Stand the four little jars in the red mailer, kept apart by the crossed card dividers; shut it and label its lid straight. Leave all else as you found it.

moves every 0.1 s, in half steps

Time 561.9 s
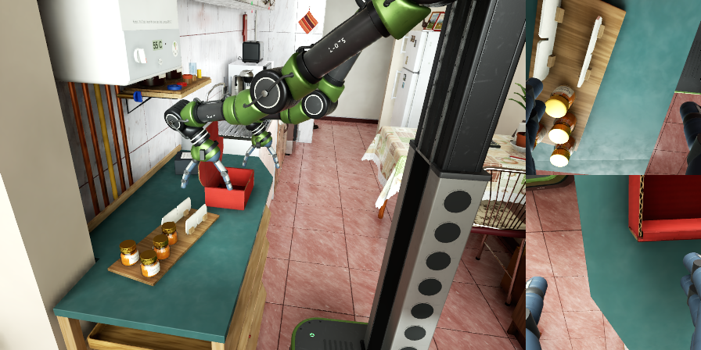C525 R503641588500600500401500510126t500425646i512574647m488574647e553560542 L459619491500600500599500490126t500575645i512426647m488426647e511533449

R503498497t500501500i500499500m500499500 L503498497t500499500i500501500m500501500
R503496497500502506500t500509500i500491500m500491500 L503496497501494498500t500491500i500509500m500509500
R503492497499504517500t500512500i500488500m500488500 L502494496504484495500t500488500i500512500m500512500
R504484495498510532500t500511499i500490499m500490499 L502492496509470493500t500489500i500511500m500511500
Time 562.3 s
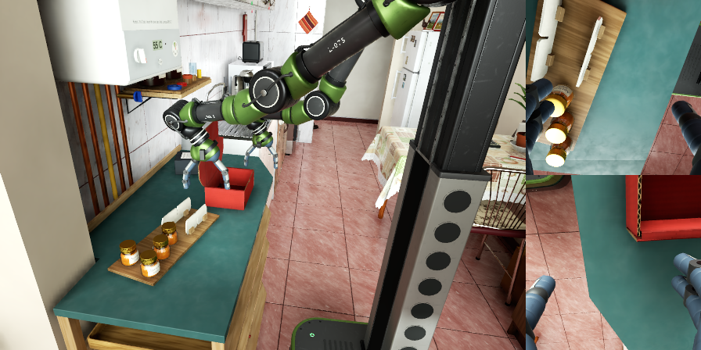C525 R503641588497600500401497511114t500433646i512565647m488565647e555561541 L459619491501600500600499493115t500567646i512435647m488435647e510533449

R508476492497516544500t500504501i500497501m500497501 L500492496514460493500t500491502i500507501m500507501
R507468488493524553500t500518502i500487502m500487502 L500492494520454493500t500498500i500502500m500502500
R508460482490530556500t500507501i500494501m500494501 L502492490526452496500t500491501i500507501m500507501
R503454477486534555500t500516500i500487500m500487500 L508488482532452500500t500479500i500516501m500516501
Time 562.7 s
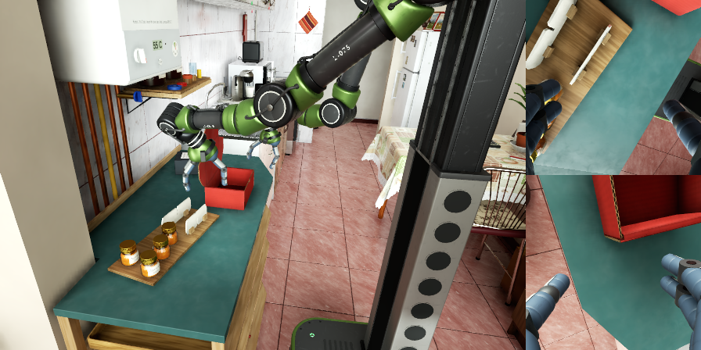C525 R503635586465594498410466526089t500448647i512554648m488554648e568566534 L459617490504599513597493521095t500556647i512444648m488444648e513540442

R500450474480538552500t500491498i500506498m500506498 L517482475538456507500t500498500i500502500m500502500
R498446473476540548500 L527472466543460511500t500510499i500493499m500493499
R500442470471542544500 L537464457548466515500t500514498
R500438468466542540500 L544456447550472521500
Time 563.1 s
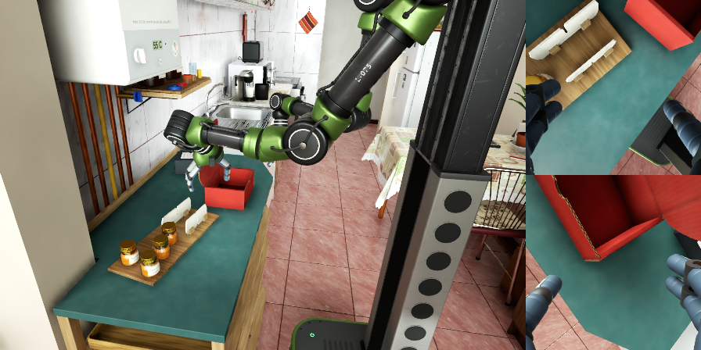C525 R502626582440580498431449552102t500440646i512559647m488559647e578568527 L463613485492592537590491542102t500560646i512441647m488441647e529556428

R499434465462542539500 L551450441551476523500t500502499i500498499m500498499
R499432465459540537500 L555446436551480528500
R498430464458540534500 L557444435551482528500
R498430462455538531500 L557442435550482530500
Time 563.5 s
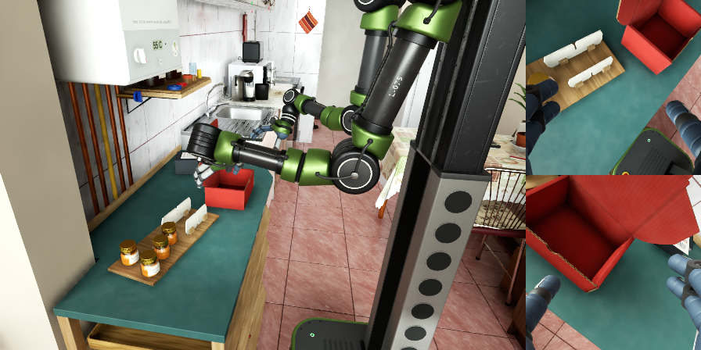C525 R501614576424564498458453578104t500439646i512560646m488560646e584568520 L471603475473575561586491550104t500561645i512440647m488440647e553566415

R498428462451538529500 L559440436550484530500
R500428463449536529500 L560440434550484531500
R499426465447534528500 L562440435549484533500
R501426466445530527500 L560440434549482533500
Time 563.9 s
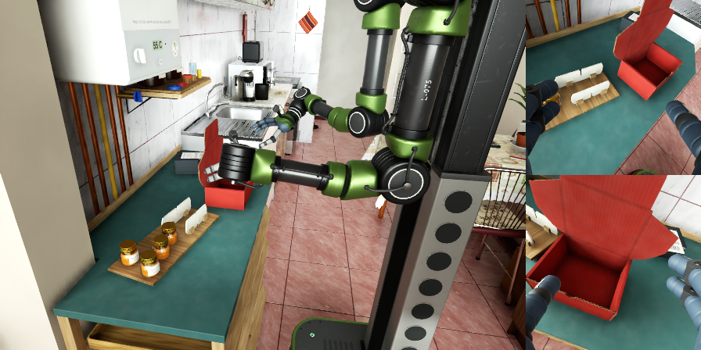C525 R500601570414550498483475595104t500439646i512560646m488560646e588568513 L481592464455548575582490556104t500561645i512440646m488440646e575568410

R500424468444526526500 L559442436548482531500
R502428468444524525500 L555446441544484529500
R502434470450520522500 L549452449540486528500
R502444475458516517500 L541460459534488523500
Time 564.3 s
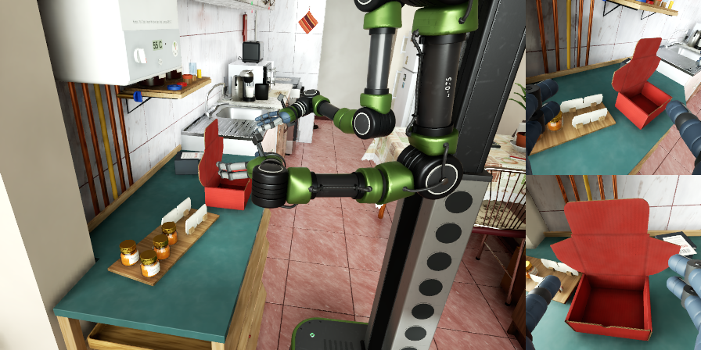C525 R500588564407537497499505600104t500439646i512560646m488560646e591567507 L489582455442519579579489561104t500561645i512440646m488440646e591566413

R501456481466512514500 L534468466527490518500
R501470487478508510500 L523478477519494512500
hold
R500494496497502503500 L504496495503498503500
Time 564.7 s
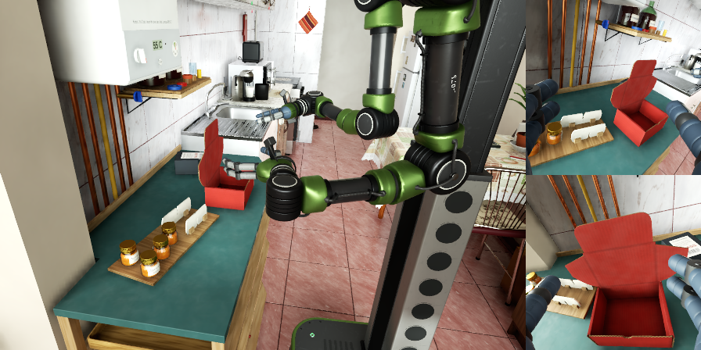C525 R500584562405532497503517598104t500439646i512560646m488560646e592566504 L493578451438507578577487562104t500561645i512440646m488440646e597565416

R500498500
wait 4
R503498499 L503500499
hold
hold
Rt500501500i500499500m500499500
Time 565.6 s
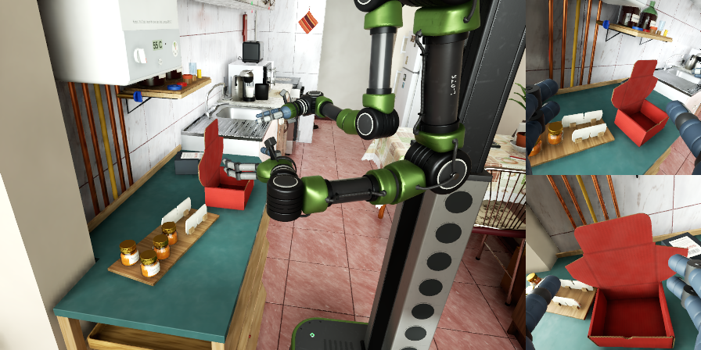C525 R500583562405532497503518598104t500439646i512560646m488560646e592566504 L493578451438507578577488563104t500561645i512440646m488440646e597565416

R500500504507500494500t500509500i500490500m500490500
R498502510515500489500t500512500i500488500m500488500
R496502516525500482500t500512500i500488500m500488500
R496504520532500476500t500512500i500488500m500488500
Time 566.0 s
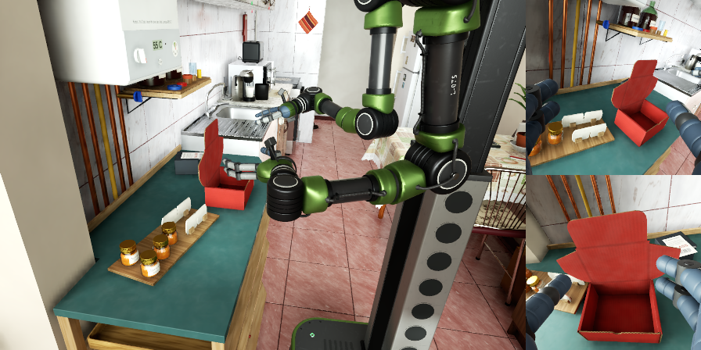C525 R499584564408538501504508600079t500451646i512547646m488547646e592566505 L493578451438507578577488563104t500561645i512440646m488440646e597565416

R496502526536500472500t500501500i500499500m500499500
R495504528538500470500t500510499i500492500m500492500 L503498499
R496502526538500472500t500503500i500496500m500496500
R495502522534500475500t500505500i500495500m500495500
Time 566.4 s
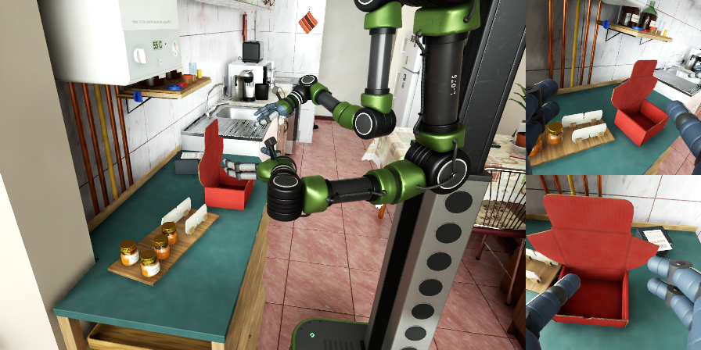C525 R499585568414551509504488599065t500459645i512541647m488541647e592567508 L493578451438507578577488563104t500561645i512440646m488440646e597565417

R497502518528500479500t500510499i500493499m500493499
R499502513520500484500t500522496i500484498m500484498
R499500508513500490500t500499500i500499500m500500501
R501500503i500505501m500505501
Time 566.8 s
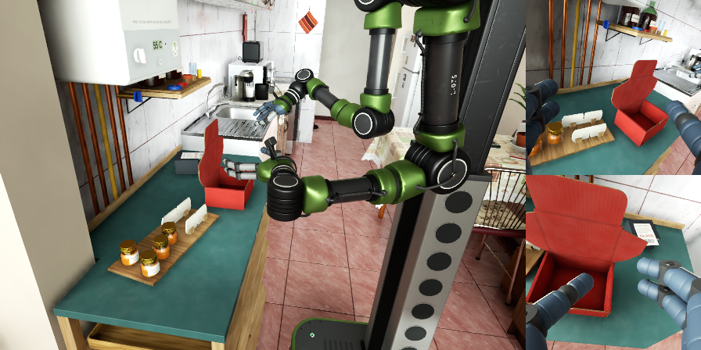C525 R498586571420558517502474597041t500472644i512531645m488531646e591567510 L493578451438507578577488563104t500561645i512440646m488440646e597565417

Rm500507501
hold
Ri500501500
hold
B502505502
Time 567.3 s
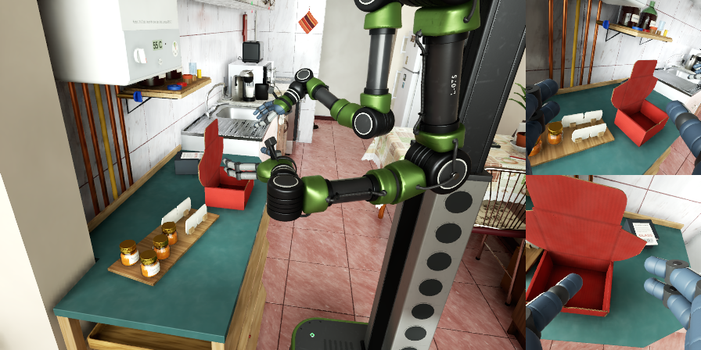C525 R498586571421558517501473596059t500461645i512538647m488538647e591567510 L493578451438507578577488563104t500561645i512440646m488440646e597565417

B506515506
B510527511
B514537515
B517546518
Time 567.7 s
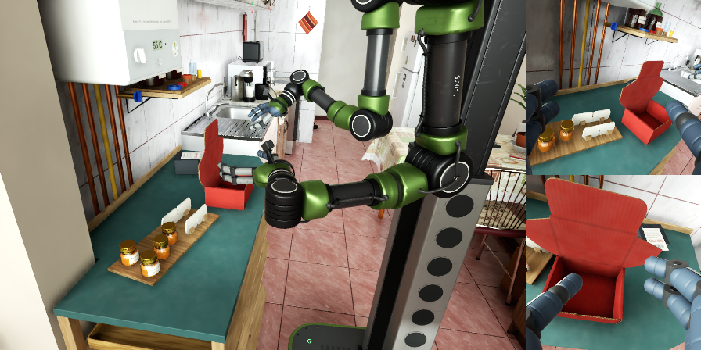C525 R491586561420558515499474596059t500461645i512538647m488538647e586567501 L490578440435507576575488565104t500561645i512440646m488440646e594565408

B520554521
B522560524
B523563525
B523565526
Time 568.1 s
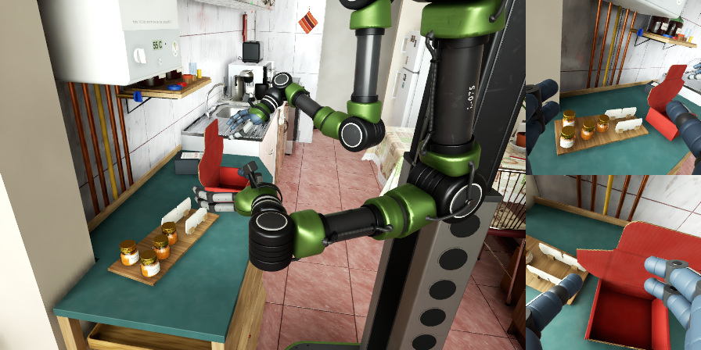C525 R474586529419558510493473596059t500461645i512538647m488538647e572567477 L480578409431507572571488570104t500561645i512440646m488440646e587565385

B523565526
B523564526
B522560524
B520554522
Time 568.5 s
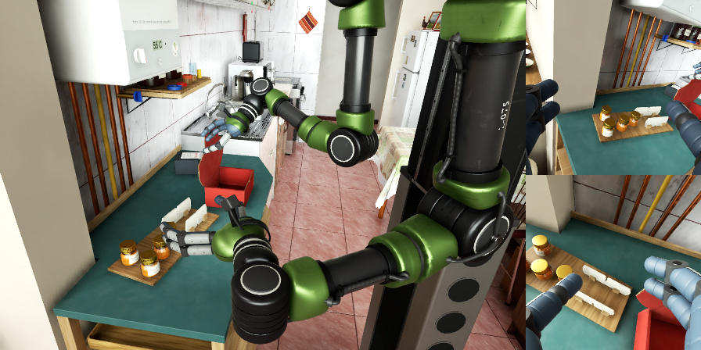C525 R457586495419558504486473595059t500461645i512538647m488538647e560567450 L472578375426507567566487574104t500561645i512440646m488440646e581565359

B517546519
B514537515
B510528511
B506517507
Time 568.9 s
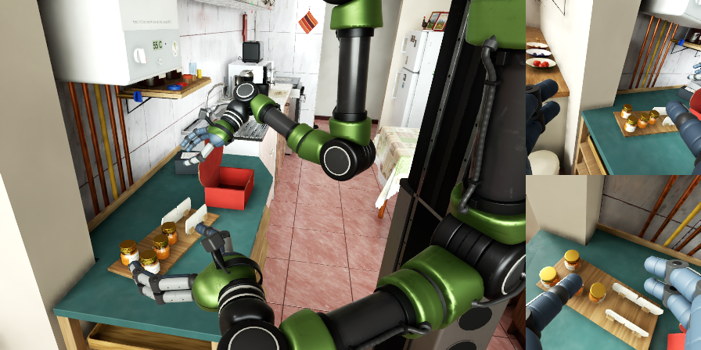C525 R449586473419558501482473594059t500461645i512538647m488538647e553567432 L469578354423507563562487577104t500561645i512440646m488440646e578565342

hold
hold
hold
hold
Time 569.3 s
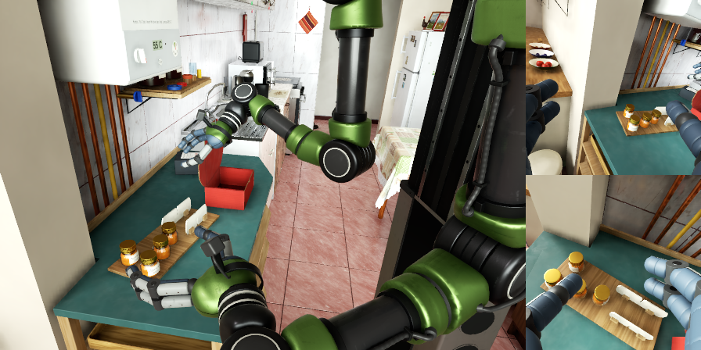C525 R448586470419558500481473594060t500461645i512538647m488538647e552567431 L469578352422507563562488578104t500561645i512440646m488440646e578565341

hold
hold
hold
hold
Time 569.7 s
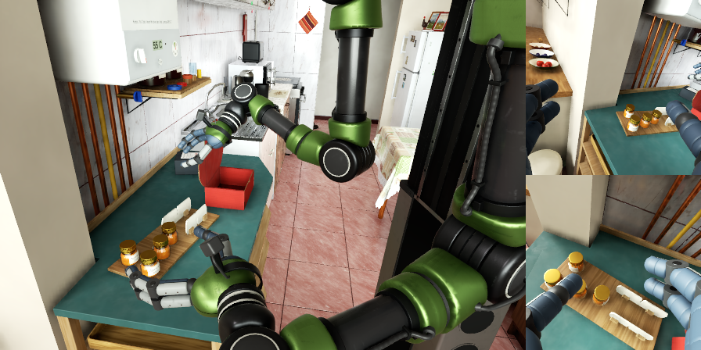C525 R448586470419558500481473594060t500461645i512538647m488538647e552567431 L469578351422507563562488578104t500561645i512440646m488440646e578565341

hold
hold
R502502501 L502500501
R502510501e500512500 L502512501e500512500
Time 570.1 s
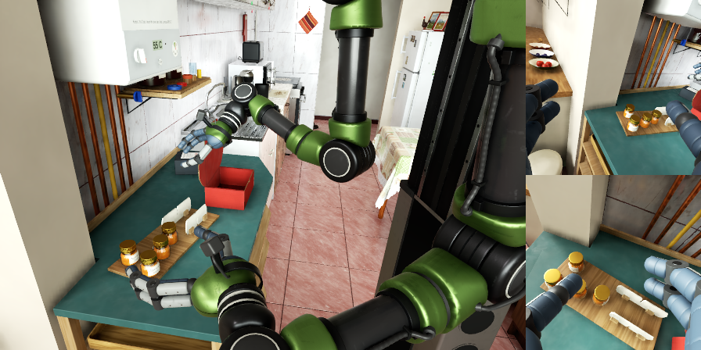C525 R448586471419558500481473594060t500461645i512538647m488538647e552567431 L469578352422507563562488578104t500561645i512440646m488440646e578565341

R501528498e500530500 L501528498e500530500
R503546499e500546500 L503548499e500546500
R501560498e501552498 L503560499e498554499
R502562501e503552499 L503562499e498554499
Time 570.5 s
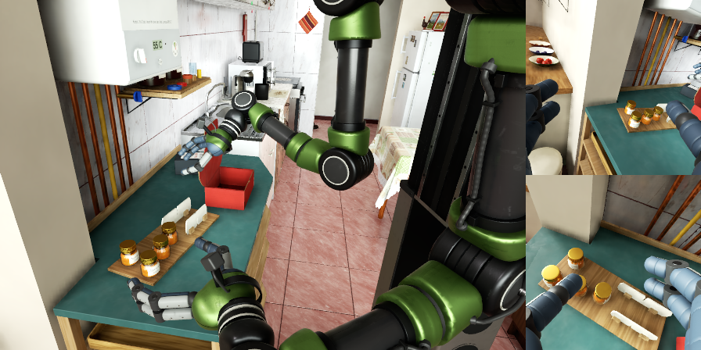C525 R448593470419558500481473594060t500461645i512538647m488538647e552573431 L469585352422507563562488578104t500561645i512440646m488440646e578571341

R502558501e501552498 L502558501e498552499
R502552501e500552500 L500552500e500552500
R503546499e500552500 L502546501e500552500
R503534499e497550501 L503534499e502548501
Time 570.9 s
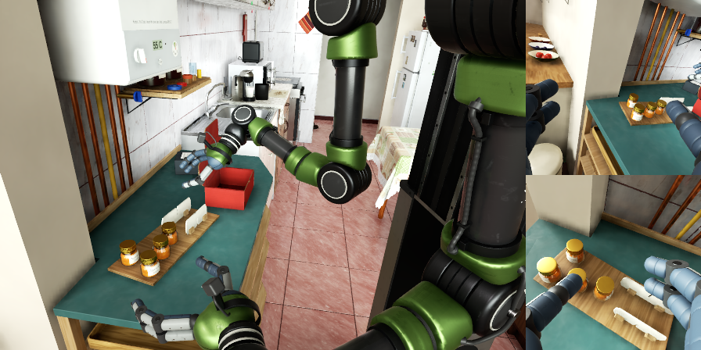C525 R448603471419558500481473594060t500461645i512538647m488538647e552582430 L469595352422507563562488578104t500561645i512440646m488440646e578580340

hold
hold
hold
hold
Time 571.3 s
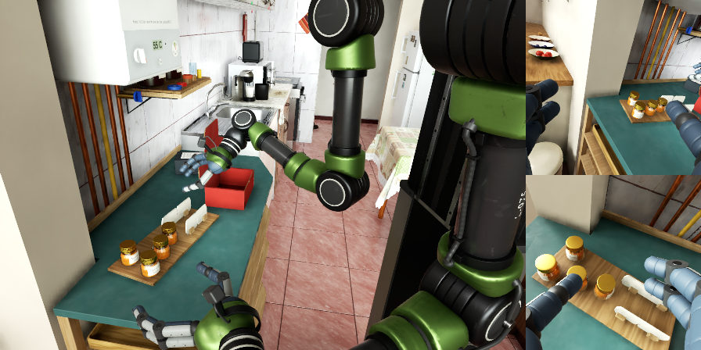C525 R448605471419558500481473594060t500461645i512538647m488538647e552586431 L469597352422507563562488578104t500561645i512440646m488440646e578584341

hold
R502504505495510496500t500502500i500497500m500497500
R502508512490520492500t500511500i500489500m500489500
R502514520486534488500t500512500i500488500m500488500
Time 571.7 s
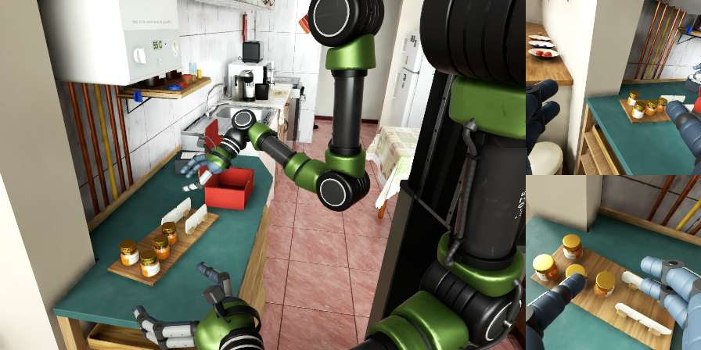C525 R448606472421561503487477596048t500467645i512532647m488532647e552586430 L469597352422507563562488578104t500561645i512440646m488440646e578584341

R503518525482544486500t500503500i500497500m500497500
R503522529478552484500t500514496i500489497m500488497
R504524532475556481500t500504499i500497499m500496499
R503524534474558480500t500515496i500488497m500488497
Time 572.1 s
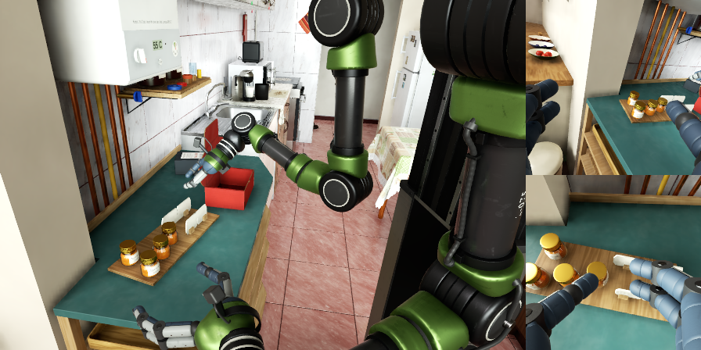C525 R449610477431570518515490598029t500477644i512524645m488523645e554586430 L469597352422507563562488578104t500561645i512440646m488440646e578584341

R502524536475560481500t500497502i500502501m500502501
R502524536475560483500
R502524536475558483500i500505502
R504524536475558483500i500502501
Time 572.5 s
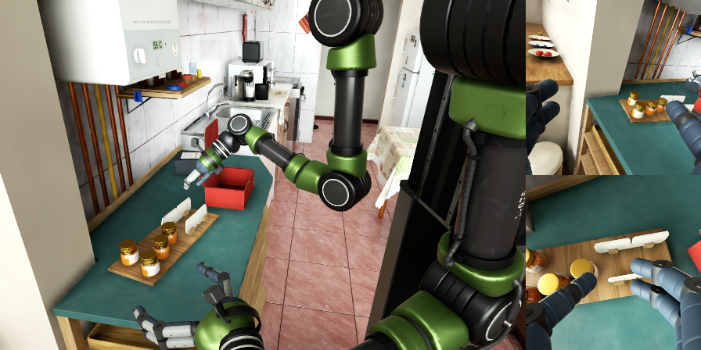C525 R449614483445579527544500590032t500475645i512525646m488524646e553586431 L469597352422507563562488578104t500561645i512440646m488440646e578584341

R502524536475558483500
R502524536475560483500
R501524535474560485500
R502526536474560485500
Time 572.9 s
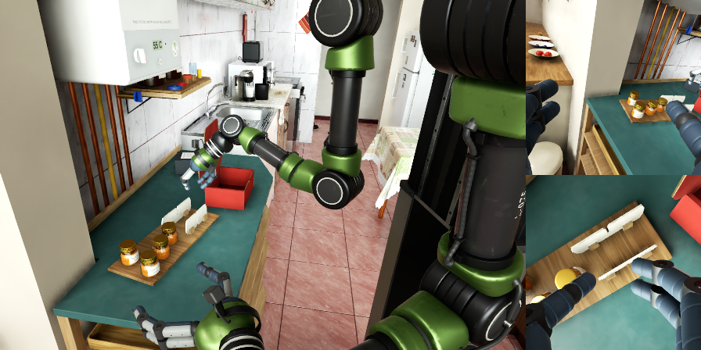C525 R450619490466589530575507565033t500474645i512525647m488525646e550587434 L469597352422507563562488578104t500561645i512440646m488440646e578584341

R501524535476560486500
R501526535476560486500
R501526535476560486500
R501528535476560486500
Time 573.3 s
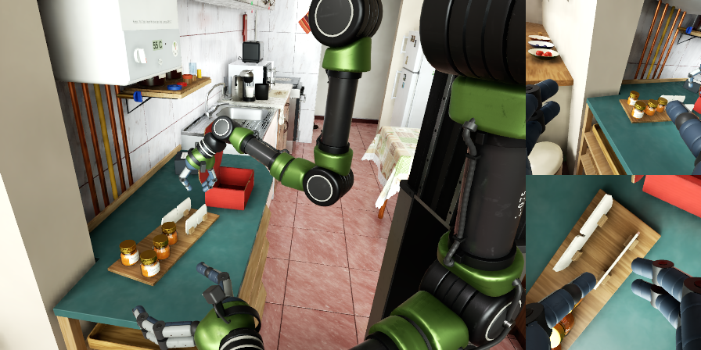C525 R450623496482595526592507538033t500474645i512525647m488525646e545587438 L469597352422507563562488578104t500561645i512440646m488440646e578584341

R501528533476560486500
R500528530475560487500
R501528529475560487500
R503528525475560487500
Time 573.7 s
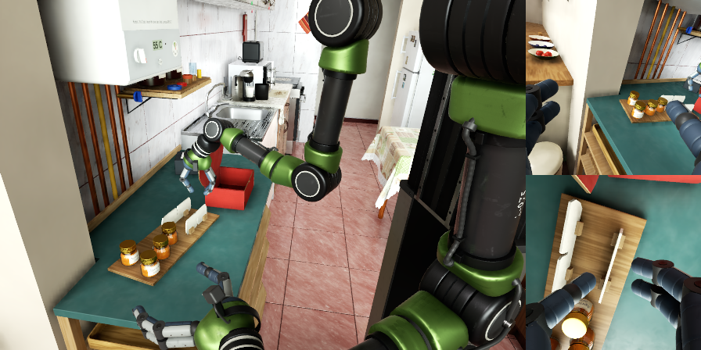C525 R450629502499599513600501498033t500474645i512525647m488525646e538587443 L469597352422507563562488578104t500561645i512440646m488440646e578584341

R502526522478558486500
R502526516479554489500
R501528509482546490500
R503538503487530495500
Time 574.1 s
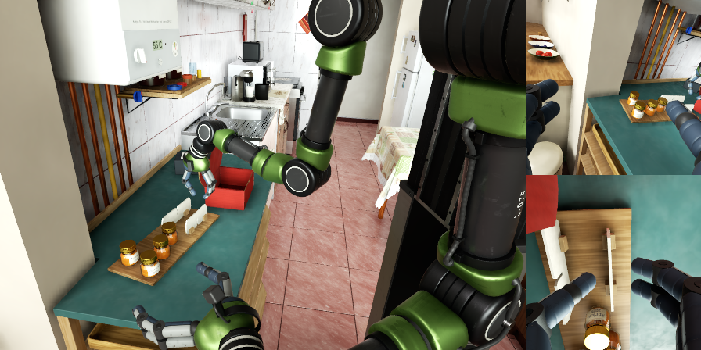C525 R450635504507600499594493467033t500474645i512525647m488525646e532586447 L469597352422507563562488578104t500561645i512440646m488440646e578584341

R503546499
R503538499498504499500
hold
hold
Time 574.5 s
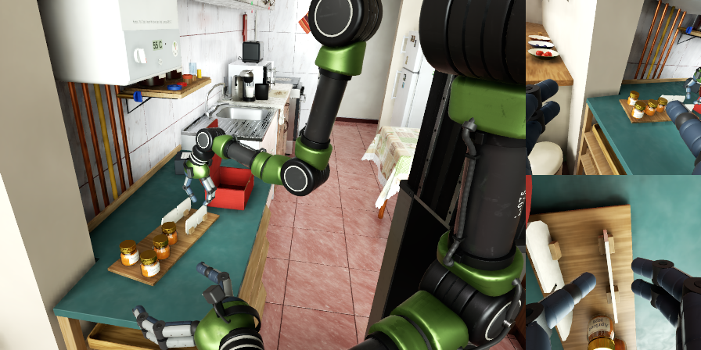C525 R451641504508600497593491464033t500474645i512525647m488525646e531586448 L469597352422507563562488578104t500561645i512440646m488440646e578584341

hold
R503498499
hold
hold
hold
R503496499
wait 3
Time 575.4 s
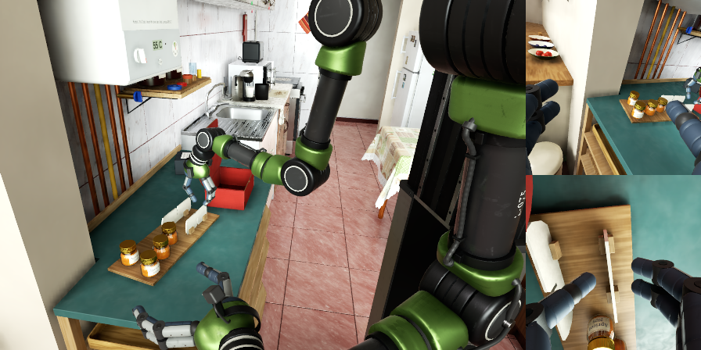C525 R451640504508600497593491464033t500474645i512525647m488525646e532586448 L469597352422507563562488578104t500561645i512440646m488440646e578584341

R500510500t500504500i500496500m500496500
R500524500t500505500i500495500
R499534502t500505500i500495500m500496500
R499536502t500505500i500495500m500496500
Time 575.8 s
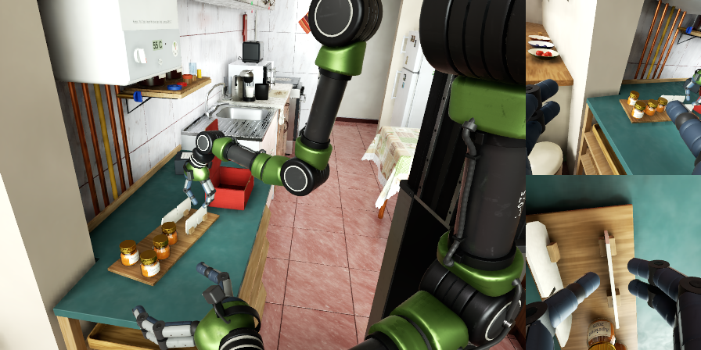C525 R450644504508600497593491464025t500479645i512521647m488521646e531586448 L469597352422507563562488578104t500561645i512440646m488440646e578584341

R502534501t500505500i500495500m500496500
R503532499t500505500i500495500m500496500
R503522499t500505500i500495500m500496500
R503510499t500505500i500495500m500496500
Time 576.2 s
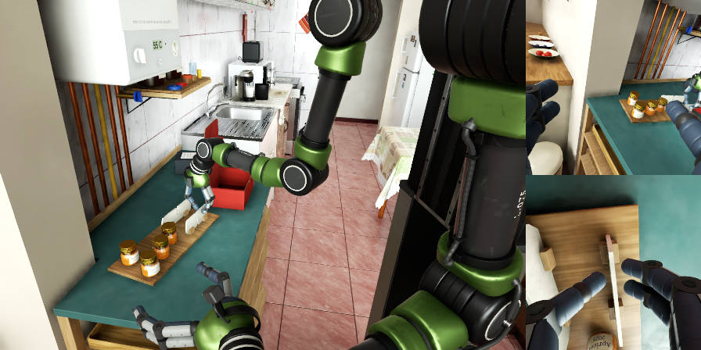C525 R450649504508600497593491464015t500484645i512516647m488517646e531586448 L469597352422507563562488578104t500561645i512440646m488440646e578584341

Rt500505500i500495500m500496500
Rt500505500i500495500m500496500
Rt500505500i500495500m500496500
Rt500505500i500495500m500496500
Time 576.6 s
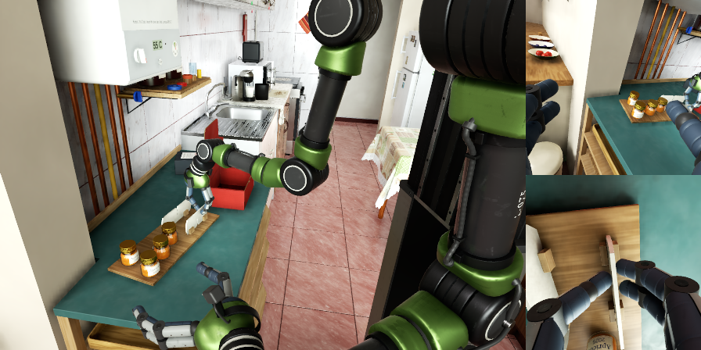C525 R450650504508600497593491464003t500491646i512510647m488512646e531586448 L469597352422507563562488578104t500561645i512440646m488440646e578584341

Rt500501500i500499500m500495500
R503496499t500499499m500495500
R501476498t500504498i500496498m500499499
R501454498t500509496i500493497m500497498
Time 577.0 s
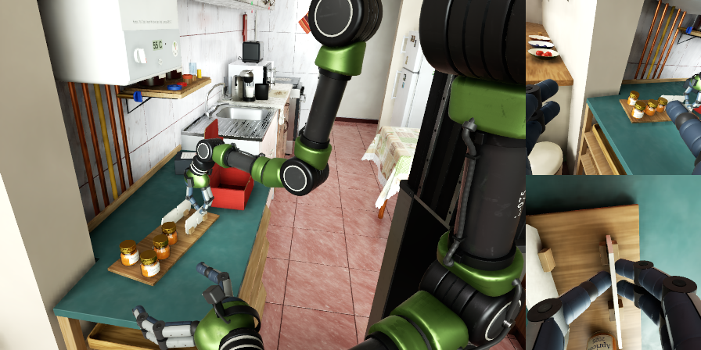C525 R450649504508600497593491464001t500490646i512509647m488509647e531586448 L469597352422507563562488578104t500561645i512440646m488440646e578584341

R501438498503496503500t500513495i500491497m500495497
R503436499507492505500i500491496m500493497
R500442500513480510500
R494448500515466515500i500490496m500492497
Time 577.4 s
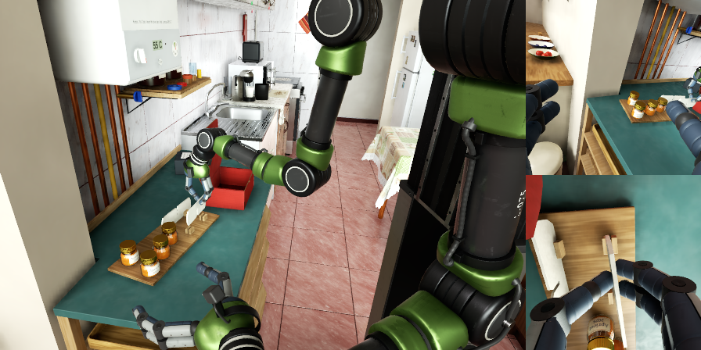C525 R450640504506600499594494467000t500493645i512509647m488510646e533586447 L469597352422507563562488578104t500561645i512440646m488440646e578584341

R481456499517450516500
R470460500514440512500
R458466502511436505500
R451474503507434499500
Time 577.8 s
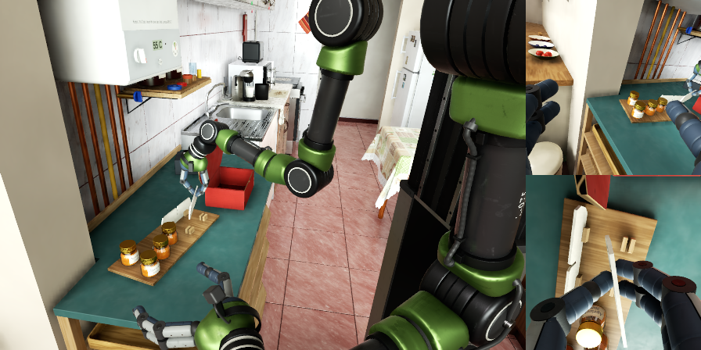C525 R446632504497600509600503495000t500493645i512509647m488510646e533586447 L469597352422507563562488578104t500561645i512440646m488440646e578584341

R446480504502432494500
R446484506499432491500
R446486506500432489500
R446488506500432489500
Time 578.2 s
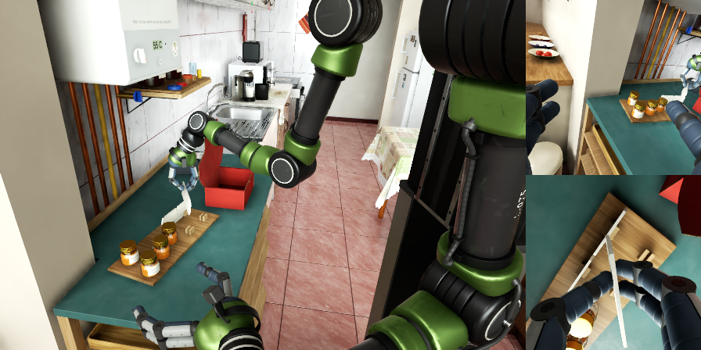C525 R436629506497599510592499539000t500493645i512509647m488510646e522583455 L469597352422507563562488578104t500561645i512440646m488440646e578584341

R446490504500432489500
R449490503498432490500
R454494502498432488500
R460498503498434488500
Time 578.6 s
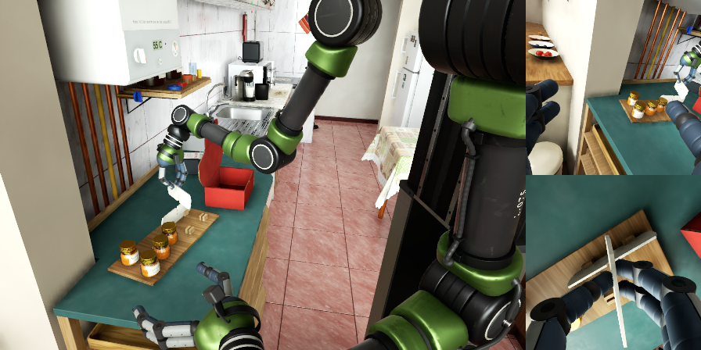C525 R426628507500600509568494573000t500493645i512509647m488510646e509577464 L469597352422507563562488578104t500561645i512440646m488440646e578584341

R469504502498438490500
R480510500498446490500
R489520500499460493500
R498528499500474496500
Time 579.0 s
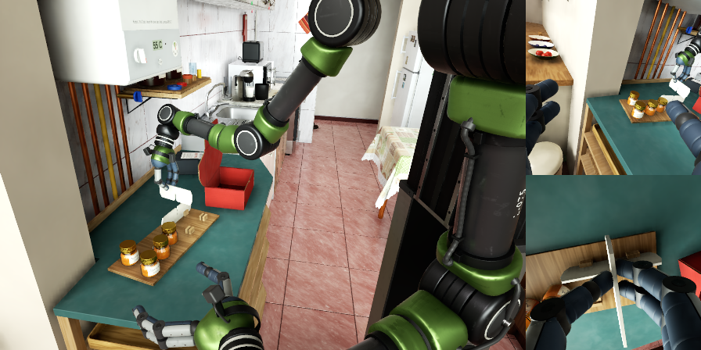C525 R422630507503600508540491591000t500493645i512509647m488510646e499570470 L469597352422507563562488578104t500561645i512440646m488440646e578584341

R501522498
hold
hold
R503500499
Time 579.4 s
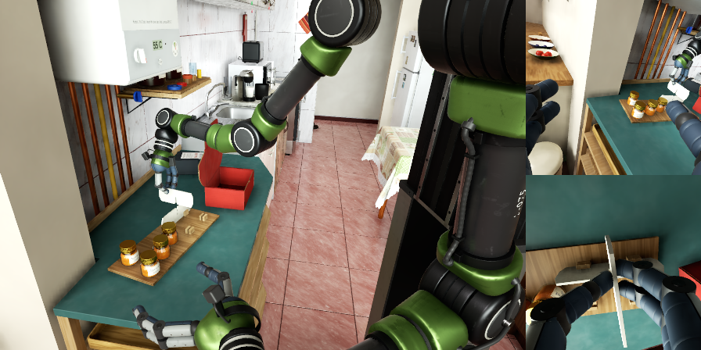C525 R422633507503600508535491593000t500493645i512509647m488510646e497569470 L469597352422507563562488578104t500561645i512440646m488440646e578584341

hold
Rt500509496m500491496
R502500496500504500500
R502506494500508500500
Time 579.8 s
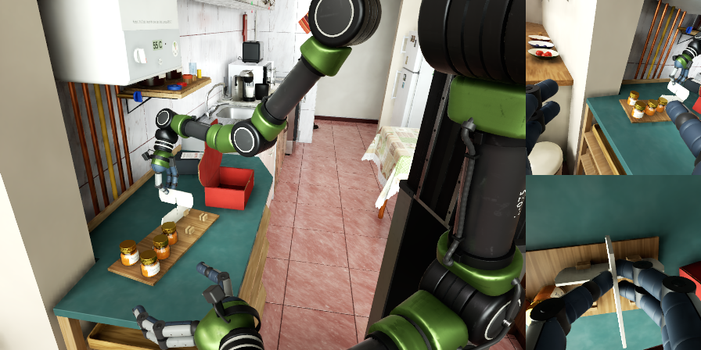C525 R422633507503600508536491593000t500493645i512509647m488510646e497569470 L469597352422507563562488578104t500561645i512440646m488440646e578584341

R503516493500508500500
R504524495500506500500
R503530497
R501532498
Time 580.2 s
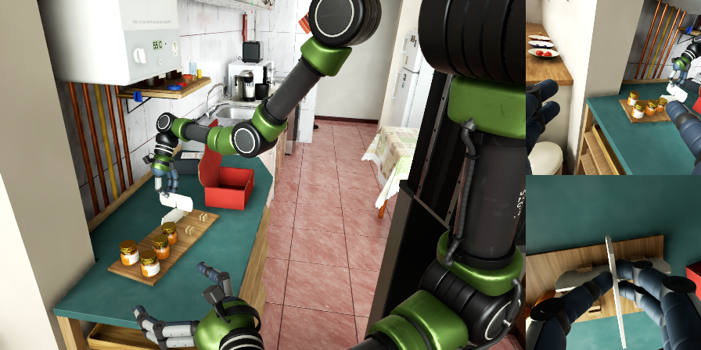C525 R422637506504600508539491592000t500493645i512509647m488509646e498570470 L469597352422507563562488578104t500561645i512440646m488440646e578584341

R501534498
R501534498
R503536499
R503536497
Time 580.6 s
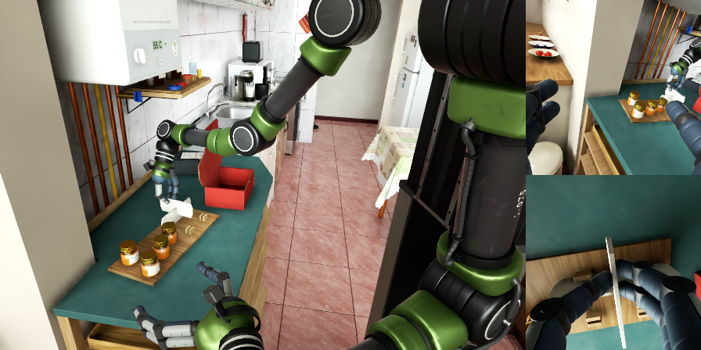C525 R422644506504600508539491592000t500493645i512509647m488509646e497569471 L469597352422507563562488578104t500561645i512440646m488440646e578584341

R503536499
R503532499
R503520499
hold
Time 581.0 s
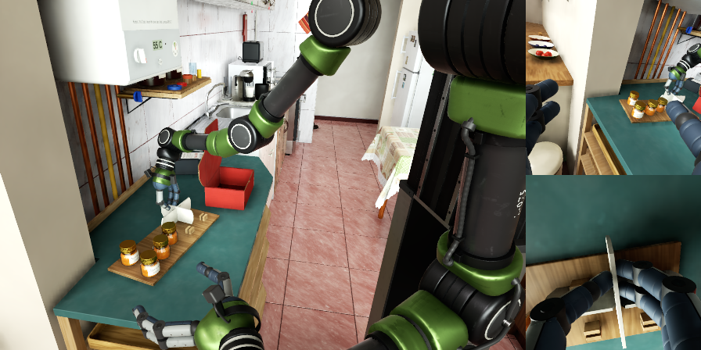C525 R422650506504600508539491592000t500493645i512509647m488509646e495567472 L469597352422507563562488578104t500561645i512440646m488440646e578584341

hold
hold
hold
Rt500507497i500493497m500494497
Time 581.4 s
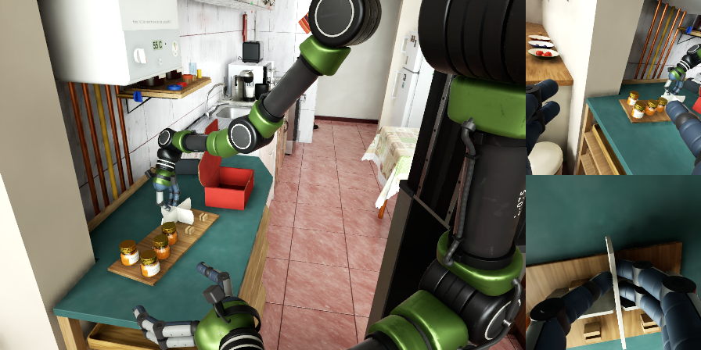C525 R422650506504600508539491592000t500493645i512509647m488509646e495567472 L469597352422507563562488578104t500561645i512440646m488440646e578584341

R501496498t500502499i500497499m500498499
Rt500499500i500501500m500501500
R501492498t500498500i500502500m500502500
R503472499t500497500i500503500m500503500
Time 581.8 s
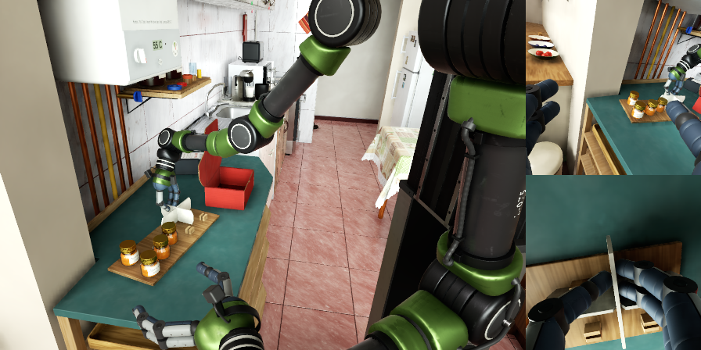C525 R422650506504600508539491592002t500491645i512510647m488511646e495567472 L469597352422507563562488578104t500561645i512440646m488440646e578584341

R503452499500504500500t500496500i500504500m500504500
R504446500500520500500t500487500i500511500m500512500
R506456500500538500500t500486500i500512500m500511500
R510466502500552500500
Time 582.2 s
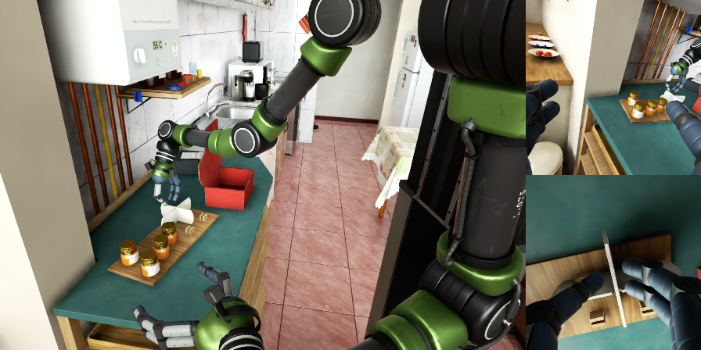C525 R422642506505600508548491587023t500480645i512519647m488520646e498570470 L469597352422507563562488578104t500561645i512440646m488440646e578584341

R513470505500562500500
R517474505500566500500
R521476507500568500500
R522476509502568501500
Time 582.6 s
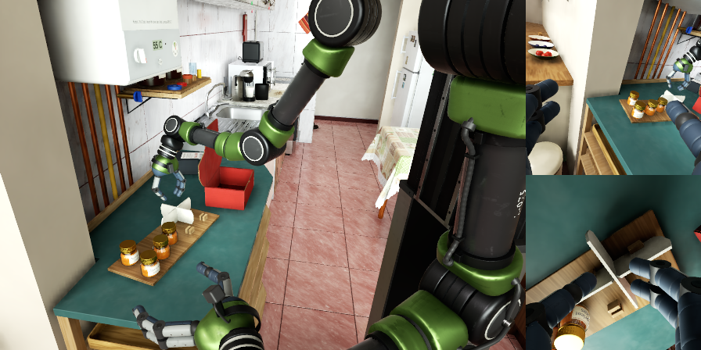C525 R424638508507600505577491564032t500475645i512524647m488524646e504575466 L469597352422507563562488578104t500561645i512440646m488440646e578584341

R522476509500568500500
R522478509500566500500
R522480509500566500500
R522482509500566500500
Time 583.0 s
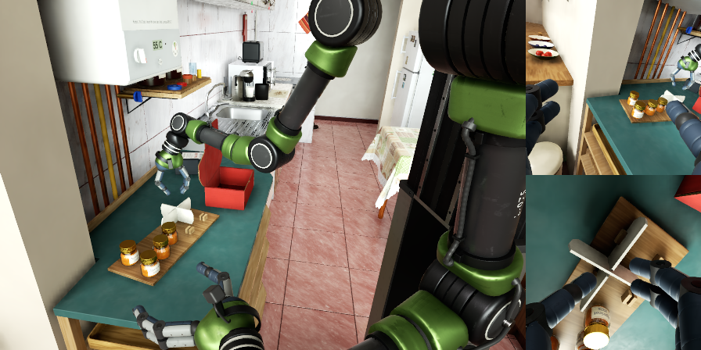C525 R428634509509600502595491529032t500475645i512524647m488524646e510578463 L469597352422507563562488578104t500561645i512440646m488440646e578584341

R520484508500568500500
R517490507500568500500
R515496506500566500500
R511506505502560501500
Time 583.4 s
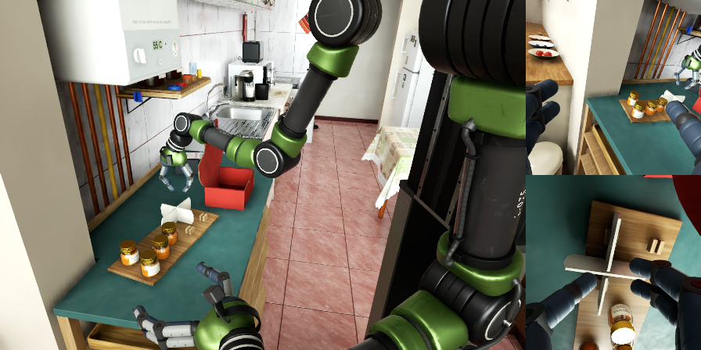C525 R431633511509600498599491494032t500475645i512524647m488524646e514580460 L469597352422507563562488578104t500561645i512440646m488440646e578584341

R507518503502552501500
R504536500503534499500
R503546497
R502538496
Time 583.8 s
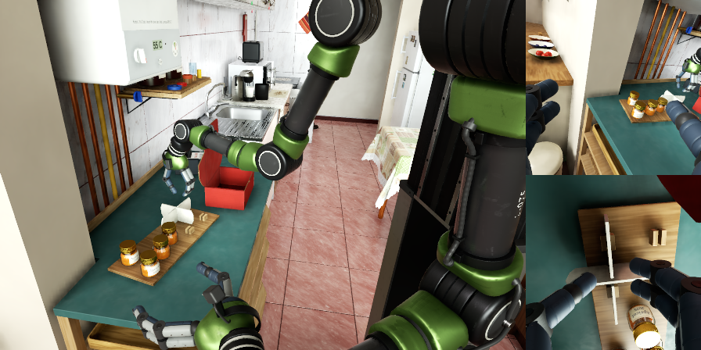C525 R431636511508600497594491466032t500475645i512524647m488524646e515581459 L469597352422507563562488578104t500561645i512440646m488440646e578584341

hold
hold
hold
hold
R502510501t500505500i500494499m500496500
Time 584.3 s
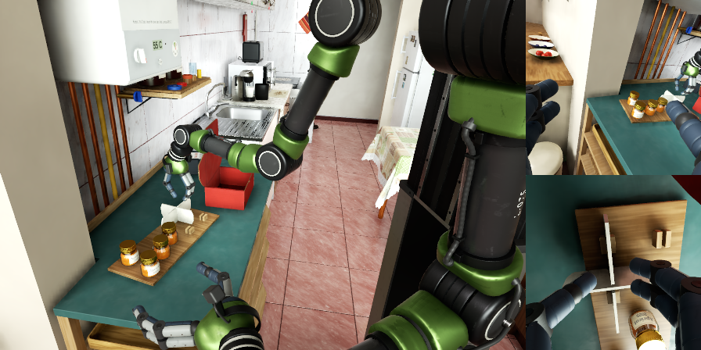C525 R431640511509600497593491465032t500475645i512524647m488524646e515581458 L469597352422507563562488578104t500561645i512440646m488440646e578584341

R503522503
R503532503500502500500t500505500m500496500
R503534503t500505500i500495500m500496500
R502534501t500505500m500496500
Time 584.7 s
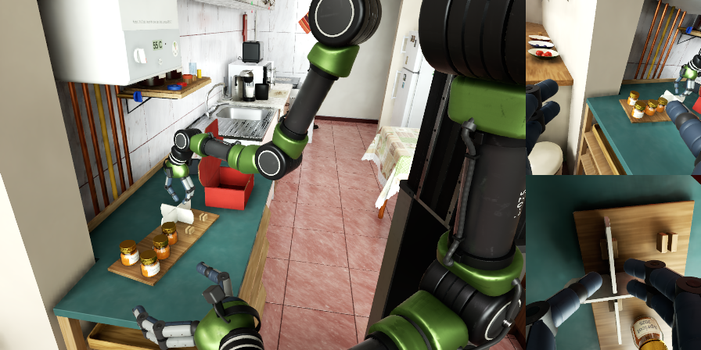C525 R431644512509600497593491465022t500480645i512518646m488520646e514580459 L469597352422507563562488578104t500561645i512440646m488440646e578584341

R503532499t500505500i500496500m500496500
R503522499t500505500i500496500m500496500
R503510499t500505500i500496500m500496500
Rt500505500i500496500m500496500
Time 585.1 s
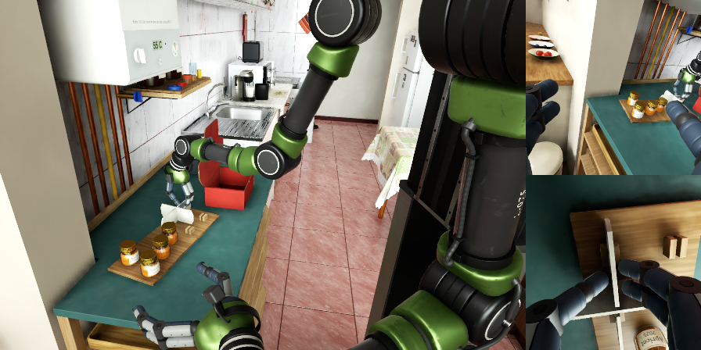C525 R432650512509600497593491465009t500487645i512513646m488515646e514580459 L469597352422507563562488578104t500561645i512440646m488440646e578584341

Rt500505500i500496500m500496500
Rt500505500i500496500m500496500
Rt500505500i500495500m500496500
Rt500500499i500501500m500496500
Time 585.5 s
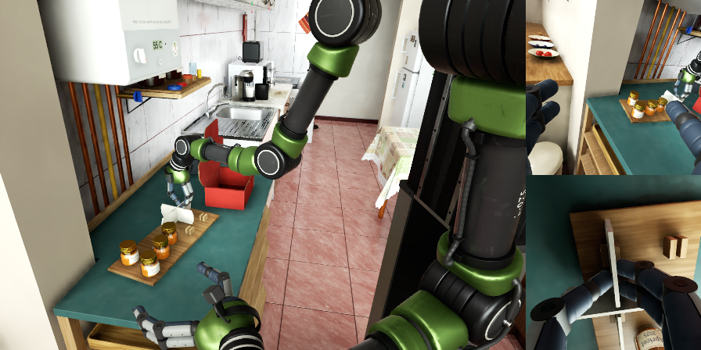C525 R432650512509600497593491465001t500492646i512510647m488511647e514580459 L469597352422507563562488578104t500561645i512440646m488440646e578584341

R503496499t500503499i500498499m500499500
R503478499t500507497i500495498m500497499
R501454498t500511495i500492497m500494497
R501436498t500511494i500491496m500492496
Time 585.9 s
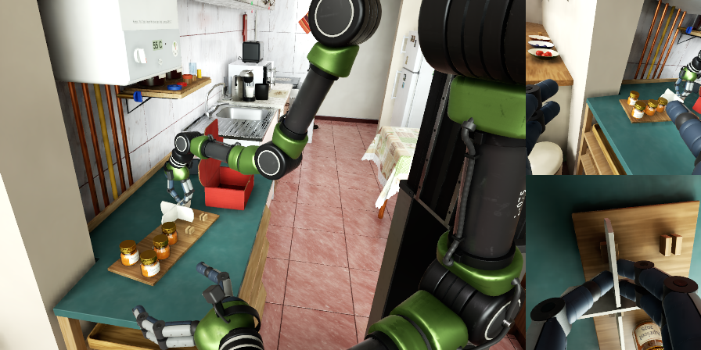C525 R432647512509600497593491465000t500493645i512510647m488510647e514580459 L469597352422507563562488578104t500561645i512440646m488440646e578584341

R504428495499498502500t500511495i500491496
R517424481494492504500t500510496
R533422462491488507500
R563422446487482510500
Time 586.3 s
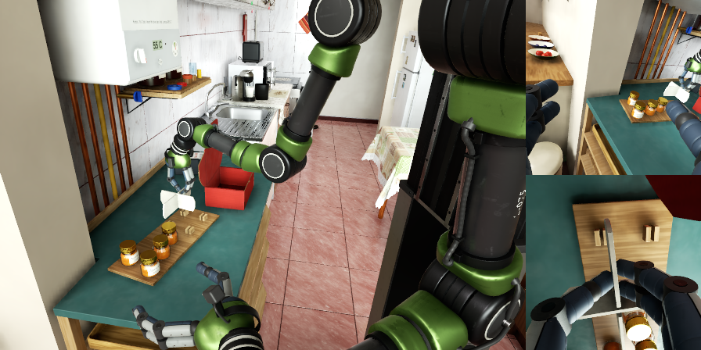C525 R434633508506600494595492469000t500493645i512509646m488510646e517582457 L469597352422507563562488578104t500561645i512440646m488440646e578584341

R595426444485480509500
R619434474487478505500
R630442515488478502500
R626458561494478500500
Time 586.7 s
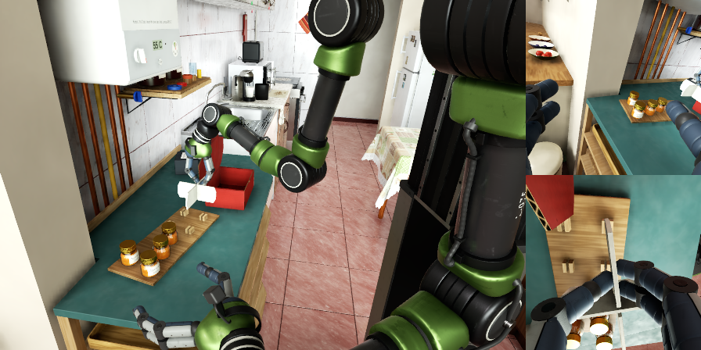C525 R454622505503599488598495482000t500493645i512509646m488510646e530585451 L469597351422507563562488578104t500561645i512440646m488440646e578584341

R616472596496480498500
R597484621502486496500
R578492636504492495500
R559498644508496492500
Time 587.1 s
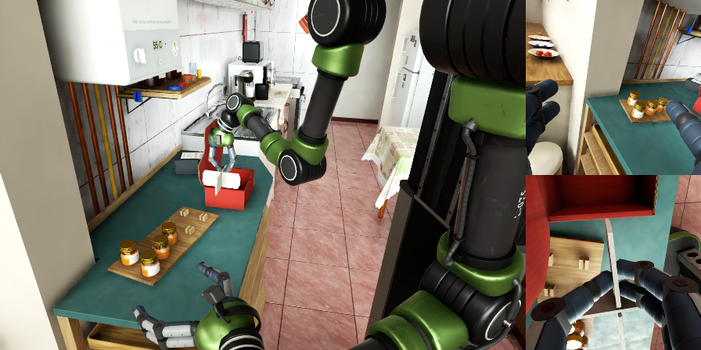C525 R470619525506599489599493490000t500493645i512509646m488510646e530584458 L469597352422507563562488578104t500561645i512440646m488440646e578584341

R544502648510498491500
R530504651512502492500
R516508650513504495500
R503510640512506498500
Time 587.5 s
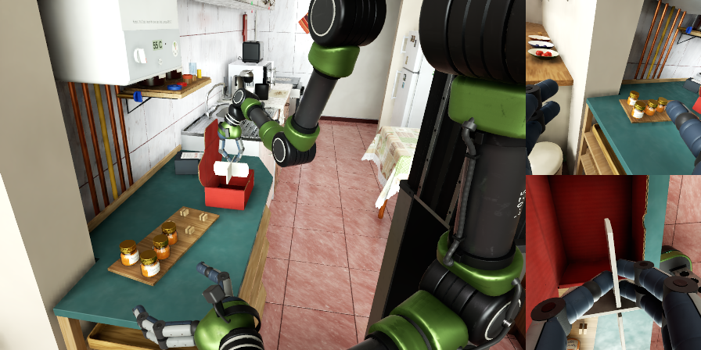C525 R475620548509599494599490489000t500493645i512509646m488510646e525579474 L469597352422507563562488578104t500561645i512440646m488440646e578584341

R496516620511506500500
R492526581508504501500
R495538543
R496532514504502502500
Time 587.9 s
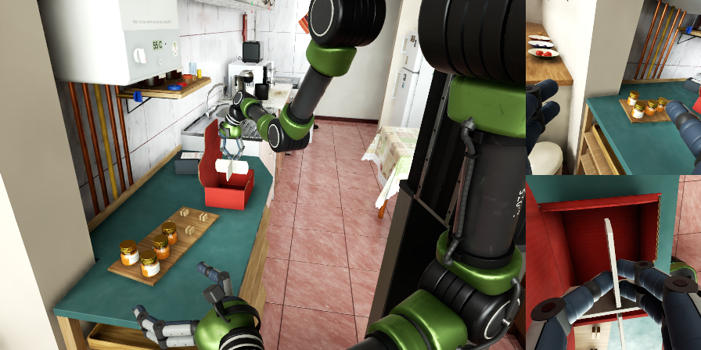C525 R474626566510600498599490486000t500493645i512509646m488510646e522572485 L469597352422507563562488578104t500561645i512440646m488440646e578584341

R499516502
hold
hold
hold
R501516503501502503500
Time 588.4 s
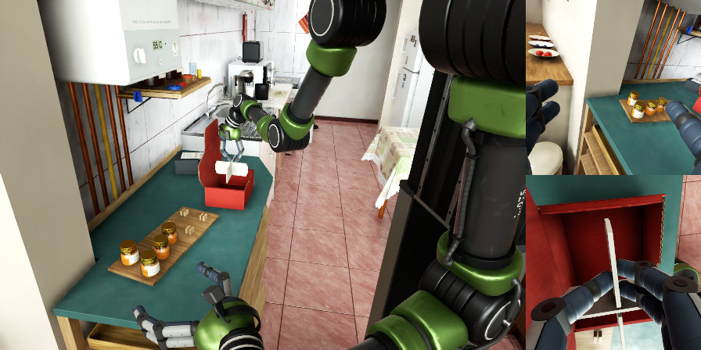C525 R473627566509600498598491485000t500493645i512509646m488510646e522572485 L469597352422507563562488578104t500561645i512440646m488440646e578584341

R500534506500504504500
R500552504
R499554502
R501556498
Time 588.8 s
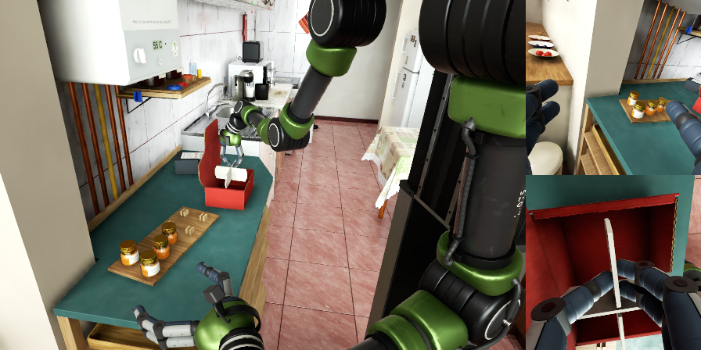C525 R473635567507600498598492483000t500493645i512509646m488510646e522572486 L469597352422507563562488578104t500561645i512440646m488440646e578584341

R501556498
R503556499
R503556499
R503554499
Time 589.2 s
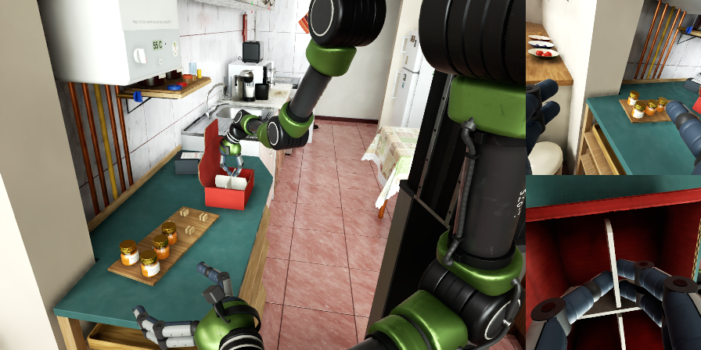C525 R473645567507600498598492483000t500493645i512509646m488510646e521571487 L469597352422507563562488578104t500561645i512440646m488440646e578584341

R503548499
R503532499
R503514499
hold
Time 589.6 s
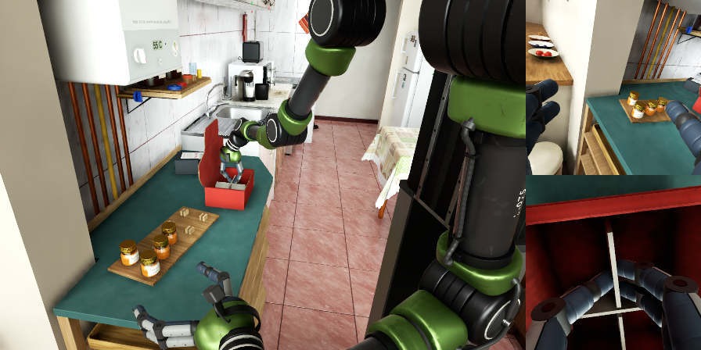C525 R473651567507600498598493483000t500493645i512509646m488510646e520569489 L469597352422507563562488578104t500561645i512440646m488440646e578584341

hold
hold
hold
R501496498t500505498i500495498m500495498
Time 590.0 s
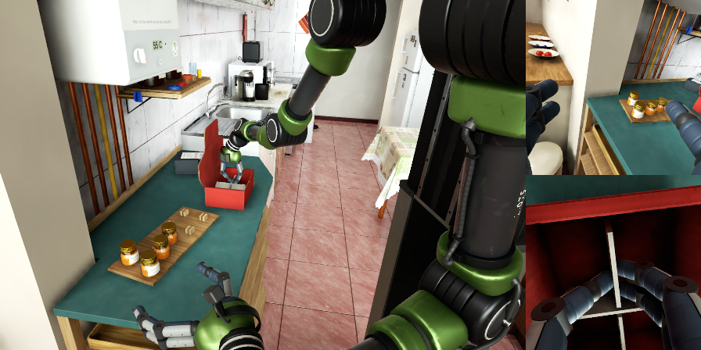C525 R473652567507600498598493483000t500493645i512509646m488510646e521570489 L469597352422507563562488578104t500561645i512440646m488440646e578584341

Rt500501500i500499500m500499500
Rt500499500i500502500m500502500
R501492498t500497500i500503500m500503500
R503470499t500496500i500504500m500504500
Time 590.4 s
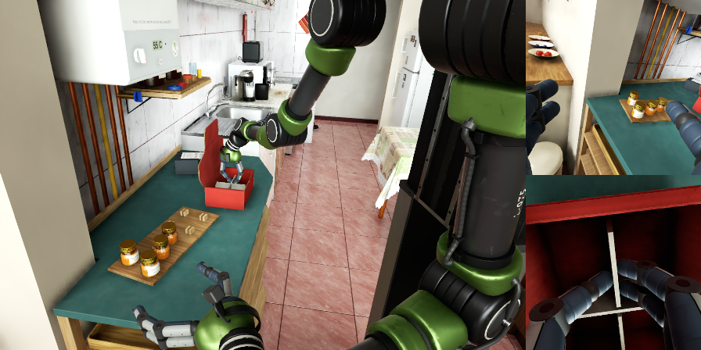C525 R473651567507600498598493483004t500491646i512512647m488512646e520570489 L469597352422507563562488578104t500561645i512440646m488440646e578584341

R503446499t500490500i500507500m500508500
R503430497501496503500t500483500i500515500m500515500
R505432493504490506500t500482500i500516500m500516500
R505448489510476513500i500511500m500510500
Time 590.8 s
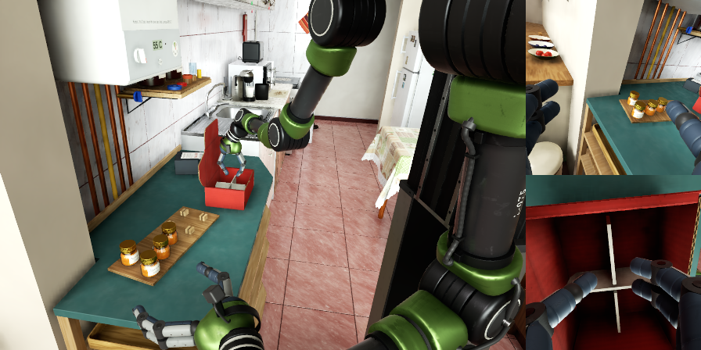C525 R473640566505600500599495487037t500473646i512527647m488527647e522572486 L469597352422507563562488578104t500561645i512440646m488440646e578584341

R506464481515460517500m500505500
R508478466518448520500
R505482450519442523500
R500482433519438523500
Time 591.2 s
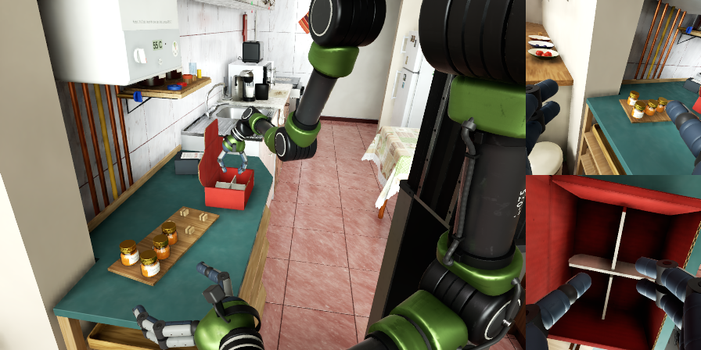C525 R473636561492599510598507517043t500469646i512529647m488530647e527577479 L469597352422507563562488578104t500561645i512440646m488440646e578584341

R495482418518438520500
R490482405517436516500
R485484396516436513500
R478484391518434510500
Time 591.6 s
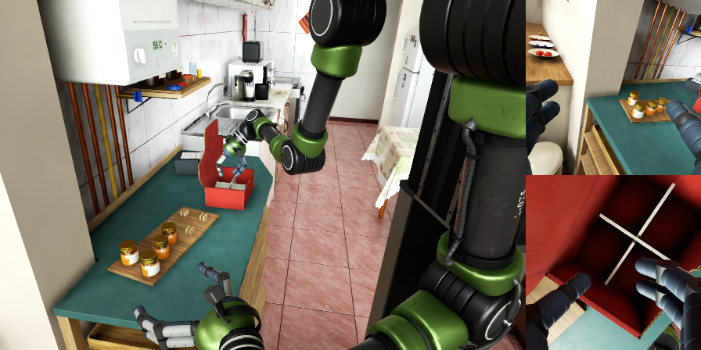C525 R471633545477596515584511553043t500469646i512529647m488530647e531582468 L469597352422507563562488578104t500561645i512440646m488440646e578584341

R473486389519434506500
R466486388521434502500
R464486390523436501500
R460488393524436499500
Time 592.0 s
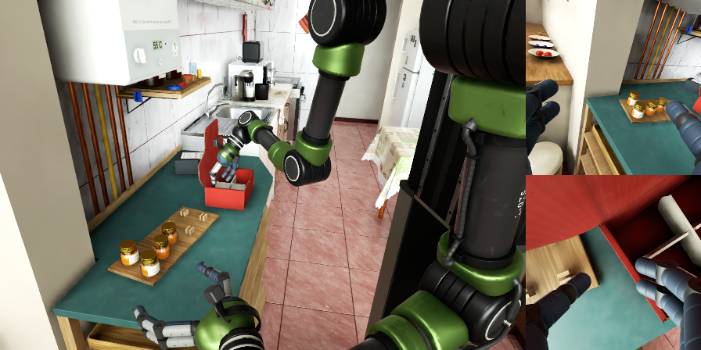C525 R465631529470594517561505579043t500469646i512529647m488530647e533585457 L469597352422507563562488578104t500561645i512440646m488440646e578584341

R459490394524438499500
R458492398525438497500
R458492403528438496500
R459494407529438497500
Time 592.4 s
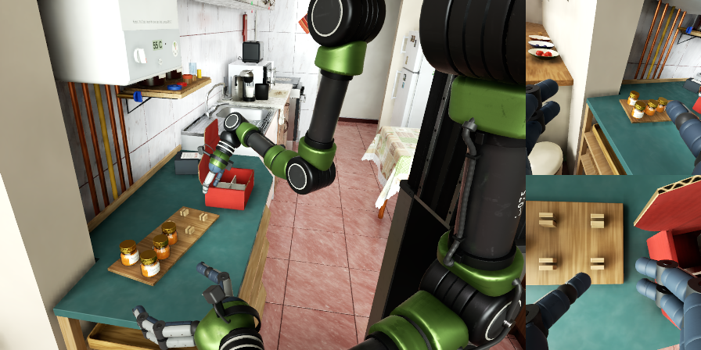C525 R457630509464591520523487597043t500469646i512529647m488530647e535586449 L469597352422507563562488578104t500561645i512440646m488440646e578584341

R457494411529438497500
R457496415529438497500
R455496421530438500500
R454498423530440500500
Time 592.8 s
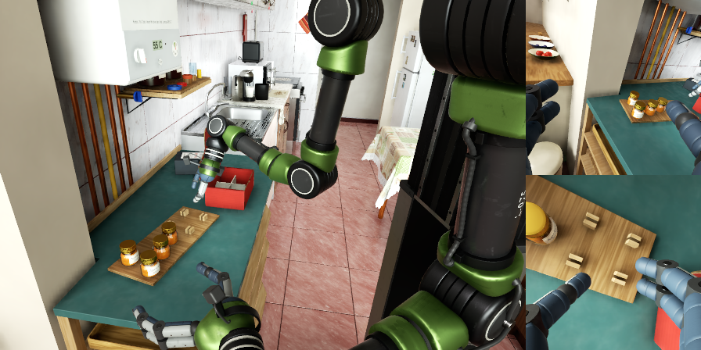C525 R449629496459588522491472595043t500469646i512529647m488530647e536587445 L469597352422507563562488578104t500561645i512440646m488440646e578584341

R453498426530440500500
R452498428530440500500
R452500433530438500500
R452500433528438501500
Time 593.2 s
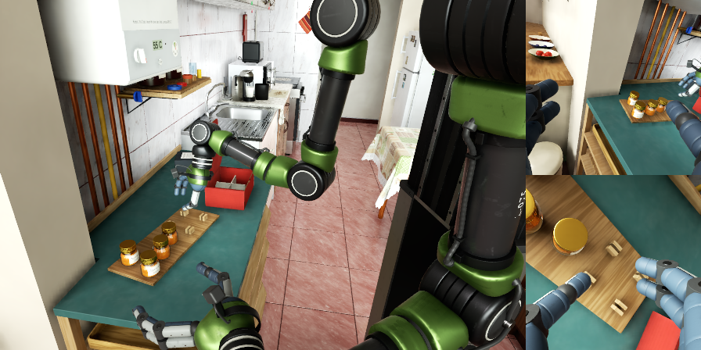C525 R440629483450584522455454576043t500469646i512529647m488530647e535587444 L469597352422507563562488578104t500561645i512440646m488440646e578584341

R453500435529438499500
R453500437529438499500
R452500439529438497500
R451500441528438496500
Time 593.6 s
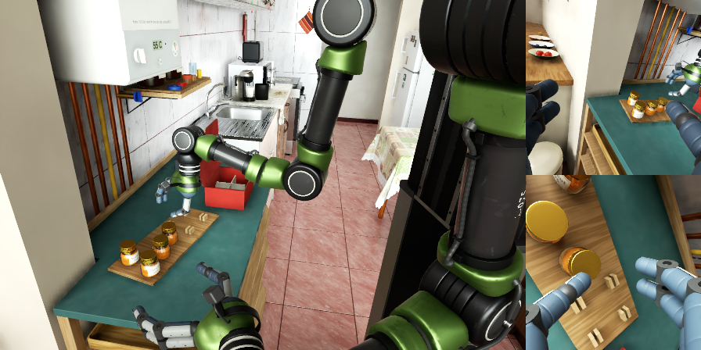C525 R431630472444581516431444546043t500469646i512529647m488530647e531586443 L469597352422507563562488578104t500561645i512440646m488440646e578584341

R453500441526438494500
R454500444526438494500
R456498445527438492500
R457496447526438489500
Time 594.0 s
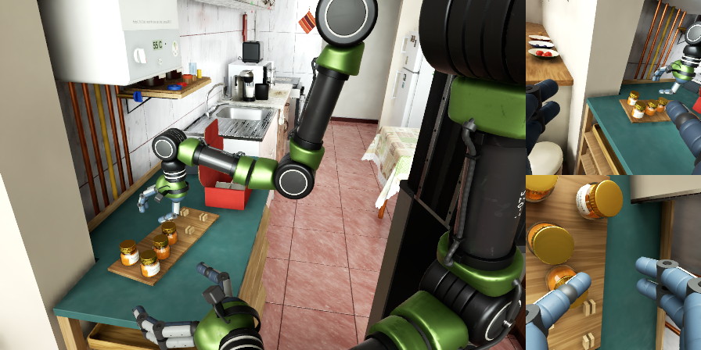C525 R422630462443582508418443508043t500469646i512529647m488530647e525585443 L469597352422507563562488578104t500561645i512440646m488440646e578584341

R458496450526438485500
R458496455527440483500
R459496457526440480500
R464498461526442478500
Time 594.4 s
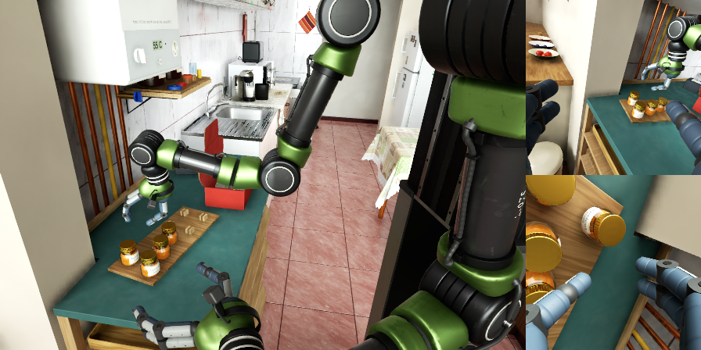C525 R416630455449586502417451474043t500469646i512529647m488530647e515583442 L469597352422507563562488578104t500561645i512440646m488440646e578584341

R467498465526442474500
R473500467525444471500
R475500472525446467500
R480502476524448464500
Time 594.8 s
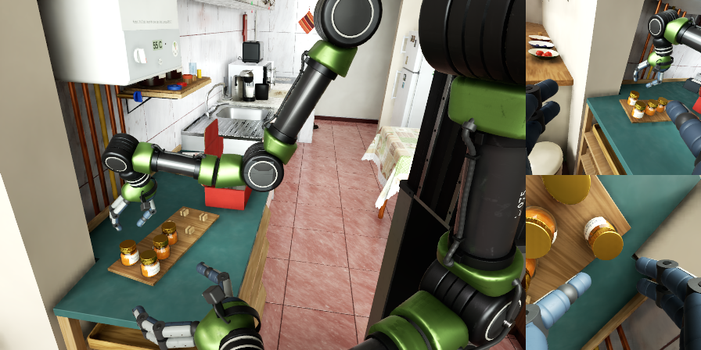C525 R410630449467594501426475437043t500469646i512529647m488530647e504579439 L469597352422507563562488578104t500561645i512440646m488440646e578584341

R484502482524450462500
R488506486522454464500
R494510493519462469500
R499528497511476479500
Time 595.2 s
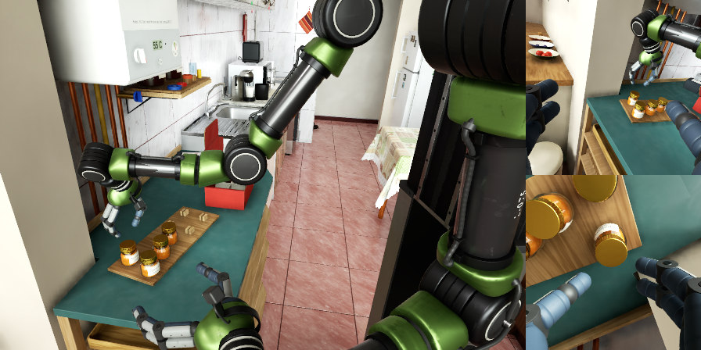C525 R408632447486599507443498418043t500469646i512529647m488530647e493573435 L469597351422507563562488578104t500561645i512440646m488440646e578584341

R503542499
R503538499
hold
hold
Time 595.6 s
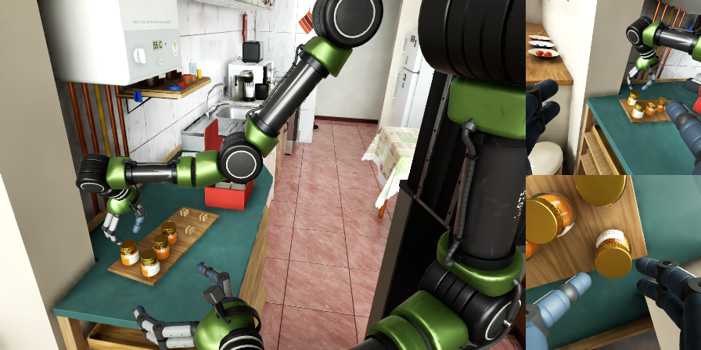C525 R408637446489599507445500416043t500469646i512529647m488530647e490571435 L469597352422507563562488578104t500561645i512440646m488440646e578584341

hold
R502510501t500496500i500504500m500503500
R499522502t500494500i500506500m500506500
R499532502m500505500
R499534502
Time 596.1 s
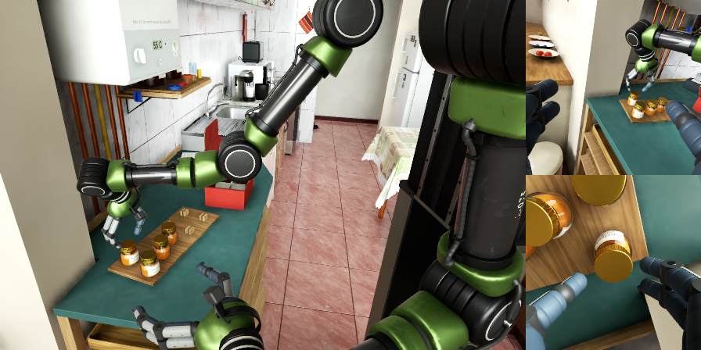C525 R408641447489599507445500417052t500465646i512534647m488534647e489570435 L469597351422507563562488578104t500561645i512440646m488440646e578584341

R502536501
R502532501
R503522499
hold
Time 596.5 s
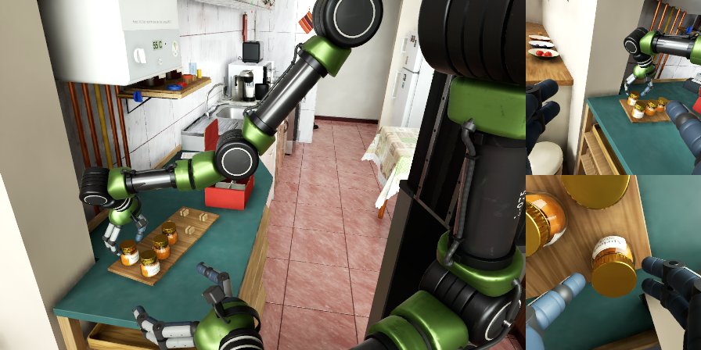C525 R408647447489599507445500417054t500464646i512535647m488535647e488569435 L469597352422507563562488578104t500561645i512440646m488440646e578584341

hold
hold
R502500501t500505500i500496500m500496500
R504502500i500495500m500495500
Rt500506500i500495500m500495500
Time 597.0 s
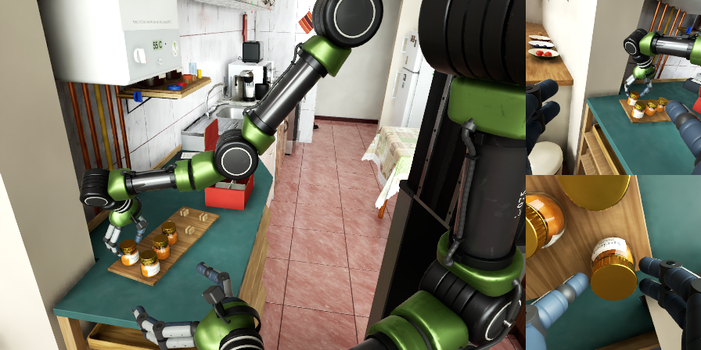C525 R408647447489599507445500417048t500467646i512533647m488532647e488569435 L469597352422507563562488578104t500561645i512440646m488440646e578584341

Rt500506500i500495500m500495500
R502500501t500506500i500494500m500495500
Rt500506500i500494500m500495500
Rt500500499i500494500m500499500
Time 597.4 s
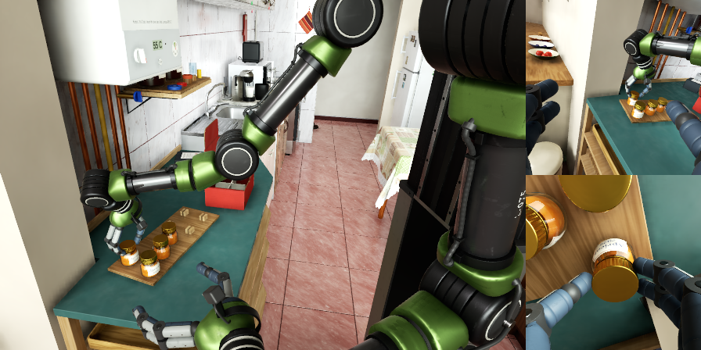C525 R408647447489599507445500417038t500472646i512527647m488528647e488569435 L469597352422507563562488578104t500561645i512440646m488440646e578584341

Rt500504498i500497499m500497499
Rt500512497i500493498m500492498
Rt500519495i500489497m500488497
Rt500519494i500487496m500486496
hold
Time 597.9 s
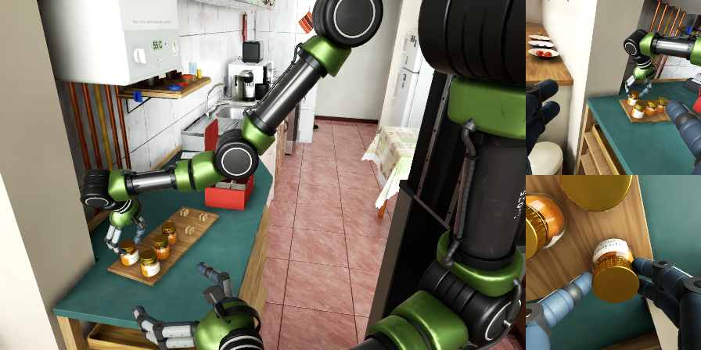C525 R408648447489599507445500417035t500474645i512526647m488528646e488569435 L469597352422507563562488578104t500561645i512440646m488440646e578584341

hold
R503494499
R503474499t500514496i500489497m500488497
R503450499t500512497i500491498m500490498
R502430501500498500500
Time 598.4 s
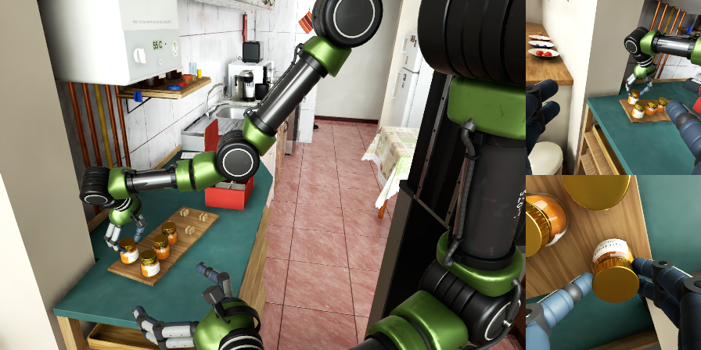C525 R408644447489599507445500417036t500474645i512526647m488528647e489570435 L469597352422507563562488578104t500561645i512440646m488440646e578584341

R503422503498496499500i500491497
R514426519491486496500t500513496i500490497m500488497
R529434540483474493500t500515496i500488497m500487497
R553442572480466492500t500516495i500487496m500486496
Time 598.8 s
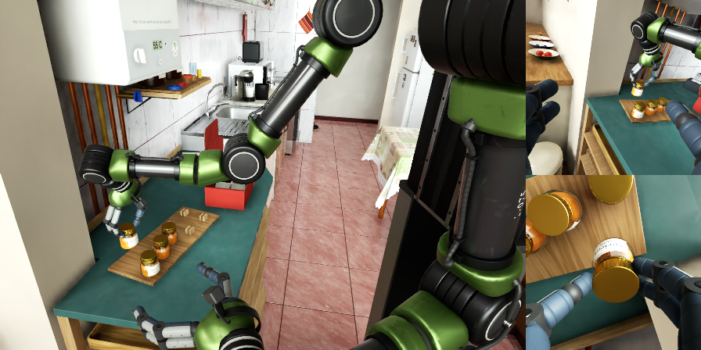C525 R410632449490599502451497413036t500474645i512526647m488528647e493573437 L469597351422507563562488578104t500561645i512440646m488440646e578584341

R575448596480464490500t500517495i500486496m500485496
R591452614484466491500
R599456617488468493500
R601460618491470496500
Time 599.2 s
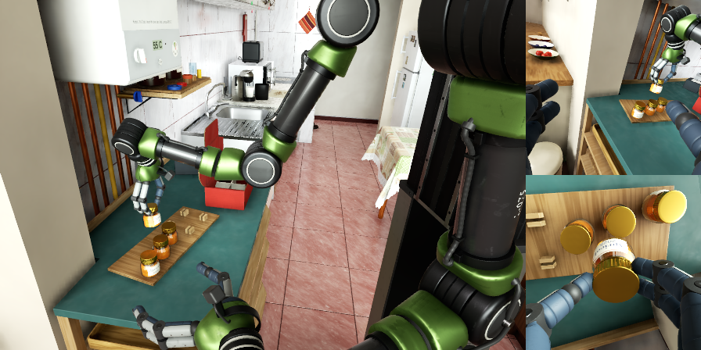C525 R424624467496599490469489405035t500474645i512526647m488528647e505579444 L469597352422507563562488578104t500561645i512440646m488440646e578584341

R601464616493472497500
R601468616496472500500
R601470618498472504500
R597472621500470506500
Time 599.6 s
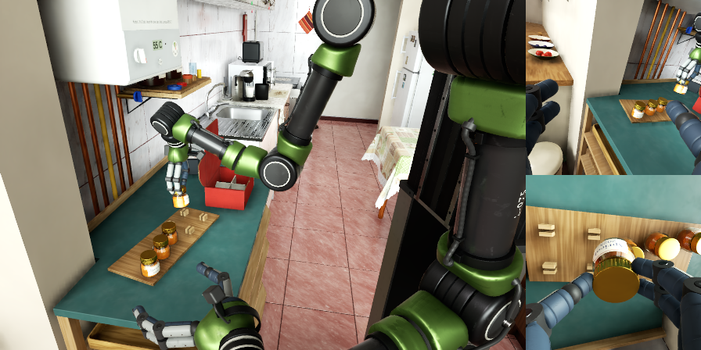C525 R441618486498599485486485402035t500474645i512526647m488528647e518583449 L469597352422507563562488578104t500561645i512440646m488440646e578584341

R594476623501470507500
R588480627505470509500
R579486633508472512500
R568492639512474514500
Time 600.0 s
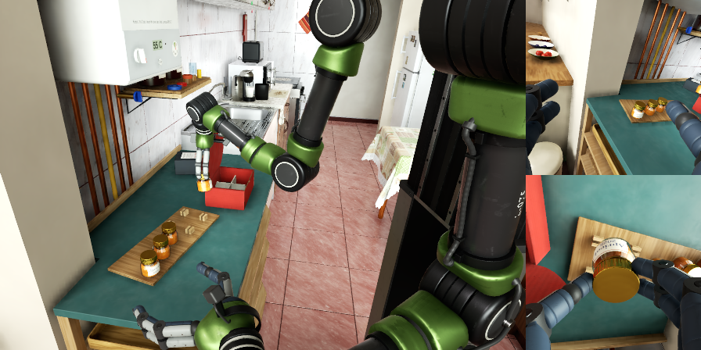C525 R454615506496599485502486401035t500474645i512526647m488528647e526585451 L469597352422507563562488578104t500561645i512440646m488440646e578584341

R555500644514476514500
R536508647515478511500
R517516646515480511500
R503522633514480508500
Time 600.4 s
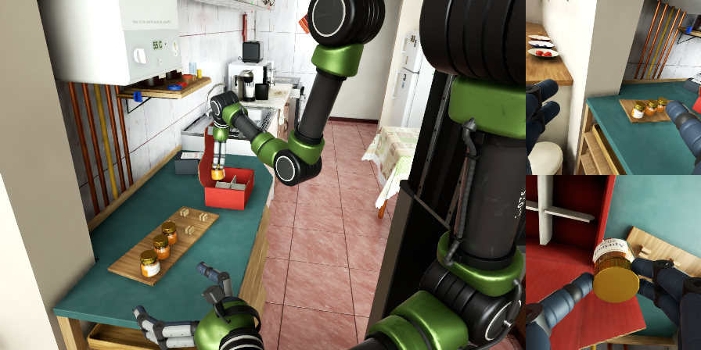C525 R463616534490599492519494402035t500474645i512526647m488528647e527584458 L469597352422507563562488578104t500561645i512440646m488440646e578584341

R494530614510482506500
R493538575507486505500
R495542539505490504500
R498530510
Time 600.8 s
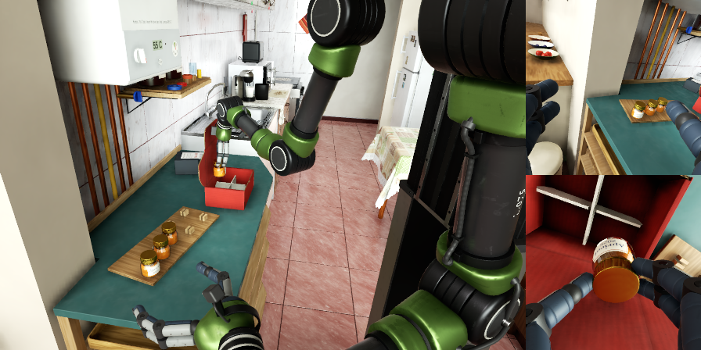C525 R462622549487599495527499404035t500474645i512526647m488528647e524581466 L469597352422507563562488578104t500561645i512440646m488440646e578584341

R498514499
hold
hold
hold
hold
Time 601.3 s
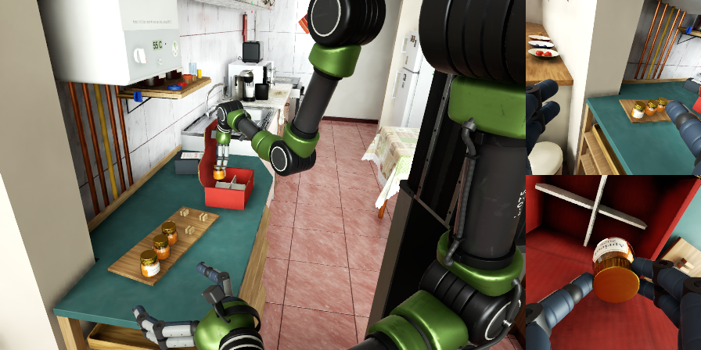C525 R462625550487599496529500404035t500474645i512526647m488528647e524581466 L469597352422507563562488578104t500561645i512440646m488440646e578584341

hold
hold
R502494496
hold
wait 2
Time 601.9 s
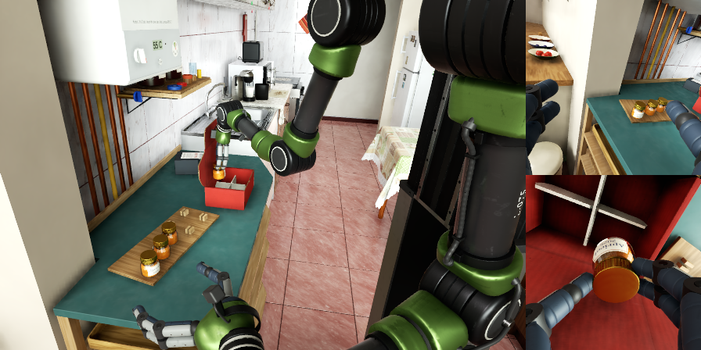C525 R462625550487599496529500404035t500474645i512526647m488528647e524581466 L469597352422507563562488578104t500561645i512440646m488440646e578584341

hold
R504514500
R508534501500502500500
R508550501
R506554500
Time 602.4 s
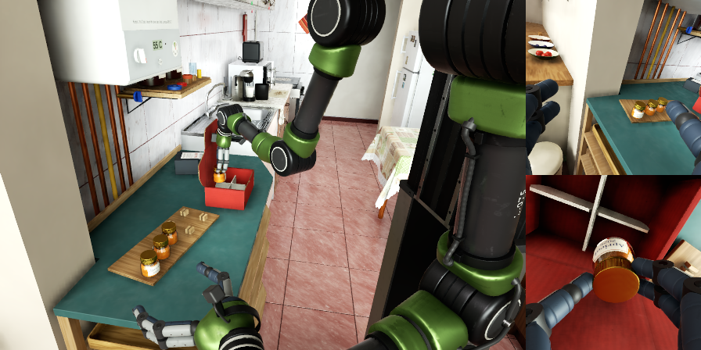C525 R462629550487599496528500404035t500474645i512526647m488528647e524581465 L469597352422507563562488578104t500561645i512440646m488440646e578584341

R503554499
R503556497
R503554497
R503554497
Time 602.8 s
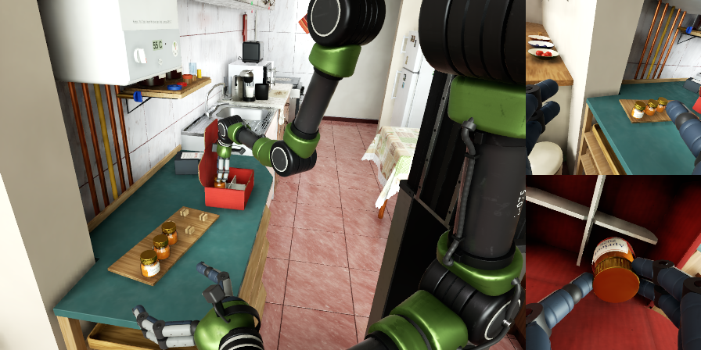C525 R462640550487599496528500404035t500474645i512526647m488528647e525582465 L469597352422507563562488578104t500561645i512440646m488440646e578584341

R503550499
R501546498
R501530498
hold
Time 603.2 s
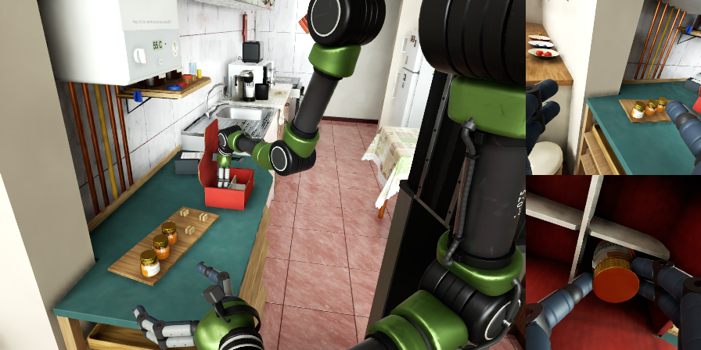C525 R462649550487599496528500404035t500474645i512526647m488528647e524581466 L469597352422507563562488578104t500561645i512440646m488440646e578584341

hold
hold
hold
Rt500512497i500489497m500488497
Rt500504499i500496499m500496499
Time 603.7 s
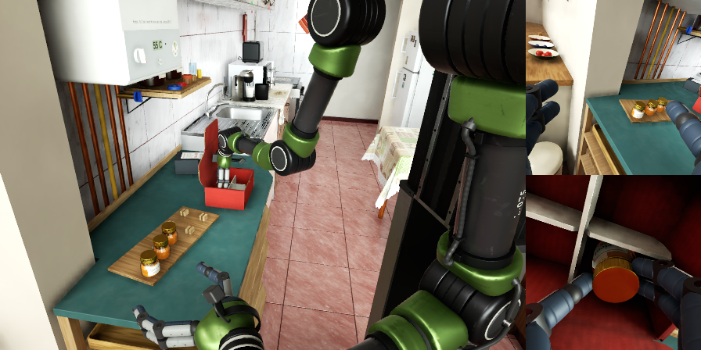C525 R462649550487599496528500404036t500474645i512526647m488528647e524581466 L469597352422507563562488578104t500561645i512440646m488440646e578584341

Rt500499500i500501500m500501500
Rt500498500i500502500m500502500
Rt500498500i500503500m500503500
hold
Rt500499500m500501500
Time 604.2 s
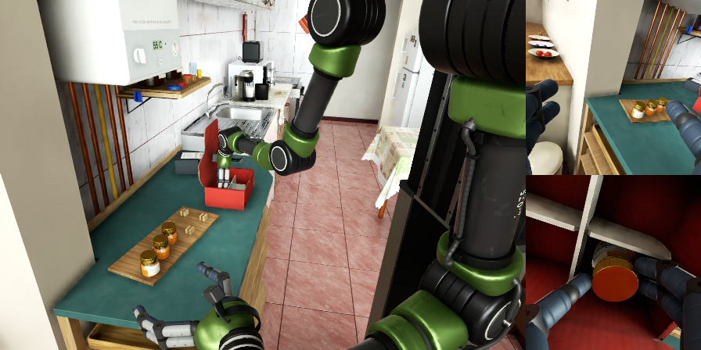C525 R462649550487599496528500404042t500471645i512529647m488531647e524581466 L469597352422507563562488578104t500561645i512440646m488440646e578584341

Rm500499500
R503494499m500499500
R503472499t500499500i500501500
R503444499
R503424497503500503500
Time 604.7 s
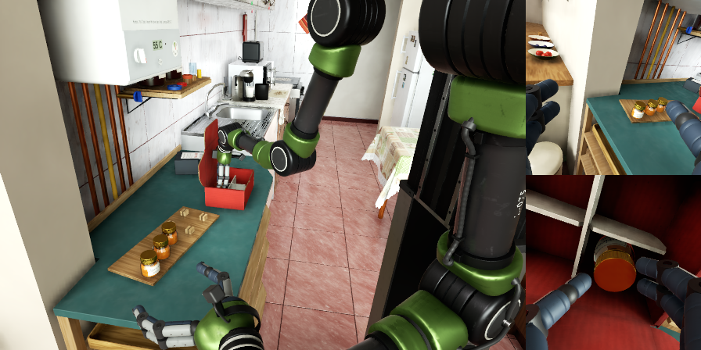C525 R462644551487599496528500404043t500470645i512530647m488530647e524581465 L469597352422507563562488578104t500561645i512440646m488440646e578584341

R506422490508498508500
R513436458518492518500
R520450422528484527500
R520462378527478524500
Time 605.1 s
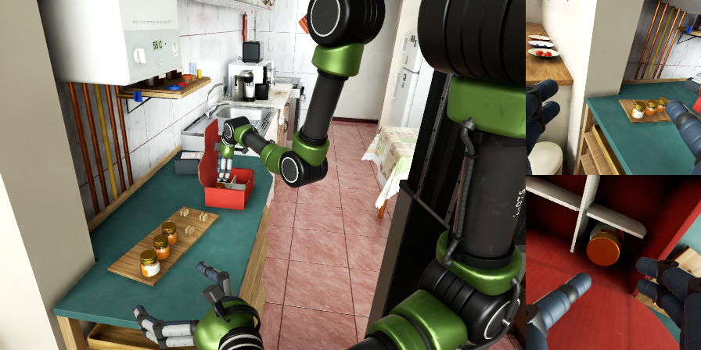C525 R463634545479598504531511406043t500470645i512530647m488530647e531585456 L469597352422507563562488578104t500561645i512440646m488440646e578584341

R514466352519476517500
R500472338507476503500
R485478333500474496500
R464484338493472486500 L500500500
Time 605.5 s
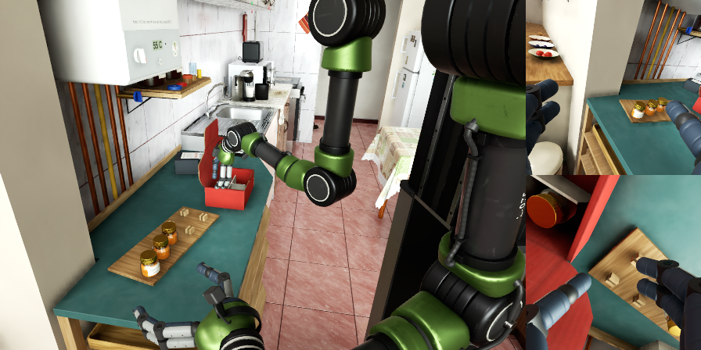C525 R464629519473596509543520412043t500470645i512530647m488530647e545587437 L469597351422507563562488578104t500561645i512440646m488440646e578584341

R444490343491470481500
R422496353490466478500
R406498361490464476500
R391500370494462478500
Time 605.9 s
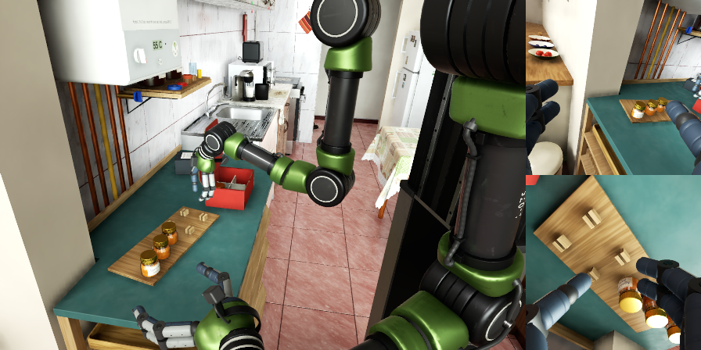C525 R450628491485599499563509423043t500470645i512530647m488530647e546587437 L469597352422507563562488578104t500561645i512440646m488440646e578584341

R384504378496464479500
R395514393502464479500
R412526414507466479500
R447542445506476485500
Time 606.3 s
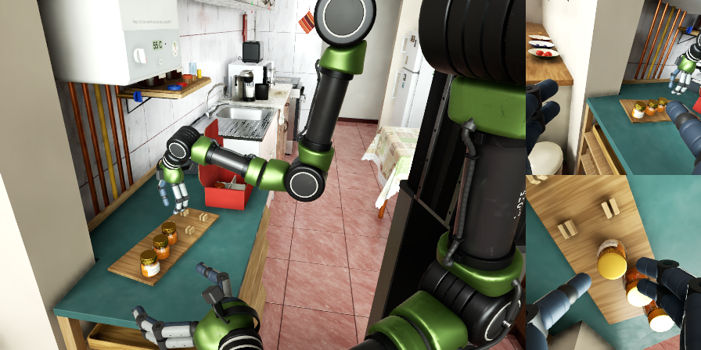C525 R433631474499600500578501438043t500470645i512530647m488530647e532586442 L469598352422507563562488578104t500561645i512440646m488440646e578584341

R475550472
R497540492
hold
hold
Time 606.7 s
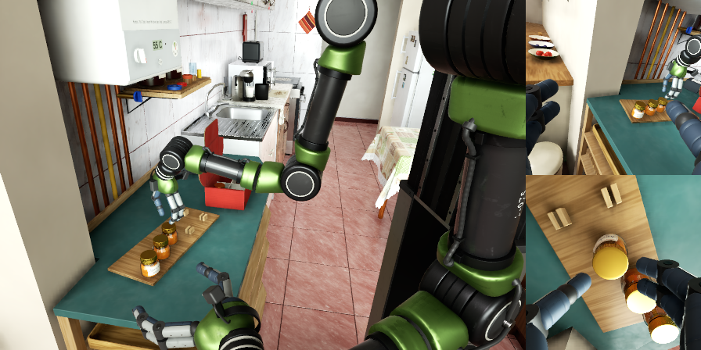C525 R431637472500600500580500440043t500470645i512530647m488530647e529586442 L469597352422507563562488578104t500561645i512440646m488440646e578584341

hold
hold
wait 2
R502498501
R501500503
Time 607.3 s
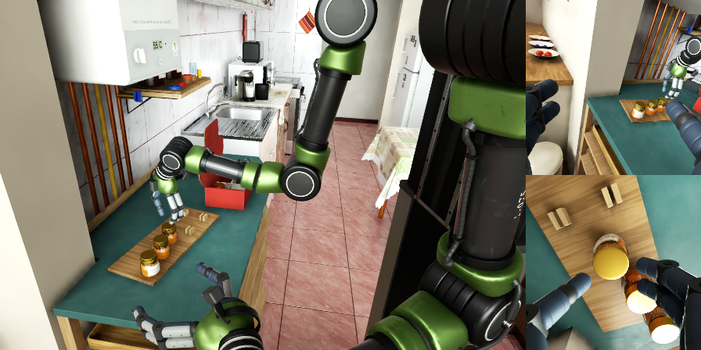C525 R431637472500600500580500440043t500470645i512530647m488530647e529586442 L469597352422507563562488578104t500561645i512440646m488440646e578584341

hold
hold
hold
R500510500t500496500i500504500m500504500
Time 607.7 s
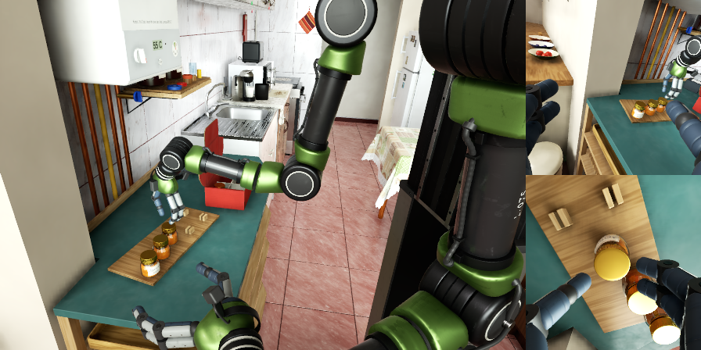C525 R431637472500600500580500440044t500469645i512530647m488530647e529586442 L469597352422507563562488578104t500561645i512440646m488440646e578584341

R499522502t500494500i500506500m500505500
R498532504i500505500
R498534504
R499536502
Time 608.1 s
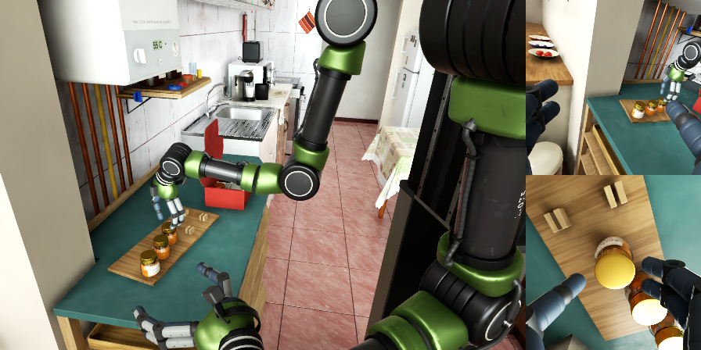C525 R430643473500600500580500440054t500464645i512535647m488535647e528586443 L469597352422507563562488578104t500561645i512440646m488440646e578584341

R502532501m500501500
R503522499
R503510499
hold
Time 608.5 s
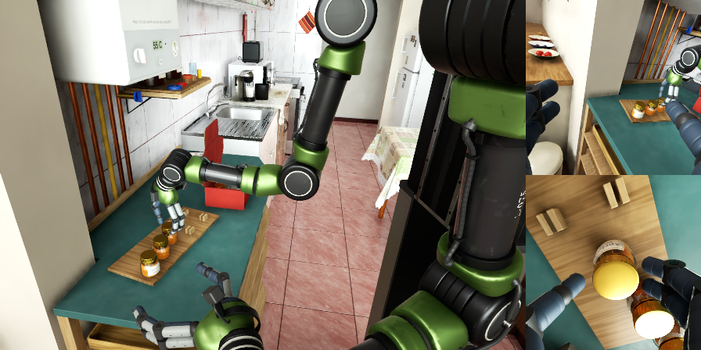C525 R430647473500600500580500440054t500464645i512535647m488535647e528586443 L469597352422507563562488578104t500561645i512440646m488440646e578584341

hold
R503502499t500504500i500496500m500496500
R503504499t500505500i500495500m500495500
Rt500505500i500495500m500495500
Rt500505500i500495500m500495500
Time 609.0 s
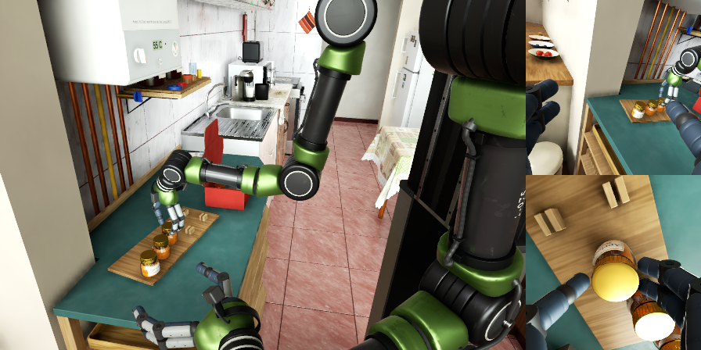C525 R430647473500600500580500440045t500469646i512531647m488531647e528586443 L469597352422507563562488578104t500561645i512440646m488440646e578584341

Rt500505500i500495500m500495500
Rt500505500i500495500m500495500
Rt500505500i500495500m500495500
Rt500503499i500497499m500497499
Rt500510497i500493498m500493498
Rt500516494i500488496m500488496
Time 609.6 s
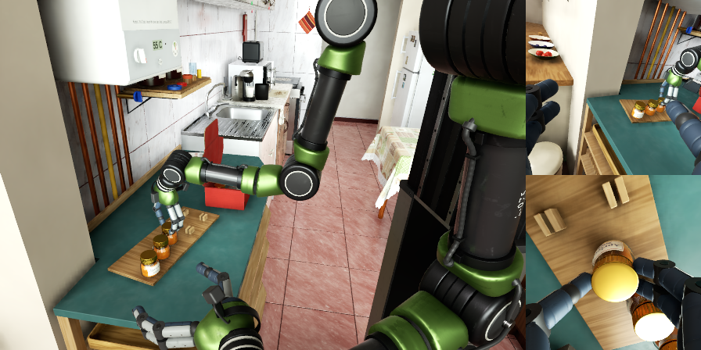C525 R430647473500600500580500440036t500473645i512527647m488527647e528586443 L469597352422507563562488578104t500561645i512440646m488440646e578584341

Rt500518494i500487496m500487496
Ri500486496m500486496
hold
R503492499
R503472499
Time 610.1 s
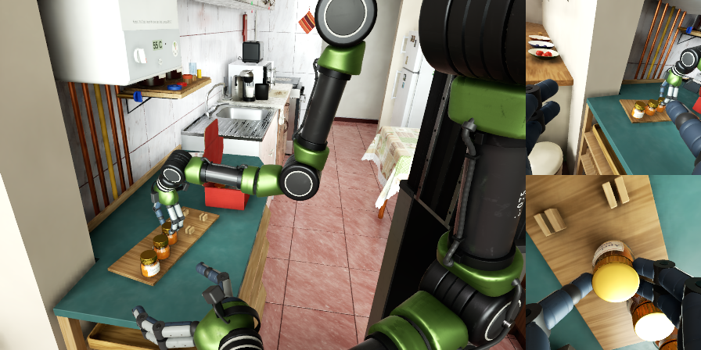C525 R430647473500600500580500440035t500474645i512526646m488527646e528586443 L469597352422507563562488578104t500561645i512440646m488440646e578584341

R502446501
R502428501500502500500
R505424504498508499500
R516438513493522495500
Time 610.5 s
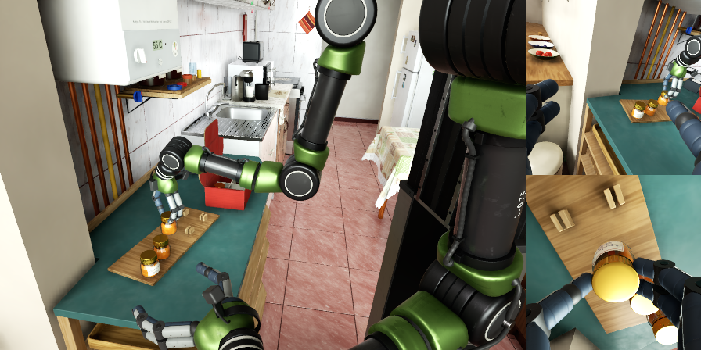C525 R431636473500600499578499438035t500474645i512526646m488527646e528586443 L469597352422507563562488578104t500561645i512440646m488440646e578584341

R530454528489540491500
R555468551487554490500
R576474573488562488500
R594478591489566491500
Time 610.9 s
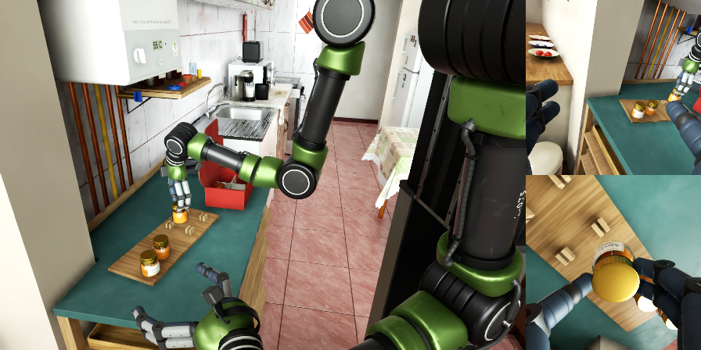C525 R440631482504599491555490417035t500474645i512526646m488527646e528586444 L469597352422507563562488578104t500561645i512440646m488440646e578584341

R600482602490568492500
R602482609494570493500
R599482617499570493500
R593476625502570490500
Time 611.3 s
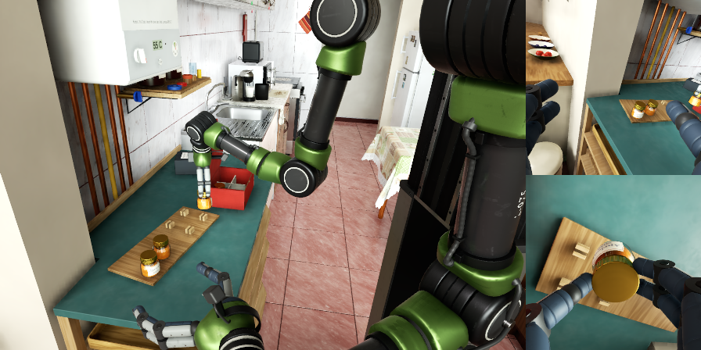C525 R457628501503599485517485403035t500474645i512526646m488527646e530586446 L469597352422507563562488578104t500561645i512440646m488440646e578584341

R586472633505568489500
R580468641506566490500
R573466647510564491500
R570466650514564493500
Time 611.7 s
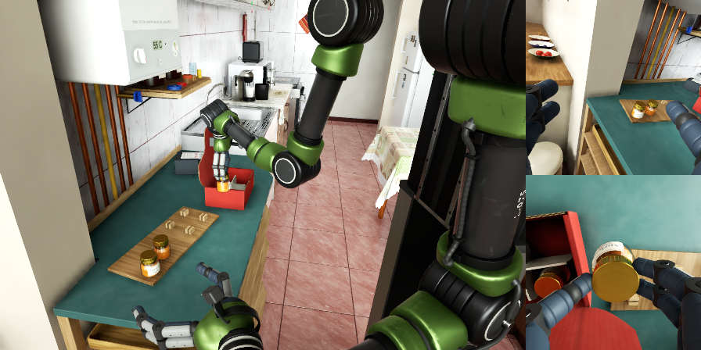C525 R469624522503599487482487402035t500474645i512526646m488527646e526584455 L469597352422507563562488578104t500561645i512440646m488440646e578584341

R565470646517562496500
R554480624520558500500
R541496593519552501500
R525516554515538500500
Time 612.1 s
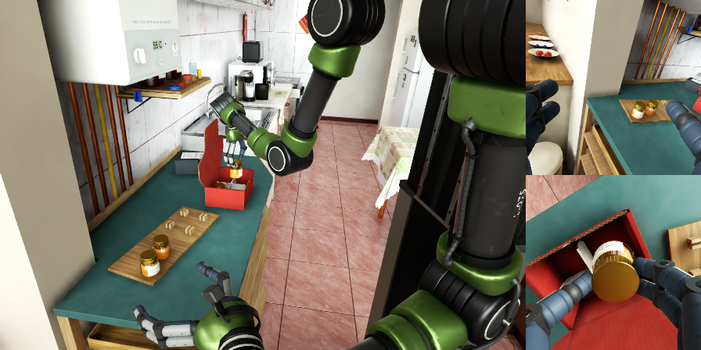C525 R478620544500600495449496414035t500474645i512526646m488527646e522581465 L469597352422507563562488578104t500561645i512440646m488440646e578584341

R512528522511524500500
R505524504
hold
hold
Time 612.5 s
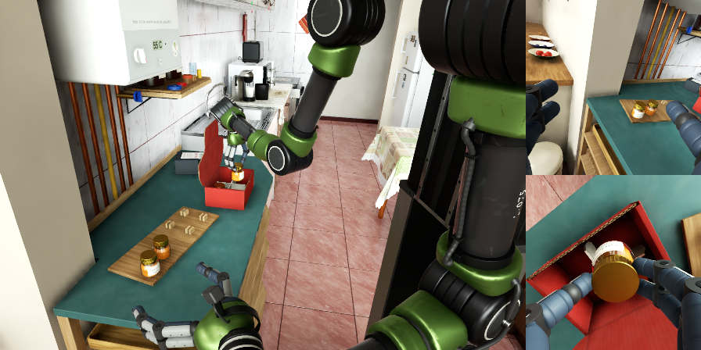C525 R480625547500600500440500420035t500474645i512526646m488527646e522581466 L469597352422507563562488578104t500561645i512440646m488440646e578584341

R503498499
hold
R503500499
R503514499
R503532497
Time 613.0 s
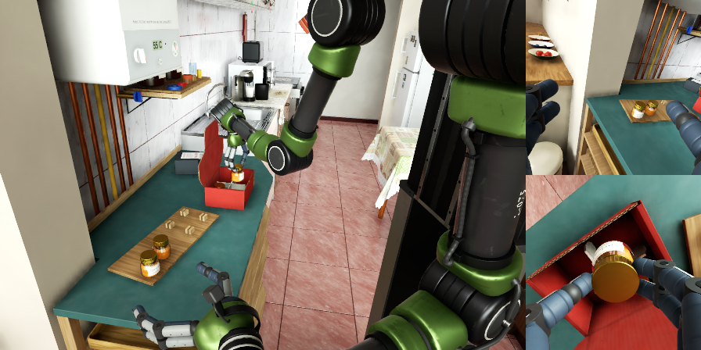C525 R480627547500600500440500420035t500474645i512526646m488527646e522581466 L469597352422507563562488578104t500561645i512440646m488440646e578584341

R505548498
R503554497
R503556497
R503556497
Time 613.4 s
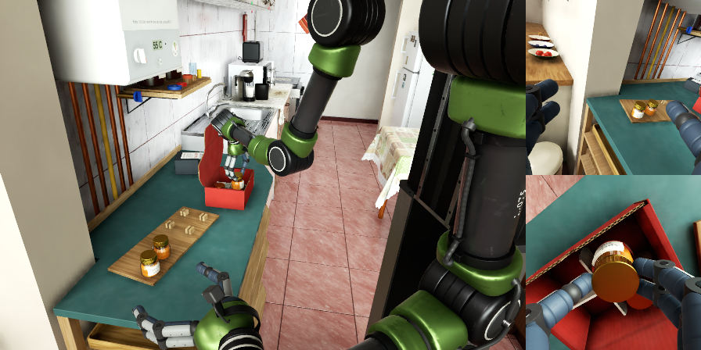C525 R480636547500600500440500420035t500474645i512526646m488527646e523581465 L469597352422507563562488578104t500561645i512440646m488440646e578584341

R503556497
R503554497
R503550499
R503544499
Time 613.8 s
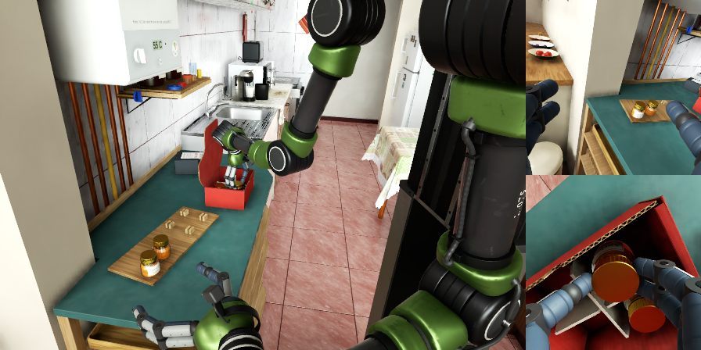C525 R480646547500600500440500420035t500474645i512526646m488527646e522581465 L469597352422507563562488578104t500561645i512440646m488440646e578584341

R503528499
hold
R501500498
hold
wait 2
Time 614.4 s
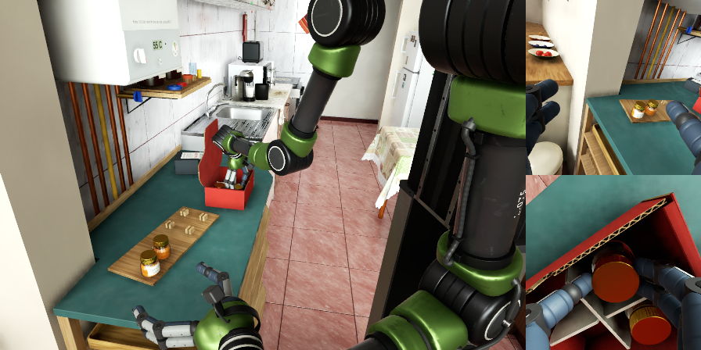C525 R480649547500600500440500420035t500474645i512526646m488527646e522581466 L469597352422507563562488578104t500561645i512440646m488440646e578584341

hold
hold
R503496497
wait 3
Rt500512497i500489497m500489497
Rt500504499i500496499m500496499
Rt500499500i500501500m500501500
Rt500498500i500502500m500502500
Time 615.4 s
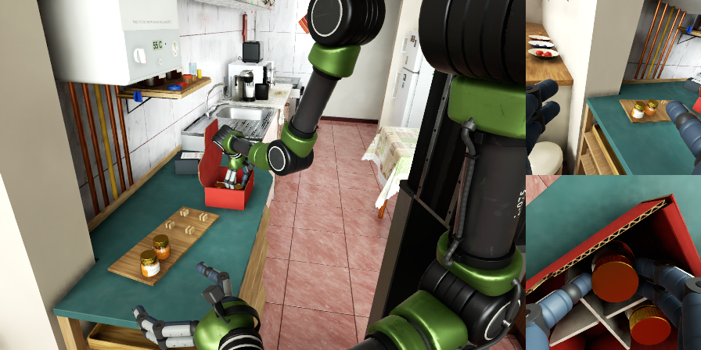C525 R480649547500600500440500420037t500472645i512527646m488527647e522581465 L469597352422507563562488578104t500561645i512440646m488440646e578584341

Rt500498500i500503500m500503500
Ri500502500m500502500
R503494499
R503472499t500499500
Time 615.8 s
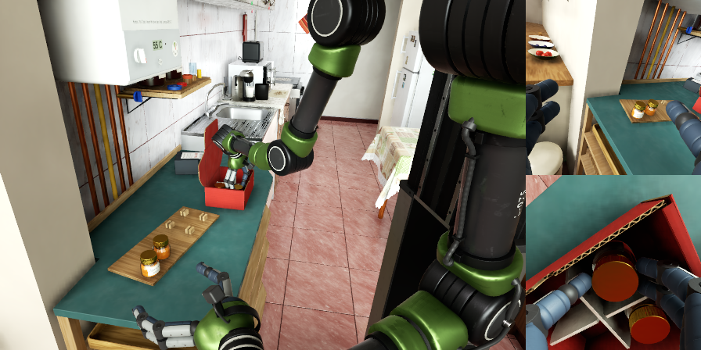C525 R480649547500600500440500420042t500471645i512530647m488530647e522581465 L469597352422507563562488578104t500561645i512440646m488440646e578584341

R503444499
R501426498500496500500t500499500
R499424491501488498500
R492438473502470496500
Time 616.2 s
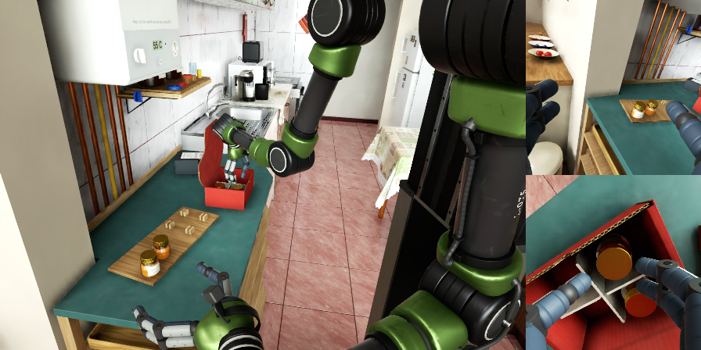C525 R480637547500600500443501418043t500470645i512530647m488530647e523581465 L469597352422507563562488578104t500561645i512440646m488440646e578584341

R478452448502454494500
R461464412503440493500
R445470382503436493500
R435476360502434494500
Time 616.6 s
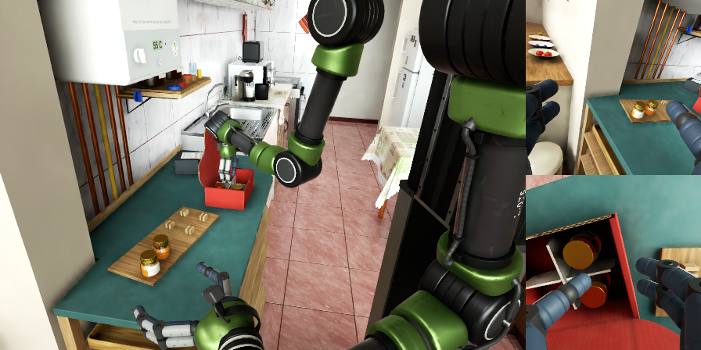C525 R474632535504600503470504405043t500470645i512530647m488530647e527584455 L469597352422507563562488578104t500561645i512440646m488440646e578584341

R430482352501436498500
R428488349498438499500
R428492349497440501500
R426496350497440501500
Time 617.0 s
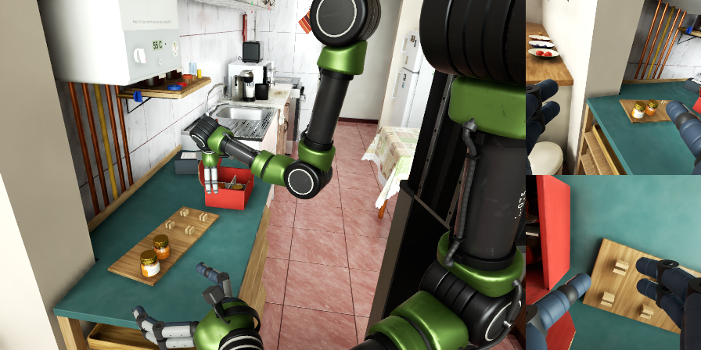C525 R460629506504600505511504401043t500470645i512530647m488530647e533586445 L469597352422507563562488578104t500561645i512440646m488440646e578584341

R424498349496438500500
R421498352496438500500
R419496351493436501500
R417496355493434501500
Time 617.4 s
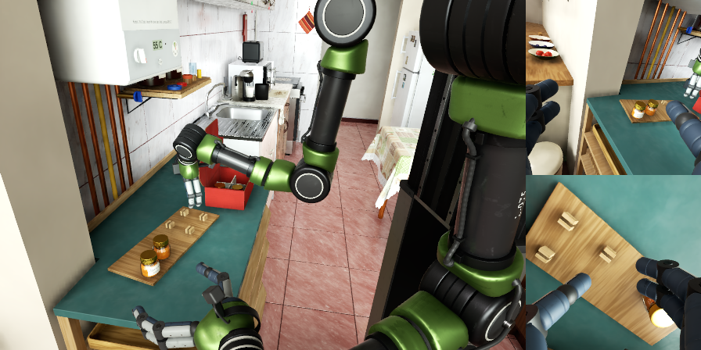C525 R448629484503600505543503410043t500470645i512530647m488530647e535587441 L469597352422507563562488578104t500561645i512440646m488440646e578584341

R418496358492432503500
R422502370492432503500
R433506385492432503500
R450512417495436502500
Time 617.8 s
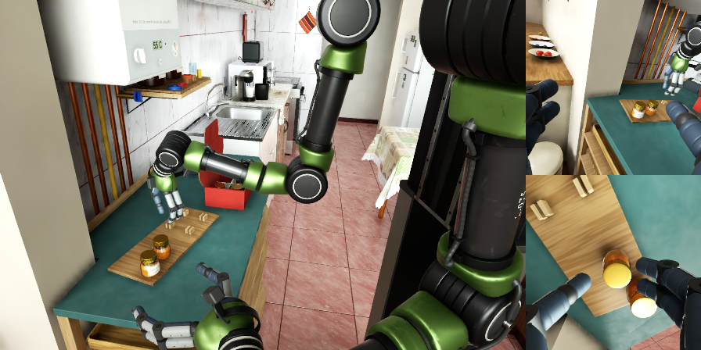C525 R434629461501600502575500434043t500470645i512530647m488530647e532586440 L469597352422507563562488578104t500561645i512440646m488440646e578584341

R468520448495444502500
R487538475497464501500
R495548491
R501540498
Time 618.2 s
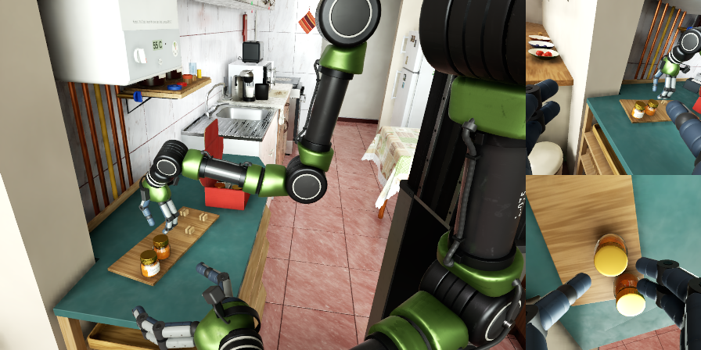C525 R430635454501600501589500455043t500470645i512530647m488530647e531586440 L469597352422507563562488578104t500561645i512440646m488440646e578584341

R500522500
hold
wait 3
R503498499
R502504501t500494500i500506500m500506500
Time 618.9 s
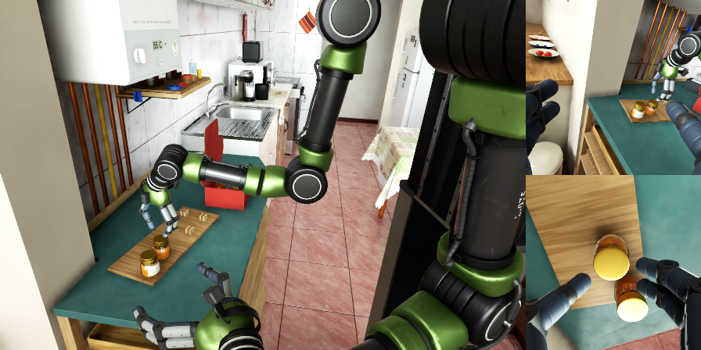C525 R429637454500600500589500455043t500470645i512530647m488530647e531586440 L469597352422507563562488578104t500561645i512440646m488440646e578584341

R499516502
R497528503
R497534503m500502500
R497534501
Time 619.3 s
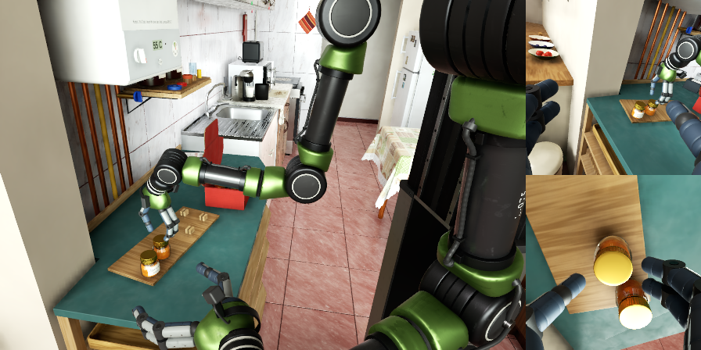C525 R429641455500600500589500455054t500464645i512535647m488535647e531586440 L469597352422507563562488578104t500561645i512440646m488440646e578584341

R502534501
R503528499
hold
hold
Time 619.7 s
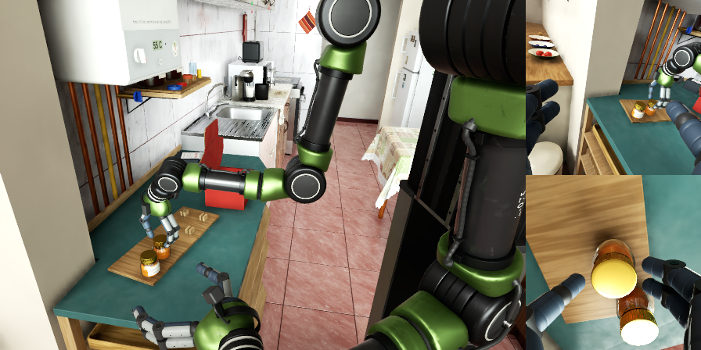C525 R429646455500600500589500455054t500464645i512535646m488535647e530586440 L469597352422507563562488578104t500561645i512440646m488440646e578584341

R502500501
hold
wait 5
R500502500t500505500i500495500m500495500
R500504500
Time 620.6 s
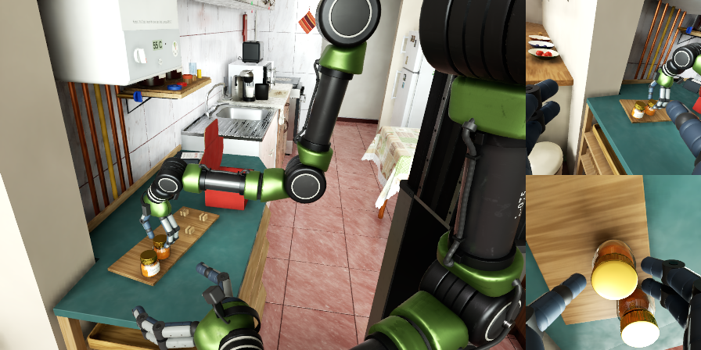C525 R429647455500600500589500455052t500465645i512535647m488535647e530586440 L469597352422507563562488578104t500561645i512440646m488440646e578584341

Ri500495500m500495500
Rt500504500i500495500m500495500
Rt500504500i500495500m500495500
Rt500504500i500495500m500495500
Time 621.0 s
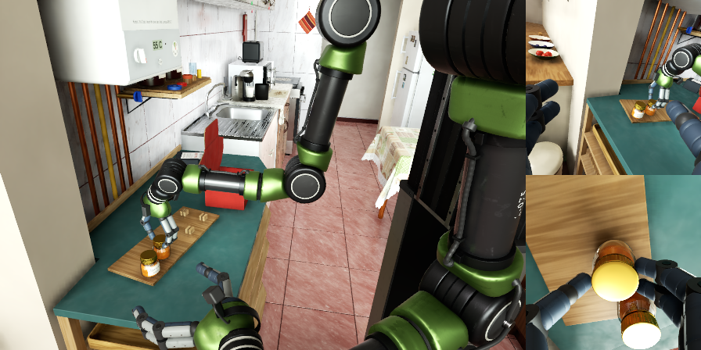C525 R429647455500600500589500455040t500471645i512528647m488528647e530586440 L469597352422507563562488578104t500561645i512440646m488440646e578584341

Rt500504500i500499500m500495500
Rt500502500i500498500m500498500
Rt500509498i500493498m500494498
Rt500515495i500488496m500489496
Rt500517494i500487496m500487496
Rt500517495i500486497m500486497
hold
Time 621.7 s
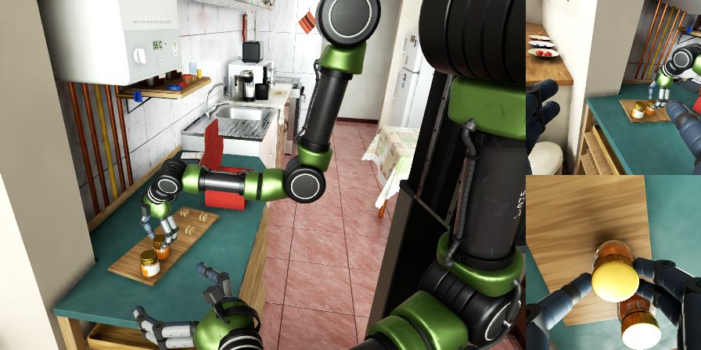C525 R429647455500600500589500455035t500474645i512526646m488526646e530586440 L469597352422507563562488578104t500561645i512440646m488440646e578584341

R502494501m500486496
R502474501i500486496
R502450501
R503430499
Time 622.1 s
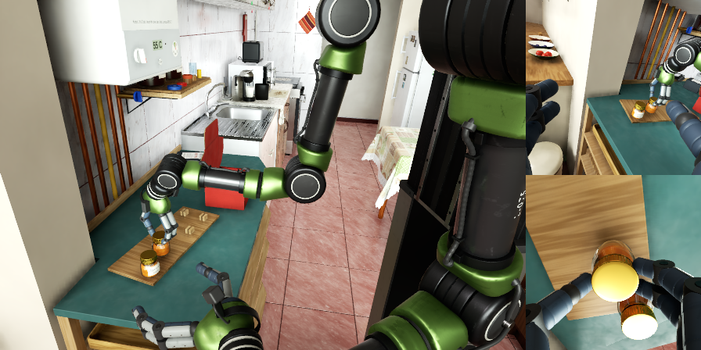C525 R429644455500600500589500455035t500474645i512526647m488526647e530586440 L469597352422507563562488578104t500561645i512440646m488440646e578584341

R504424502500504500500
R511436511503518499500
R519448527507534499500
R538458559512548498500
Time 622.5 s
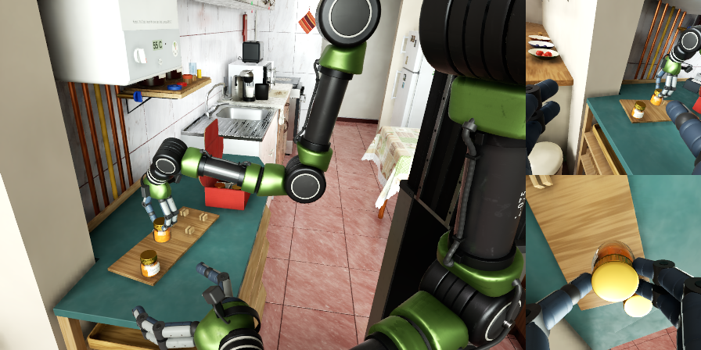C525 R430632458501600503583501444035t500473645i512526647m488526647e530586440 L469597352422507563562488578104t500561645i512440646m488440646e578584341

R556460588514556497500
R570462613516558498500
R578464625516558498500
R579466633516554498500
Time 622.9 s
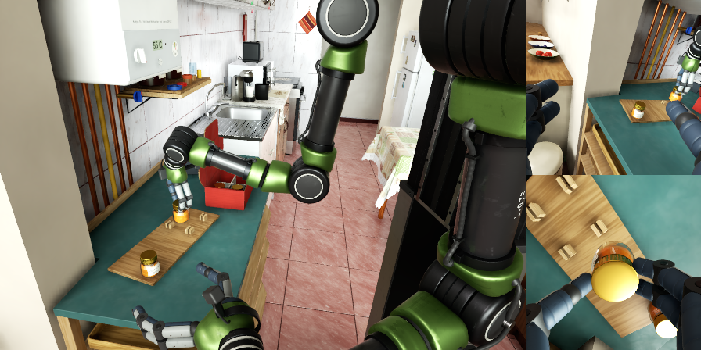C525 R442626477504599510560506420035t500473645i512526647m488526646e534587441 L469597352422507563562488578104t500561645i512440646m488440646e578584341

R578470634514552497500
R578472636514552497500
R575474637513552499500
R572476638513550501500
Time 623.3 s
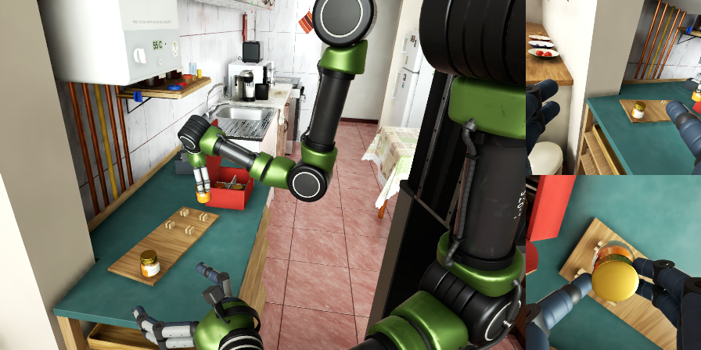C525 R455622500509598515533512406035t500473645i512526647m488526646e534587442 L469597352422507563562488578104t500561645i512440646m488440646e578584341

R571480642511550500500
R568484643508550501500
R565486646506550502500
R562488647502548505500
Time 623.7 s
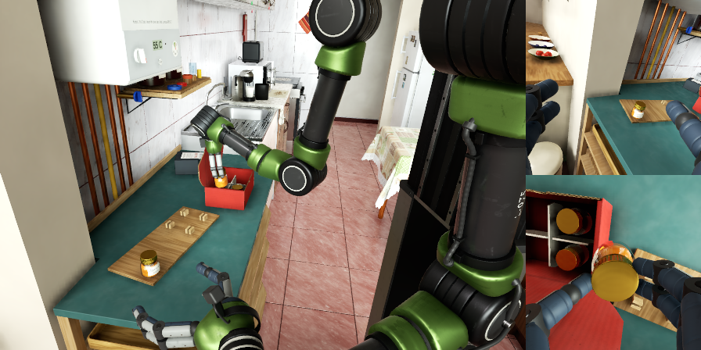C525 R466619524512598516504516401035t500473645i512526647m488526646e530586448 L469597352422507563562488578104t500561645i512440646m488440646e578584341

R560490648500548506500
R559494650496550509500
R557496649495552511500
R555498644492554514500
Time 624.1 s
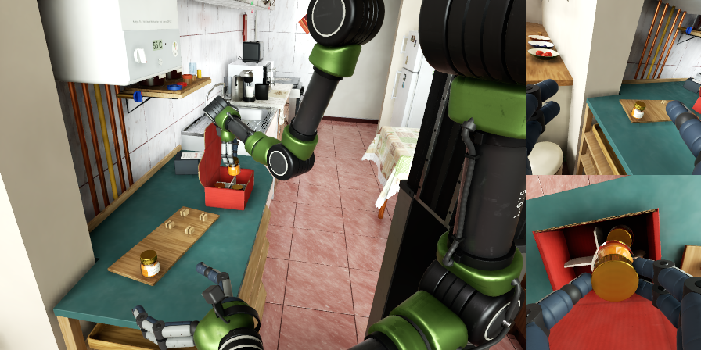C525 R476619550510599510474512404035t500473645i512526647m488526646e523582461 L469597352422507563562488578104t500561645i512440646m488440646e578584341

R551500632491556516500
R540506601490554518500
R529510566490548518500
R515520532493532512500
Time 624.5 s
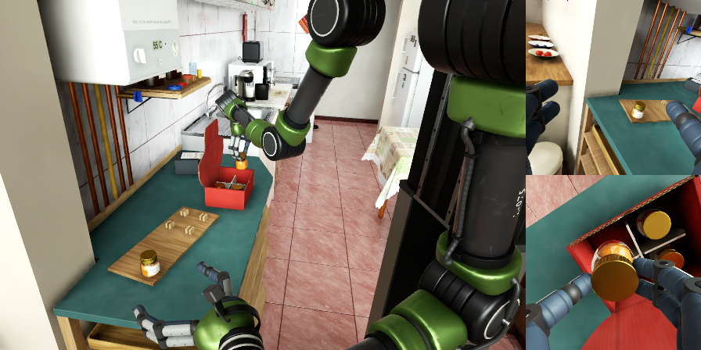C525 R482621567502600501445502417035t500473645i512526647m488526646e518575477 L469597352422507563562488578104t500561645i512440646m488440646e578584341

R508528512495520507500
R504524502
hold
R501500498502500501500
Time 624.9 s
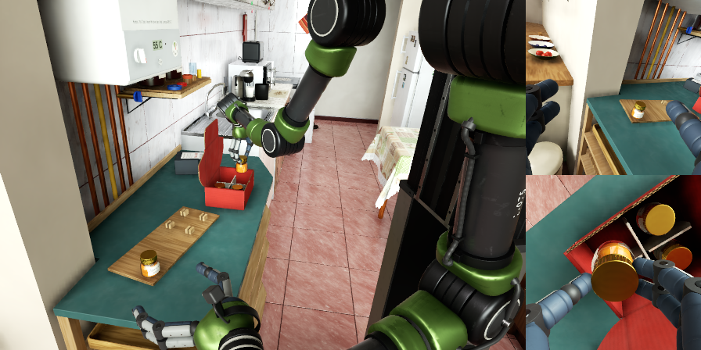C525 R483625567500600500440500420035t500473645i512526647m488526646e518574480 L469597352422507563562488578104t500561645i512440646m488440646e578584341

hold
R503498497
R503500497
R503516499
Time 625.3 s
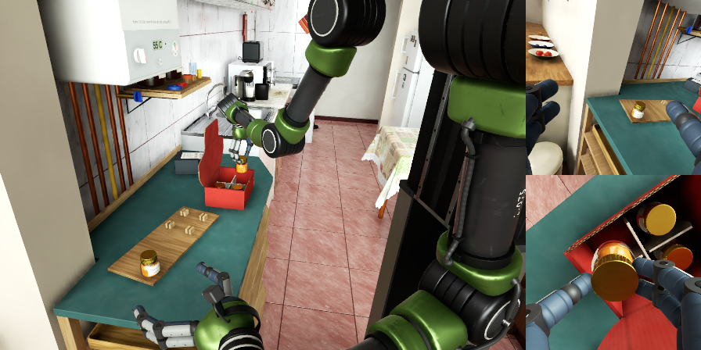C525 R483625567500600500440500420035t500473645i512526647m488526646e518574480 L469597352422507563562488578104t500561645i512440646m488440646e578584341

R502532501
R502548501
R502552501
R503556499
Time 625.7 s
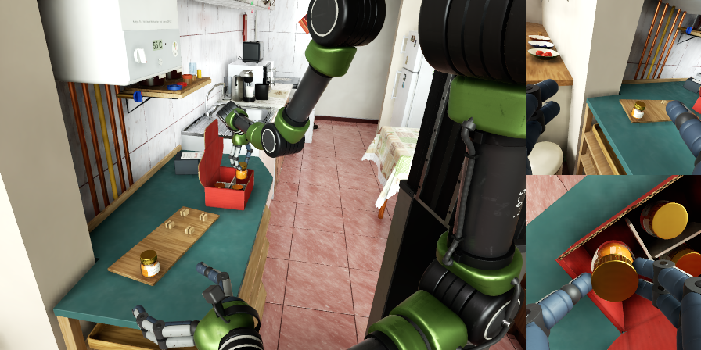C525 R483634568500600500440500420035t500473645i512526647m488526646e518574480 L469597352422507563562488578104t500561645i512440646m488440646e578584341

R503554497
R502554496
R502554496
R501552498
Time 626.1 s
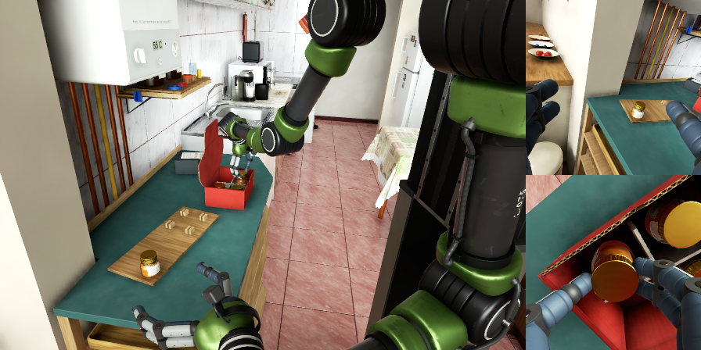C525 R483644568500600500440500420035t500473645i512526647m488526646e517573481 L469597352422507563562488578104t500561645i512440646m488440646e578584341

R503546499
R503528499
R503512499
hold
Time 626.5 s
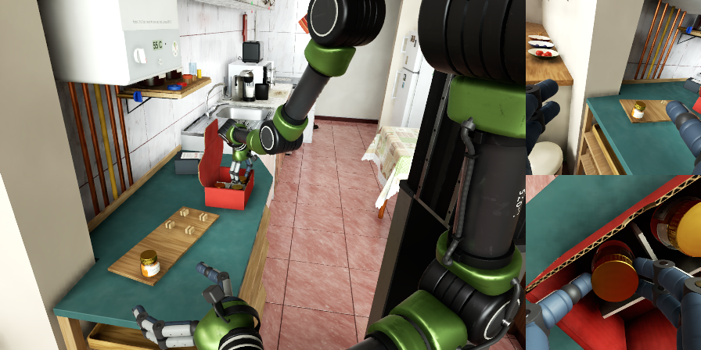C525 R483649568500600500440500420035t500473645i512526646m488526646e516573482 L469597352422507563562488578104t500561645i512440646m488440646e578584341

hold
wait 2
Rt500512497i500489497m500490497
Rt500504499i500496499m500496499
Rt500499500i500501500m500501500
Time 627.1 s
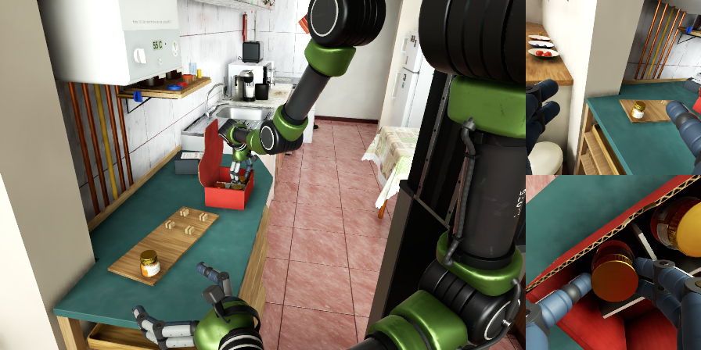C525 R483649568500600500440500420037t500472645i512526647m488526646e516572482 L469597352422507563562488578104t500561645i512440646m488440646e578584341

Rt500498500i500502500m500502500
Rt500498500i500502500m500502500
Ri500502500m500502500
R501494498
R501472498
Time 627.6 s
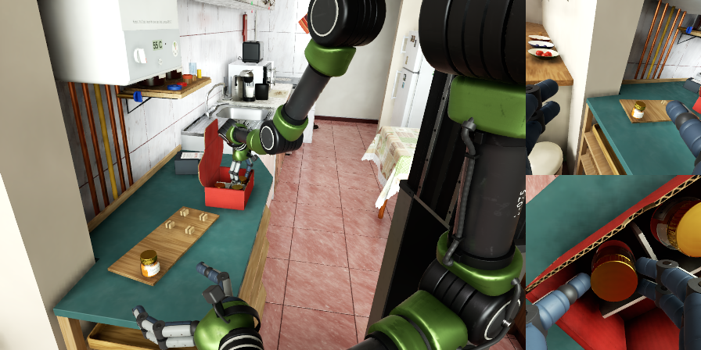C525 R483649568500600500440500420042t500470645i512529647m488529647e516573482 L469597352422507563562488578104t500561645i512440646m488440646e578584341

R501448498
R503428497502496501500
R502426494506492502500m500501500
R497442481513480505500
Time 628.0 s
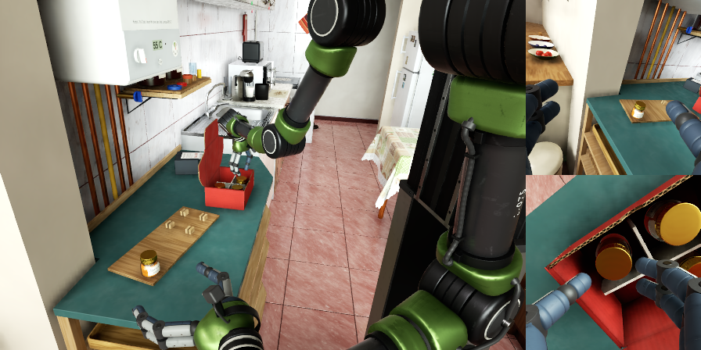C525 R483638567499600502442501418042t500470645i512529647m488530647e518574479 L469597352422507563562488578104t500561645i512440646m488440646e578584341

R489460463522468509500
R476476427528454512500t500499500
R463480396530448512500
R451484367525446513500
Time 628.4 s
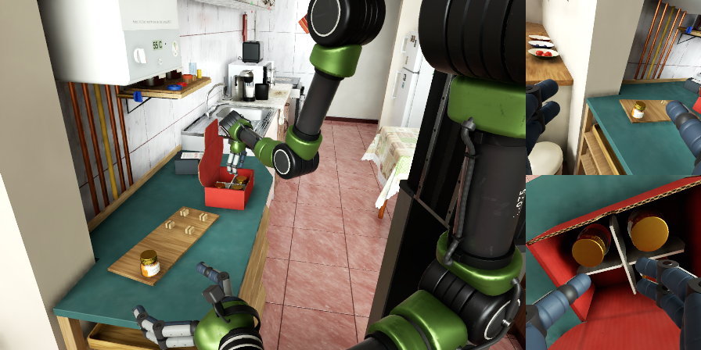C525 R478633555491598516465512407043t500469645i512529647m488530647e526582463 L469597352422507563562488578104t500561645i512440646m488440646e578584341

R445488356519446512500
R443492351513448510500
R440492352507450509500
R440494352503450508500
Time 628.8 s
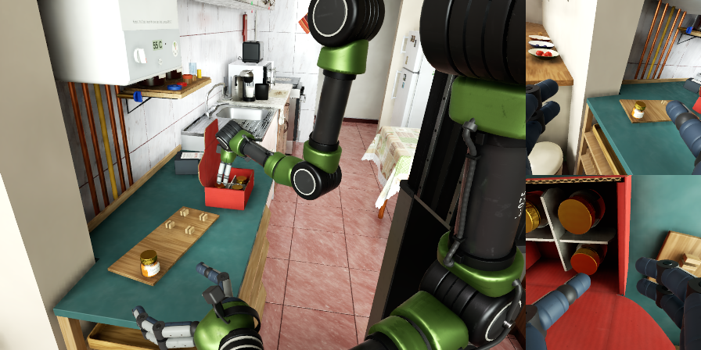C525 R468632533481596520490519402043t500469645i512529647m488530647e538587444 L469597352422507563562488578104t500561645i512440646m488440646e578584341

R438494353500450506500
R438496353496450505500
R438494353495452502500
R438494353493452501500
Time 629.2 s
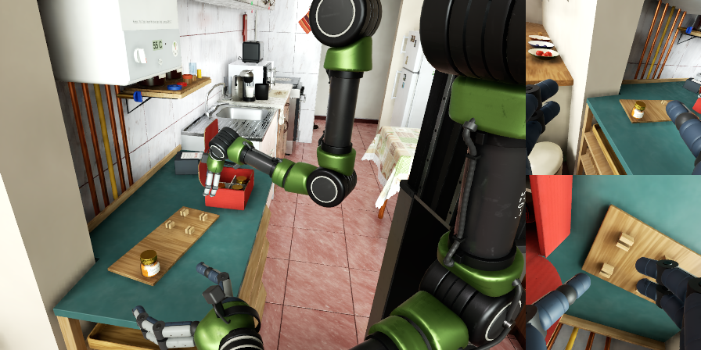C525 R456630505474596512522518404043t500469645i512529647m488530647e547587437 L469597352422507563562488578104t500561645i512440646m488440646e578584341

R438494353492452499500
R438494353491452496500
R438494353492452492500
R438494353491452490500
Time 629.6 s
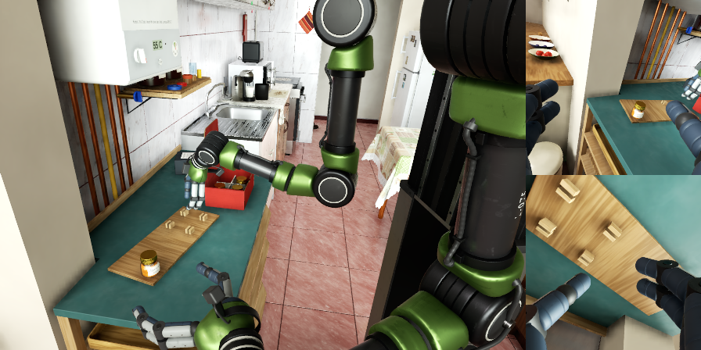C525 R445629480475597501548514413043t500469645i512529647m488530647e549587437 L469597352422507563562488578104t500561645i512440646m488440646e578584341

R438496351491450490500
R438498351491450490500
R438498351494448489500
R438500353496446488500
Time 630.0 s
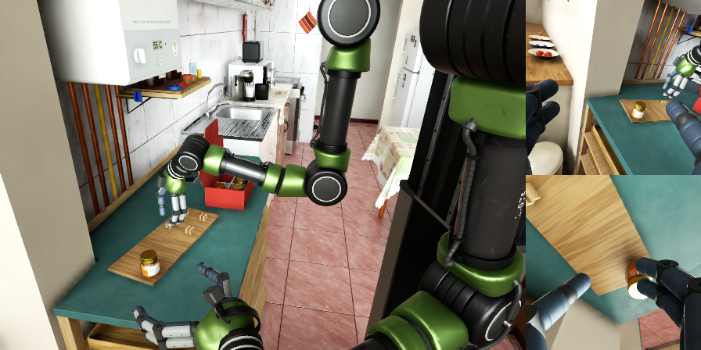C525 R434629454482598491572507431043t500469645i512529647m488530647e543587439 L469597352422507563562488578104t500561645i512440646m488440646e578584341

R441504361498444488500
R456512393499446487500
R471522429500452489500
R486536466499468491500
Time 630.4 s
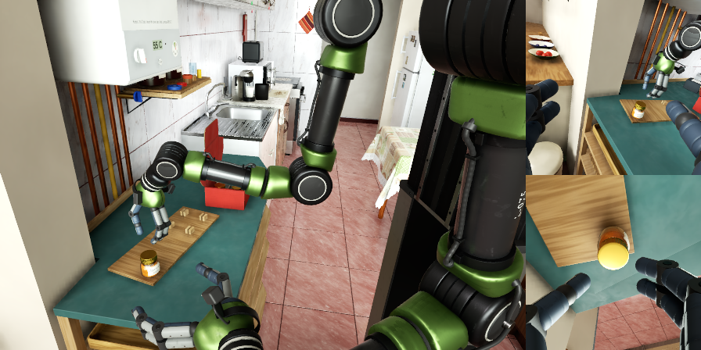C525 R427632437493599488590501456043t500469645i512529647m488530647e533587439 L469598351422507563562488578104t500561645i512440646m488440646e578584341

R495546487
R499536497
R502520501
hold
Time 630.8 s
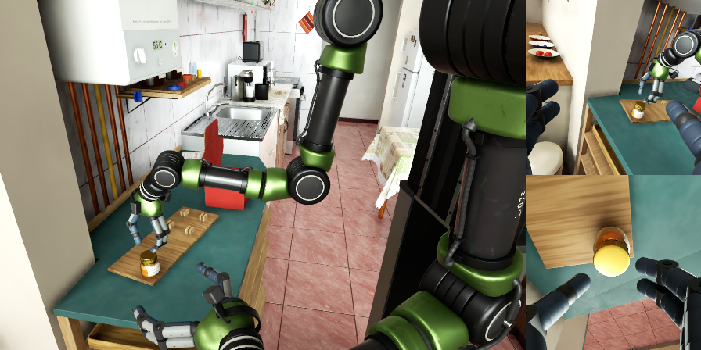C525 R426637436495599487592500460043t500469645i512529647m488530647e532586439 L469597352422507563562488578104t500561645i512440646m488440646e578584341

hold
hold
R500510500t500495501i500505500m500505500
R499522502t500494501i500506500m500506500
R498532504
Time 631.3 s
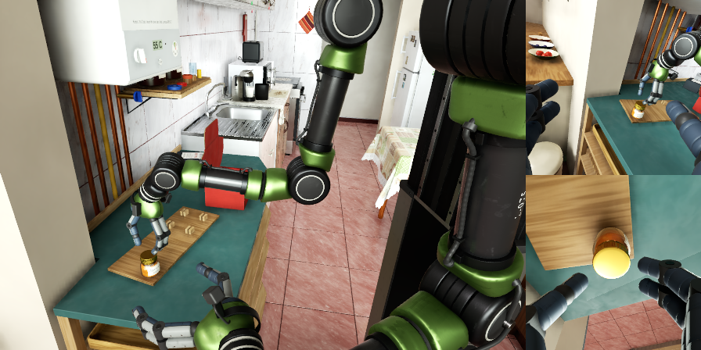C525 R426638436495599487592500460048t500467645i512532647m488532647e532586439 L469597351422507563562488578104t500561645i512440646m488440646e578584341

R498534504t500498500m500502500
R499536502
R500534500
R503522499
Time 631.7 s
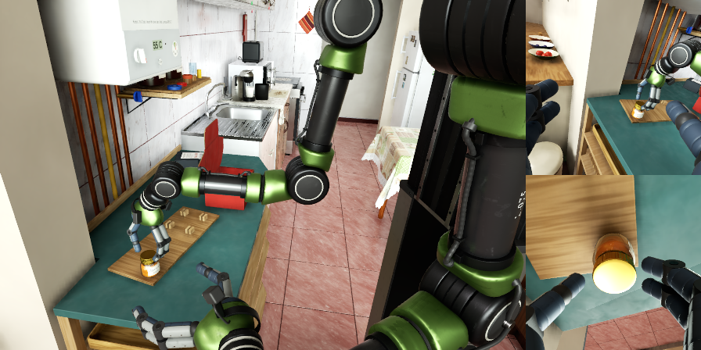C525 R426645437495599487592500460054t500463646i512535647m488535647e531586439 L469597352422507563562488578104t500561645i512440646m488440646e578584341

R503510499
hold
hold
R502502501t500504500i500496500m500496500
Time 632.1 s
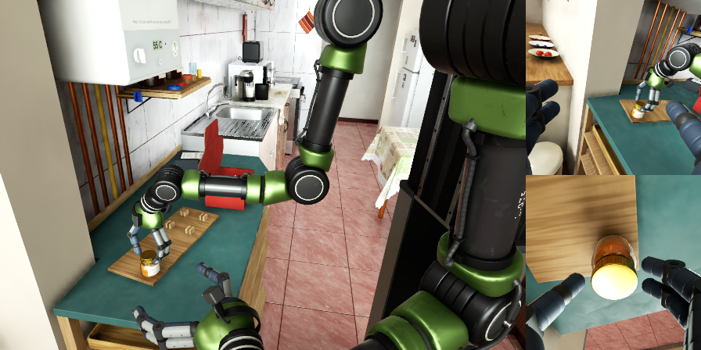C525 R426647436495599487592500460054t500464646i512535647m488535647e531586439 L469597351422507563562488578104t500561645i512440646m488440646e578584341

R502504501t500505500i500495500m500495500
Rt500505500i500495500m500495500
Rt500505500i500495500m500495500
Rt500506500i500495500m500495500
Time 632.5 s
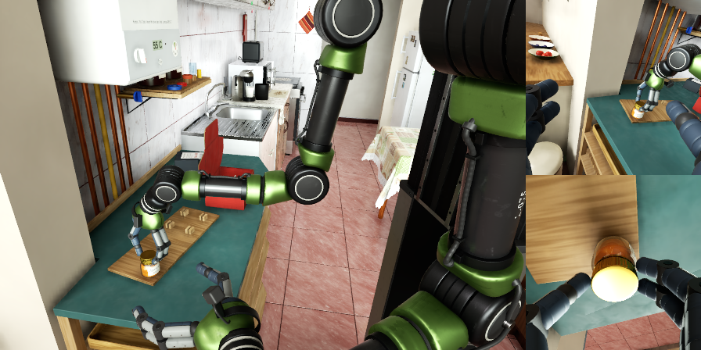C525 R426647437495599487592500460042t500470646i512529647m488529647e531586439 L469597352422507563562488578104t500561645i512440646m488440646e578584341

Rt500506500i500495500m500495500
Rt500506500i500495500m500495500
Rt500502500i500499500m500499500
Rt500508497i500495498m500494498
Rt500515495i500490497m500489497
Rt500519493i500486496m500485496
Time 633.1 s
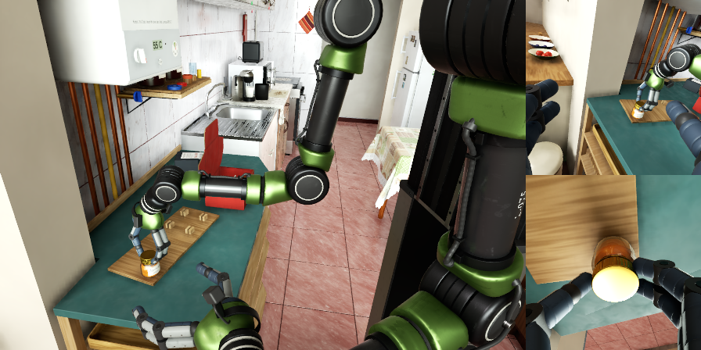C525 R426648437495599487592500460036t500473646i512526647m488527647e531586439 L469597352422507563562488578104t500561645i512440646m488440646e578584341

Rt500517494
Ri500486496
R501494498
R501472498
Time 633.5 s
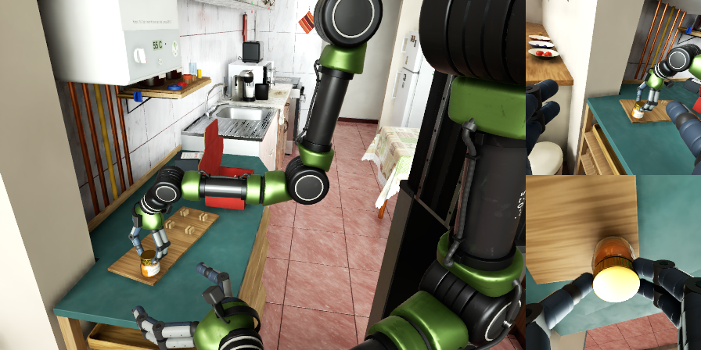C525 R426648437495599487592500460035t500474645i512526646m488527647e531586439 L469597352422507563562488578104t500561645i512440646m488440646e578584341

R500446500
R502426501499502502500
R508422508499506502500
R522430535497520503500
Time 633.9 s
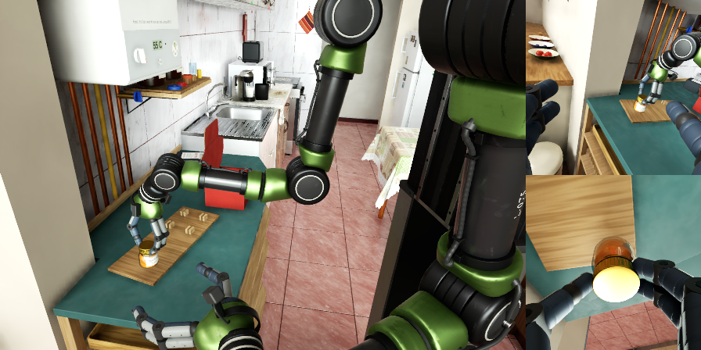C525 R426638437494599487591500459035t500474645i512526646m488527647e532586439 L469597352422507563562488578104t500561645i512440646m488440646e578584341

R541440569494532504500
R560452605494538504500
R573458628494538504500
R579462639497536503500
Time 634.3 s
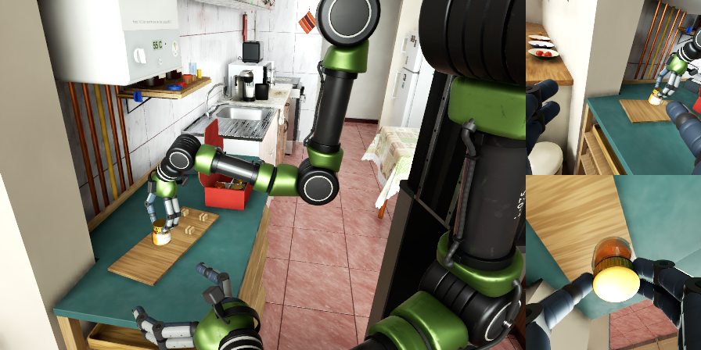C525 R434628452489598485581500442035t500475645i512526646m488527647e540587440 L469597352422507563562488578104t500561645i512440646m488440646e578584341

R579464643498534504500
R578468645500534504500
R576470646500532504500
R573474647501532503500
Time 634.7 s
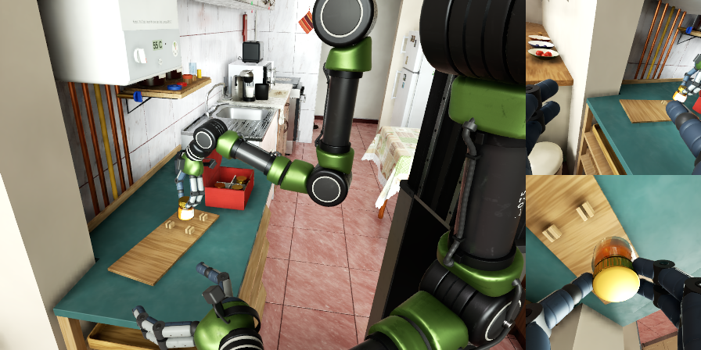C525 R447623476483598486568501426035t500475645i512526646m488527647e546587438 L469597352422507563562488578104t500561645i512440646m488440646e578584341

R570476650502530501500
R564480654503528499500
R558484658502526496500
R550488661500524494500
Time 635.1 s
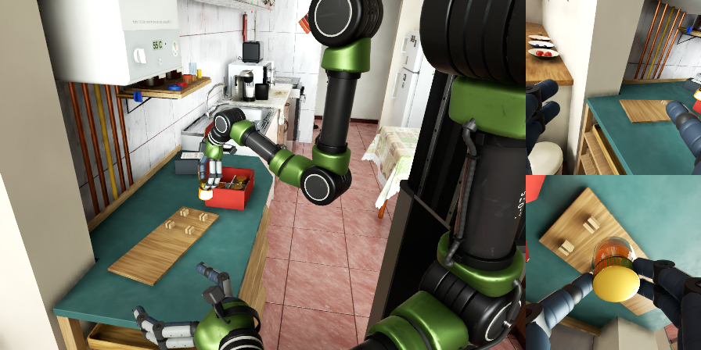C525 R459620502481598489554501416035t500475645i512526646m488527647e543587439 L469597352422507563562488578104t500561645i512440646m488440646e578584341

R540490664500522494500
R533492665499522491500
R527492665499524493500
R520492666497528492500
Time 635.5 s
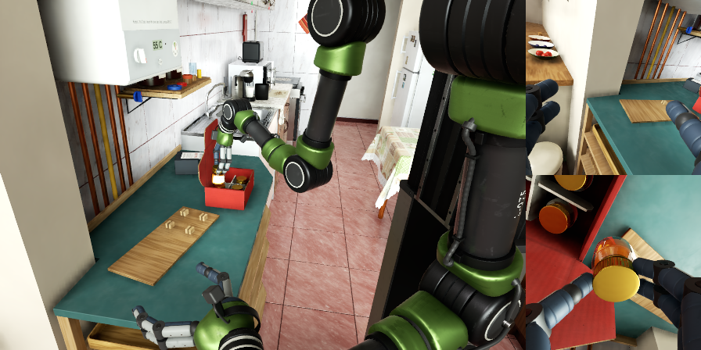C525 R465619530484598490542498409035t500475645i512526646m488527647e532585453 L469597352422507563562488578104t500561645i512440646m488440646e578584341

R513494666499534493500
R503500664499542493500t500516495m500484495
R496504656502550494500
R490508624506552496500
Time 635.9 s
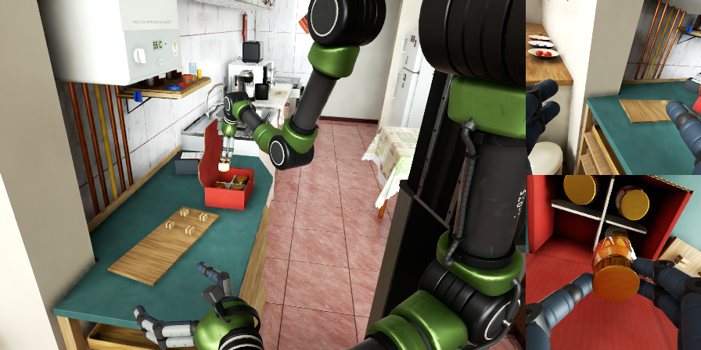C525 R466619559485599492520495402035t500474645i512526646m488527647e522578473 L469597352422507563562488578104t500561645i512440646m488440646e578584341

R490512582510550496500
R492524540510538498500
R496530516509524499500
R499524502
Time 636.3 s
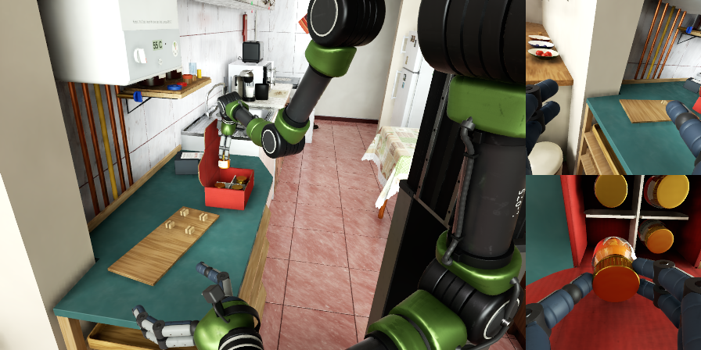C525 R465622570486599499497498400035t500474645i512526646m488527647e518574480 L469597352422507563562488578104t500561645i512440646m488440646e578584341

hold
hold
hold
hold
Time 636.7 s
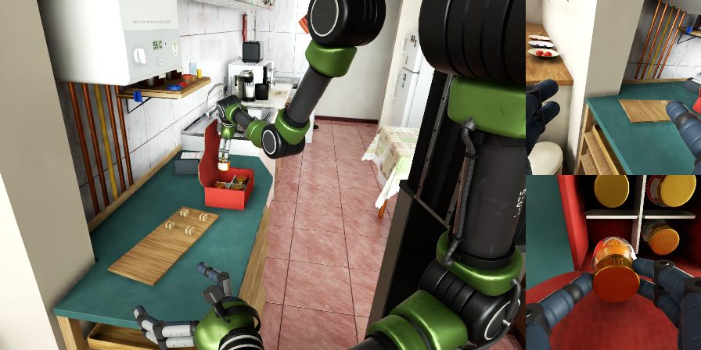C525 R465625570486599501494500400035t500474645i512526646m488527647e518574479 L469597352422507563562488578104t500561645i512440646m488440646e578584341

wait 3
R502496496
R503496497500502500500
hold
hold
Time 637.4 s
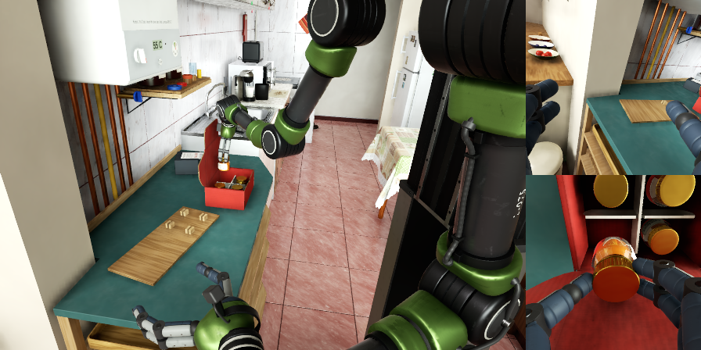C525 R465625570486599501494500400035t500474645i512526646m488527647e518575479 L469597352422507563562488578104t500561645i512440646m488440646e578584341

hold
R504514500
R506532500500502500500
R506550500
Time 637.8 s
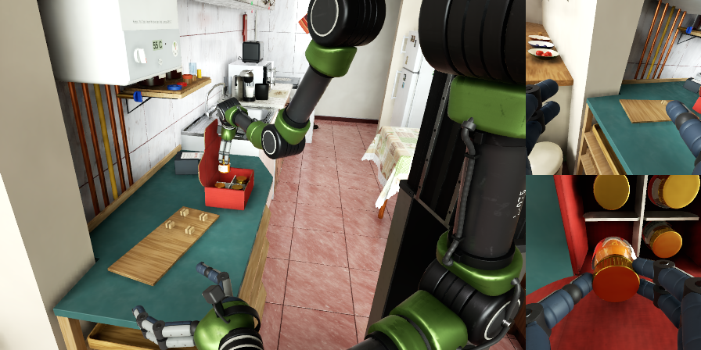C525 R465629570486599501493500400035t500474645i512526646m488527647e518575479 L469597352422507563562488578104t500561645i512440646m488440646e578584341

R505554498
R503554497
R503554497
R503554499
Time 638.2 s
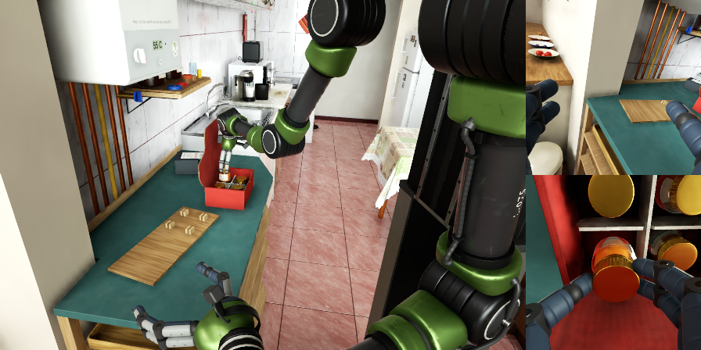C525 R465639570486599501493500400035t500474645i512526646m488527647e518574479 L469597352422507563562488578104t500561645i512440646m488440646e578584341

R503554499
R503552499
R503546497
R503530497
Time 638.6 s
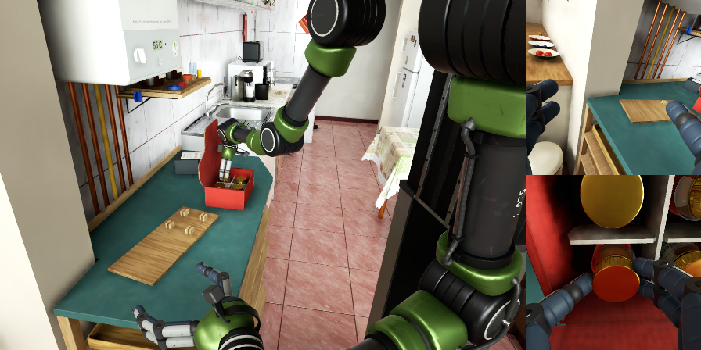C525 R465647570486599501493500400035t500474645i512526646m488527647e517573481 L469597352422507563562488578104t500561645i512440646m488440646e578584341

hold
R501500498
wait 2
Rt500512497i500489497m500488497
Rt500504499i500496499m500496499
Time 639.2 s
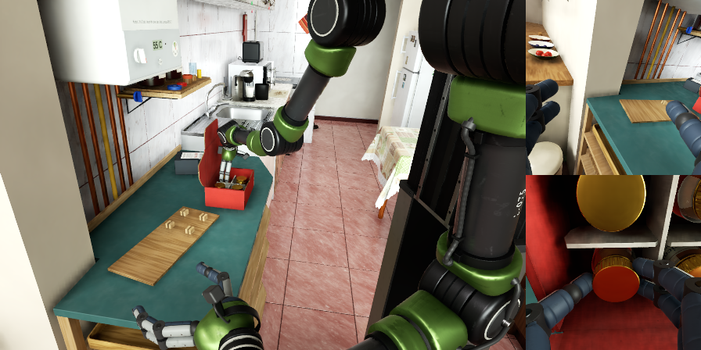C525 R465649570486599501493500400035t500474645i512526646m488527647e517573481 L469597352422507563562488578104t500561645i512440646m488440646e578584341

Rt500499500i500501500m500501500
Rt500498500i500502500m500502500
Rt500498500i500503500m500503500
R503498499
R503494499m500501500
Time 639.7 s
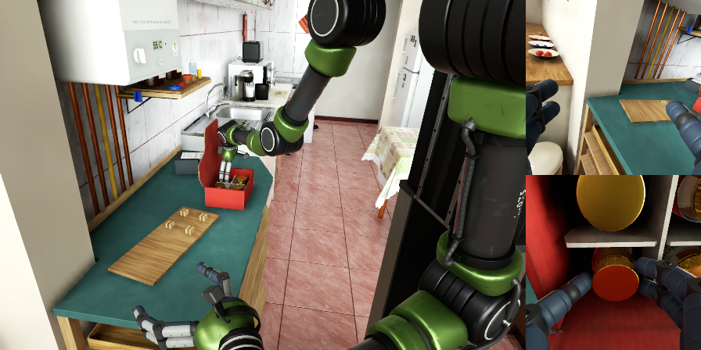C525 R465649570486599501493500400041t500472645i512529647m488530647e517573481 L469597352422507563562488578104t500561645i512440646m488440646e578584341

R503476499
R503454499m500499500
R503432499
R505422498t500499500
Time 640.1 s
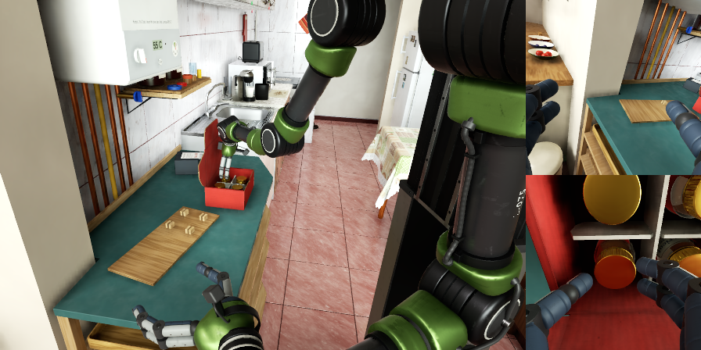C525 R465643570486599501493500400042t500471645i512530647m488530647e517574480 L469597352422507563562488578104t500561645i512440646m488440646e578584341

R522416500501498498500t500498500
R540416502501496498500
R560422506
R569432507500500500500
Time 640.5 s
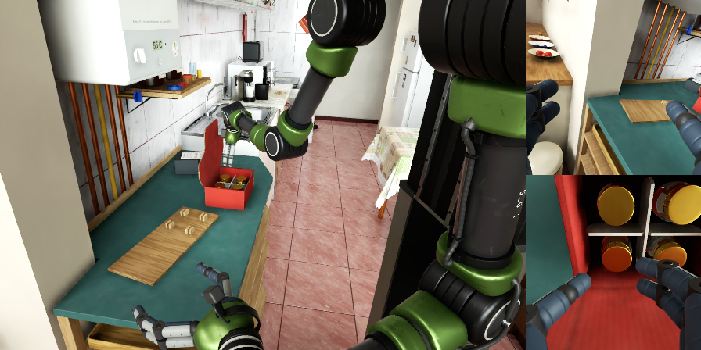C525 R471629571487599502494501400043t500469645i512530647m488530647e521576478 L469597352422507563562488578104t500561645i512440646m488440646e578584341

R564446507499504502500
R552458504
R532474502
hold
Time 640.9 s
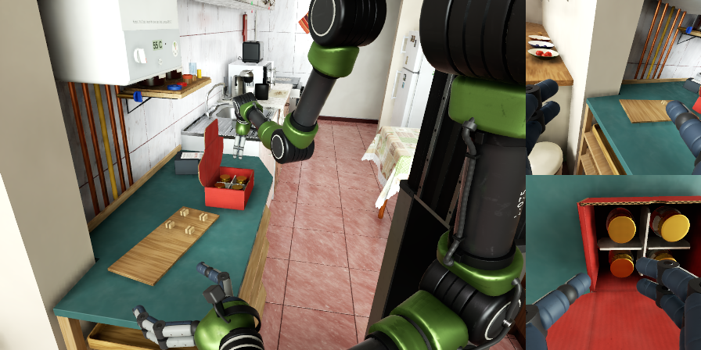C525 R479622572486599501492500400043t500469645i512530647m488530647e524577477 L469597352422507563562488578104t500561645i512440646m488440646e578584341

hold
hold
hold
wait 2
B500497499
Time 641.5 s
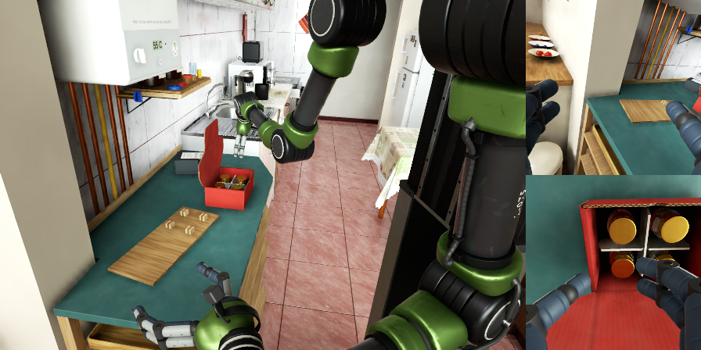C525 R480621572486599501492500400043t500469645i512530647m488530647e524577477 L469597352422507563562488578104t500561645i512440646m488440646e578584341

B499492498
B498485496
B497479495
R503502503 B497472493
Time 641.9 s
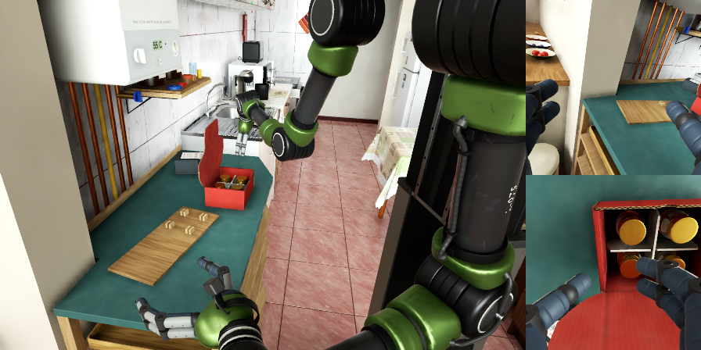C525 R482621577486599502491501400043t500469645i512530647m488530647e525577483 L469598357423507563562487577104t500561645i512440646m488440646e578584346

B496467491
B495461489
B494457489
B494452488
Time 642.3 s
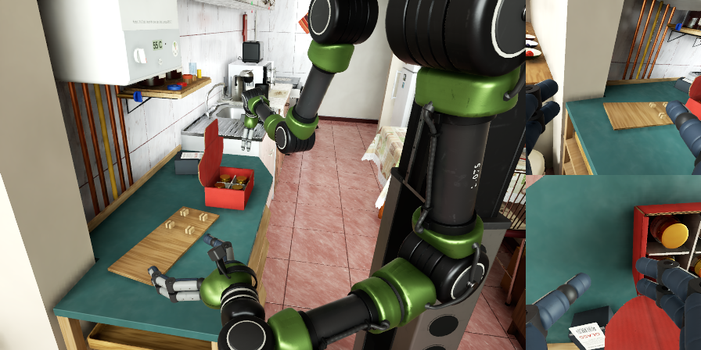C525 R488621596486599502489500401043t500469645i512530647m488530647e528577499 L468597376425507566565488575104t500561645i512440646m488440646e577584361

B494448486
B493443485
B492440484
B492438483
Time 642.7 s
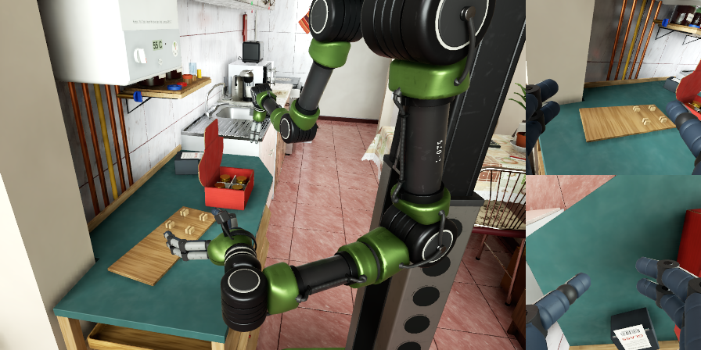C525 R497621622487599503484500401043t500469645i512530647m488530647e533577524 L468598403428507569568488573104t500561645i512440646m488440646e576584384

B491436483
B491434483
B491433482
B491433482
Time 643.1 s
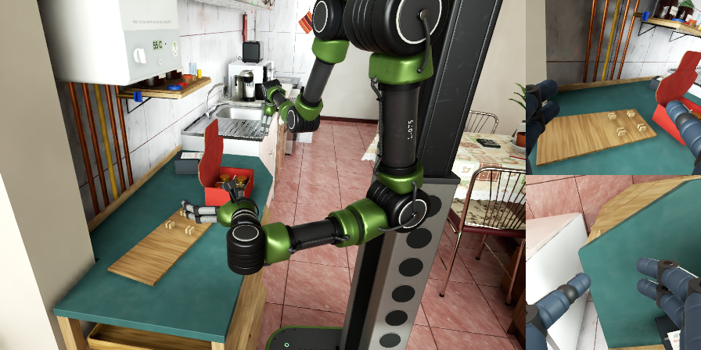C525 R508621649487599503480500402043t500469645i512530647m488530647e541577552 L470597431431507572571488570104t500561645i512440646m488440646e577584410

B491433482
B491433483
B492435482
B492437483
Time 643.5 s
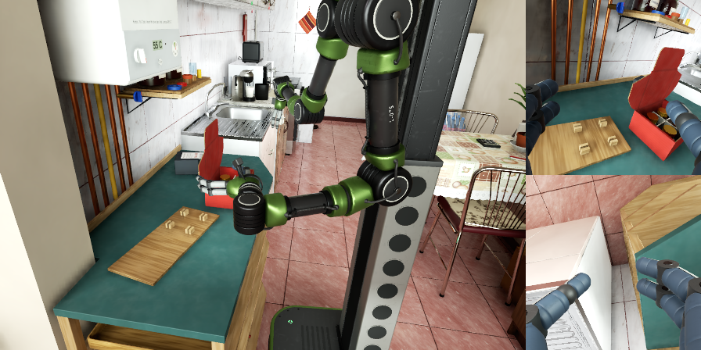C525 R524621683487599504475500403043t500469645i512530647m488530647e550577581 L473597468435507576575488565104t500561645i512440646m488440646e578584438

B492439484
B492442485
B493446486
B494451487
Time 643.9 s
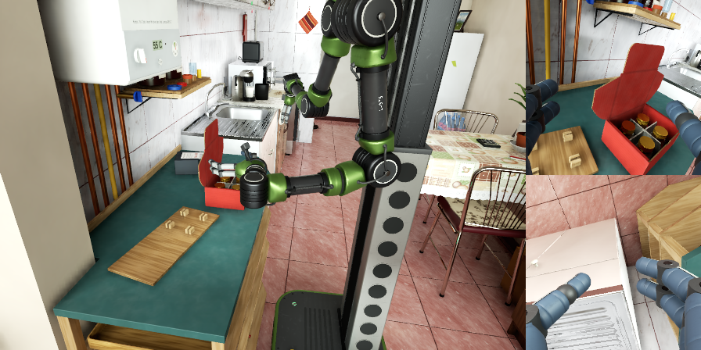C525 R538621709487599504470500405043t500469645i512530647m488530647e560577606 L478597497438507578577488562104t500561645i512440646m488440646e581584462

B495455488
B495460489
B496465491
B496471492
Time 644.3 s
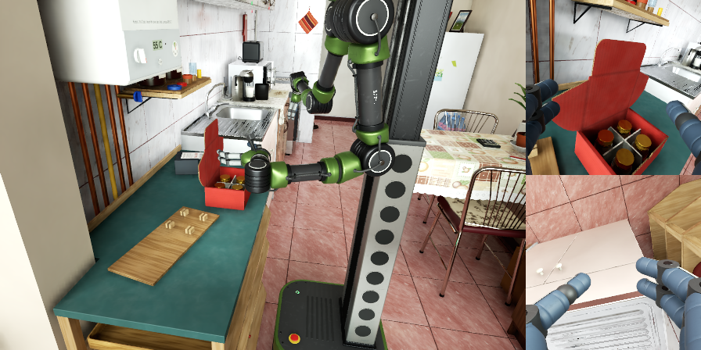C525 R547621725487599505468500405043t500469645i512530647m488530647e567577623 L481597515441507580579488560104t500561645i512440646m488440646e584584478

B497477494
B498483495
B499490497
R500496496500500500500
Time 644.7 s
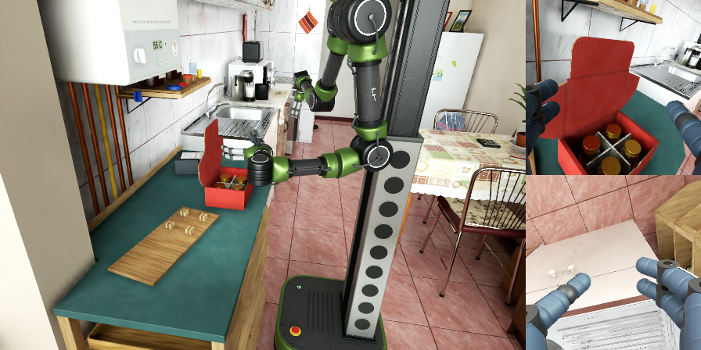C525 R553621735487599505466500406043t500469645i512530647m488530647e570577631 L483597526442507581580488559104t500561645i512440646m488440646e585584486

hold
hold
hold
R504500502
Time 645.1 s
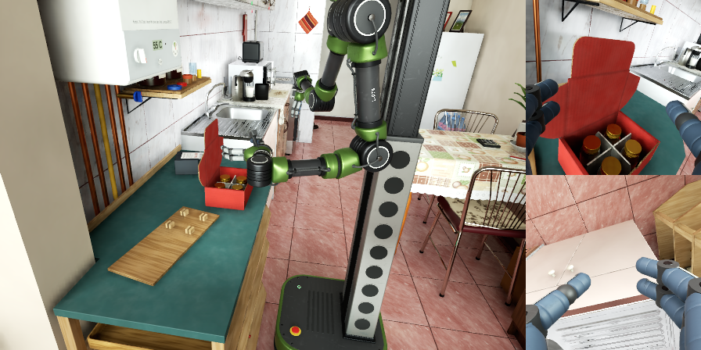C525 R553621734487599505466500406043t500469645i512530647m488530647e570577631 L483597525442507581580488558104t500561645i512440646m488440646e585584486

hold
hold
hold
hold
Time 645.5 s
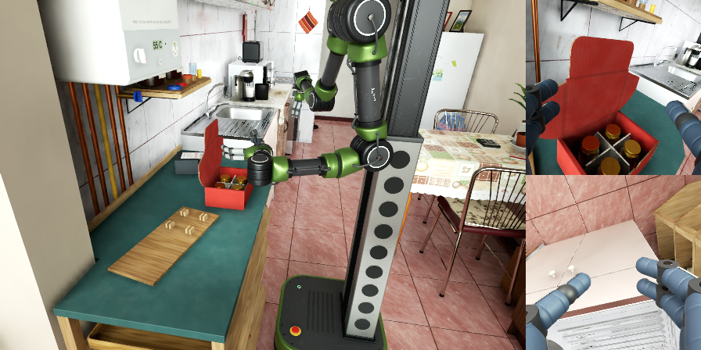C525 R553621735487599505466500406043t500469645i512530647m488530647e570577631 L483597526442507581580488558104t500561645i512440646m488440646e585584486

hold
hold
hold
hold
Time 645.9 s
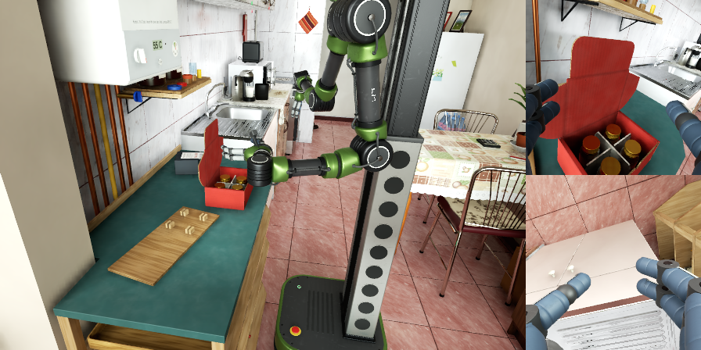C525 R553621735487599505466500406043t500469645i512530647m488530647e570577631 L483597526442507581580488558104t500561645i512440646m488440646e585584486

R501494498 L501494498
R502480496e500484500 L502482496e500484500
R502462496e500466500 L502464496e500466500
R502444496e500450500 L502446496e502450501
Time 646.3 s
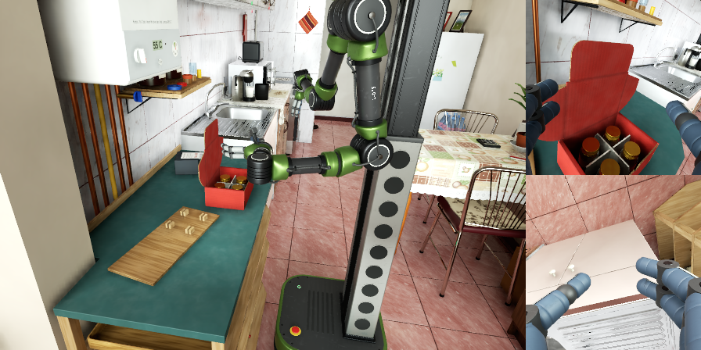C525 R553618735487599505466500406043t500469645i512530647m488530647e570575631 L483595526442507581580488558104t500561645i512440646m488440646e585582486

R503434499e499446502 L503436497e502446501
R503438499e499446502 L503438497e502448501
R503444499e499448502 L503444499e500448500
R501450498e500448500 L501452498e500448500
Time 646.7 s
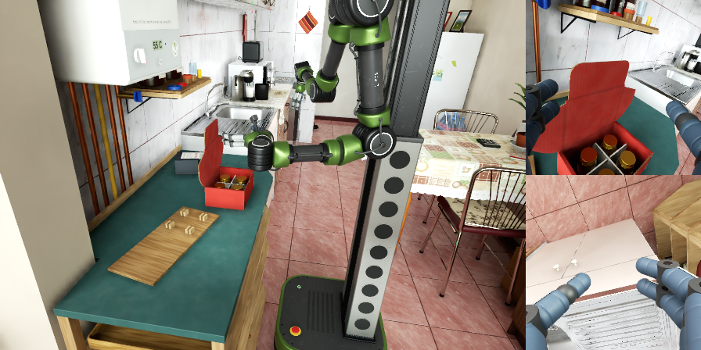C525 R553608735487599505466500406043t500469645i512530647m488530647e570566632 L483584526442507581580488558104t500561645i512440646m488440646e585573486

R501460498e501448498 L501462498e498448499
hold
hold
R502498496
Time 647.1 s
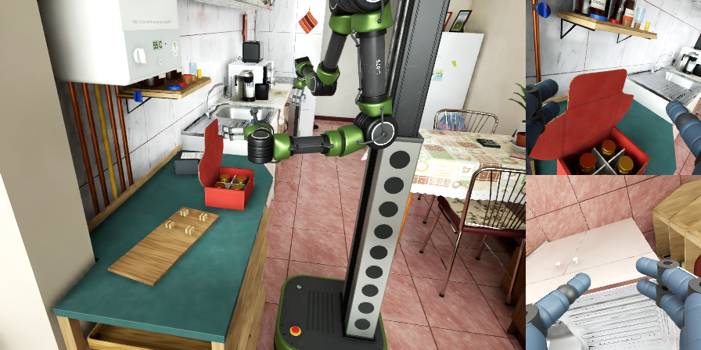C525 R553604735487599505466500406043t500469645i512530647m488530647e570559631 L483580526442507581580488558104t500561645i512440646m488440646e585566486

hold
hold
hold
R487496475499494502500t500505500i500495500m500495500 L497502497495502511500t500495500i500505500m500505500
R471494451497486501500t500504499i500497499m500497499 L491506496493506523500t500488500i500512500m500512500
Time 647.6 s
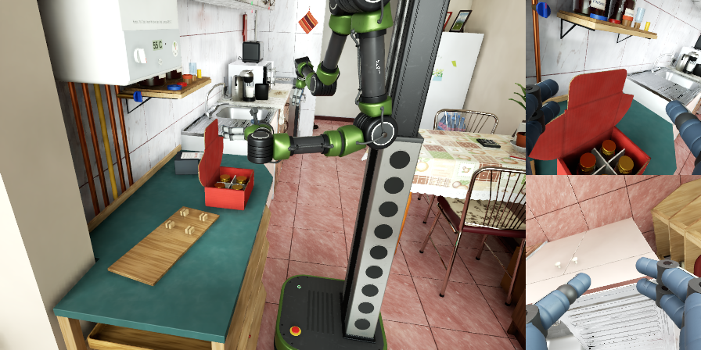C525 R553603734487599505466500406041t500470645i512529647m488529647e570560631 L483580526442507581580489558102t500560645i512441646m488441646e585566486

R447492419497476503500t500502500i500497500m500497500 L484512498486510540500t500488500i500513500m500513500
R431490400497470503500t500504499i500497499m500497499 L477514497484514550500t500488500i500512500m500512500
R419490382494466504500t500510498i500493499m500492499 L474516496479516556500t500488500i500512500m500512500
R414490373494464504500t500502500i500499500m500498500 L469516496479518561500t500488500i500512500m500512500
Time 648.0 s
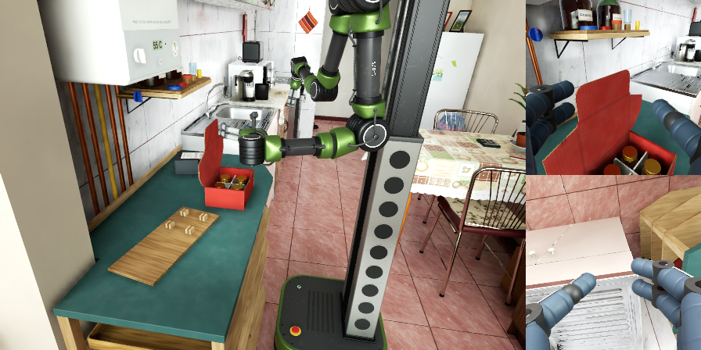C525 R542602719485599500482498402030t500477644i512524646m488524646e569564620 L479582526447499585584516552071t500544646i512457646m488457646e578568484

R413490371494462504500t500506499i500494499m500494499 L469516496477520562500t500488500i500512500m500512500
R413492371494462504500t500495502i500503501m500503501 L469518496477522562500t500488500i500512500m500512500
R411490370493462506500i500503501 L472516495477522562500t500495500i500503500m500503500
R411490370491462505500 L472516495477524560500t500491498i500507499m500507499
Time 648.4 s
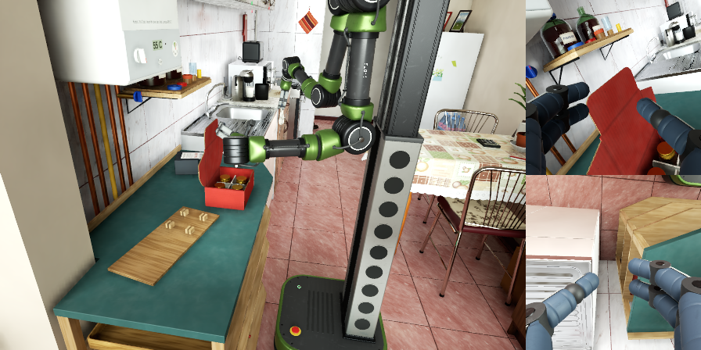C525 R526601697484599494504494400030t500476645i512524646m488523646e570568607 L474585525460493591577552538045t500531646i512469647m488469647e567569482

R411490370493460506500 L472516495477526560500t500497500i500503500m500503500
R411490370493460506500 L470514494475528559500t500497500i500505500m500505500
R409492369493460506500 L469514491476530557500t500494499i500505499m500505499
R411490370493460506500 L469512491474532556500t500480493i500515496m500515496
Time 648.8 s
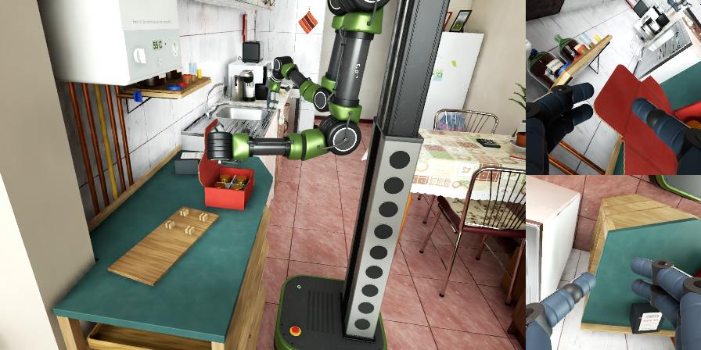C525 R512600677484598488525492403033t500474646i512525646m488525647e572569598 L470588525475494597560577520037t500527645i512473646m488473646e557569480

R411492370492460508500 L471512492475534555500t500497500i500502500m500502500
R411492370492460508500 L471510492475534555500t500507503i500497502m500497502
R409492369492460508500 L472510490475536555500
R411492370493460506500 L472508490475536555500t500506501
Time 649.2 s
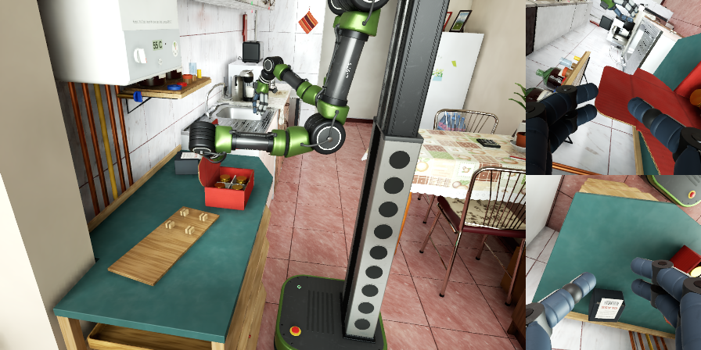C525 R494598652485597480550490414033t500474646i512525646m488525647e573569594 L464590524498505600529596496031t500524646i512476647m488476647e546568479

R411494370493458506500 L472508490473538554500
R411496370493458506500 L473510491474538552500
R410498367492456508500 L473510493472538551500
R410500367492456508500 L474510494472538551500
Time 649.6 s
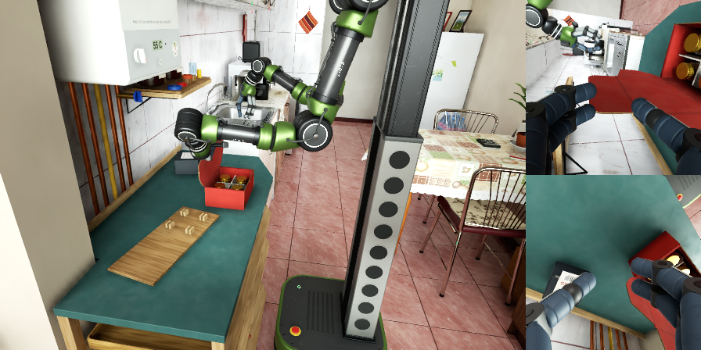C525 R479598630488596473570489429033t500474646i512525646m488525647e571569594 L459593522517522596495598478034t500526645i512476647m488476647e537566479

R411502370494452508500 L474508494472538551500
R415508376494450508500 L475508492474538552500
R431518395494448508500 L474506494474538552500
R449528418494452508500 L476508494473540549500
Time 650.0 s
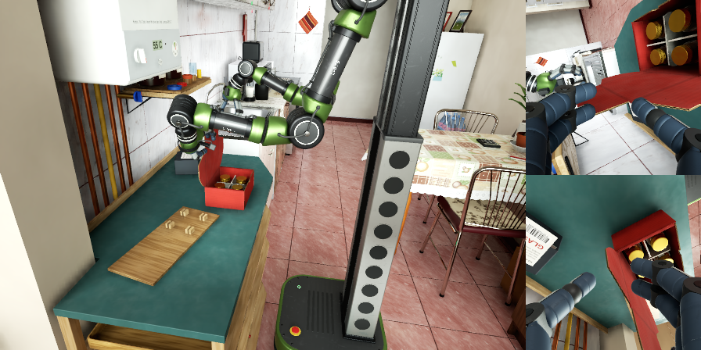C525 R464599608493594468588490453033t500474646i512525646m488525647e564568594 L455595521528543586460586469034t500526645i512476647m488476647e532565480

R472538447496466505500 L478508495473540549500
R488544467 L480508496472538551500
R496534483 L482508497472538551500
L486510498472538551500
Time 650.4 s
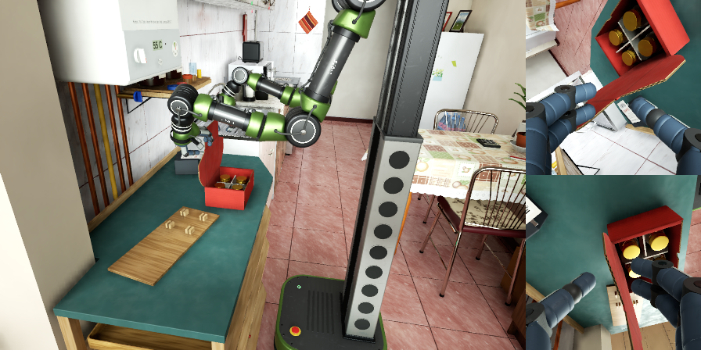C525 R461605601497594465594491467033t500474646i512525646m488525647e562568594 L451597520530562572433568469034t500526645i512476647m488476647e532565482

R503504499499500502500 L486510498473540549500
L487510499473540549500
L491510501471538549500
L495512502473538549500
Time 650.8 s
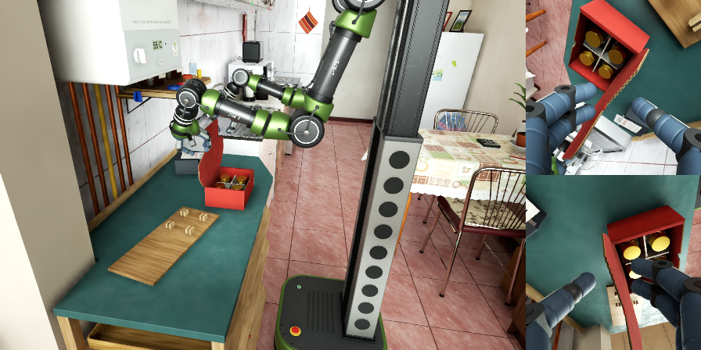C525 R461607601496594465594492467033t500474646i512525646m488525647e562568594 L448600519522583551409536481034t500526645i512475647m488476647e535566484

L498510504475536546500
L502514505477532540500
L504524510484522528500
L505536513
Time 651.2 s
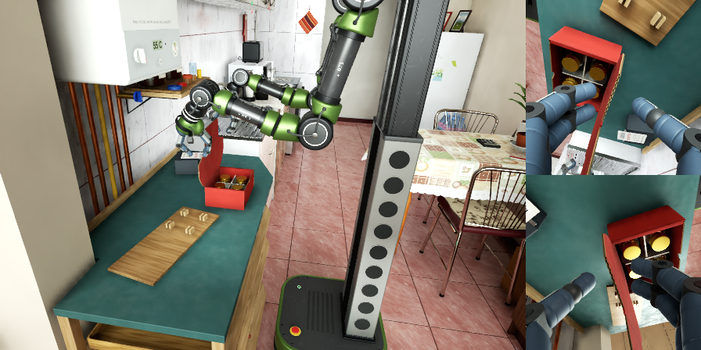C525 R461607601496594465594492467033t500474646i512525646m488525647e562568594 L447602519510593537401513496034t500526645i512475647m488476647e543568484

L504532510498504506500
L502518505
hold
hold
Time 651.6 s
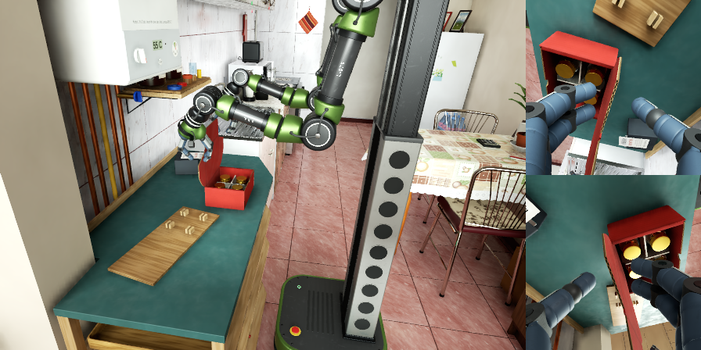C525 R461607601496594465594492467033t500474646i512525646m488525647e562568594 L447607521507594534400508499034t500526645i512475647m488475647e544568484

hold
hold
hold
R502500501
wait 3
R498508495t500505500i500496500m500496500 L501510503500498500500t500496500i500505500m500505500
R494520489501498498500t500506500i500495500m500495500 L500520504501498498500i500506500m500506500
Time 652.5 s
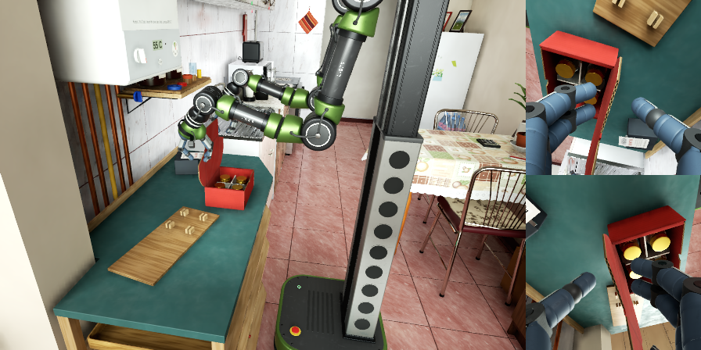C525 R460607601496594465594492467032t500475646i512524646m488524647e562568594 L447607521507594534400508498032t500526645i512476647m488476647e544568484

R492528484t500506500m500495500 L501530507t500496501i500506500m500506500
R494532484499498497500t500506500i500495500m500495500 L501530507501498498500t500496501i500506500m500506500
R495532485t500506500i500495500m500495500 L503532508t500495500i500506500m500506500
R499530487t500506500i500495500m500495500 L505528509t500494500i500506500m500506500
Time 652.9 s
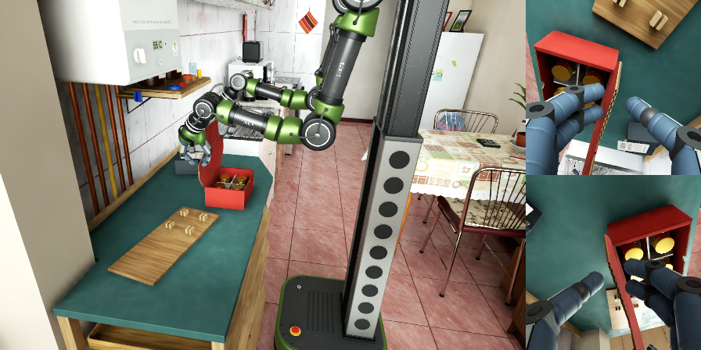C525 R459612598498594465594490468018t500483646i512518647m488518647e561568594 L447613522508593535401510497019t500520646i512484647m488484647e544568485

R502520490t500506500i500495500m500495500 L506520507t500494500i500506500m500506500
Rt500506500i500495500m500495500 Lt500494500i500506500m500506500
Rt500506500i500495500m500495500 L502502501t500494500i500506500m500506500
Rt500506500i500495500m500495500 Lt500494500i500506500m500506500
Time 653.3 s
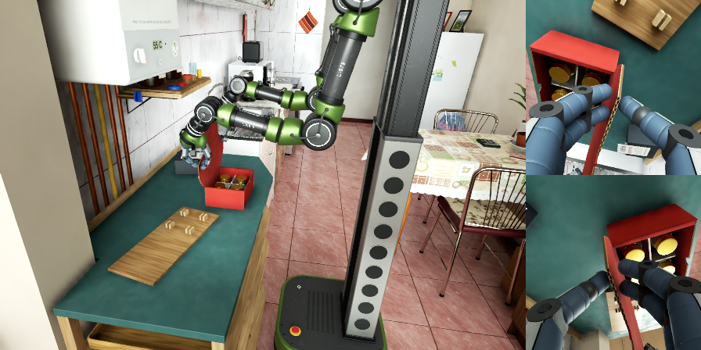C525 R459615597498593465594490468006t500489646i512513647m488513647e561568594 L448615523508593535401510497007t500514646i512490647m488490647e545568485

Rt500503500i500495500m500495500 Lt500494499i500505499m500501499
Rt500500499i500495500m500499499 Lt500496498m500504498
Ri500495500m500500499 Lt500491496i500506497m500510496
R503500499500502500500t500506498i500498499m500495498 L503498499498498499500t500487493i500510495m500515494
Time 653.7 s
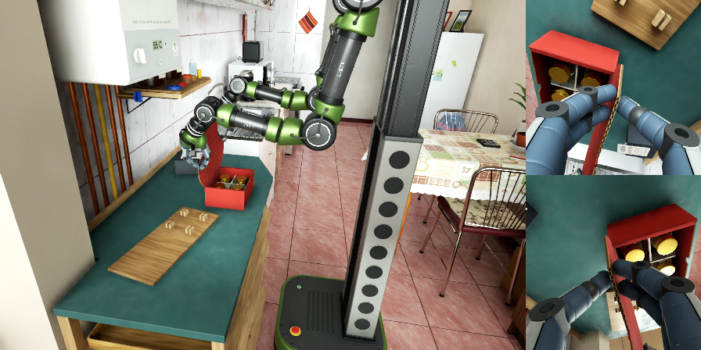C525 R459615597498593464594490468001t500491646i512507647m488511647e561568594 L447615523508593535401510497000t500510645i512495646m488491647e545568485

R510500498500510496500t500513495i500495497m500491497 L509498499500490496500t500485492i500511494m500515493
R517498496497522492500t500518492i500491495m500486495 L516498498501478492500m500515493
R524498495495530487500i500489494m500485494 L522496498503470488500
R526498494493534486500 L527496498502466486500
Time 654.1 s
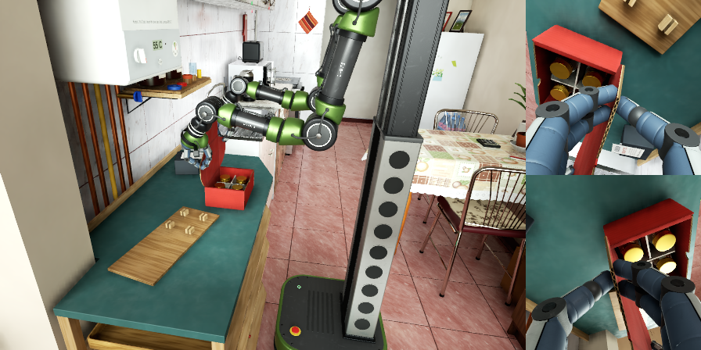C525 R461615597498593463590486459000t500494645i512507646m488510647e563568593 L449615523508593536402514487000t500509645i512496646m488492647e546568485

R525498491493536486500 L528496501504464484500
R526498489492536488500 L529498503504462484500
R525498487490536487500 L527498507506462485500
R524498484489536489500 L527498509506464485500
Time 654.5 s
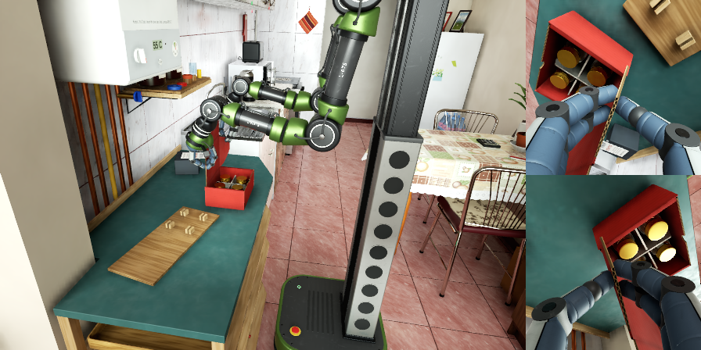C525 R465615595496591459578477442000t500494645i512507646m488510647e565569592 L454615524508591540408523467000t500509645i512496646m488492647e548569484

R523498481488536488500 L526498511508464486500
R521498481488536488500 L526498511510464487500
R519498480487536490500 L524498514512464488500
R518498477486536492500 L524498514512464488500
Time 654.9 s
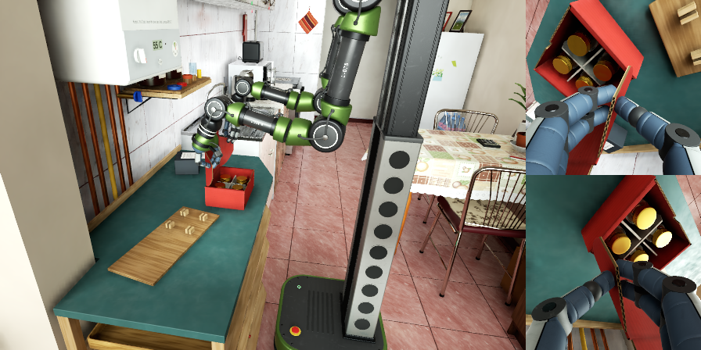C525 R468615592493589454562468428000t500494645i512508646m488509647e568569592 L458615525506589546419532450000t500509644i512495646m488492647e551569484

R518500477486536492500 L524498516512464488500
R516500476485536494500 L521498517514464488500
R514498478485536494500i500486494 L518498518513464490500
R512498477484536496500 L516498518512464492500
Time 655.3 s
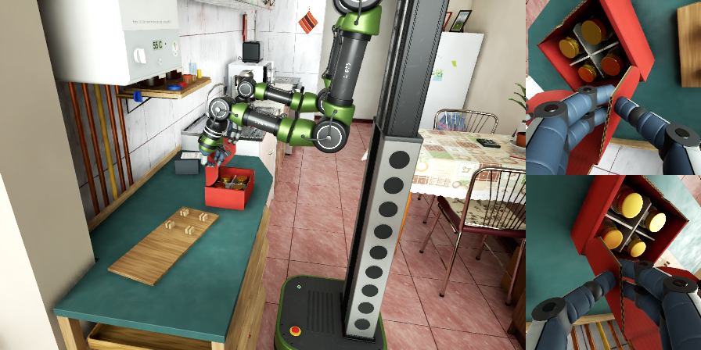C525 R470615589485585449544460420000t500494645i512510647m488509647e571569591 L461615528501585553434541436000t500508644i512494646m488493647e554569483

R510498476486538496500 L516498518511464494500
R509500478486538498500t500514493i500484492 L516500518513462495500t500487495i500513495m500515493
R507500477487536499500 L514498519515462495500
R507500477485536500500 L512498518515462495500
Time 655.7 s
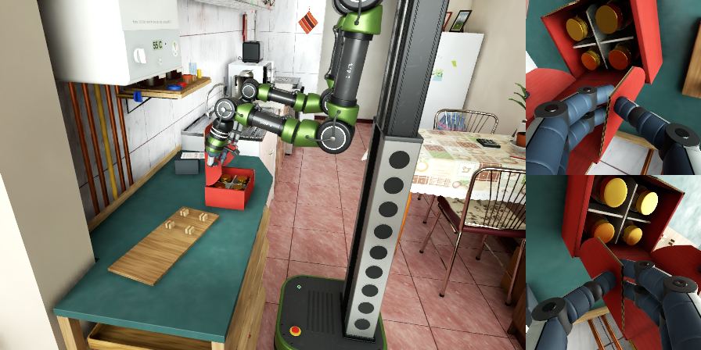C525 R471615586475581448524453415000t500494645i512510647m488509647e575569590 L463615531492581558452547426000t500508644i512494647m488492647e557569482

R506498476487536501500 L509498519512464496500
R504498476487536501500 L509500519512464498500
R504498476490534502500 L508500518509466499500
R503498477494530504500 L508500516506468502500i500514493m500516492
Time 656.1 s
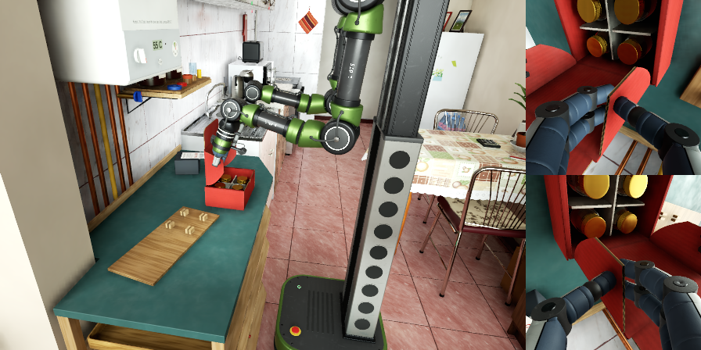C525 R471616582463578449505447415000t500494645i512510647m488509647e579569590 L464615534480578560469553421000t500508644i512494647m488492647e560569481

R510502482499520508500 L513504510505480509500
R516506487500508515500t500513495i500483492m500486493 L518508503505490515500
R524510490502502522500 L525510497504498521500
R525512491501498524500 L528514496505500524500
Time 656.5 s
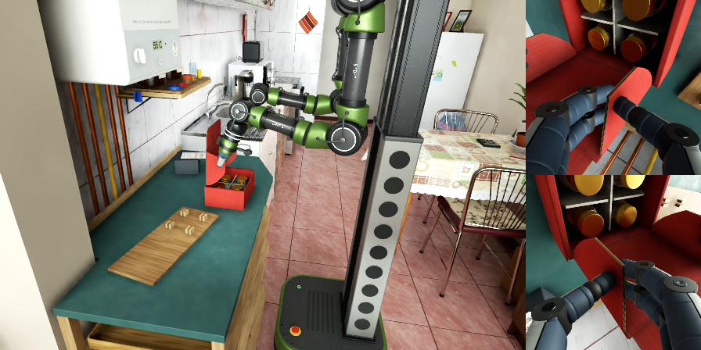C525 R473617581453575453501448415000t500494645i512510647m488509647e586569590 L466617536470575559473553419000t500508644i512494647m488492647e565569479

R527514492502498527500 L528514496504500526500
R525516491502496527500 L526516496504502526500
R525516493502496527500 L526516496504502526500
R525518493503496525500 L524518495504504526500
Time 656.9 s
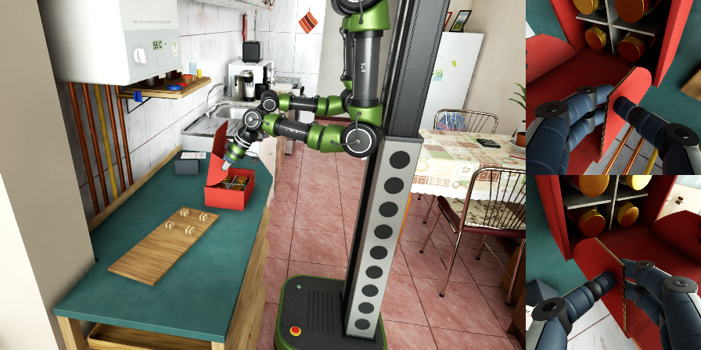C525 R477619580443568454509450414000t500494645i512511647m488510647e597567590 L470619535460568561465550421000t500508644i512494647m488492647e574568473

R524520495503494525500 L522518494504504526500t500488495i500515492
R521520496504494526500t500512495i500482491m500485492 L522520494503504525500
R521522496504494526500 L519520495503504525500
R519522497505494524500 L519520497503504525500
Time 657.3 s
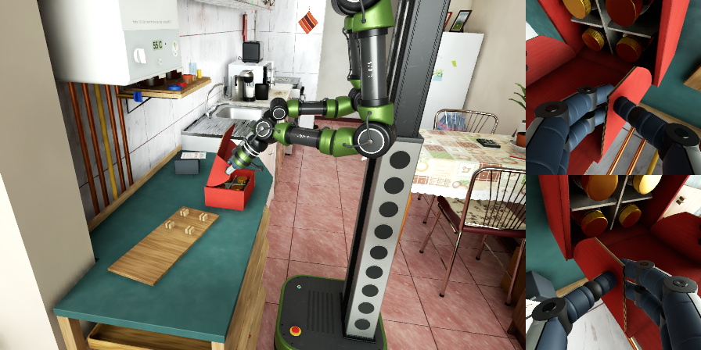C525 R480622580436562455517454413000t500494645i512510647m488510647e605565590 L473622534452562562458546422000t500508644i512494647m488492647e581566469

R517522496503494523500 L518520494503504523500
R515520495504494521500 L515518495502504520500
R510514496 L510512498
L506506500501502507500
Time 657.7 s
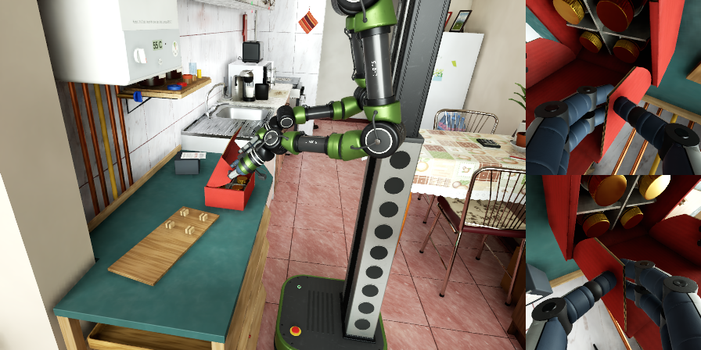C525 R483625580429554455525460412000t500494645i512511647m488510647e610564591 L476625533446554564450541424000t500508644i512494647m488493647e584565465

L502500501
hold
hold
R501500498t500506498i500490496m500492496 Lt500489496i500516492
Rt500501500i500499500m500499500
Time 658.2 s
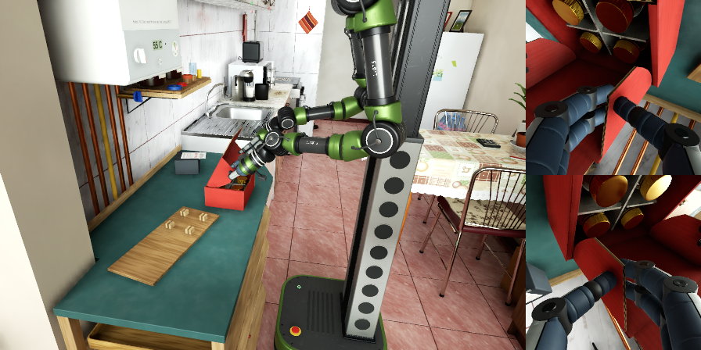C525 R483625580429554455525460412000t500494645i512511648m488510647e610564591 L476626533446554565449541424000t500508644i512494647m488493647e585565465

R503500499t500498500i500501500m500501500
R504498500t500497500i500502500m500502500
R517488507t500496500i500503499m500503499
R530478517t500490500i500507499m500507499
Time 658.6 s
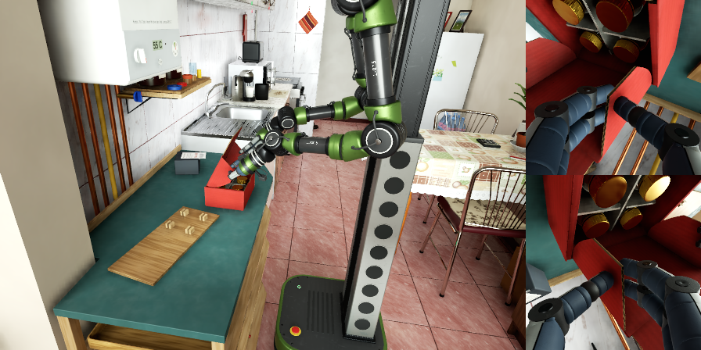C525 R484625580429554455526460412004t500492645i512513648m488512648e611563590 L476625533446554565450541424000t500508645i512494647m488493647e585565465

R538472522494506500500t500481500i500514499m500514499
R537470520488514497500t500482500i500510500m500511500
R529468508478526495500t500491500i500506500m500507500
R521460496469534491500m500502500
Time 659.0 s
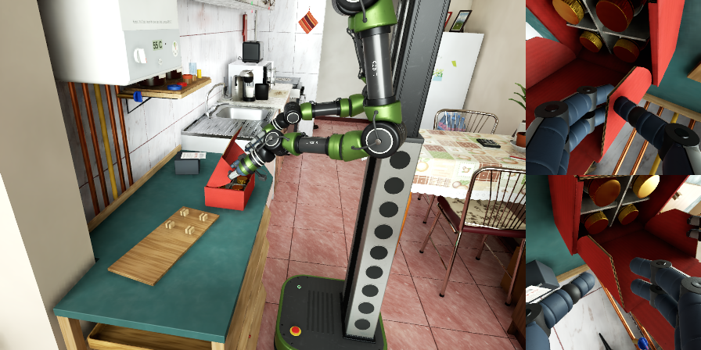C525 R490620583427552456519454413035t500472645i512524647m488524647e618561588 L476625533446553565449541424000t500508645i512494647m488493647e585565465

R516452483463542489500t500501500
R513440473459546489500t500501500 Lt500489496i500516491m500517491
R511432463459548489500
R509428458459550489500i500500499
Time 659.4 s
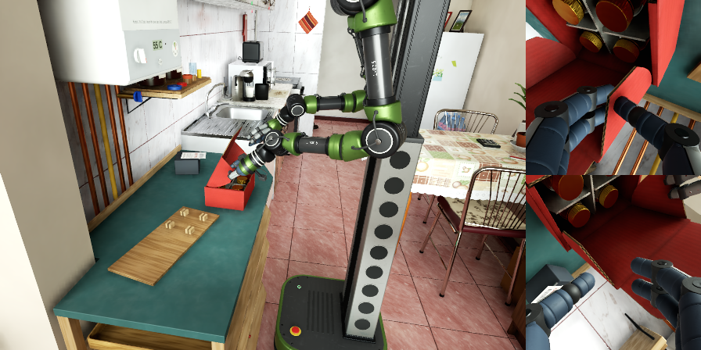C525 R492610579419548465494435424034t500473645i512525647m488525647e621559595 L476625533446554565449541424000t500508645i512494647m488493647e585565465

R503426456459550489500
R497426455460550488500
R492428456460552488500
R488430456462552487500
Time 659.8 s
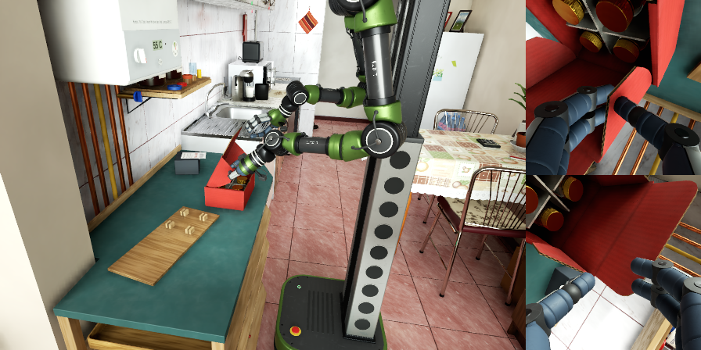C525 R492598572414547480469421448034t500473645i512525646m488525647e615560604 L476625533446554565450541424000t500509645i512494647m488493647e585565465

R483434456464552487500
R481440457465552485500
R479448461465554485500
R482458466468554484500
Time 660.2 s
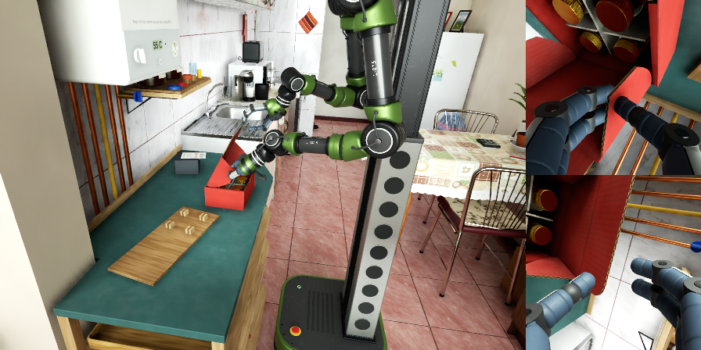C525 R489587565414551497451416478034t500473645i512525646m488525647e601565603 L476625533446554565450541424000t500509645i512494647m488493647e585565465

R482472475471550486500
R483490484475542487500
R483512493482530492500
R483526499
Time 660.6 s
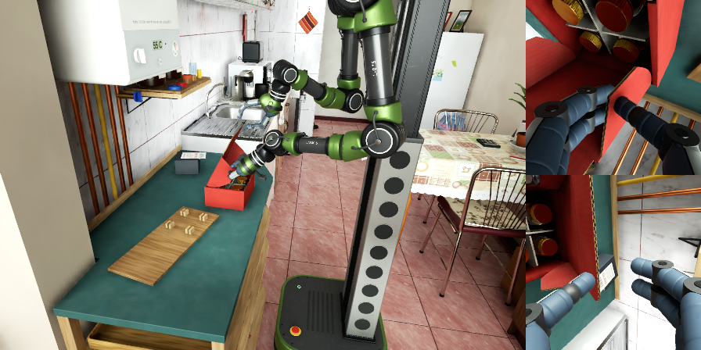C525 R486585562419558511442418506034t500473645i512525646m488525647e590568597 L476625533446554565450541424000t500508645i512494647m488493647e585565465

R488524504496506498500
hold
hold
hold
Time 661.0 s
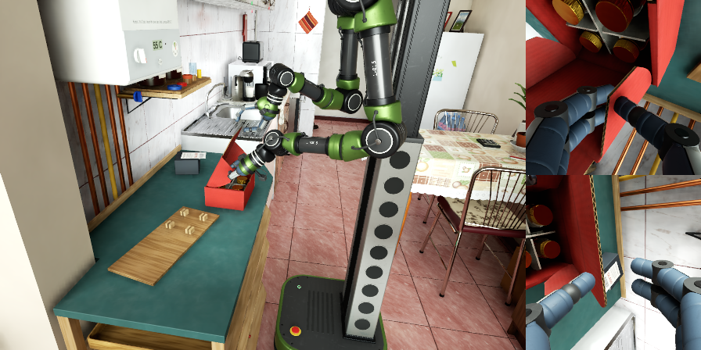C525 R484588562420559512442419509034t500473645i512525646m488525647e590568597 L476625533446554565450541424000t500509645i512494647m488493647e585565465

R498512499t500504500i500497500m500495499
R495522502i500496500
R490532502t500504500i500496500m500495500
R488532504t500504500i500496500m500496500
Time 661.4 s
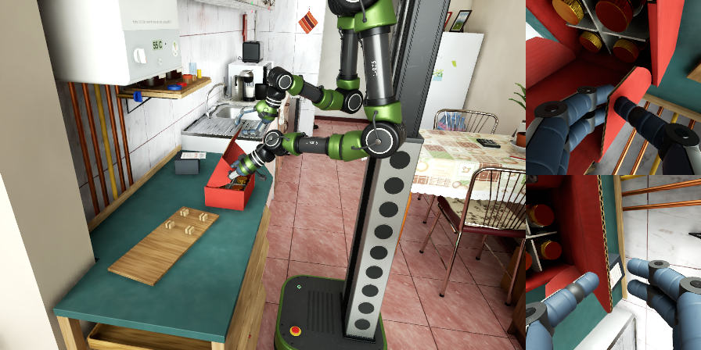C525 R483592562420559512442419508026t500478645i512521646m488520646e590568597 L476625533446554565450541424000t500509645i512494647m488493647e585565465

R488530502t500504500i500496500m500496500
R486528503t500504500i500496500m500495500
Rt500504500i500496500m500496500
Rt500504500i500496500m500496500
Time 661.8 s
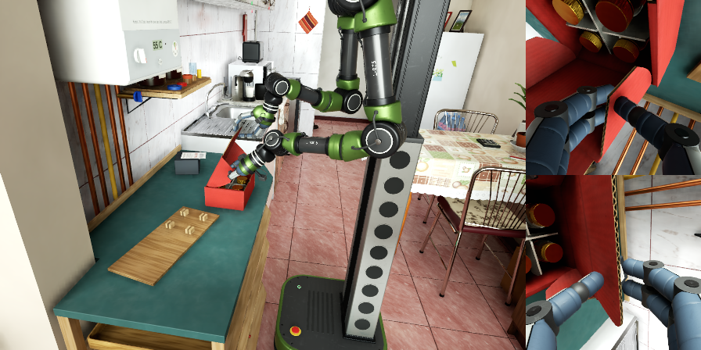C525 R480596563420559512442419508016t500483645i512517646m488515646e589568596 L476625533446554565450541424000t500508645i512494647m488493647e585565465

R500502500t500504500i500496500m500496500
R502500501t500504500i500496500m500496500
Rt500504500i500496500m500496500
Rt500504500i500496500m500495500
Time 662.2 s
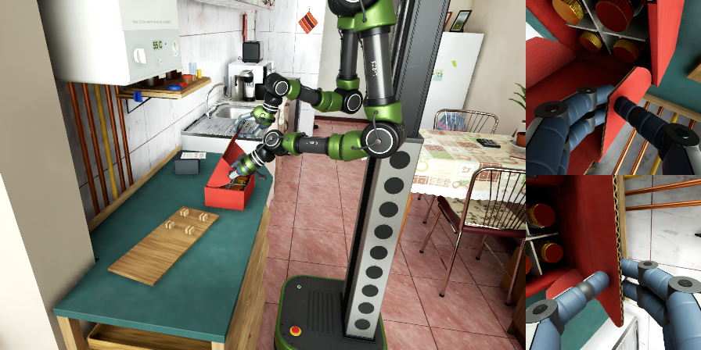C525 R480596563420559512442419508006t500488645i512512646m488510646e589568596 L476625533446554565450541424000t500509645i512494647m488493647e585565465

Rt500504500i500496500m500495500
R503500499t500504500i500496500m500495500 Lt500490496i500517491m500518490
R509504499500500506500t500499500i500495500m500501500
R518510499502500512500t500502499i500499499m500498499
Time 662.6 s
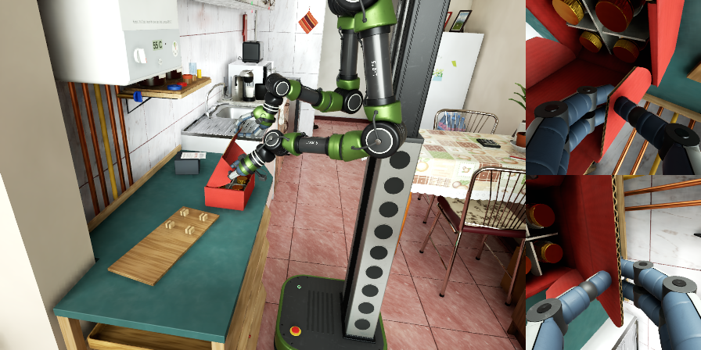C525 R481596563419557512443418509002t500489646i512509647m488509647e590568596 L476625533446554565450541424000t500509644i512494647m488493647e585565465

R523516497502500516500t500507497i500496498m500494497
R525518497503500519500t500512495i500493496m500490496
R523520497503500519500t500511495i500490496m500489495
R522522498503500519500m500488495
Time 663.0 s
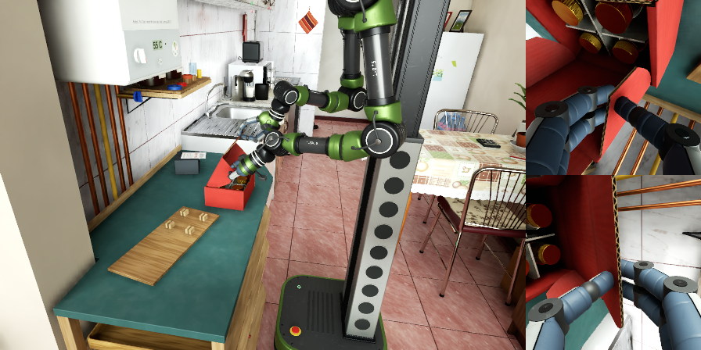C525 R484599562413548513452412507000t500493644i512509646m488508646e596567601 L476626533446554565450540424000t500509645i512494647m488493647e585565465

R520524498503500519500i500490496
R520526498503500519500
R518528499503500519500
R515530500501500518500
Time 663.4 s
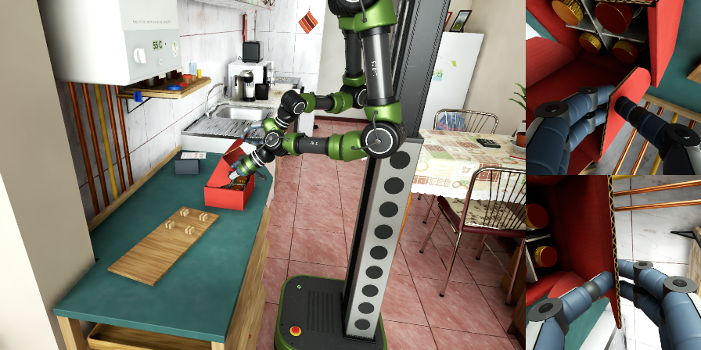C525 R487603562409538514463407505000t500493644i512508646m488508646e600565606 L476626533446554565449540424000t500509645i512494647m488493647e585565465

R513532501501500518500
R511530500502500516500
R506522500502500512500
hold
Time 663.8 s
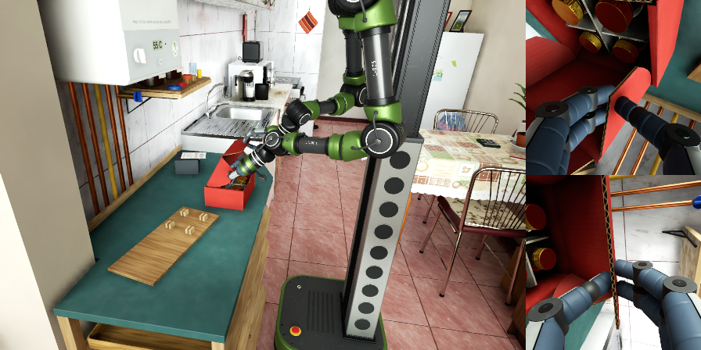C525 R488607561405529515471404504000t500493644i512508646m488507646e601564610 L476626533446554565449540424000t500509645i512494647m488493647e585565465

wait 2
L503498499t500492497i500512493m500514492
Lt500497499i500504498m500505498
Lt500501500i500499500m500499500
L506494496t500502500i500498500m500498500
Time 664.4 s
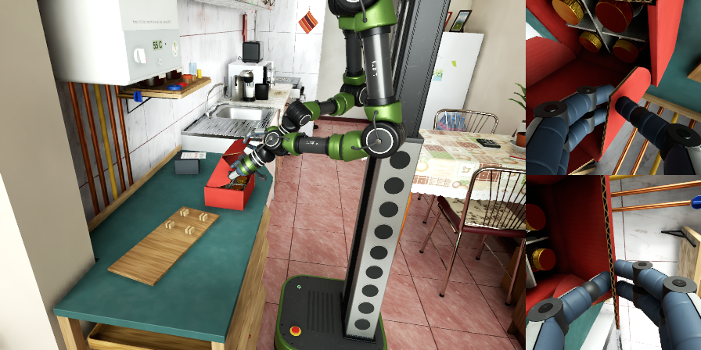C525 R488607561405529514472404504000t500492644i512508646m488507646e601564610 L476625533446553565449541424002t500511645i512493647m488491648e585565465

L517484485t500503500i500497500m500497500
L526474468498500499500t500504500i500496500m500496500
L529470456496500494500t500510500i500489500m500490499
R502504501500500500500 L520468448492502484500t500508500
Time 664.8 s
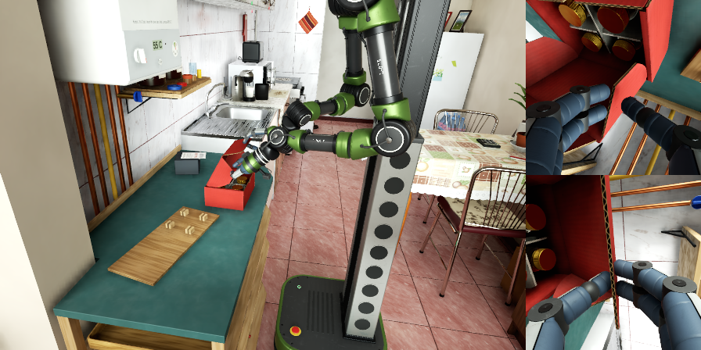C525 R488607561405529514472404504000t500492644i512508646m488507646e601564610 L480621528447555564450540423016t500519645i512486647m488485647e590563463

R504514502500500504500 L486462455492502466500t500504500
R506526502502500510500 L447450471497504451500
R504532502501500513500 L414432510499502439500m500499500
R501534503501500513500 L398424547502502432500
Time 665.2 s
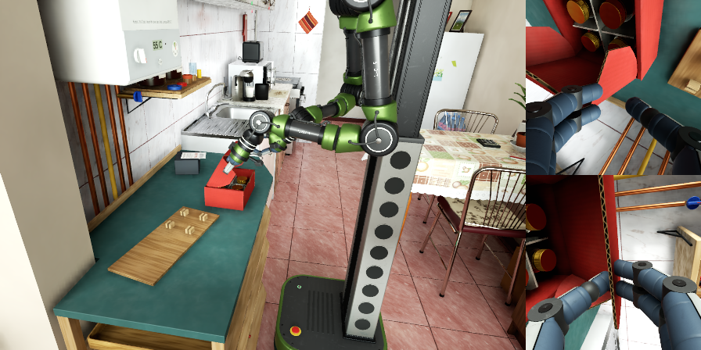C525 R490610561404523515478403504000t500492644i512508646m488507646e601564611 L472613524465569563462551423023t500521645i512481647m488481647e583566473

R499532502501500513500 L397446585509506432500
R497532501502500512500 L405482608517510433500
R497530503502500512500 L429514607523514440500
R497528501502500512500 L453526591522514446500
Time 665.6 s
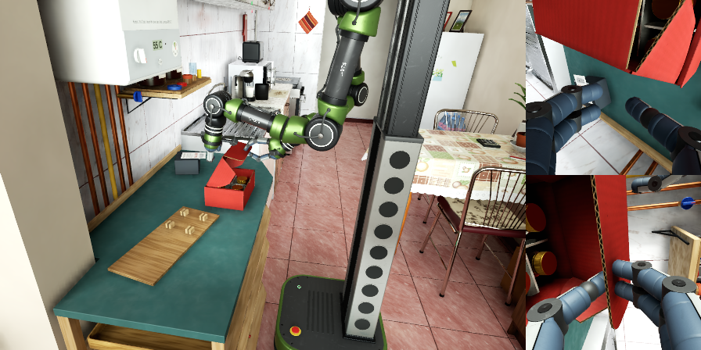C525 R489614561402516515484401503000t500491645i512507645m488507646e600564612 L459610539492571570479567429023t500520645i512481647m488481647e548568485

R499528502502500512500i500494497m500490496 L485526557518512458500
R499526502502500512500 L508522527512508470500
L526520506507504483500
L533520499
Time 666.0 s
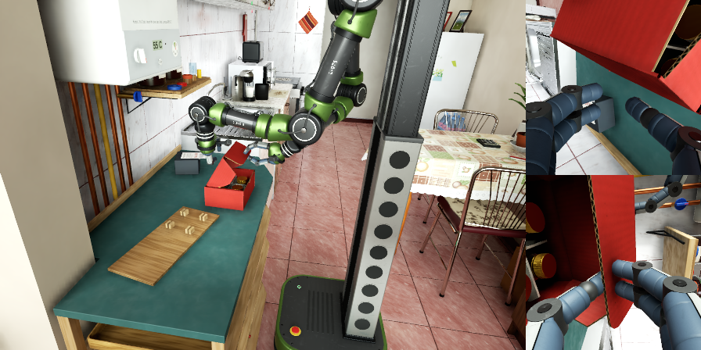C525 R489618561401508515492400501000t500490646i512507645m488508646e598565611 L459614547511564576490576436023t500520645i512481647m488481647e536566489

L525514497
hold
R499504502 L504502500
hold
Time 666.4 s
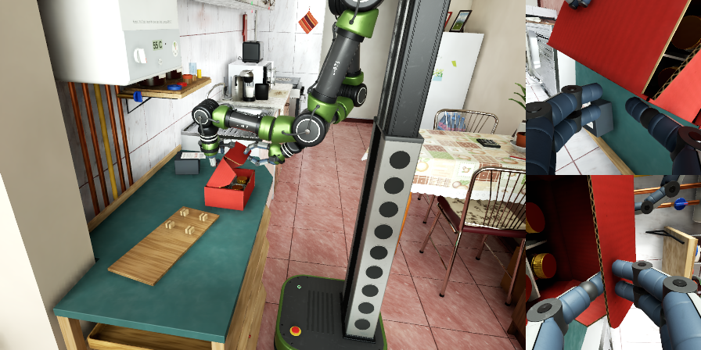C525 R489618561401508515492400501000t500490646i512507645m488508646e598565611 L461616546511564576491577436023t500520645i512481647m488481647e538566488

hold
hold
R506512500499500493500t500510496i500496499m500492498 L503500499t500497501i500505500m500504500
R511520500499500487500t500503499i500499500m500497500 L505500498t500496501i500506500m500505500
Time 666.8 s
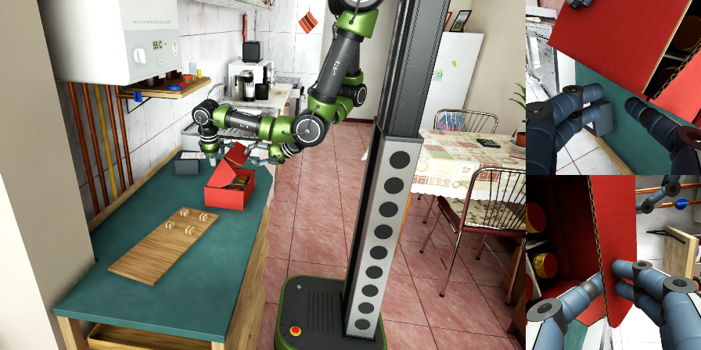C525 R489619561401508515492400501001t500490646i512507645m488508646e598565611 L462616546511564576491577436021t500520645i512482647m488481647e539567488

R509528499497500477500t500499500i500501500m500501500 L507502499t500495500i500506500m500505500
R504530502496500468500t500498499i500502499m500502499 L510504498t500494500i500506500m500505500
R499530502494500463500t500498499i500502499m500502499 L512504498t500494500i500506500m500505500
R499528502493500458500t500498499i500501499m500501499 L514506497t500494500i500506500m500505500
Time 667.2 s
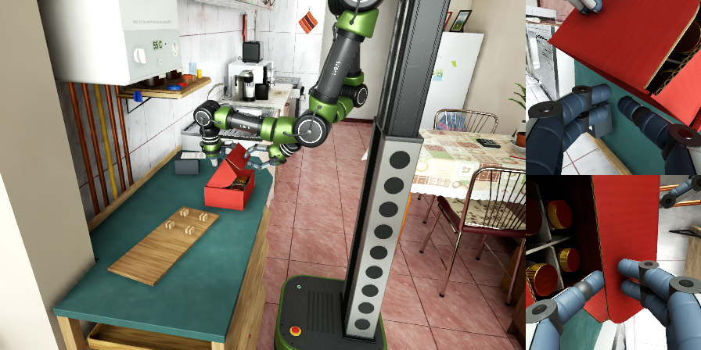C525 R490624561405526514474403504013t500484646i512514646m488516647e598565610 L463617546511564576491577436006t500512646i512490647m488488647e540567488

R499524502493500458500t500496499i500505500m500503500 L516506498t500494500i500506500m500506500
R500520500493500458500t500496499i500506500m500502499 L520508498t500494500m500506500
R503516499495500461500i500504501m500501499 L523510497t500498499i500502499m500503499
R505516498495500465500t500499500 L528514496t500495498i500505498m500504498
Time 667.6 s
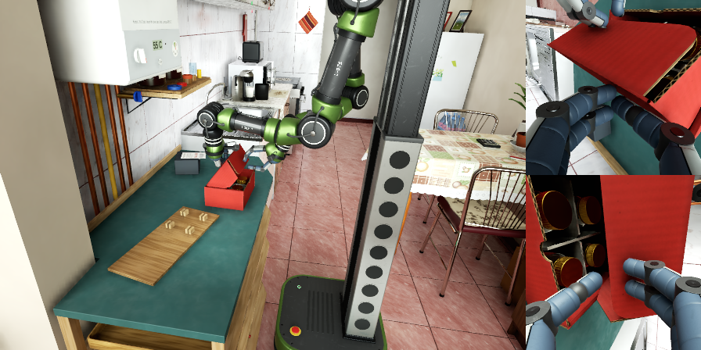C525 R490628561412546513455411507020t500481645i512518646m488518646e598566606 L465618546511564576491577436000t500507646i512494647m488494647e543567487

R510518498496500474500m500501500 L530518495t500490495i500509496m500508497
R512522496497500481500m500501501 L532522496t500485493i500513494m500511495
R514528497m500502501 L533524494t500490495i500511495m500508497
R512530496i500502501 L533526494500502500500t500498499i500506498m500502499
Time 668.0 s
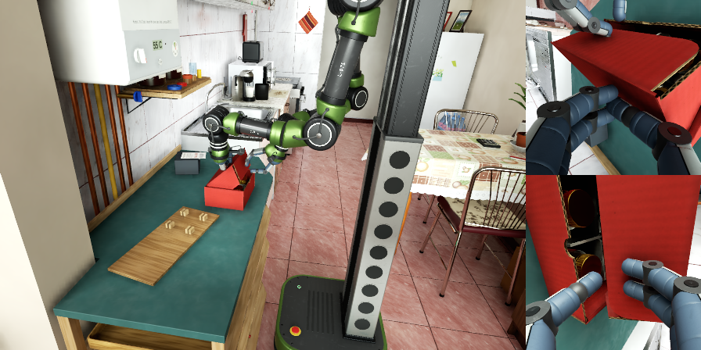C525 R493632561419557512444418508019t500480646i512517646m488516645e597566604 L470621545511564576491577436000t500502644i512496647m488496646e547568486

R512532498m500503502 L530526495t500501501i500504499m500501500
R510530498 L528526496m500501500
R510528498i500503501m500504502 L528528496m500501500
R510522498 L525528497t500499499
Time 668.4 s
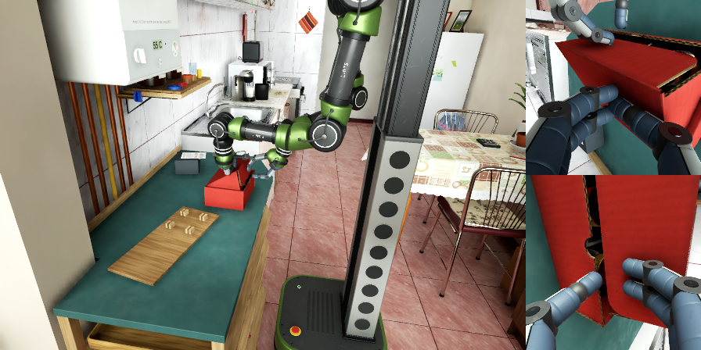C525 R495638561419557512443418508019t500480646i512517647m488516646e597566604 L474626544511564576490577437000t500504645i512496647m488495646e550569485

R512514498m500505502 L520528498t500497499i500505498m500503499
R510508498 L518526499t500497499
R507502499i500503501 L513518499i500504498
R503500499m500505501 Lt500498499
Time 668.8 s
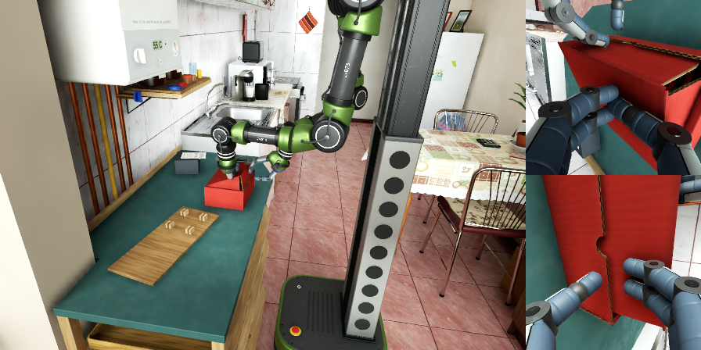C525 R497640560419558512443418508020t500480646i512518647m488517647e597566605 L477630544512564576490577437000t500503644i512496647m488495646e552569484

hold
Ri500502500m500505501 Lt500497499
Lt500496498i500505497m500504498
Li500506497m500505498
Ri500501500m500505501 Lt500495497
Lt500499500i500503499m500502499
Lt500500501i500502499m500501499
Lt500501500
Ri500499500m500505502 Lt500499499i500503498m500503499
Lt500494496i500508496m500507497
Lt500489494i500511495m500511495
R505496498t500494500i500506500m500512501 Lt500495498i500506498m500505498
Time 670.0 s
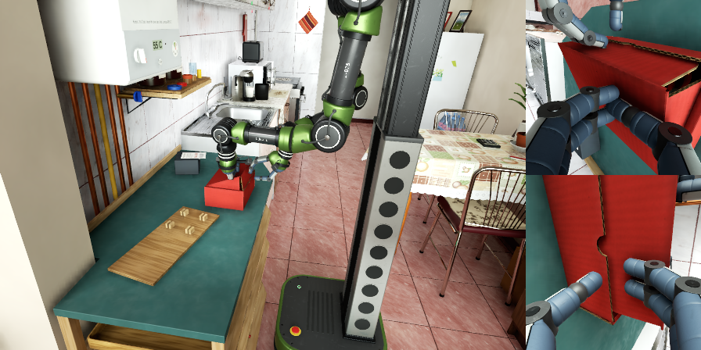C525 R497640560419558512443418508021t500480646i512518647m488518647e597566605 L477630544512564576490576436000t500502643i512497646m488496646e553569484

R528490494t500490500i500510500m500518501 Lt500500501i500502500m500501500
R549482492m500519500 Lt500498500i500505499m500502500
R562472491m500510500 Lt500498499i500504498m500503499
R557460493m500498499 L504504500t500499500i500503498m500502499
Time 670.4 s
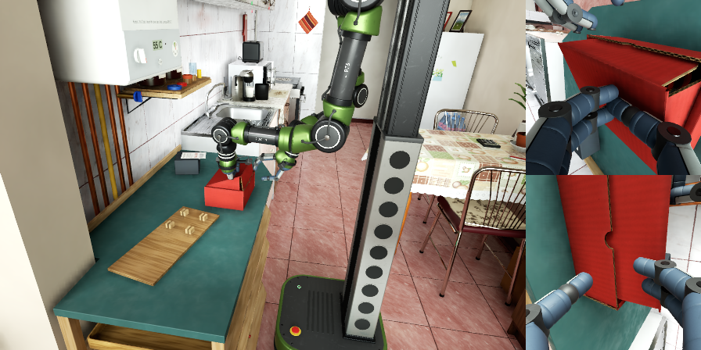C525 R504637559419557512443418508043t500471646i512528647m488535647e599565609 L477630544512564576490576436000t500502644i512496647m488495647e553569484

R536442496m500493500 L509514499
R517430496 L513524499t500497499i500504498m500504498
R505428498 L514532497i500505498
R503436499 L514534497
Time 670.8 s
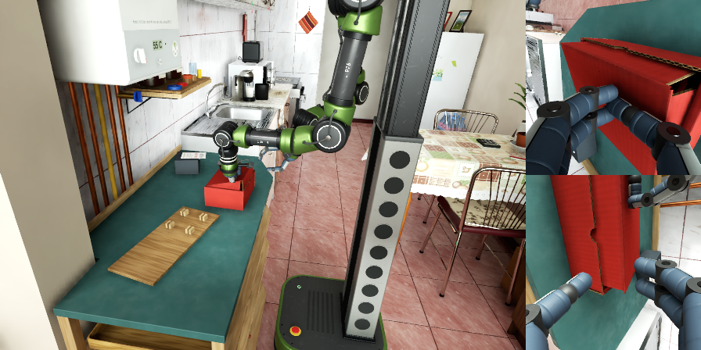C525 R507626559419557512443418508040t500471646i512528647m488529647e601563614 L478634544512564576490577436000t500502644i512496647m488495646e553569484

R502460501 L512534498t500501500i500502499m500501499
R502480501 L512534498t500502501m500501500
L509534499t500501500
L507532499
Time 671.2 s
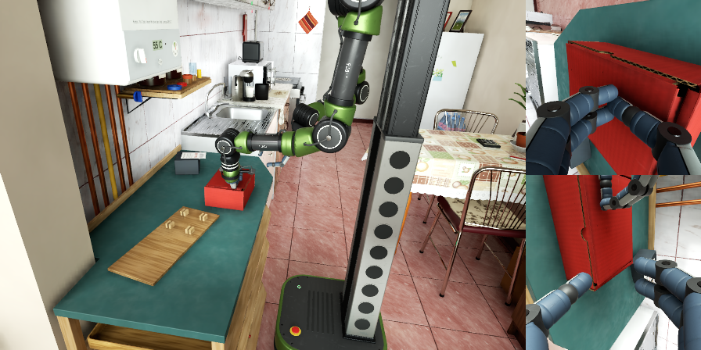C525 R507622559419557512443418508040t500471646i512528647m488528647e602563615 L480639544512564576490577436000t500503644i512495647m488495647e554569484

Lt500501500
L503502499m500501499
L503480499i500502499
L494458498502502501500
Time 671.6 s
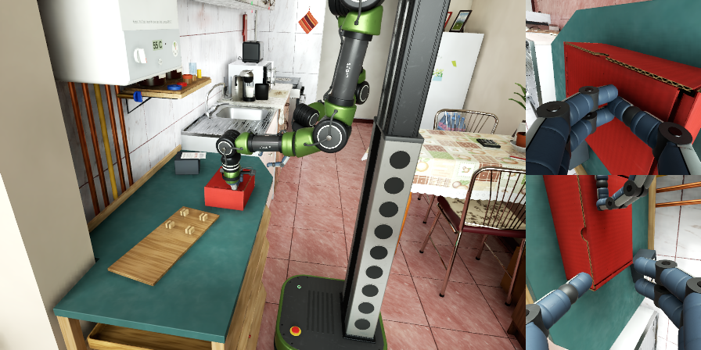C525 R508622559419557512443418508040t500471646i512528647m488528647e602563615 L480640543512565575490576436000t500504644i512495647m488495646e554569484

L469450491499510502500t500500499m500502499
L446458484497518503500i500502499
L430466480495526502500
L427470478493528501500t500499500
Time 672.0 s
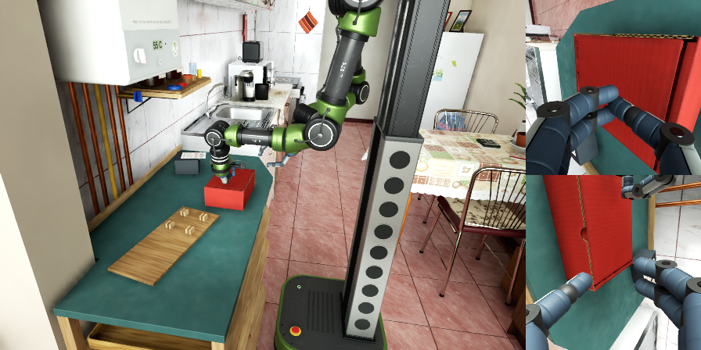C525 R508622559419557512443418508040t500471646i512528647m488528647e602563615 L472632541519566572482575436000t500504644i512496646m488496646e547568485

L425470477493528501500
L425472477492526503500
L425470477492526503500
L429472479492526503500
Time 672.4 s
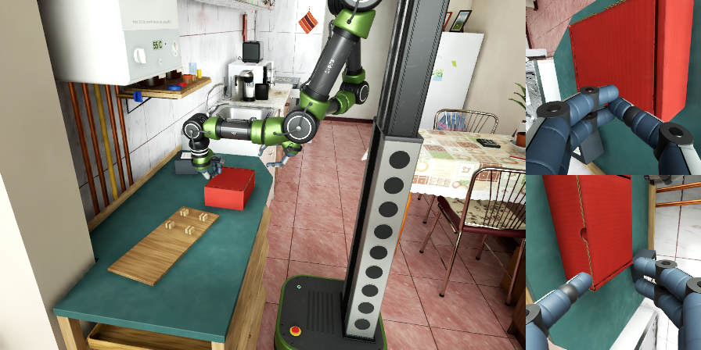C525 R507622559419557512443418508040t500471646i512528647m488528647e602563615 L458628537529570566471572437000t500504644i512496646m488496646e532565489

L434472481493524501500
L446478484495520502500
L466484488
hold
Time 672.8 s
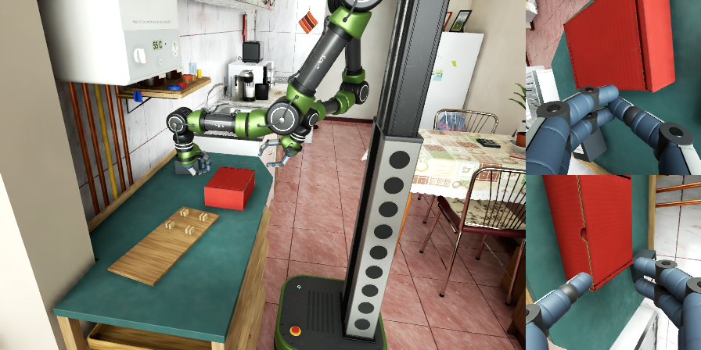C525 R507622559419557512443418508040t500471646i512528647m488528647e602563615 L450625535535572560464570438000t500504644i512496646m488496646e520559491

hold
hold
hold
L502500501 B502499500
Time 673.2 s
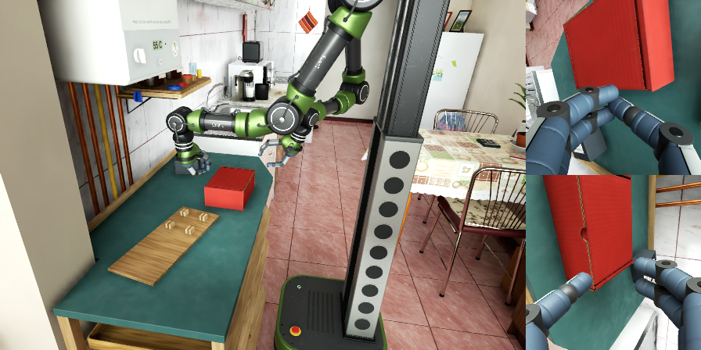C525 R508622559419557512443418508040t500471646i512528647m488528647e602563615 L450624534535572560463570438000t500504644i512496646m488496646e519559491

B509497500
B517494499
B520492499
B514494499
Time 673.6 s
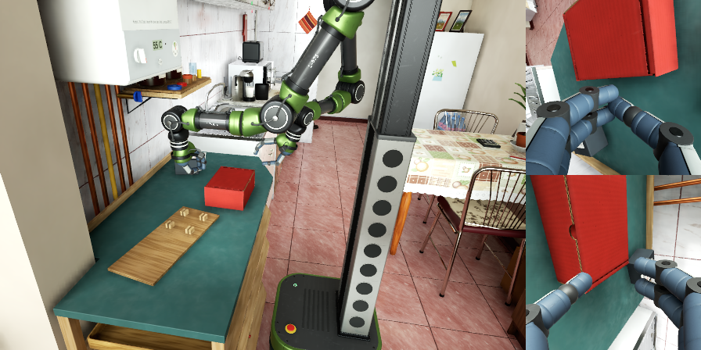C525 R502622562419557513443418508040t500471646i512528647m488528647e597563618 L444625538535572560463570438000t500504644i512496646m488496646e514559494

hold
hold
hold
hold
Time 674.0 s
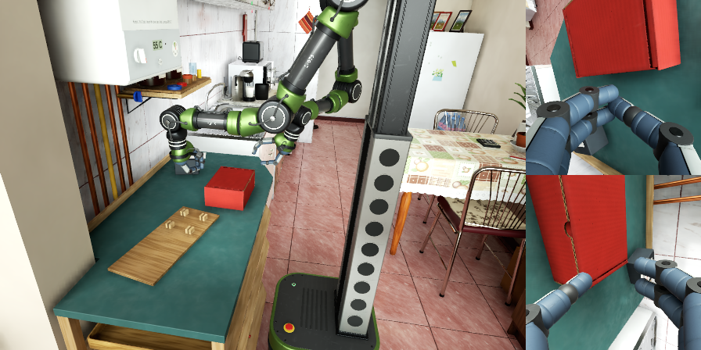C525 R502622563419557512444418508040t500471646i512528647m488528647e595563620 L444624538535572560463569438000t500504644i512496646m488496646e514560495

hold
hold
hold
hold
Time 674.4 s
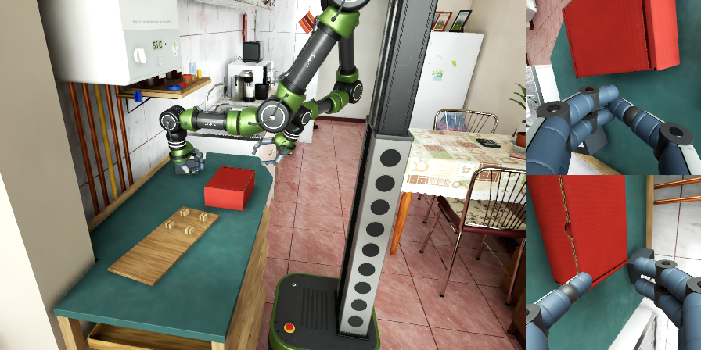C525 R501622563419557512443418509040t500471646i512528647m488528647e596563619 L443625539535572560464570438000t500504644i512496646m488496646e513559495

hold
hold
hold
hold
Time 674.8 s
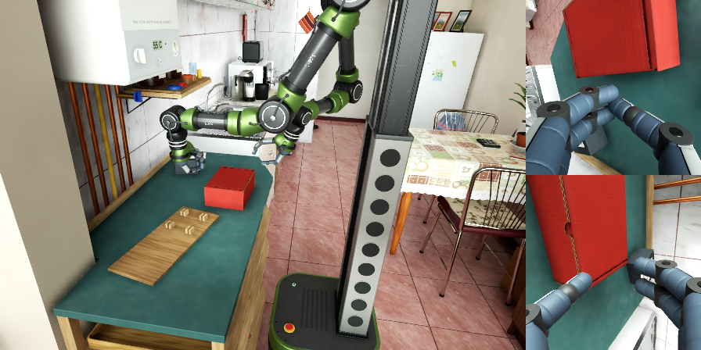C525 R502622563419557512443418508040t500471646i512528647m488528647e595563619 L444624538535572560463570438000t500504644i512496646m488496646e513559495

R484508522500498500500
R466516546498496499500
R446526577498494499500
R434532596500492500500
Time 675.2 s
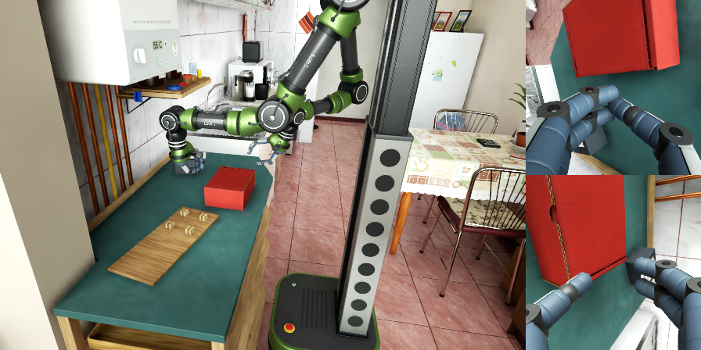C525 R495625571419558510443419508040t500471646i512528647m488528647e600562615 L443625539535572560463570438000t500504644i512496646m488496646e513559495

R423538611499490502500
R416542619500490504500
R411544625500490504500
R410548627502490505500
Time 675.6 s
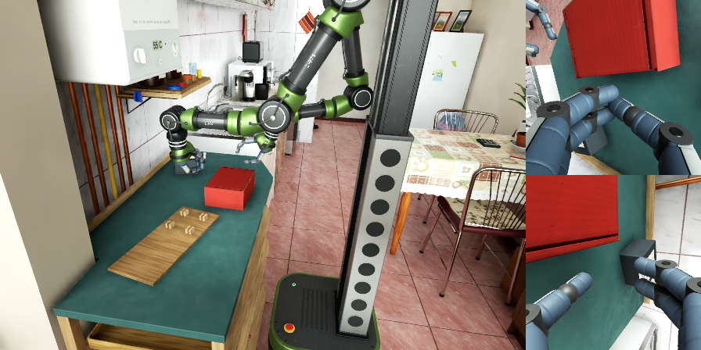C525 R483631588418557505444418505040t500471646i512528647m488528647e602564598 L444624538535572560463570438000t500504644i512496646m488496646e513559495

R410548627501488507500
R410550627502488510500
R409548625502486510500
R407546619502484510500
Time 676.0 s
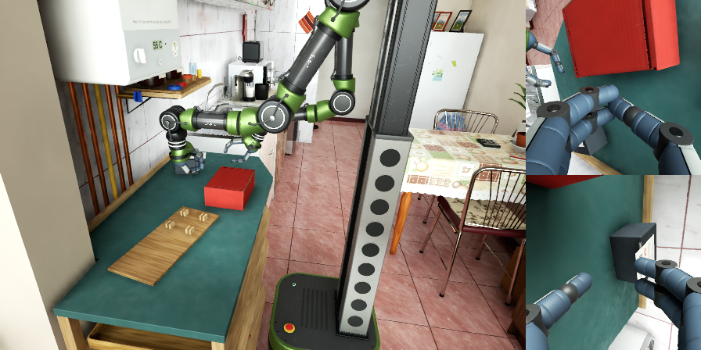C525 R465641613415552498448415499040t500471646i512528647m488528647e585568590 L443625538535572560463570438000t500504644i512496646m488496646e513559495

R405536599500484511500
R405528573500484511500
R415514538
R429506514501494503500
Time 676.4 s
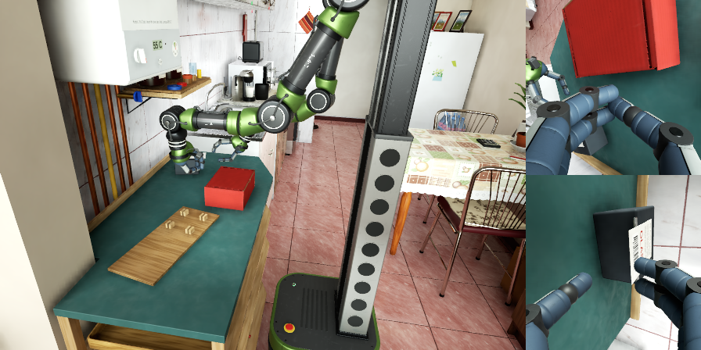C525 R449646625412547490453412495040t500471646i512528647m488528647e564569597 L443625539535572560463570438000t500504644i512496646m488496646e513559495

R456498497502498501500
hold
R497498497
hold
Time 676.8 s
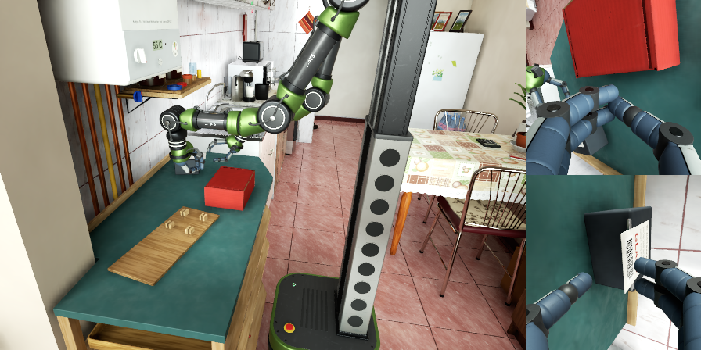C525 R445646624412547490453412494040t500471646i512528647m488528647e559568599 L443625538535572560463570438000t500504644i512496646m488496646e513560495

hold
hold
hold
hold
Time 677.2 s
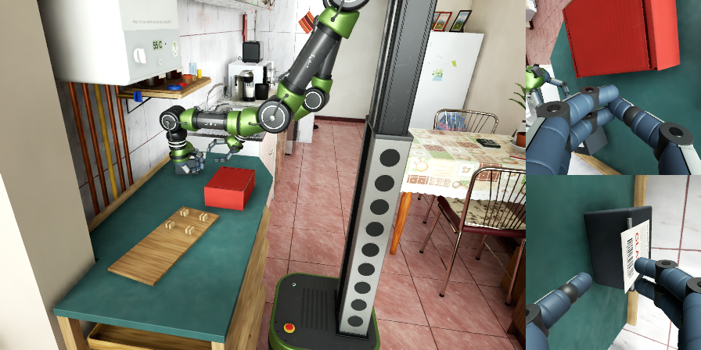C525 R444646624412547490453412495040t500471646i512528647m488528647e558568599 L443625539535572560463570438000t500504644i512496646m488496646e513559495

hold
hold
R488498497t500505500i500495500m500494500
R474500496
R463500495t500505500i500495500m500494500
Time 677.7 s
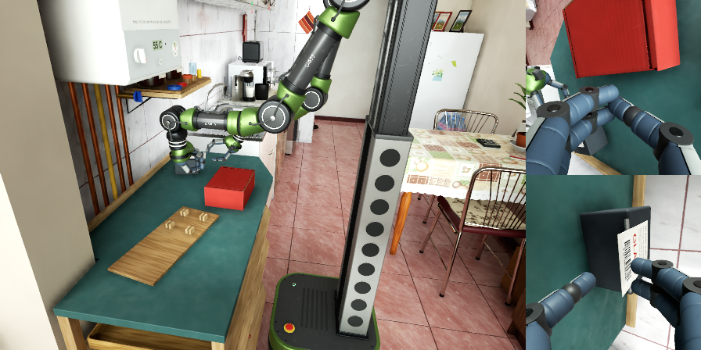C525 R442646624412547490453412495032t500475646i512524647m488524647e557568600 L443625538535572560463570438000t500504644i512496646m488496646e513559495

R461500495500498500500t500505500i500495500m500494500
R461498495t500505500i500495500m500494500
R466498494t500505500i500495500m500494500
R478498495t500505500i500495500m500494499
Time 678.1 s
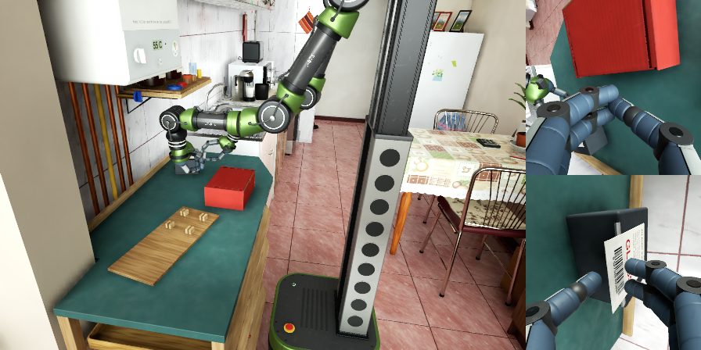C525 R435646623412547489454412494020t500481646i512519647m488517647e550567602 L443625539535572560463570438000t500504644i512496646m488496646e513559495

Rt500505500i500495500m500494499
Rt500505500i500495500m500494500
Rt500505500i500495500m500495500
Rt500505500i500495500m500495500
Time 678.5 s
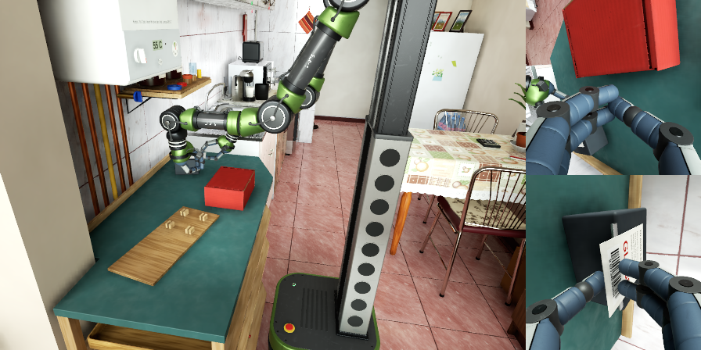C525 R434646623412547489454412494008t500487646i512513647m488510647e548566602 L443625539535572560463570438000t500504644i512496646m488496646e513560495

Rt500505500i500495500m500495500
Rt500505500i500495500m500495500
Rt500505500i500495500m500496500
Rt500500499i500495500m500500499
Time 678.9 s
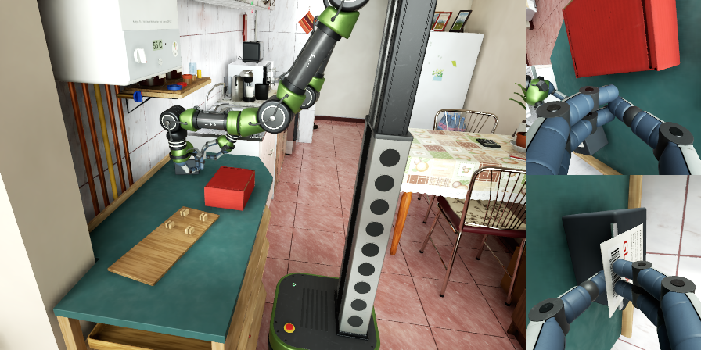C525 R434646623412547489454412494000t500490646i512508647m488507647e549566602 L443625539535572560463570438000t500504644i512496646m488496646e513559495

Rt500506497i500496498m500494497
Rt500512494i500493496m500490495
R501496498t500517492i500490494m500487494
R501486498t500515492i500489494m500487494
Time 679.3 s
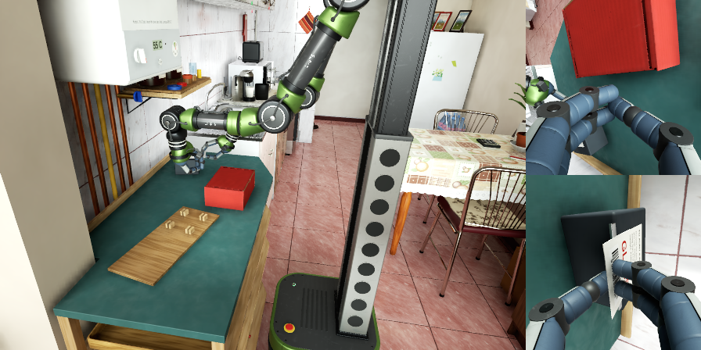C525 R434645623412547490454412494000t500493645i512507646m488507646e549566602 L443625538535572560463570438000t500504644i512496646m488496646e513559495

R498474499t500514493i500489495
R496466498m500486494
R494460498t500512494
R491458496
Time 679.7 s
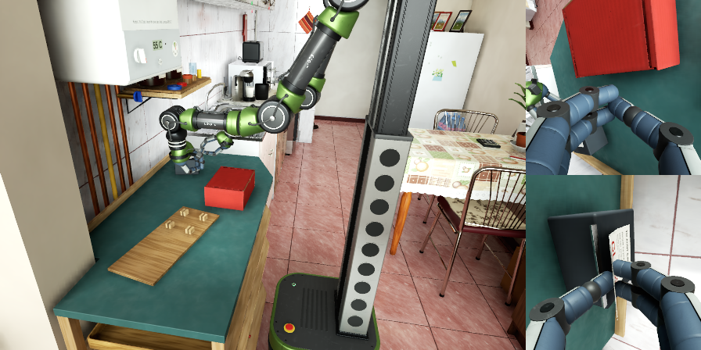C525 R433640623412547490453412494000t500494644i512507646m488506646e550567601 L443625539535572560463570438000t500504644i512496646m488496646e513559495

R488458497
R488458497
R488458497
R488460497
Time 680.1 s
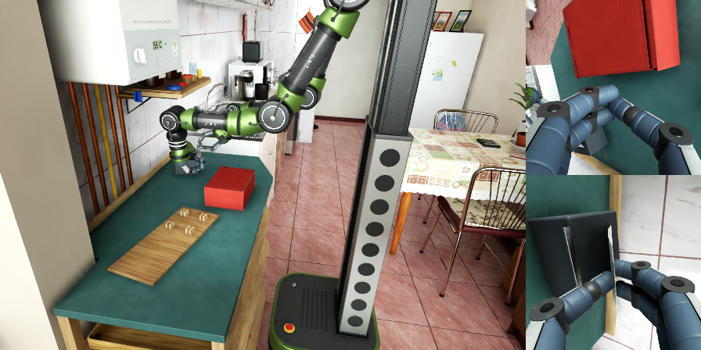C525 R431634623412547489453412494000t500494644i512507646m488506646e550567601 L443625539535572560463570438000t500504644i512496646m488496646e513559495

R488460497
R490460498
R492458499
R496458498
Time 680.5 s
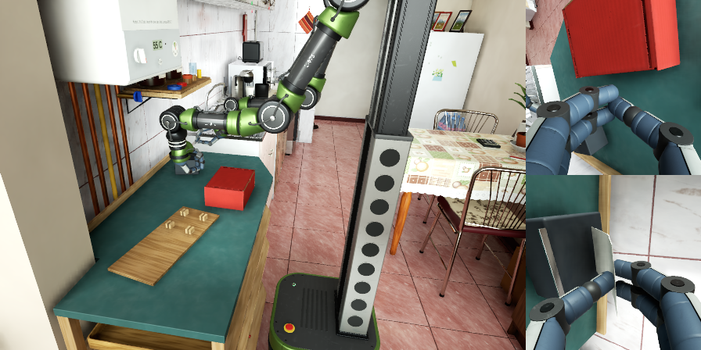C525 R429627623412547489453412494000t500494644i512507646m488506646e550567601 L443625539535572560463570438000t500504644i512496646m488496646e513559495

R499458497
R503462493495498496500
R511464485491496490500
R534470460489498489500
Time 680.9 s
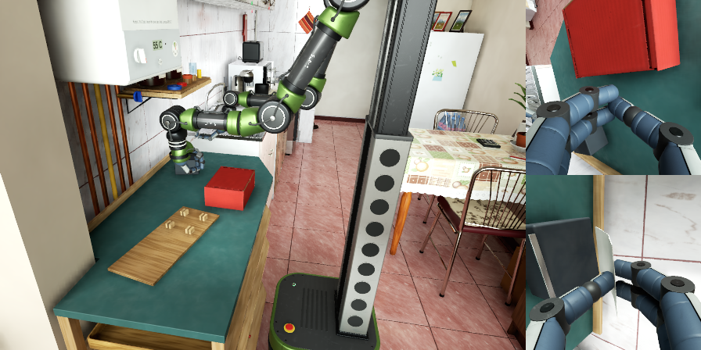C525 R429620621414550487450413496000t500494644i512507646m488506646e550567601 L443625539535572560463570438000t500504644i512496646m488496646e513559495

R556474432489500489500t500511495i500489495
R573482407494506493500
R580486397499512497500
R581492393506518500500
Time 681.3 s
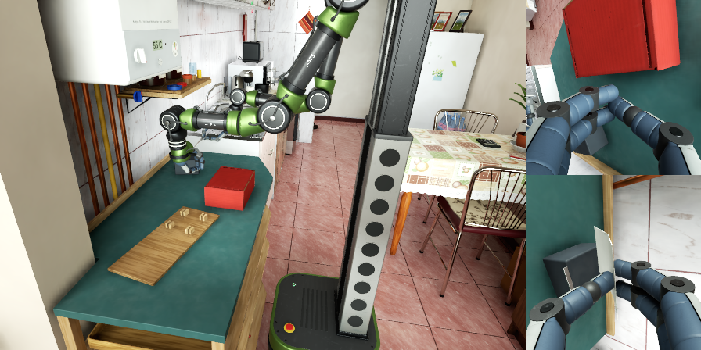C525 R441617606416553490447415501000t500494644i512507646m488506646e562569596 L443625539535572560463570438000t500504644i512496646m488496646e513560495

R579496392507520503500
R579498392509518504500
R579500392509516504500
R581500395507514505500
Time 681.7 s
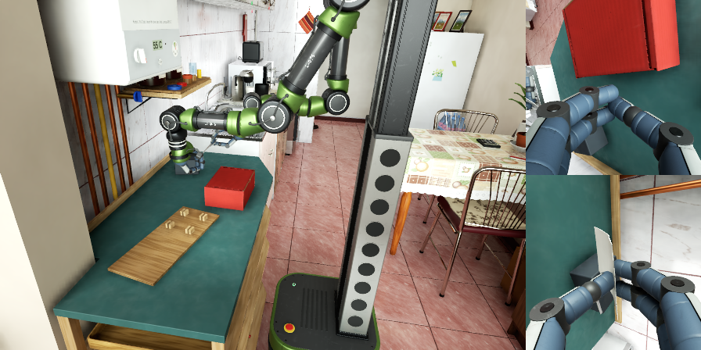C525 R453617590414552501448414502000t500494644i512507646m488506646e578569594 L443625538535572560463570438000t500504644i512496646m488496646e513559495

R581502395507514505500
R582504397504514506500
R582506397501514507500
R579510403499514508500
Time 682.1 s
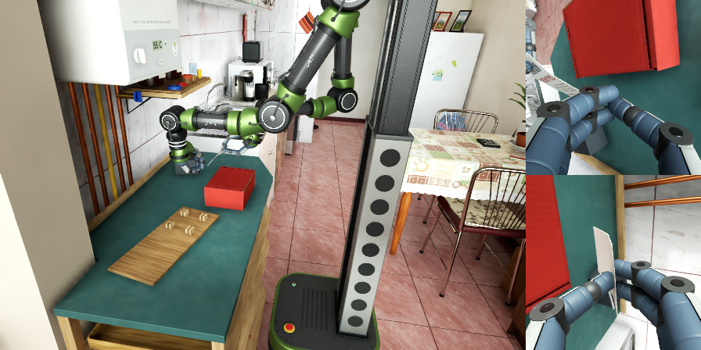C525 R468618570413548511452412504000t500494644i512507646m488506646e586568600 L443625538535572560463570438000t500504644i512496646m488496646e513559495

R577514409498512506500
R564514425497512503500
R551512441497510501500
R530508465
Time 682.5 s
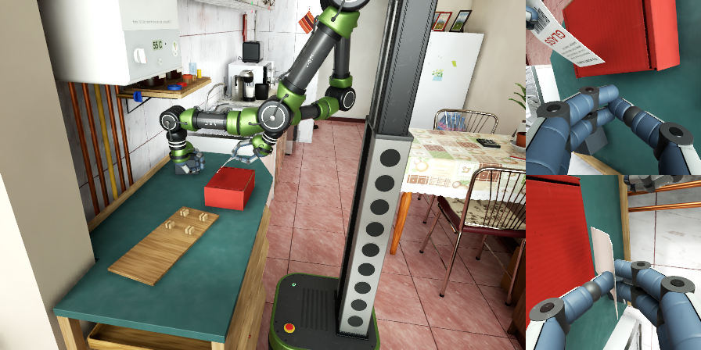C525 R478620557413546517454411508000t500494644i512507646m488506646e585568604 L443625538535572560463570438000t500504644i512496646m488496646e513559495

hold
Rt500510495i500488494
hold
hold
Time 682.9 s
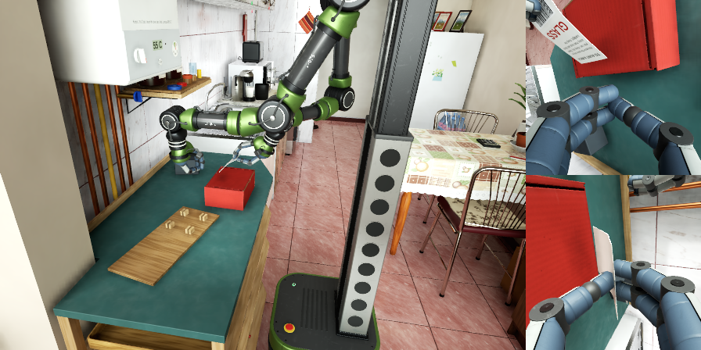C525 R479621556413547517454412509000t500494644i512506646m488505646e584568604 L443625538535572560463570438000t500504644i512496646m488496646e513559495

R495506502 L512506512497500501500
R486514503503498499500 L523512523494502504500
R483522504504498500500 L532518533491502505500
R490524502 L534518534491502505500
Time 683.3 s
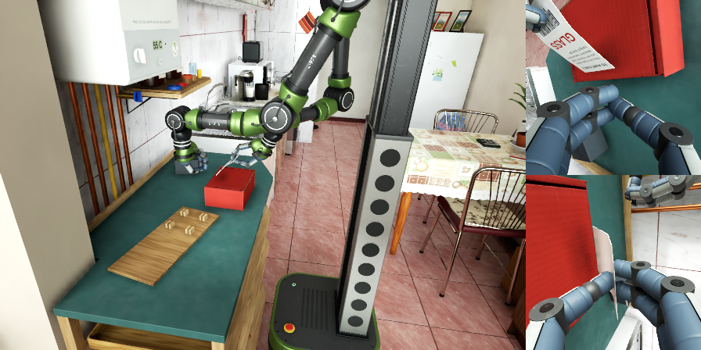C525 R477623556413547517454412507000t500494644i512506646m488505646e583568603 L447627542534575557462567436000t500504644i512496646m488496646e516560496

R501526503502500496500 L533518535491502505500
R509528499500500494500 L531518535491502505500
R514526497499500493500 L533520535491502505500
R519526495499500493500 L533520535491502505500
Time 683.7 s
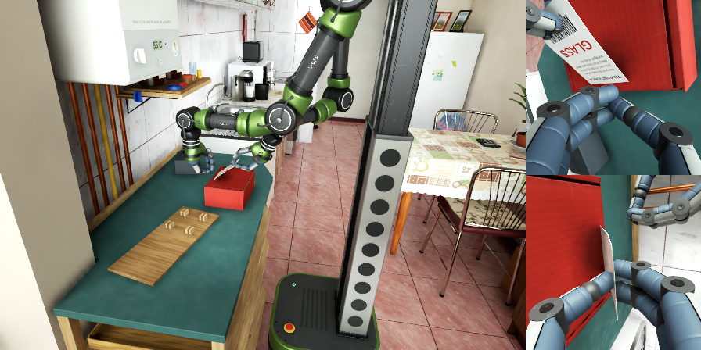C525 R478628556415549517451413507000t500494644i512506646m488505646e582568602 L452630548533578553459562433000t500504644i512496646m488496646e520562498

R521526496499500493500 L533518535491504505500
R520526498499500493500 L532518533493504506500
R519528497499500491500 L532518533493502506500
R516528498499500491500 L530518532493502506500
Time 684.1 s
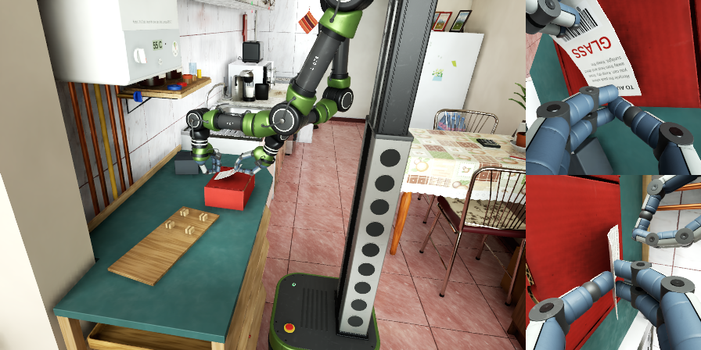C525 R481633556417553517447415508000t500494644i512506646m488505646e582568603 L457634554531582549456558431000t500504644i512496646m488496646e523563500

R512528496498500490500 L524520530
R510526498t500510496m500487493 L520522526
R508518497498500495500 L515524521
L512526518
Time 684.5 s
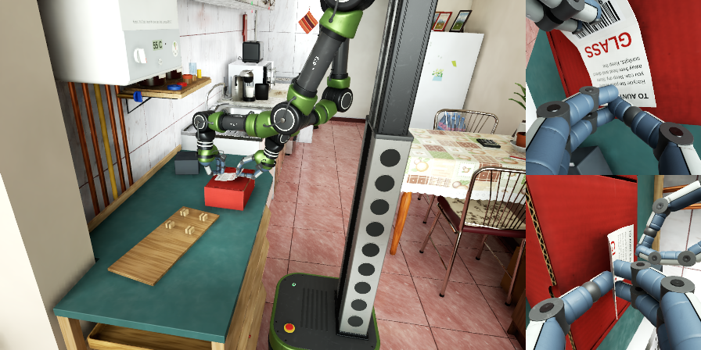C525 R483637556419557516444418509000t500493644i512506646m488505646e581569602 L460638558530583547455556431000t500504644i512496646m488496646e525563502

R503502499 L510528513
L510530506t500500499
L518522499t500500499
L528516494t500499500i500503499m500504499
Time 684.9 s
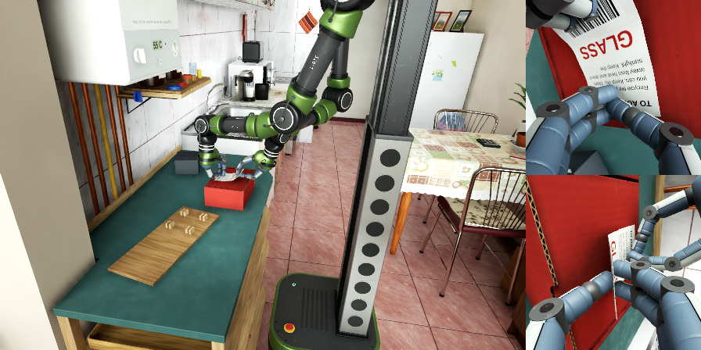C525 R483637555420557516444418509000t500493644i512506646m488505646e581569602 L461641560530583547454556431000t500501642i512495646m488495646e524563503

L531514493
Li500506498
L515510495t500500501
hold
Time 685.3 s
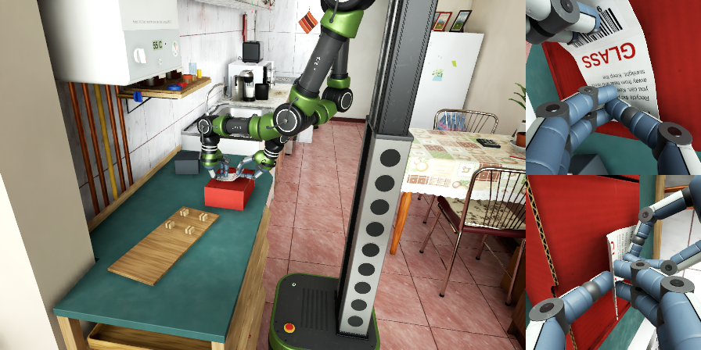C525 R483637555420557516443418509000t500493644i512506646m488505646e581569602 L464642559530583548454556431000t500501642i512495647m488495647e527564501

hold
R503494499t500508497i500491496m500490495 Lt500499500i500507498
R503490499t500503499i500497499m500497499
R503488499t500499500i500501500m500501500
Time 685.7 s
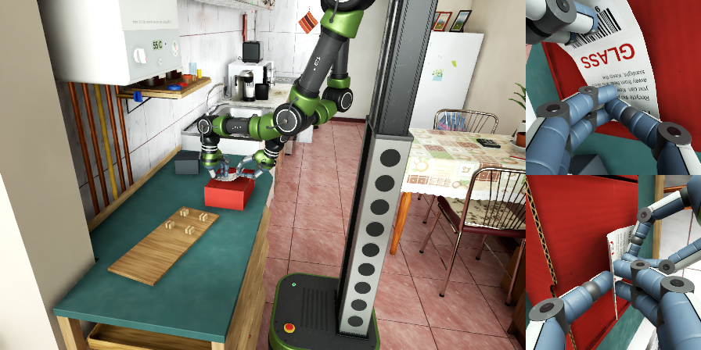C525 R483637555420557516443418509000t500493645i512507646m488506646e581569602 L464642559530583548454556431000t500501643i512495647m488495647e527564501

R501488498t500498500i500502500m500502500
R501488498t500497500i500503500m500503500 L510510498498500499500
R500488500t500496500i500505500m500505500 Lt500497499i500507497m500506497
R503488499t500487500i500512500m500513500
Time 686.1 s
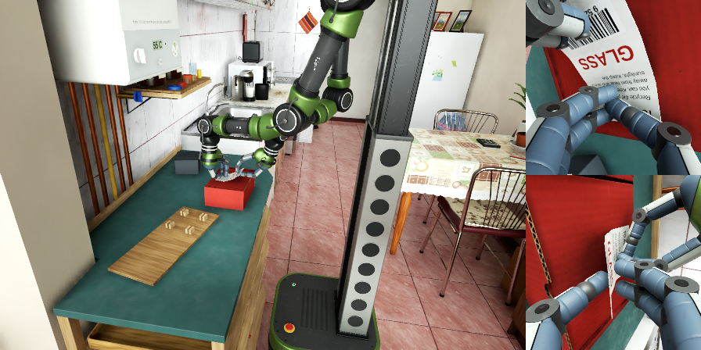C525 R482635555420557516443418509006t500487645i512511646m488510646e581569602 L464642559530583547455556431000t500501643i512495647m488495646e526564502

R503490499t500485499i500512500m500513500 Lt500495499i500508497m500507497
R503490499t500486499 Lt500497499i500509497m500506497
R503490499t500492499i500505501 Lt500500501i500507498m500504498
R506490500
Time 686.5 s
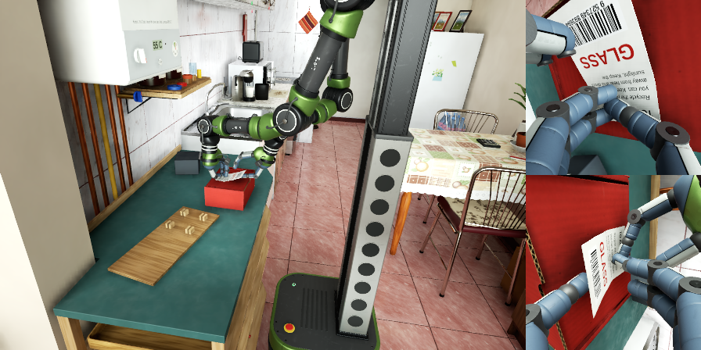C525 R482634555419557516444418509033t500471645i512521646m488521646e581569602 L464642559530583547455556431000t500500643i512495647m488495646e527564501

R509492499t500500499 Lt500501501i500505499m500504499
R509494499t500502499
R510496498t500503500 L508510497
R510496498t500504500 Li500505498m500504498
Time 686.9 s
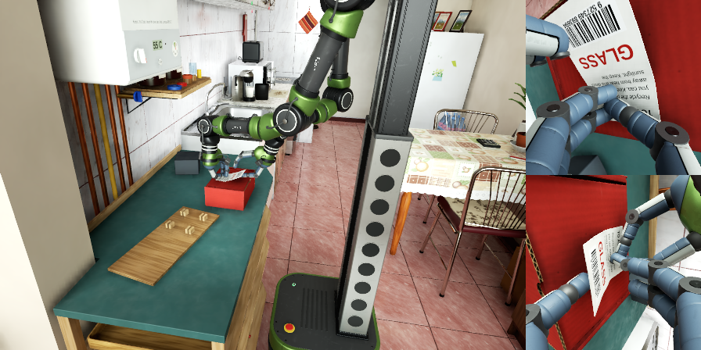C525 R482633555419557516444418509033t500471645i512522647m488521646e582568602 L464642559530583547455556431000t500500643i512495647m488494647e527564501

R510494498t500504500 Lt500501500
R510494498t500504499 Lm500505498
Rt500504499 Lt500498499i500508497m500507497
R512496498t500504499 Lt500496499i500510497m500508497
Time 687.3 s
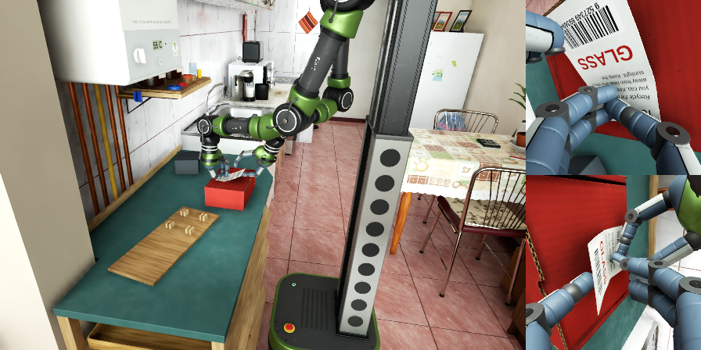C525 R483632555419557516444418509030t500475646i512522647m488521646e582568603 L464642559530583547455556431000t500500643i512495647m488494647e527564501

Rt500504499 Lt500500501i500507498m500505498
R512496498t500504499
R512494498
R514492497 Lt500503501i500504499m500503499
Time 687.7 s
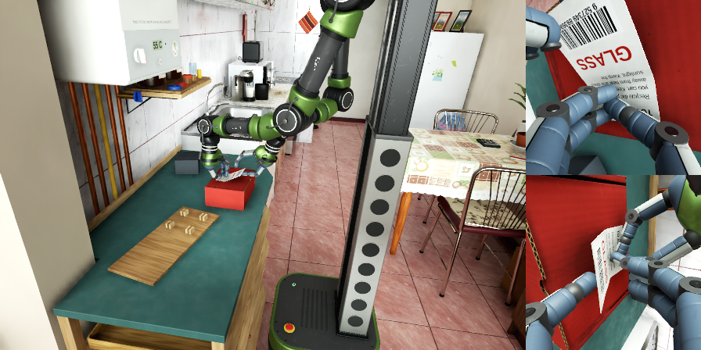C525 R483632555419557516444418509028t500476646i512522647m488521646e582568603 L464642559530583547455556431000t500500643i512494647m488494647e527564501

R519488497
R526484496 Lt500501500i500508498m500505498
R528482494
R524486495
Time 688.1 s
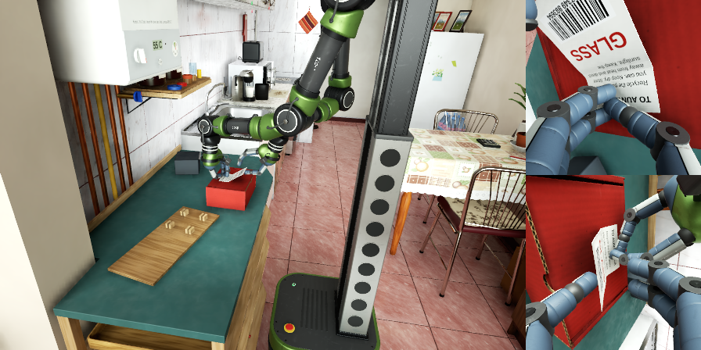C525 R486630555419557516444418509028t500476646i512522647m488521646e583568605 L464642559530583547455556431000t500500643i512494648m488494647e527564501

hold
Rt500502499
Rt500499500
Rt500499501
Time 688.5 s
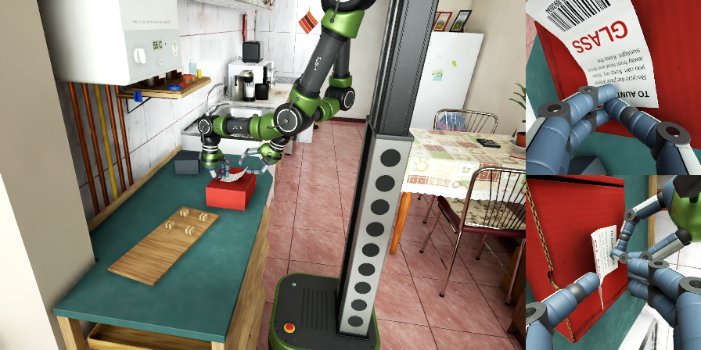C525 R488629554419557516444418509026t500478645i512522647m488521646e584568605 L465642559530583547455556431000t500500643i512494648m488494647e527564501

hold
hold
L503510499
R503498499
R504498500 L501510498
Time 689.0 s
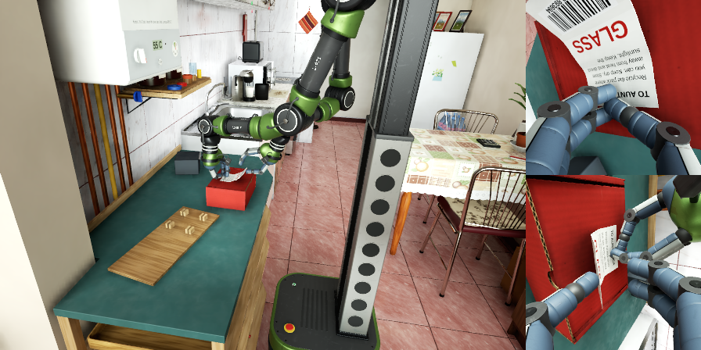C525 R488629554420557516444418509027t500477646i512522647m488521646e584568605 L464642559530583547455556431000t500500643i512494648m488494647e527564502

R504496500 L498510499
R504496500 L496510500
L494510500
R503498499 L494510500
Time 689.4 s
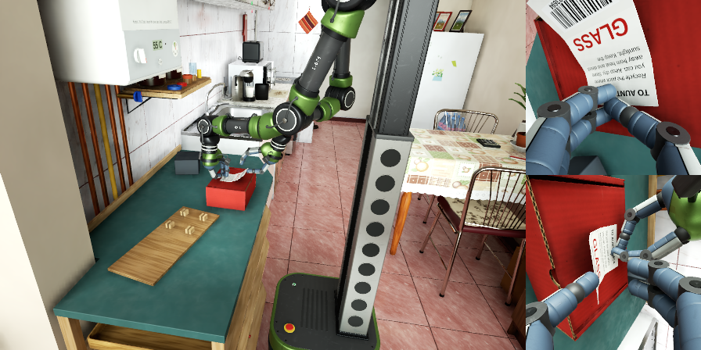C525 R489629554419557516444418509027t500477646i512522647m488521646e584568606 L464642559531583547455556431000t500500643i512494648m488494647e526563502

R503498499 L491510501
R503498499
R504498500 L493510501
R504496500 L494510500
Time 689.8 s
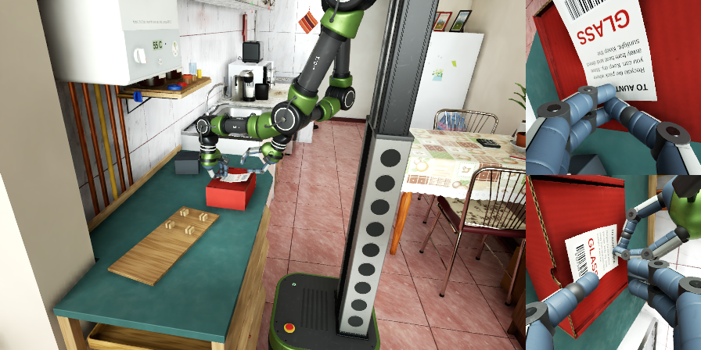C525 R489628554419557516444418509027t500477646i512522647m488521646e584568606 L463642559531583547455556431000t500500643i512494648m488494647e525563502

R505496498 L494510500
R505494498 L496510500
R505496498 L496510500
R504496500
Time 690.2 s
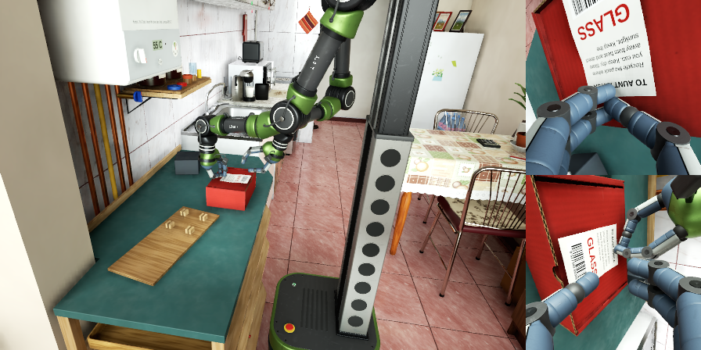C525 R490627554419557516444418509027t500477646i512522647m488521646e585568607 L462642560531583547455556431000t500500643i512493648m488494647e524562503

hold
hold
hold
hold
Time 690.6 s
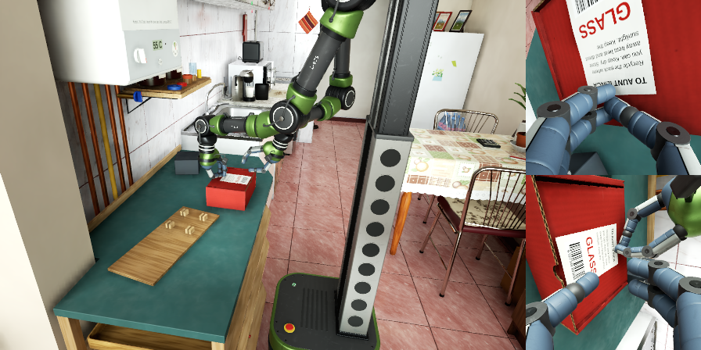C525 R491627554419557516444418509027t500477646i512522647m488521646e585568607 L461642560531583547455556431000t500500643i512493648m488494647e523562503

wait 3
R498500499
hold
hold
R520496504t500492500i500508500m500508500 L515510495
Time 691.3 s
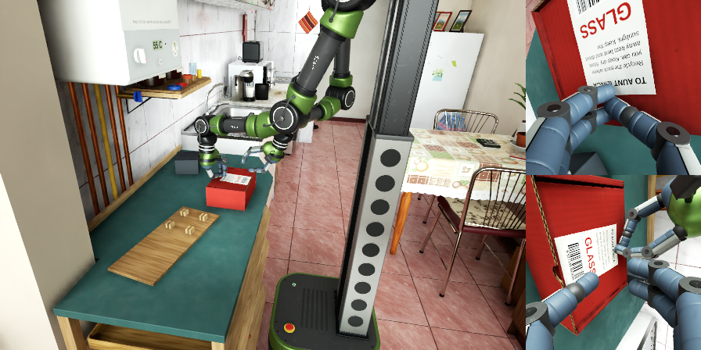C525 R490627554419557516444418509027t500477646i512522647m488521646e585568607 L461642560531583547455556431000t500500643i512493648m488494647e523562503

R540490508t500489500i500511500m500512500 L528508494
R556486510t500490500m500510500 L541508491
R561484510 L548508489
R561482510 L550508488
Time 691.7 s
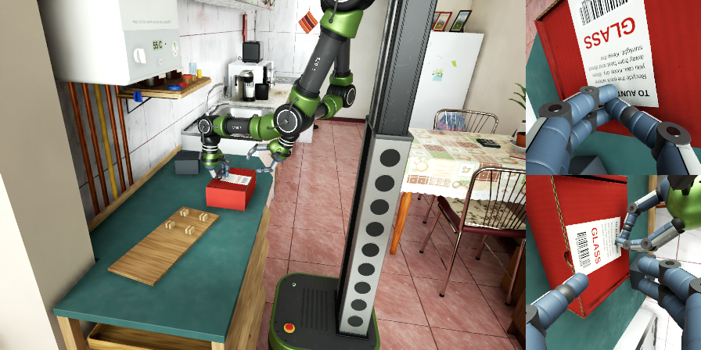C525 R496626555420557516443418509047t500467646i512532647m488532646e588566613 L464642559530583547455556431000t500500643i512495648m488495647e528564501

R558480511 L550508490
R551474519 L548508489t500499500
R544466525 L545508491
R538460529 L543508490
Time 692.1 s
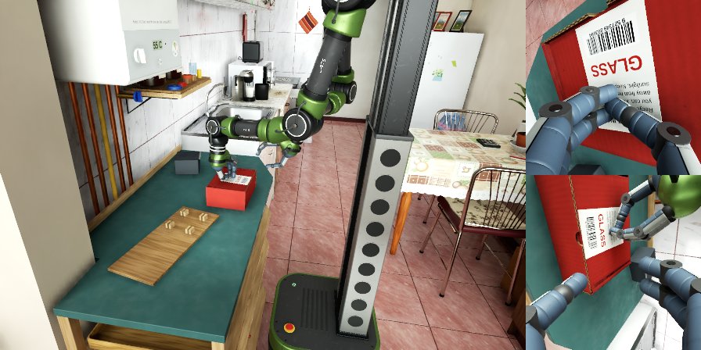C525 R507621558420557516444418509050t500466646i512533647m488533646e590563621 L472642558530583547455556431000t500501643i512496648m488495647e534566498

R535458530 L546508489
R535460530 L546508489
R532462528 L548506489
R523474518 L548506489
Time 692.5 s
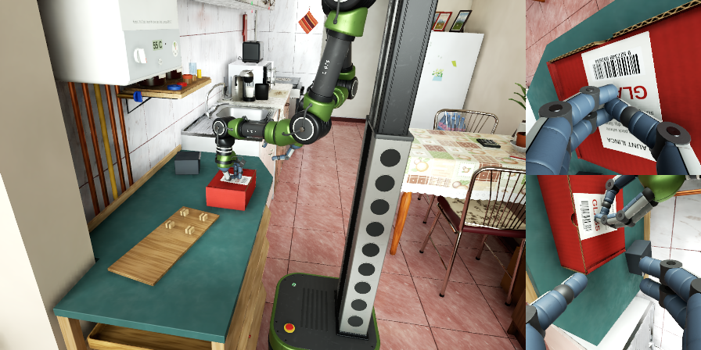C525 R513614563420557516443418509050t500466646i512533647m488533646e593560628 L479642556530583547455556431000t500501643i512496648m488495647e540568494

R511486509 L546506489
L543506490
L541506491
L531506493
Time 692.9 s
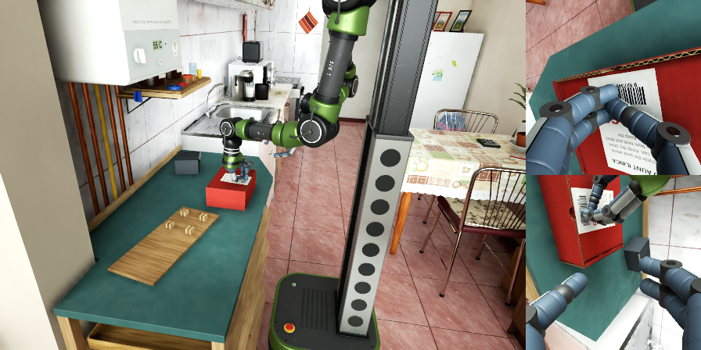C525 R514612565420557516443418509050t500466646i512533647m488533646e594559630 L485642555530583547455556430000t500501643i512496648m488495647e545569491

hold
L510504496
hold
hold
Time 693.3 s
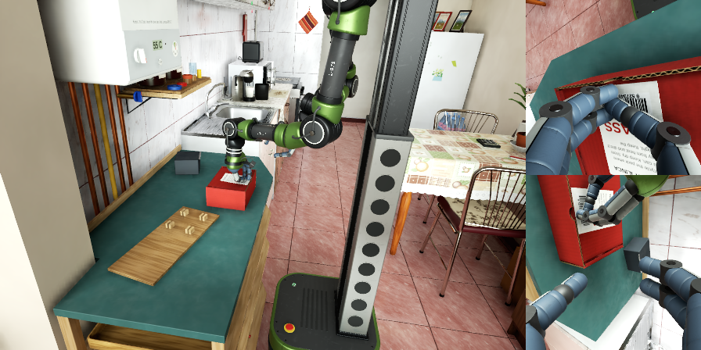C525 R514612565420557516443418509050t500466646i512533647m488533646e594559630 L487642555530583547455556431000t500501643i512496648m488495647e547569490

hold
hold
R503500497
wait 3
R503498499 L502478494i500506497m500504498
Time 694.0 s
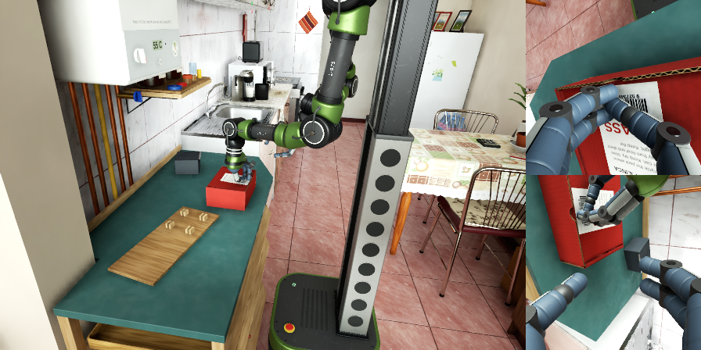C525 R514613564420557516443418509050t500466646i512533647m488533646e594559630 L487642555530583547455556431000t500501643i512496648m488495647e547569490

L498454490t500506501i500499498m500498499
L480432476t500517502i500487499m500487500
L461430462t500524502i500482499m500480500
L449430451t500520501i500481500m500482500
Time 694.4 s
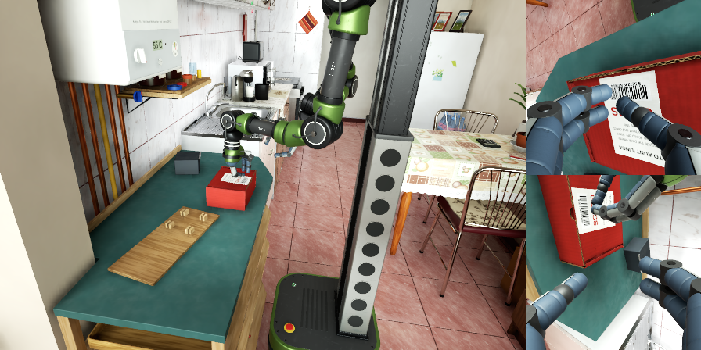C525 R514612565420557516443418509050t500466646i512533647m488533646e594559630 L485633552530583547455556430013t500516645i512487646m488485646e547569490

L444432447m500489500
R501500498 L442432446
L446434447
L452440454
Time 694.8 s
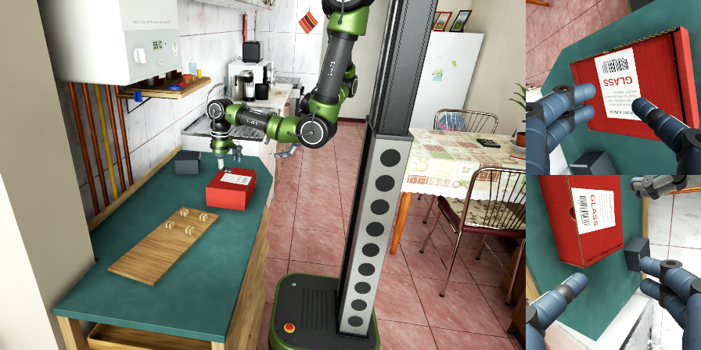C525 R514612564420557516443418509050t500466646i512533647m488533646e594559630 L474622543530583547455556430035t500527645i512475646m488474646e543569490

L461452462
L478470476
hold
L500496496
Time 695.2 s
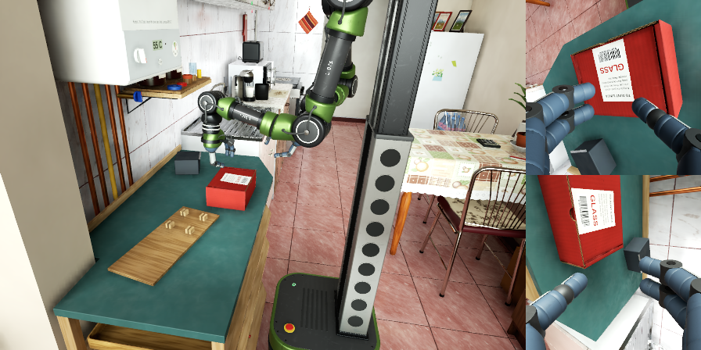C525 R514612564420557516443418509050t500466646i512533647m488533646e594559630 L469615538530583547455556430036t500527645i512474646m488474646e540568491

hold
hold
hold
hold
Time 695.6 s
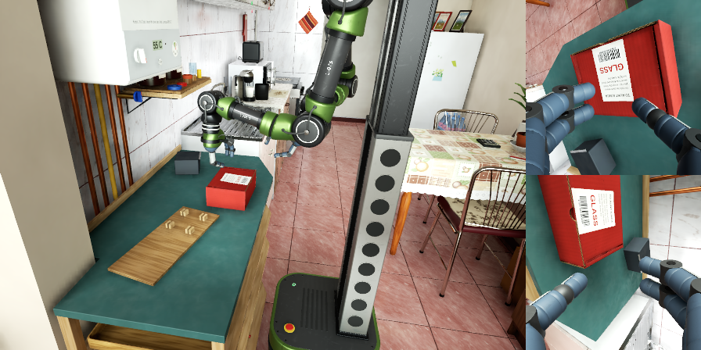C525 R514612564420557516443418509050t500466646i512533647m488533646e594559630 L469615538530583547455556430036t500527645i512474646m488474646e539568491

hold
hold
hold
hold
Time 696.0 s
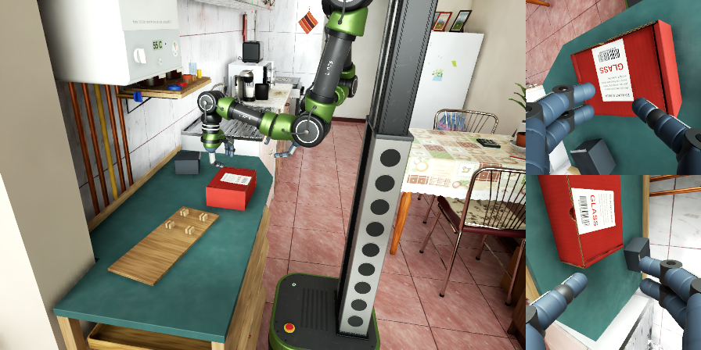C525 R514612564420557516443418509050t500466646i512533647m488533646e594559630 L469615538530583547455556430036t500527645i512474646m488474646e539568491

done
